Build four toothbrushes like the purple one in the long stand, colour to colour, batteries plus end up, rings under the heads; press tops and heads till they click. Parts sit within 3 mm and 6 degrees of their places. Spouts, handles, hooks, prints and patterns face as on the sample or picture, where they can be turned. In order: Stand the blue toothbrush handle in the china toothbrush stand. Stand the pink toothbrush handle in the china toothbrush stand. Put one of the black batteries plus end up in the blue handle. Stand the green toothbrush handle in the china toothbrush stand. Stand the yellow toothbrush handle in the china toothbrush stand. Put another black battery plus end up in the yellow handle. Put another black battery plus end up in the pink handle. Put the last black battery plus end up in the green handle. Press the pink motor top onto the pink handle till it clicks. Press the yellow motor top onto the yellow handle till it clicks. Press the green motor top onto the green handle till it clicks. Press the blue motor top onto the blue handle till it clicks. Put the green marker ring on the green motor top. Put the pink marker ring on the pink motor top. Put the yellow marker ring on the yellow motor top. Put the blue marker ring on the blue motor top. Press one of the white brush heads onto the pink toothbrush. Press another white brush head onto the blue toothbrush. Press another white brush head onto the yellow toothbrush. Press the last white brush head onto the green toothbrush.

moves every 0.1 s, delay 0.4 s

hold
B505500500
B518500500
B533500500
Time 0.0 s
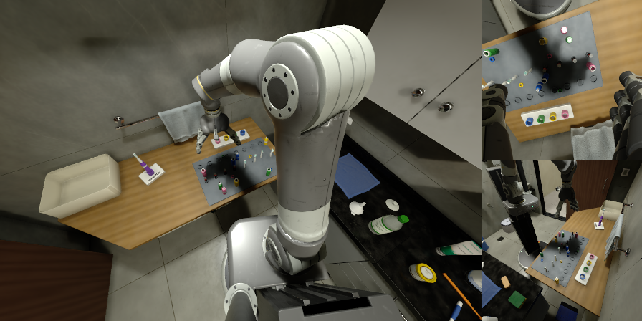C556 R470644367500600500401500489153t500408676i530590678m500590678r470590678e517529293

B539500500
B535500500
B521500500
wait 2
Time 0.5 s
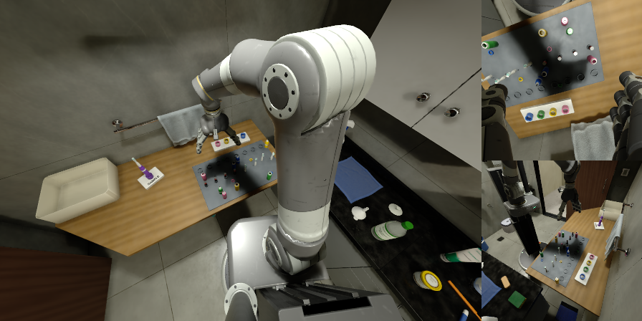C556 R470644367500600500401500489153t500408676i530590678m500590678r470590678e517529291

hold
hold
hold
hold
hold
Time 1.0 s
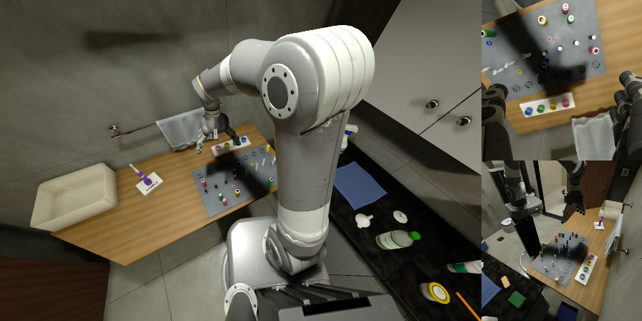C555 R470644367500600500401500489153t500408676i530590678m500590678r470590678e517529294

hold
hold
Ri500502499r500502499
Ri500511495r500511495
Ri500517491r500517491
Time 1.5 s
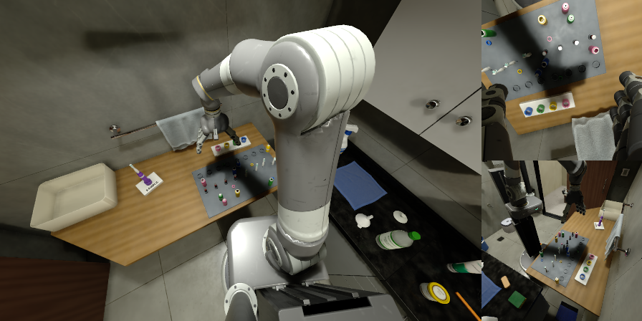C556 R470644367500600500401500489153t500408676i530590678m500590678r470590678e517529293

Ri500523487r500523487
Ri500521487r500521487
Ri500519487r500519487
hold
hold
Ri500502498r500502498
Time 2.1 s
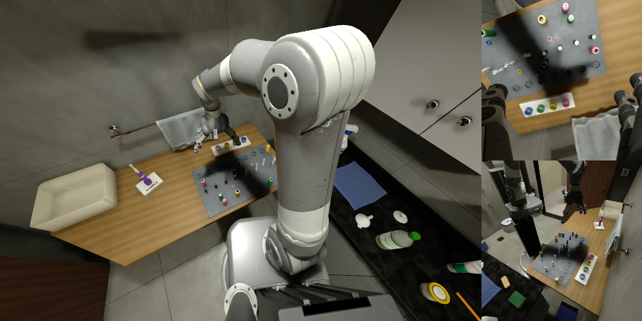C556 R470644367500600500401500489153t500408676i530606670m500590678r470606670e517529293

R503504501t500509500m500492500
R507512504500499500500t500512500m500488500
R512528506500498500500t500511500m500489500
R515545508500497500500t500509499m500490499
R516556509500497500500t500508499m500489499
R516560509500497500500t500507500m500489500
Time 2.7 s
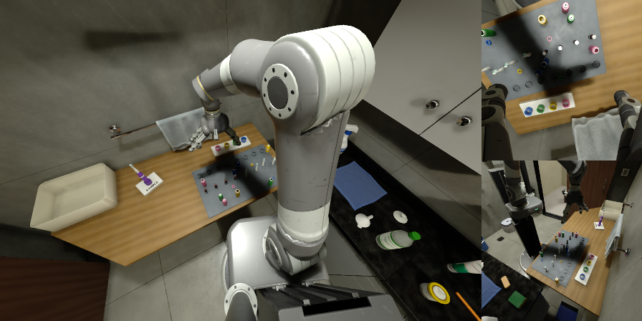C555 R470646368500600500401500489151t500412677i530622659m500586679r470622659e517530295

R516560508501497500500t500507500m500488500
R515559508501497501500t500507500m500487500
R514557507501497501500t500507500m500488500
R513554507501497500500t500508499m500488500
R510545505t500508499m500488500
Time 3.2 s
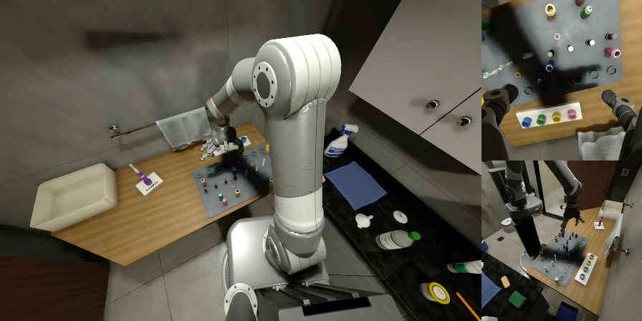C556 R479673372501600499401501484119t500425676i530622659m500568678r470622659e514538311

R506532503t500509500m500488500
R503518501t500509500m500488500
R501507500t500510500m500488500
Rt500510500m500488500
Rt500510500m500490500
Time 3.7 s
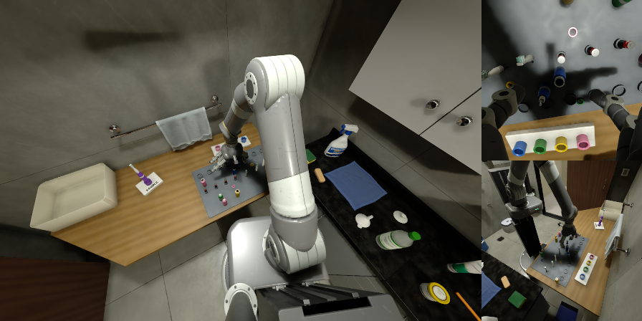C556 R485700375501600499402500480093t500435676i530622659m500551678r470622659e512550325

Rt500511500m500495500
Rt500512500m500496500
Rt500512500m500498500
Rt500512500
Rt500504499i500502498m500493498r500502498
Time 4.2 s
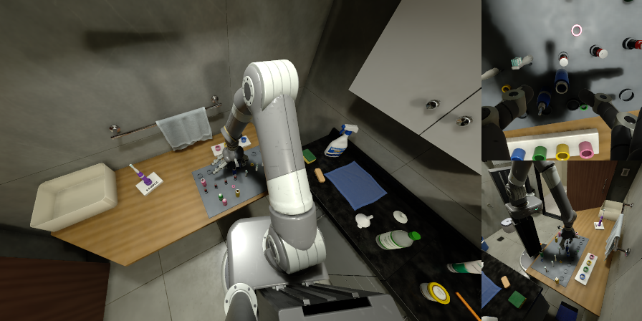C556 R485704375500600500402500480064t500447676i530622659m500534678r470622659e511552328

Rt500514497i500499500m500477493r500499500
R500501500t500505500i500503497m500501500r500503497
R500510499t500511498i500502498m500491497r500502498
R500522498t500499501i500505496m500513503r500505496
R500523498i500505496m500509502r500505496
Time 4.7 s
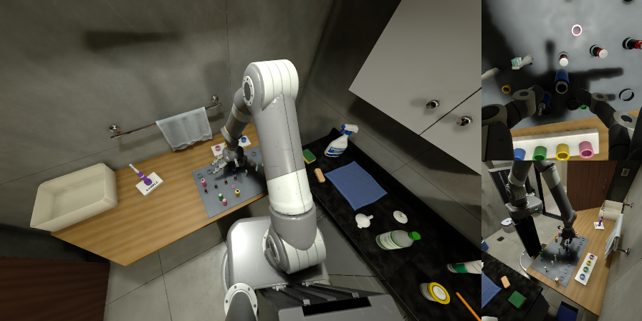C556 R485704375500600500402500480044t500462676i530622659m500529678r470622659e511552328

R500514499t500499501m500504503
R500505500t500509501m500491501
Rt500511501
Rt500511500m500494500
Rt500501500m500499500
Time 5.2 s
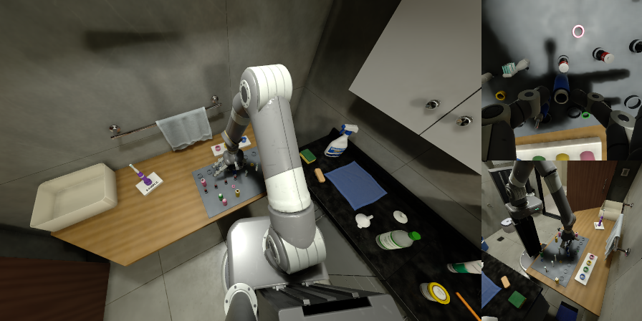C556 R486712375500600500402500480034t500469675i530621660m500526677r470621660e509557331

Rt500502498i500499501m500492497r500499501
R500501500t500506497i500495504m500484494r500495504
Rt500511496i500493506m500480492r500493506
R500499500t500511496i500493506m500483493r500493506
R499491501t500512496i500492506r500492506
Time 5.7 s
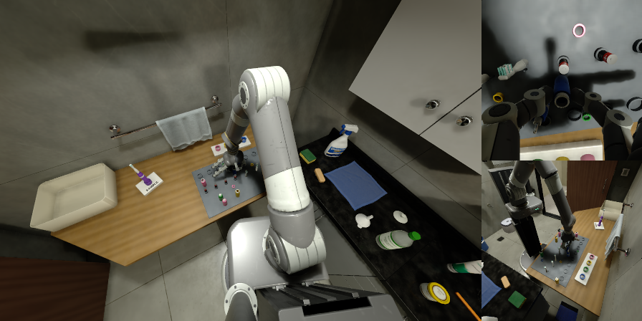C556 R485713375500600500402500480023t500476676i530624657m500522679r470624657e509558332

R498482504i500492506m500483494r500492506
R491476519i500492506r500492506
R483475538i500492505r500492505e498502501
R482479550e496512509
R487485554e498518515
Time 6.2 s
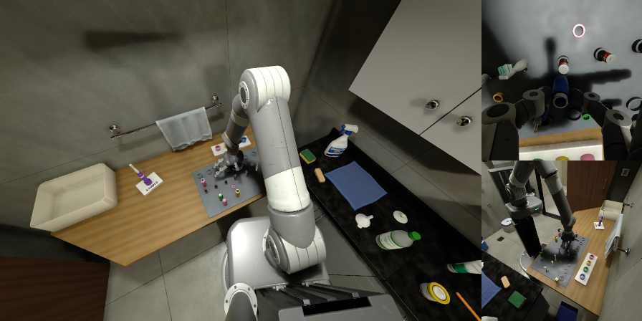C556 R485711375500600500402500480020t500476676i530615665m500519677r470615665e509555331

R498486555t500511496i500495503r500495503e502521518
R510486555i500494503r500494503e507521518
R520486554e512520518
R525486552e514521518
R529488550i500496502r500496502e514524518
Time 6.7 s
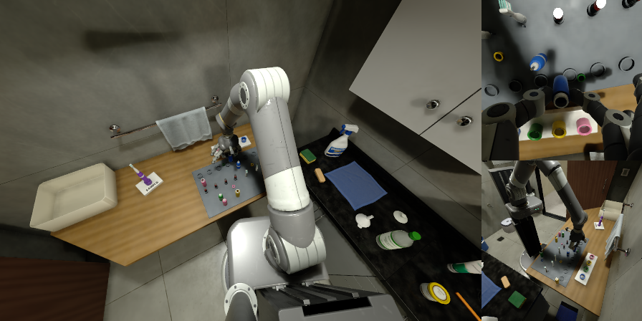C556 R478699398501600499402500480020t500476676i530605671m500519678r470605671e509562336

R531490549e513528518
R530499545
R527509541
R518516528
R508517513
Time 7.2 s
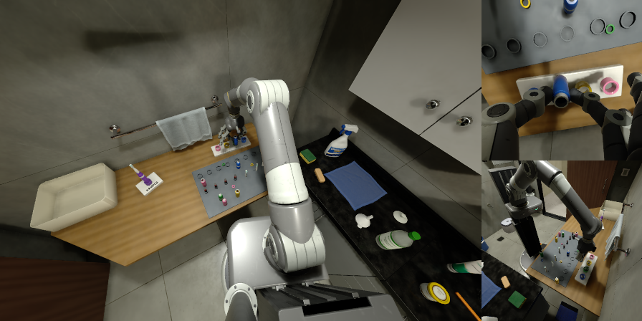C556 R489693424500600499402500480020t500476675i530599674m500519678r470599674e514572344

R501511504
R500504501
hold
hold
R500506500500499502500
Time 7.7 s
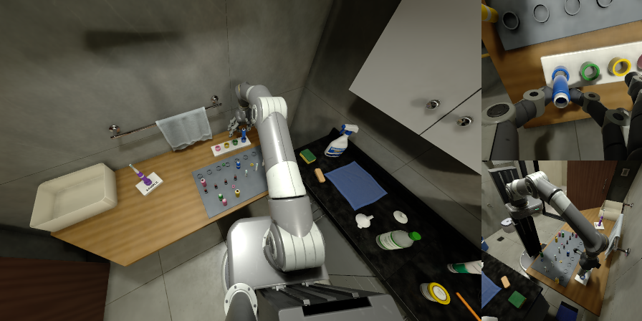C556 R500697442500600499402500480020t500476675i530597676m500519678r470597676e519590353

R500512500500499503500
R502513501
R501509500
R499507500
R499508500
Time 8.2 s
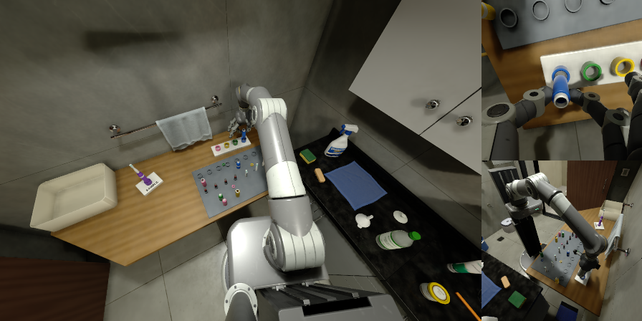C555 R501700443499600500402498479020t500476675i530597676m500519678r470597676e520593354

R500511500
R500512499
R500510499
R500507500
R500504500
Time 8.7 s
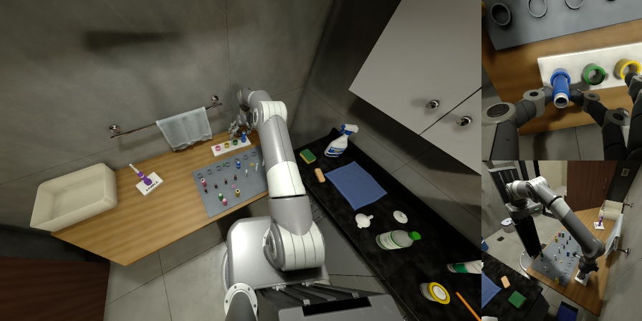C556 R501705443498600500402498479020t500476675i530597676m500519678r470597676e520595355

R500502500
hold
hold
Rt500505499m500491497
Rt500499500m500499500
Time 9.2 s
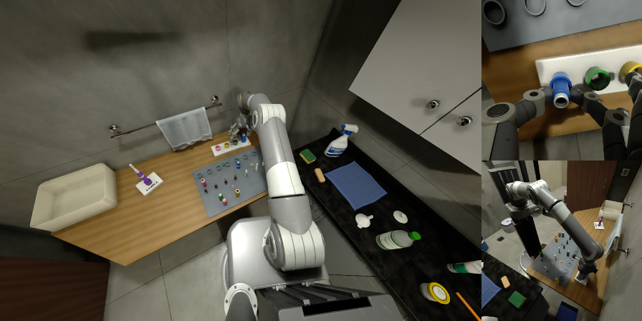C556 R501710443498600500402498479020t500476675i530597676m500519678r470597676e520598355

Rt500498500m500501500
Rt500497500m500503500
Rt500497500m500504500
Rt500495500i500508496m500507500r500508496
Ri500517490r500517490
Rt500498500i500521487r500521487
Ri500518487r500518487
Ri500512491r500512491
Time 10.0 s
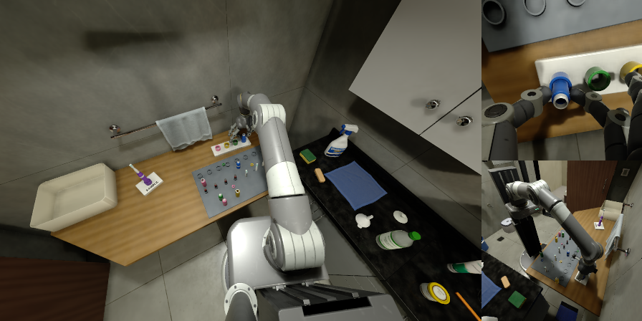C556 R501710442498600500402498479027t500473676i530597676m500523678r470597676e520598355

R500494500
R500486500i500505496r500505496
R494477490t500497500i500505496m500503500r500505496
R483470474
R472472461t500498500
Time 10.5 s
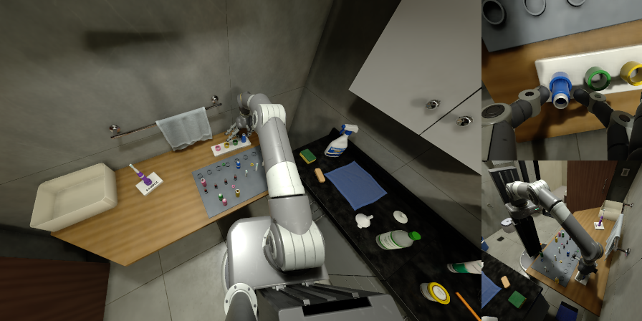C556 R501710442498600500402498479035t500470676i530619662m500528678r470619662e520598355

R467482453i500502498r500502498
R465492450499500499500
R465497450
R465499449
R466501449i500503497r500503497
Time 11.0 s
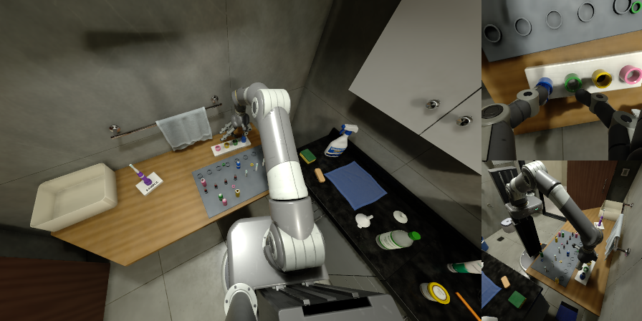C555 R490697427498600500402498479040t500468676i530623659m500531678r470623659e517576347

R466502450
R465503450499500499500
R465503450
R465503449
R466503450500500500500
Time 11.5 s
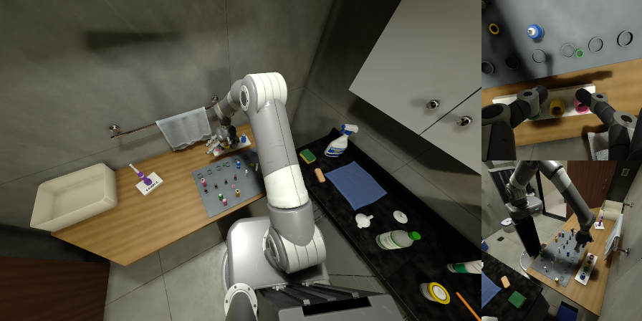C556 R471696399498600500402498479040t500468676i530623659m500531678r470623659e507561335

R466504450e474491477
R467506452e474494479
R468509454e477498482
R475510464
R484511477
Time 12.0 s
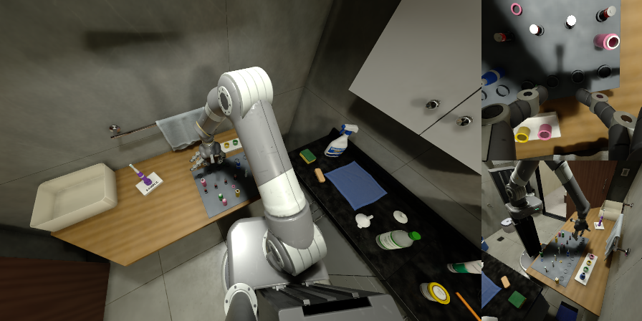C556 R452698372499600500402500479040t500468676i530622659m500531678r470622659e494554323

R492509488
R497504495
hold
R501499500500500500500
hold
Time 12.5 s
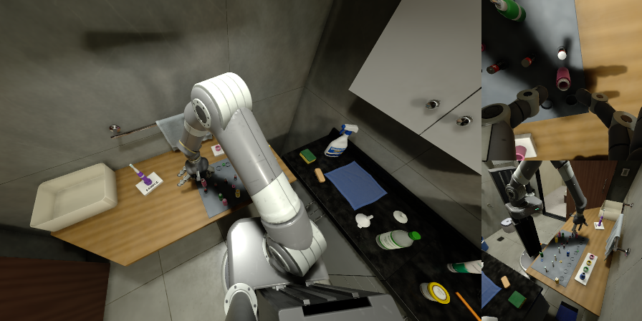C556 R440704355500600500402500479040t500468676i530622659m500531678r470622659e485555316

R500508501
R500522501
R500526501
R500518500
R500507500500500500500t500509500i500502498m500491500r500502498
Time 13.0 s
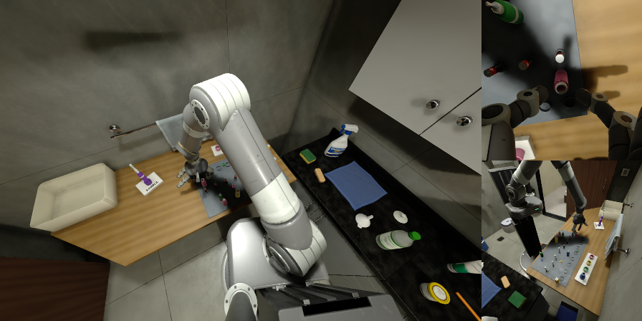C555 R440705355500600500402500479040t500468676i530622659m500531678r470622659e484556317

R501502499t500512500m500488500
Rt500512500m500487500
Rt500502499m500497499
Rt500504498i500501499m500492497r500501499
Rt500508497i500498502m500486494r500498502
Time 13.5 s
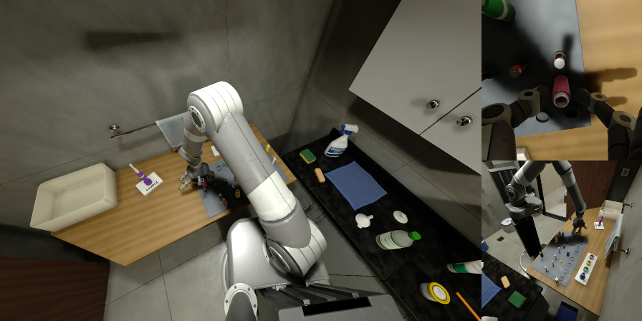C556 R440713355500600500402500479029t500473676i530622660m500525678r470622660e481561320

Rt500511496i500494505m500483493r500494505
Ri500492506r500492506
R501495502t500511496i500491506m500483494r500491506
R502485506i500493505r500493505
R504479519500499500500i500492505r500492505
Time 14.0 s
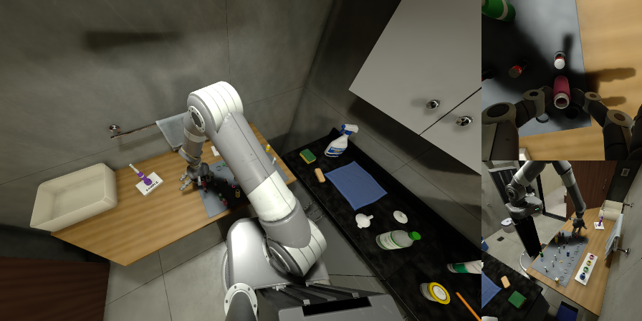C556 R440713355500600500402500479021t500477676i530619662m500520678r470619662e481561320

R509478539500498500500i500492505r500492505
R512480553500498500500
R514484558500498500500i500495503r500495503
R513487559500497500500
R513489558500497500500
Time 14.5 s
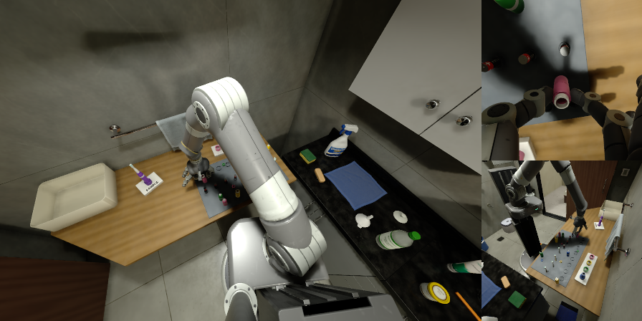C555 R442705364500600500403500478020t500477675i530606671m500520678r470606671e486558322

R513490559500498500500
R514492559500498500500
R514494557501498500500
R513497554501498500500
R510501543501498500500
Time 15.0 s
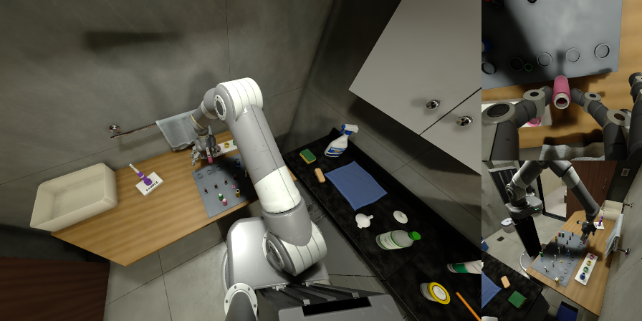C556 R449698396500600499404500473020t500477675i530601674m500520678r470601674e495567334

R506506528
R503506515
R501503506
hold
hold
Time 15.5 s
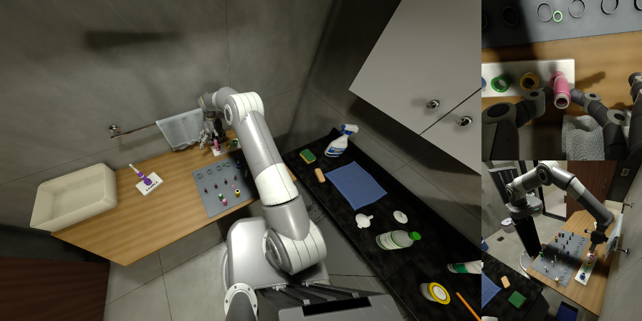C556 R455698421500600499405500469020t500477675i530601674m500520678r470601674e497583344

hold
R500506500500499501500
R500512500500499502500
R501512501500500502500
R500509500
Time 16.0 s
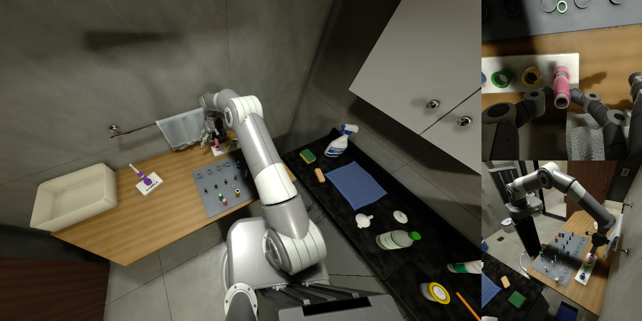C556 R455698423500600500405500469020t500477675i530601674m500520678r470601674e497584345

R500508499
R499508500
R500510500
R500512500
R500511499
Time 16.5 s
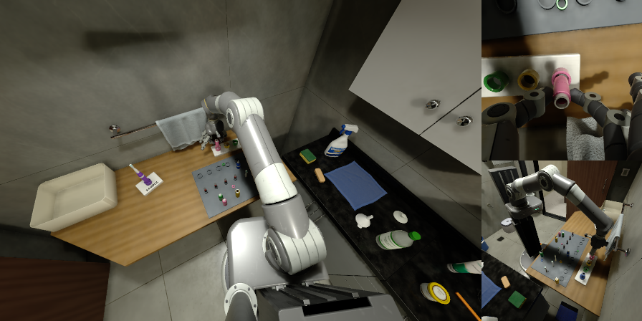C556 R456704423498600500405498469020t500477675i530601674m500520678r470601674e498587347

R500508500
hold
hold
hold
hold
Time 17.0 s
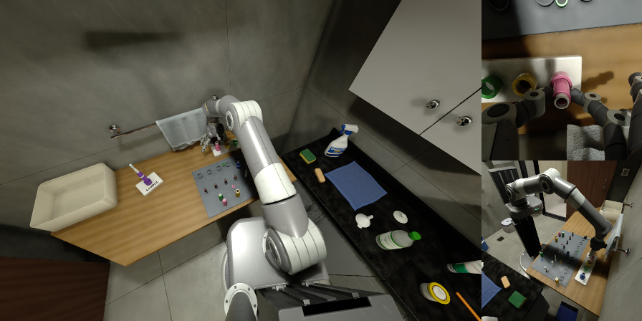C556 R455709423498600500405498469020t500477675i530601674m500520678r470601674e498590348

R500500500t500506498m500492497
Rt500499500m500499500
Rt500498500m500501500
Rt500497500m500502500
Rt500496500m500503500
Rt500495500i500507496m500506500r500507496
Rt500496500i500513491m500505500r500513491
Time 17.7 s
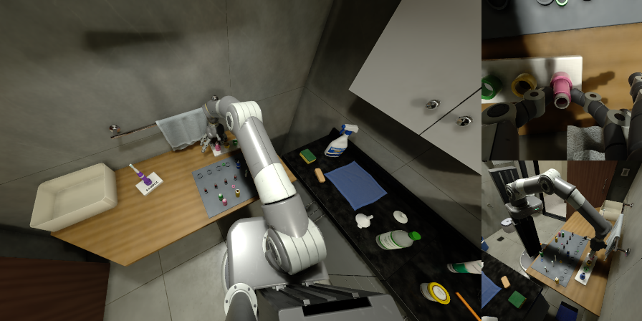C556 R455710423498600500405498469022t500476675i530601674m500521678r470601674e498591348

Ri500513491r500513491
Ri500513491r500513491
Ri500512491r500512491
R500495499i500509492r500509492
R500487498i500505495r500505495
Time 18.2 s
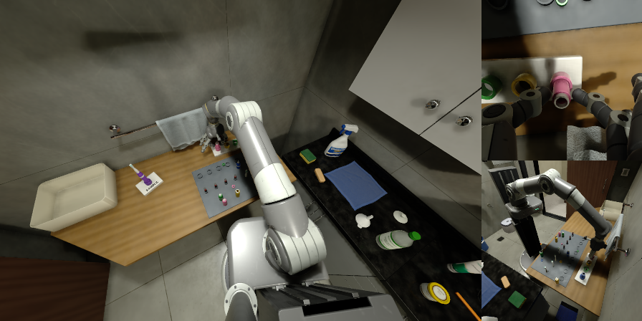C556 R455710423498600500405498469032t500471676i530607671m500526678r470607671e498591348

R498482486i500503497m500498500r500503497
R495483465t500504499i500500501m500493498r500500501
R492487449t500501500i500501499m500498500r500501499
R491492443500500499500t500505499i500497503m500493498r500497503e492460475
R492497442t500499501i500501499m500501501r500501499e490466474
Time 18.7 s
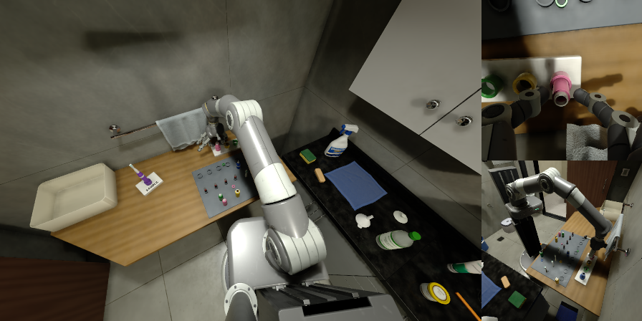C556 R455707422498600500405498469035t500470676i530622659m500528678r470622659e498589347

R491500441t500504499i500499501m500494498r500499501
R492501440499500499500t500500501i500502498m500503501r500502498
R492502441t500503499i500501500m500497499r500501500
R491503442t500500501i500502499m500504502r500502499
R491504442
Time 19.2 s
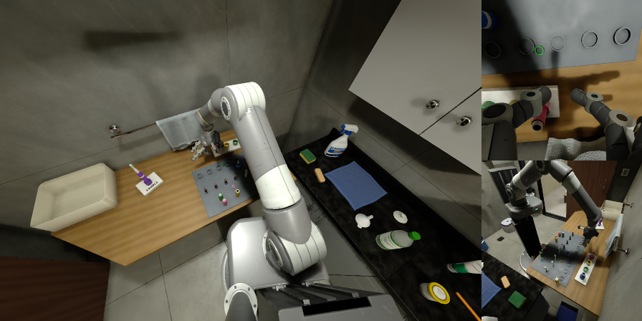C556 R451702397498600501405499469026t500473675i530623659m500522677r470623658e496568335

R491505444499500499500m500503501
R492507447
R493510457
R496511471
R498509484
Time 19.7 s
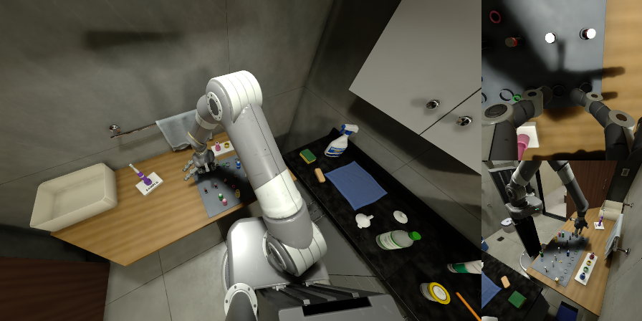C556 R446703361499600501405499469027t500474676i530624657m500524678r470624657e489554319

R499505494
hold
hold
hold
R500509501
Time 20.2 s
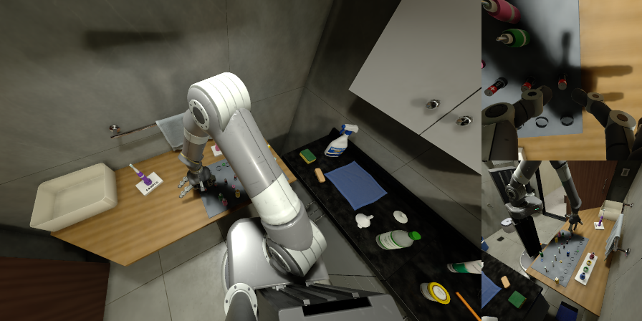C556 R443708344500600500405500469028t500473676i530625657m500524678r470625657e484553314

R500518501
R500517501
R500510500t500505500m500496500
R501505499m500495500
Rt500505500
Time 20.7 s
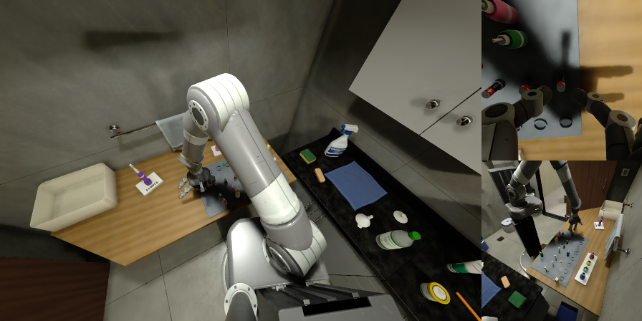C555 R443711344500600500405500469028t500473676i530625657m500524678r470625657e482556316

Rt500505500m500495500
Rt500505500m500495500
Rt500505500m500495500
Rt500505500m500495500
Rt500501500m500499500
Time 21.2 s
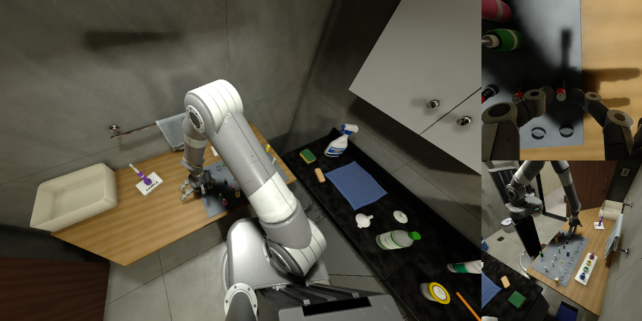C556 R443715344500600500405500469019t500478676i530625657m500520678r470625657e481558317

Rt500504498i500498502m500494497r500498502
Rt500507497i500493506m500488495r500493506
R500499500t500509496m500485494
R500491501i500492506r500492506
R501483504t500509496i500492506r500492506
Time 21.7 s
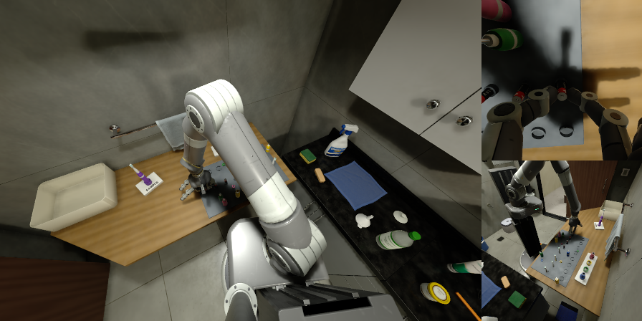C556 R443715344500600500405500469011t500482676i530625657m500516679r470625657e481558317

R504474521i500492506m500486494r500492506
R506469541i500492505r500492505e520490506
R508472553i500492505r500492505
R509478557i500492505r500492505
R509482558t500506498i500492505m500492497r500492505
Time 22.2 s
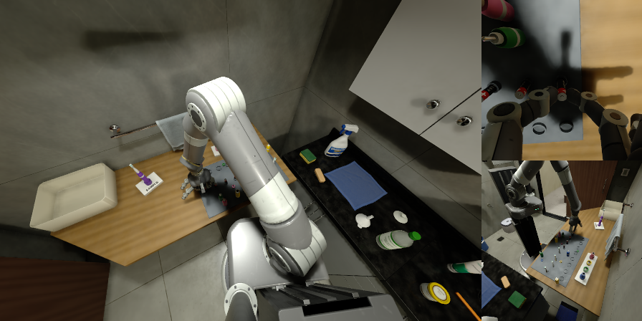C555 R444710346500600500405500469009t500483675i530614665m500515678r470614665e485554317

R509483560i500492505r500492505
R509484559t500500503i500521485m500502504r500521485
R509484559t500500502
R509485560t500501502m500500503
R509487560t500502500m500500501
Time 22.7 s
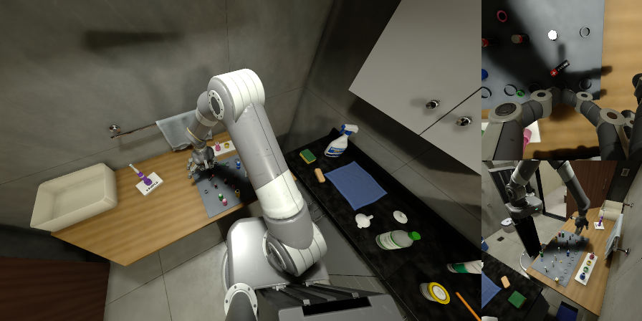C556 R448697375500600499405500469000t500488674i530602673m500507675r470602673e495557326

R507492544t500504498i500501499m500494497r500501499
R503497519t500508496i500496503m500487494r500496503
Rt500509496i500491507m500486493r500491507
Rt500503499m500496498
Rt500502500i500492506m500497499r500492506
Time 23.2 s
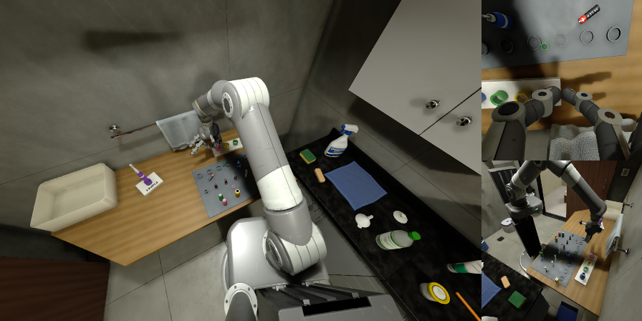C556 R453689405500600499405500469000t500488676i530624658m500509679r470624658e498567336

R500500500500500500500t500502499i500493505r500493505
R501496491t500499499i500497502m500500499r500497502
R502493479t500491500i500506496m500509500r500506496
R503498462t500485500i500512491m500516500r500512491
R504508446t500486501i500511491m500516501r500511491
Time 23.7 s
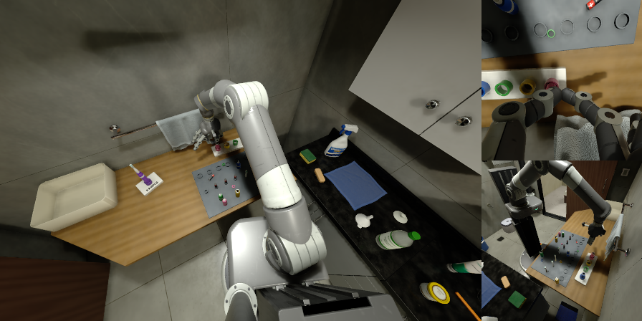C556 R453688410500600500405500469000t500489676i530615665m500508678r470615665e499569338

R504515439
R505518440i500503497m500504500r500503497
R505521441i500505496r500505496
R505523442
R504524446i500503497r500503497
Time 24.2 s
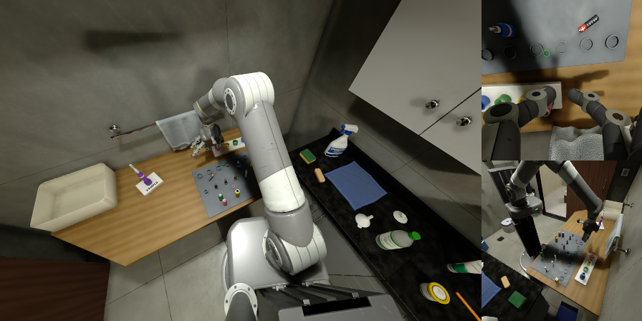C556 R455690391500600500405500469024t500476676i530622660m500523678r470622660e500556328

R504524451500500500500
R503522464
R502518478
R501511491
hold
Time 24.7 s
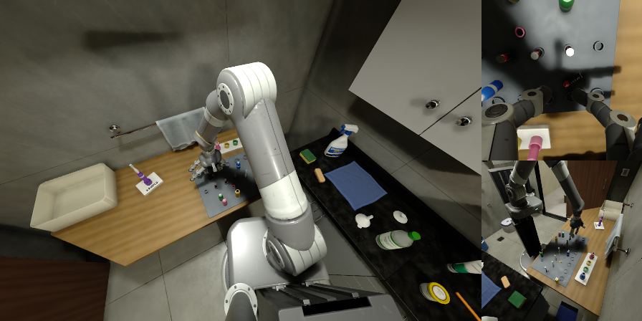C555 R457702359500600500405500469029t500473676i530625657m500525678r470625657e496551320

R500500500
hold
hold
R500507500
R500516500
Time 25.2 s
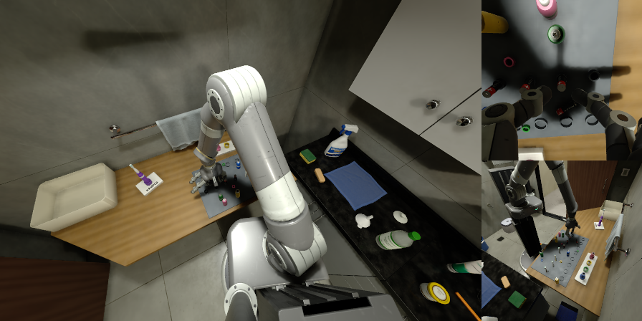C556 R458708351500600500405500469029t500473676i530625657m500525678r470625657e493552319

R500517500
R500512500t500503500m500498500
R500506500t500506500m500495500
R500502500
Rt500506500m500495500
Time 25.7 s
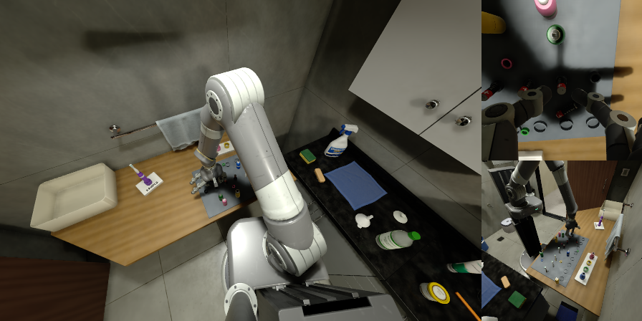C556 R458713351500600500405500469029t500473676i530625657m500525678r470625657e491556322

Rt500506500m500495500
Rt500506500m500495500
Rt500506500m500495500
Rt500501500m500499500
Rt500504498i500498502m500494498r500498502
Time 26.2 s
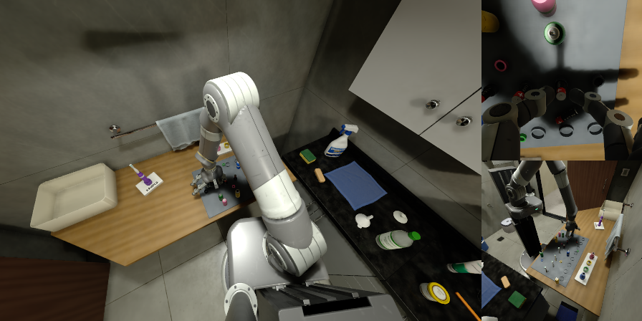C556 R458715351500600500405500469017t500479676i530625657m500520678r470625657e490557323

Rt500507496i500493506m500489495r500493506
Rt500510496m500485494
R500494500t500509496i500492506r500492506
R501486501i500492506m500485494r500492506
R507477514i500492506r500492506
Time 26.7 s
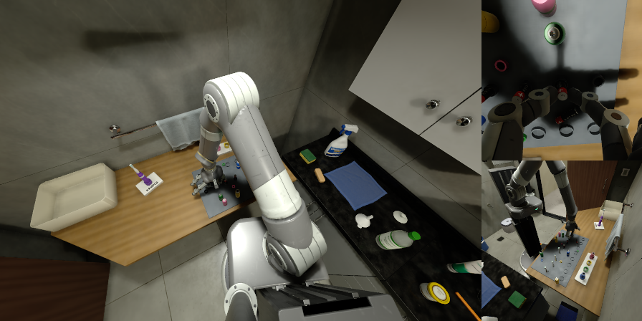C556 R458715351500600500405500469011t500483676i530624657m500517678r470624657e490557323

R515472532i500492505r500492505
R521474546i500492505r500492505e526493507
R524480551i500492505r500492505
R524484551i500492505r500492505
R524486551i500492505r500492505
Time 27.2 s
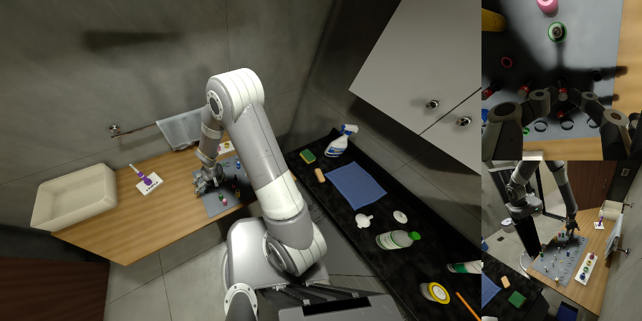C555 R460708355500600500405500469009t500484675i530612667m500516678r470612667e497552322

R524487552
R525488552
R525488553
R524488552
R524488552
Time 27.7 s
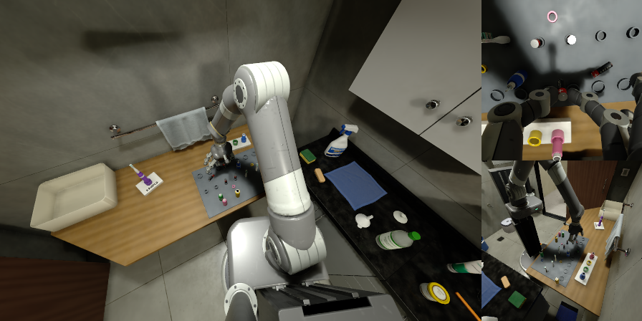C556 R473698383500600500405500469009t500484675i530600674m500516678r470600674e509554330

R524489552
R525490552
R524491552
R523493550
R522496546
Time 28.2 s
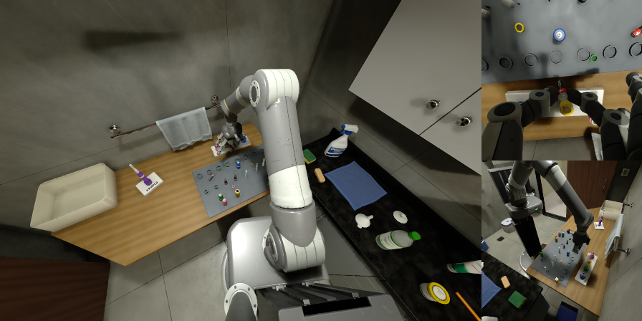C556 R485692409500600499405500469009t500484675i530598675m500516678r470598675e516562338

R517501535
R510505523
R504504511
R501501504
hold
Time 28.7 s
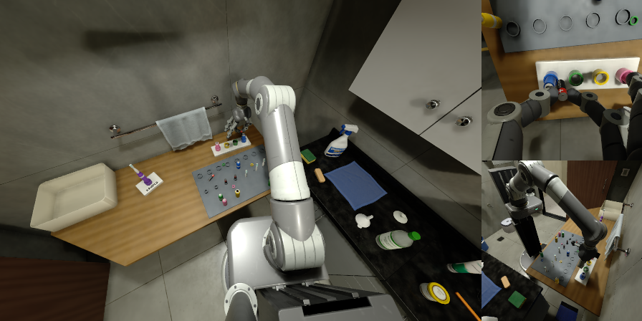C556 R499688438500600499405499469009t500484675i530598676m500516678r470598676e521583350

hold
R501506501499500503500
R502512501498500506500
R503513501499500505500
R502508500
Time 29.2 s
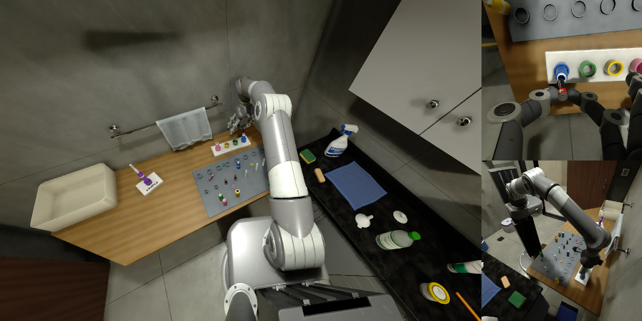C556 R501689443500600500405500469009t500484675i530598676m500516678r470598676e521586352

R499505499500500501500
R499504500
R501505501
R501504500
hold
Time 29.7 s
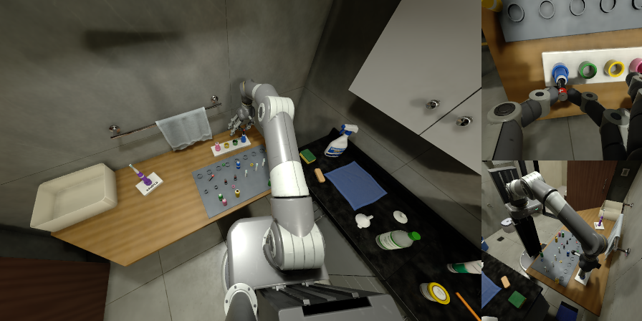C556 R501694443494600498405493469009t500484675i530598676m500516678r470598676e524590353

hold
R500500500
hold
R500501500
R500505500
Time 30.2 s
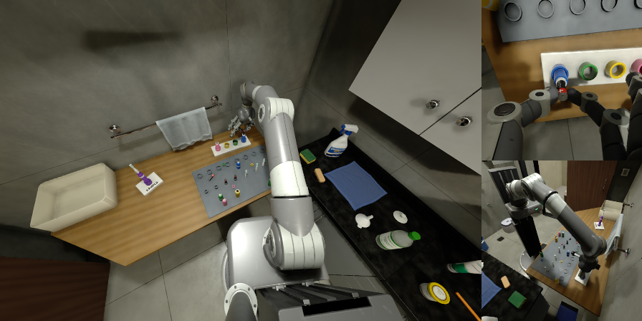C556 R501696443493600498405493469009t500484675i530598676m500516678r470598676e524591354

R500510500
R500514500
R500514500
R500511500
R500508500t500506498m500488496
Rt500502500m500496499
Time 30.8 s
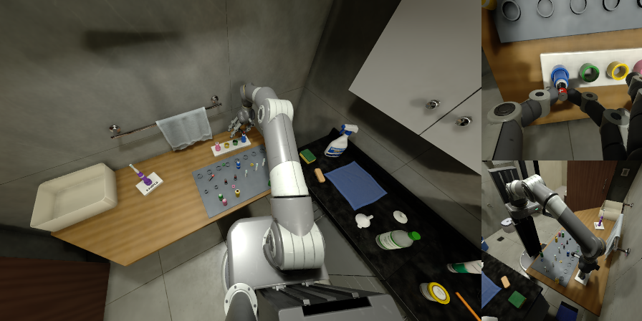C556 R501700443493600498405493469009t500484675i530598676m500516678r470598676e524594355

Rt500499500m500501500
Rt500498500m500502500
Rt500497500m500503500
Rt500496500m500504500
Rt500493500i500513492m500505500r500513492
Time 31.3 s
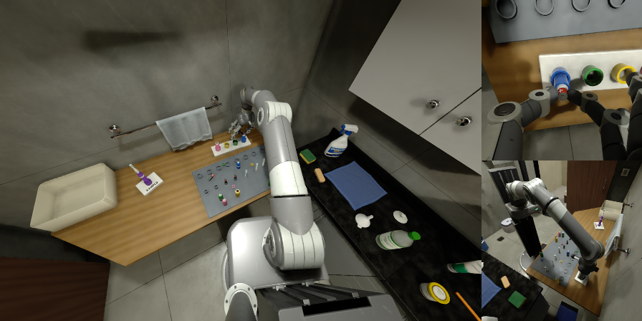C556 R501703443493600498405493469010t500483676i530598676m500516678r470598676e524596355

Ri500519487m500503500r500519487
Rt500496500i500519487r500519487
Ri500515489r500515489
R501499499i500509493r500509493
R504493491500502500500i500506495r500506495
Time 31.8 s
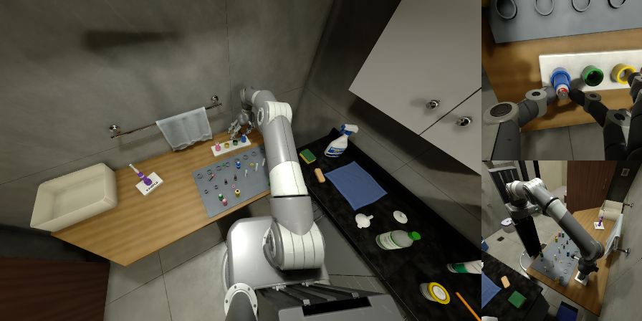C556 R501704443493600498405493469022t500477676i530607670m500522678r470607670e524596355

R508487482500503499500t500496500m500504500
R513487471500505499500t500492500i500502498m500508500r500502498
R516491463500506499500
R519494457500507499500i500501499r500501499
R521496452499508499500
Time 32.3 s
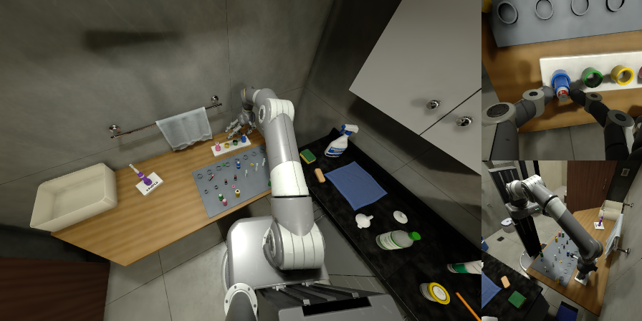C556 R503702440493600498405493471024t500475676i530623658m500522678r470623658e525593354

R523497448499509499500
R524499447499509499500e507464475
R524500446499509499500e505468475
R524500447499509499500
R524501447499509499500
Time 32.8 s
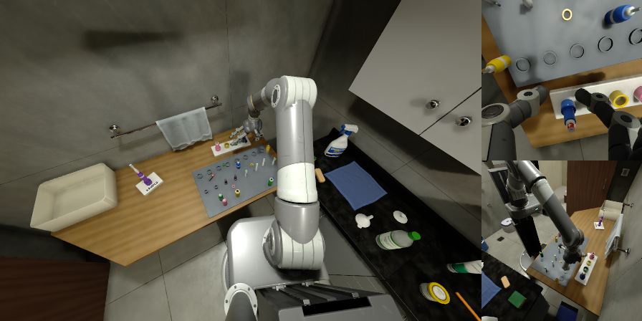C556 R514698415495600500401495486039t500468676i530624657m500530678r470624657e532565341

R524501447499509498500
R523502447499509498500
R523503448499509499500
R523504450499509499500
R522506453499508499500
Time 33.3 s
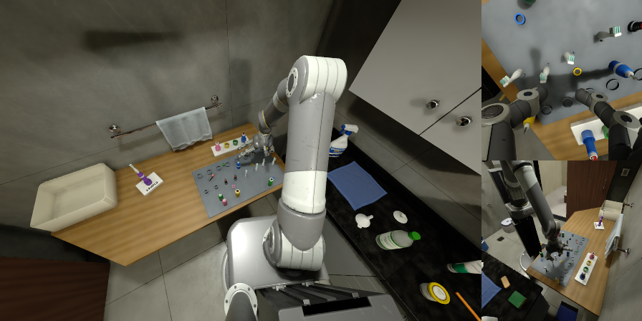C556 R527698386498600501400498503040t500468676i530624657m500530678r470624657e536549327

R517508461499506499500
R511510474499504499500
R506508486499502499500
hold
R500501499
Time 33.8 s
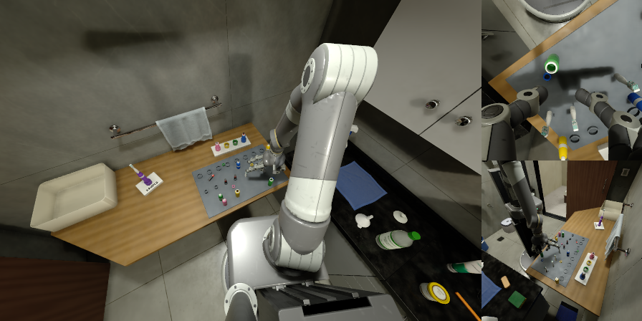C555 R539701360499600501402499519040t500468676i530624657m500530678r470624657e539541318

hold
hold
R500508500
R500516499
R500519500
R500518500
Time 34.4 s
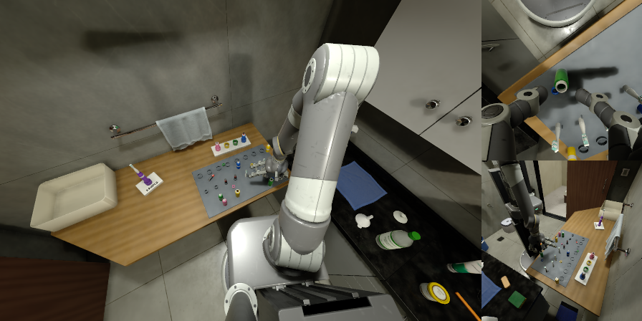C556 R540703356500600500402500521040t500468676i530624657m500530678r470624657e539542319

R499514499
R499510500t500505500m500496500
R500505500t500512500m500488500
Rt500512500m500488500
Rt500505500m500496500
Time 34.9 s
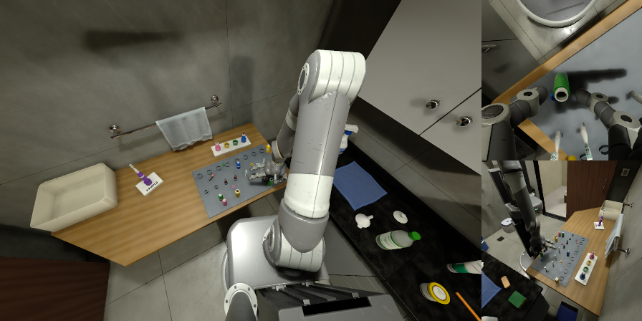C556 R540710356500600500402500520040t500468676i530624657m500530678r470624657e539547325

R500500500t500504499i500498502m500494498r500498502
Rt500508497i500495505m500487495r500495505
R500498500t500511495i500493506m500481492r500493506
R500489500i500492506r500492506
R499477502t500512496i500492506m500482493r500492506
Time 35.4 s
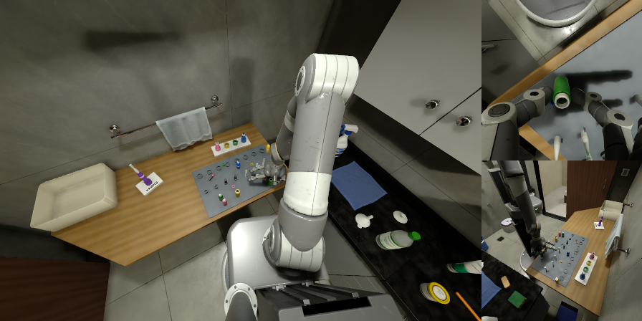C556 R540713356500600500402500520023t500476676i530624657m500522679r470624657e539549327

R494461508i500492506r500492506
R488451517i500492505r500492505
R481455529i500492505r500492505e486483476
R474466539i500492505r500492505e483494493
R468479546i500492505r500492505
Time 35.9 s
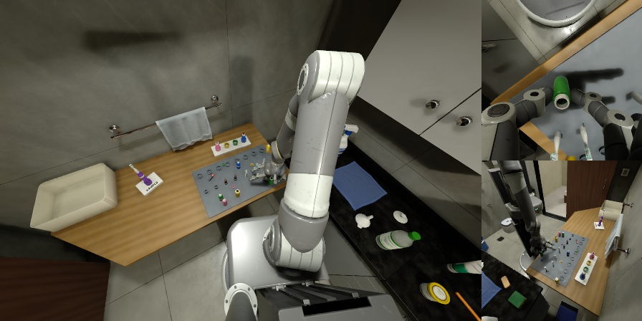C556 R540708356500600500402500520021t500477675i530615664m500521678r470615664e539546323

R466489549i500492505r500492505
R466497550
R466501550
R466505550
R466507550
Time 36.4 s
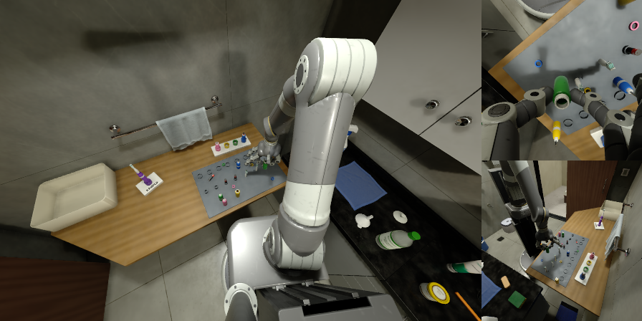C556 R529688373500600500402500520020t500477676i530604672m500521678r470604672e532539315

R466507549
R467508549
R467509550
R467510549
R469511546
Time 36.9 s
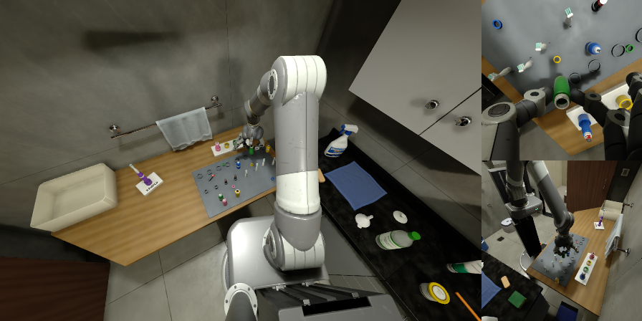C556 R508689403501600499402501521020t500477676i530598675m500521678r470598675e522556333

R473513540501500501500
R481513529
R490512518
R496507508
R499502502
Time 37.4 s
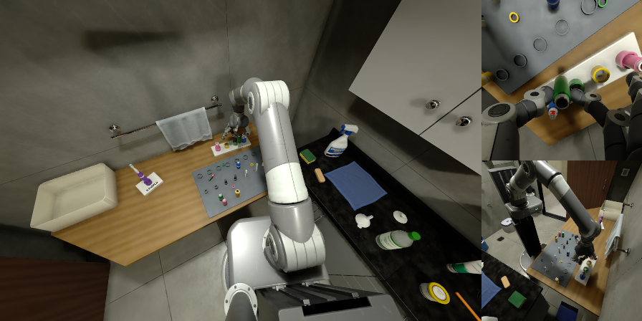C556 R492694427501600499402501521020t500477676i530598675m500521678r470598675e514575345

hold
hold
R501506500501500501500
R501512499
R501513499501500501500
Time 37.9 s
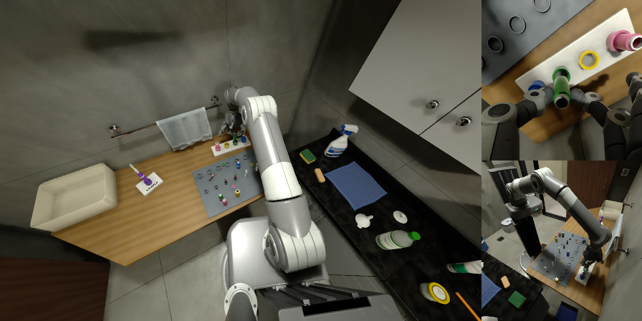C556 R485699436500600499402500521020t500477676i530598675m500521678r470598675e510587350

R500509500
R500507500
R501508500
R501511500
R500512500
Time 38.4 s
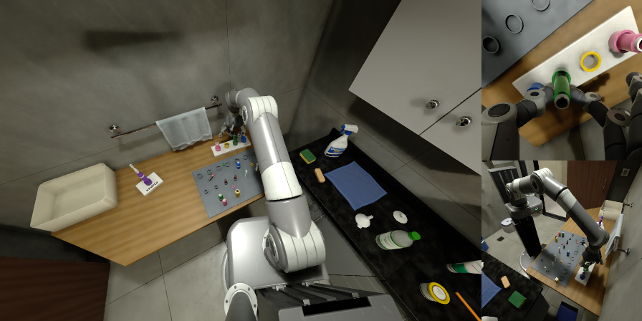C556 R486703436499600501402499521020t500477676i530598675m500521678r470598675e511588351

R500510500
R500508500
hold
R500501500
hold
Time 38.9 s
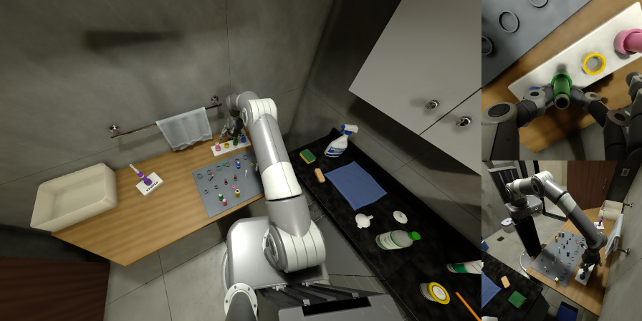C556 R486709436498600501402498521020t500477676i530598675m500521678r470598675e511592352

hold
Rt500506498m500491497
Rt500499500m500499500
Rt500498500m500501500
Rt500497500m500502500
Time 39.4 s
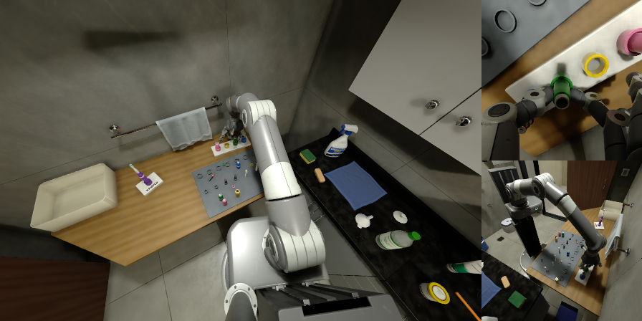C556 R486710436498600501402498521020t500477676i530598675m500521678r470598675e511593352

Rt500497500m500504500
Rt500495500i500507496m500505500r500507496
Ri500515491r500515491
Ri500515490r500515490
Ri500514490r500514490
Ri500512490r500512490
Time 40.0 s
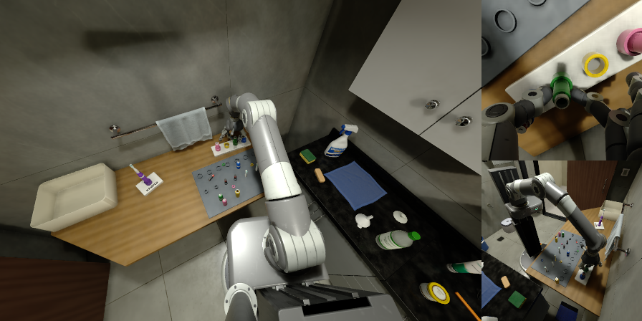C556 R486710436498600501402498521028t500474676i530598675m500524678r470598675e511593352

R500495500i500511491r500511492
R500488499
R501479489500504500500t500497500m500503500r500504497
R503471473499510500500
R503471458499515500500i500501499
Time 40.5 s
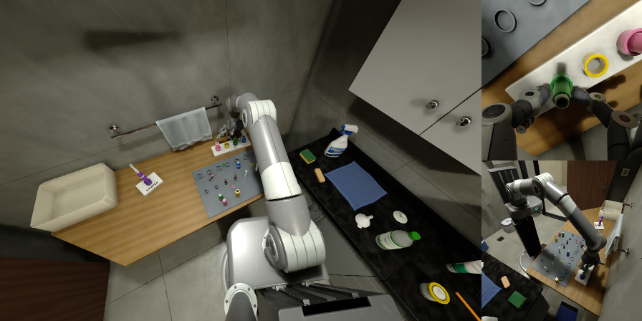C556 R486710436498600501402498521034t500470676i530619662m500528678r470619662e511593352

R503481448500519499500
R503491444499521499500e491456469
R503496443499521500500e490463470
R503499443499521500500
R503501443498520499500
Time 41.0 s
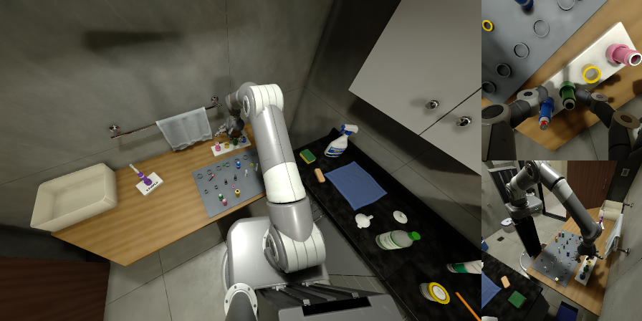C556 R487697420499600502409498541040t500467676i530624657m500530678r470624657e511570342

R503502443498520499500
R503503444499521500500
R503503443499521500500
R503503443499520500500
R503504444499520500500
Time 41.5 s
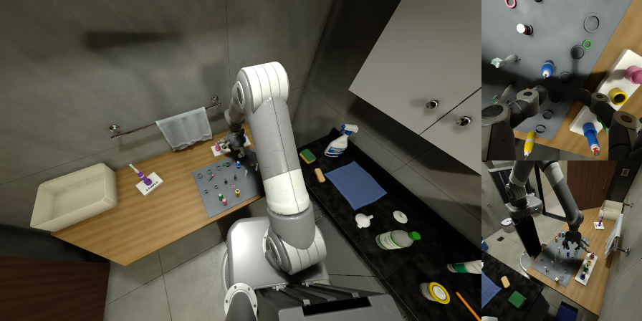C556 R489696388500600501432499573040t500467676i530624657m500531678r470624657e506552326

R503505444498520500500
R503506446498520499500
R502508450499518499500
R501510460499514500500
R502511474499509500500
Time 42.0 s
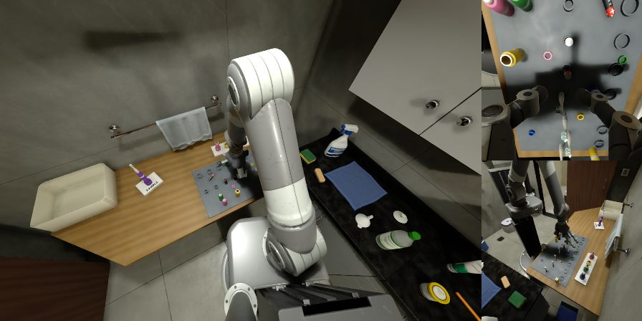C556 R490698357499600501466499594040t500467676i530624657m500531678r470624657e503542312

R502509487499505500500
R500504495
hold
R500500500500500500500
hold
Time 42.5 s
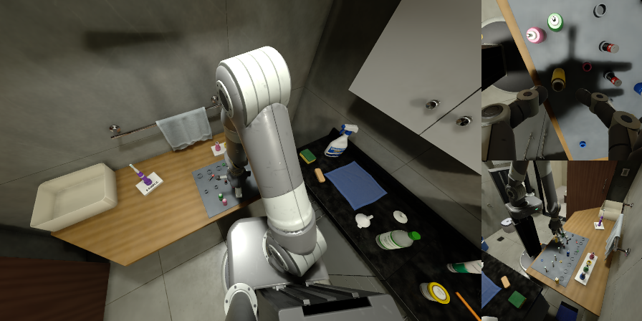C556 R491703338500600500489500599040t500467676i530624657m500531678r470624657e500541308

hold
R499514500
R499527501
R499524502
R500513501t500505500m500496500
R501504498t500512500m500488500
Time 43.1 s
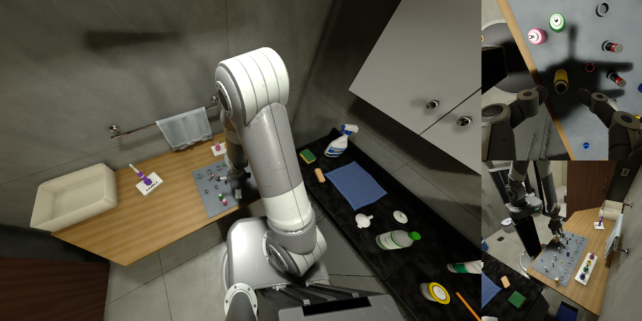C556 R491704338500600500490500599040t500467676i530624657m500531678r470624657e500541308

Rt500512500m500488500
Rm500492500
Rt500503499i500499502m500495498r500499501
R500500500t500506497i500496504m500489495r500496504
Rt500510495i500493506m500482492r500492506
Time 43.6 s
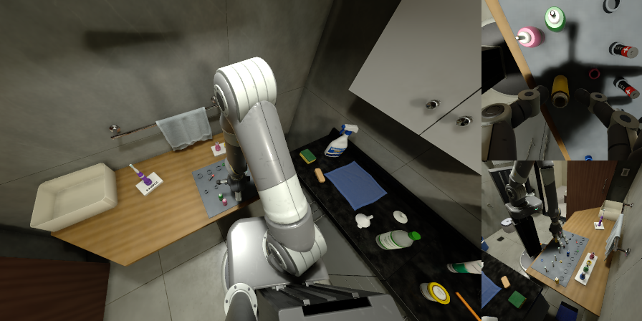C555 R491713338500600500490500599033t500471676i530624657m500527678r470624657e497548317

Ri500493506r500492507
R500498500t500512496i500492506m500483494r500492506
R500489501i500492506r500492506
R499477504i500492506r500492506
R496465517i500492505r500497502
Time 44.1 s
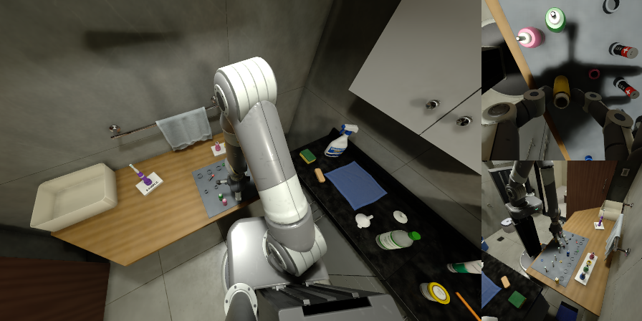C556 R491713338500600500490500599020t500477675i530620661m500520677r470619662e497548317

R493459533500501500500i500492505
R490467548500502500500i500492505
R488478557i500492505r500499500
R487488561499502499500r500498501
R487494562500502500500i500497502r500497502
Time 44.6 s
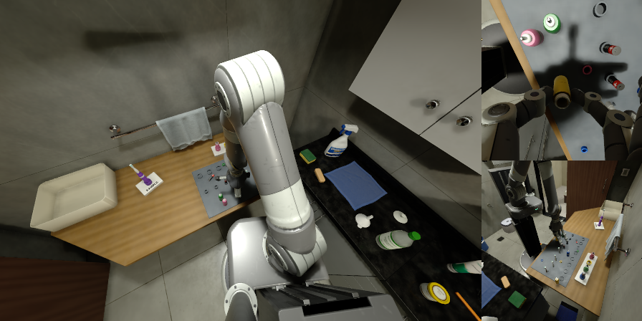C555 R489701344500600500490500599020t500477675i530608670m500521678r470608671e500540307

R486498562501502500500i500499500r500495503e487524527
R487500562501502500500e486528528
R486502562501502500500r500498501
R487502561501502500500i500498501r500499500
R487503561501502501500
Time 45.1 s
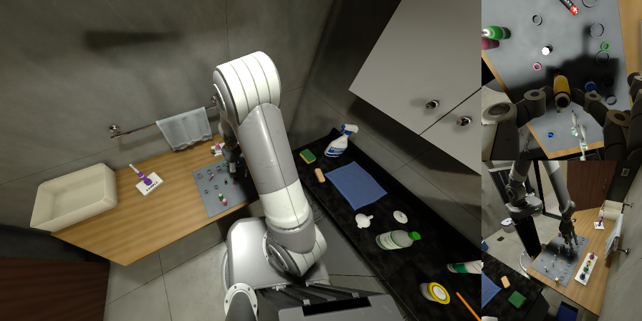C556 R484692371500600499493501600020t500478675i530600675m500521678r470606671e498545313

R487504561501502501500i500497501r500498501
R487507558501502501500r500496502
R489509551
R492510537502501500500i500498500
R495510523
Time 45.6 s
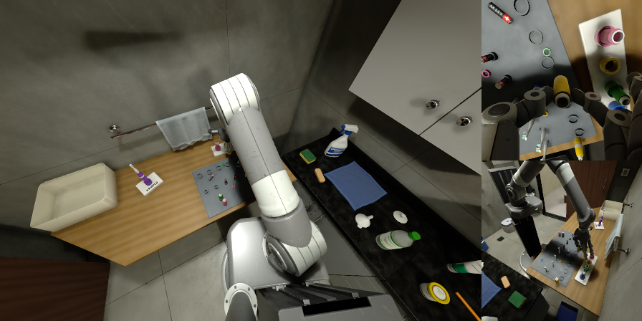C556 R476693406501600499497501600020t500478675i530598675m500521678r470602673e492563330

R497506510501501501500r500498501
hold
hold
hold
R500500500
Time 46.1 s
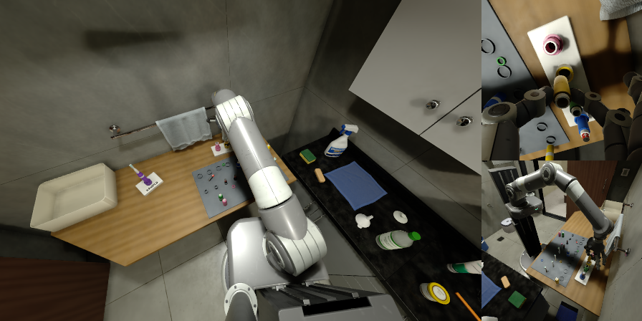C556 R471698429501600499500501600020t500478675i530594676m500521678r470598675e491586343

hold
R500503500502500500500
R499509499504500500500
R499512498504500500500
R500511499
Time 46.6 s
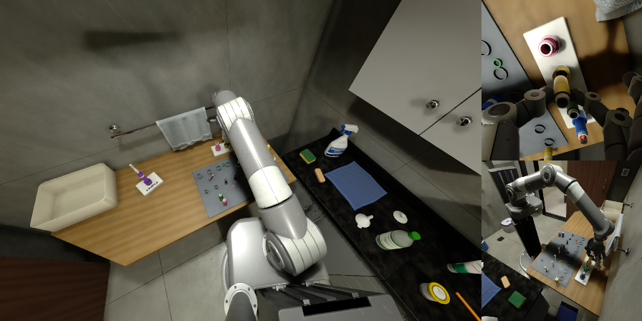C556 R471698430500600500500500600020t500478675i530594676m500521678r470597676e491586343

R500508500
R500508500
R500509500
R500511500
R500511500
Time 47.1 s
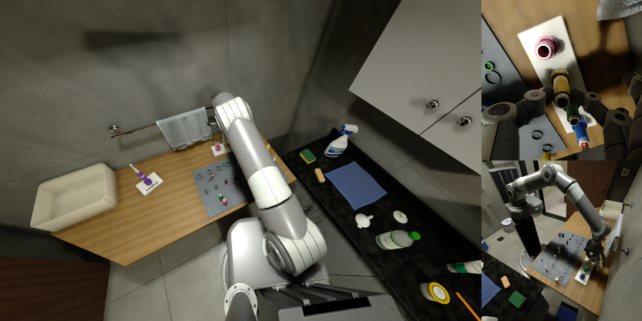C556 R470703429500600504500496600020t500478675i530594676m500521678r470597676e490585342

R500509500
R500506500
hold
hold
hold
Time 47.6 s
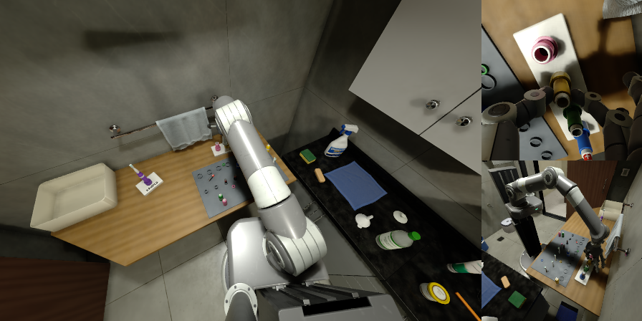C556 R470709429500600504500496600020t500478675i530594676m500521678r470597676e490589344

Rt500508498m500487496
Rt500503499m500495499
Rt500499500m500501500
Rt500498500m500502500
Rt500497500m500503500
Rt500496500m500504500
Rt500495500i500513493m500505500r500514492
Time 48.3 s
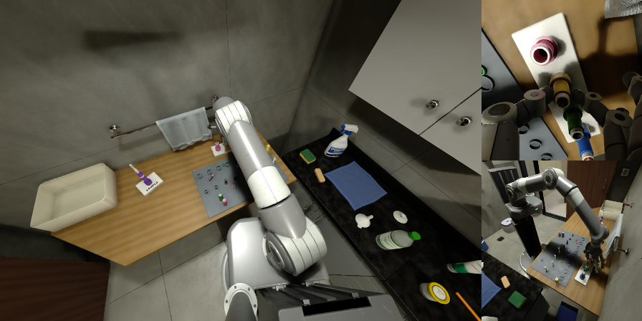C556 R470710429500600504500496600023t500476676i530594676m500522678r470597676e490590344

Ri500522488r500517490
Rt500497500r500516490
Ri500513491r500514490
R501499500i500511492r500512490
R501492499i500509493r500510492
R500484496t500503500i500507494m500496500r500506495
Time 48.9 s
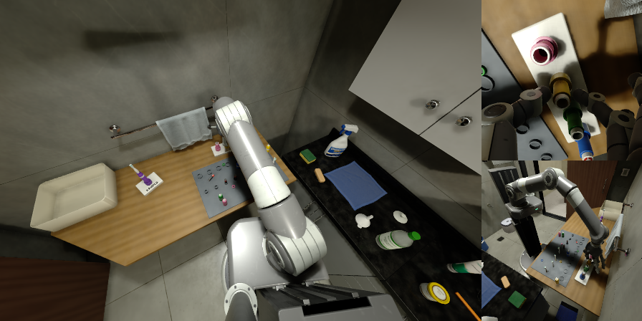C556 R470710429500600504500496600032t500472676i530604671m500527678r470607671e490590344

R500475481t500503499i500501499m500495498r500502499
R501472465499500500500t500503500i500502499m500497500r500501499
R501478453t500503499i500500501m500494498r500499501
R501491446498500499500t500505499i500494505m500492498r500497502
R501499445t500505499m500491498r500495504
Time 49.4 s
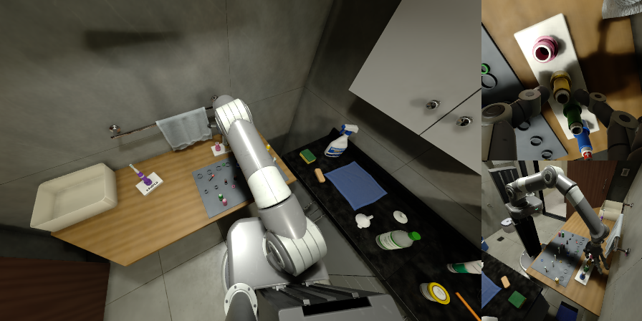C556 R470705428500600505500495600032t500471676i530623658m500527678r470625657e490582341

R502503445t500499501i500502498m500503502r500502498e495473474
R502505444498500500500m500506502e496477476
R502507444
R502509446498500500500
R502510447
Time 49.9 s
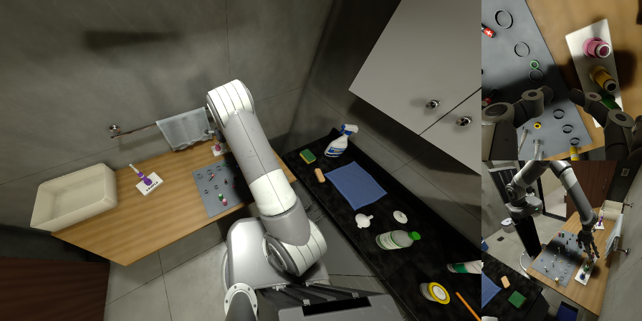C556 R471698404500600504500496600020t500476675i530620661m500519676r470621660e489564329

R502512450498500500500
R501513456
R501513468
R501512482
R501508492
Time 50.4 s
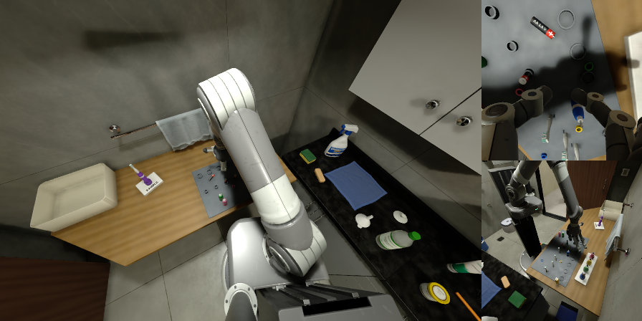C556 R472703371500600502500498600028t500474676i530624657m500524678r470624657e488551315

hold
R500499500499500500500
hold
hold
R499510501
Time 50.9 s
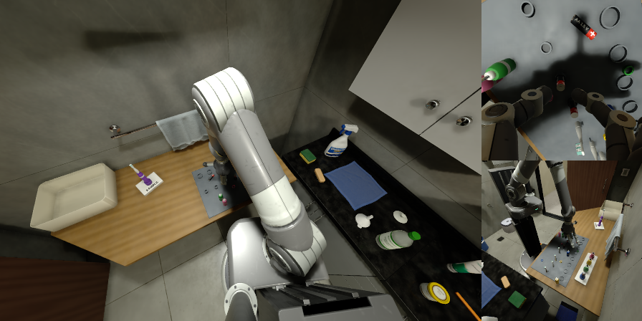C556 R473708358500600501500499600028t500474676i530624657m500525678r470624657e487551314

R499518500
R500517500
R500511500t500504500m500496500
Rt500505500m500495500
R500501500t500505500
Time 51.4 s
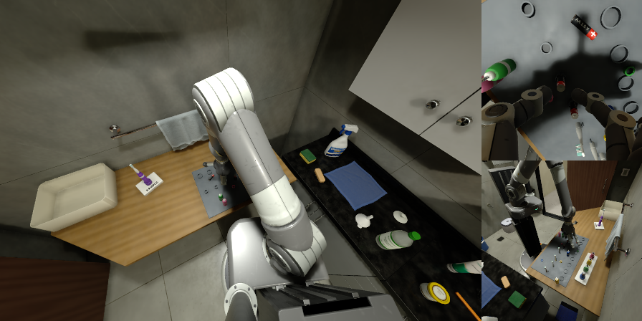C555 R472711359500600500500500600028t500474676i530624657m500525678r470624657e486554317

Rt500505500m500495500
Rt500505500m500495500
Rt500505500m500495500
Rt500505500m500495500
Rt500501500m500499500
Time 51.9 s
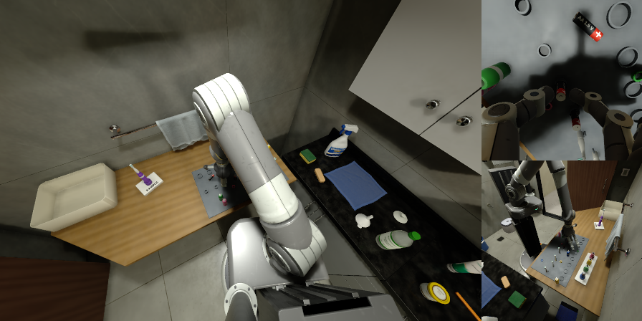C556 R472715359500600500500500600020t500477676i530624657m500521678r470624657e485556319

Rt500503498i500498501m500494497r500499501
Rt500506497i500493506m500489495r500493506
R500499500t500509496i500493506m500485494
R500493500i500492506r500492506
R500485503t500509497i500492506r500492506
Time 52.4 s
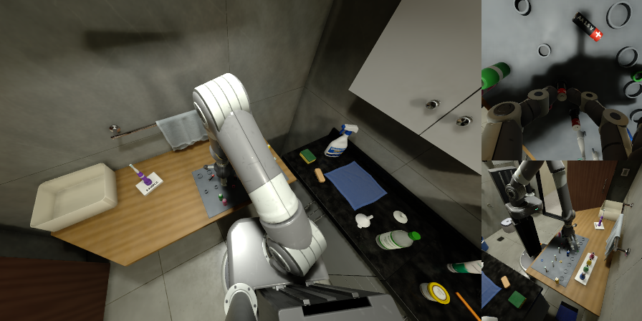C556 R472715359500600500500500600011t500482676i530624657m500516679r470624657e485556319

R500475517i500492506r500492506
R500469534i500492505r500492505
R499471547i500492505r500492505
R499477552i500492505r500492505
R499481554i500492505r500492505
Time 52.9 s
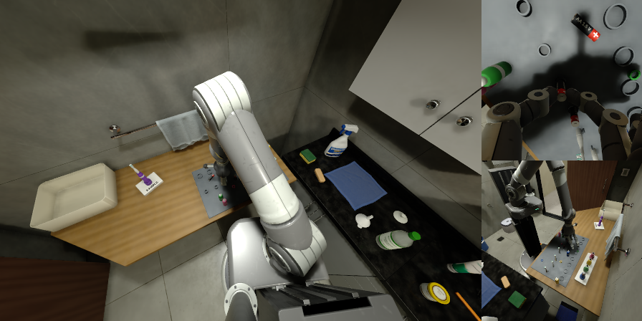C555 R472711360500600500500500600009t500483675i530614665m500515678r470614665e487553316

R499483554i500492504r500492504
R499483554
R499484555i500496502
R499486555i500496502r500496501
R499487554
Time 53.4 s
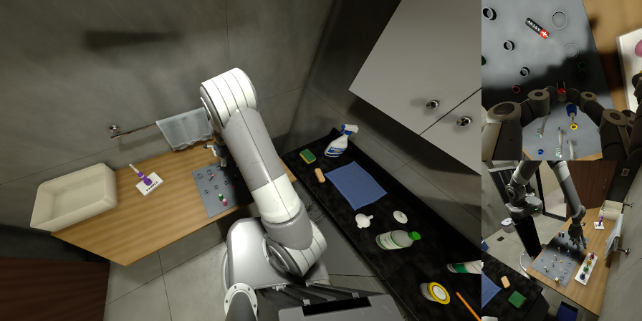C556 R472697387500600500500500600009t500483675i530602673m500515678r470602673e490557322

R499489552
R499492547
R499499534
R499504521
R499504510
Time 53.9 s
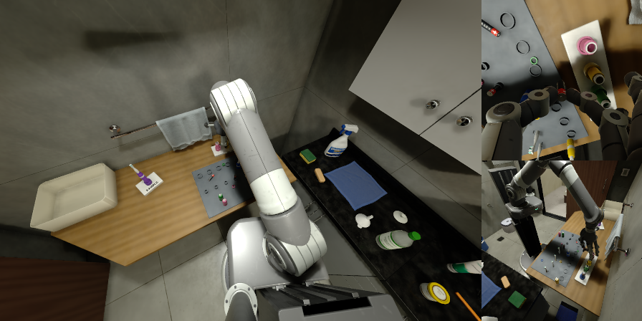C556 R471689416500600499500501600009t500483675i530595676m500515678r470595676e492571336

hold
hold
hold
hold
R500506499502500500500
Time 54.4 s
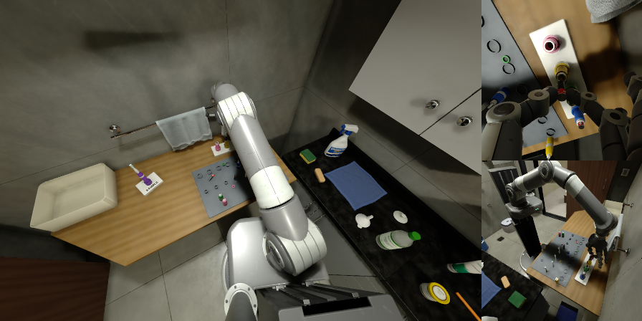C556 R471689430500600499500501600009t500483675i530595677m500515678r470594676e493581342

R500512499503500500500
R499512499
R500508500501500500500
R500506500
R500504500
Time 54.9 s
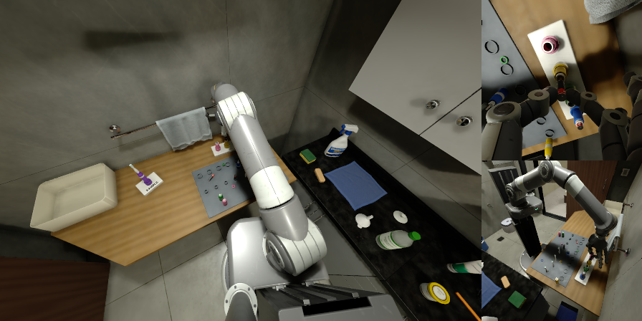C556 R471691430500600502500498600009t500483675i530595677m500515678r470594676e492581341

R500504500
R501504500
hold
hold
hold
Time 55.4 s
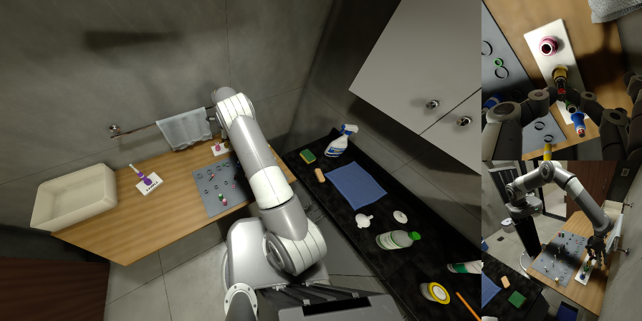C556 R470695430500600503500497600009t500483675i530595677m500515678r470594676e492582341

R500505500e496504500
R500510500
R499514500
R500515500
R501512500
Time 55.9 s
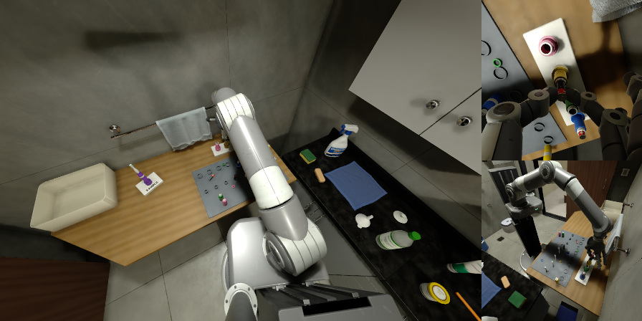C556 R471696430500600503500497600009t500483675i530595677m500515678r470594676e491583342

R500507500t500506498m500490496
R500503500t500502499m500496499
Rt500499500m500501500
Rt500498500m500502500
Rt500497500m500503500
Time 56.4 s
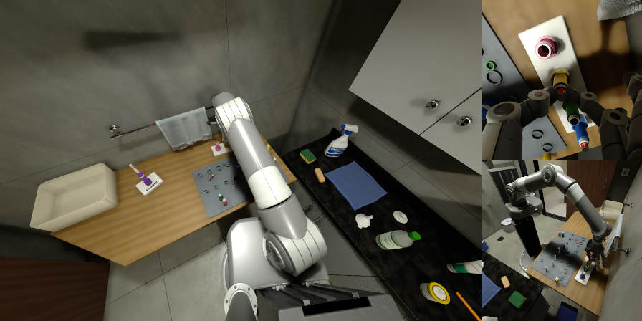C556 R471703430500600503500497600009t500483675i530595677m500515678r470594676e490586343

Rt500496500m500504500
Rt500494500i500515492m500505500r500513493
Ri500517491r500517491
Rt500497500i500517490r500521488
Ri500516489r500515491
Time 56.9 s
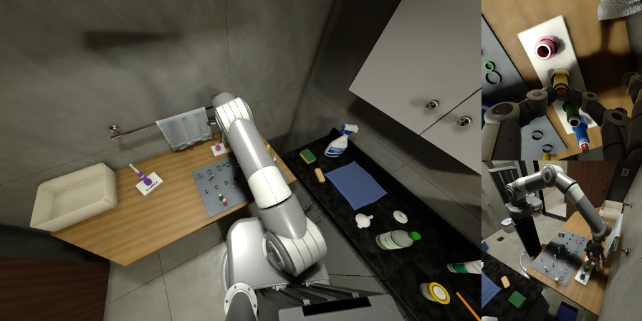C556 R470703430500600503500497600015t500480676i530595677m500518678r470594676e490587343

Ri500513490r500511492
Ri500510492r500509493
Ri500505496
Ri500504496
Ri500503497r500501499
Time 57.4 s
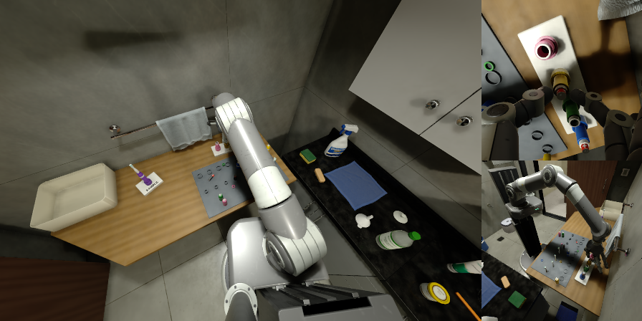C556 R470703430500600503500497600024t500475676i530620662m500522678r470618662e490587343

Rt500499500m500501500
Rt500490504m500510503
Rt500468507m500532506
Rt500447504m500553503
Rt500443497m500557497
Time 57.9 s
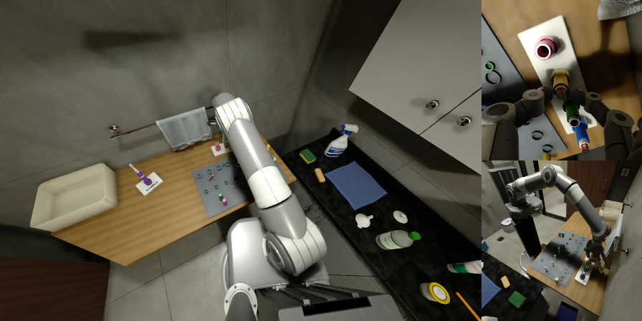C556 R470703430500600503500497600024t500475676i530624657m500522678r470624658e490587343

Rt500458494m500540494
hold
Rt500489496
Rt500494498
R500499499500501500500t500501499m500497500
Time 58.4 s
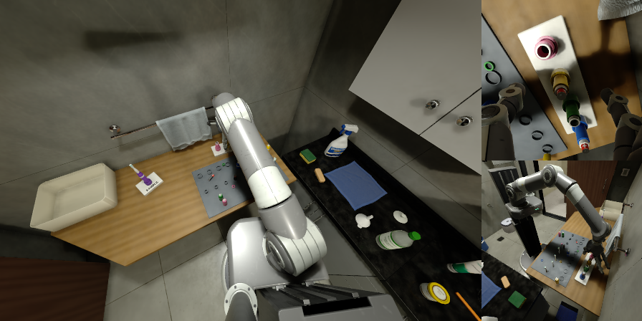C556 R470703430500600503500497600142t500418680i530625657m500584681r470624657e490587343

R498495494500505500500t500510499m500489499
R496490488500511500500
R494490480501518500500t500510499m500490499
R492493475501524500500t500508499m500489499
R490497473500526499500t500508500m500488500
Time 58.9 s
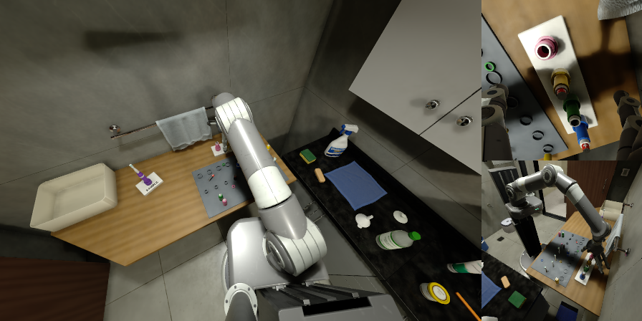C556 R470702428500600503504497600150t500412677i530625657m500585679r470624657e490585342

R490499472500526499500t500507500m500487500
R491500472500526500500t500507500m500487501
R491500472500526500500t500507499m500487500
R491501473500526499500t500507499m500488500
R490502473500526499500t500508500m500488500
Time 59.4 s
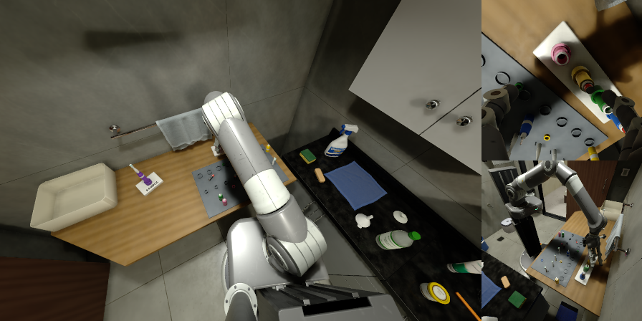C556 R466699415502600504545495589118t500426676i530625657m500567678r470624657e481575332

R490503473500526499500t500509500m500488495
R491503473500526499500t500510500m500488491
R491503473500526499500t500510500m500487484
R490503473500526499500t500510500m500488486
R490504473500526499500t500509500m500489491
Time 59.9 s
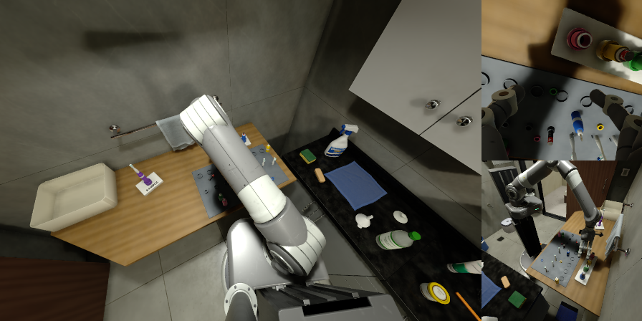C556 R461700402504600504580495559093t500435676i530625657m500550678r470625657e474571323

R491505472500526499500t500511494m500490497
R491507472499526499500t500512489m500494499
R491508473499526499500t500512486m500495500e482507479
R491509474500526499500t500513486m500496500e482508479
R490511473500526499500t500510491e484508480
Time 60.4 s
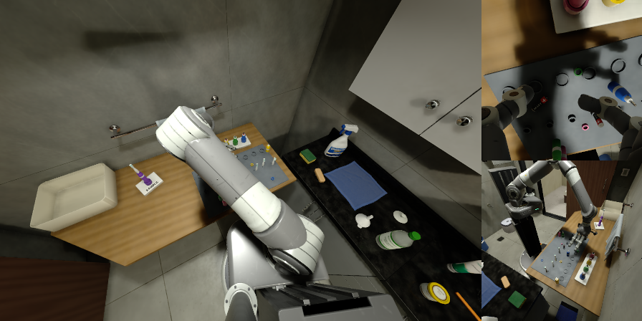C556 R456702385507600501599493508056t500450675i530625657m500529660r470625657e462571308

R491515475499524499500t500508496e485511483
R493518478499521500500t500506499e487513487
R495519485500515500500t500505501
R498517492500508500500
R499510496t500504499i500498502m500496498r500498502
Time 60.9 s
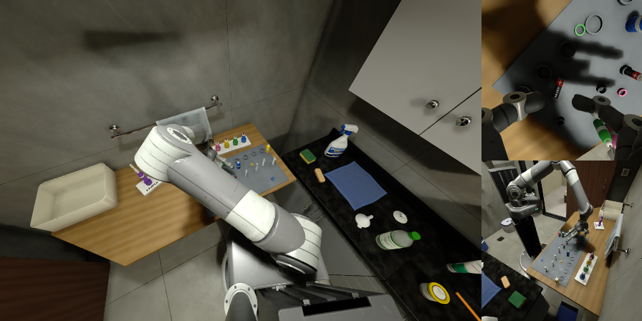C555 R450708371508600497591491459032t500468657i530625657m500523660r470625657e453576298

R500503499t500503500i500501500m500499500r500500499
R500500500500500500500t500501499i500499501m500497499r500499500
Rt500503499i500496503m500495499r500497502
Rt500501500i500500499m500501501r500503497
R501501500i500504496r500503497
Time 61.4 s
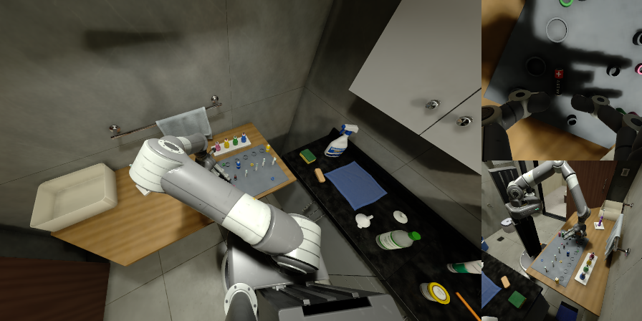C556 R449715366507600495584491446024t500474658i530624657m500521659r470624658e450580296

R501510500500499500500i500506495m500504501r500507494
R501520501500498500500i500503497
R500523501i500505496
R500520500i500502498
R500514499
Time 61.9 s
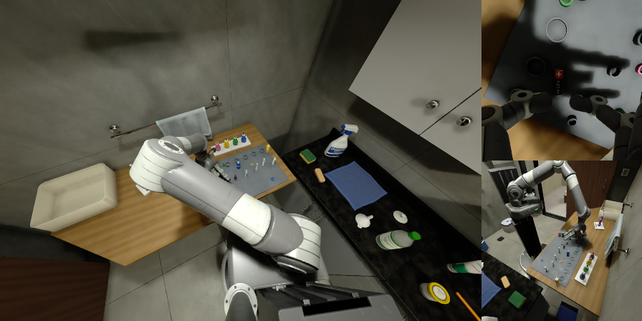C555 R449717366507600495584491446023t500475658i530621660m500521660r470619662e449581297

R500508500t500505500m500496500
R500504500m500495500
Rm500495500
R501500500t500504500m500495500
Rm500495500
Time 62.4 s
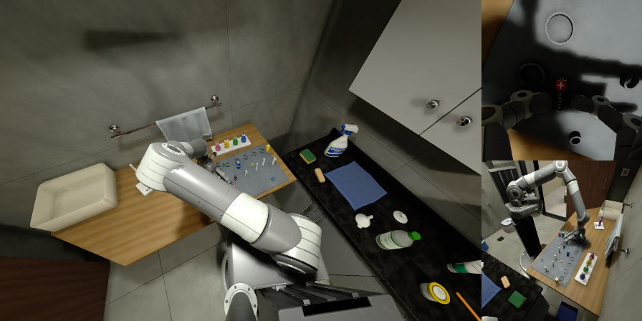C556 R449726366508600495584491447024t500475658i530624657m500522660r470624658e448587299

Rt500503500m500495500
Rt500504500m500495500
Rt500504500m500495500
Rt500500499m500499499
Rt500501498i500497503m500496497r500499501
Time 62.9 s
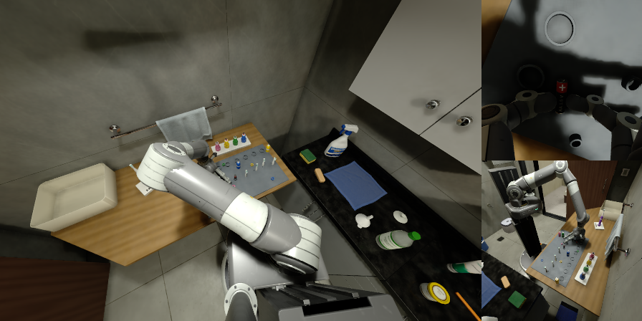C556 R449727366507600496584491447010t500481658i530624657m500514660r470624658e448588299

R500500500t500502498i500493506m500494496r500494505
R500497500500499500500m500495497r500490508
R500494499500496500500t500503499i500492506m500494498
R500493497500489500500i500492506r500492506
R500495496500481500500i500492506r500492505
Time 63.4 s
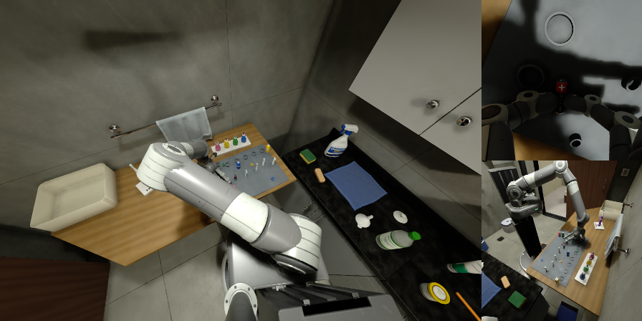C556 R449727366508600496584491447007t500482658i530622660m500512660r470622659e448588299

R499496495500474500500t500504498i500492505m500494497r500492505
R499499493500470500500i500492505r500492505
R500501493500468500500i500493504r500492505
R500503493500468500500i500492504r500492504
R499504494500470500500
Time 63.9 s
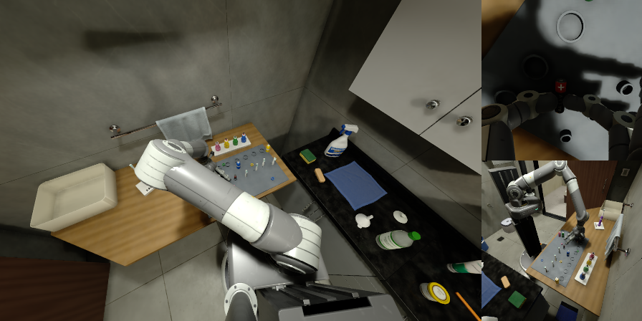C556 R449724365508600498596491472006t500482658i530610669m500512660r470608669e450583299

R499505494500473500500i500494503r500495503
R498506496500480501500i500494503r500492504
R499505497500488501500t500503499i500496502m500495498r500495503
R500502498500494501500t500501499i500501500m500498499r500500499
Rt500499500i500502499m500501500r500504498
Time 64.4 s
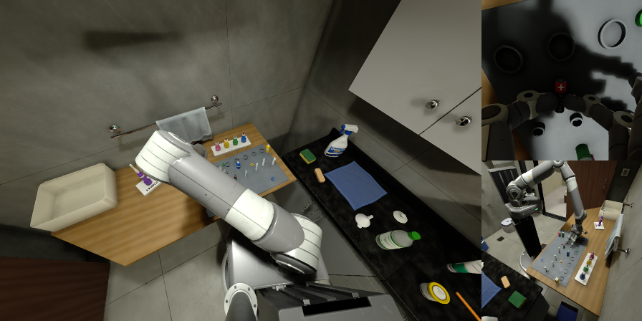C556 R449725361509600503595490530006t500482658i530600674m500512660r470604672e453578301

Rt500498500m500502500
Rt500496500m500504500
Rt500495500m500505500
Rt500493500i500513492m500510500r500510494
Rt500496500i500514491m500508500r500514490
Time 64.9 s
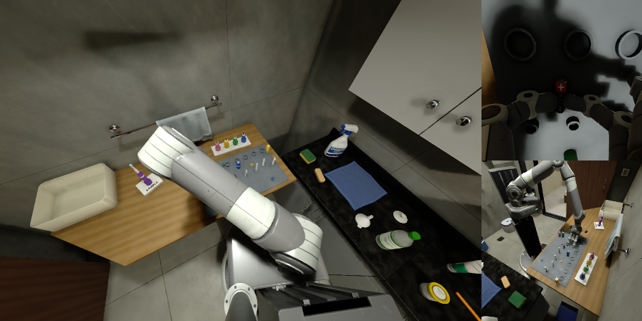C556 R448727360508600504591491541008t500482658i530600674m500513660r470604672e454577302

Ri500520486m500505500r500513491
Ri500514490
R500500501r500506495
R498500507499500501500i500505496r500505496
R496500512498500503500i500503498r500505496
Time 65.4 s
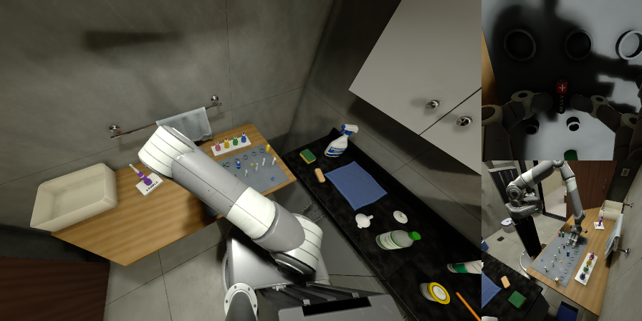C556 R448727360508600504591491541023t500476658i530611667m500522660r470615665e454577302

R496500513498500503500r500505496
R496500511499500503500r500504496
R497500505
hold
Rr500501499
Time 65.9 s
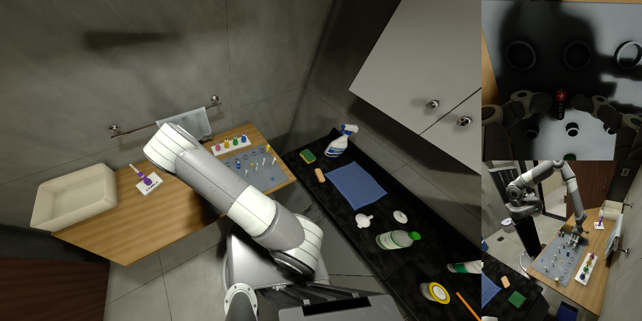C556 R447727364505600502591495541024t500475658i530624657m500522660r470622659e456578306

hold
Rm500499500
Rt500502499i500498502m500496498r500497502
R501501499t500503500i500500499m500496500r500500501
Rt500505500m500495500
Ri500501499m500496501r500502499
Rt500504500m500495500
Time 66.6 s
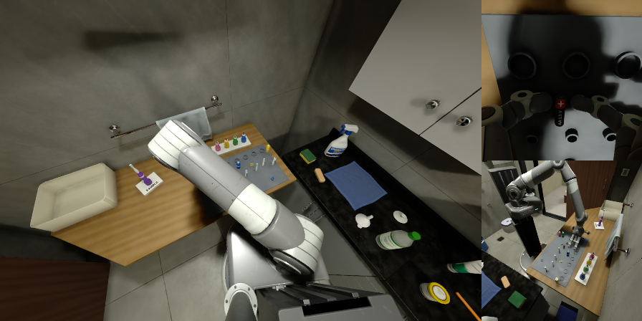C556 R446727366503600502591496541023t500475658i530624657m500522660r470624657e457578308

Rt500503500m500495500
Rt500504500i500503497m500495500
Rt500504500m500495500
Rt500500499m500498499
Rt500501498i500500499m500496497r500497502
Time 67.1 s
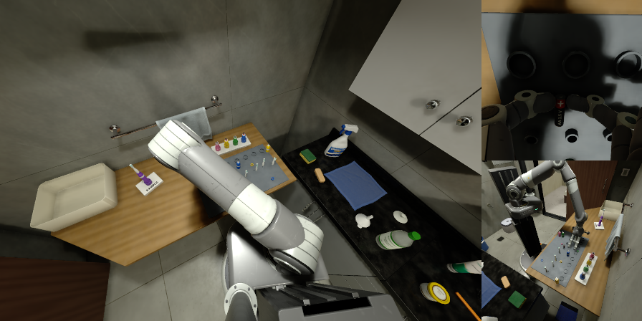C556 R446727365503600502591496541011t500481658i530623659m500515660r470625657e457578308

Rt500502498i500496504m500495496r500492507
R500499500i500493506
R500492500t500504499i500492506m500494498r500492506
R501484502501501501500t500504498i500493505m500495498r500492506
R503473511508504503500i500494504r500492506
R505466520516507506500t500504498i500494504m500495498r500492505
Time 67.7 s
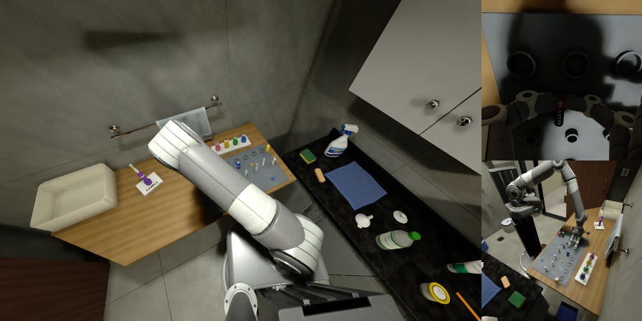C556 R446727365503600502591496541008t500481658i530619662m500512660r470622660e457578308

R505469525521508508500i500494504r500493505
R506476528522509508500
R506481529523510507500r500496502
R507483528523510506500r500501499
R506483528524510505500e512495511
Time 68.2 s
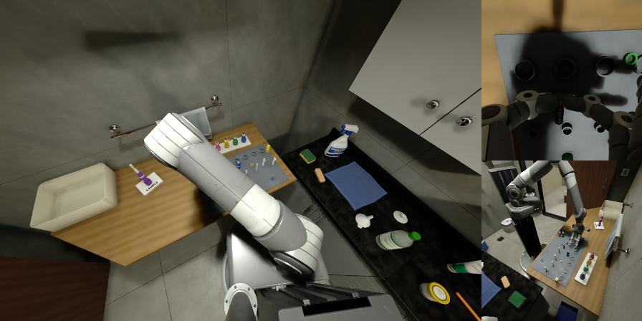C555 R447714372497598518594497533007t500482658i530608670m500512660r470608670e463565303

R505483530525510505500r500498501e498505505
R503485530526510504500e486515500
R504486530527510503500
R504486531527510501500r500497502
R504487531527511500500
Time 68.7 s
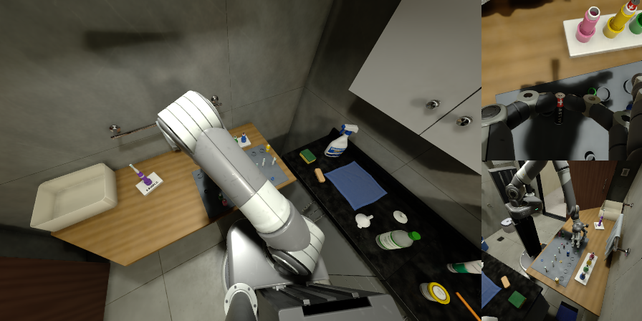C556 R450705387493584555599498516006t500482658i530605672m500512660r470606671e470559307

R503489532527511499500
R504490533527511498500r500500499
R504492531526510497500
R503495529524509497500
R502499523519507497500r500496502
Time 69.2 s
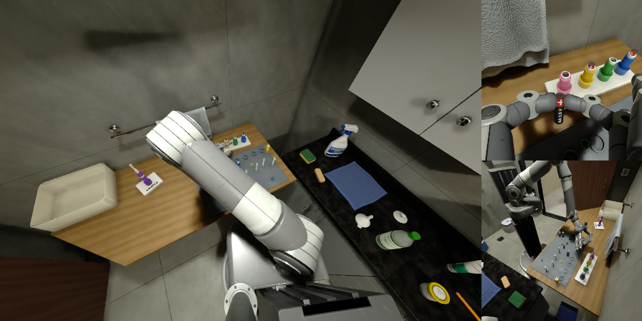C556 R453695405504548588600499496006t500482658i530605672m500512660r470602674e459572305

R501504515513505497500r500494503
R501505507
R500503502503501500500
R500501500501500500500
hold
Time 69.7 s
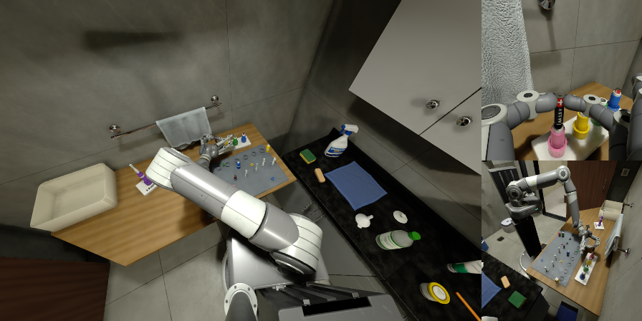C556 R456691422523504597597500477006t500482658i530604672m500512660r470600674e446604305

hold
R500504499
R500510498501500500500
R500512498
R500509499
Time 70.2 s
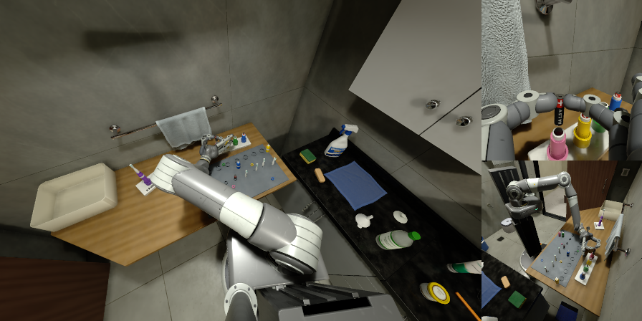C556 R456692423524500597597500476006t500482658i530604672m500512660r470596676e445607305

R501506500
R501505500
R500505500
R500504500
R500503500
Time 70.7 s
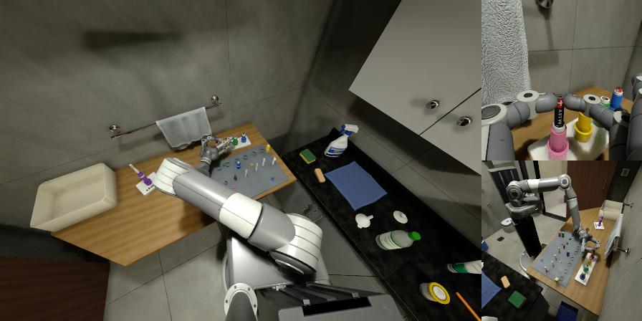C556 R456696422524499597597500476006t500482658i530604672m500512660r470596676e445611305

hold
hold
R500503500
R500508500t500506497i500501499m500492496
R500513500m500491495
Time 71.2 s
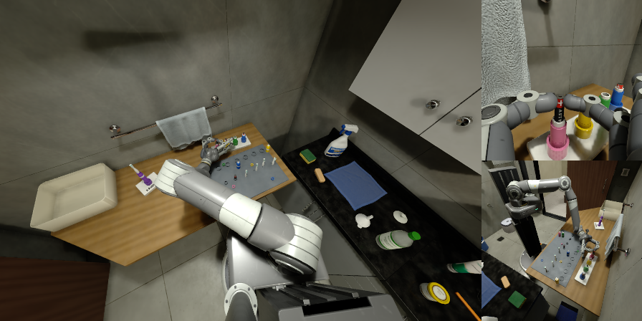C556 R456699422524499597597500476006t500482658i530604672m500512660r470596676e445614306

R500514500t500507497i500499500m500490495
R501511500i500497501r500499500
R501508500t500505497m500492496
Rt500502499i500501500m500497499r500501500
Rt500499500i500503499m500501500r500501500
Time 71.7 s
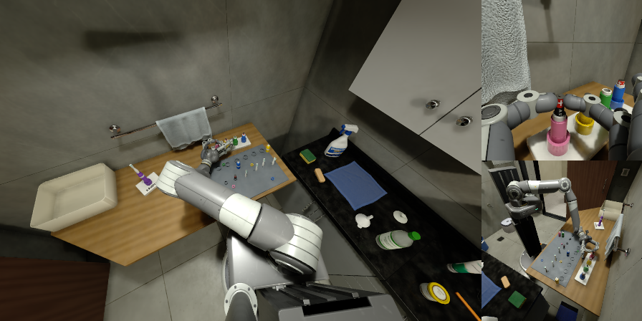C556 R456703422524499597597500476006t500482658i530605672m500512660r470596676e445618306

Rt500497500m500502500
Rt500496500m500504500
Rt500494500i500502498m500507500r500503498
Rt500494500i500510493m500509500r500516491
Ri500515489r500522487
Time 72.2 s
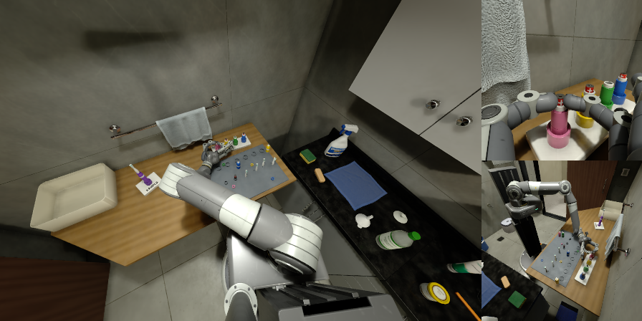C556 R456705422524499597597500476007t500482658i530605672m500512660r470596676e445620307

Rt500498500i500514490r500519488
Ri500511492r500513490
Ri500506495
Ri500503497r500508493
R500500499i500502498r500507494
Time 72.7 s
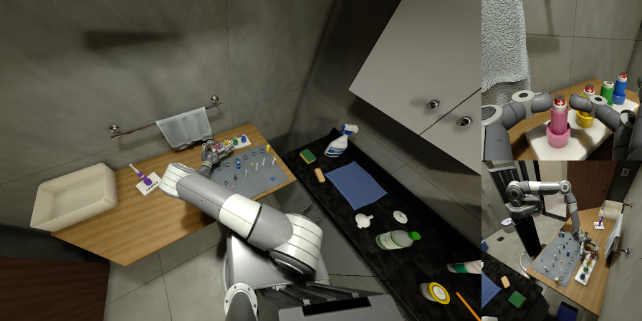C556 R456705422524499597597500476022t500476658i530613666m500521660r470609669e445620307

R498500492i500503497r500508493
R497500486i500505496r500504496
R497500490r500501499
R499500497i500503497
hold
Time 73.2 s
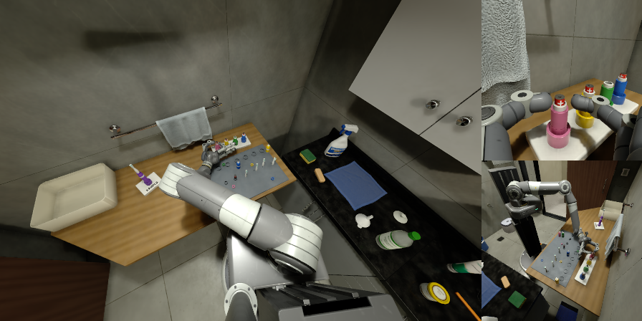C556 R456705422524499597597500476024t500475658i530621660m500522661r470622659e445620306

hold
hold
Rt500492508m500508507
Rt500472519m500529518
Rt500451520m500546519
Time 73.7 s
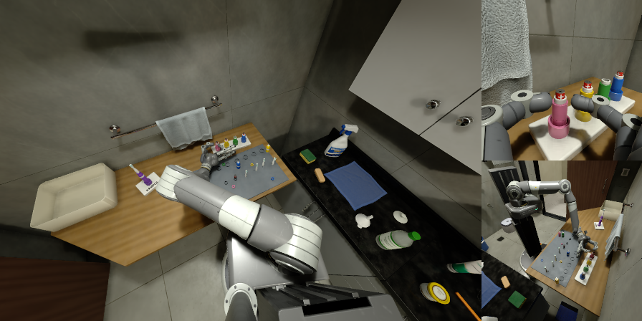C556 R455705418524499597597500476024t500475658i530625657m500522660r470624657e444619304

Rt500445511m500553510
Rm500537502
Rt500474497m500525497
Rt500487497
hold
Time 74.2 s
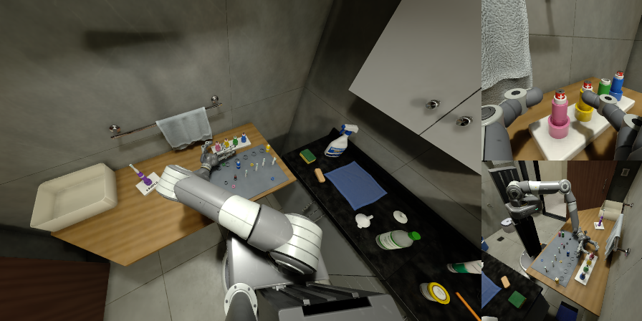C556 R455705419524499597597500476091t500443678i530625656m500557680r470624657e444619304

R501499499500499500500t500502499m500496500
R503494496497495501500t500511499m500488500
R505489493494490501500
R508489489491486501500t500510499m500490499e496469486
R511492486488483501500t500508499m500490499
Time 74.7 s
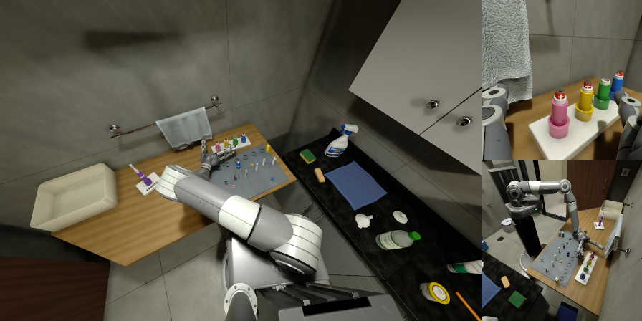C556 R455705418524499597597500476153t500409677i530625656m500590678r470624657e444619304

R512494485487481500500t500507500m500489500
R513496485486481499500t500507500m500488500
R513497486486480498500t500507500m500487500
R512497485486479497500t500507500m500488500
R512498485486479496500t500508500m500488500
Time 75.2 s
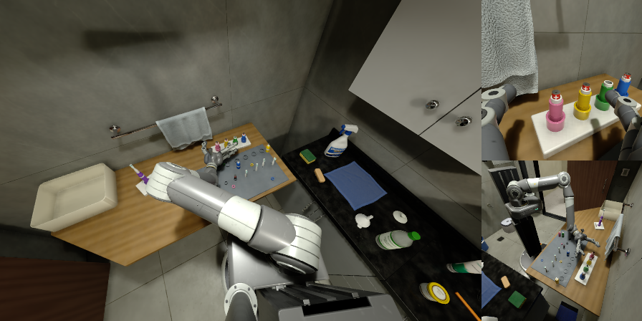C555 R458702414504512599600500496129t500422676i530625656m500574678r470624657e443607300

R512498485486478495500t500508500m500488500e526473524
R511499485487477494500t500509500m500488500e525477522
R511499485487477493500t500509500m500488500e524479519
R512499486487477492500t500510500m500488500e521482515
R511499486488477490500t500510500m500488500e517487511
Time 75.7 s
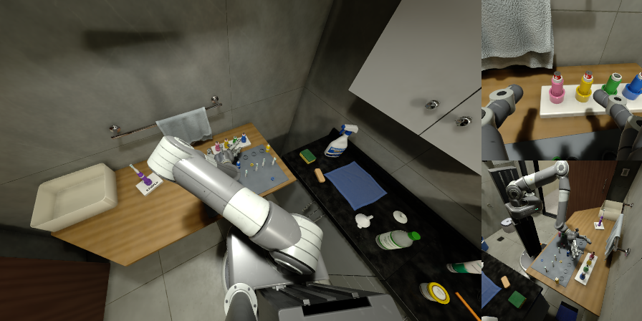C556 R464701405469538587594500533101t500432676i530625656m500556678r470624657e452588309

R511499486489476489500t500510500m500488500e512491508
R510499487490476488500t500510500m500488500e507496505
R510500487491477487500t500511500m500490500e501499501
R509500486492477487500t500512500m500495500e496503498
R509500485493476486500t500512500m500496500e493506496
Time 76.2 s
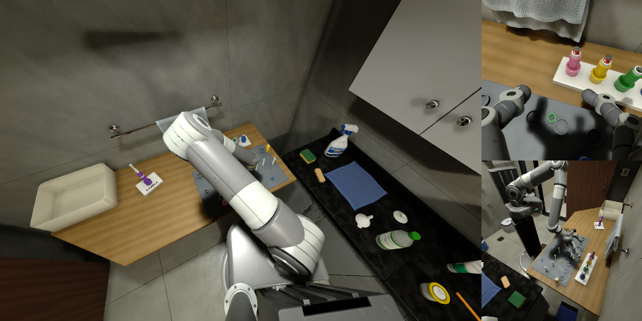C556 R470701394445564553570500572068t500445676i530625656m500537678r470624657e464577318

R509501486495477485500t500512500m500498500e490508493
R509501486496477485500t500513500e487510491
R508502485497477485500t500502499i500499501m500497499e484513488
R508502484498477485500t500504498i500496503m500493498r500498502e481514484
R507503484500477485500t500505499i500500501m500501500r500500499e479515480
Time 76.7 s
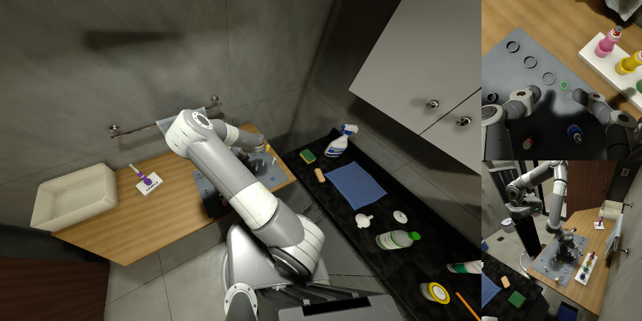C556 R476702385448584518533500594042t500461676i530625656m500525678r470624657e462579316

R507503484501477485500t500505499i500500501m500497499r500499500e477517476
R508504483502478485500t500507499i500496504m500494498r500497503
R508505483503478485500t500509498i500493506m500487496r500495504
R508507483504479486500t500501501i500501499m500505502r500505495
R507508485505482488500e480524467
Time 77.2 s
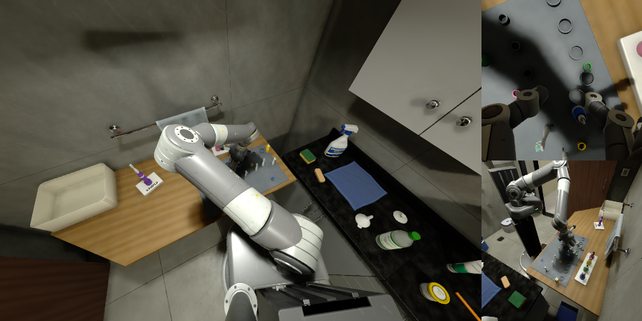C556 R482703376471596498491499600029t500470675i530623658m500522677r470623659e452587307

R505509489504487492500i500508493m500510503
R503508494503492495500
R502505497
hold
Ri500501499
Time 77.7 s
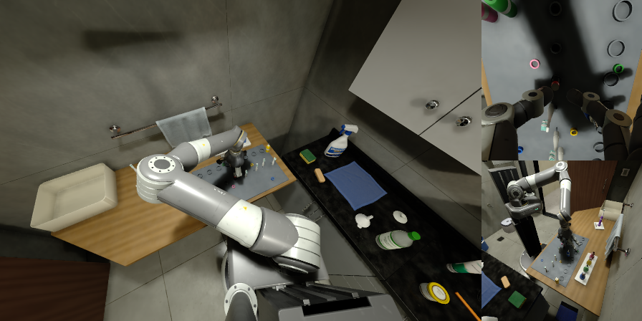C556 R486706367495600498456500590022t500475675i530620661m500520677r470622659e443595293

hold
R500502500
R500511500
R499517500
R500515501
R500509500t500505500m500495500
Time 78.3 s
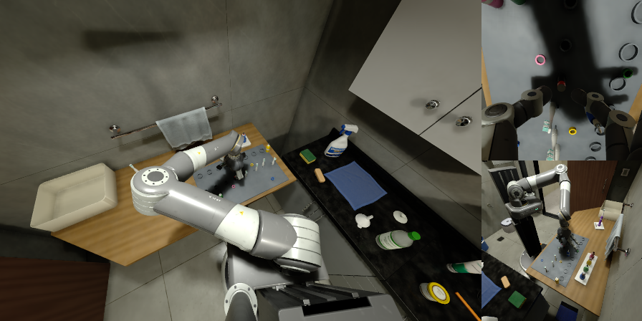C556 R487709366500600500450500587028t500473676i530624658m500524678r470624657e440599289

R500504500
R500501500m500495500
Rt500505500m500495500
Rt500505500m500495500
Rt500505500m500495500
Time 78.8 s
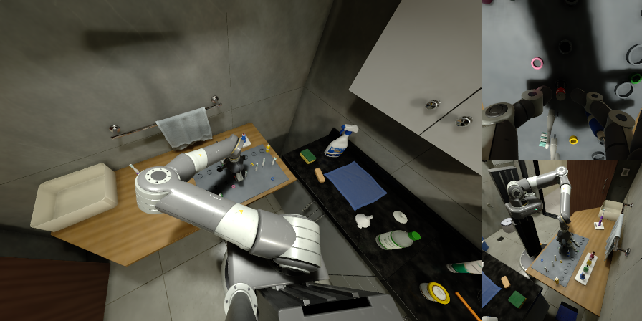C556 R487715366500600500450500587022t500476676i530623658m500521678r470624657e440602291

Rt500505500m500495500
Rt500501500i500501499m500498499
Rt500504498i500499500m500492496r500497503
Rt500507497i500495504m500487494r500494505
R500498500t500509496i500492506m500485494r500493506
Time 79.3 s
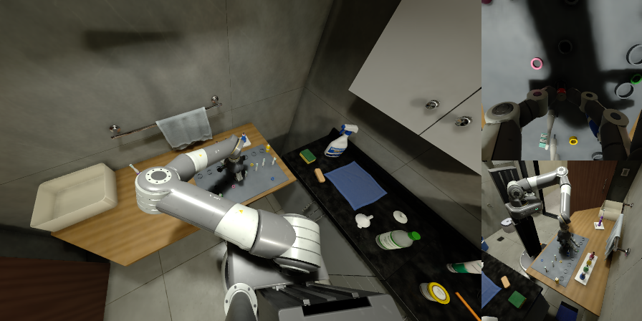C556 R487715366500600500450500587011t500482676i530623658m500516679r470624657e440602291

R500490500i500493505r500492506e500497497
R500479503500499500500i500495503r500492506e501490496
R500463511500497500500i500498501r500492506e504482499
R500453522500494500500i500501499r500492505e508478507
R500457536500489500500i500503498r500492505e511483519
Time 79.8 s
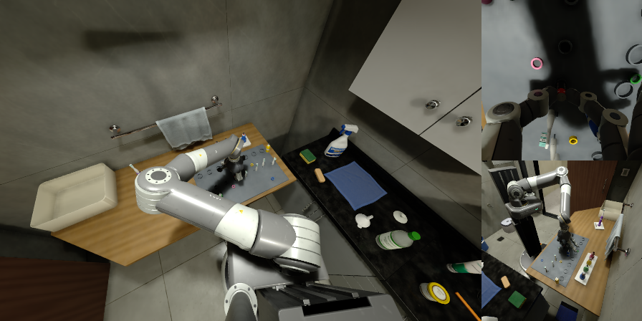C556 R487714366500600500450500587009t500482675i530613667m500514678r470619662e440602290

R500466548499486500500r500492505e514491531
R500477556499484499500r500492505e517499539
R499484558500483500500r500492504e519503541
R499489559501482501500r500492504e522507543
R499493560501482500500e525510544
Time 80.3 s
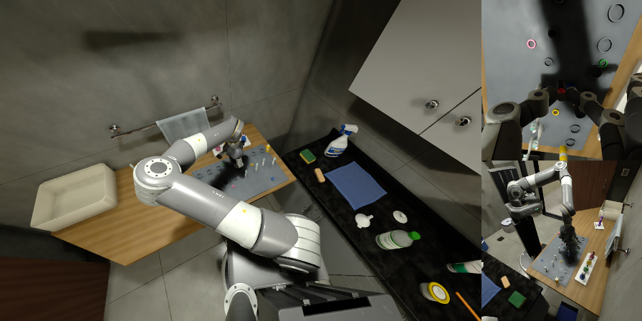C555 R486694378500600500439499580009t500483675i530604673m500514678r470607670e443594293

R499496560501482500500e529511545
R498497559501482501500e532514544
R499500555501484501500
R499504548501486501500
R499507534501490501500
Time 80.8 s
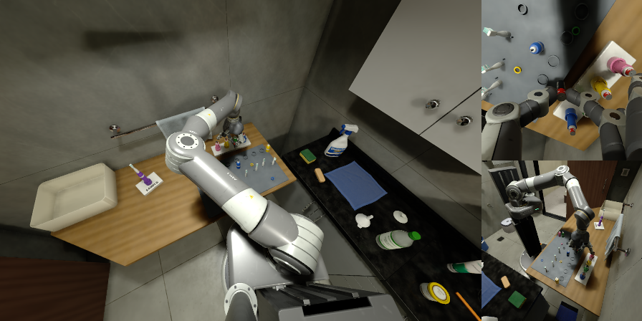C556 R486686410501600499417501555009t500483675i530604673m500514678r470596676e455596316

R499509519501494501500
R498506508
hold
R500500500501500501500
hold
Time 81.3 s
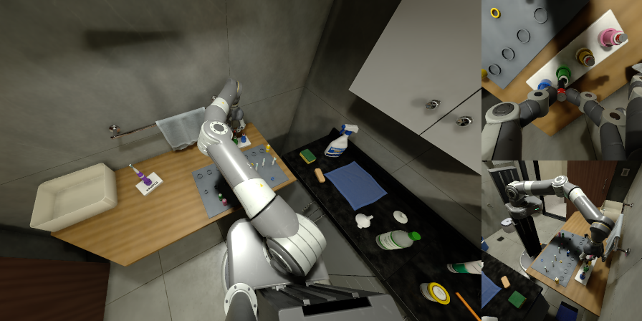C556 R486688435501600499405501532009t500483675i530605672m500514678r470596676e473604337

hold
R500506500501500501500
R500512500502500503500
R501512500501500502500
R501508500
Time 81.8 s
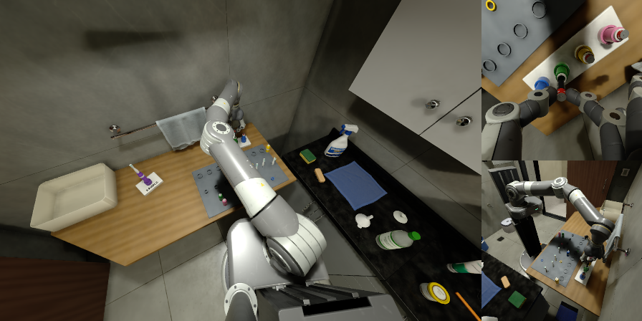C556 R486689436500600500405500531009t500483675i530605672m500514678r470596676e475605339

R500506499
R500505499
R500504500
R500504500
hold
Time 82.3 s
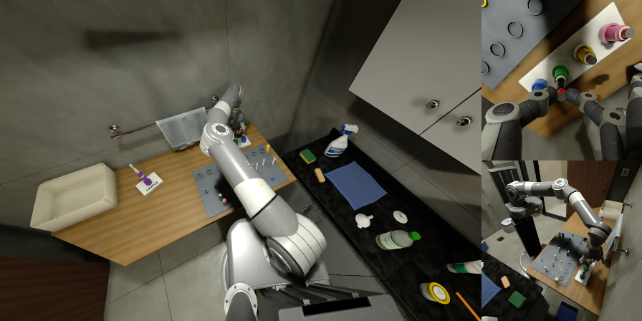C556 R486694436498600501405497531009t500483675i530605672m500514678r470596676e474607339

hold
hold
hold
R500505500
R500511500
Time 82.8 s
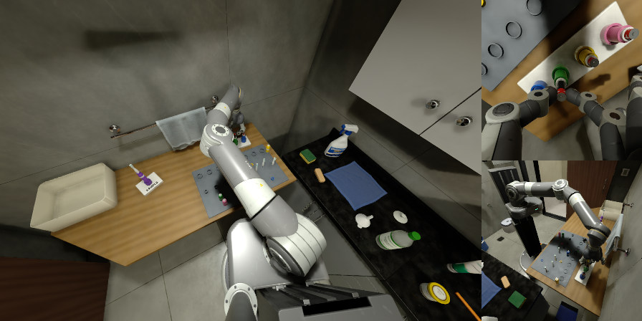C556 R486696436498600501405497531009t500483675i530605672m500514678r470596676e474608339

R500514500
R500514500
R501512500
R501508500t500507497i500502498m500490496r500499500
Rt500502499i500501499m500496499
Rt500499500i500501500m500501500r500501500
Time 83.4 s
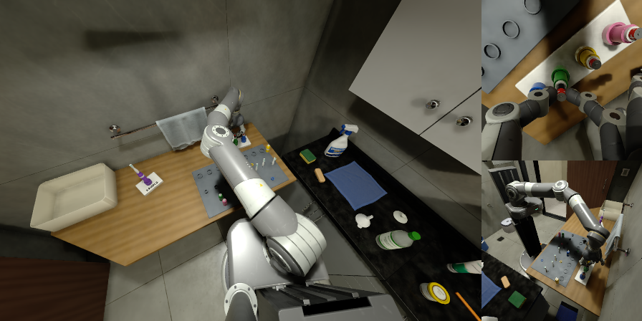C556 R486700436498600501405497531009t500483675i530605672m500514678r470596676e474611340

R500501500t500498500m500502500r500501500
Rt500497500m500503500
Rt500496500m500504500
Rt500494500i500510493m500506500r500514492
Ri500513491r500518489
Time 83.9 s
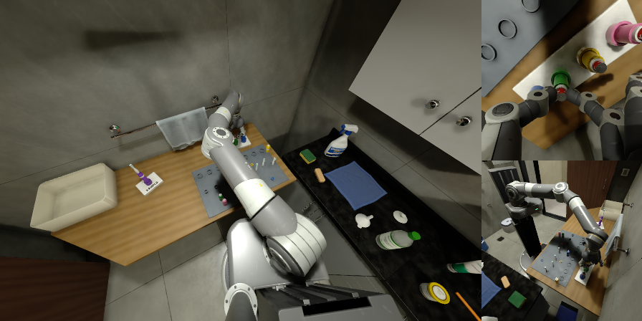C556 R486703436498600501405497531010t500482675i530602674m500515678r470595676e474612340

Rt500497500i500513491m500503500r500523486
Ri500511491r500517488
R500498498
R499493490500498500500i500505496r500506495
R498487479500496500500t500495500i500505496m500505500
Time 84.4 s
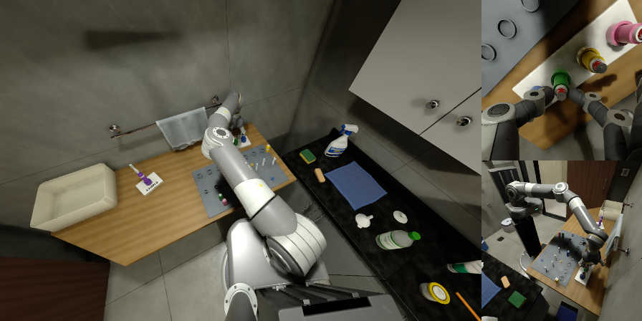C556 R486703436498600501405497531023t500476675i530614666m500522678r470609668e474612340

R496486463500494500500t500492500m500508500e469484472
R494490450499492499500i500504496e462485461
R493494443499491499500e462485456
R493496441499491499500i500502498e465486453
R493498441499491499500e470488454
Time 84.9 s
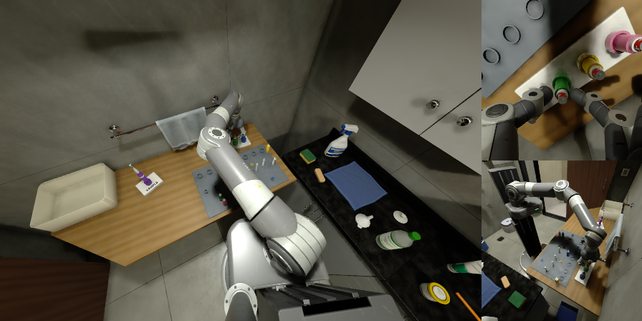C556 R485700430497600501404497527028t500473676i530621660m500524678r470624658e466607332

R493499440499490499500e473490452
R493499440499490499500e476491451
R493500440499491499500e480492451
R493500441499491499500e483494450
R493500441498490499500
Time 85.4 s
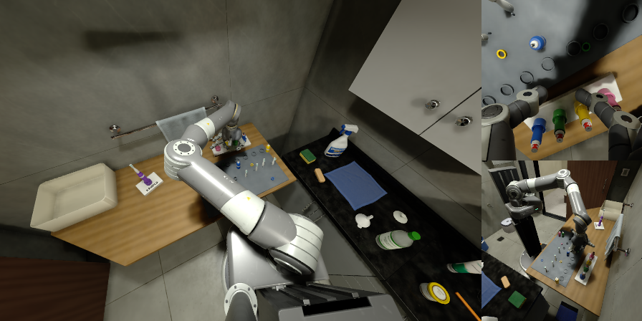C556 R481697398498600501401497510040t500467676i530625657m500530678r470624658e447600306

R493501440498490499500
R493501441499490499500e492495444
R493501441499491499500e495497442
R493503441499491499500e499496441
R493505445499491499500e503496445
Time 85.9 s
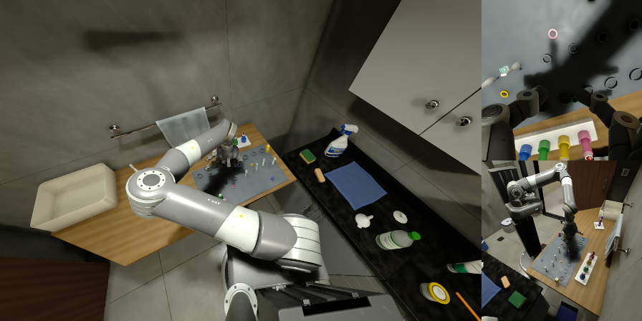C556 R478697366498600501400498491040t500467676i530625657m500530678r470624657e439595277

R494507450499492499500e506498450
R496509463499494500500e506499466
R498510478499496500500e503502480
R499507491
hold
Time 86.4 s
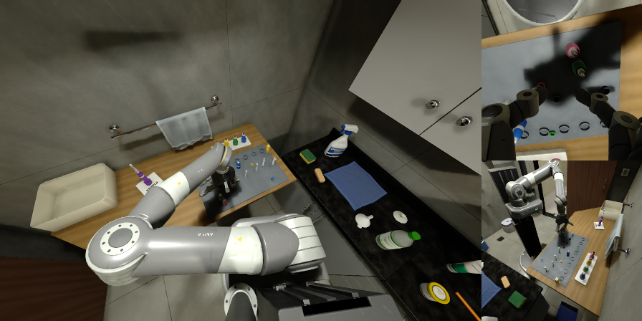C555 R474699334500600501403500474040t500467676i530625657m500530678r470624657e439594246

hold
hold
R500513500
R500527500
R500532500e493522508
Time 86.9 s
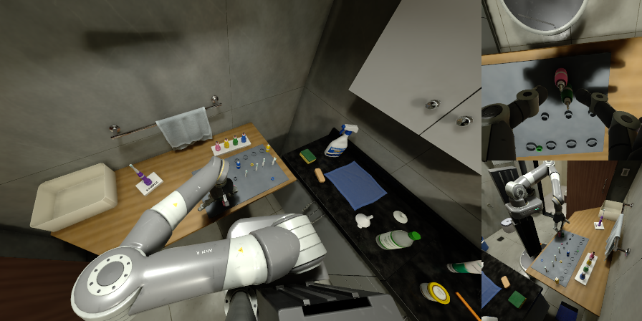C556 R473702325500600500405500469040t500467676i530625657m500530678r470624657e440594240

R500530500
R501521499
R501512500t500504500m500496500
R500505500t500511500m500488500
Rt500511500
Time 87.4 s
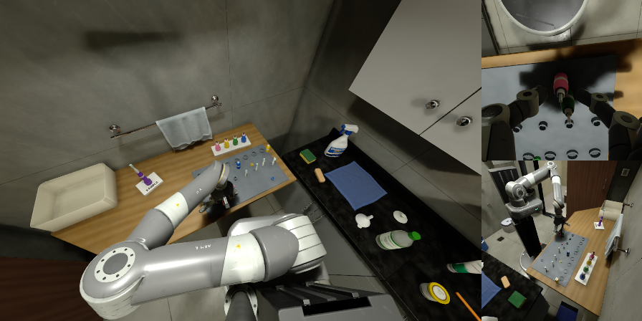C556 R473713325500600500405500469040t500467676i530625657m500530678r470624657e437602244

Rt500511500m500489500
Rt500502500i500499501m500496499
Rt500508497i500494505m500486494r500496503
Rt500514493i500493506m500475488r500493506
Rt500518492i500493506m500472487r500493506
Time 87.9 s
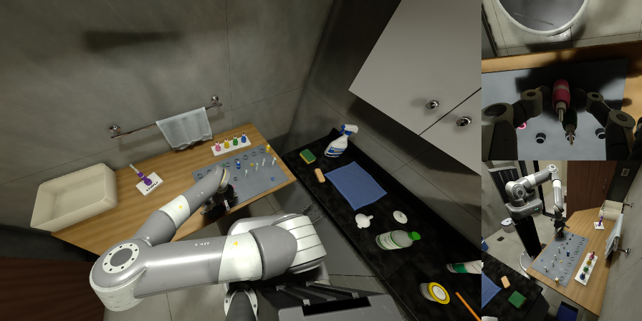C556 R473718325500600500405500469023t500475676i530625657m500521678r470624657e437604245

R500498501t500519492i500492506m500472487r500492506
R500488501i500492506r500492506
R501476502t500518493i500492506r500492506e504487496
R504461510i500492505r500492505e504481500
R507451521i500492505r500492505e504477511
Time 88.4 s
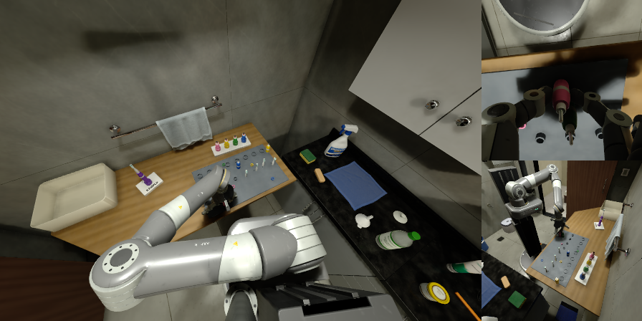C556 R473718325500600500405500469019t500477675i530618663m500520677r470618663e437604245

R511457537i500493504r500494504e500482530
R516471550i500492504r500493504e497492549
R514482559e498499560
R509490562i500494503r500498501e501504561
R500493563i500494502r500498501e504505556
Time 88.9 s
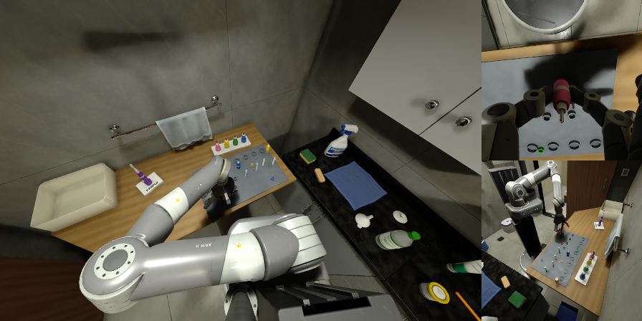C555 R474702330499600500405500469019t500477675i530607670m500520677r470606671e438595246

R492493562e507504550
R486492561e509504545
R482492559e511504542
R477492558e512506540
R475493558
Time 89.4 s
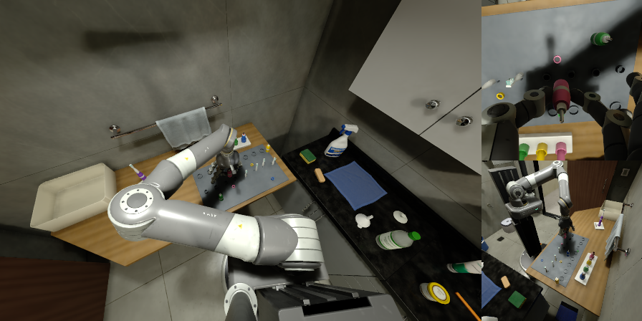C556 R479691364500600499405500469019t500477675i530596676m500520677r470600674e440595282

R474494557
R473495556
R474497553
R477501547
R483506535
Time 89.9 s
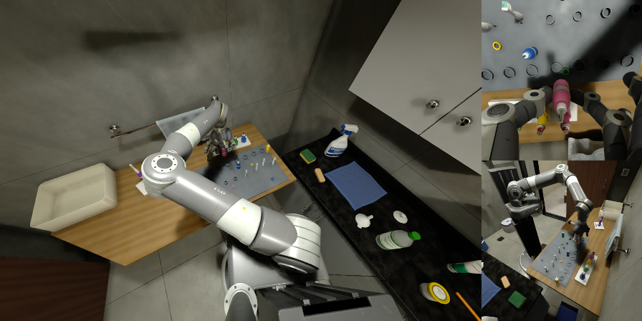C556 R469687394501600499405500470019t500477675i530594676m500520677r470599675e446597301

R489508521
R494506508
R497502501
hold
hold
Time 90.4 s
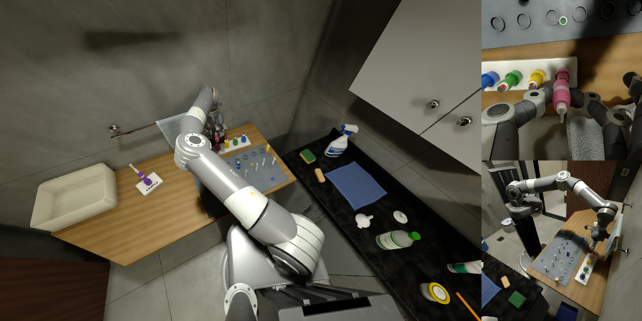C556 R457687420501600499405501469019t500477675i530594676m500520677r470599675e459603323

R500506501501500501500e497507498
R500512501501500502500
R501513500
R501510500
R500508500
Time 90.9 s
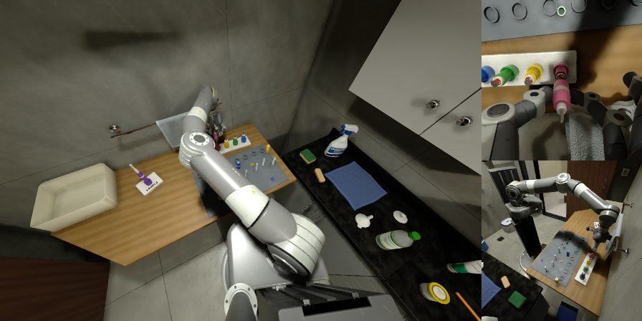C556 R455689423500600500405500470019t500477675i530594676m500520677r470599675e459605325

R500508500
R500507500
R500506499
R500505499
R500504500
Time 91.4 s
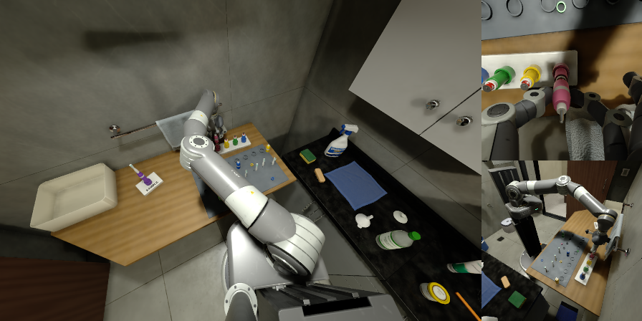C556 R455694423498600500405498470019t500477675i530594676m500520677r470599675e459608326

R501504500
R501505500
R500505500
R500505500499500500500
hold
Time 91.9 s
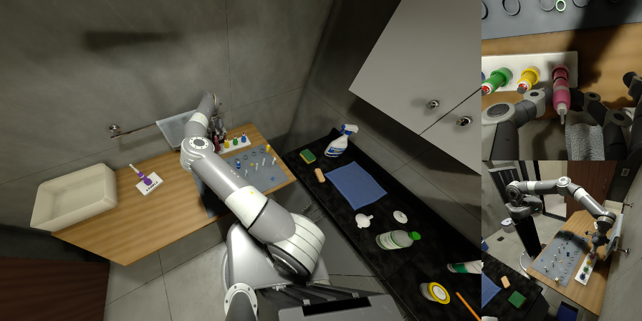C555 R455697423498600501405499469019t500477675i530594676m500520677r470599675e459610326

hold
R500498500
R500492500
R501489500501500502500
R502488499502500503500
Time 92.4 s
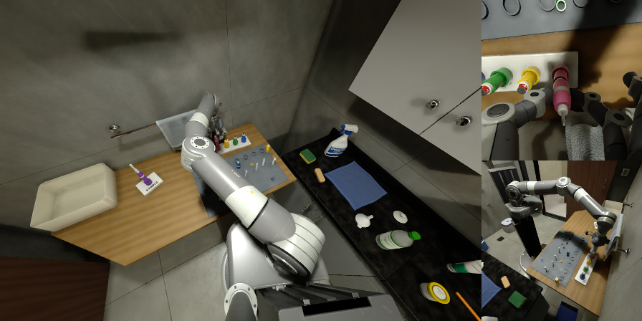C555 R455698423498600500405499469019t500478675i530594676m500520677r470599675e459610326

R501492499
hold
hold
hold
R501498500
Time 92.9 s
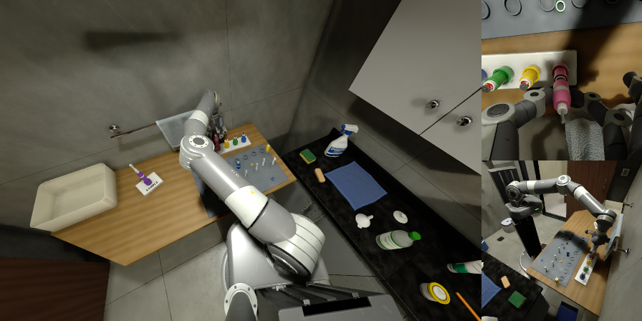C555 R456693423496600502405496469019t500477675i530594676m500520677r470599675e459606325

R501497500499500499500
R500500500
R500505500
R500509500
R500509500
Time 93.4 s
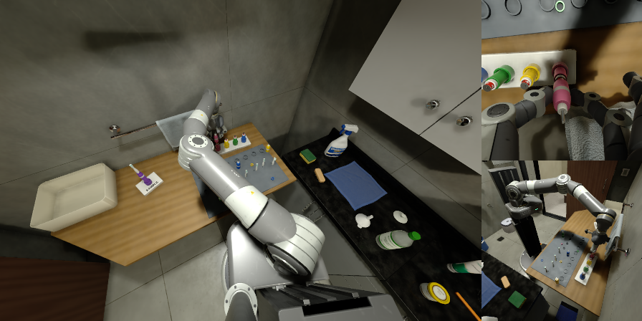C556 R456693423496600502405497469019t500477675i530594676m500520677r470599675e459606325

R500507500
R500506500
R500505500
R501504500
R501504500
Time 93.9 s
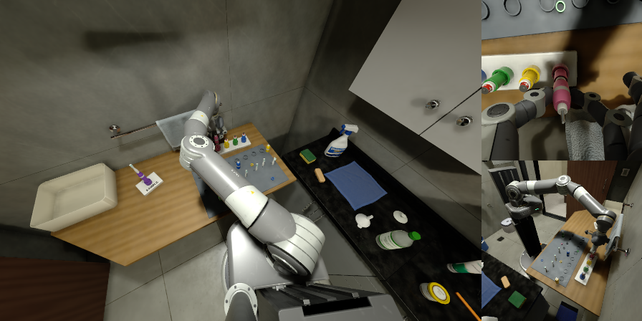C556 R456696423497600500405497469019t500477675i530594676m500520677r470599675e459608325

R500503500
R500502500
hold
hold
hold
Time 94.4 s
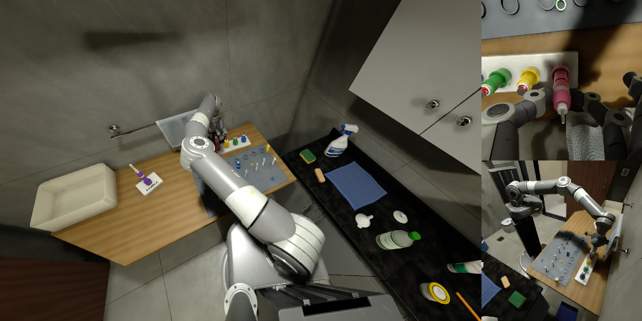C556 R456698423497600501405497469019t500477675i530594676m500520677r470599675e459609326

R500502500t500521491i500502500m500466483
R500505500t500532484m500451470
R500508499t500535482i500501500m500449466
R500511499m500448466r500499500
R500514500i500499500
R500517500499500500500
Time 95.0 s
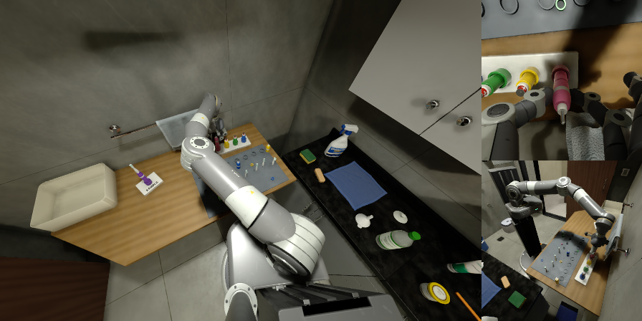C555 R456699423497600501405497469019t500478675i530596676m500520677r470599675e459610326

R500519500i500499500r500497501
R500519499
R500520499
hold
hold
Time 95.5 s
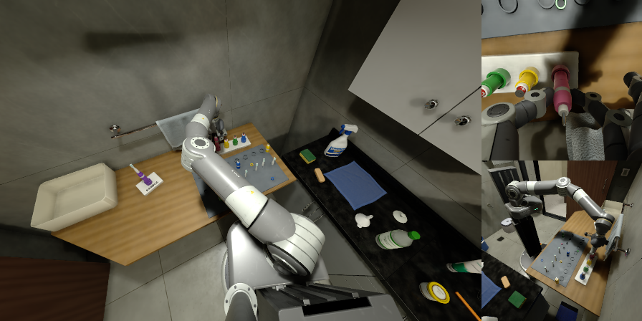C555 R455700424496600501405497469018t500479674i530595676m500520677r470598675e459610327

R500514499
R500508499
R500502500
R500497500
R500494500
R500491500
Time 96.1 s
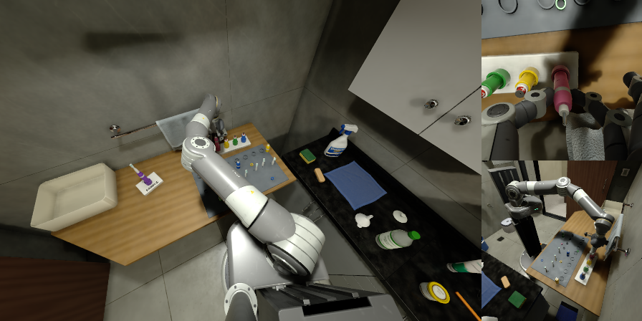C555 R455700424496600501405497469018t500479673i530594676m500520677r470596676e459610327

hold
hold
hold
hold
R501503500t500532484m500450469r500499501
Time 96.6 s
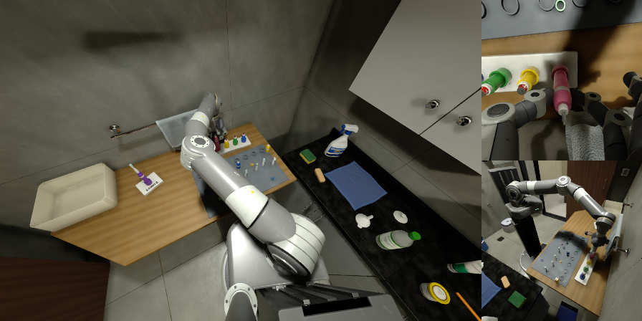C556 R456697423497600500405497469018t500479674i530594676m500520677r470596676e460608326

R501506500t500527488i500500501m500456476
R500506500t500524490m500460480
R500504500t500518493m500470487r500499500
Rt500506498i500499500m500489497r500500499
Rt500499500m500501500
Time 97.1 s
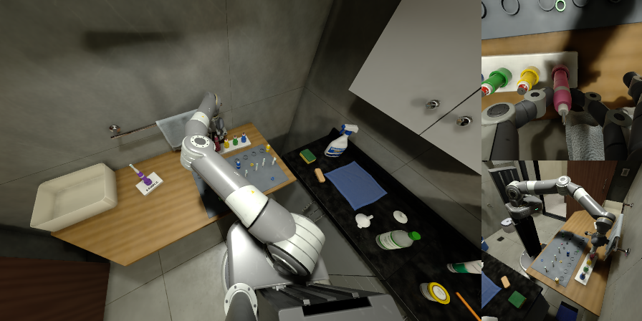C556 R456698423497600500405497469018t500479674i530594676m500520677r470595676e460608326

Rt500498500i500500499m500502500r500501500
R500502500t500498499m500502499r500501500
Rt500497499m500503499
Rt500497500i500503499m500504500r500502499
Rt500497500m500503500
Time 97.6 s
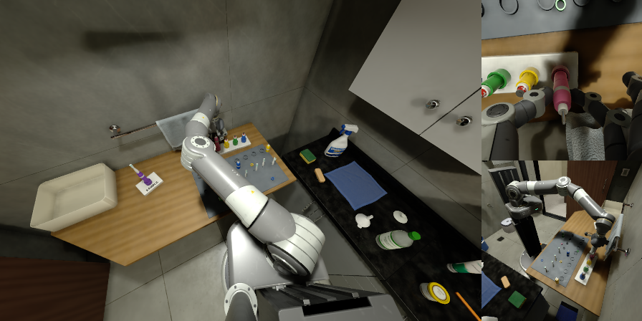C556 R456699423496600500405497469023t500476675i530594676m500522678r470595676e460609326

R500498500i500507497r500507497e499502500
R500492500t500498501i500515492m500502500r500516491e499498498
R501485499t500498501i500520488r500517490e499493498
R505474497500499500500i500519488m500502501r500519487
R512467493500498500500t500496501i500514490m500503501r500514489
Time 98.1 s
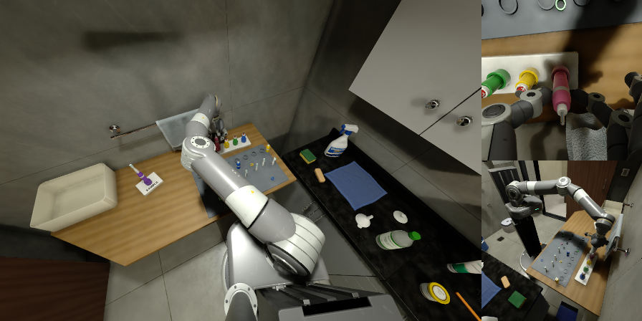C556 R456700423497600500405497469030t500473674i530597675m500526677r470597675e460609326

R527476483500496500500t500496501i500508493
R541491475500494499500i500504496m500502500r500505496
R550501474499493499500i500503497
R554506478499492499500i500503497r500502499e496499494
R556508487500492499500i500503497e501505503
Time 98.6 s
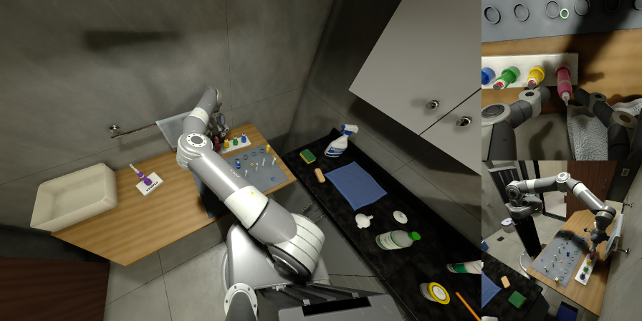C556 R462687419496600501406497466037t500469675i530622659m500529678r470621660e457601322

R557508495500493498500i500503497e507507512
R558508503499493498500i500503497r500501499e514508520
R558508508499493499500i500503497r500502498e519510525
R556508512500493499500
R555508514500493499500i500503497
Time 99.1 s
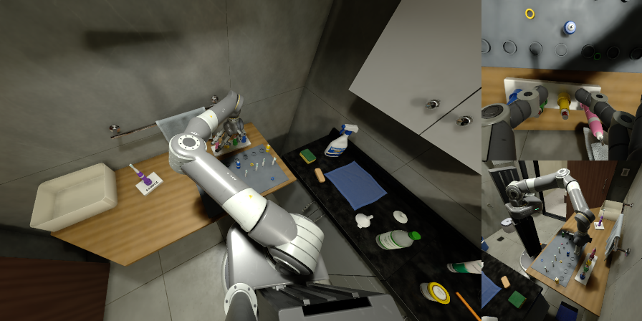C555 R491689410497600500412498453039t500468676i530619662m500530678r470623658e456600320

R555509515500492499500i500504497
R555510515501492499500r500503497
R551511514501494499500e528515523
R544513513501495499500i500505496e527518521
R531514509501496499500i500505496
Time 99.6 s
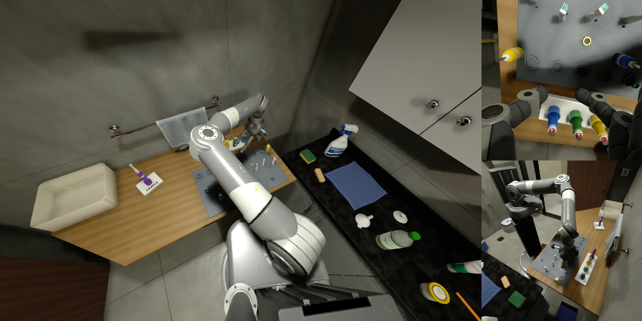C556 R519694415499600499419499442039t500468676i530616664m500530678r470623659e467604332

R518513505i500504496
R507507502500499500500
Ri500503497
R500500500i500503497
hold
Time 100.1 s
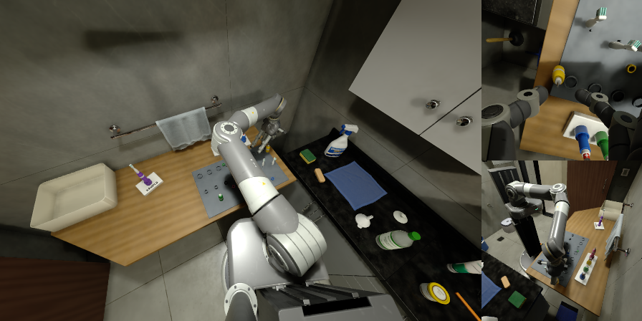C556 R542701422500600500425500434039t500468676i530623659m500530678r470622659e483612345

R500502500
R500513499
R499526499i500503497
R499532500
R500531499
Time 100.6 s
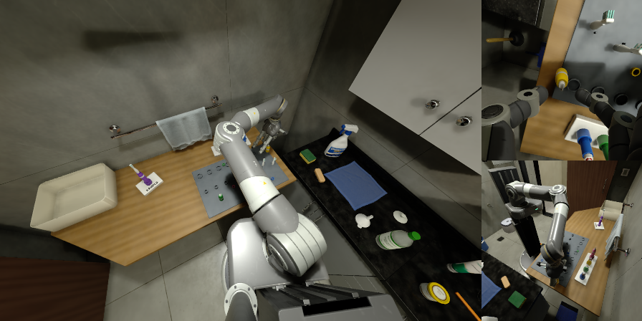C556 R543702422500600500426500433039t500468676i530621661m500530678r470622659e484613346

R500521500i500503497
R500512500
Ri500503497
Ri500506494
R500500499
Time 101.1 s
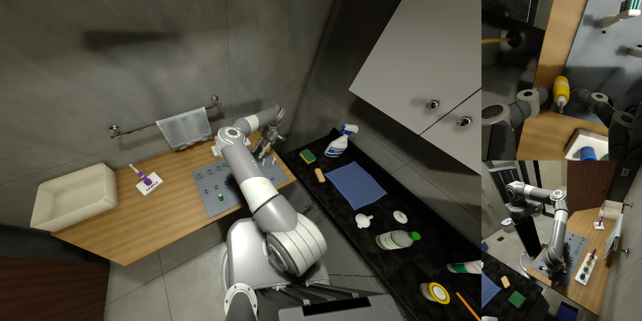C556 R543716422500600499426499433039t500468676i530619662m500530678r470622659e485619347

Rt500508500i500507494m500492500r500502498
Rt500512500m500488500
Rt500512500m500488500
Rt500502499m500497499
Rt500507497i500499501m500488495r500501499
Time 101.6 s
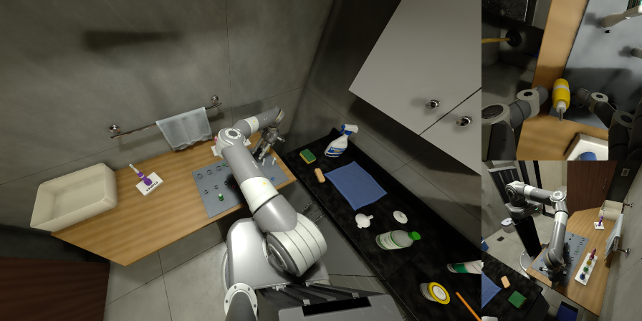C556 R543718422500600500426500433037t500469676i530619662m500529678r470622659e485621347

Rt500514494i500495505m500477490r500497502
Rt500519493i500491508m500472488r500494505
Rt500518493i500491507r500493506
R499495500t500518493i500492506r500495504
R496486501i500492506m500473488r500495503
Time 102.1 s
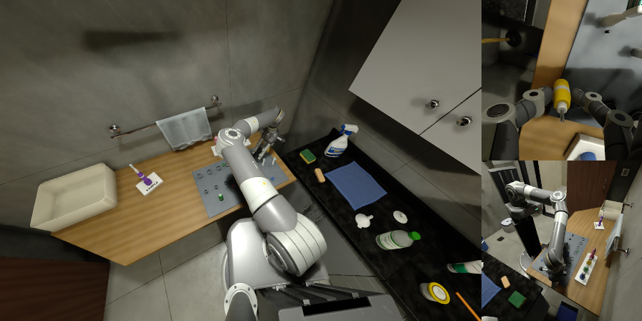C556 R543718422500600500426500433021t500476675i530624658m500521677r470621661e485621347

R485478502500498500500i500492505r500496503e489489493
R467472503500495500500i500492505e481486488
R454472504500494500500e477485485
R450474506500494500500i500494503r500501499
R449478506500494500500
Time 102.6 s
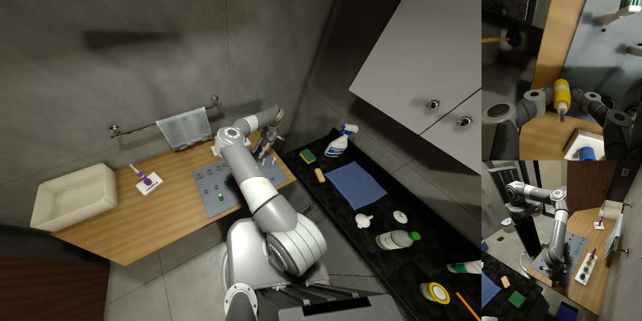C556 R541714422500600500426500433019t500477675i530611668m500520677r470609669e484619346

R448480505500494500500i500495503
R447481505500493500500i500495502
R448481505500493500500e486494488
R448482506499493500500
R447484506500493500500i500497501
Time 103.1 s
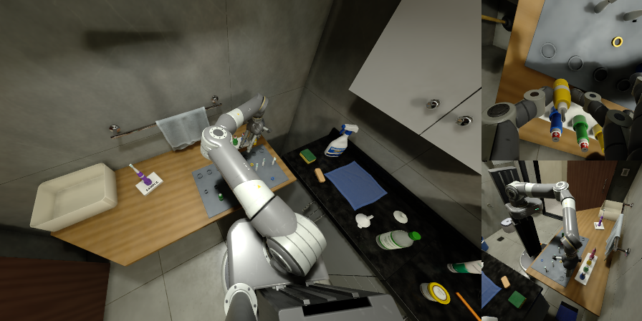C556 R513699425500600500435500424019t500477675i530601674m500520677r470604673e471610337

R448485505500494501500
R451487505500494501500
R461494505500495501500
R474502503500497500500
R486504501500498500500
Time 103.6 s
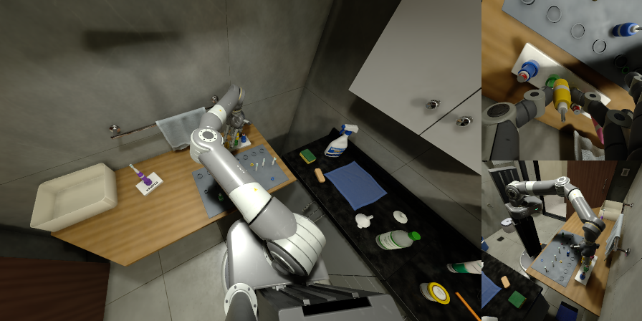C556 R484689428501600500445500416019t500477675i530595676m500520677r470604673e466606332

R494502500
R499500500500500501500
hold
hold
R501506501499500502500
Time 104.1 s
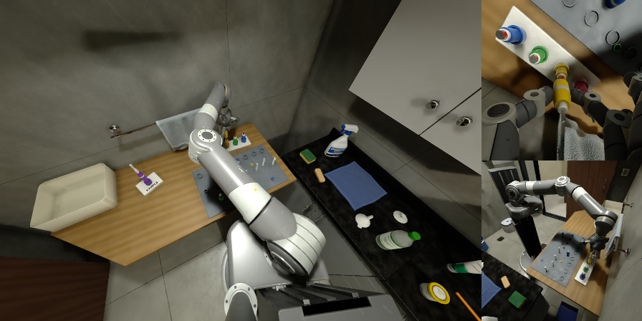C556 R471689429501600500450500413019t500477675i530595676m500520677r470604673e465607332

R501512501497500503500
R502512501
R501509501
R499508499
R500508499
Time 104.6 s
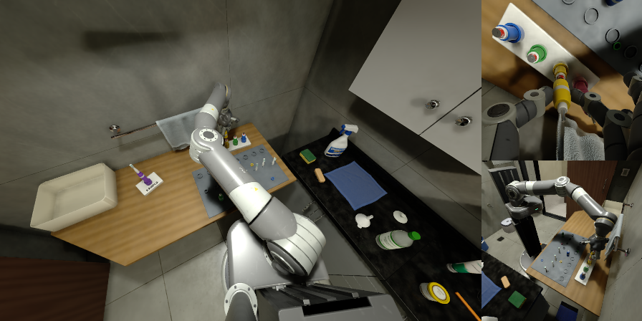C556 R471692430498600498450497413019t500477675i530595676m500520677r470604673e467608334

R501507500
R501506500
R500505500
R500504500
R500504500
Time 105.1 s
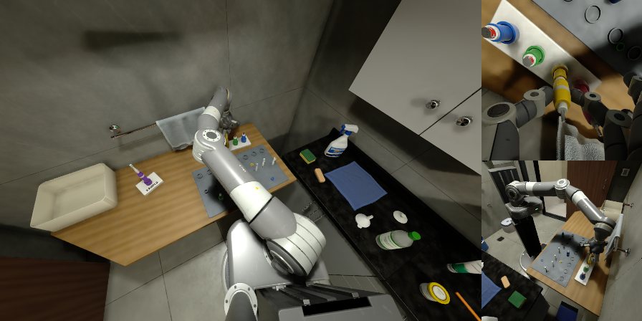C556 R471696430498600497450496413019t500477675i530595676m500520677r470604673e468610334

R500503500
hold
hold
R501502500t500522491i500501500m500468485
R501505500t500533483i500502499m500453471r500505496
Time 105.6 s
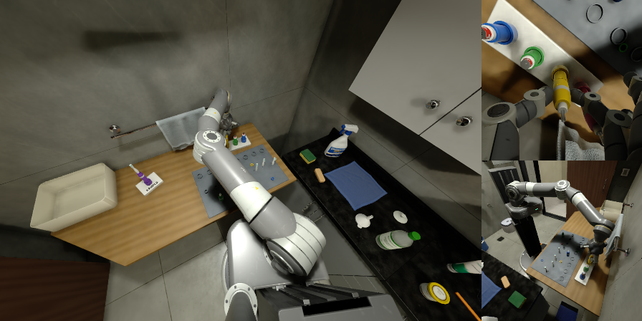C556 R471699430498600497450496413019t500477675i530595676m500520677r470604673e468611335

R500507500t500535481i500501500m500450468r500505497
R500510500i500499500m500449468
R500513500t500534482e499511500
R500516499m500449468
R500518499
R500519500
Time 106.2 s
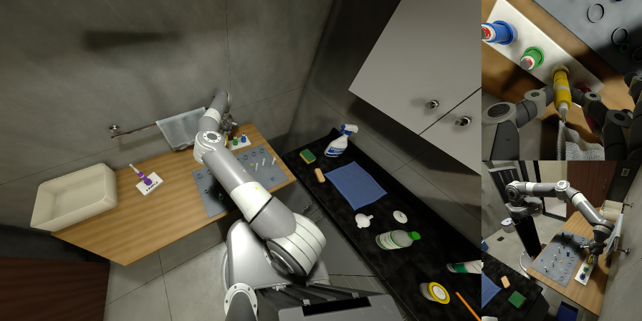C555 R471699430497600497450496413018t500479674i530596676m500520677r470604673e468612335

hold
hold
R500513499
R500508499
R499502500
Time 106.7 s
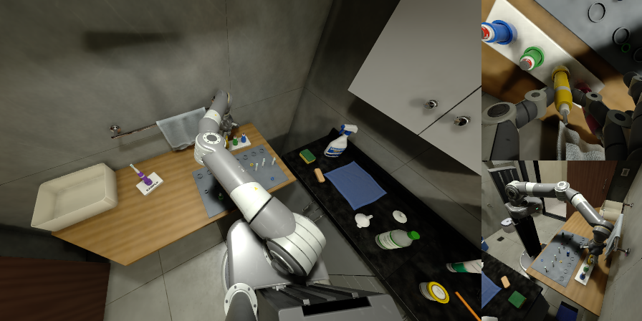C555 R470700431497600498450497413018t500480673i530595676m500521676r470608670e467614336

R500497500
R500494500
R500491499
hold
hold
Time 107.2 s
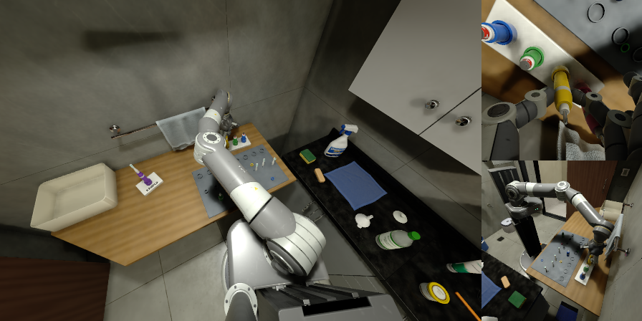C555 R471700430497600497450496413018t500480674i530595676m500521676r470608670e468613335

hold
hold
R500503500t500531484m500451470r500499500
R500506500t500527488i500499501m500457477
R501507500t500524489m500461480
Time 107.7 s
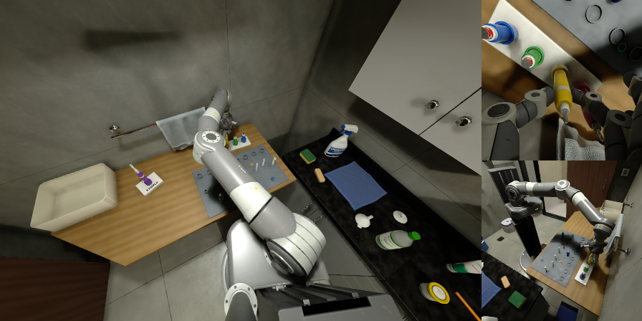C556 R471697430497600497450496413018t500479674i530595676m500521677r470608670e467612334

R501505500t500517493m500471487r500499501
Rt500506498i500500499m500489497r500500501
Rt500499500m500501500
Rt500499500i500501499m500502500
Rt500498500m500503500r500501499
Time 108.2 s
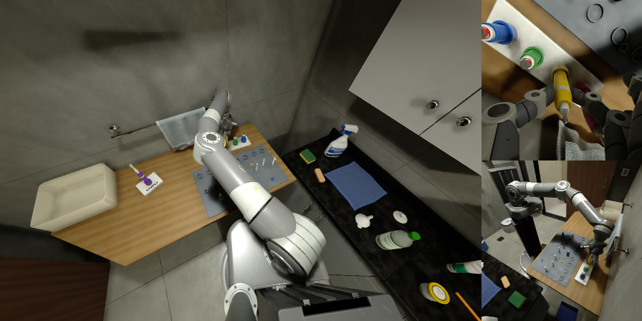C556 R471700430498600497450496413019t500479674i530594677m500521677r470607670e468613334

Rt500497500m500502500r500503498
Rm500502500
Rr500505497
hold
Rr500502498
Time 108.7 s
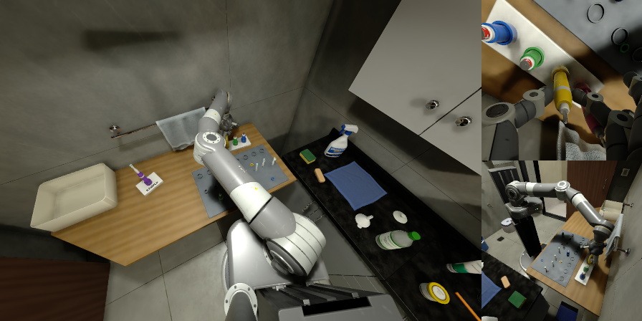C556 R471700430498600497450496413024t500477675i530595676m500524677r470604673e468613335

R500498500r500499500
R500492500r500499500
R501483499
R505473493t500499500i500507497r500505497
R509467485t500495500i500518491m500504500r500511492
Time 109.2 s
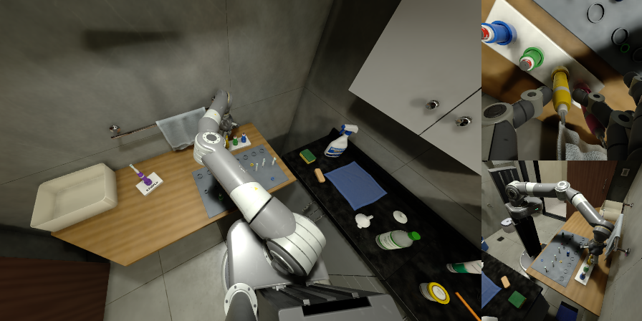C556 R471700430498600497450496413028t500474675i530595676m500525677r470607671e468613334

R514477471t500494501i500518490r500514490
R520492460500500499500i500516490m500504501r500512491e473488468
R520502451i500514490r500508493e470494463
R518505445t500498501i500511491r500504496e471495460
R512506440500500499500i500507494r500503497e472496457
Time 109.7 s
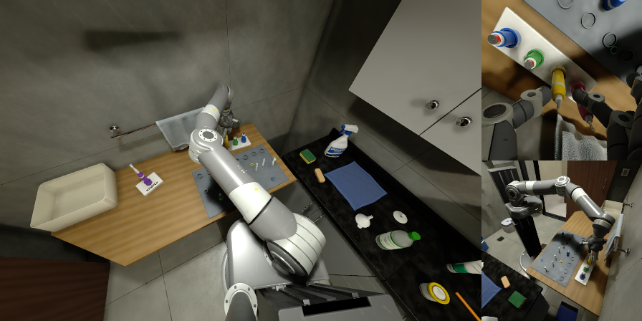C556 R473689426497600497450496413030t500473675i530602673m500526677r470611668e465605331

R504508438e473497452
R497508437i500502498e475498448
R492508437499500498500e478498445
R487508438r500505496e481498442
R484508439e485498441
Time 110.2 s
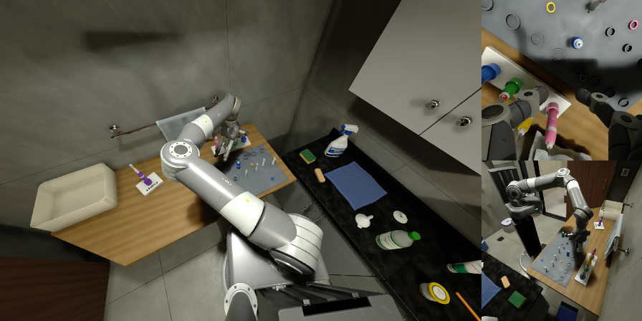C556 R482689396497600499450498413039t500468676i530623658m500530678r470620661e446600304

R483509440500500499500r500503497e490498440
R482509440e494498437
R482510443e499498442
R484513447e502500446
R487514458
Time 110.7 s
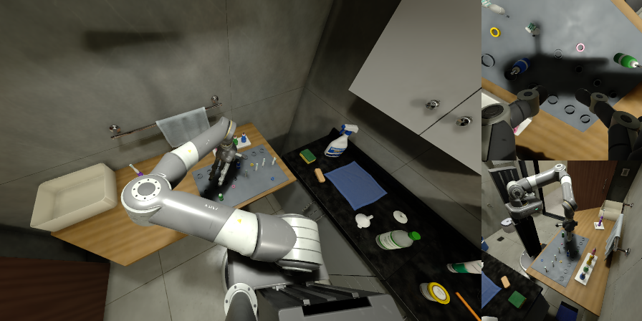C556 R476693362499600500450499414040t500468676i530624657m500530678r470625657e437598271

R492514473
R496511487
hold
R500501500500500500500
R500500500
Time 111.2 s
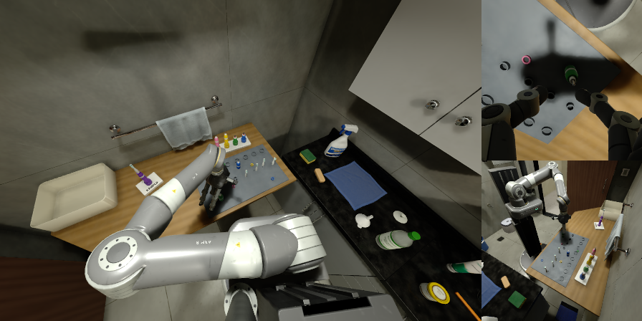C555 R468700335500600500450500414040t500468676i530624657m500530678r470625657e438599245

hold
R500507500
R500520501
R500529501e495520506
R500531501e495523505
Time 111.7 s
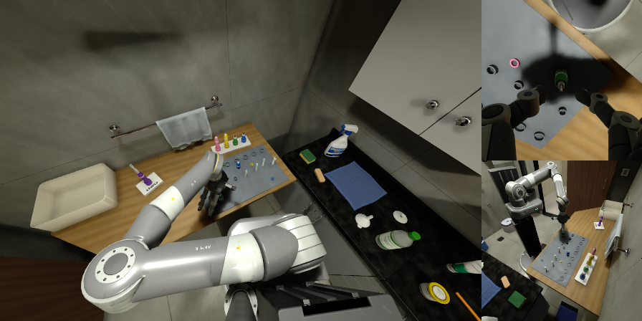C556 R467702332500600500450500414040t500468676i530624657m500530678r470625657e438599244

R501526500
R501517500
R500508500t500509500m500491500
Rt500513500m500488500
Rt500513500m500487500
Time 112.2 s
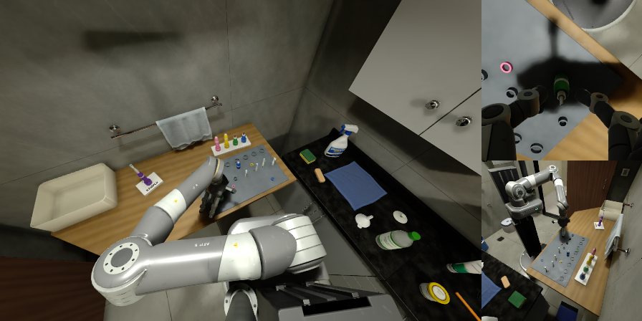C556 R467715333500600500450500414040t500468676i530624657m500530678r470625657e436608247

Rt500504499i500500501m500495499r500499501
R501500500t500508497i500496503m500486495r500495504
Rt500514494i500493506m500476489r500493506
Rt500519492i500493506m500471486r500493506
Ri500492506m500472487r500492506
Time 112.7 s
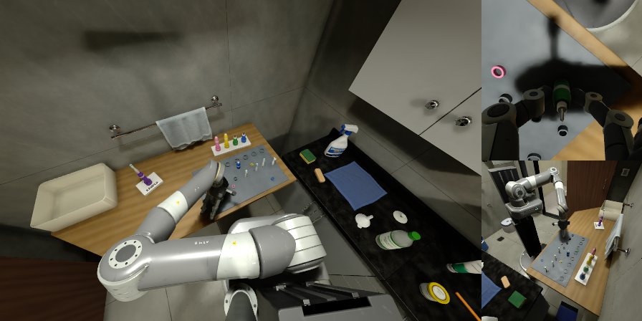C556 R467718333500600500450500414022t500476676i530624657m500522679r470625657e436609248

R500495502t500519492i500492506m500471487r500492506
R501486505i500492506r500492506
R503479518i500492505r500492505
R507475537i500492505r500492505e498494533
R509476551i500492505r500492505e498498546
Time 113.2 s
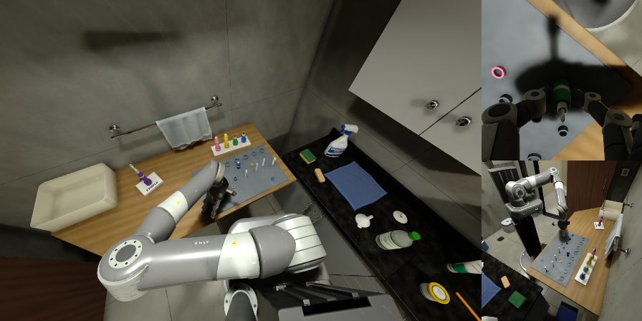C556 R467718333500600500450500413019t500478676i530616664m500520678r470616664e436609248

R510480556i500492505r500492505e500498551
R511483555i500492504r500493504e503497551
R511484556e507498553
R510485556e510500552
R510485557i500497501e513500551
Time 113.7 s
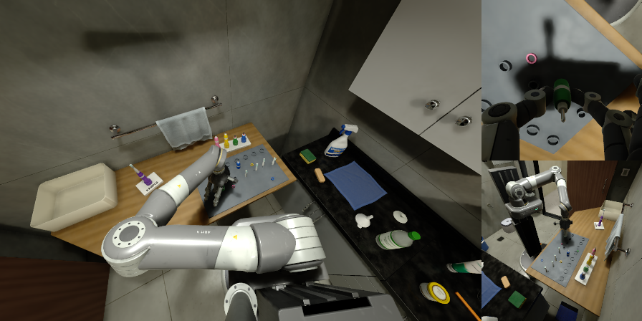C556 R470706350500600500450500413019t500478675i530604672m500520678r470604672e435605266

R510486557e516500550
R510486556e519499548
R511486556e522499547
R511486557e525500546
R510486557e529501547
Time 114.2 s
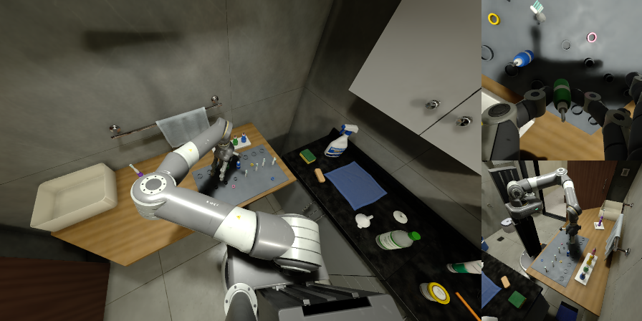C556 R476698381500600499450499413019t500478675i530596676m500520678r470598675e442604296

R510488557e532502544
R510490555e536503544
R509493552e538506541
R507498542
R505504528
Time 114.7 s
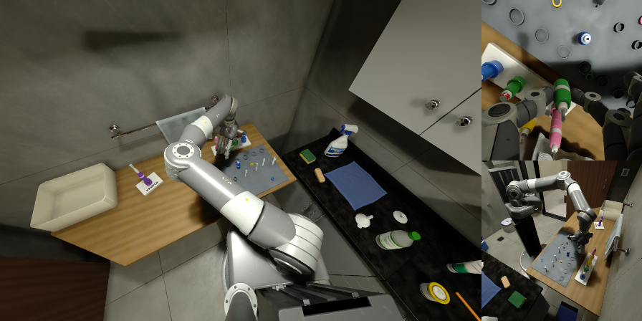C556 R481691410500600499450499414019t500478675i530595676m500520678r470598675e453604317

R502505515
R499503506
hold
R499500499
hold
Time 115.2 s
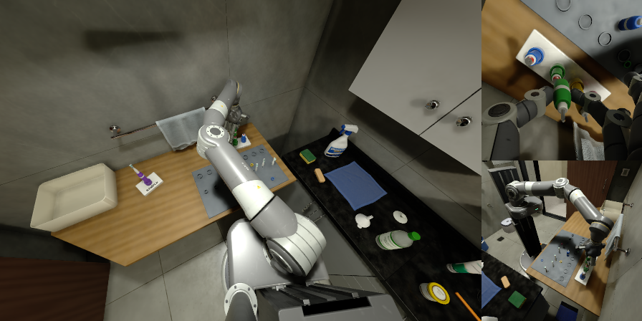C556 R486688434500600499450499414019t500478675i530595676m500520678r470598675e472608338

R500503500
R501509501499500501500
R501512501498500502500
R501511501
R500509500
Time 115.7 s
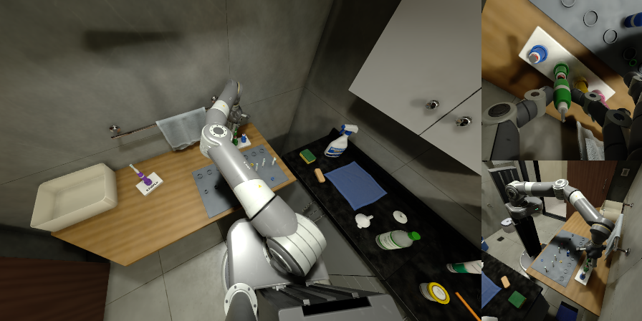C556 R486689436500600500450500414019t500478675i530595676m500520678r470598675e473609339

R499508500
R500507500
R501507500
R500506500
R500505500
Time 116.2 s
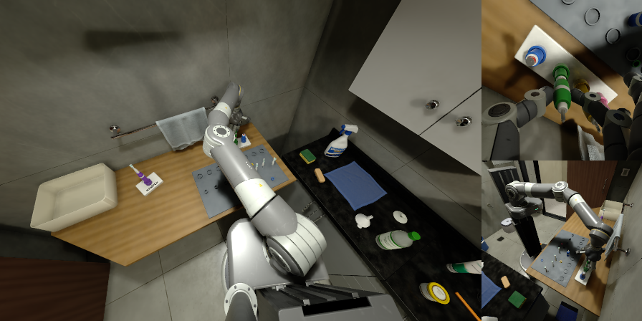C556 R486694436498600498450497414019t500478675i530595676m500520678r470598675e475611341

R500504500
R500503500
R500502500
hold
hold
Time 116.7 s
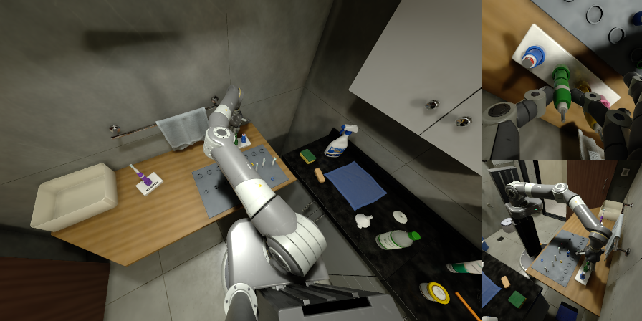C556 R486698436498600498450497414019t500478675i530595676m500520678r470598675e476613341

R500502500t500522491i500501500m500465483
R500504500t500533483m500450469
R500507499t500535481m500448466
R500510500t500536481i500499500m500447465r500499500
R500513500t500535482
R500516500
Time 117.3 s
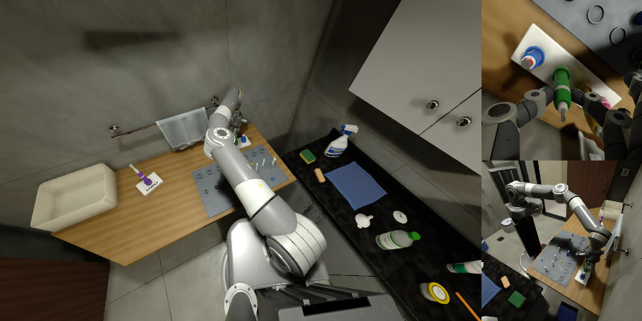C556 R486699437498600498450498414019t500478675i530595676m500520678r470598675e476614341

R500517500t500535482m500447466r500497501
R500519499
R500519499
hold
hold
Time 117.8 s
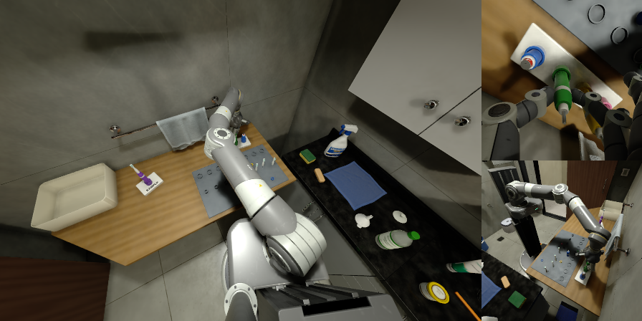C555 R485700438498600499450498413018t500479674i530595676m500520677r470597675e476615342

R500514499
R500508499
R500502500
R500497500
R500493500
R500491500
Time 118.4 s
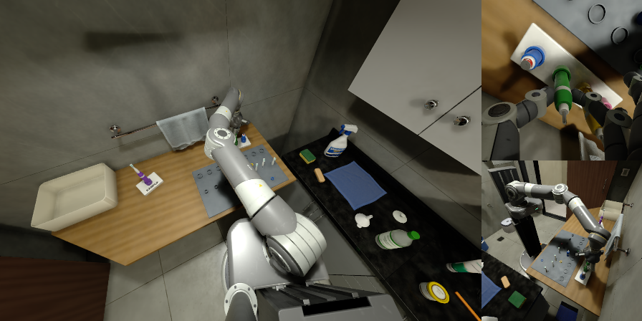C555 R486700437498600499450498413018t500480674i530595676m500521677r470595676e476614342

hold
hold
R500500500
hold
Rt500533483i500499501m500450469
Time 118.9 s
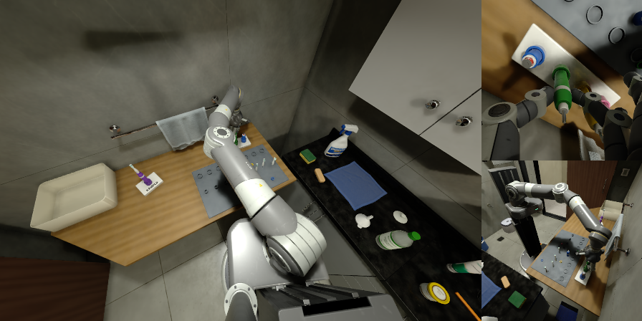C556 R486697437498600498450497414018t500479675i530595676m500520677r470595676e476612341

R500503500t500529486m500456475
R500507500t500526489m500460479
R500507500t500523490m500463482
R500504500t500517493m500472488
Rt500506498m500490497
R500501500t500499500m500501500
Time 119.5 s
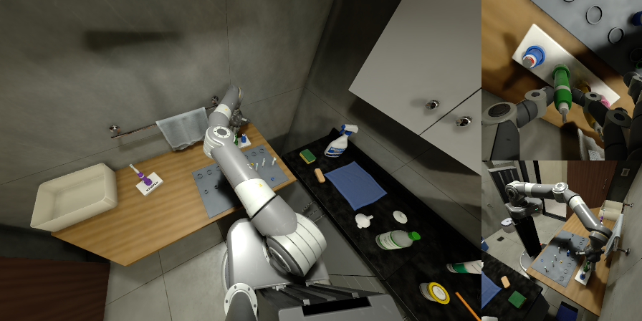C556 R486698436498600498450497414018t500479675i530595676m500520677r470595676e476613341

Rt500498500m500502500
Rt500497500m500502500
Rt500496500m500503500
Rt500494500i500515492m500505500r500514492
Ri500520488r500517491
Ri500521487r500517490
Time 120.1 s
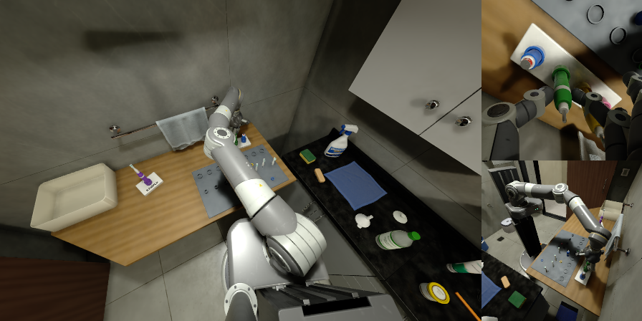C556 R486700436498600498450497414024t500476675i530594677m500523678r470595676e476614341

Ri500516489m500501500r500515490
R501499500t500499501i500511492r500513490
R501492500i500508494r500511492
R500482500i500505496r500507495e499493499
R500468498e498485498
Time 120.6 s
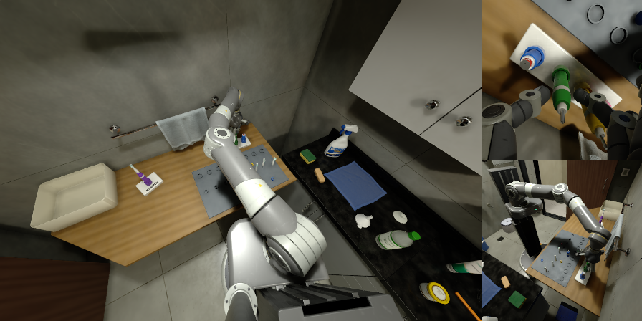C556 R486700436498600498450497414034t500471675i530611667m500528678r470610668e476614341

R501459493t500498500m500503500e494478493
R503463479r500501499e482474482
R504475464500500499500m500502500
R505491454
R506508448t500499500
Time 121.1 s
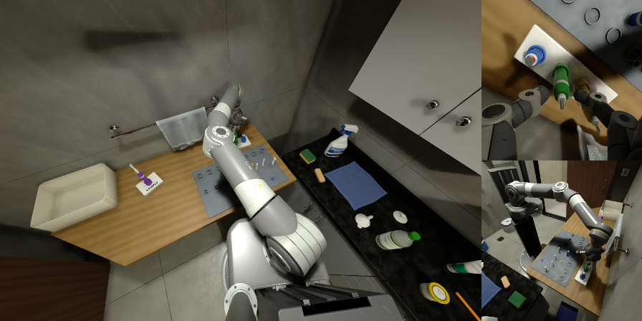C556 R486689436498600498450498414035t500470676i530625657m500528678r470623658e474607339

R507522445500500499500e465505461
R507529444e467511460
R506531447e473512464
R506530453499500498500e478515469
R505529463
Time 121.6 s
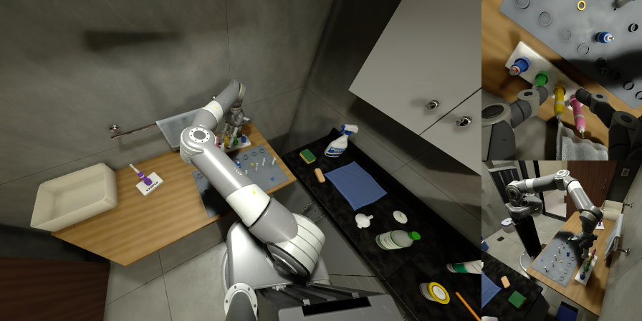C556 R488682417498600499450499414040t500468676i530625657m500530678r470623659e460599324

R503523477
R502515489
R501506497500500500500
hold
hold
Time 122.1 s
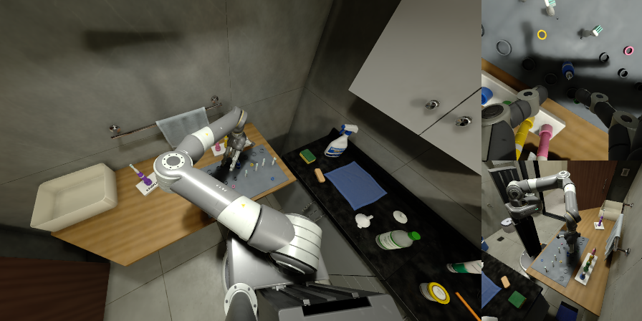C555 R491699389500600500450500413040t500467676i530625657m500530678r470623659e445607304

R500514500
R501528500
R501533500
R500530500e500520503
R500521500e499516500
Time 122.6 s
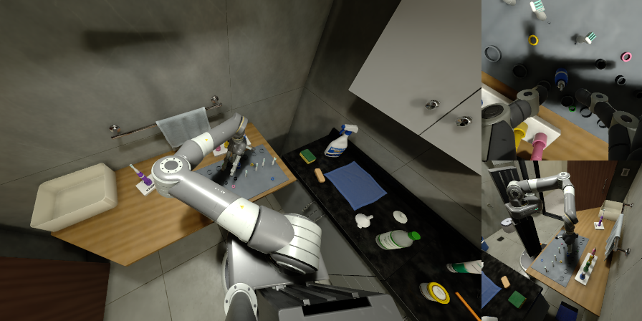C556 R492702387500600500450500413040t500467676i530625657m500530678r470623659e445609304

R500512499
R500505500
hold
hold
Rt500505500m500496500
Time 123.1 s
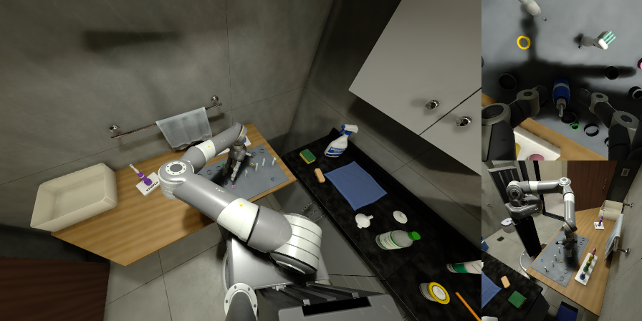C556 R492717387500600500450500413040t500467676i530625657m500530678r470623659e445617306

Rt500513500m500488500
Rm500488500
Rt500508500m500492500
Rt500505498i500499501m500493497r500501499
Rt500511495i500496504m500482492r500497502
Rt500518492i500492507m500472487r500494505
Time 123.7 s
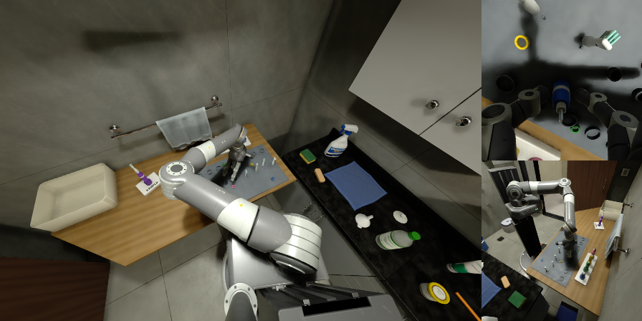C556 R492718387500600500450500413033t500471676i530625657m500527678r470623659e445618306

Rt500518492i500491507m500472487r500492507
R500498500t500519492i500492507m500471487r500493505
R500491502t500518493i500492506r500495504
R501482507i500492505r500495503
R504473521i500492505r500494504
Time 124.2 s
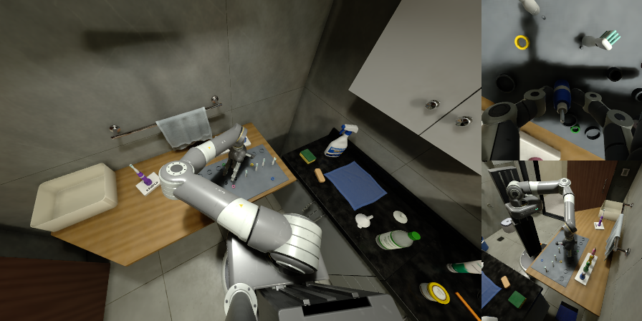C556 R492718387500600500450500413020t500478675i530620662m500521678r470616664e445618306

R506469535e516487526
R507470544i500493504r500495503e520491531
R508473547
R508475548i500494503
R508477548i500495502r500498501
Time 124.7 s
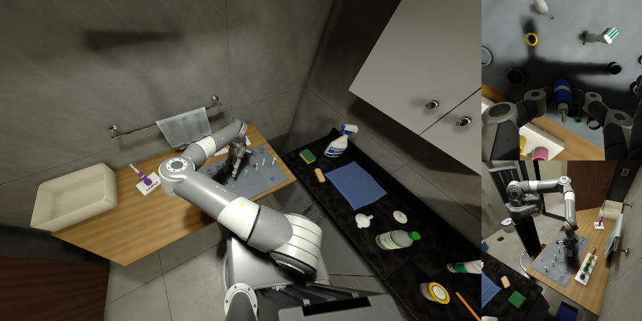C555 R493709394500600500450500413019t500478675i530607670m500521678r470607670e449612312

R508478548
R508480548i500496502r500498501e536500534
R508482547
R507487543
R505495532i500498501r500498501
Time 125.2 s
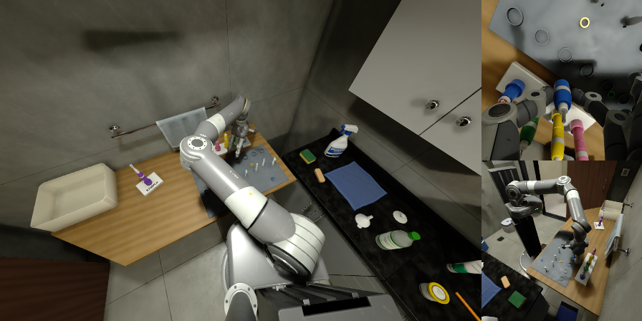C556 R496696417500600499450500414019t500478675i530599674m500521678r470603673e461608327

R503502519
R500503508
R499501502
R499500500
hold
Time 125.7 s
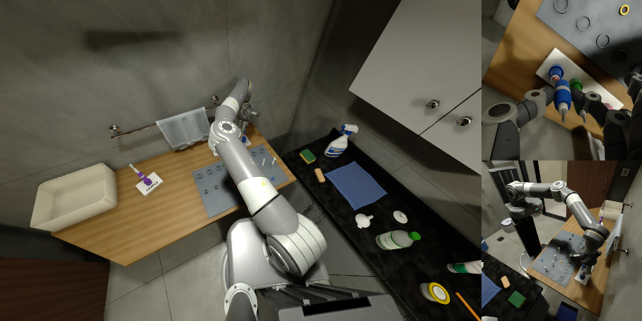C556 R501688440501600499450499414019t500478675i530595676m500521678r470601674e482609344

R500501500
R500506501499500501500
R501512502498500502500
R501512502
R501509500
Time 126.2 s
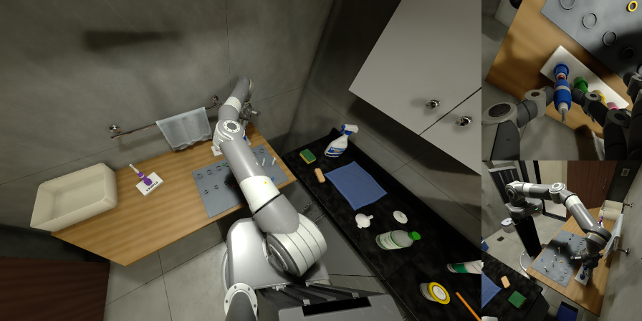C556 R501689443500600500450500414019t500478675i530595677m500521678r470600674e484610346

R499508499
R500509500
R501508500
R500505500
R499504500
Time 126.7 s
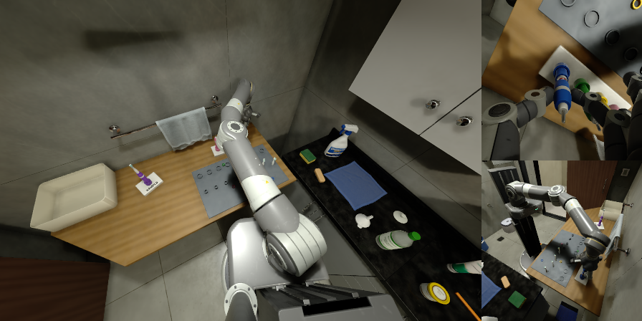C556 R501694443498600498450497414019t500478675i530595677m500521678r470600674e487613348

R500504500
R501504500
R501505500
hold
hold
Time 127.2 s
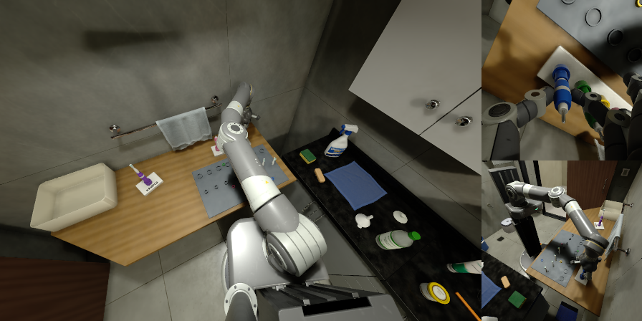C556 R501698443498600498450498414019t500478675i530595677m500521677r470600674e487615348

R501500499
R501496499
R500496499
hold
R500500500
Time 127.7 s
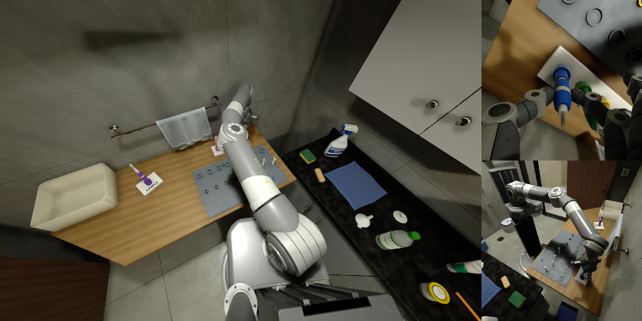C555 R501698443498600498450498413019t500478675i530595677m500521677r470600674e487615348

R500503500
R500504500
R500504500
R500503500
R500503500
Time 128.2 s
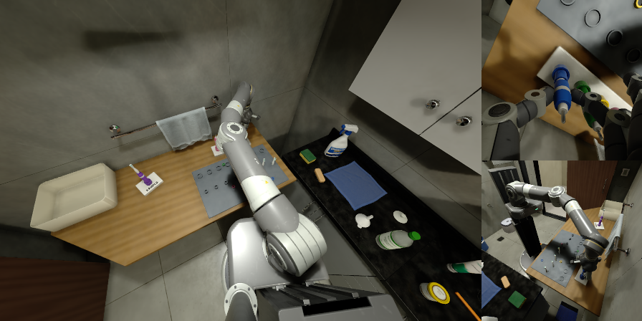C556 R501697443498600498450498414019t500478675i530595677m500521677r470600674e487614348

R500502500
hold
hold
R501502500t500522491i500501499m500466483
R501505500t500532483i500502499m500451470
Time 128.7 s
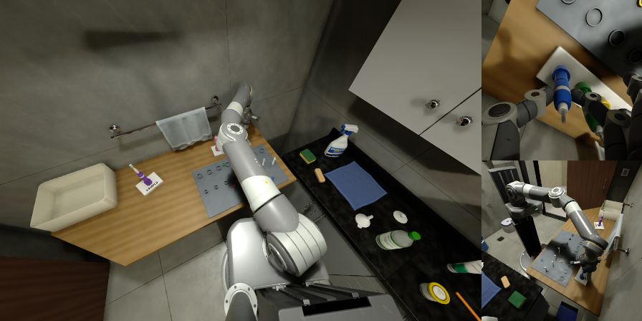C556 R501699443498600498450498414019t500478675i530595677m500521677r470600674e487615348

R500507500t500535482i500501499m500448467
R500510500m500448466r500499500
R500513499i500499500
R500516499
R500518499t500534482m500448468r500497501
R500519500
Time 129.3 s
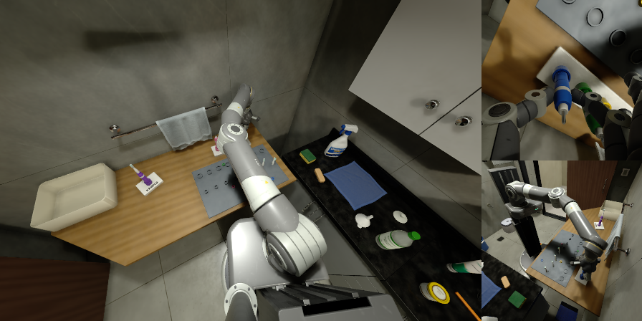C555 R501700443498600499450498413018t500479675i530596676m500521677r470600675e487616348

R500519499r500496501
hold
hold
R500514499
R500508499
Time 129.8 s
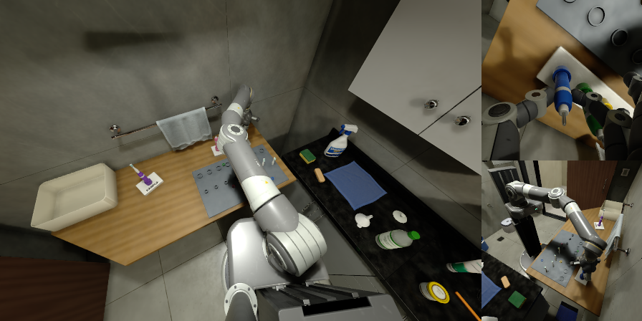C555 R501700444498600499450498413018t500480674i530595676m500521677r470596676e487616349

R500502500
R500497499
R501494499
R500491500
hold
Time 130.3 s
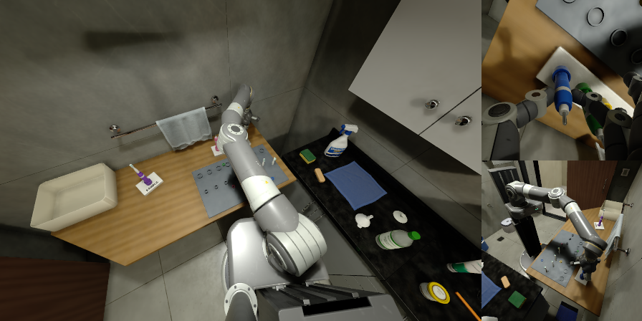C555 R501700443498600498450498413018t500480674i530595676m500521677r470594676e487615348

hold
hold
R500503500t500530486i500499501m500453473
R500506500t500526488m500458478
R500506500t500524490m500462481
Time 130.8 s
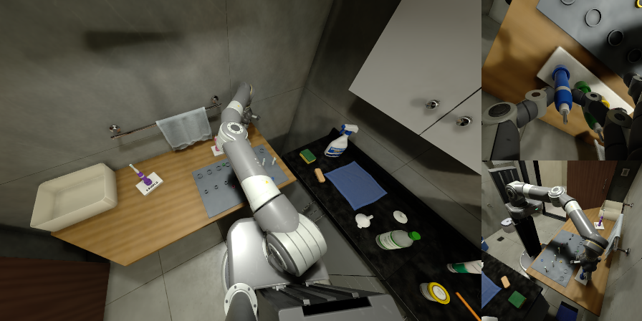C556 R501697443498600498450497414018t500480674i530595676m500521677r470594676e487614347

R500505500t500518493m500471488
Rt500506498i500501500m500490497
Rt500499500m500501500
Rt500498500m500502500
Rt500497500m500502500
Rt500496500m500503500
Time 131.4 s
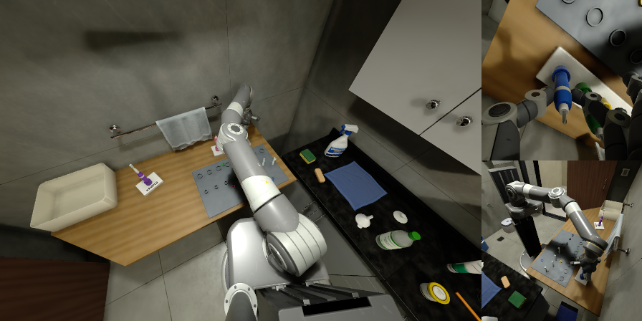C556 R501700443498600498450498414019t500479675i530594677m500521678r470594676e487615348

Rt500494500i500513492m500504500r500514493
Ri500521487r500517491
Ri500520487r500521488
Ri500515490r500515490
R501499500t500499501i500510492r500512491
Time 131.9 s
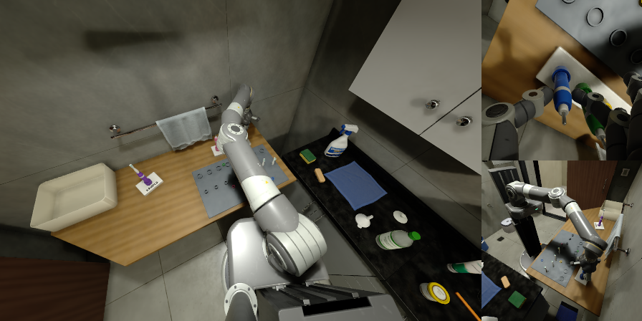C556 R501700443498600498450498414027t500475675i530595677m500525678r470594676e487615348

R501494500i500508494r500509493
R500489500
R500486500i500503498
R500487500r500501499
R500492500
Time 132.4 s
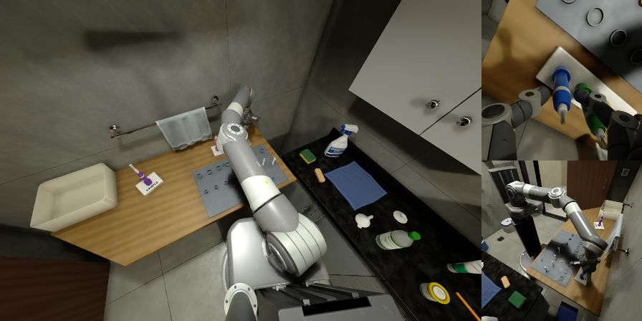C556 R501699443498600498450498414034t500470676i530621659m500528678r470621660e487615348

hold
Ri500501499
hold
Rt500499500m500501500
Rt500491503m500509503
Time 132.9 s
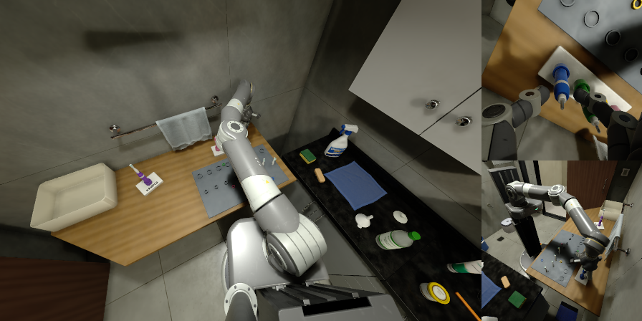C556 R501694443498600498450498414034t500470676i530624658m500528678r470625657e487612347

Rt500470506m500529505
Rt500451503m500548503
Rt500447498m500552498
Rt500462495m500537495
hold
Rt500490496
Rm500502499
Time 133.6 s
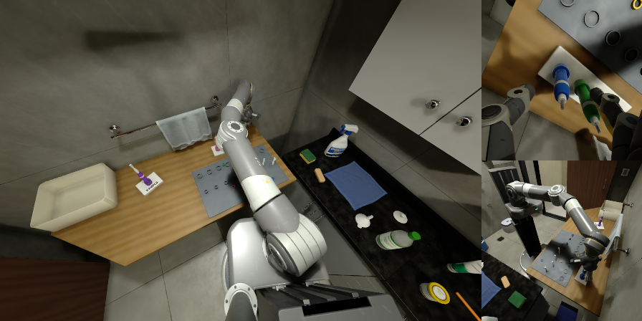C556 R501694443498600498450498414119t500430682i530623658m500572683r470625657e487612347

R501498499t500501498m500497499
R505492492500498500500t500510499m500488499e490498495
R509488482499495500500t500511499e482491488
R514492470499493500500t500511499m500489499e475488484
R519499461499491500500t500508500m500488500
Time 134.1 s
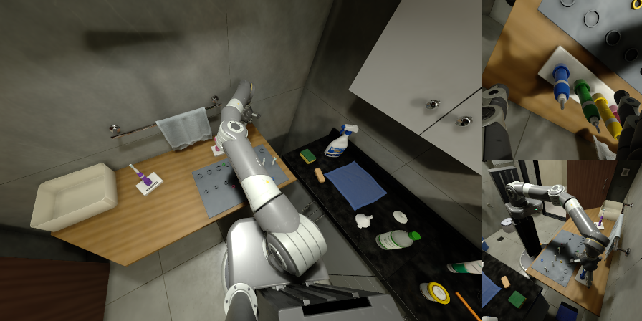C556 R501694443498600498450498414153t500409676i530623658m500589679r470625657e487612347

R519507455499489500500t500507500m500487500
R516512449499488500500t500506500m500487500
R504516446498488500500t500506500m500488500e466504471
R484520449498488500500t500507499m500487500e464510467
R465522458498487499500t500508499m500487500
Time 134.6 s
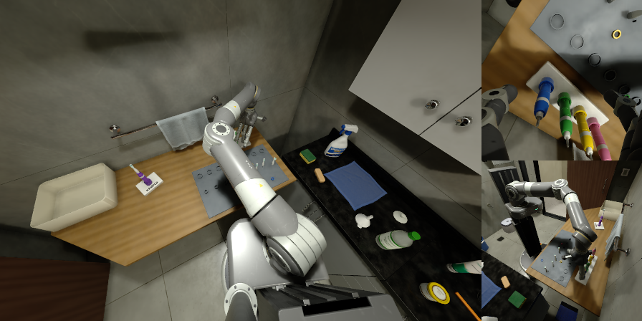C556 R509692426498600497463497407122t500424676i530623658m500569678r470625657e472607338

R453522469498487499500t500509499m500488499
R447521477498488499500t500509500m500488493
R445520481498488500500t500510500m500488488e479513471
R445520484499488500500t500510500m500487484
R450522485499489500500t500510500m500489488
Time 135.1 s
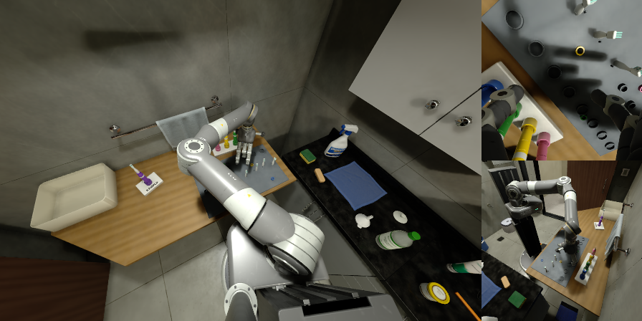C556 R501701403499600496484496401096t500433676i530623658m500552678r470625657e457610323

R460521488499491500500t500510500m500489494
R475519493499494501500t500512492m500497498
R487513497500497501500t500512488m500495499
R496506498t500512485m500497500
R499501499t500512488
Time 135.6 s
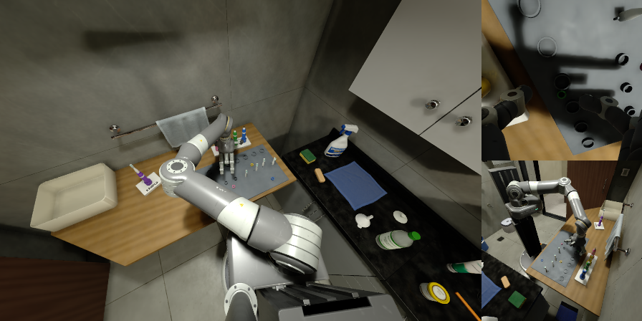C556 R471714393501600493507493401061t500447676i530623658m500531660r470625657e445617306

Rt500510492
Rt500507497
Rt500502502m500499500
Rt500496504i500500499m500494498r500498502
Rt500502500i500502498m500499500r500500499
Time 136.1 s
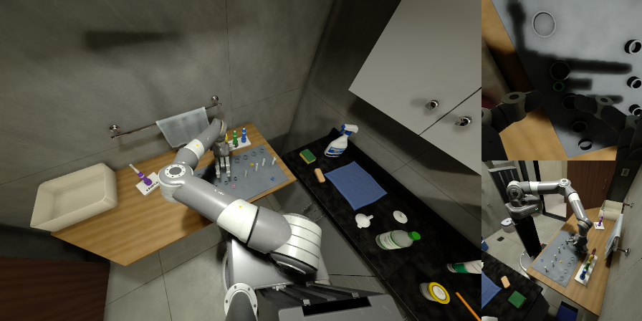C556 R467717392501600493510493401037t500467658i530623658m500526660r470625657e444619304

R500506501i500503497m500501500r500500499
R500521501t500504498r500501499
R500527501e502519503
R500519500
R500509500500500500500t500501500
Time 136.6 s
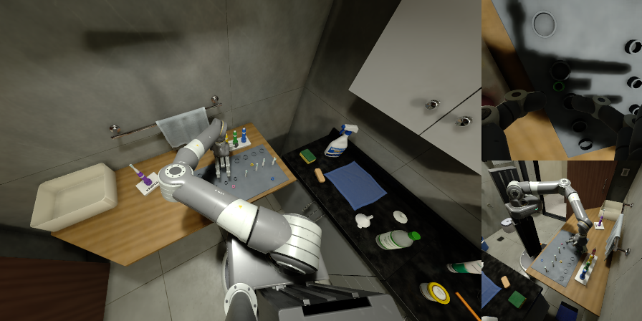C556 R467718392501600493510493401032t500469659i530622660m500524660r470623658e444619305

hold
hold
Rt500503500i500502498m500497500
Rt500505500m500495500
hold
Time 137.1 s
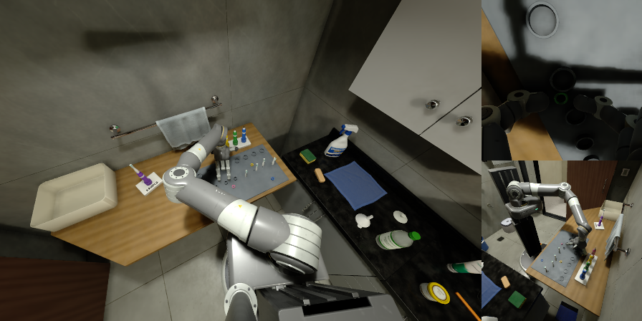C555 R467727392501600493510493401032t500471658i530622659m500526660r470625657e445625306

Rt500504500i500503497m500495500
Rt500503500m500495500
Rt500503500m500495500
Rt500503499m500495500
Rt500504499m500495500
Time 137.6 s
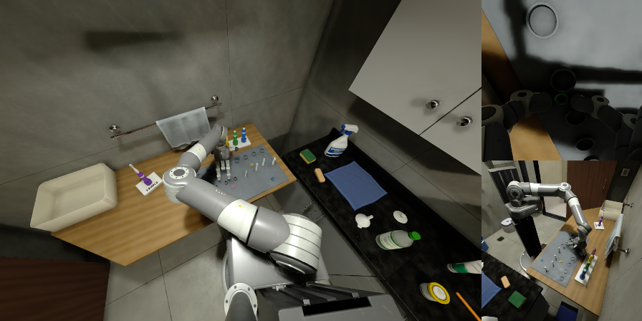C556 R467727392501600493510493401023t500475658i530621660m500522660r470625657e445625306

Rt500504499
Rt500500499m500499499
Rt500501499i500501499m500496498r500496504
Ri500497502m500496497r500493506
R500500500t500502499i500495504m500495498r500493506
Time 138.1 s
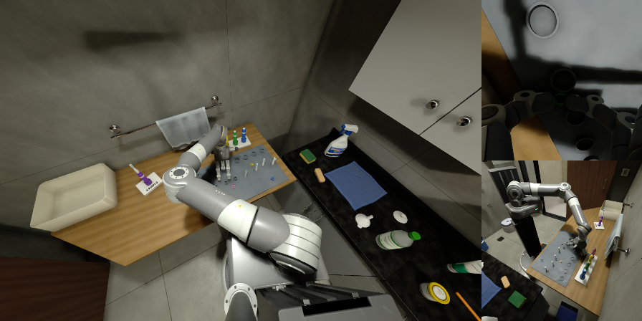C556 R467727392501600493510493401013t500479658i530621661m500515660r470625657e445625306

R501492500i500495504r500492506
R501481500i500497502r500492506
R501465503t500503499r500492506
R503451507r500492505e501472501
R506447513500500500500i500502499r500493504e504473505
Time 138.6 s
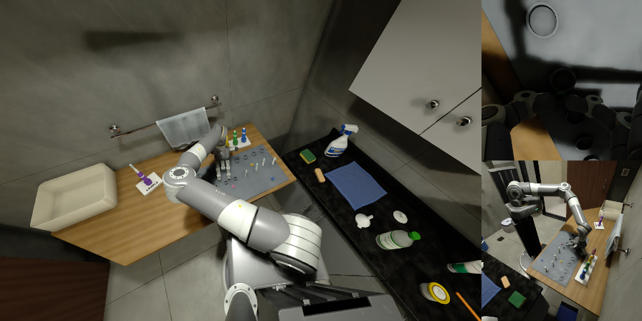C556 R467726392501600493510493401012t500479657i530614666m500514659r470618662e445625306

R508449518
R511453525501500500500i500503498m500495498r500494503
R514456532r500494503
R516463536501500500500
R518467541502500500500e524490531
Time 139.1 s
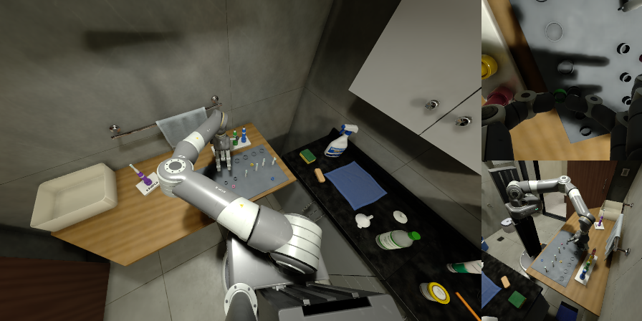C555 R469701397501600494510494401012t500479658i530610669m500514660r470606671e446610308

R519472544503500501500e527495533
R520476545
R520486544502500501500
R518496541503500500500
R511507528
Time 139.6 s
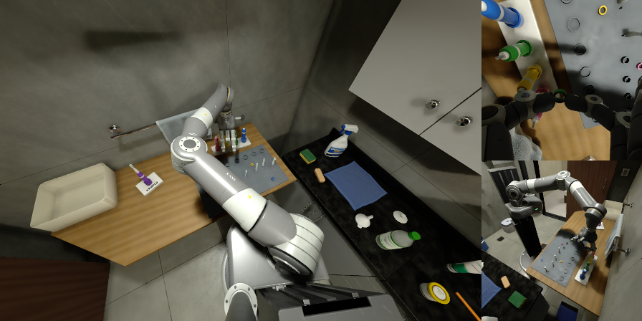C556 R478681418501600497510497401012t500479658i530611668m500514660r470600673e459602324

R504514513
R501512503501500501500
hold
hold
hold
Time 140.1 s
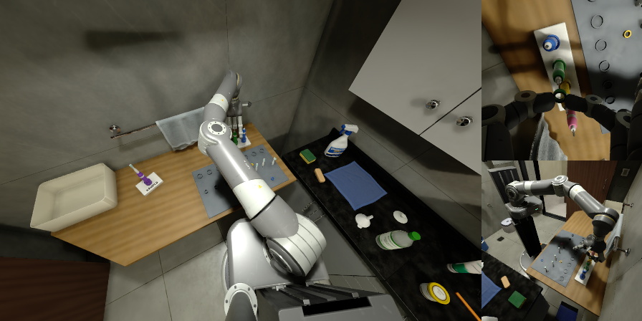C556 R486679435501600499510499401012t500479658i530611668m500514660r470600673e473603337

R499508500500500499500
R499516500500500498500
R499519499
R500518500
R500513500
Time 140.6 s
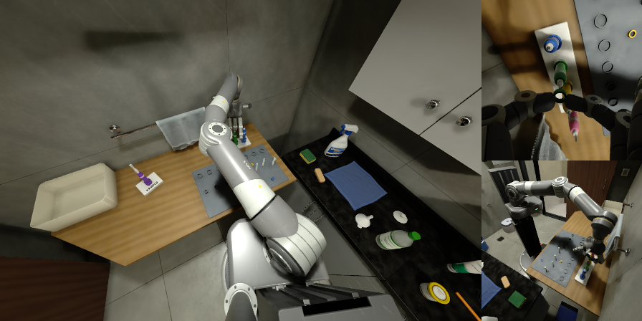C556 R486681436500600500510500401012t500479658i530611668m500514660r470600673e473605338

R500508500
R500505500
R500505500
R500505500
R500505500
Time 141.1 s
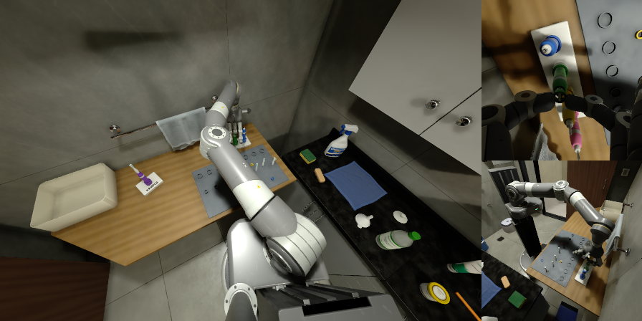C556 R486690436502600499510499401012t500479658i530611668m500514660r470600673e473610338

hold
hold
R501500500
hold
Rm500496499
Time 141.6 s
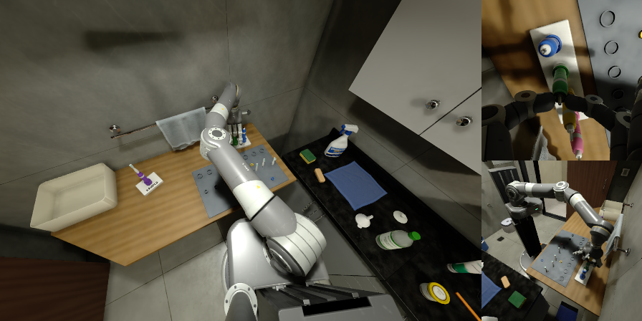C556 R486693436502600500510499401012t500479658i530611668m500514660r470600673e473612338

Rt500501500m500499500
Rt500499500m500501500
Rt500497500m500502500
Rt500496500m500504500
Rt500493500i500506496m500510500r500510494
Rt500496500i500507495r500515491
Ri500510492r500516490
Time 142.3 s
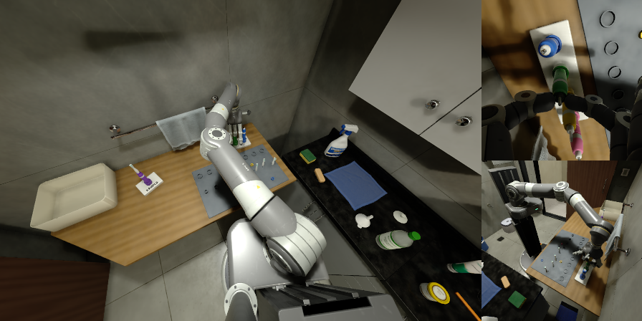C556 R486693436502600500510500401012t500479658i530611668m500514660r470600673e473612339

Ri500509492r500513491
Rr500510492
R500497499i500505496r500507494
R500487497r500505496
R500478491500499500500t500499500m500502500
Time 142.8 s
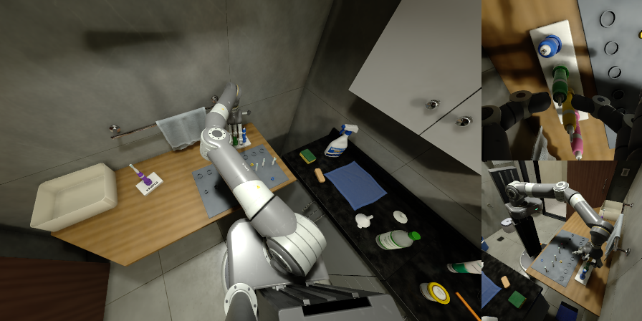C556 R486693436502600500510499401027t500473658i530619662m500524660r470615665e473612338

R500476475499497500500e479483479
R499481458499495500500e467485468
R498494448499494500500t500499500e462492460
R499508444498494500500
R500517444498494499500
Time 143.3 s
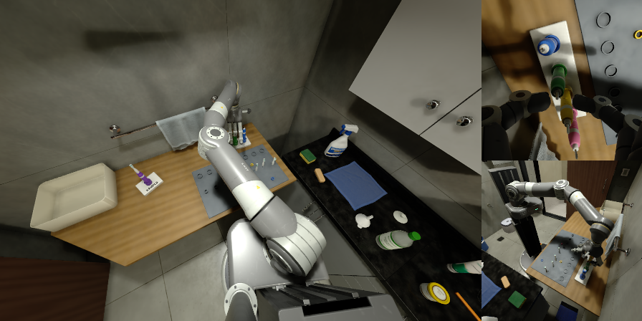C556 R486686432501600500512500401029t500473658i530625657m500525660r470625657e468606334

R500521445498494499500
R500524445497495499500e476510463
R500525447497495499500e479512464
R500526447497494500500e481511463
R499526447498494500500e483512462
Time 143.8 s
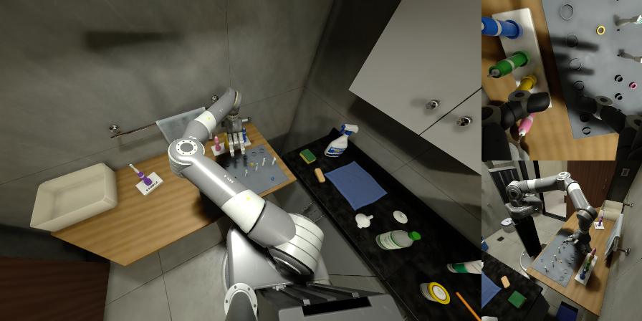C556 R485687407501600499521499402031t500472658i530625657m500526660r470625657e452604315

R499527448498495499500e485515462
R500527449498495499500e488513463
R500527453498495500500e491513467
R500526458498495500500
R500523470
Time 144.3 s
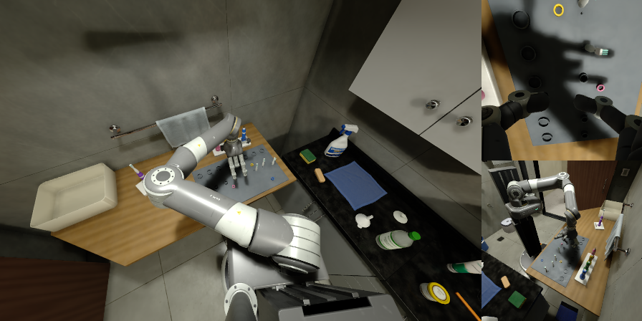C556 R485700377502600496532496405031t500472658i530625657m500526660r470625657e440610294

R500518482499498500500
R500510493
hold
R500500500
hold
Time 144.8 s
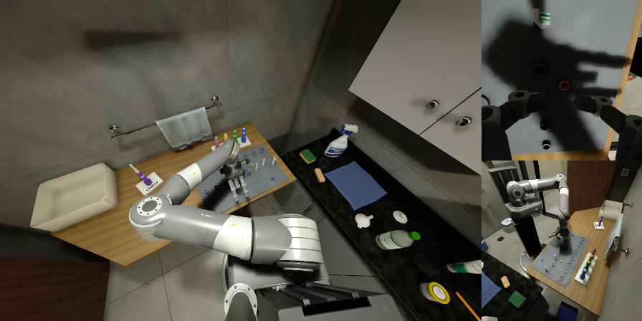C555 R485715354503600495540494408031t500472658i530625657m500526660r470625657e435617276

R500501500
R500513500
R500526500
R500524500e501517503
R500514500500500500500t500504500m500497500
R500505499t500505500m500495500
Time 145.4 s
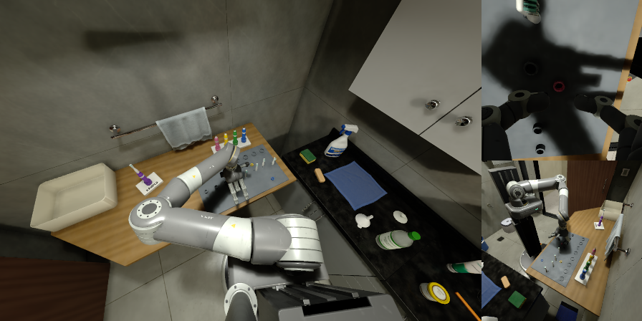C556 R485718352503600494541493409031t500472658i530625657m500526660r470625657e435619275

R500501500t500505500m500495500
Rm500495500
Rt500503500m500495500
Rm500495500
Rt500503500m500495500
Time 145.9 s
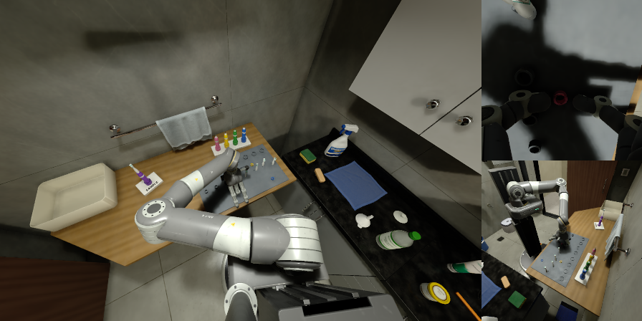C556 R485727352503600494541493409025t500475658i530625657m500523660r470625657e435624276

Rt500504500m500495500
Rt500501500m500499500
Rt500500499i500498501m500497498r500499501
R500500500t500501498i500494505m500495497r500495504
R499492502500501500500i500493506r500492507
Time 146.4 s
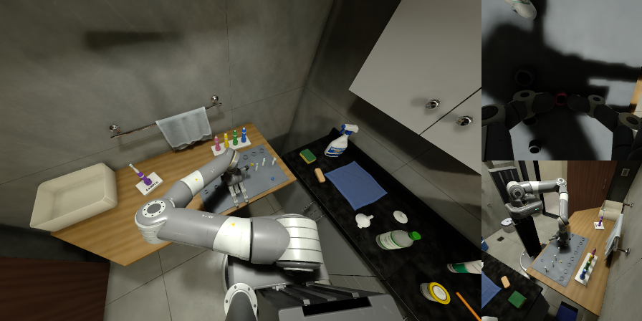C556 R485727352503600494541493409015t500479658i530625657m500517660r470625657e435624276

R498482506500503500500t500503499i500492506r500492506
R493473518500508500500i500492506m500497499r500492506
R487468532501515500500i500492506r500492506e504478519
R484467540501518500500t500503499i500492505m500496499r500492505e506479524
R483469542501519500500i500492505r500492505e508479527
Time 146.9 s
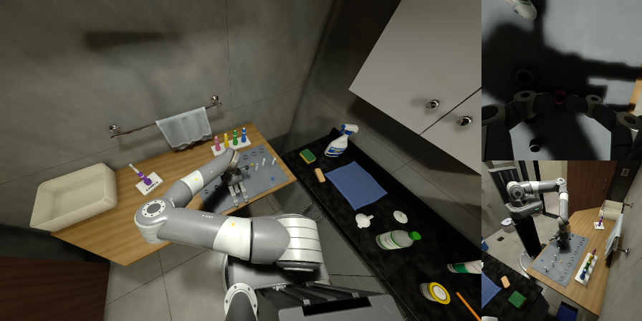C556 R484724352503600494540493408012t500479657i530619662m500514659r470619662e435621277

R483471543501520500500t500504499i500493504e509478526
R482471544502520500500i500493504r500494503e511479527
R482472543502520500500e512482527
R482473544502521500500i500496502m500495498r500495503e513486528
R482474545502521500500e514489528
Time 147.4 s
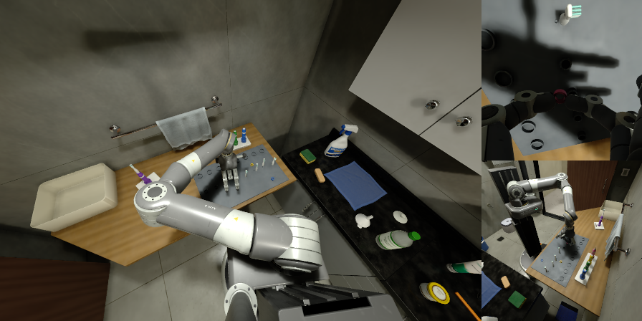C556 R478709369501600494514494401012t500480658i530608669m500514660r470608670e438612287

R481474545502521500500e516489529
R481474544502521500500e518491531
R481475544502521500500e519495531
R482479543502520500500
R484483540502519500500
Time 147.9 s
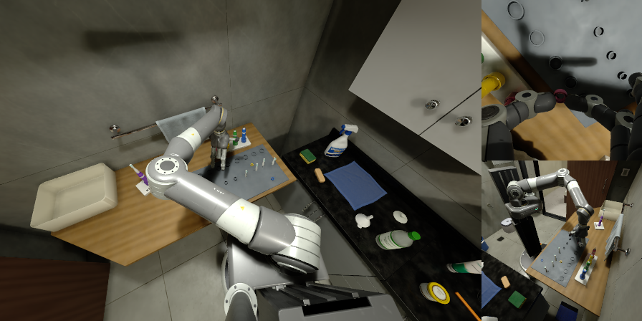C556 R466692396500600497471497404011t500480658i530600673m500515660r470601674e447601305

R488491530501514501500
R491499519501509501500
R495502509501505501500
hold
hold
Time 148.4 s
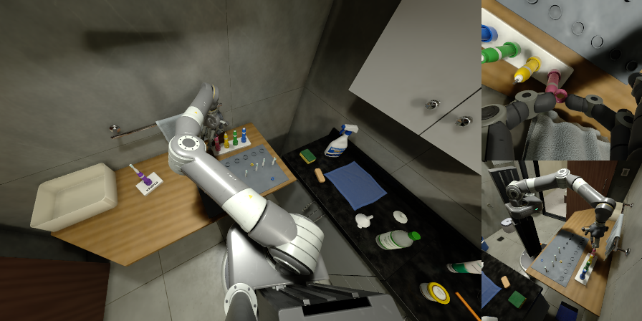C556 R458681417501600499440500420011t500480658i530600674m500515660r470600674e456600320

hold
R501508500
R501516500
R501520501
R500518501501500501500
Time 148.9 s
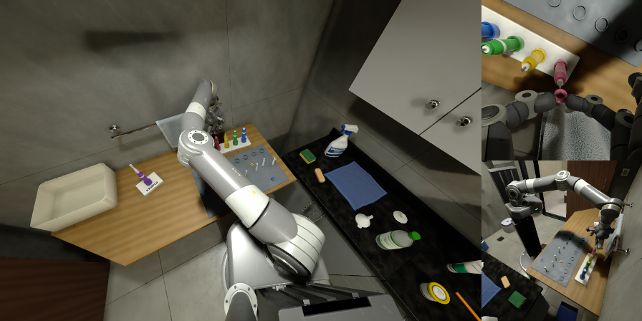C556 R455681423500600500433500426011t500480658i530600674m500515660r470600674e460601325

R500513500
R500507499500500500500
R500505499
R500506500
R500506500
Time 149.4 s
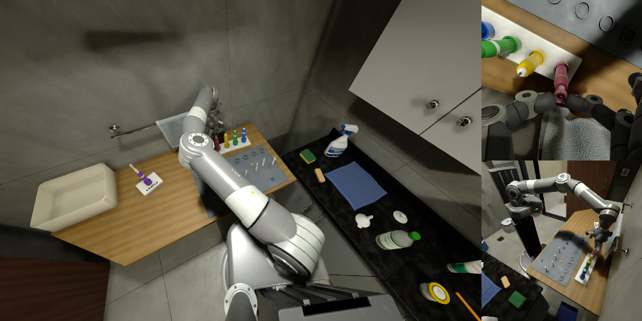C556 R455689423499600500433500426011t500480658i530600674m500515660r470600674e459605325

R500505500
hold
hold
hold
Rt500502499m500497499
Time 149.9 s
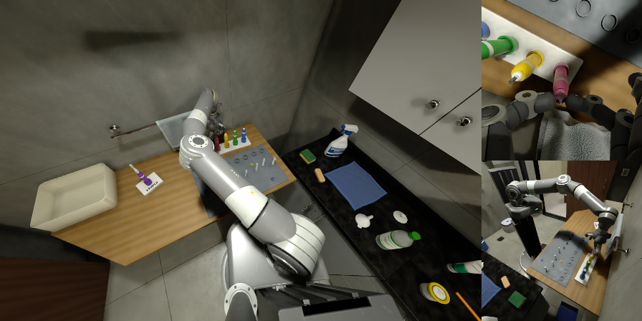C556 R455692423499600500433500426011t500480658i530600674m500515660r470600674e459607325

Rt500500499m500499500
Rt500498500m500502500
Rt500497500m500503500
Rt500495500m500505500
Rt500494500i500512493m500509500r500512493
Ri500516490r500516490
Ri500516489r500516490
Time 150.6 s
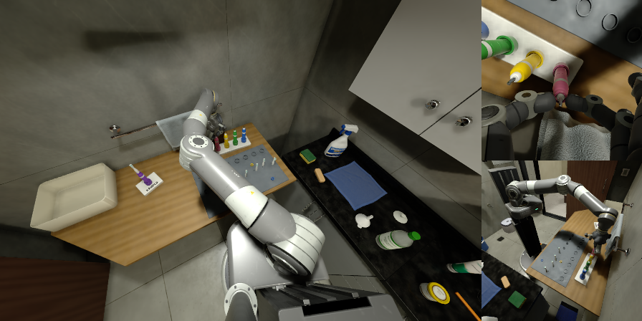C556 R455693423499600500433500426012t500480658i530600674m500515660r470600674e459607325

Ri500513490r500512491
Ri500510493r500509492
Rr500505496
Ri500504497r500505496
R502494499r500503497
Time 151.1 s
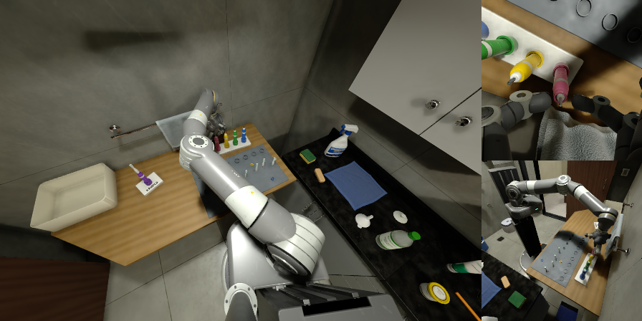C556 R455693423499600500433500426028t500474658i530616664m500524660r470617664e459607325

R504483498r500504496
R513476493500503500500t500499500m500501500
R529478484499506501500e493483487
R542490478498508501500
R546506476498509501500
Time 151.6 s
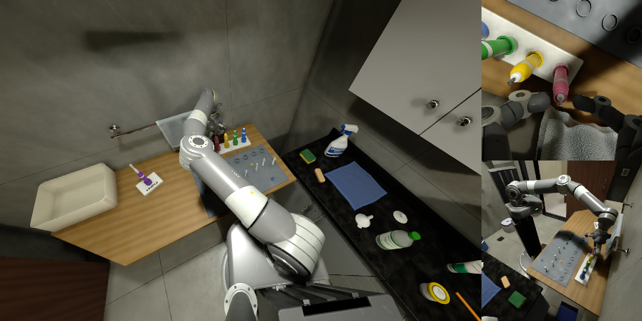C556 R456691422499600500433500426029t500473658i530625657m500525660r470622660e459605324

R547518476499510501500
R545524476499510500500
R544527477498509500500e497510499
R543528477498508500500e499512503
R543529478499509500500e501512505
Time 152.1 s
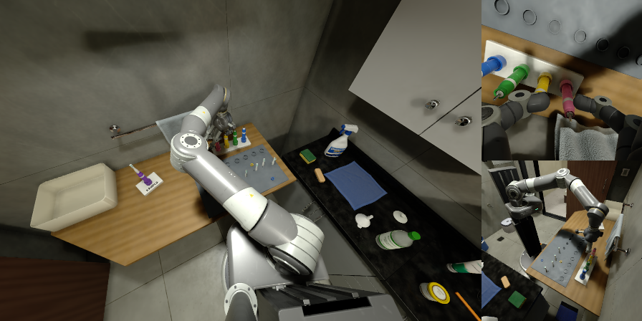C555 R472685414497600499425497434030t500472658i530625657m500525661r470624657e456599319

R542529478499509501500e504513509
R540531478499508501500
R536530481499507501500
R528526485499506500500
R518521491
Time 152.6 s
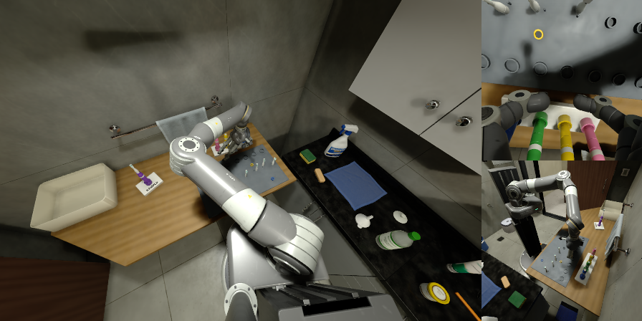C556 R496700401495600498415495448030t500472658i530625657m500526661r470624657e455603319

R509513496500502500500
R503506498
hold
hold
hold
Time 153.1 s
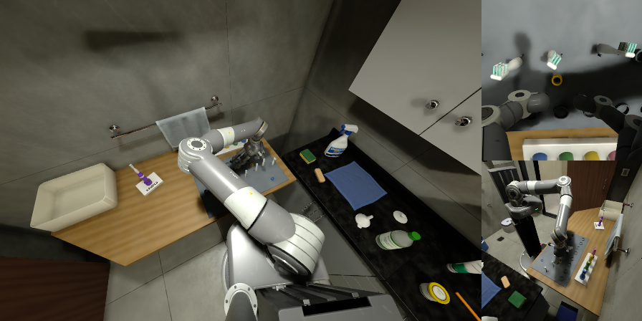C556 R513715392494600497409493459030t500472658i530625657m500526661r470624657e458610324

R500508500
R499516499e499513500
R499520500
R500518500
R501514500
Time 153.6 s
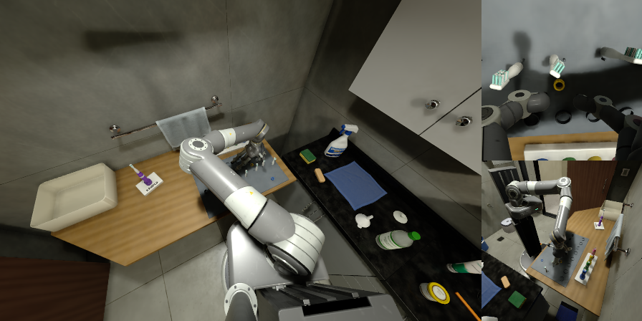C556 R514717392493600497409493460030t500472658i530625657m500526661r470624657e458611325

R500510499t500505500m500495500
R500505500t500506500
R500502500m500494500
Rt500504500m500494500
Rm500494500
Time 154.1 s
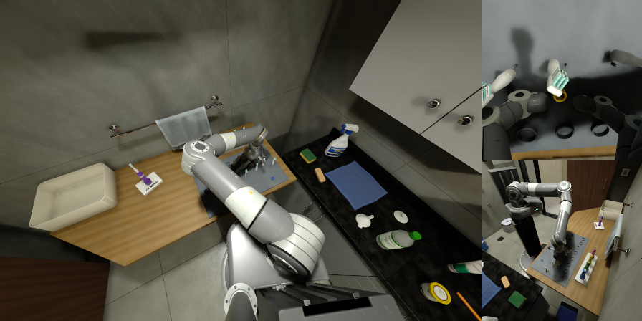C556 R514725391493600497409493460030t500472658i530625657m500525661r470624657e458616326

Rt500503500m500494500
Rt500503500m500495500
Rt500500499i500499501m500498498r500499501
Rt500501498i500495504m500495497r500494505
Ri500493506r500493506
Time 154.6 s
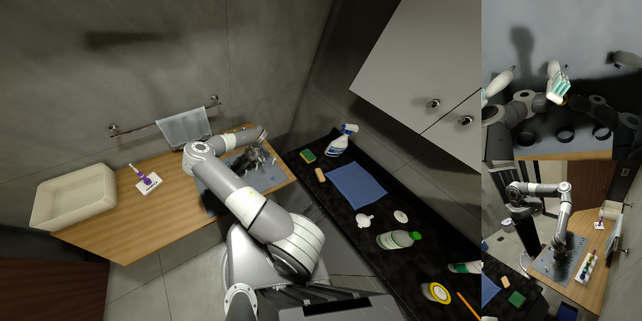C556 R514726391493600497409493460016t500478658i530625657m500518661r470624657e459616326

R500499500t500503498i500493506m500495498r500492506
R498490502500499500500i500492506r500492506
R494478505500498499500t500503499i500492506r500492506
R483466514500494499500i500493505r500492505e495484493
R473459524500490499500t500504499i500492505r500492505e495483492
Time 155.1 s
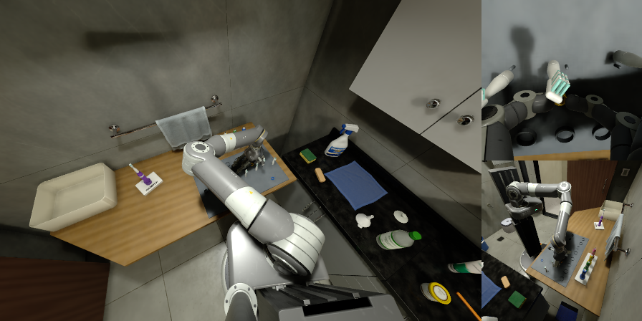C556 R514726391493600497409493460012t500479657i530619662m500514659r470618662e458616326

R467459530501489499500r500492505e498483495
R465460531501488499500i500495503r500493504e500484497
R463461531501487499500i500495503m500495498r500494504
R463463532501487499500
R463465533501487499500
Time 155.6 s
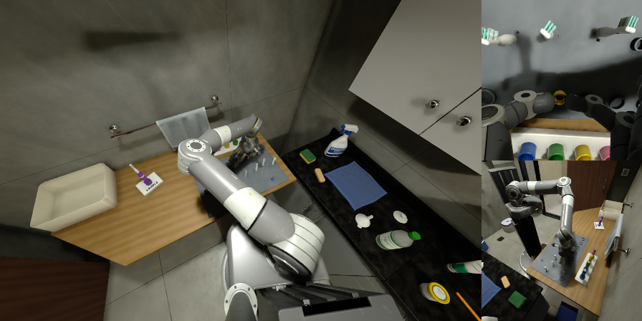C556 R503708401495600498415495448012t500479658i530607670m500514660r470606670e457609323

R463465533501487499500
R464468531502488499500
R467473529502489499500
R475485522501491500500
R484496515501494501500
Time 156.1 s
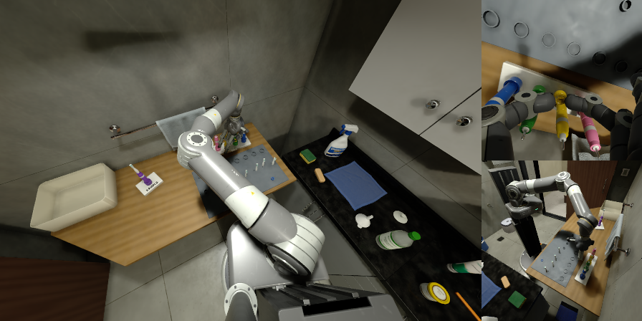C556 R482688419499600498430498428012t500479658i530603673m500514660r470600674e461601325

R492501507
hold
hold
hold
R501507500
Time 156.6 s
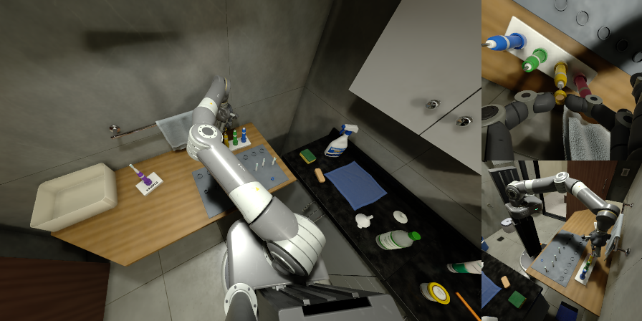C556 R470681429500600499441500419012t500479658i530603673m500514660r470600674e466601331

R501515499
R501520499
R500518499501500500500e495514500
R500513499
R500508500
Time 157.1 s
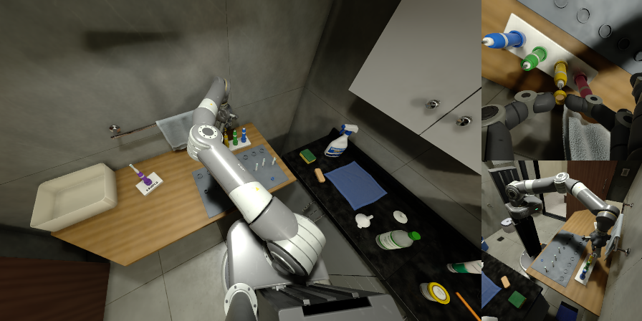C556 R471684429500600500441500419012t500479658i530603673m500514660r470600674e466603331

R501506500
R501506500
R500505500
R500504500
R500503500
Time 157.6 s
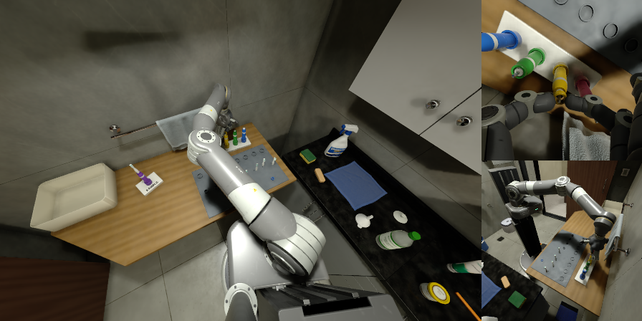C556 R471690429500600501441500419012t500479658i530603673m500514660r470600674e465607331

hold
hold
Rt500502499i500499500m500497499
Rt500501500m500499500
Rt500499500i500501500m500501500
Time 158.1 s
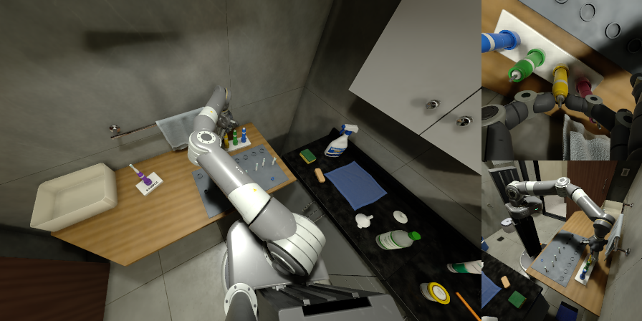C556 R471693429500600501441500419012t500479658i530603673m500514660r470600674e464608331

Rt500498500i500501500m500502500
R500500500t500496500m500504500
Rt500494500i500502499m500507500r500503498
Ri500512492m500509500r500513492
Ri500513491r500516490
Ri500513491r500516489
Ri500512491r500512490
R501498498i500509493r500509493
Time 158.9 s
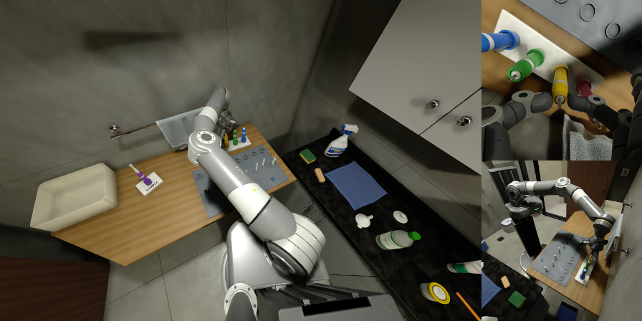C556 R471693429500600501441500419023t500474658i530606671m500520660r470604672e464608331

R504492492r500506495
R507487482499500500500t500499500i500503497m500501500
R513491467r500501499
R518499455499500500500m500501500
R523505450m500501500e475493467
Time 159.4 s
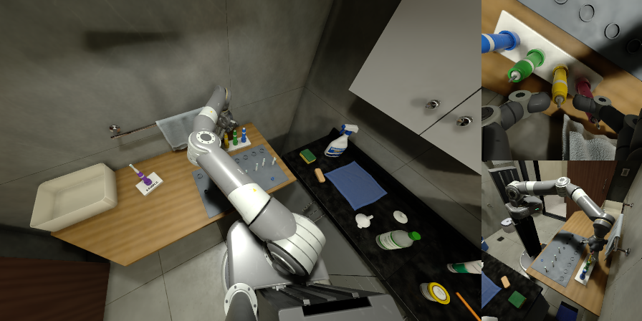C556 R471692428500600501441500419029t500473658i530623659m500525660r470623659e464608331

R528509450498500500500e480497471
R534511455e487499480
R540511459498500500500e492500487
R544511463e496501494
R548512467498500500500e500504502
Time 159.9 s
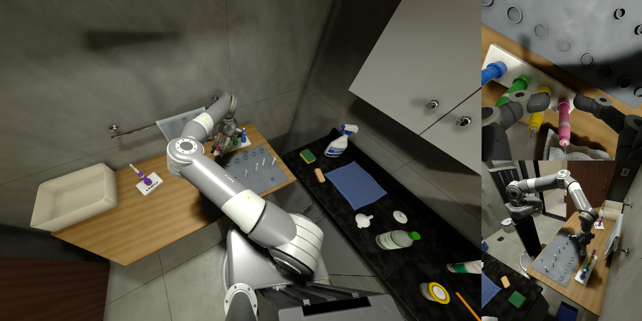C555 R482691404499600499441499419031t500472658i530625657m500526660r470624657e451601314

R549512471e504507509
R550511473498500500500e507507513
R551512474e510507517
R552513475499500501500e512510521
R551515476499500501500e516513525
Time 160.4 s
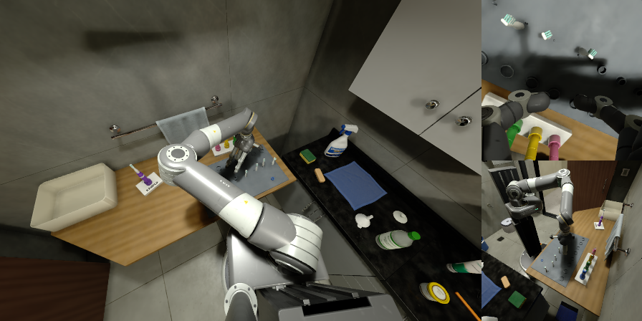C556 R506698385498600497441497419031t500472658i530625657m500526660r470624657e449603311

R550518477498500500500e516517525
R544523479e517520524
R537527483499501500500e518521523
R524525488e513518516
R512520494e507515508
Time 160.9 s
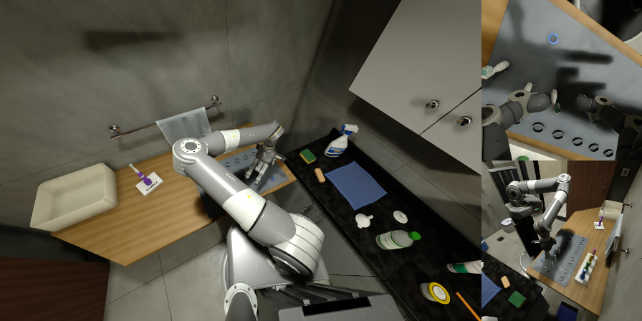C556 R531704372496600496442494419031t500472658i530625657m500526660r470624657e455606320

R503511498
R500504500
hold
hold
R500514500
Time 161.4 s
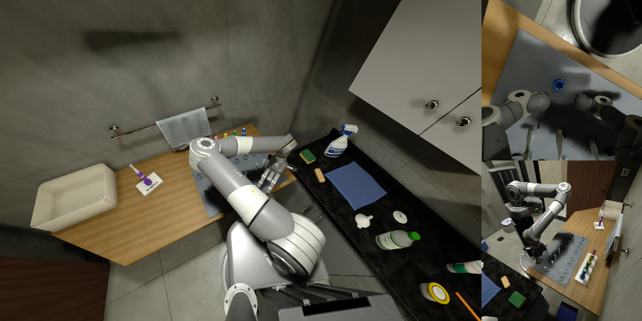C556 R546717365496600494441493419031t500472658i530625657m500526660r470624657e463617331

R500528500
R501524500
R500512500t500504500m500496500
R499505499t500505500m500495500
Rm500495500
Rt500504500m500495500
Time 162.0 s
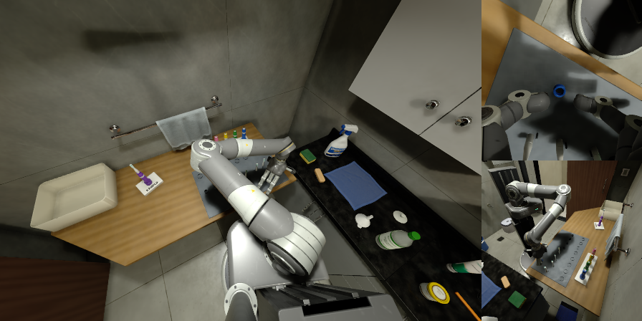C556 R546724365496600494441493420031t500472658i530625657m500526660r470624657e464621332

Rm500495500
Rt500503500m500495500
Rt500503500m500495500
Rt500504500m500495500
Rt500500499m500499499
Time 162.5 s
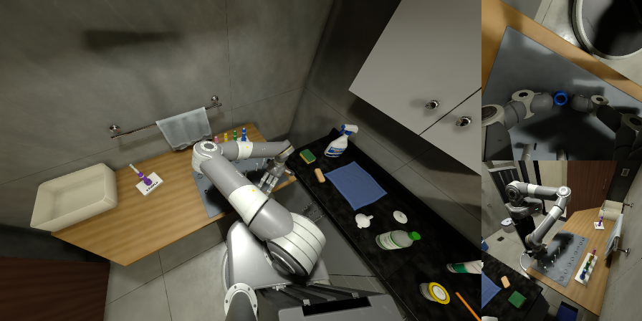C556 R546727365496600494441493419020t500477658i530625657m500520660r470624657e464622332

Rt500501498i500496503m500496497r500497503
R500499500i500493506m500495497r500493506
R500491501t500503499i500493506m500495498e498499498
R498480504i500492506r500492506
R491468514i500492506r500492506
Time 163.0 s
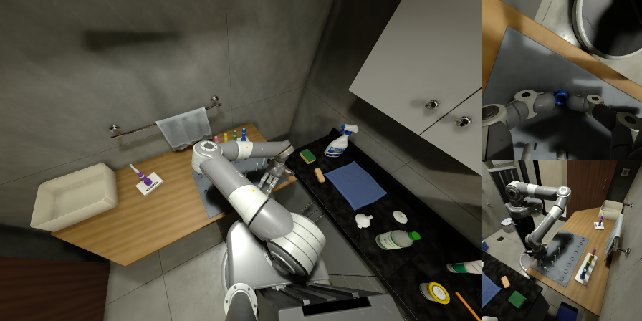C556 R546727365496600494441493419014t500479658i530625657m500516661r470624657e464622332

R485460525t500503499i500492506r500492506
R482459532501499499500i500492505m500496499r500492505e494475492
R480461536i500492505r500493505e496479493
R477465539t500504498i500493504r500494503e499481496
R476469541501500500500i500493504m500495498r500495503
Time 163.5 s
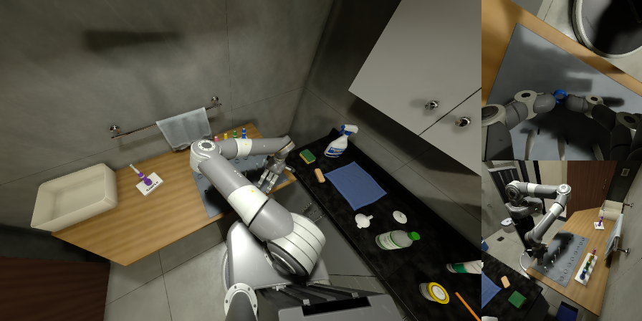C556 R543717370496600495441493420012t500480658i530613666m500514659r470614666e462614330

R476473542
R475475544501500500500r500496502
R474478545501500499500e508492506
R473480545502500499500e509496508
R473482546e512497510
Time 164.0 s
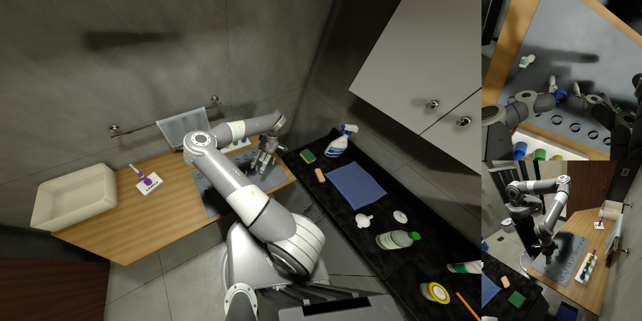C556 R532698388497600496442495419012t500480658i530604672m500515660r470604672e462605328

R473484547502500500500
R473486547
R473486546502500500500
R474489544
R476494540502500500500
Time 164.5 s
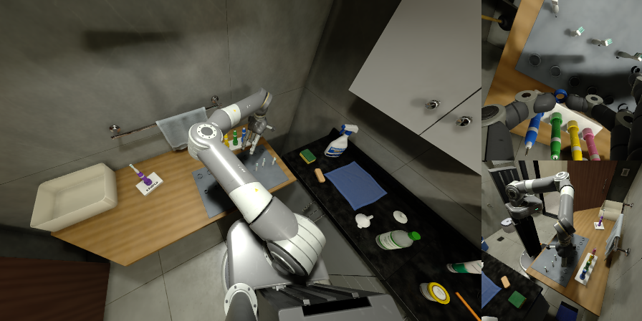C555 R516685416499600497441497419012t500480658i530601674m500515660r470601674e469600334

R483501530
R490506518
R495505508
hold
hold
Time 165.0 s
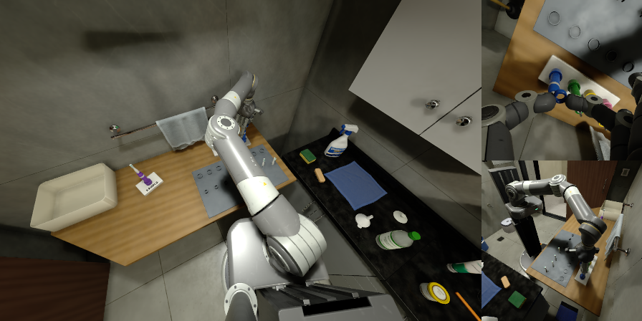C556 R503679438500600499441499419012t500480658i530601674m500515660r470601674e481601342

hold
R500508500499500500500
R500516500498500499500
R501519500
R501518500
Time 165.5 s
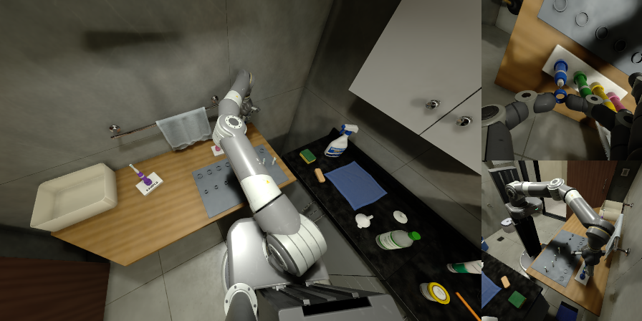C556 R501681442500600500441500419012t500480658i530601674m500515660r470601674e485604345

R500513499
R500508500
R500506500
R500506500
R500505500
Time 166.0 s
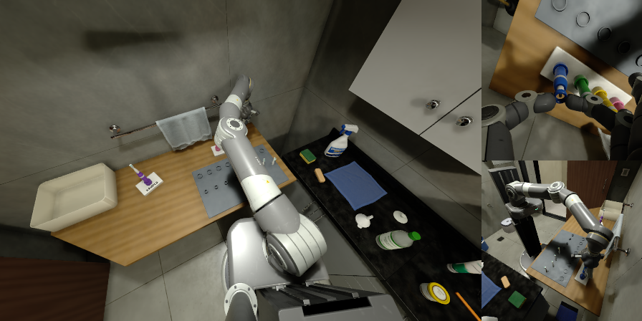C556 R501689442501600498441499419012t500480658i530601674m500515660r470601674e486609347

R500504500
R500503500
hold
hold
Rt500502500m500497499
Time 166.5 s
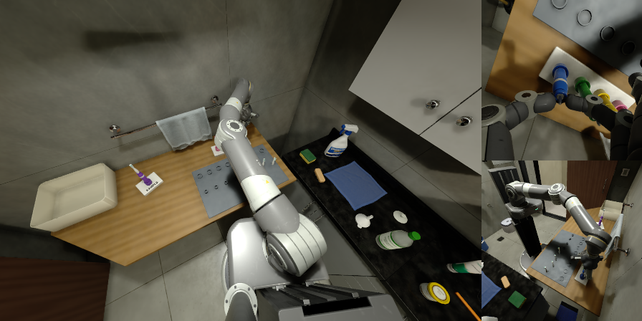C556 R501692442501600498441499419012t500480658i530601674m500515660r470601674e486611347

Rt500500499m500499500
R501500500t500498500m500502500
Rt500497500m500503500
Rt500495500m500505500
Rt500494500i500510494m500509500r500510494
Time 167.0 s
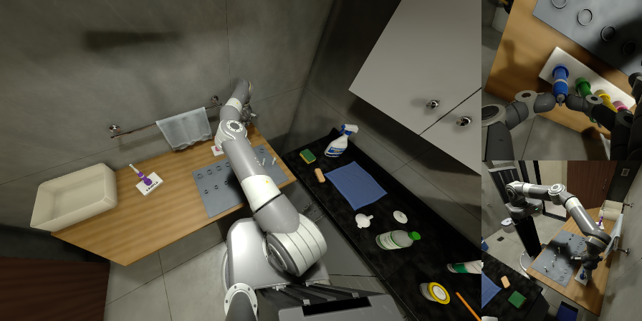C556 R501693443501600498441499419012t500480658i530601674m500515660r470601674e486611347

Ri500516490r500516490
Ri500516489r500518488
Rt500499500i500514490r500514490
Ri500510492r500509493
R500498500r500506495
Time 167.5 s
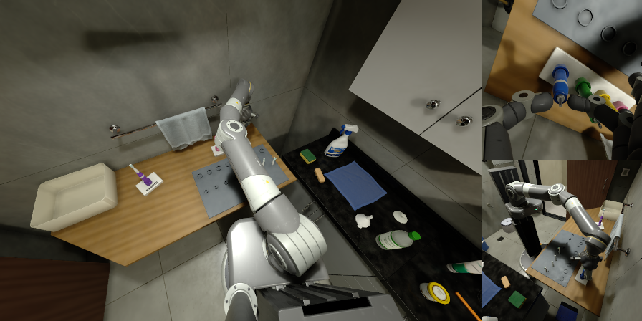C556 R501693442501600498441499419023t500475658i530605671m500521660r470605671e486611347

R500494500i500503497
R500491500
R500491500i500501499
R500493500
hold
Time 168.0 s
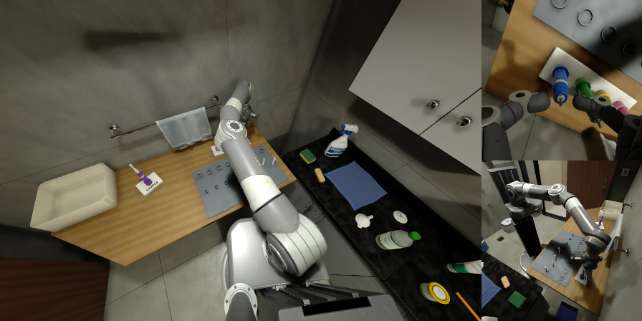C556 R501692442501600498441499419028t500473658i530623658m500525660r470623658e486610347

hold
hold
Rt500498503m500503502
Rt500484514m500516512
Rt500464521m500540520
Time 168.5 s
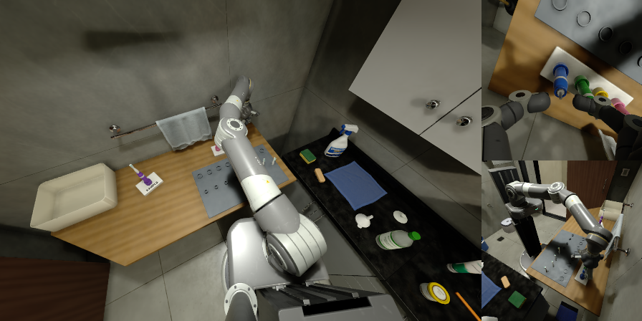C556 R501689443501600498441499419029t500473658i530624657m500525660r470624657e486608347

Rt500448517m500551516
Rt500449506m500545506
Rt500467499m500530498
Rt500482496
hold
hold
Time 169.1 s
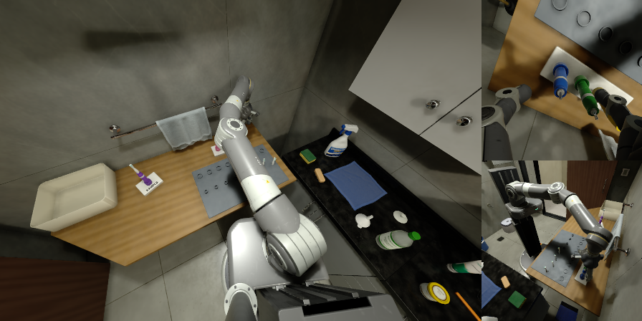C556 R501689443501600498441499419127t500425680i530624657m500575681r470624657e486608347

R500490494t500506499m500491500e492496496
R500481487t500511499m500488500
R501483474500499500500t500511500m500489500
R502491463500498500500t500510499m500490499
R502498456500498500500t500508500m500489500
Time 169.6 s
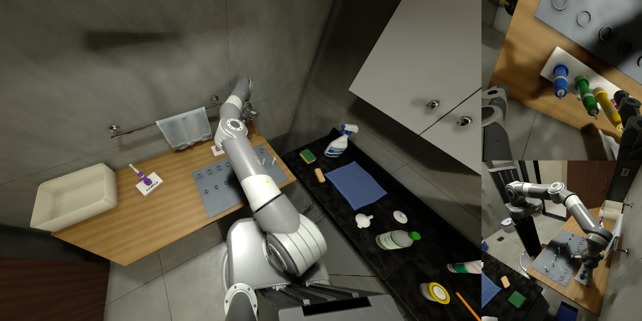C556 R501687441501600498441499419153t500410676i530624657m500588678r470624657e485608346

R502504451500498500500t500507500m500489500e462493466
R503509447499498499500t500506500m500488500e464497465
R503512446499498499500t500507500m500488500e467500465
R502514448500498500500t500507500m500488500e470502465
R502516448499498500500t500508499m500488500e474504467
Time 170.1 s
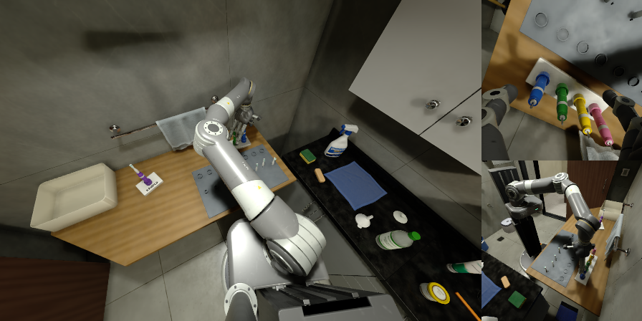C556 R502683422500600499444499417121t500425676i530624657m500569678r470624657e466600331

R503517449499498499500t500509499m500488500
R503518449499497499500t500509500m500488500
R502518451t500509500m500488500e482506470
R502519455500498500500t500510500m500488500e484509472
R502519465t500510500m500488500e489510480
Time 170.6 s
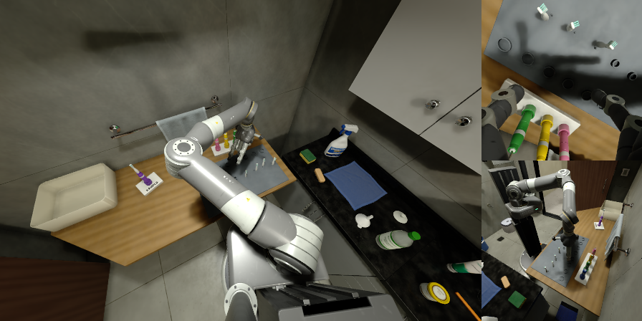C556 R503691393500600500447500415093t500435676i530624657m500551678r470624657e450601312

R501516478499499500500t500510500m500489500
R501511489t500511500m500495500
R501505496t500512500m500495500
Rt500512500
Rt500512500m500498500
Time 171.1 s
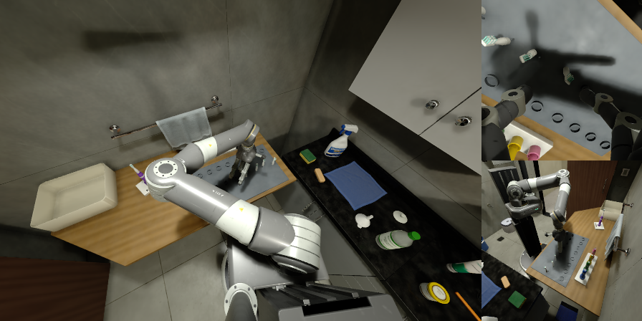C555 R504701372500600501450501413063t500448676i530624657m500534678r470624657e443605299

Rt500504500m500498500
Rt500503499i500498502m500494498r500498502
Rt500504500i500501500m500500499r500501499
R500508500t500505500m500501500
R499522501t500505500m500503501r500501499
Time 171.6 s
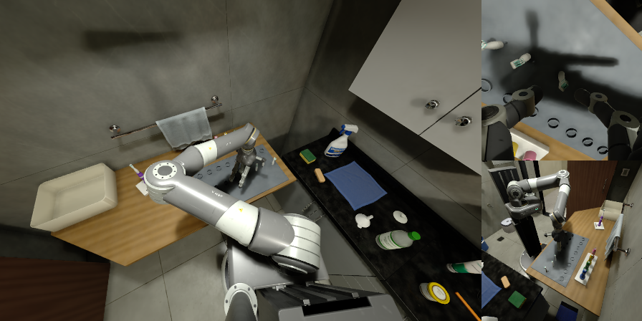C556 R504702370500600500450500413043t500463676i530624657m500529678r470624657e442606298

R499532501t500501499m500499500r500501499
R499534500t500504499i500499501m500492498r500499500e501522506
R500527499t500505500i500501498m500497500r500502498e500521503
R501517500t500504501e500512502
R500508500t500503501m500498502
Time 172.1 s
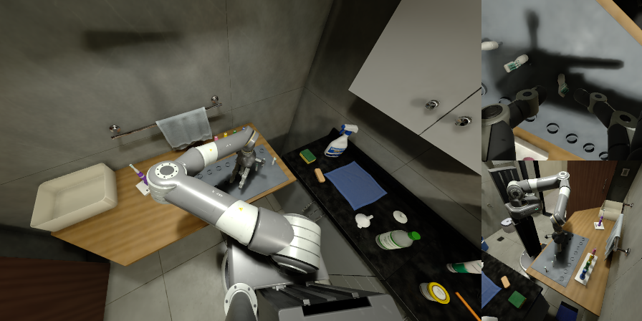C556 R504711371500600500450500413038t500467676i530623658m500528678r470623659e443610300

R500503500t500504500m500497501
Rt500505500m500496500r500503497
Rt500505500m500494500
Rt500505500m500494500
Rt500505500m500495500
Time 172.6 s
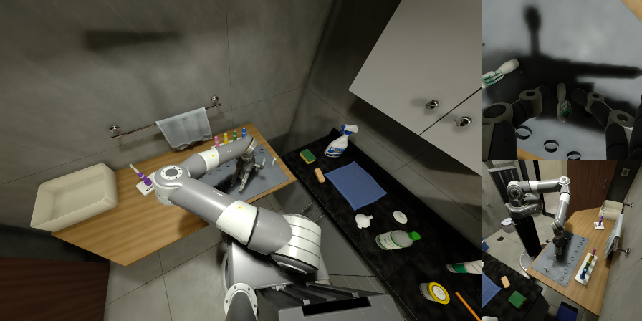C556 R504720371500600500450500413028t500472676i530619662m500523678r470622659e442616301

Rt500505500m500494500
Rt500505500m500494500
Rt500505500m500494500
Rt500502499m500496498
Rt500506497i500503497m500490495r500501499
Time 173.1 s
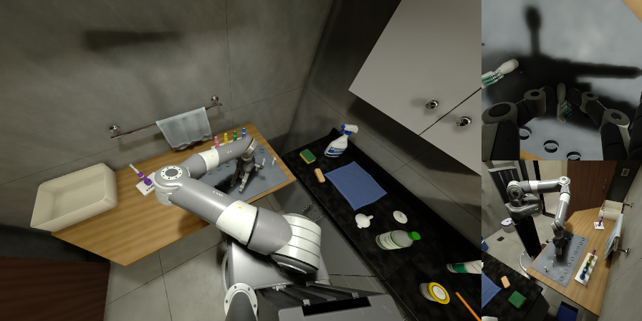C556 R504720371500600500450500413014t500479676i530619662m500516678r470621660e442616301

Rt500510496i500499501m500484492r500497502
R499495501t500511495i500495504m500483492r500493505
R497485503t500511496i500494505m500483493r500493505
R490474511i500493505r500496503
R479466523500499500500i500494504r500499501e502482500
R471463532500498500500e504482503
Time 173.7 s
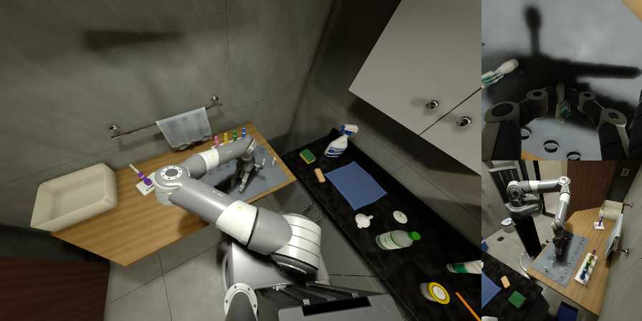C556 R504720371500600500450500413009t500481676i530618663m500513678r470619662e442616301

R467464536500498500500e505482505
R467467537500498500500e507483509
R466468537e508485511
R465469537500498500500i500504498r500499500e510487515
R466470538e512488517
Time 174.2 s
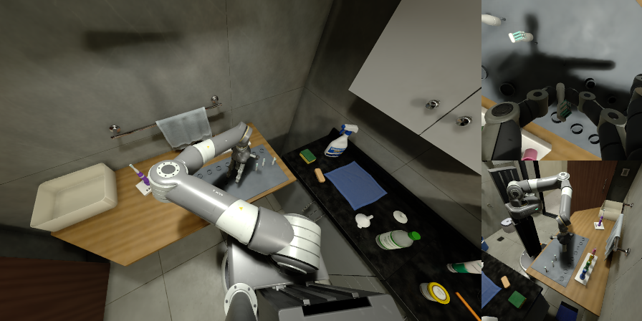C556 R495705380500600500451500413008t500481675i530606672m500513678r470608670e443607301

R465471538501498501500e514488520
R465471538501498501500i500501499r500495503e516490523
R466473538500498501500i500499501r500493504e518496525
R467477536500498501500i500497501e520499527
R473485530
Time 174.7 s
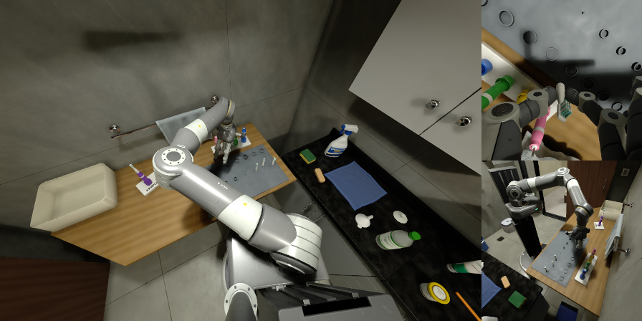C556 R474685402501600500454500411008t500481675i530607671m500513678r470607670e450598310

R481494520501499501500r500497501
R489500511i500495502
R495502504i500493503r500497501
Ri500493504r500496501
R500500500i500494503
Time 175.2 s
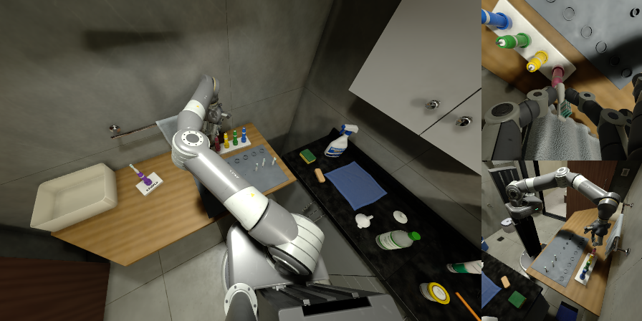C556 R458674421501600499457500410008t500481675i530604672m500513678r470601674e460598323

hold
hold
R500505500499500501500
R500511500
R501512500
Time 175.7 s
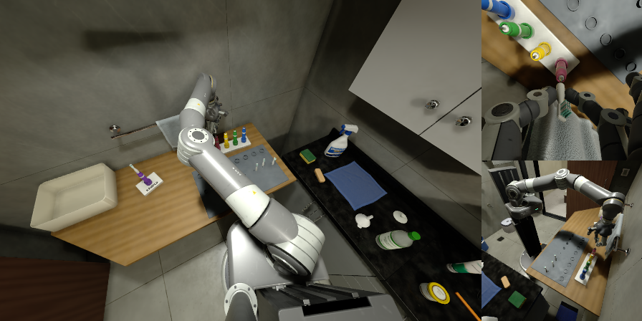C556 R455674423500600500457500410008t500481675i530597676m500513678r470595676e460599325

R501509500
R500506499
R500505500
R500504500
R501503500
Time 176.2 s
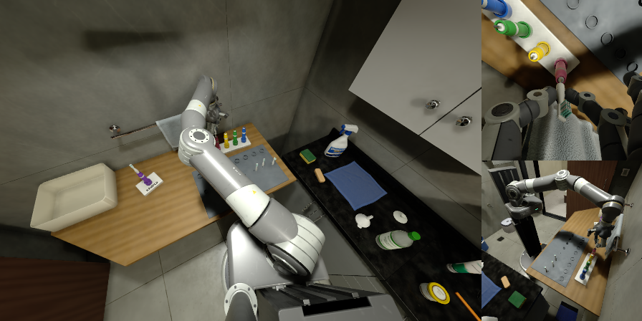C556 R455678423499600499457499409008t500481675i530595676m500513678r470595676e461600325

R501502500
R500502500
hold
hold
hold
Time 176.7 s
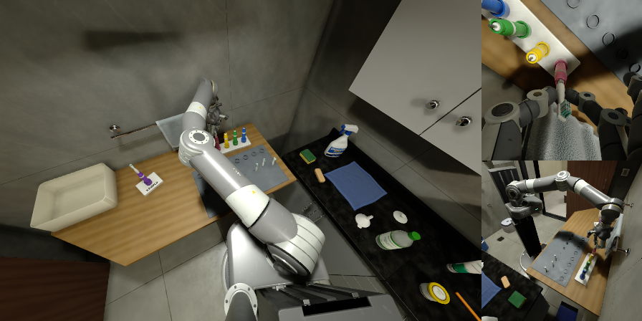C556 R455681423499600499457499410008t500481675i530595676m500513678r470595676e460602325

R501504500t500520491i500504498m500470484r500504499
R501507500t500531484m500455470r500505498
R500509500t500535480i500502499m500450463r500502499
R500511500i500499500r500498501
R500511500i500498501
R500513499499500500500i500498501m500449463r500497501
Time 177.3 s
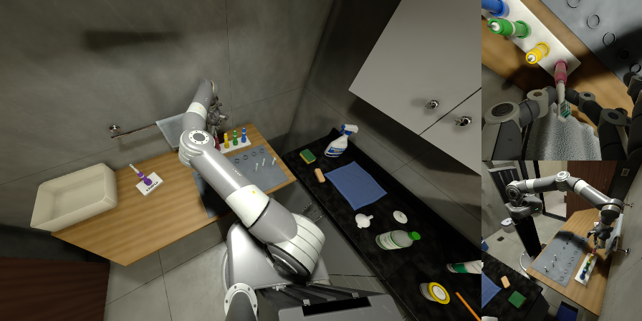C556 R455681423499600499457499410008t500482675i530595676m500513678r470596675e460602325

R500516500m500449464r500498501
R501516501
R501518499
R500519500
R499519500
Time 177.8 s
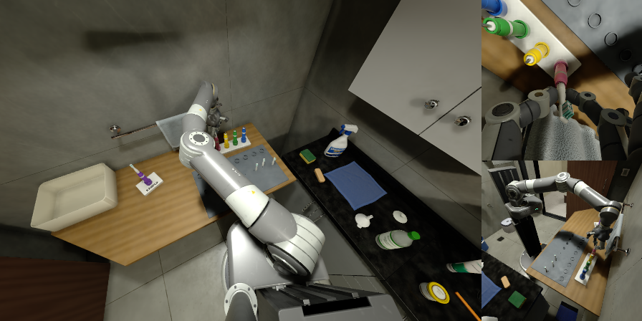C555 R455684423499600499457499409006t500484674i530596676m500513677r470596676e460604326

R500519500
hold
hold
R500514500
R500508500
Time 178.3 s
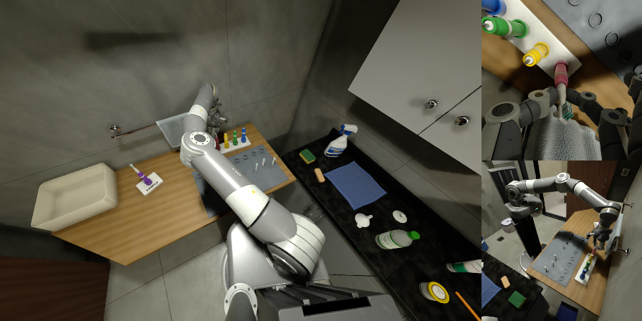C555 R455685424499600499458499409006t500484674i530595676m500513677r470595676e460604327

R500503500
R500497500
R500494500
R501492500
R501494500
hold
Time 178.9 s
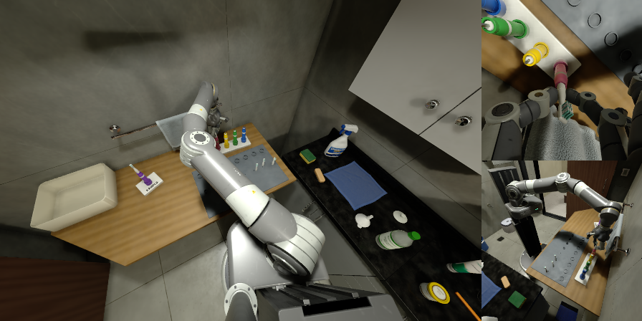C556 R455684423499600498457498410006t500484674i530595676m500513677r470595676e461603326

hold
R500503500500502500500t500531483i500499501m500452467r500499500
R500506500500504500500t500527487i500498501m500457474r500498501
R500507500t500522490i500497501m500464480r500498501
R500505500t500515494i500498500m500475488
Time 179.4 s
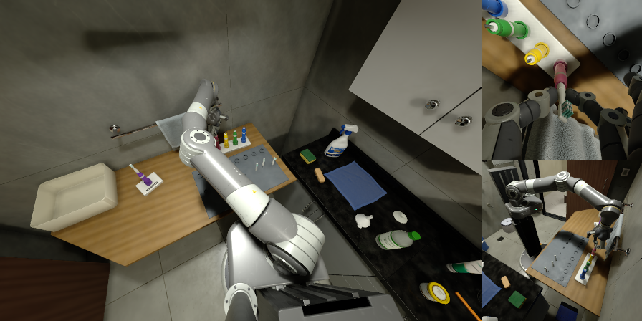C556 R456682423499600498457498410006t500484674i530595676m500513677r470595676e461602326

Rt500505498i500501500m500491497r500501500
Rt500500499i500503499m500501500
Rt500499500m500502500
Rt500498499m500502499
Rt500496500m500503500
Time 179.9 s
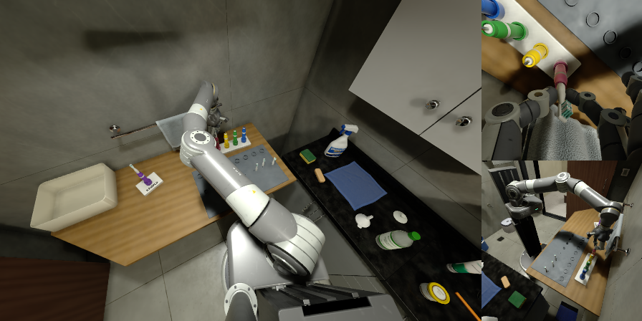C556 R455684423499600498454498411007t500483675i530592677m500513678r470593677e461603326

Rt500485501i500514492m500514500r500514492
Rt500485501i500519489m500515500r500521488
Rt500491501i500523485m500511500r500521487
Ri500517488m500504500r500516489
R500499500i500511491r500511491
R500492500i500506495
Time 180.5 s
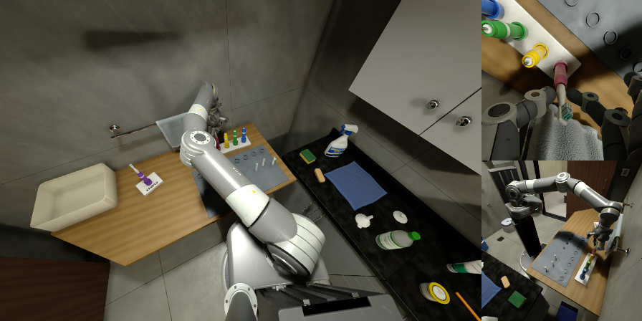C556 R455685423499600498454498411025t500474675i530601673m500523678r470601674e461603326

R500486500r500504496
R500489500i500502499
Rr500502499
hold
hold
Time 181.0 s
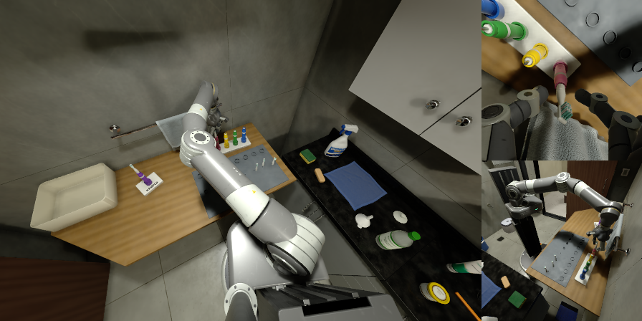C556 R455684423499600498454498411038t500468676i530622658m500530678r470622659e461602326

R501492499
R502484499
R511478495500499500500t500503499i500499501m500495499r500498502e498489494
R524479490500498500500t500500501i500500499m500500501r500499500
R539492484500496500500t500504499i500499501m500494499r500498501
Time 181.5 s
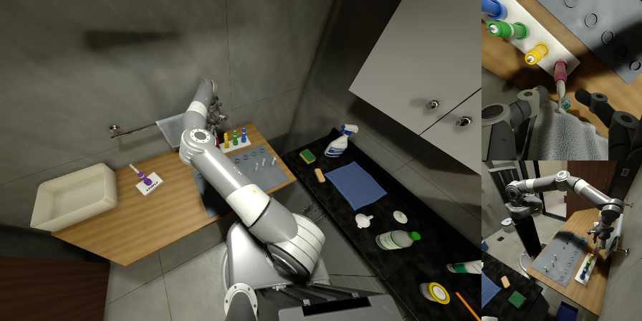C556 R455681423499600498454498411038t500468676i530625657m500530678r470625657e461601326

R550507480500495500500t500499501i500501498m500502501r500501499
R554516478500495499500i500504496m500501500r500505496
R555518478500495499500t500499500i500504497r500505496e492507492
R554520478500495499500i500505496r500503497
R553521479500495499500i500503497
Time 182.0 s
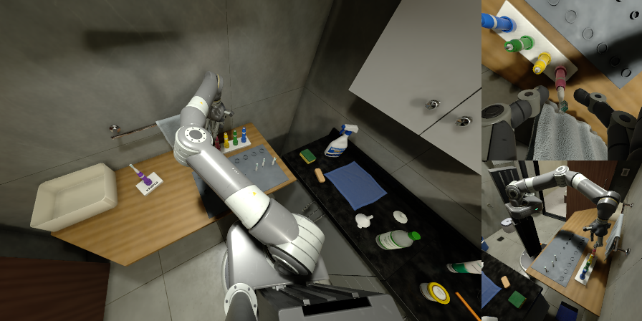C555 R468673418499600499458498409034t500470676i530622660m500527678r470620661e458594320

R554522478500495499500r500501499
R554522479500495499500r500503497e501515507
R553523479500495499500i500503498e503517510
R551524479500495499500e506518513
R548524480500495500500i500502498e508517514
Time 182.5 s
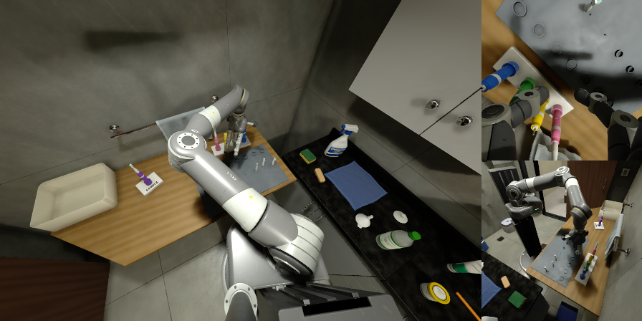C556 R495682407499600499467499406036t500469676i530625657m500529678r470623659e456597318

R542523483500496500500
R530521488500497499500
R517516493
R507509496
hold
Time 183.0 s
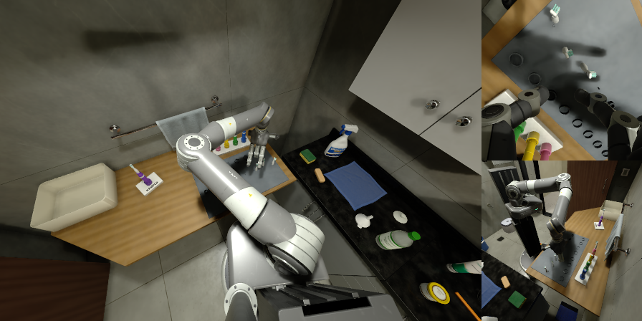C556 R524695395499600500476500403036t500469676i530625657m500529678r470622659e458605324

hold
hold
R499514501
R500529501
R500535500e502523504
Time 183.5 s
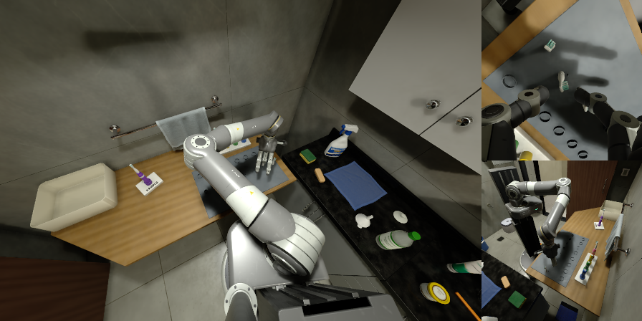C556 R533702391500600500479500402036t500469676i530625657m500529678r470622659e461610328

R500532500t500504500m500496500r500502498
R500523499t500502500i500499501m500496499
R500512500t500502500i500499500m500497500
R500505500t500503500i500499501m500495499
Rt500507498i500494505m500489497r500499500
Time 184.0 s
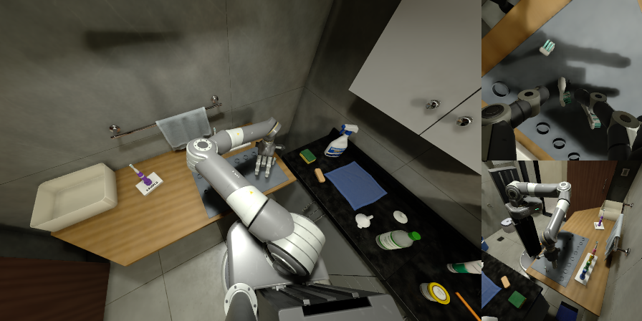C556 R533716391500600500479500402035t500470676i530625657m500528678r470622659e462618329

Rt500502500i500501500m500498500r500503497
Rt500505499i500496503m500494499r500501499
Rt500502501i500503497m500499502r500507494
R500500500t500503501
Rt500503501i500504497m500498501
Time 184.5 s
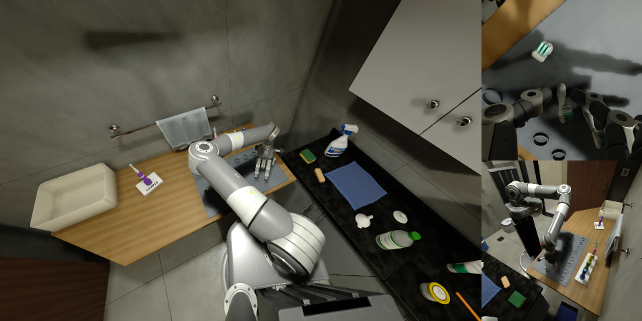C556 R533719391500600500479500402020t500475675i530621660m500519676r470618663e462620329

Rt500504501m500496501
Rt500504500m500495500
Rt500505500m500495500
Rt500501500m500499500
Rt500504498i500498501m500493497r500499501
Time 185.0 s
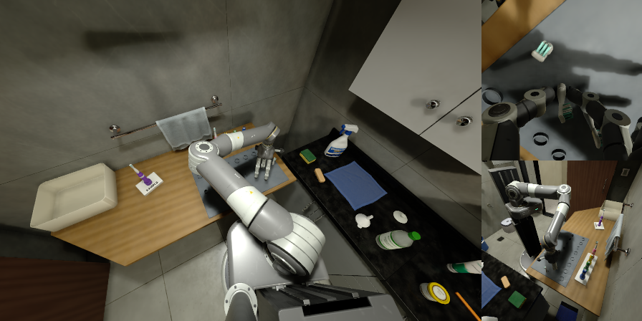C556 R533719392500600500479500402015t500479676i530625656m500517678r470625657e462620329

Rt500508497i500495504m500486494r500495505
R500499500t500511495i500492506m500482491r500491508
R500490501i500492506m500483492r500491507
R499480503500499500500t500511496i500492506m500483493r500492506
R493468511500498500500i500492506r500492506e499483498
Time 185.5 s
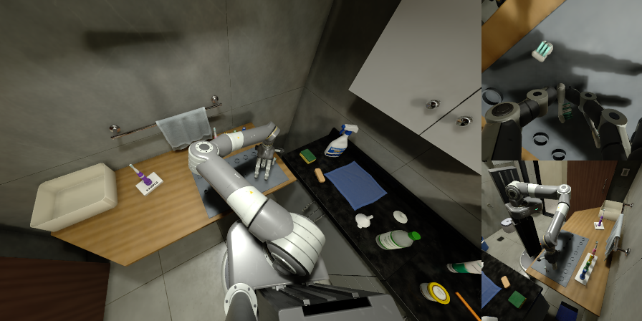C556 R533719392500600500479500402010t500481676i530622659m500514678r470624658e462620329

R487459521500497500500i500492505r500492505e501479499
R482458529500496500500i500492505r500492505e503480501
R480462533500496500500i500492505r500493504
R478467537500496500500i500492505r500493504
R476469539500495500500i500492504r500493504
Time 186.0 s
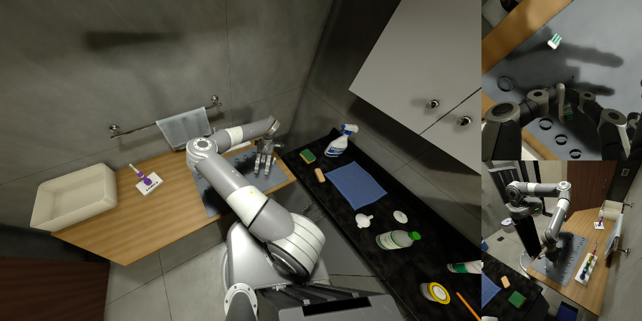C556 R529705397500600500482500402008t500482675i530611668m500513678r470611668e461612329

R476471539500495500500i500492504r500494503
R476472539500495501500
R475473540500495501500i500496502r500497501e521492516
R475474541501494500500r500497501e522496517
R476478539501494500500e525497518
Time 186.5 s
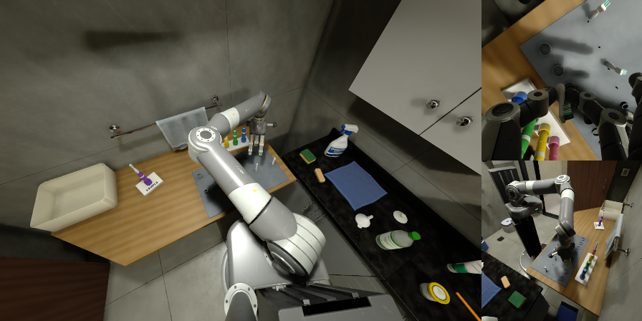C556 R518689415501600500489500401008t500482675i530600674m500513678r470601674e465605331

R478482535501495501500e527499518
R484491527501497501500
R489499517501498501500
R494502508
hold
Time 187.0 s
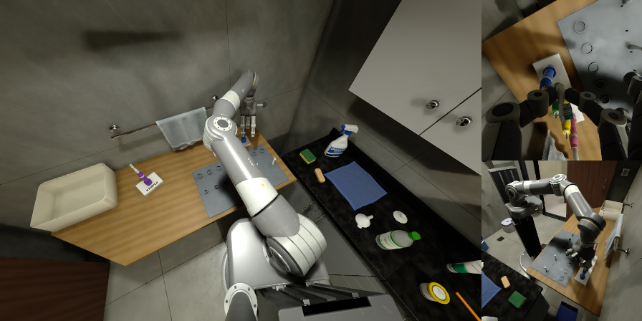C556 R505675436501600499500499400008t500482675i530595676m500513678r470596676e478601340

hold
hold
R500506501499500500500
R500511500498500500500
R501512500498500500500
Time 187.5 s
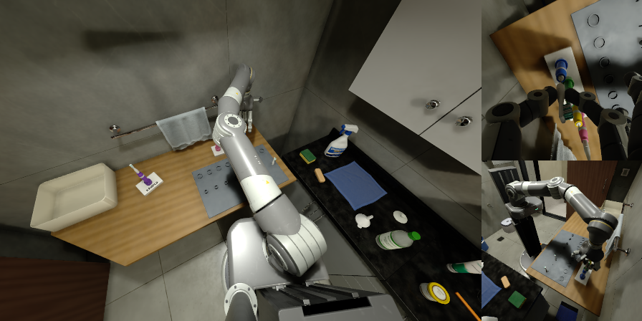C556 R501674443500600500502500400008t500482675i530595676m500513678r470596676e485602345

R500509500
R500506500
R500505500
R500504500
R500503500
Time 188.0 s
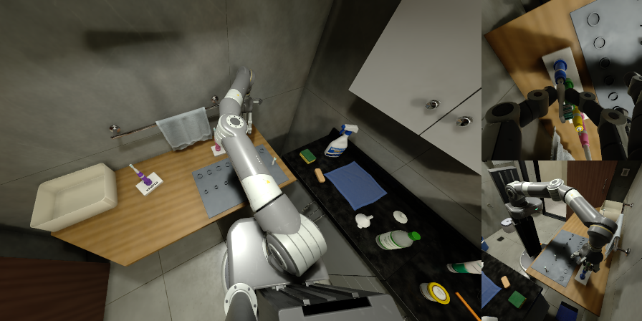C556 R501679443500600498502498400008t500482675i530595676m500513678r470596676e487605346

R500502500
R501502500
hold
hold
hold
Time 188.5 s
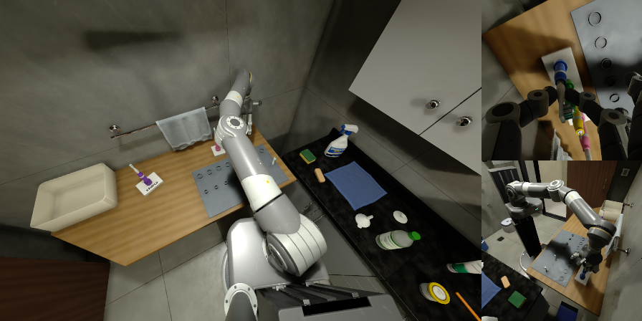C556 R501681443500600498502498400008t500482675i530595676m500513678r470596676e487606347

R500504500t500519491i500504498m500470484r500503499
R500507500t500531484m500455470r500504498
R500510500t500535480i500502499m500450463r500501499
R500512500i500499501r500498500
R500512500i500498501r500497501
R500513499i500497501m500449464r500498501
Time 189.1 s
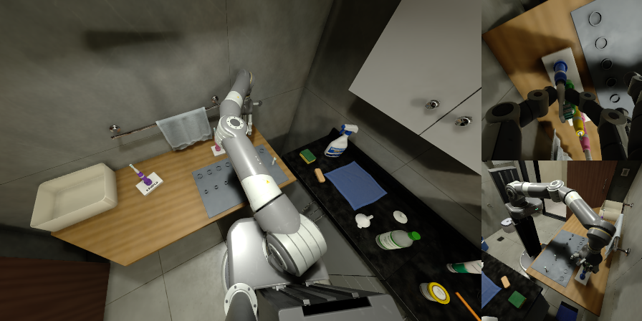C555 R501681443500600498502498400008t500482675i530595676m500513678r470596676e487606347

R500517500t500532482
R499519501
R500517501
R500519500
R500520500
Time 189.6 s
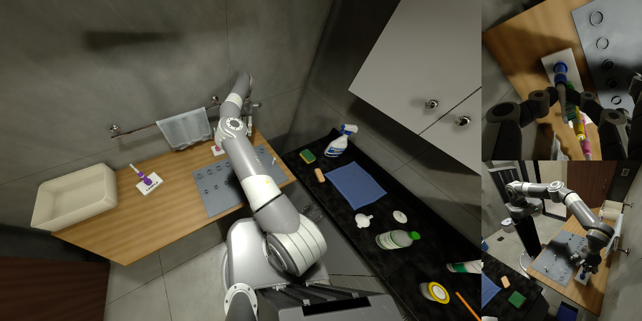C555 R501684443500600498502498400006t500484674i530595676m500513677r470596675e486608348

hold
hold
R499514500
R499508500
R500503500
R500497500
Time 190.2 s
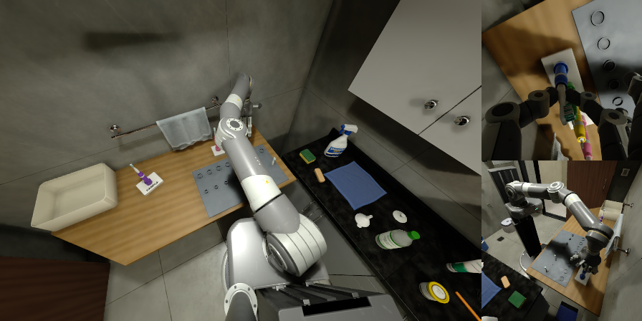C555 R501685444500600499502499400006t500484674i530595676m500513677r470595676e486608348

R500494500
R500492501t500534481m500450464r500499501
R500494500
hold
hold
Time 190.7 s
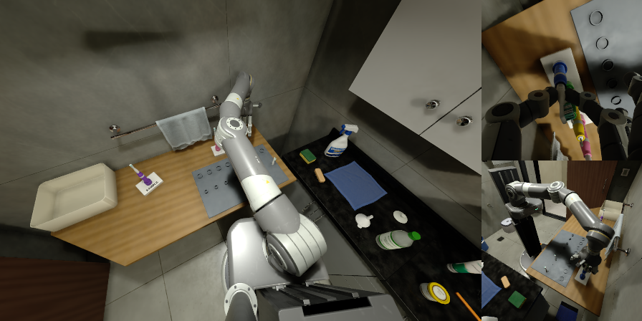C556 R501684442500600497502497400006t500483674i530595676m500513677r470595676e486607347

hold
R500503500500501500500t500530485i500499501m500455471r500499500
R500506500500502500500t500525488i500498501m500461477r500498500
R500507500t500520491m500468483
R500505500t500514495i500499500m500478490
Rt500505498i500501500m500492497r500501500
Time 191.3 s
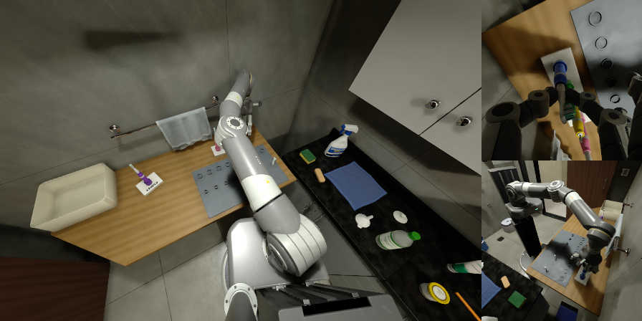C556 R501682443500600498502498400006t500483674i530595676m500513677r470594677e487606347

Rt500499500m500501500
Rt500498500m500501500
Rt500497500m500502500
Rt500496500m500503500
Rt500486500i500515492m500515500r500515493
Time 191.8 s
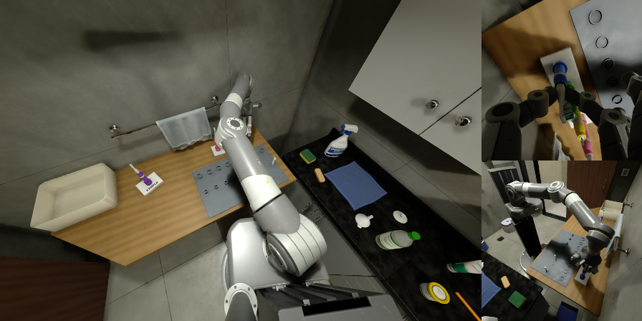C555 R501684443500600498500498400009t500482675i530594677m500514678r470593677e486607347

Ri500519490m500514500r500517491
Rt500492500i500519489m500510500r500517490
Ri500514490r500515490
R500498500i500511491r500515489
R500492500i500510491r500511491
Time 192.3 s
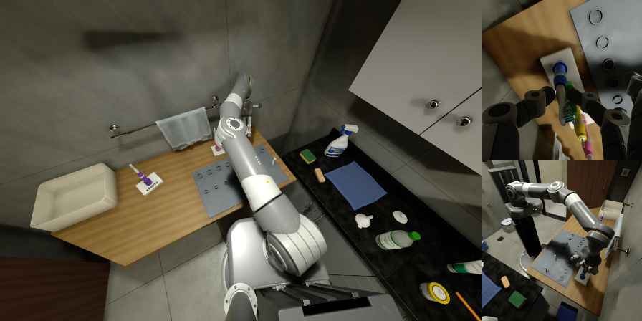C556 R501685442500600497500497400026t500474675i530601673m500523678r470601674e486608347

R501487500r500506495
R501490500i500505496r500503497
Rt500500501i500503497r500504496
Ri500505496r500503497
Rr500504496
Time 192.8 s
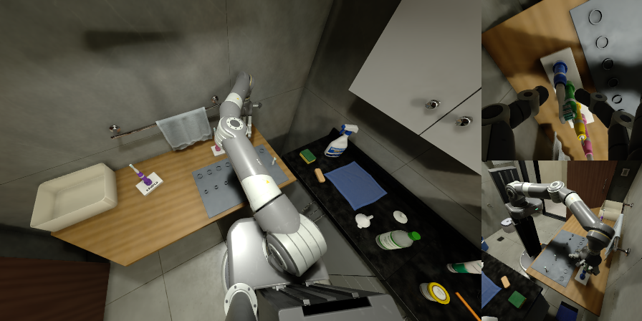C556 R501683442500600497500497400037t500468675i530619662m500529678r470622660e487607347

R500498500i500502498
R500492500
R501485499
R503473496
R508467491
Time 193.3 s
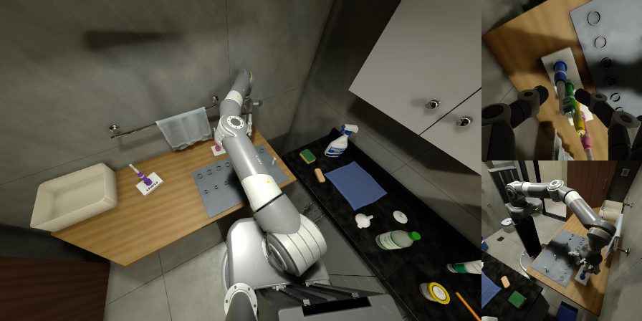C556 R501681443500600498500498400038t500468676i530624657m500529678r470622660e487605347

R519478480e484485487
R530494470
R535507465500500500500
R538514462
R538520461500500500500
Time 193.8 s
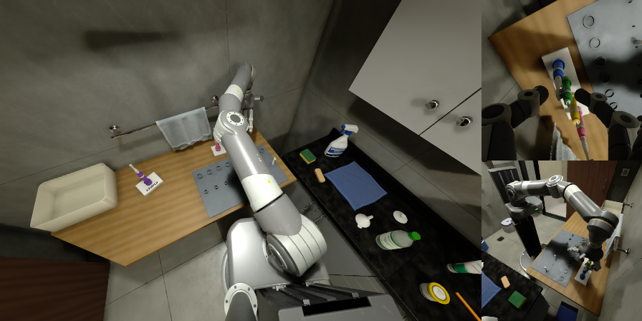C556 R504669440500600498501498400038t500468676i530625657m500529678r470622659e484597343

R537522462
R537524463500500499500e488512494
R536525464e490515496
R535527465500501499500e494518500
R534530465
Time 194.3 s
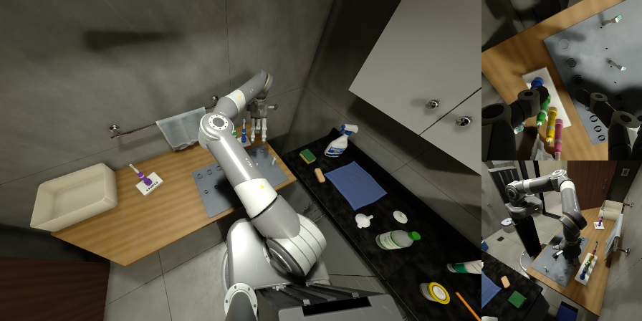C556 R523675420499600499501499400038t500468676i530625657m500529678r470622659e473597336

R530532469
R525534474500500500500
R518530483
R509523491
R503513497
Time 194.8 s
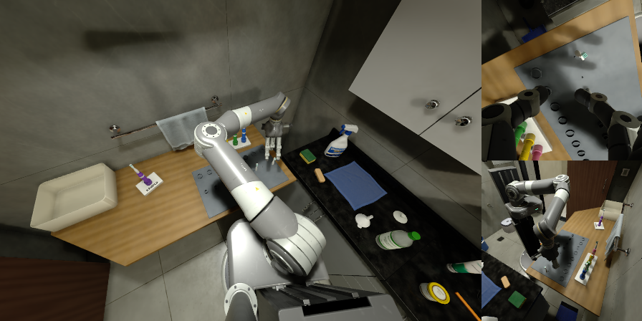C556 R543690400500600500500500400038t500468676i530625657m500529678r470622659e470606336

R501505499
hold
R500500500
hold
R500510500e499509500
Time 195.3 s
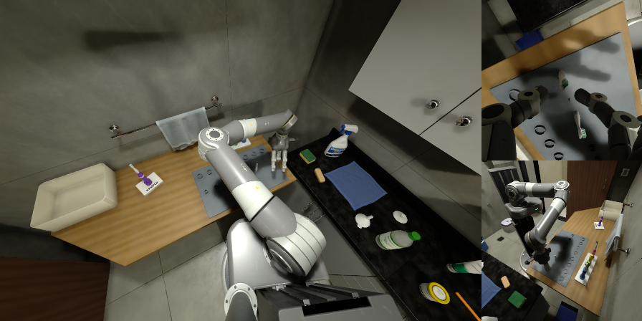C556 R549702394500600500500500400038t500468676i530625657m500529678r470622659e471612337

R500524500e501518502
R500533500e501521502
R500534500t500502500m500499500r500503497e502520503
R500526500i500500501m500498500
R500515500t500505498i500497503m500493498r500501499
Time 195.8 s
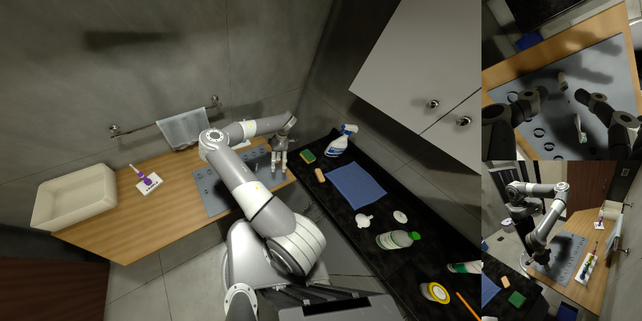C555 R549705394500600500500500400038t500468676i530625657m500529678r470622659e471613338

R500506500t500505500i500499500m500496500r500503497
R500502500t500505500m500496501
Rm500498501
R500500500t500504500m500496500
Rt500505500m500495500
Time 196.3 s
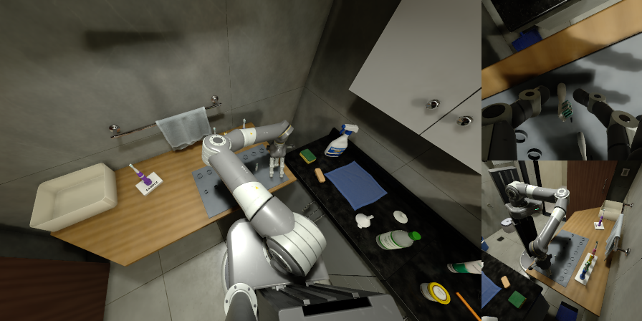C556 R549719394500600500500500400031t500471675i530624658m500525677r470621660e472621339

Rm500495500
Rt500505500m500495500
Rt500505500m500495500
Rm500495500
Rt500505500m500495500
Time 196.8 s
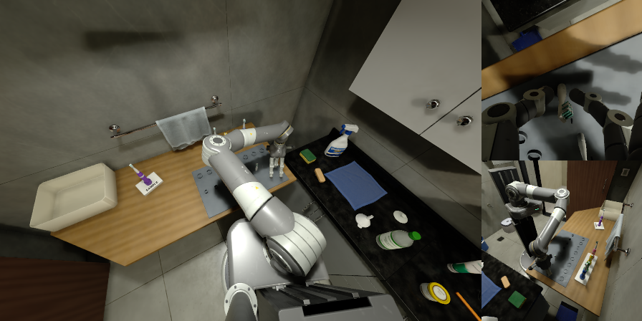C556 R549719394500600500500500400019t500478676i530619662m500520678r470621661e472622339

Rt500502499m500496498
Rt500506497i500502498m500490495r500501499
Rt500510495i500498501m500484492r500497503
Ri500495504m500483493r500493505
R499492500t500510496i500494504r500492506
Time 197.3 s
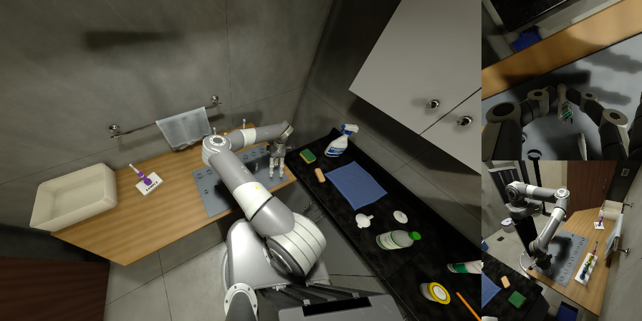C556 R549719394500600500500500400010t500482676i530619662m500516679r470621661e472622339

R497481501i500496503r500492505
R486468506500502500500i500498501r500492505e493481494
R473458512500503500500r500492505e488475489
R463455517500504500500i500501499r500492505e485471485
R458457519500505500500r500492504e487472485
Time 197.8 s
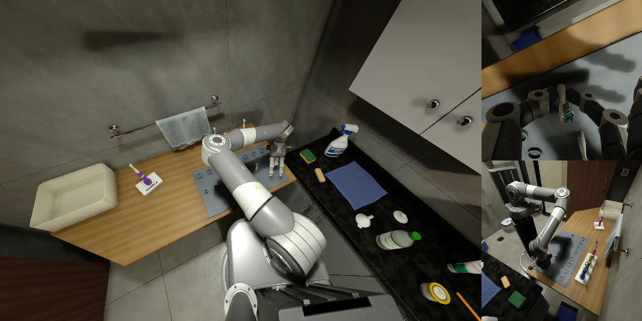C556 R549715394500600500500500400008t500483675i530608670m500514677r470612667e472619338

R456462520499505500500
R453467522499506500500
R451471523500506500500i500504497r500495502
R449474523500506500500e494486490
R448477524500506500500e497490494
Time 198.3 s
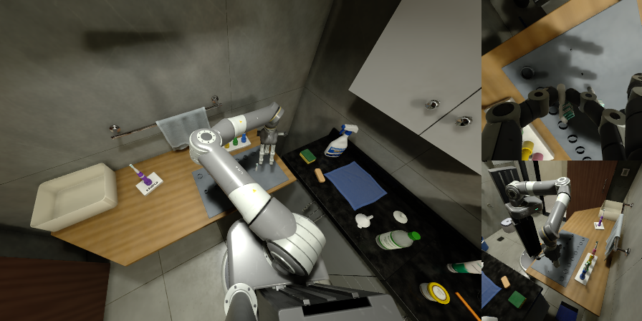C556 R531695402500600500492500400008t500483675i530604673m500514677r470601674e465608332

R447480525500506501500e500491497
R446482525500506501500
R446483525500507501500
R448487523501507501500
R452491522501506500500
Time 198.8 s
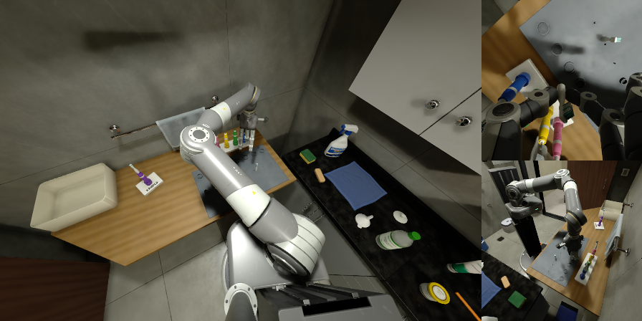C556 R501679416500600500480500402008t500483675i530602674m500514677r470595676e462598326

R462497517500504501500
R475504512500503501500
R489506506
hold
R500500500
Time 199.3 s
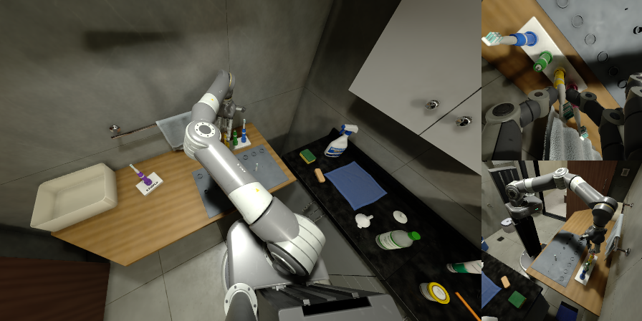C556 R474673428501600499469500405008t500483675i530602674m500514677r470595676e467597330

hold
hold
R501504500499498501500
R501509500498494501500
R501512501498494501500
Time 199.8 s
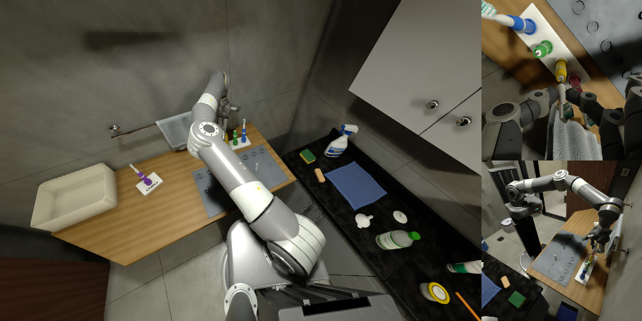C556 R471674430500600500468500405008t500483675i530602674m500514677r470595676e467598331

R500510500
R500507499
R500505499
R500504500
R500504501
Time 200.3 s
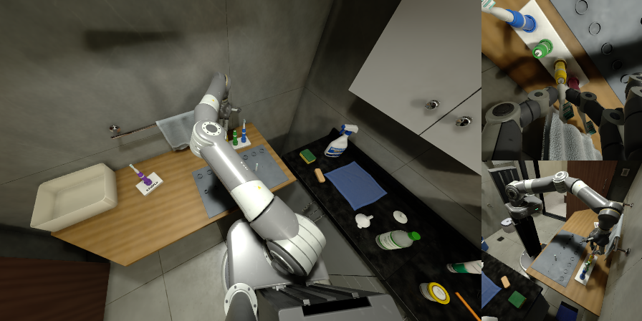C556 R471678430499600497474497404008t500483675i530602674m500514677r470595676e469600333

R500503500
hold
R500501500
hold
hold
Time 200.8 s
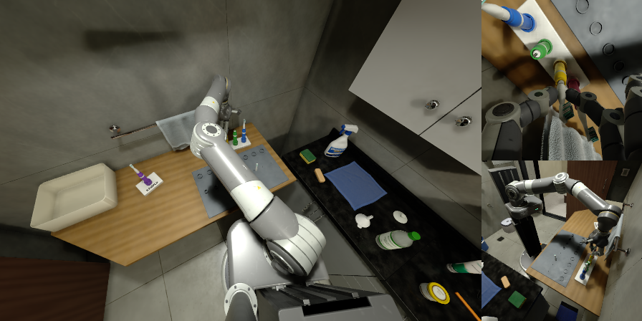C556 R471681430499600497474497404008t500483675i530602674m500514677r470595676e468602333

R500504500
R500507500t500518492i500508495m500471485r500504498
R500510500t500530484m500455471
R500512500t500534481m500450465r500502499e498510500
R500513500i500503498r500499501
R501514499r500498501
R501517499t500532482r500497501
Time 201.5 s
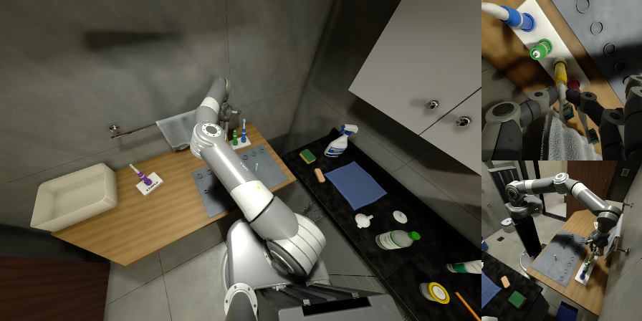C555 R471682430499600498474497404007t500484675i530604673m500514677r470596675e468602334

R500519500i500500499
R499521500
R500519500
hold
hold
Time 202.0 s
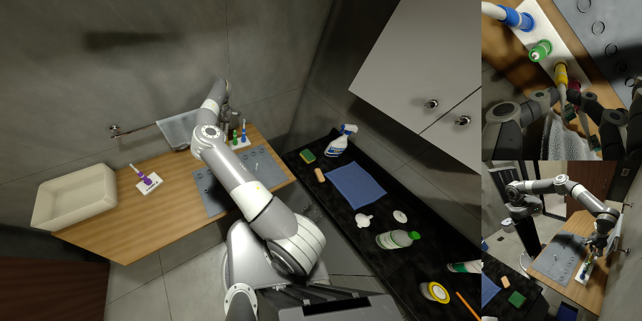C555 R471684430499600498474498404006t500485674i530608670m500514677r470595676e467605334

R499519500
hold
R500518499
R500514500
R499508500
R500503500
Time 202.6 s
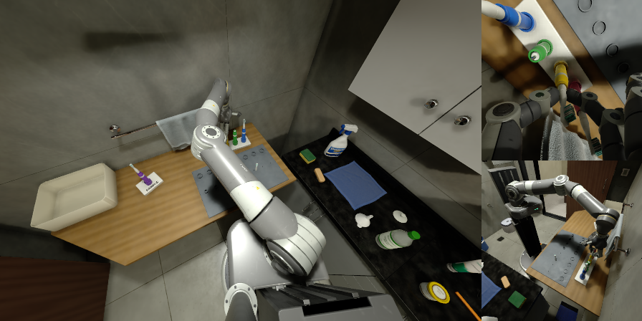C555 R471685431499600498474498403006t500486673i530602674m500515676r470594676e468605335

R500497500
R500494499
R501492500
R501494500
hold
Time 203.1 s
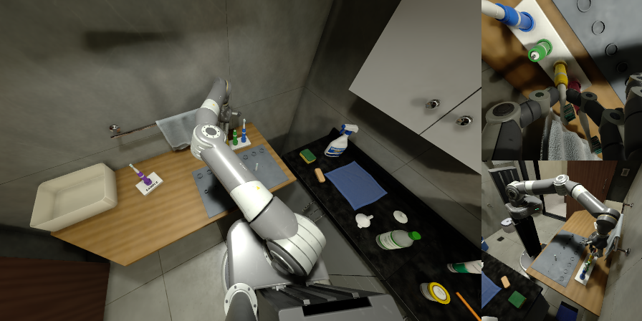C556 R471684430499600497474497404006t500485674i530602674m500514677r470594676e468603333

hold
R500503500500498500500t500531483i500505497m500453469r500500501
R500507500500496500500t500526486m500459475r500499501
R500507500500497500500t500521490i500504497m500466481r500498501
R500505500t500514494i500502499m500476489
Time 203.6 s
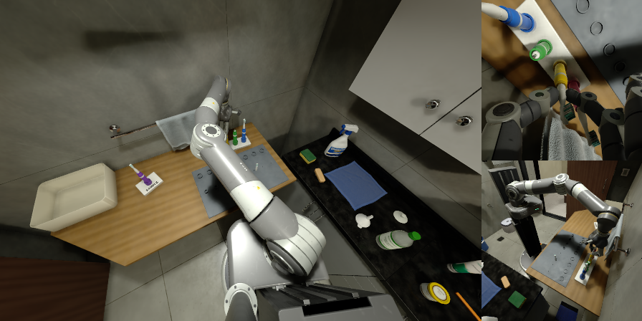C556 R471682429499600497474497404006t500485674i530602674m500514677r470594676e468602333

Rt500505498i500499500m500491497r500501500
Rt500499500i500501500m500501500r500502499
Rt500498500i500501500m500502500
Rt500497500m500502500
Rt500496500m500503500
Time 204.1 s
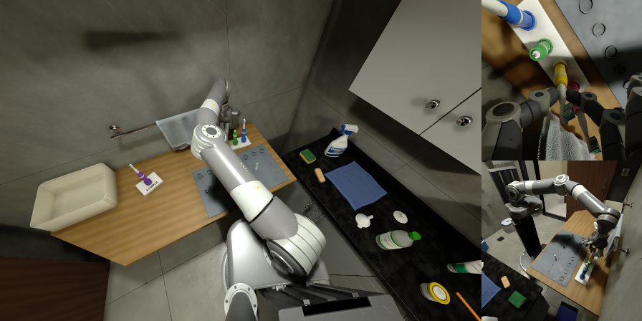C555 R471684430499600497477497403007t500484674i530603673m500514677r470593677e468604334

Rt500487500i500509494m500512500r500514493
Rt500487501i500511492r500517491
Rt500490501i500517487r500517490
Rm500504501r500516489
R500498500i500510492r500514490
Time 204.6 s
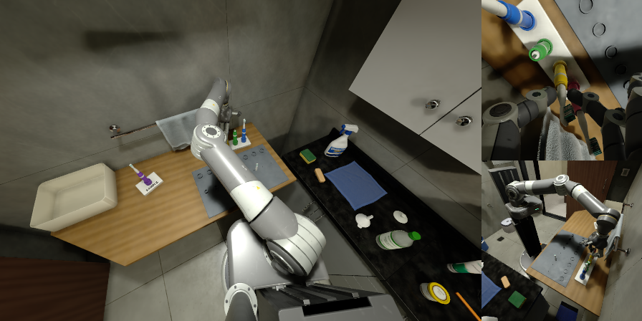C556 R471685430499600497477497403019t500478675i530604673m500520677r470597675e468604333

R500492500r500510492
R500487500i500506495
R501490500r500503497
hold
Ri500505496
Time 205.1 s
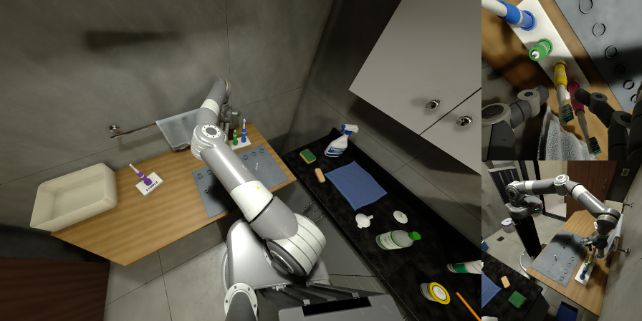C556 R471683429499600497478497403037t500469675i530615665m500529678r470622659e468603333

Ri500505496
R500498500i500505496r500504496
R500492500i500505495
R501485499
R509479492i500504496r500504496
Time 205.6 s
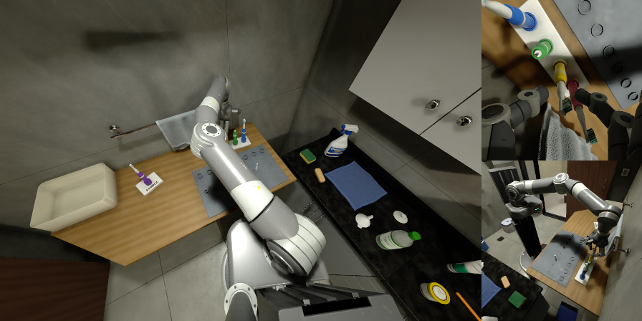C556 R471681430499600497478497403038t500469675i530620662m500529678r470622660e469602333

R519479483500499500500
R528493473e481490478
R536510466501500499500
R539520463i500505496
R541522461
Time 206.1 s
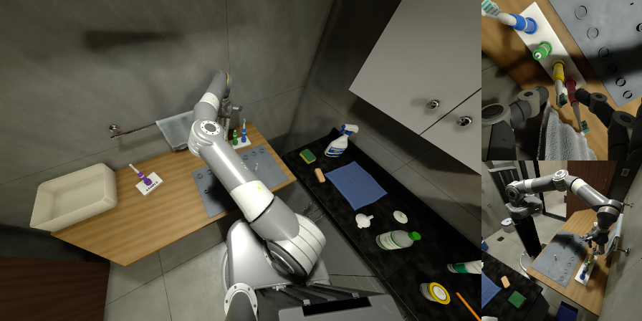C556 R475672426499600497478497402038t500469675i530621660m500529678r470622660e467595330

R542524461i500503497
R541525461500499499500e488512489
R541527461e489515491
R540527462e492514494
R538528465500500499500e495516498
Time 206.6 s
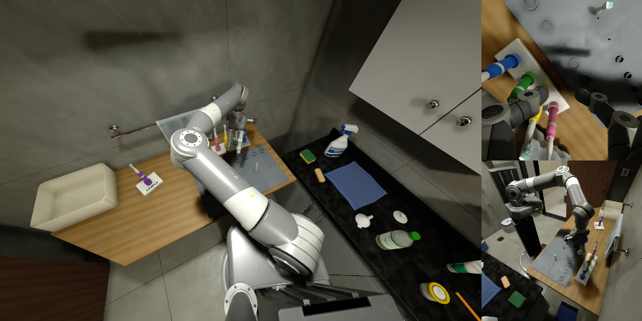C556 R494681408499600499478499402038t500469675i530625657m500529678r470622660e457596320

R533527469e497518501
R524523477
R515519486
R507512494
R502504498
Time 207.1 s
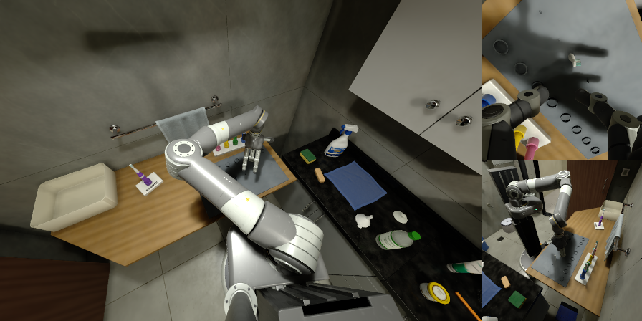C556 R515695388500600500479500402038t500469675i530625657m500529678r470622660e452603315

R500500499500500500500
hold
hold
R499511500
R498526500
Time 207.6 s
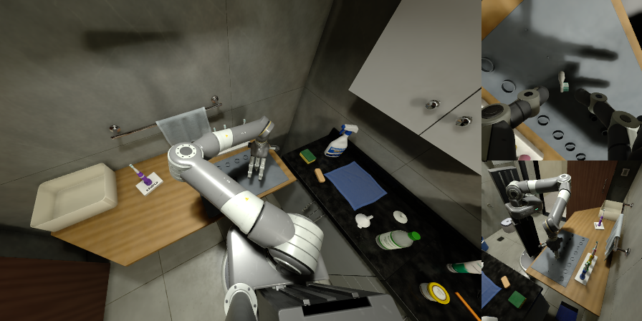C556 R521702382500600500479500402038t500469675i530625657m500529678r470622660e452608317

R499534500
R500533500t500502501m500497500r500503497e501522504
R501525499t500501500i500499501m500497499
R500514500t500504499i500496504m500492498r500501499
R499506500t500505500i500500501m500495500r500503497
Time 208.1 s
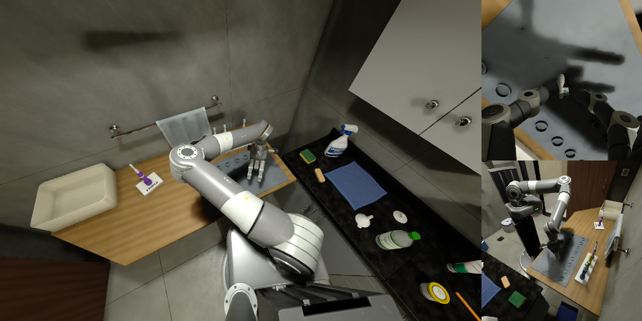C556 R521712382500600499479499402038t500469675i530625657m500529678r470622660e452613318

hold
Rt500504501m500497501
Rt500504500i500501499m500496500
Rt500505500m500495500
Rt500505500m500495500
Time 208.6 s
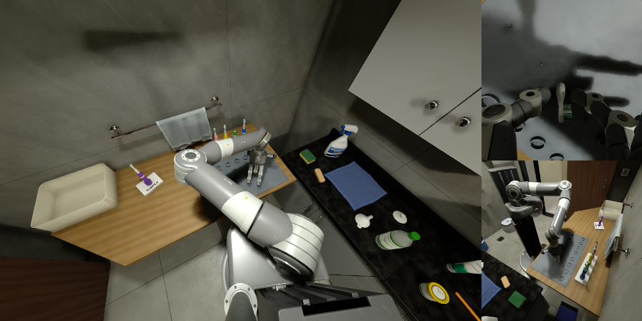C556 R521720382500600500479500402027t500473676i530624658m500523678r470620661e453618318

Rt500505500m500495500
Rt500505500m500495500
Rt500505500m500495500
Rt500502500m500498500
Rt500503498i500501499m500494497r500503497
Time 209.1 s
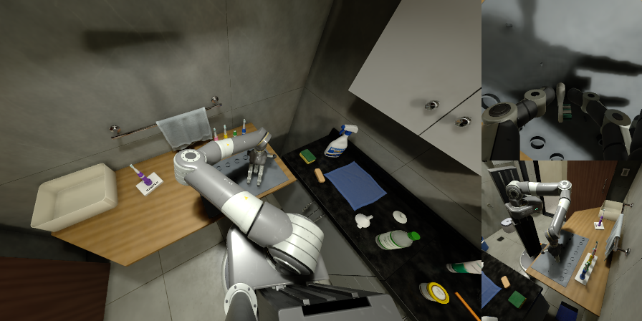C556 R521720382500600500479500402015t500479676i530623659m500517678r470620661e452618318

Rt500507497i500497502m500487494r500499500
Rt500511495i500493506m500482492r500496503
Ri500491507m500484493r500494505
R499492502t500511496i500493505m500484493r500495504
R498482505500499500500i500494504r500497502
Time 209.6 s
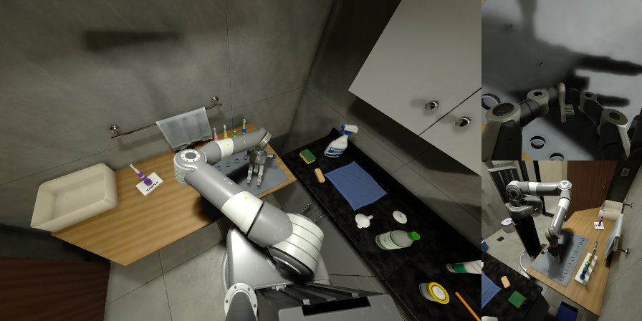C556 R521720382500600500479500402010t500481676i530623659m500514678r470620661e452618318

R491470514500495500500i500494504r500497502
R483462526500492500500i500493504e501482499
R478460534500490500500i500493504r500497502e503483501
R476461537500489500500e507483506
R475462539500489500500i500495503e509482508
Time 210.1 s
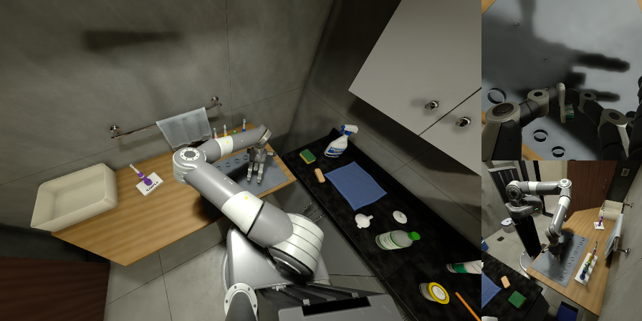C556 R520715384500600500481500402008t500482675i530610668m500513677r470610669e452616318

R476464539500489500500e512485512
R475465539500489500500i500496502
R475466540500489501500
R474467540501488501500
R474469541501488501500i500498501
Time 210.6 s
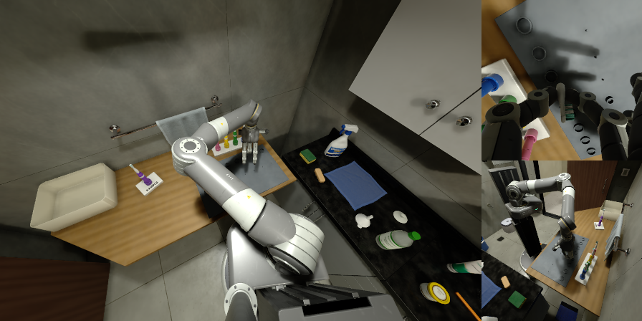C556 R506690405500600500503500400008t500482675i530601674m500513677r470607671e456604322

R474475540501488500500
R475482539501489500500
R481495529501492501500
R489508517501495501500
R495511507
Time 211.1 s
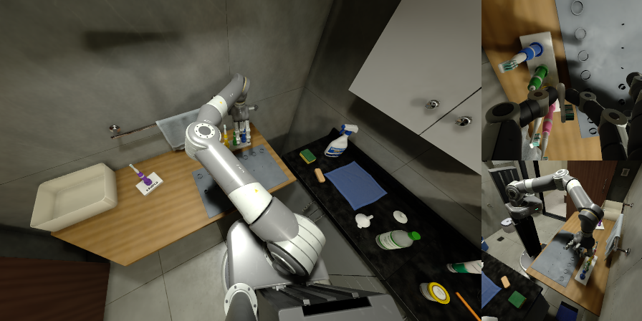C556 R492673427501600500525499403008t500482675i530598675m500513677r470607671e468597332

hold
R500501499500500501500
hold
hold
R499505500499501500500
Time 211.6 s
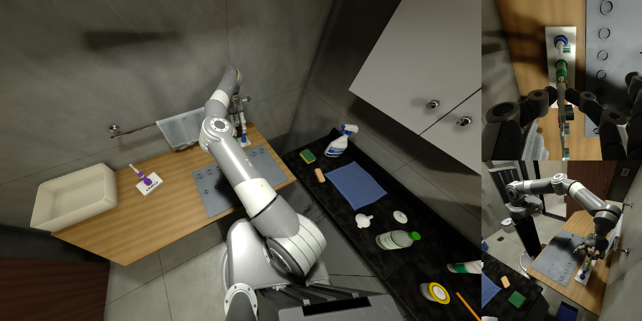C556 R486674436501600500533500406008t500482675i530597676m500513677r470607671e475600338

R499510499497502499500
R500511499
R501509500499501500500
R500507499
R500505500
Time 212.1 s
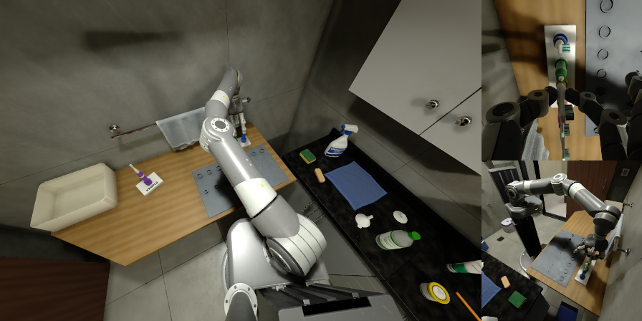C555 R486676436501600498532497405008t500482675i530597676m500513677r470607671e476602339

R500504500
R500503500
R500503500
hold
hold
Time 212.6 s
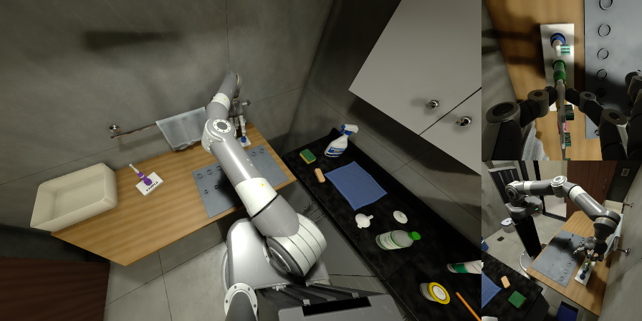C556 R486680436501600497531497405008t500482675i530597676m500513677r470607671e476604340

R500504500e498506499
R500507500t500519491i500501499m500471485r500501499
R500510500t500531483i500502498m500456471r500502499
R500512500t500535480i500500499m500451465r500500499
R501514500i500499500r500498501
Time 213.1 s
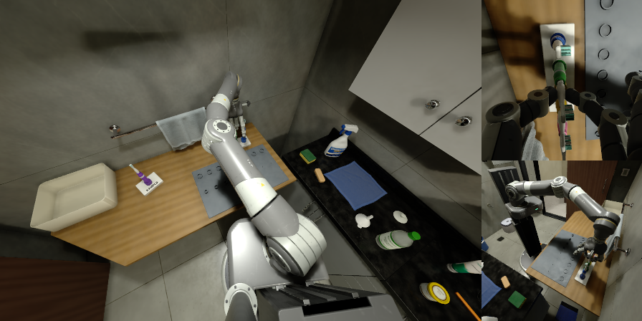C555 R485681436501600497531497405008t500482675i530597676m500513677r470607671e476605340

R500514499t500533481i500498501m500450465
R500517499i500498501r500494503
R500519500i500498501
R500521500
R500519500r500495502
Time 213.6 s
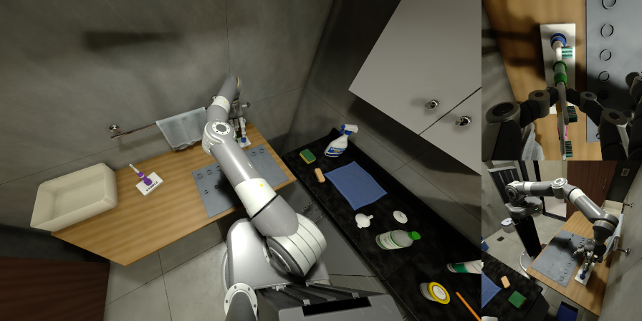C555 R486683436501600497531497405006t500484674i530597675m500514677r470606671e476606341

R500519500r500495502
Rr500495502
hold
hold
R500514500
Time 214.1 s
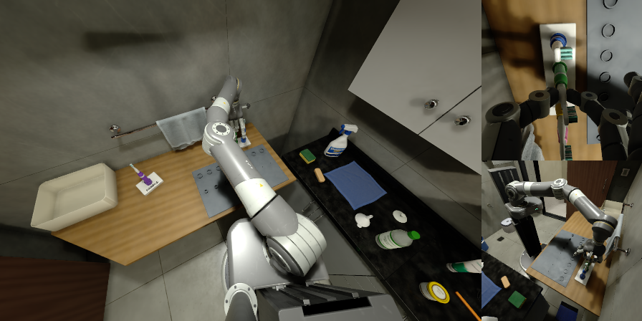C555 R485685437501600498531498405006t500485673i530595676m500514676r470598675e475607341

R500508500
R500502500
R500497500
R500494500
R500492500
R500494500
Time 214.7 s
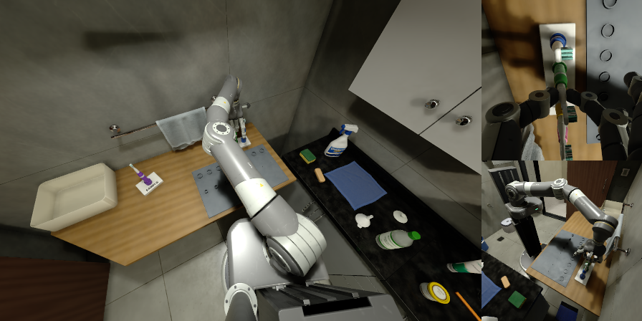C555 R486684436501600497531497405006t500485673i530595676m500514677r470595676e476607341

hold
hold
R500503500t500531483i500499501m500452468r500499501
R500506500t500526487i500498501m500458475r500498501
R500507500t500521490i500497501m500465481r500497501
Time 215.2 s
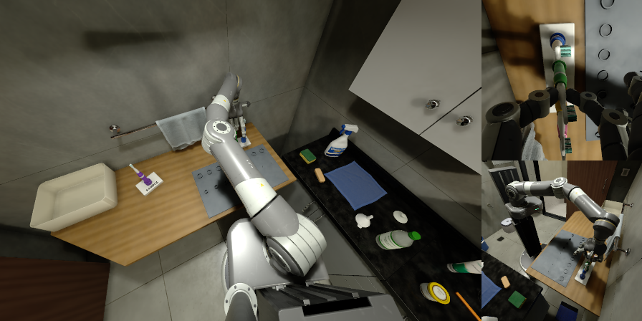C556 R486682436501600497531496405006t500484674i530595676m500514677r470595676e476605340

R500505500t500515494i500498501m500476489r500498501
Rt500505498i500501500m500491497r500501500
Rt500500499i500502499m500501500r500502499
Rt500499500m500502500
Rt500498500m500502500
Rt500496500m500503500
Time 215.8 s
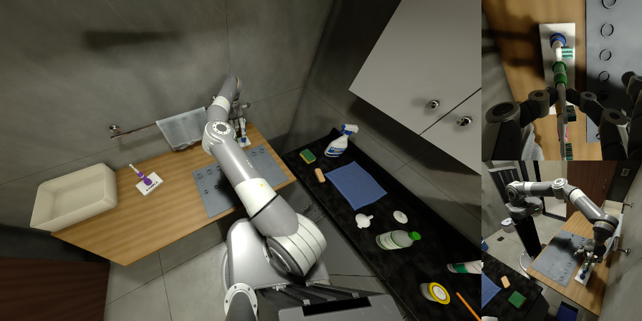C555 R486684436501600497531497405007t500484674i530593677m500514677r470593677e476606340

Rt500486501i500514493m500513500r500514493
Rt500485501i500517491m500513500r500517491
Rt500490501i500521488m500510500r500521488
R501500500i500517488r500517488
R501499500i500513490r500513490
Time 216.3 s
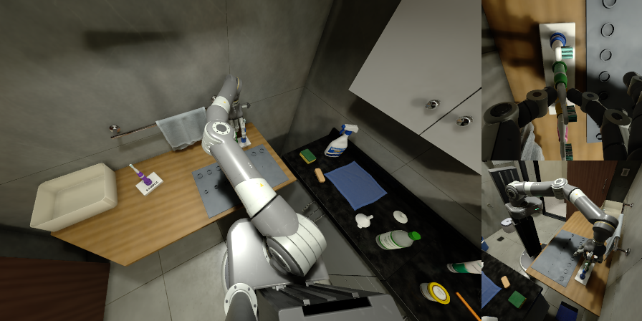C556 R486684436501600497531497405015t500480675i530595676m500518678r470595676e476606340

R500492500i500506495
R500486500
R500490500i500505496r500504496
hold
R500500500r500503497
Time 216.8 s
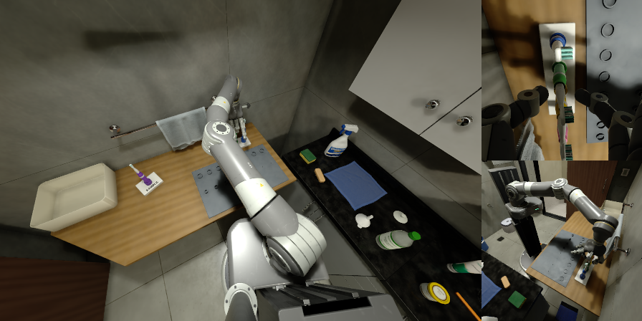C556 R486684436501600497531497405038t500469676i530619662m500529678r470619662e476606340

Ri500502498
Rr500503497
Rr500503497
R500493500i500503497
R500482501r500503497
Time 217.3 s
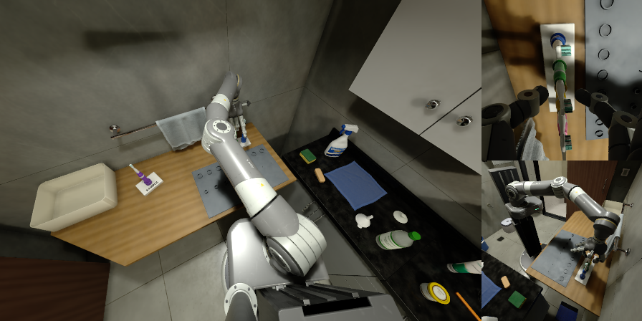C556 R486681436501600497531497405038t500468676i530623659m500530678r470621660e476604340

R500468501
R500457501r500503497
R500455501r500503497
R500462501r500503497
R500475501r500503497
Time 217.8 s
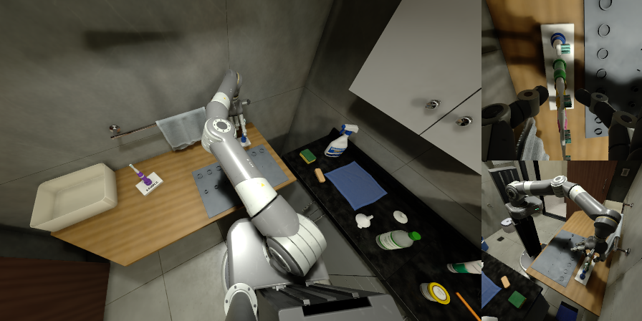C556 R486675436501600497531497405038t500468676i530623659m500530678r470619662e477600340

R500489500r500503497
hold
Rr500505496
hold
hold
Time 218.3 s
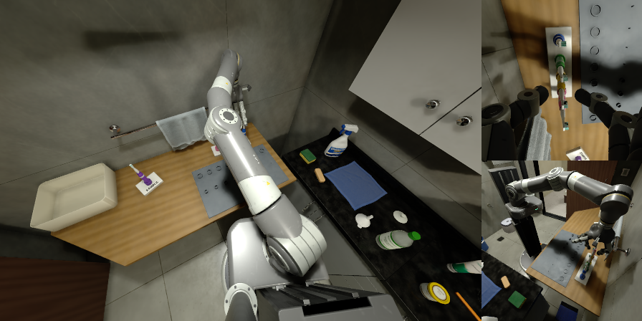C556 R485656437501600497531497405038t500468676i530622659m500530678r470617664e482592340

Rr500505496
Rr500505496
hold
hold
Rr500502498
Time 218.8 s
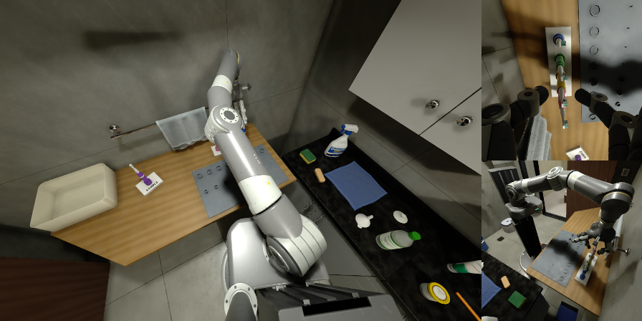C556 R485656436501600497531497405038t500468676i530622659m500530678r470621661e482592340

hold
hold
hold
hold
hold
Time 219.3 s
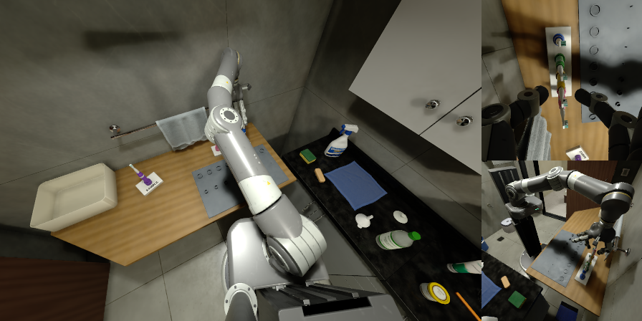C556 R485656436501600497531497405038t500468676i530622659m500530678r470623659e482592340

hold
hold
hold
hold
hold
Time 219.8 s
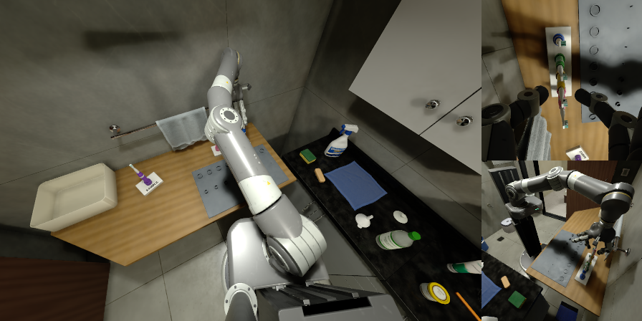C556 R485656436501600497531497405038t500468676i530622659m500530678r470623659e482592340

done
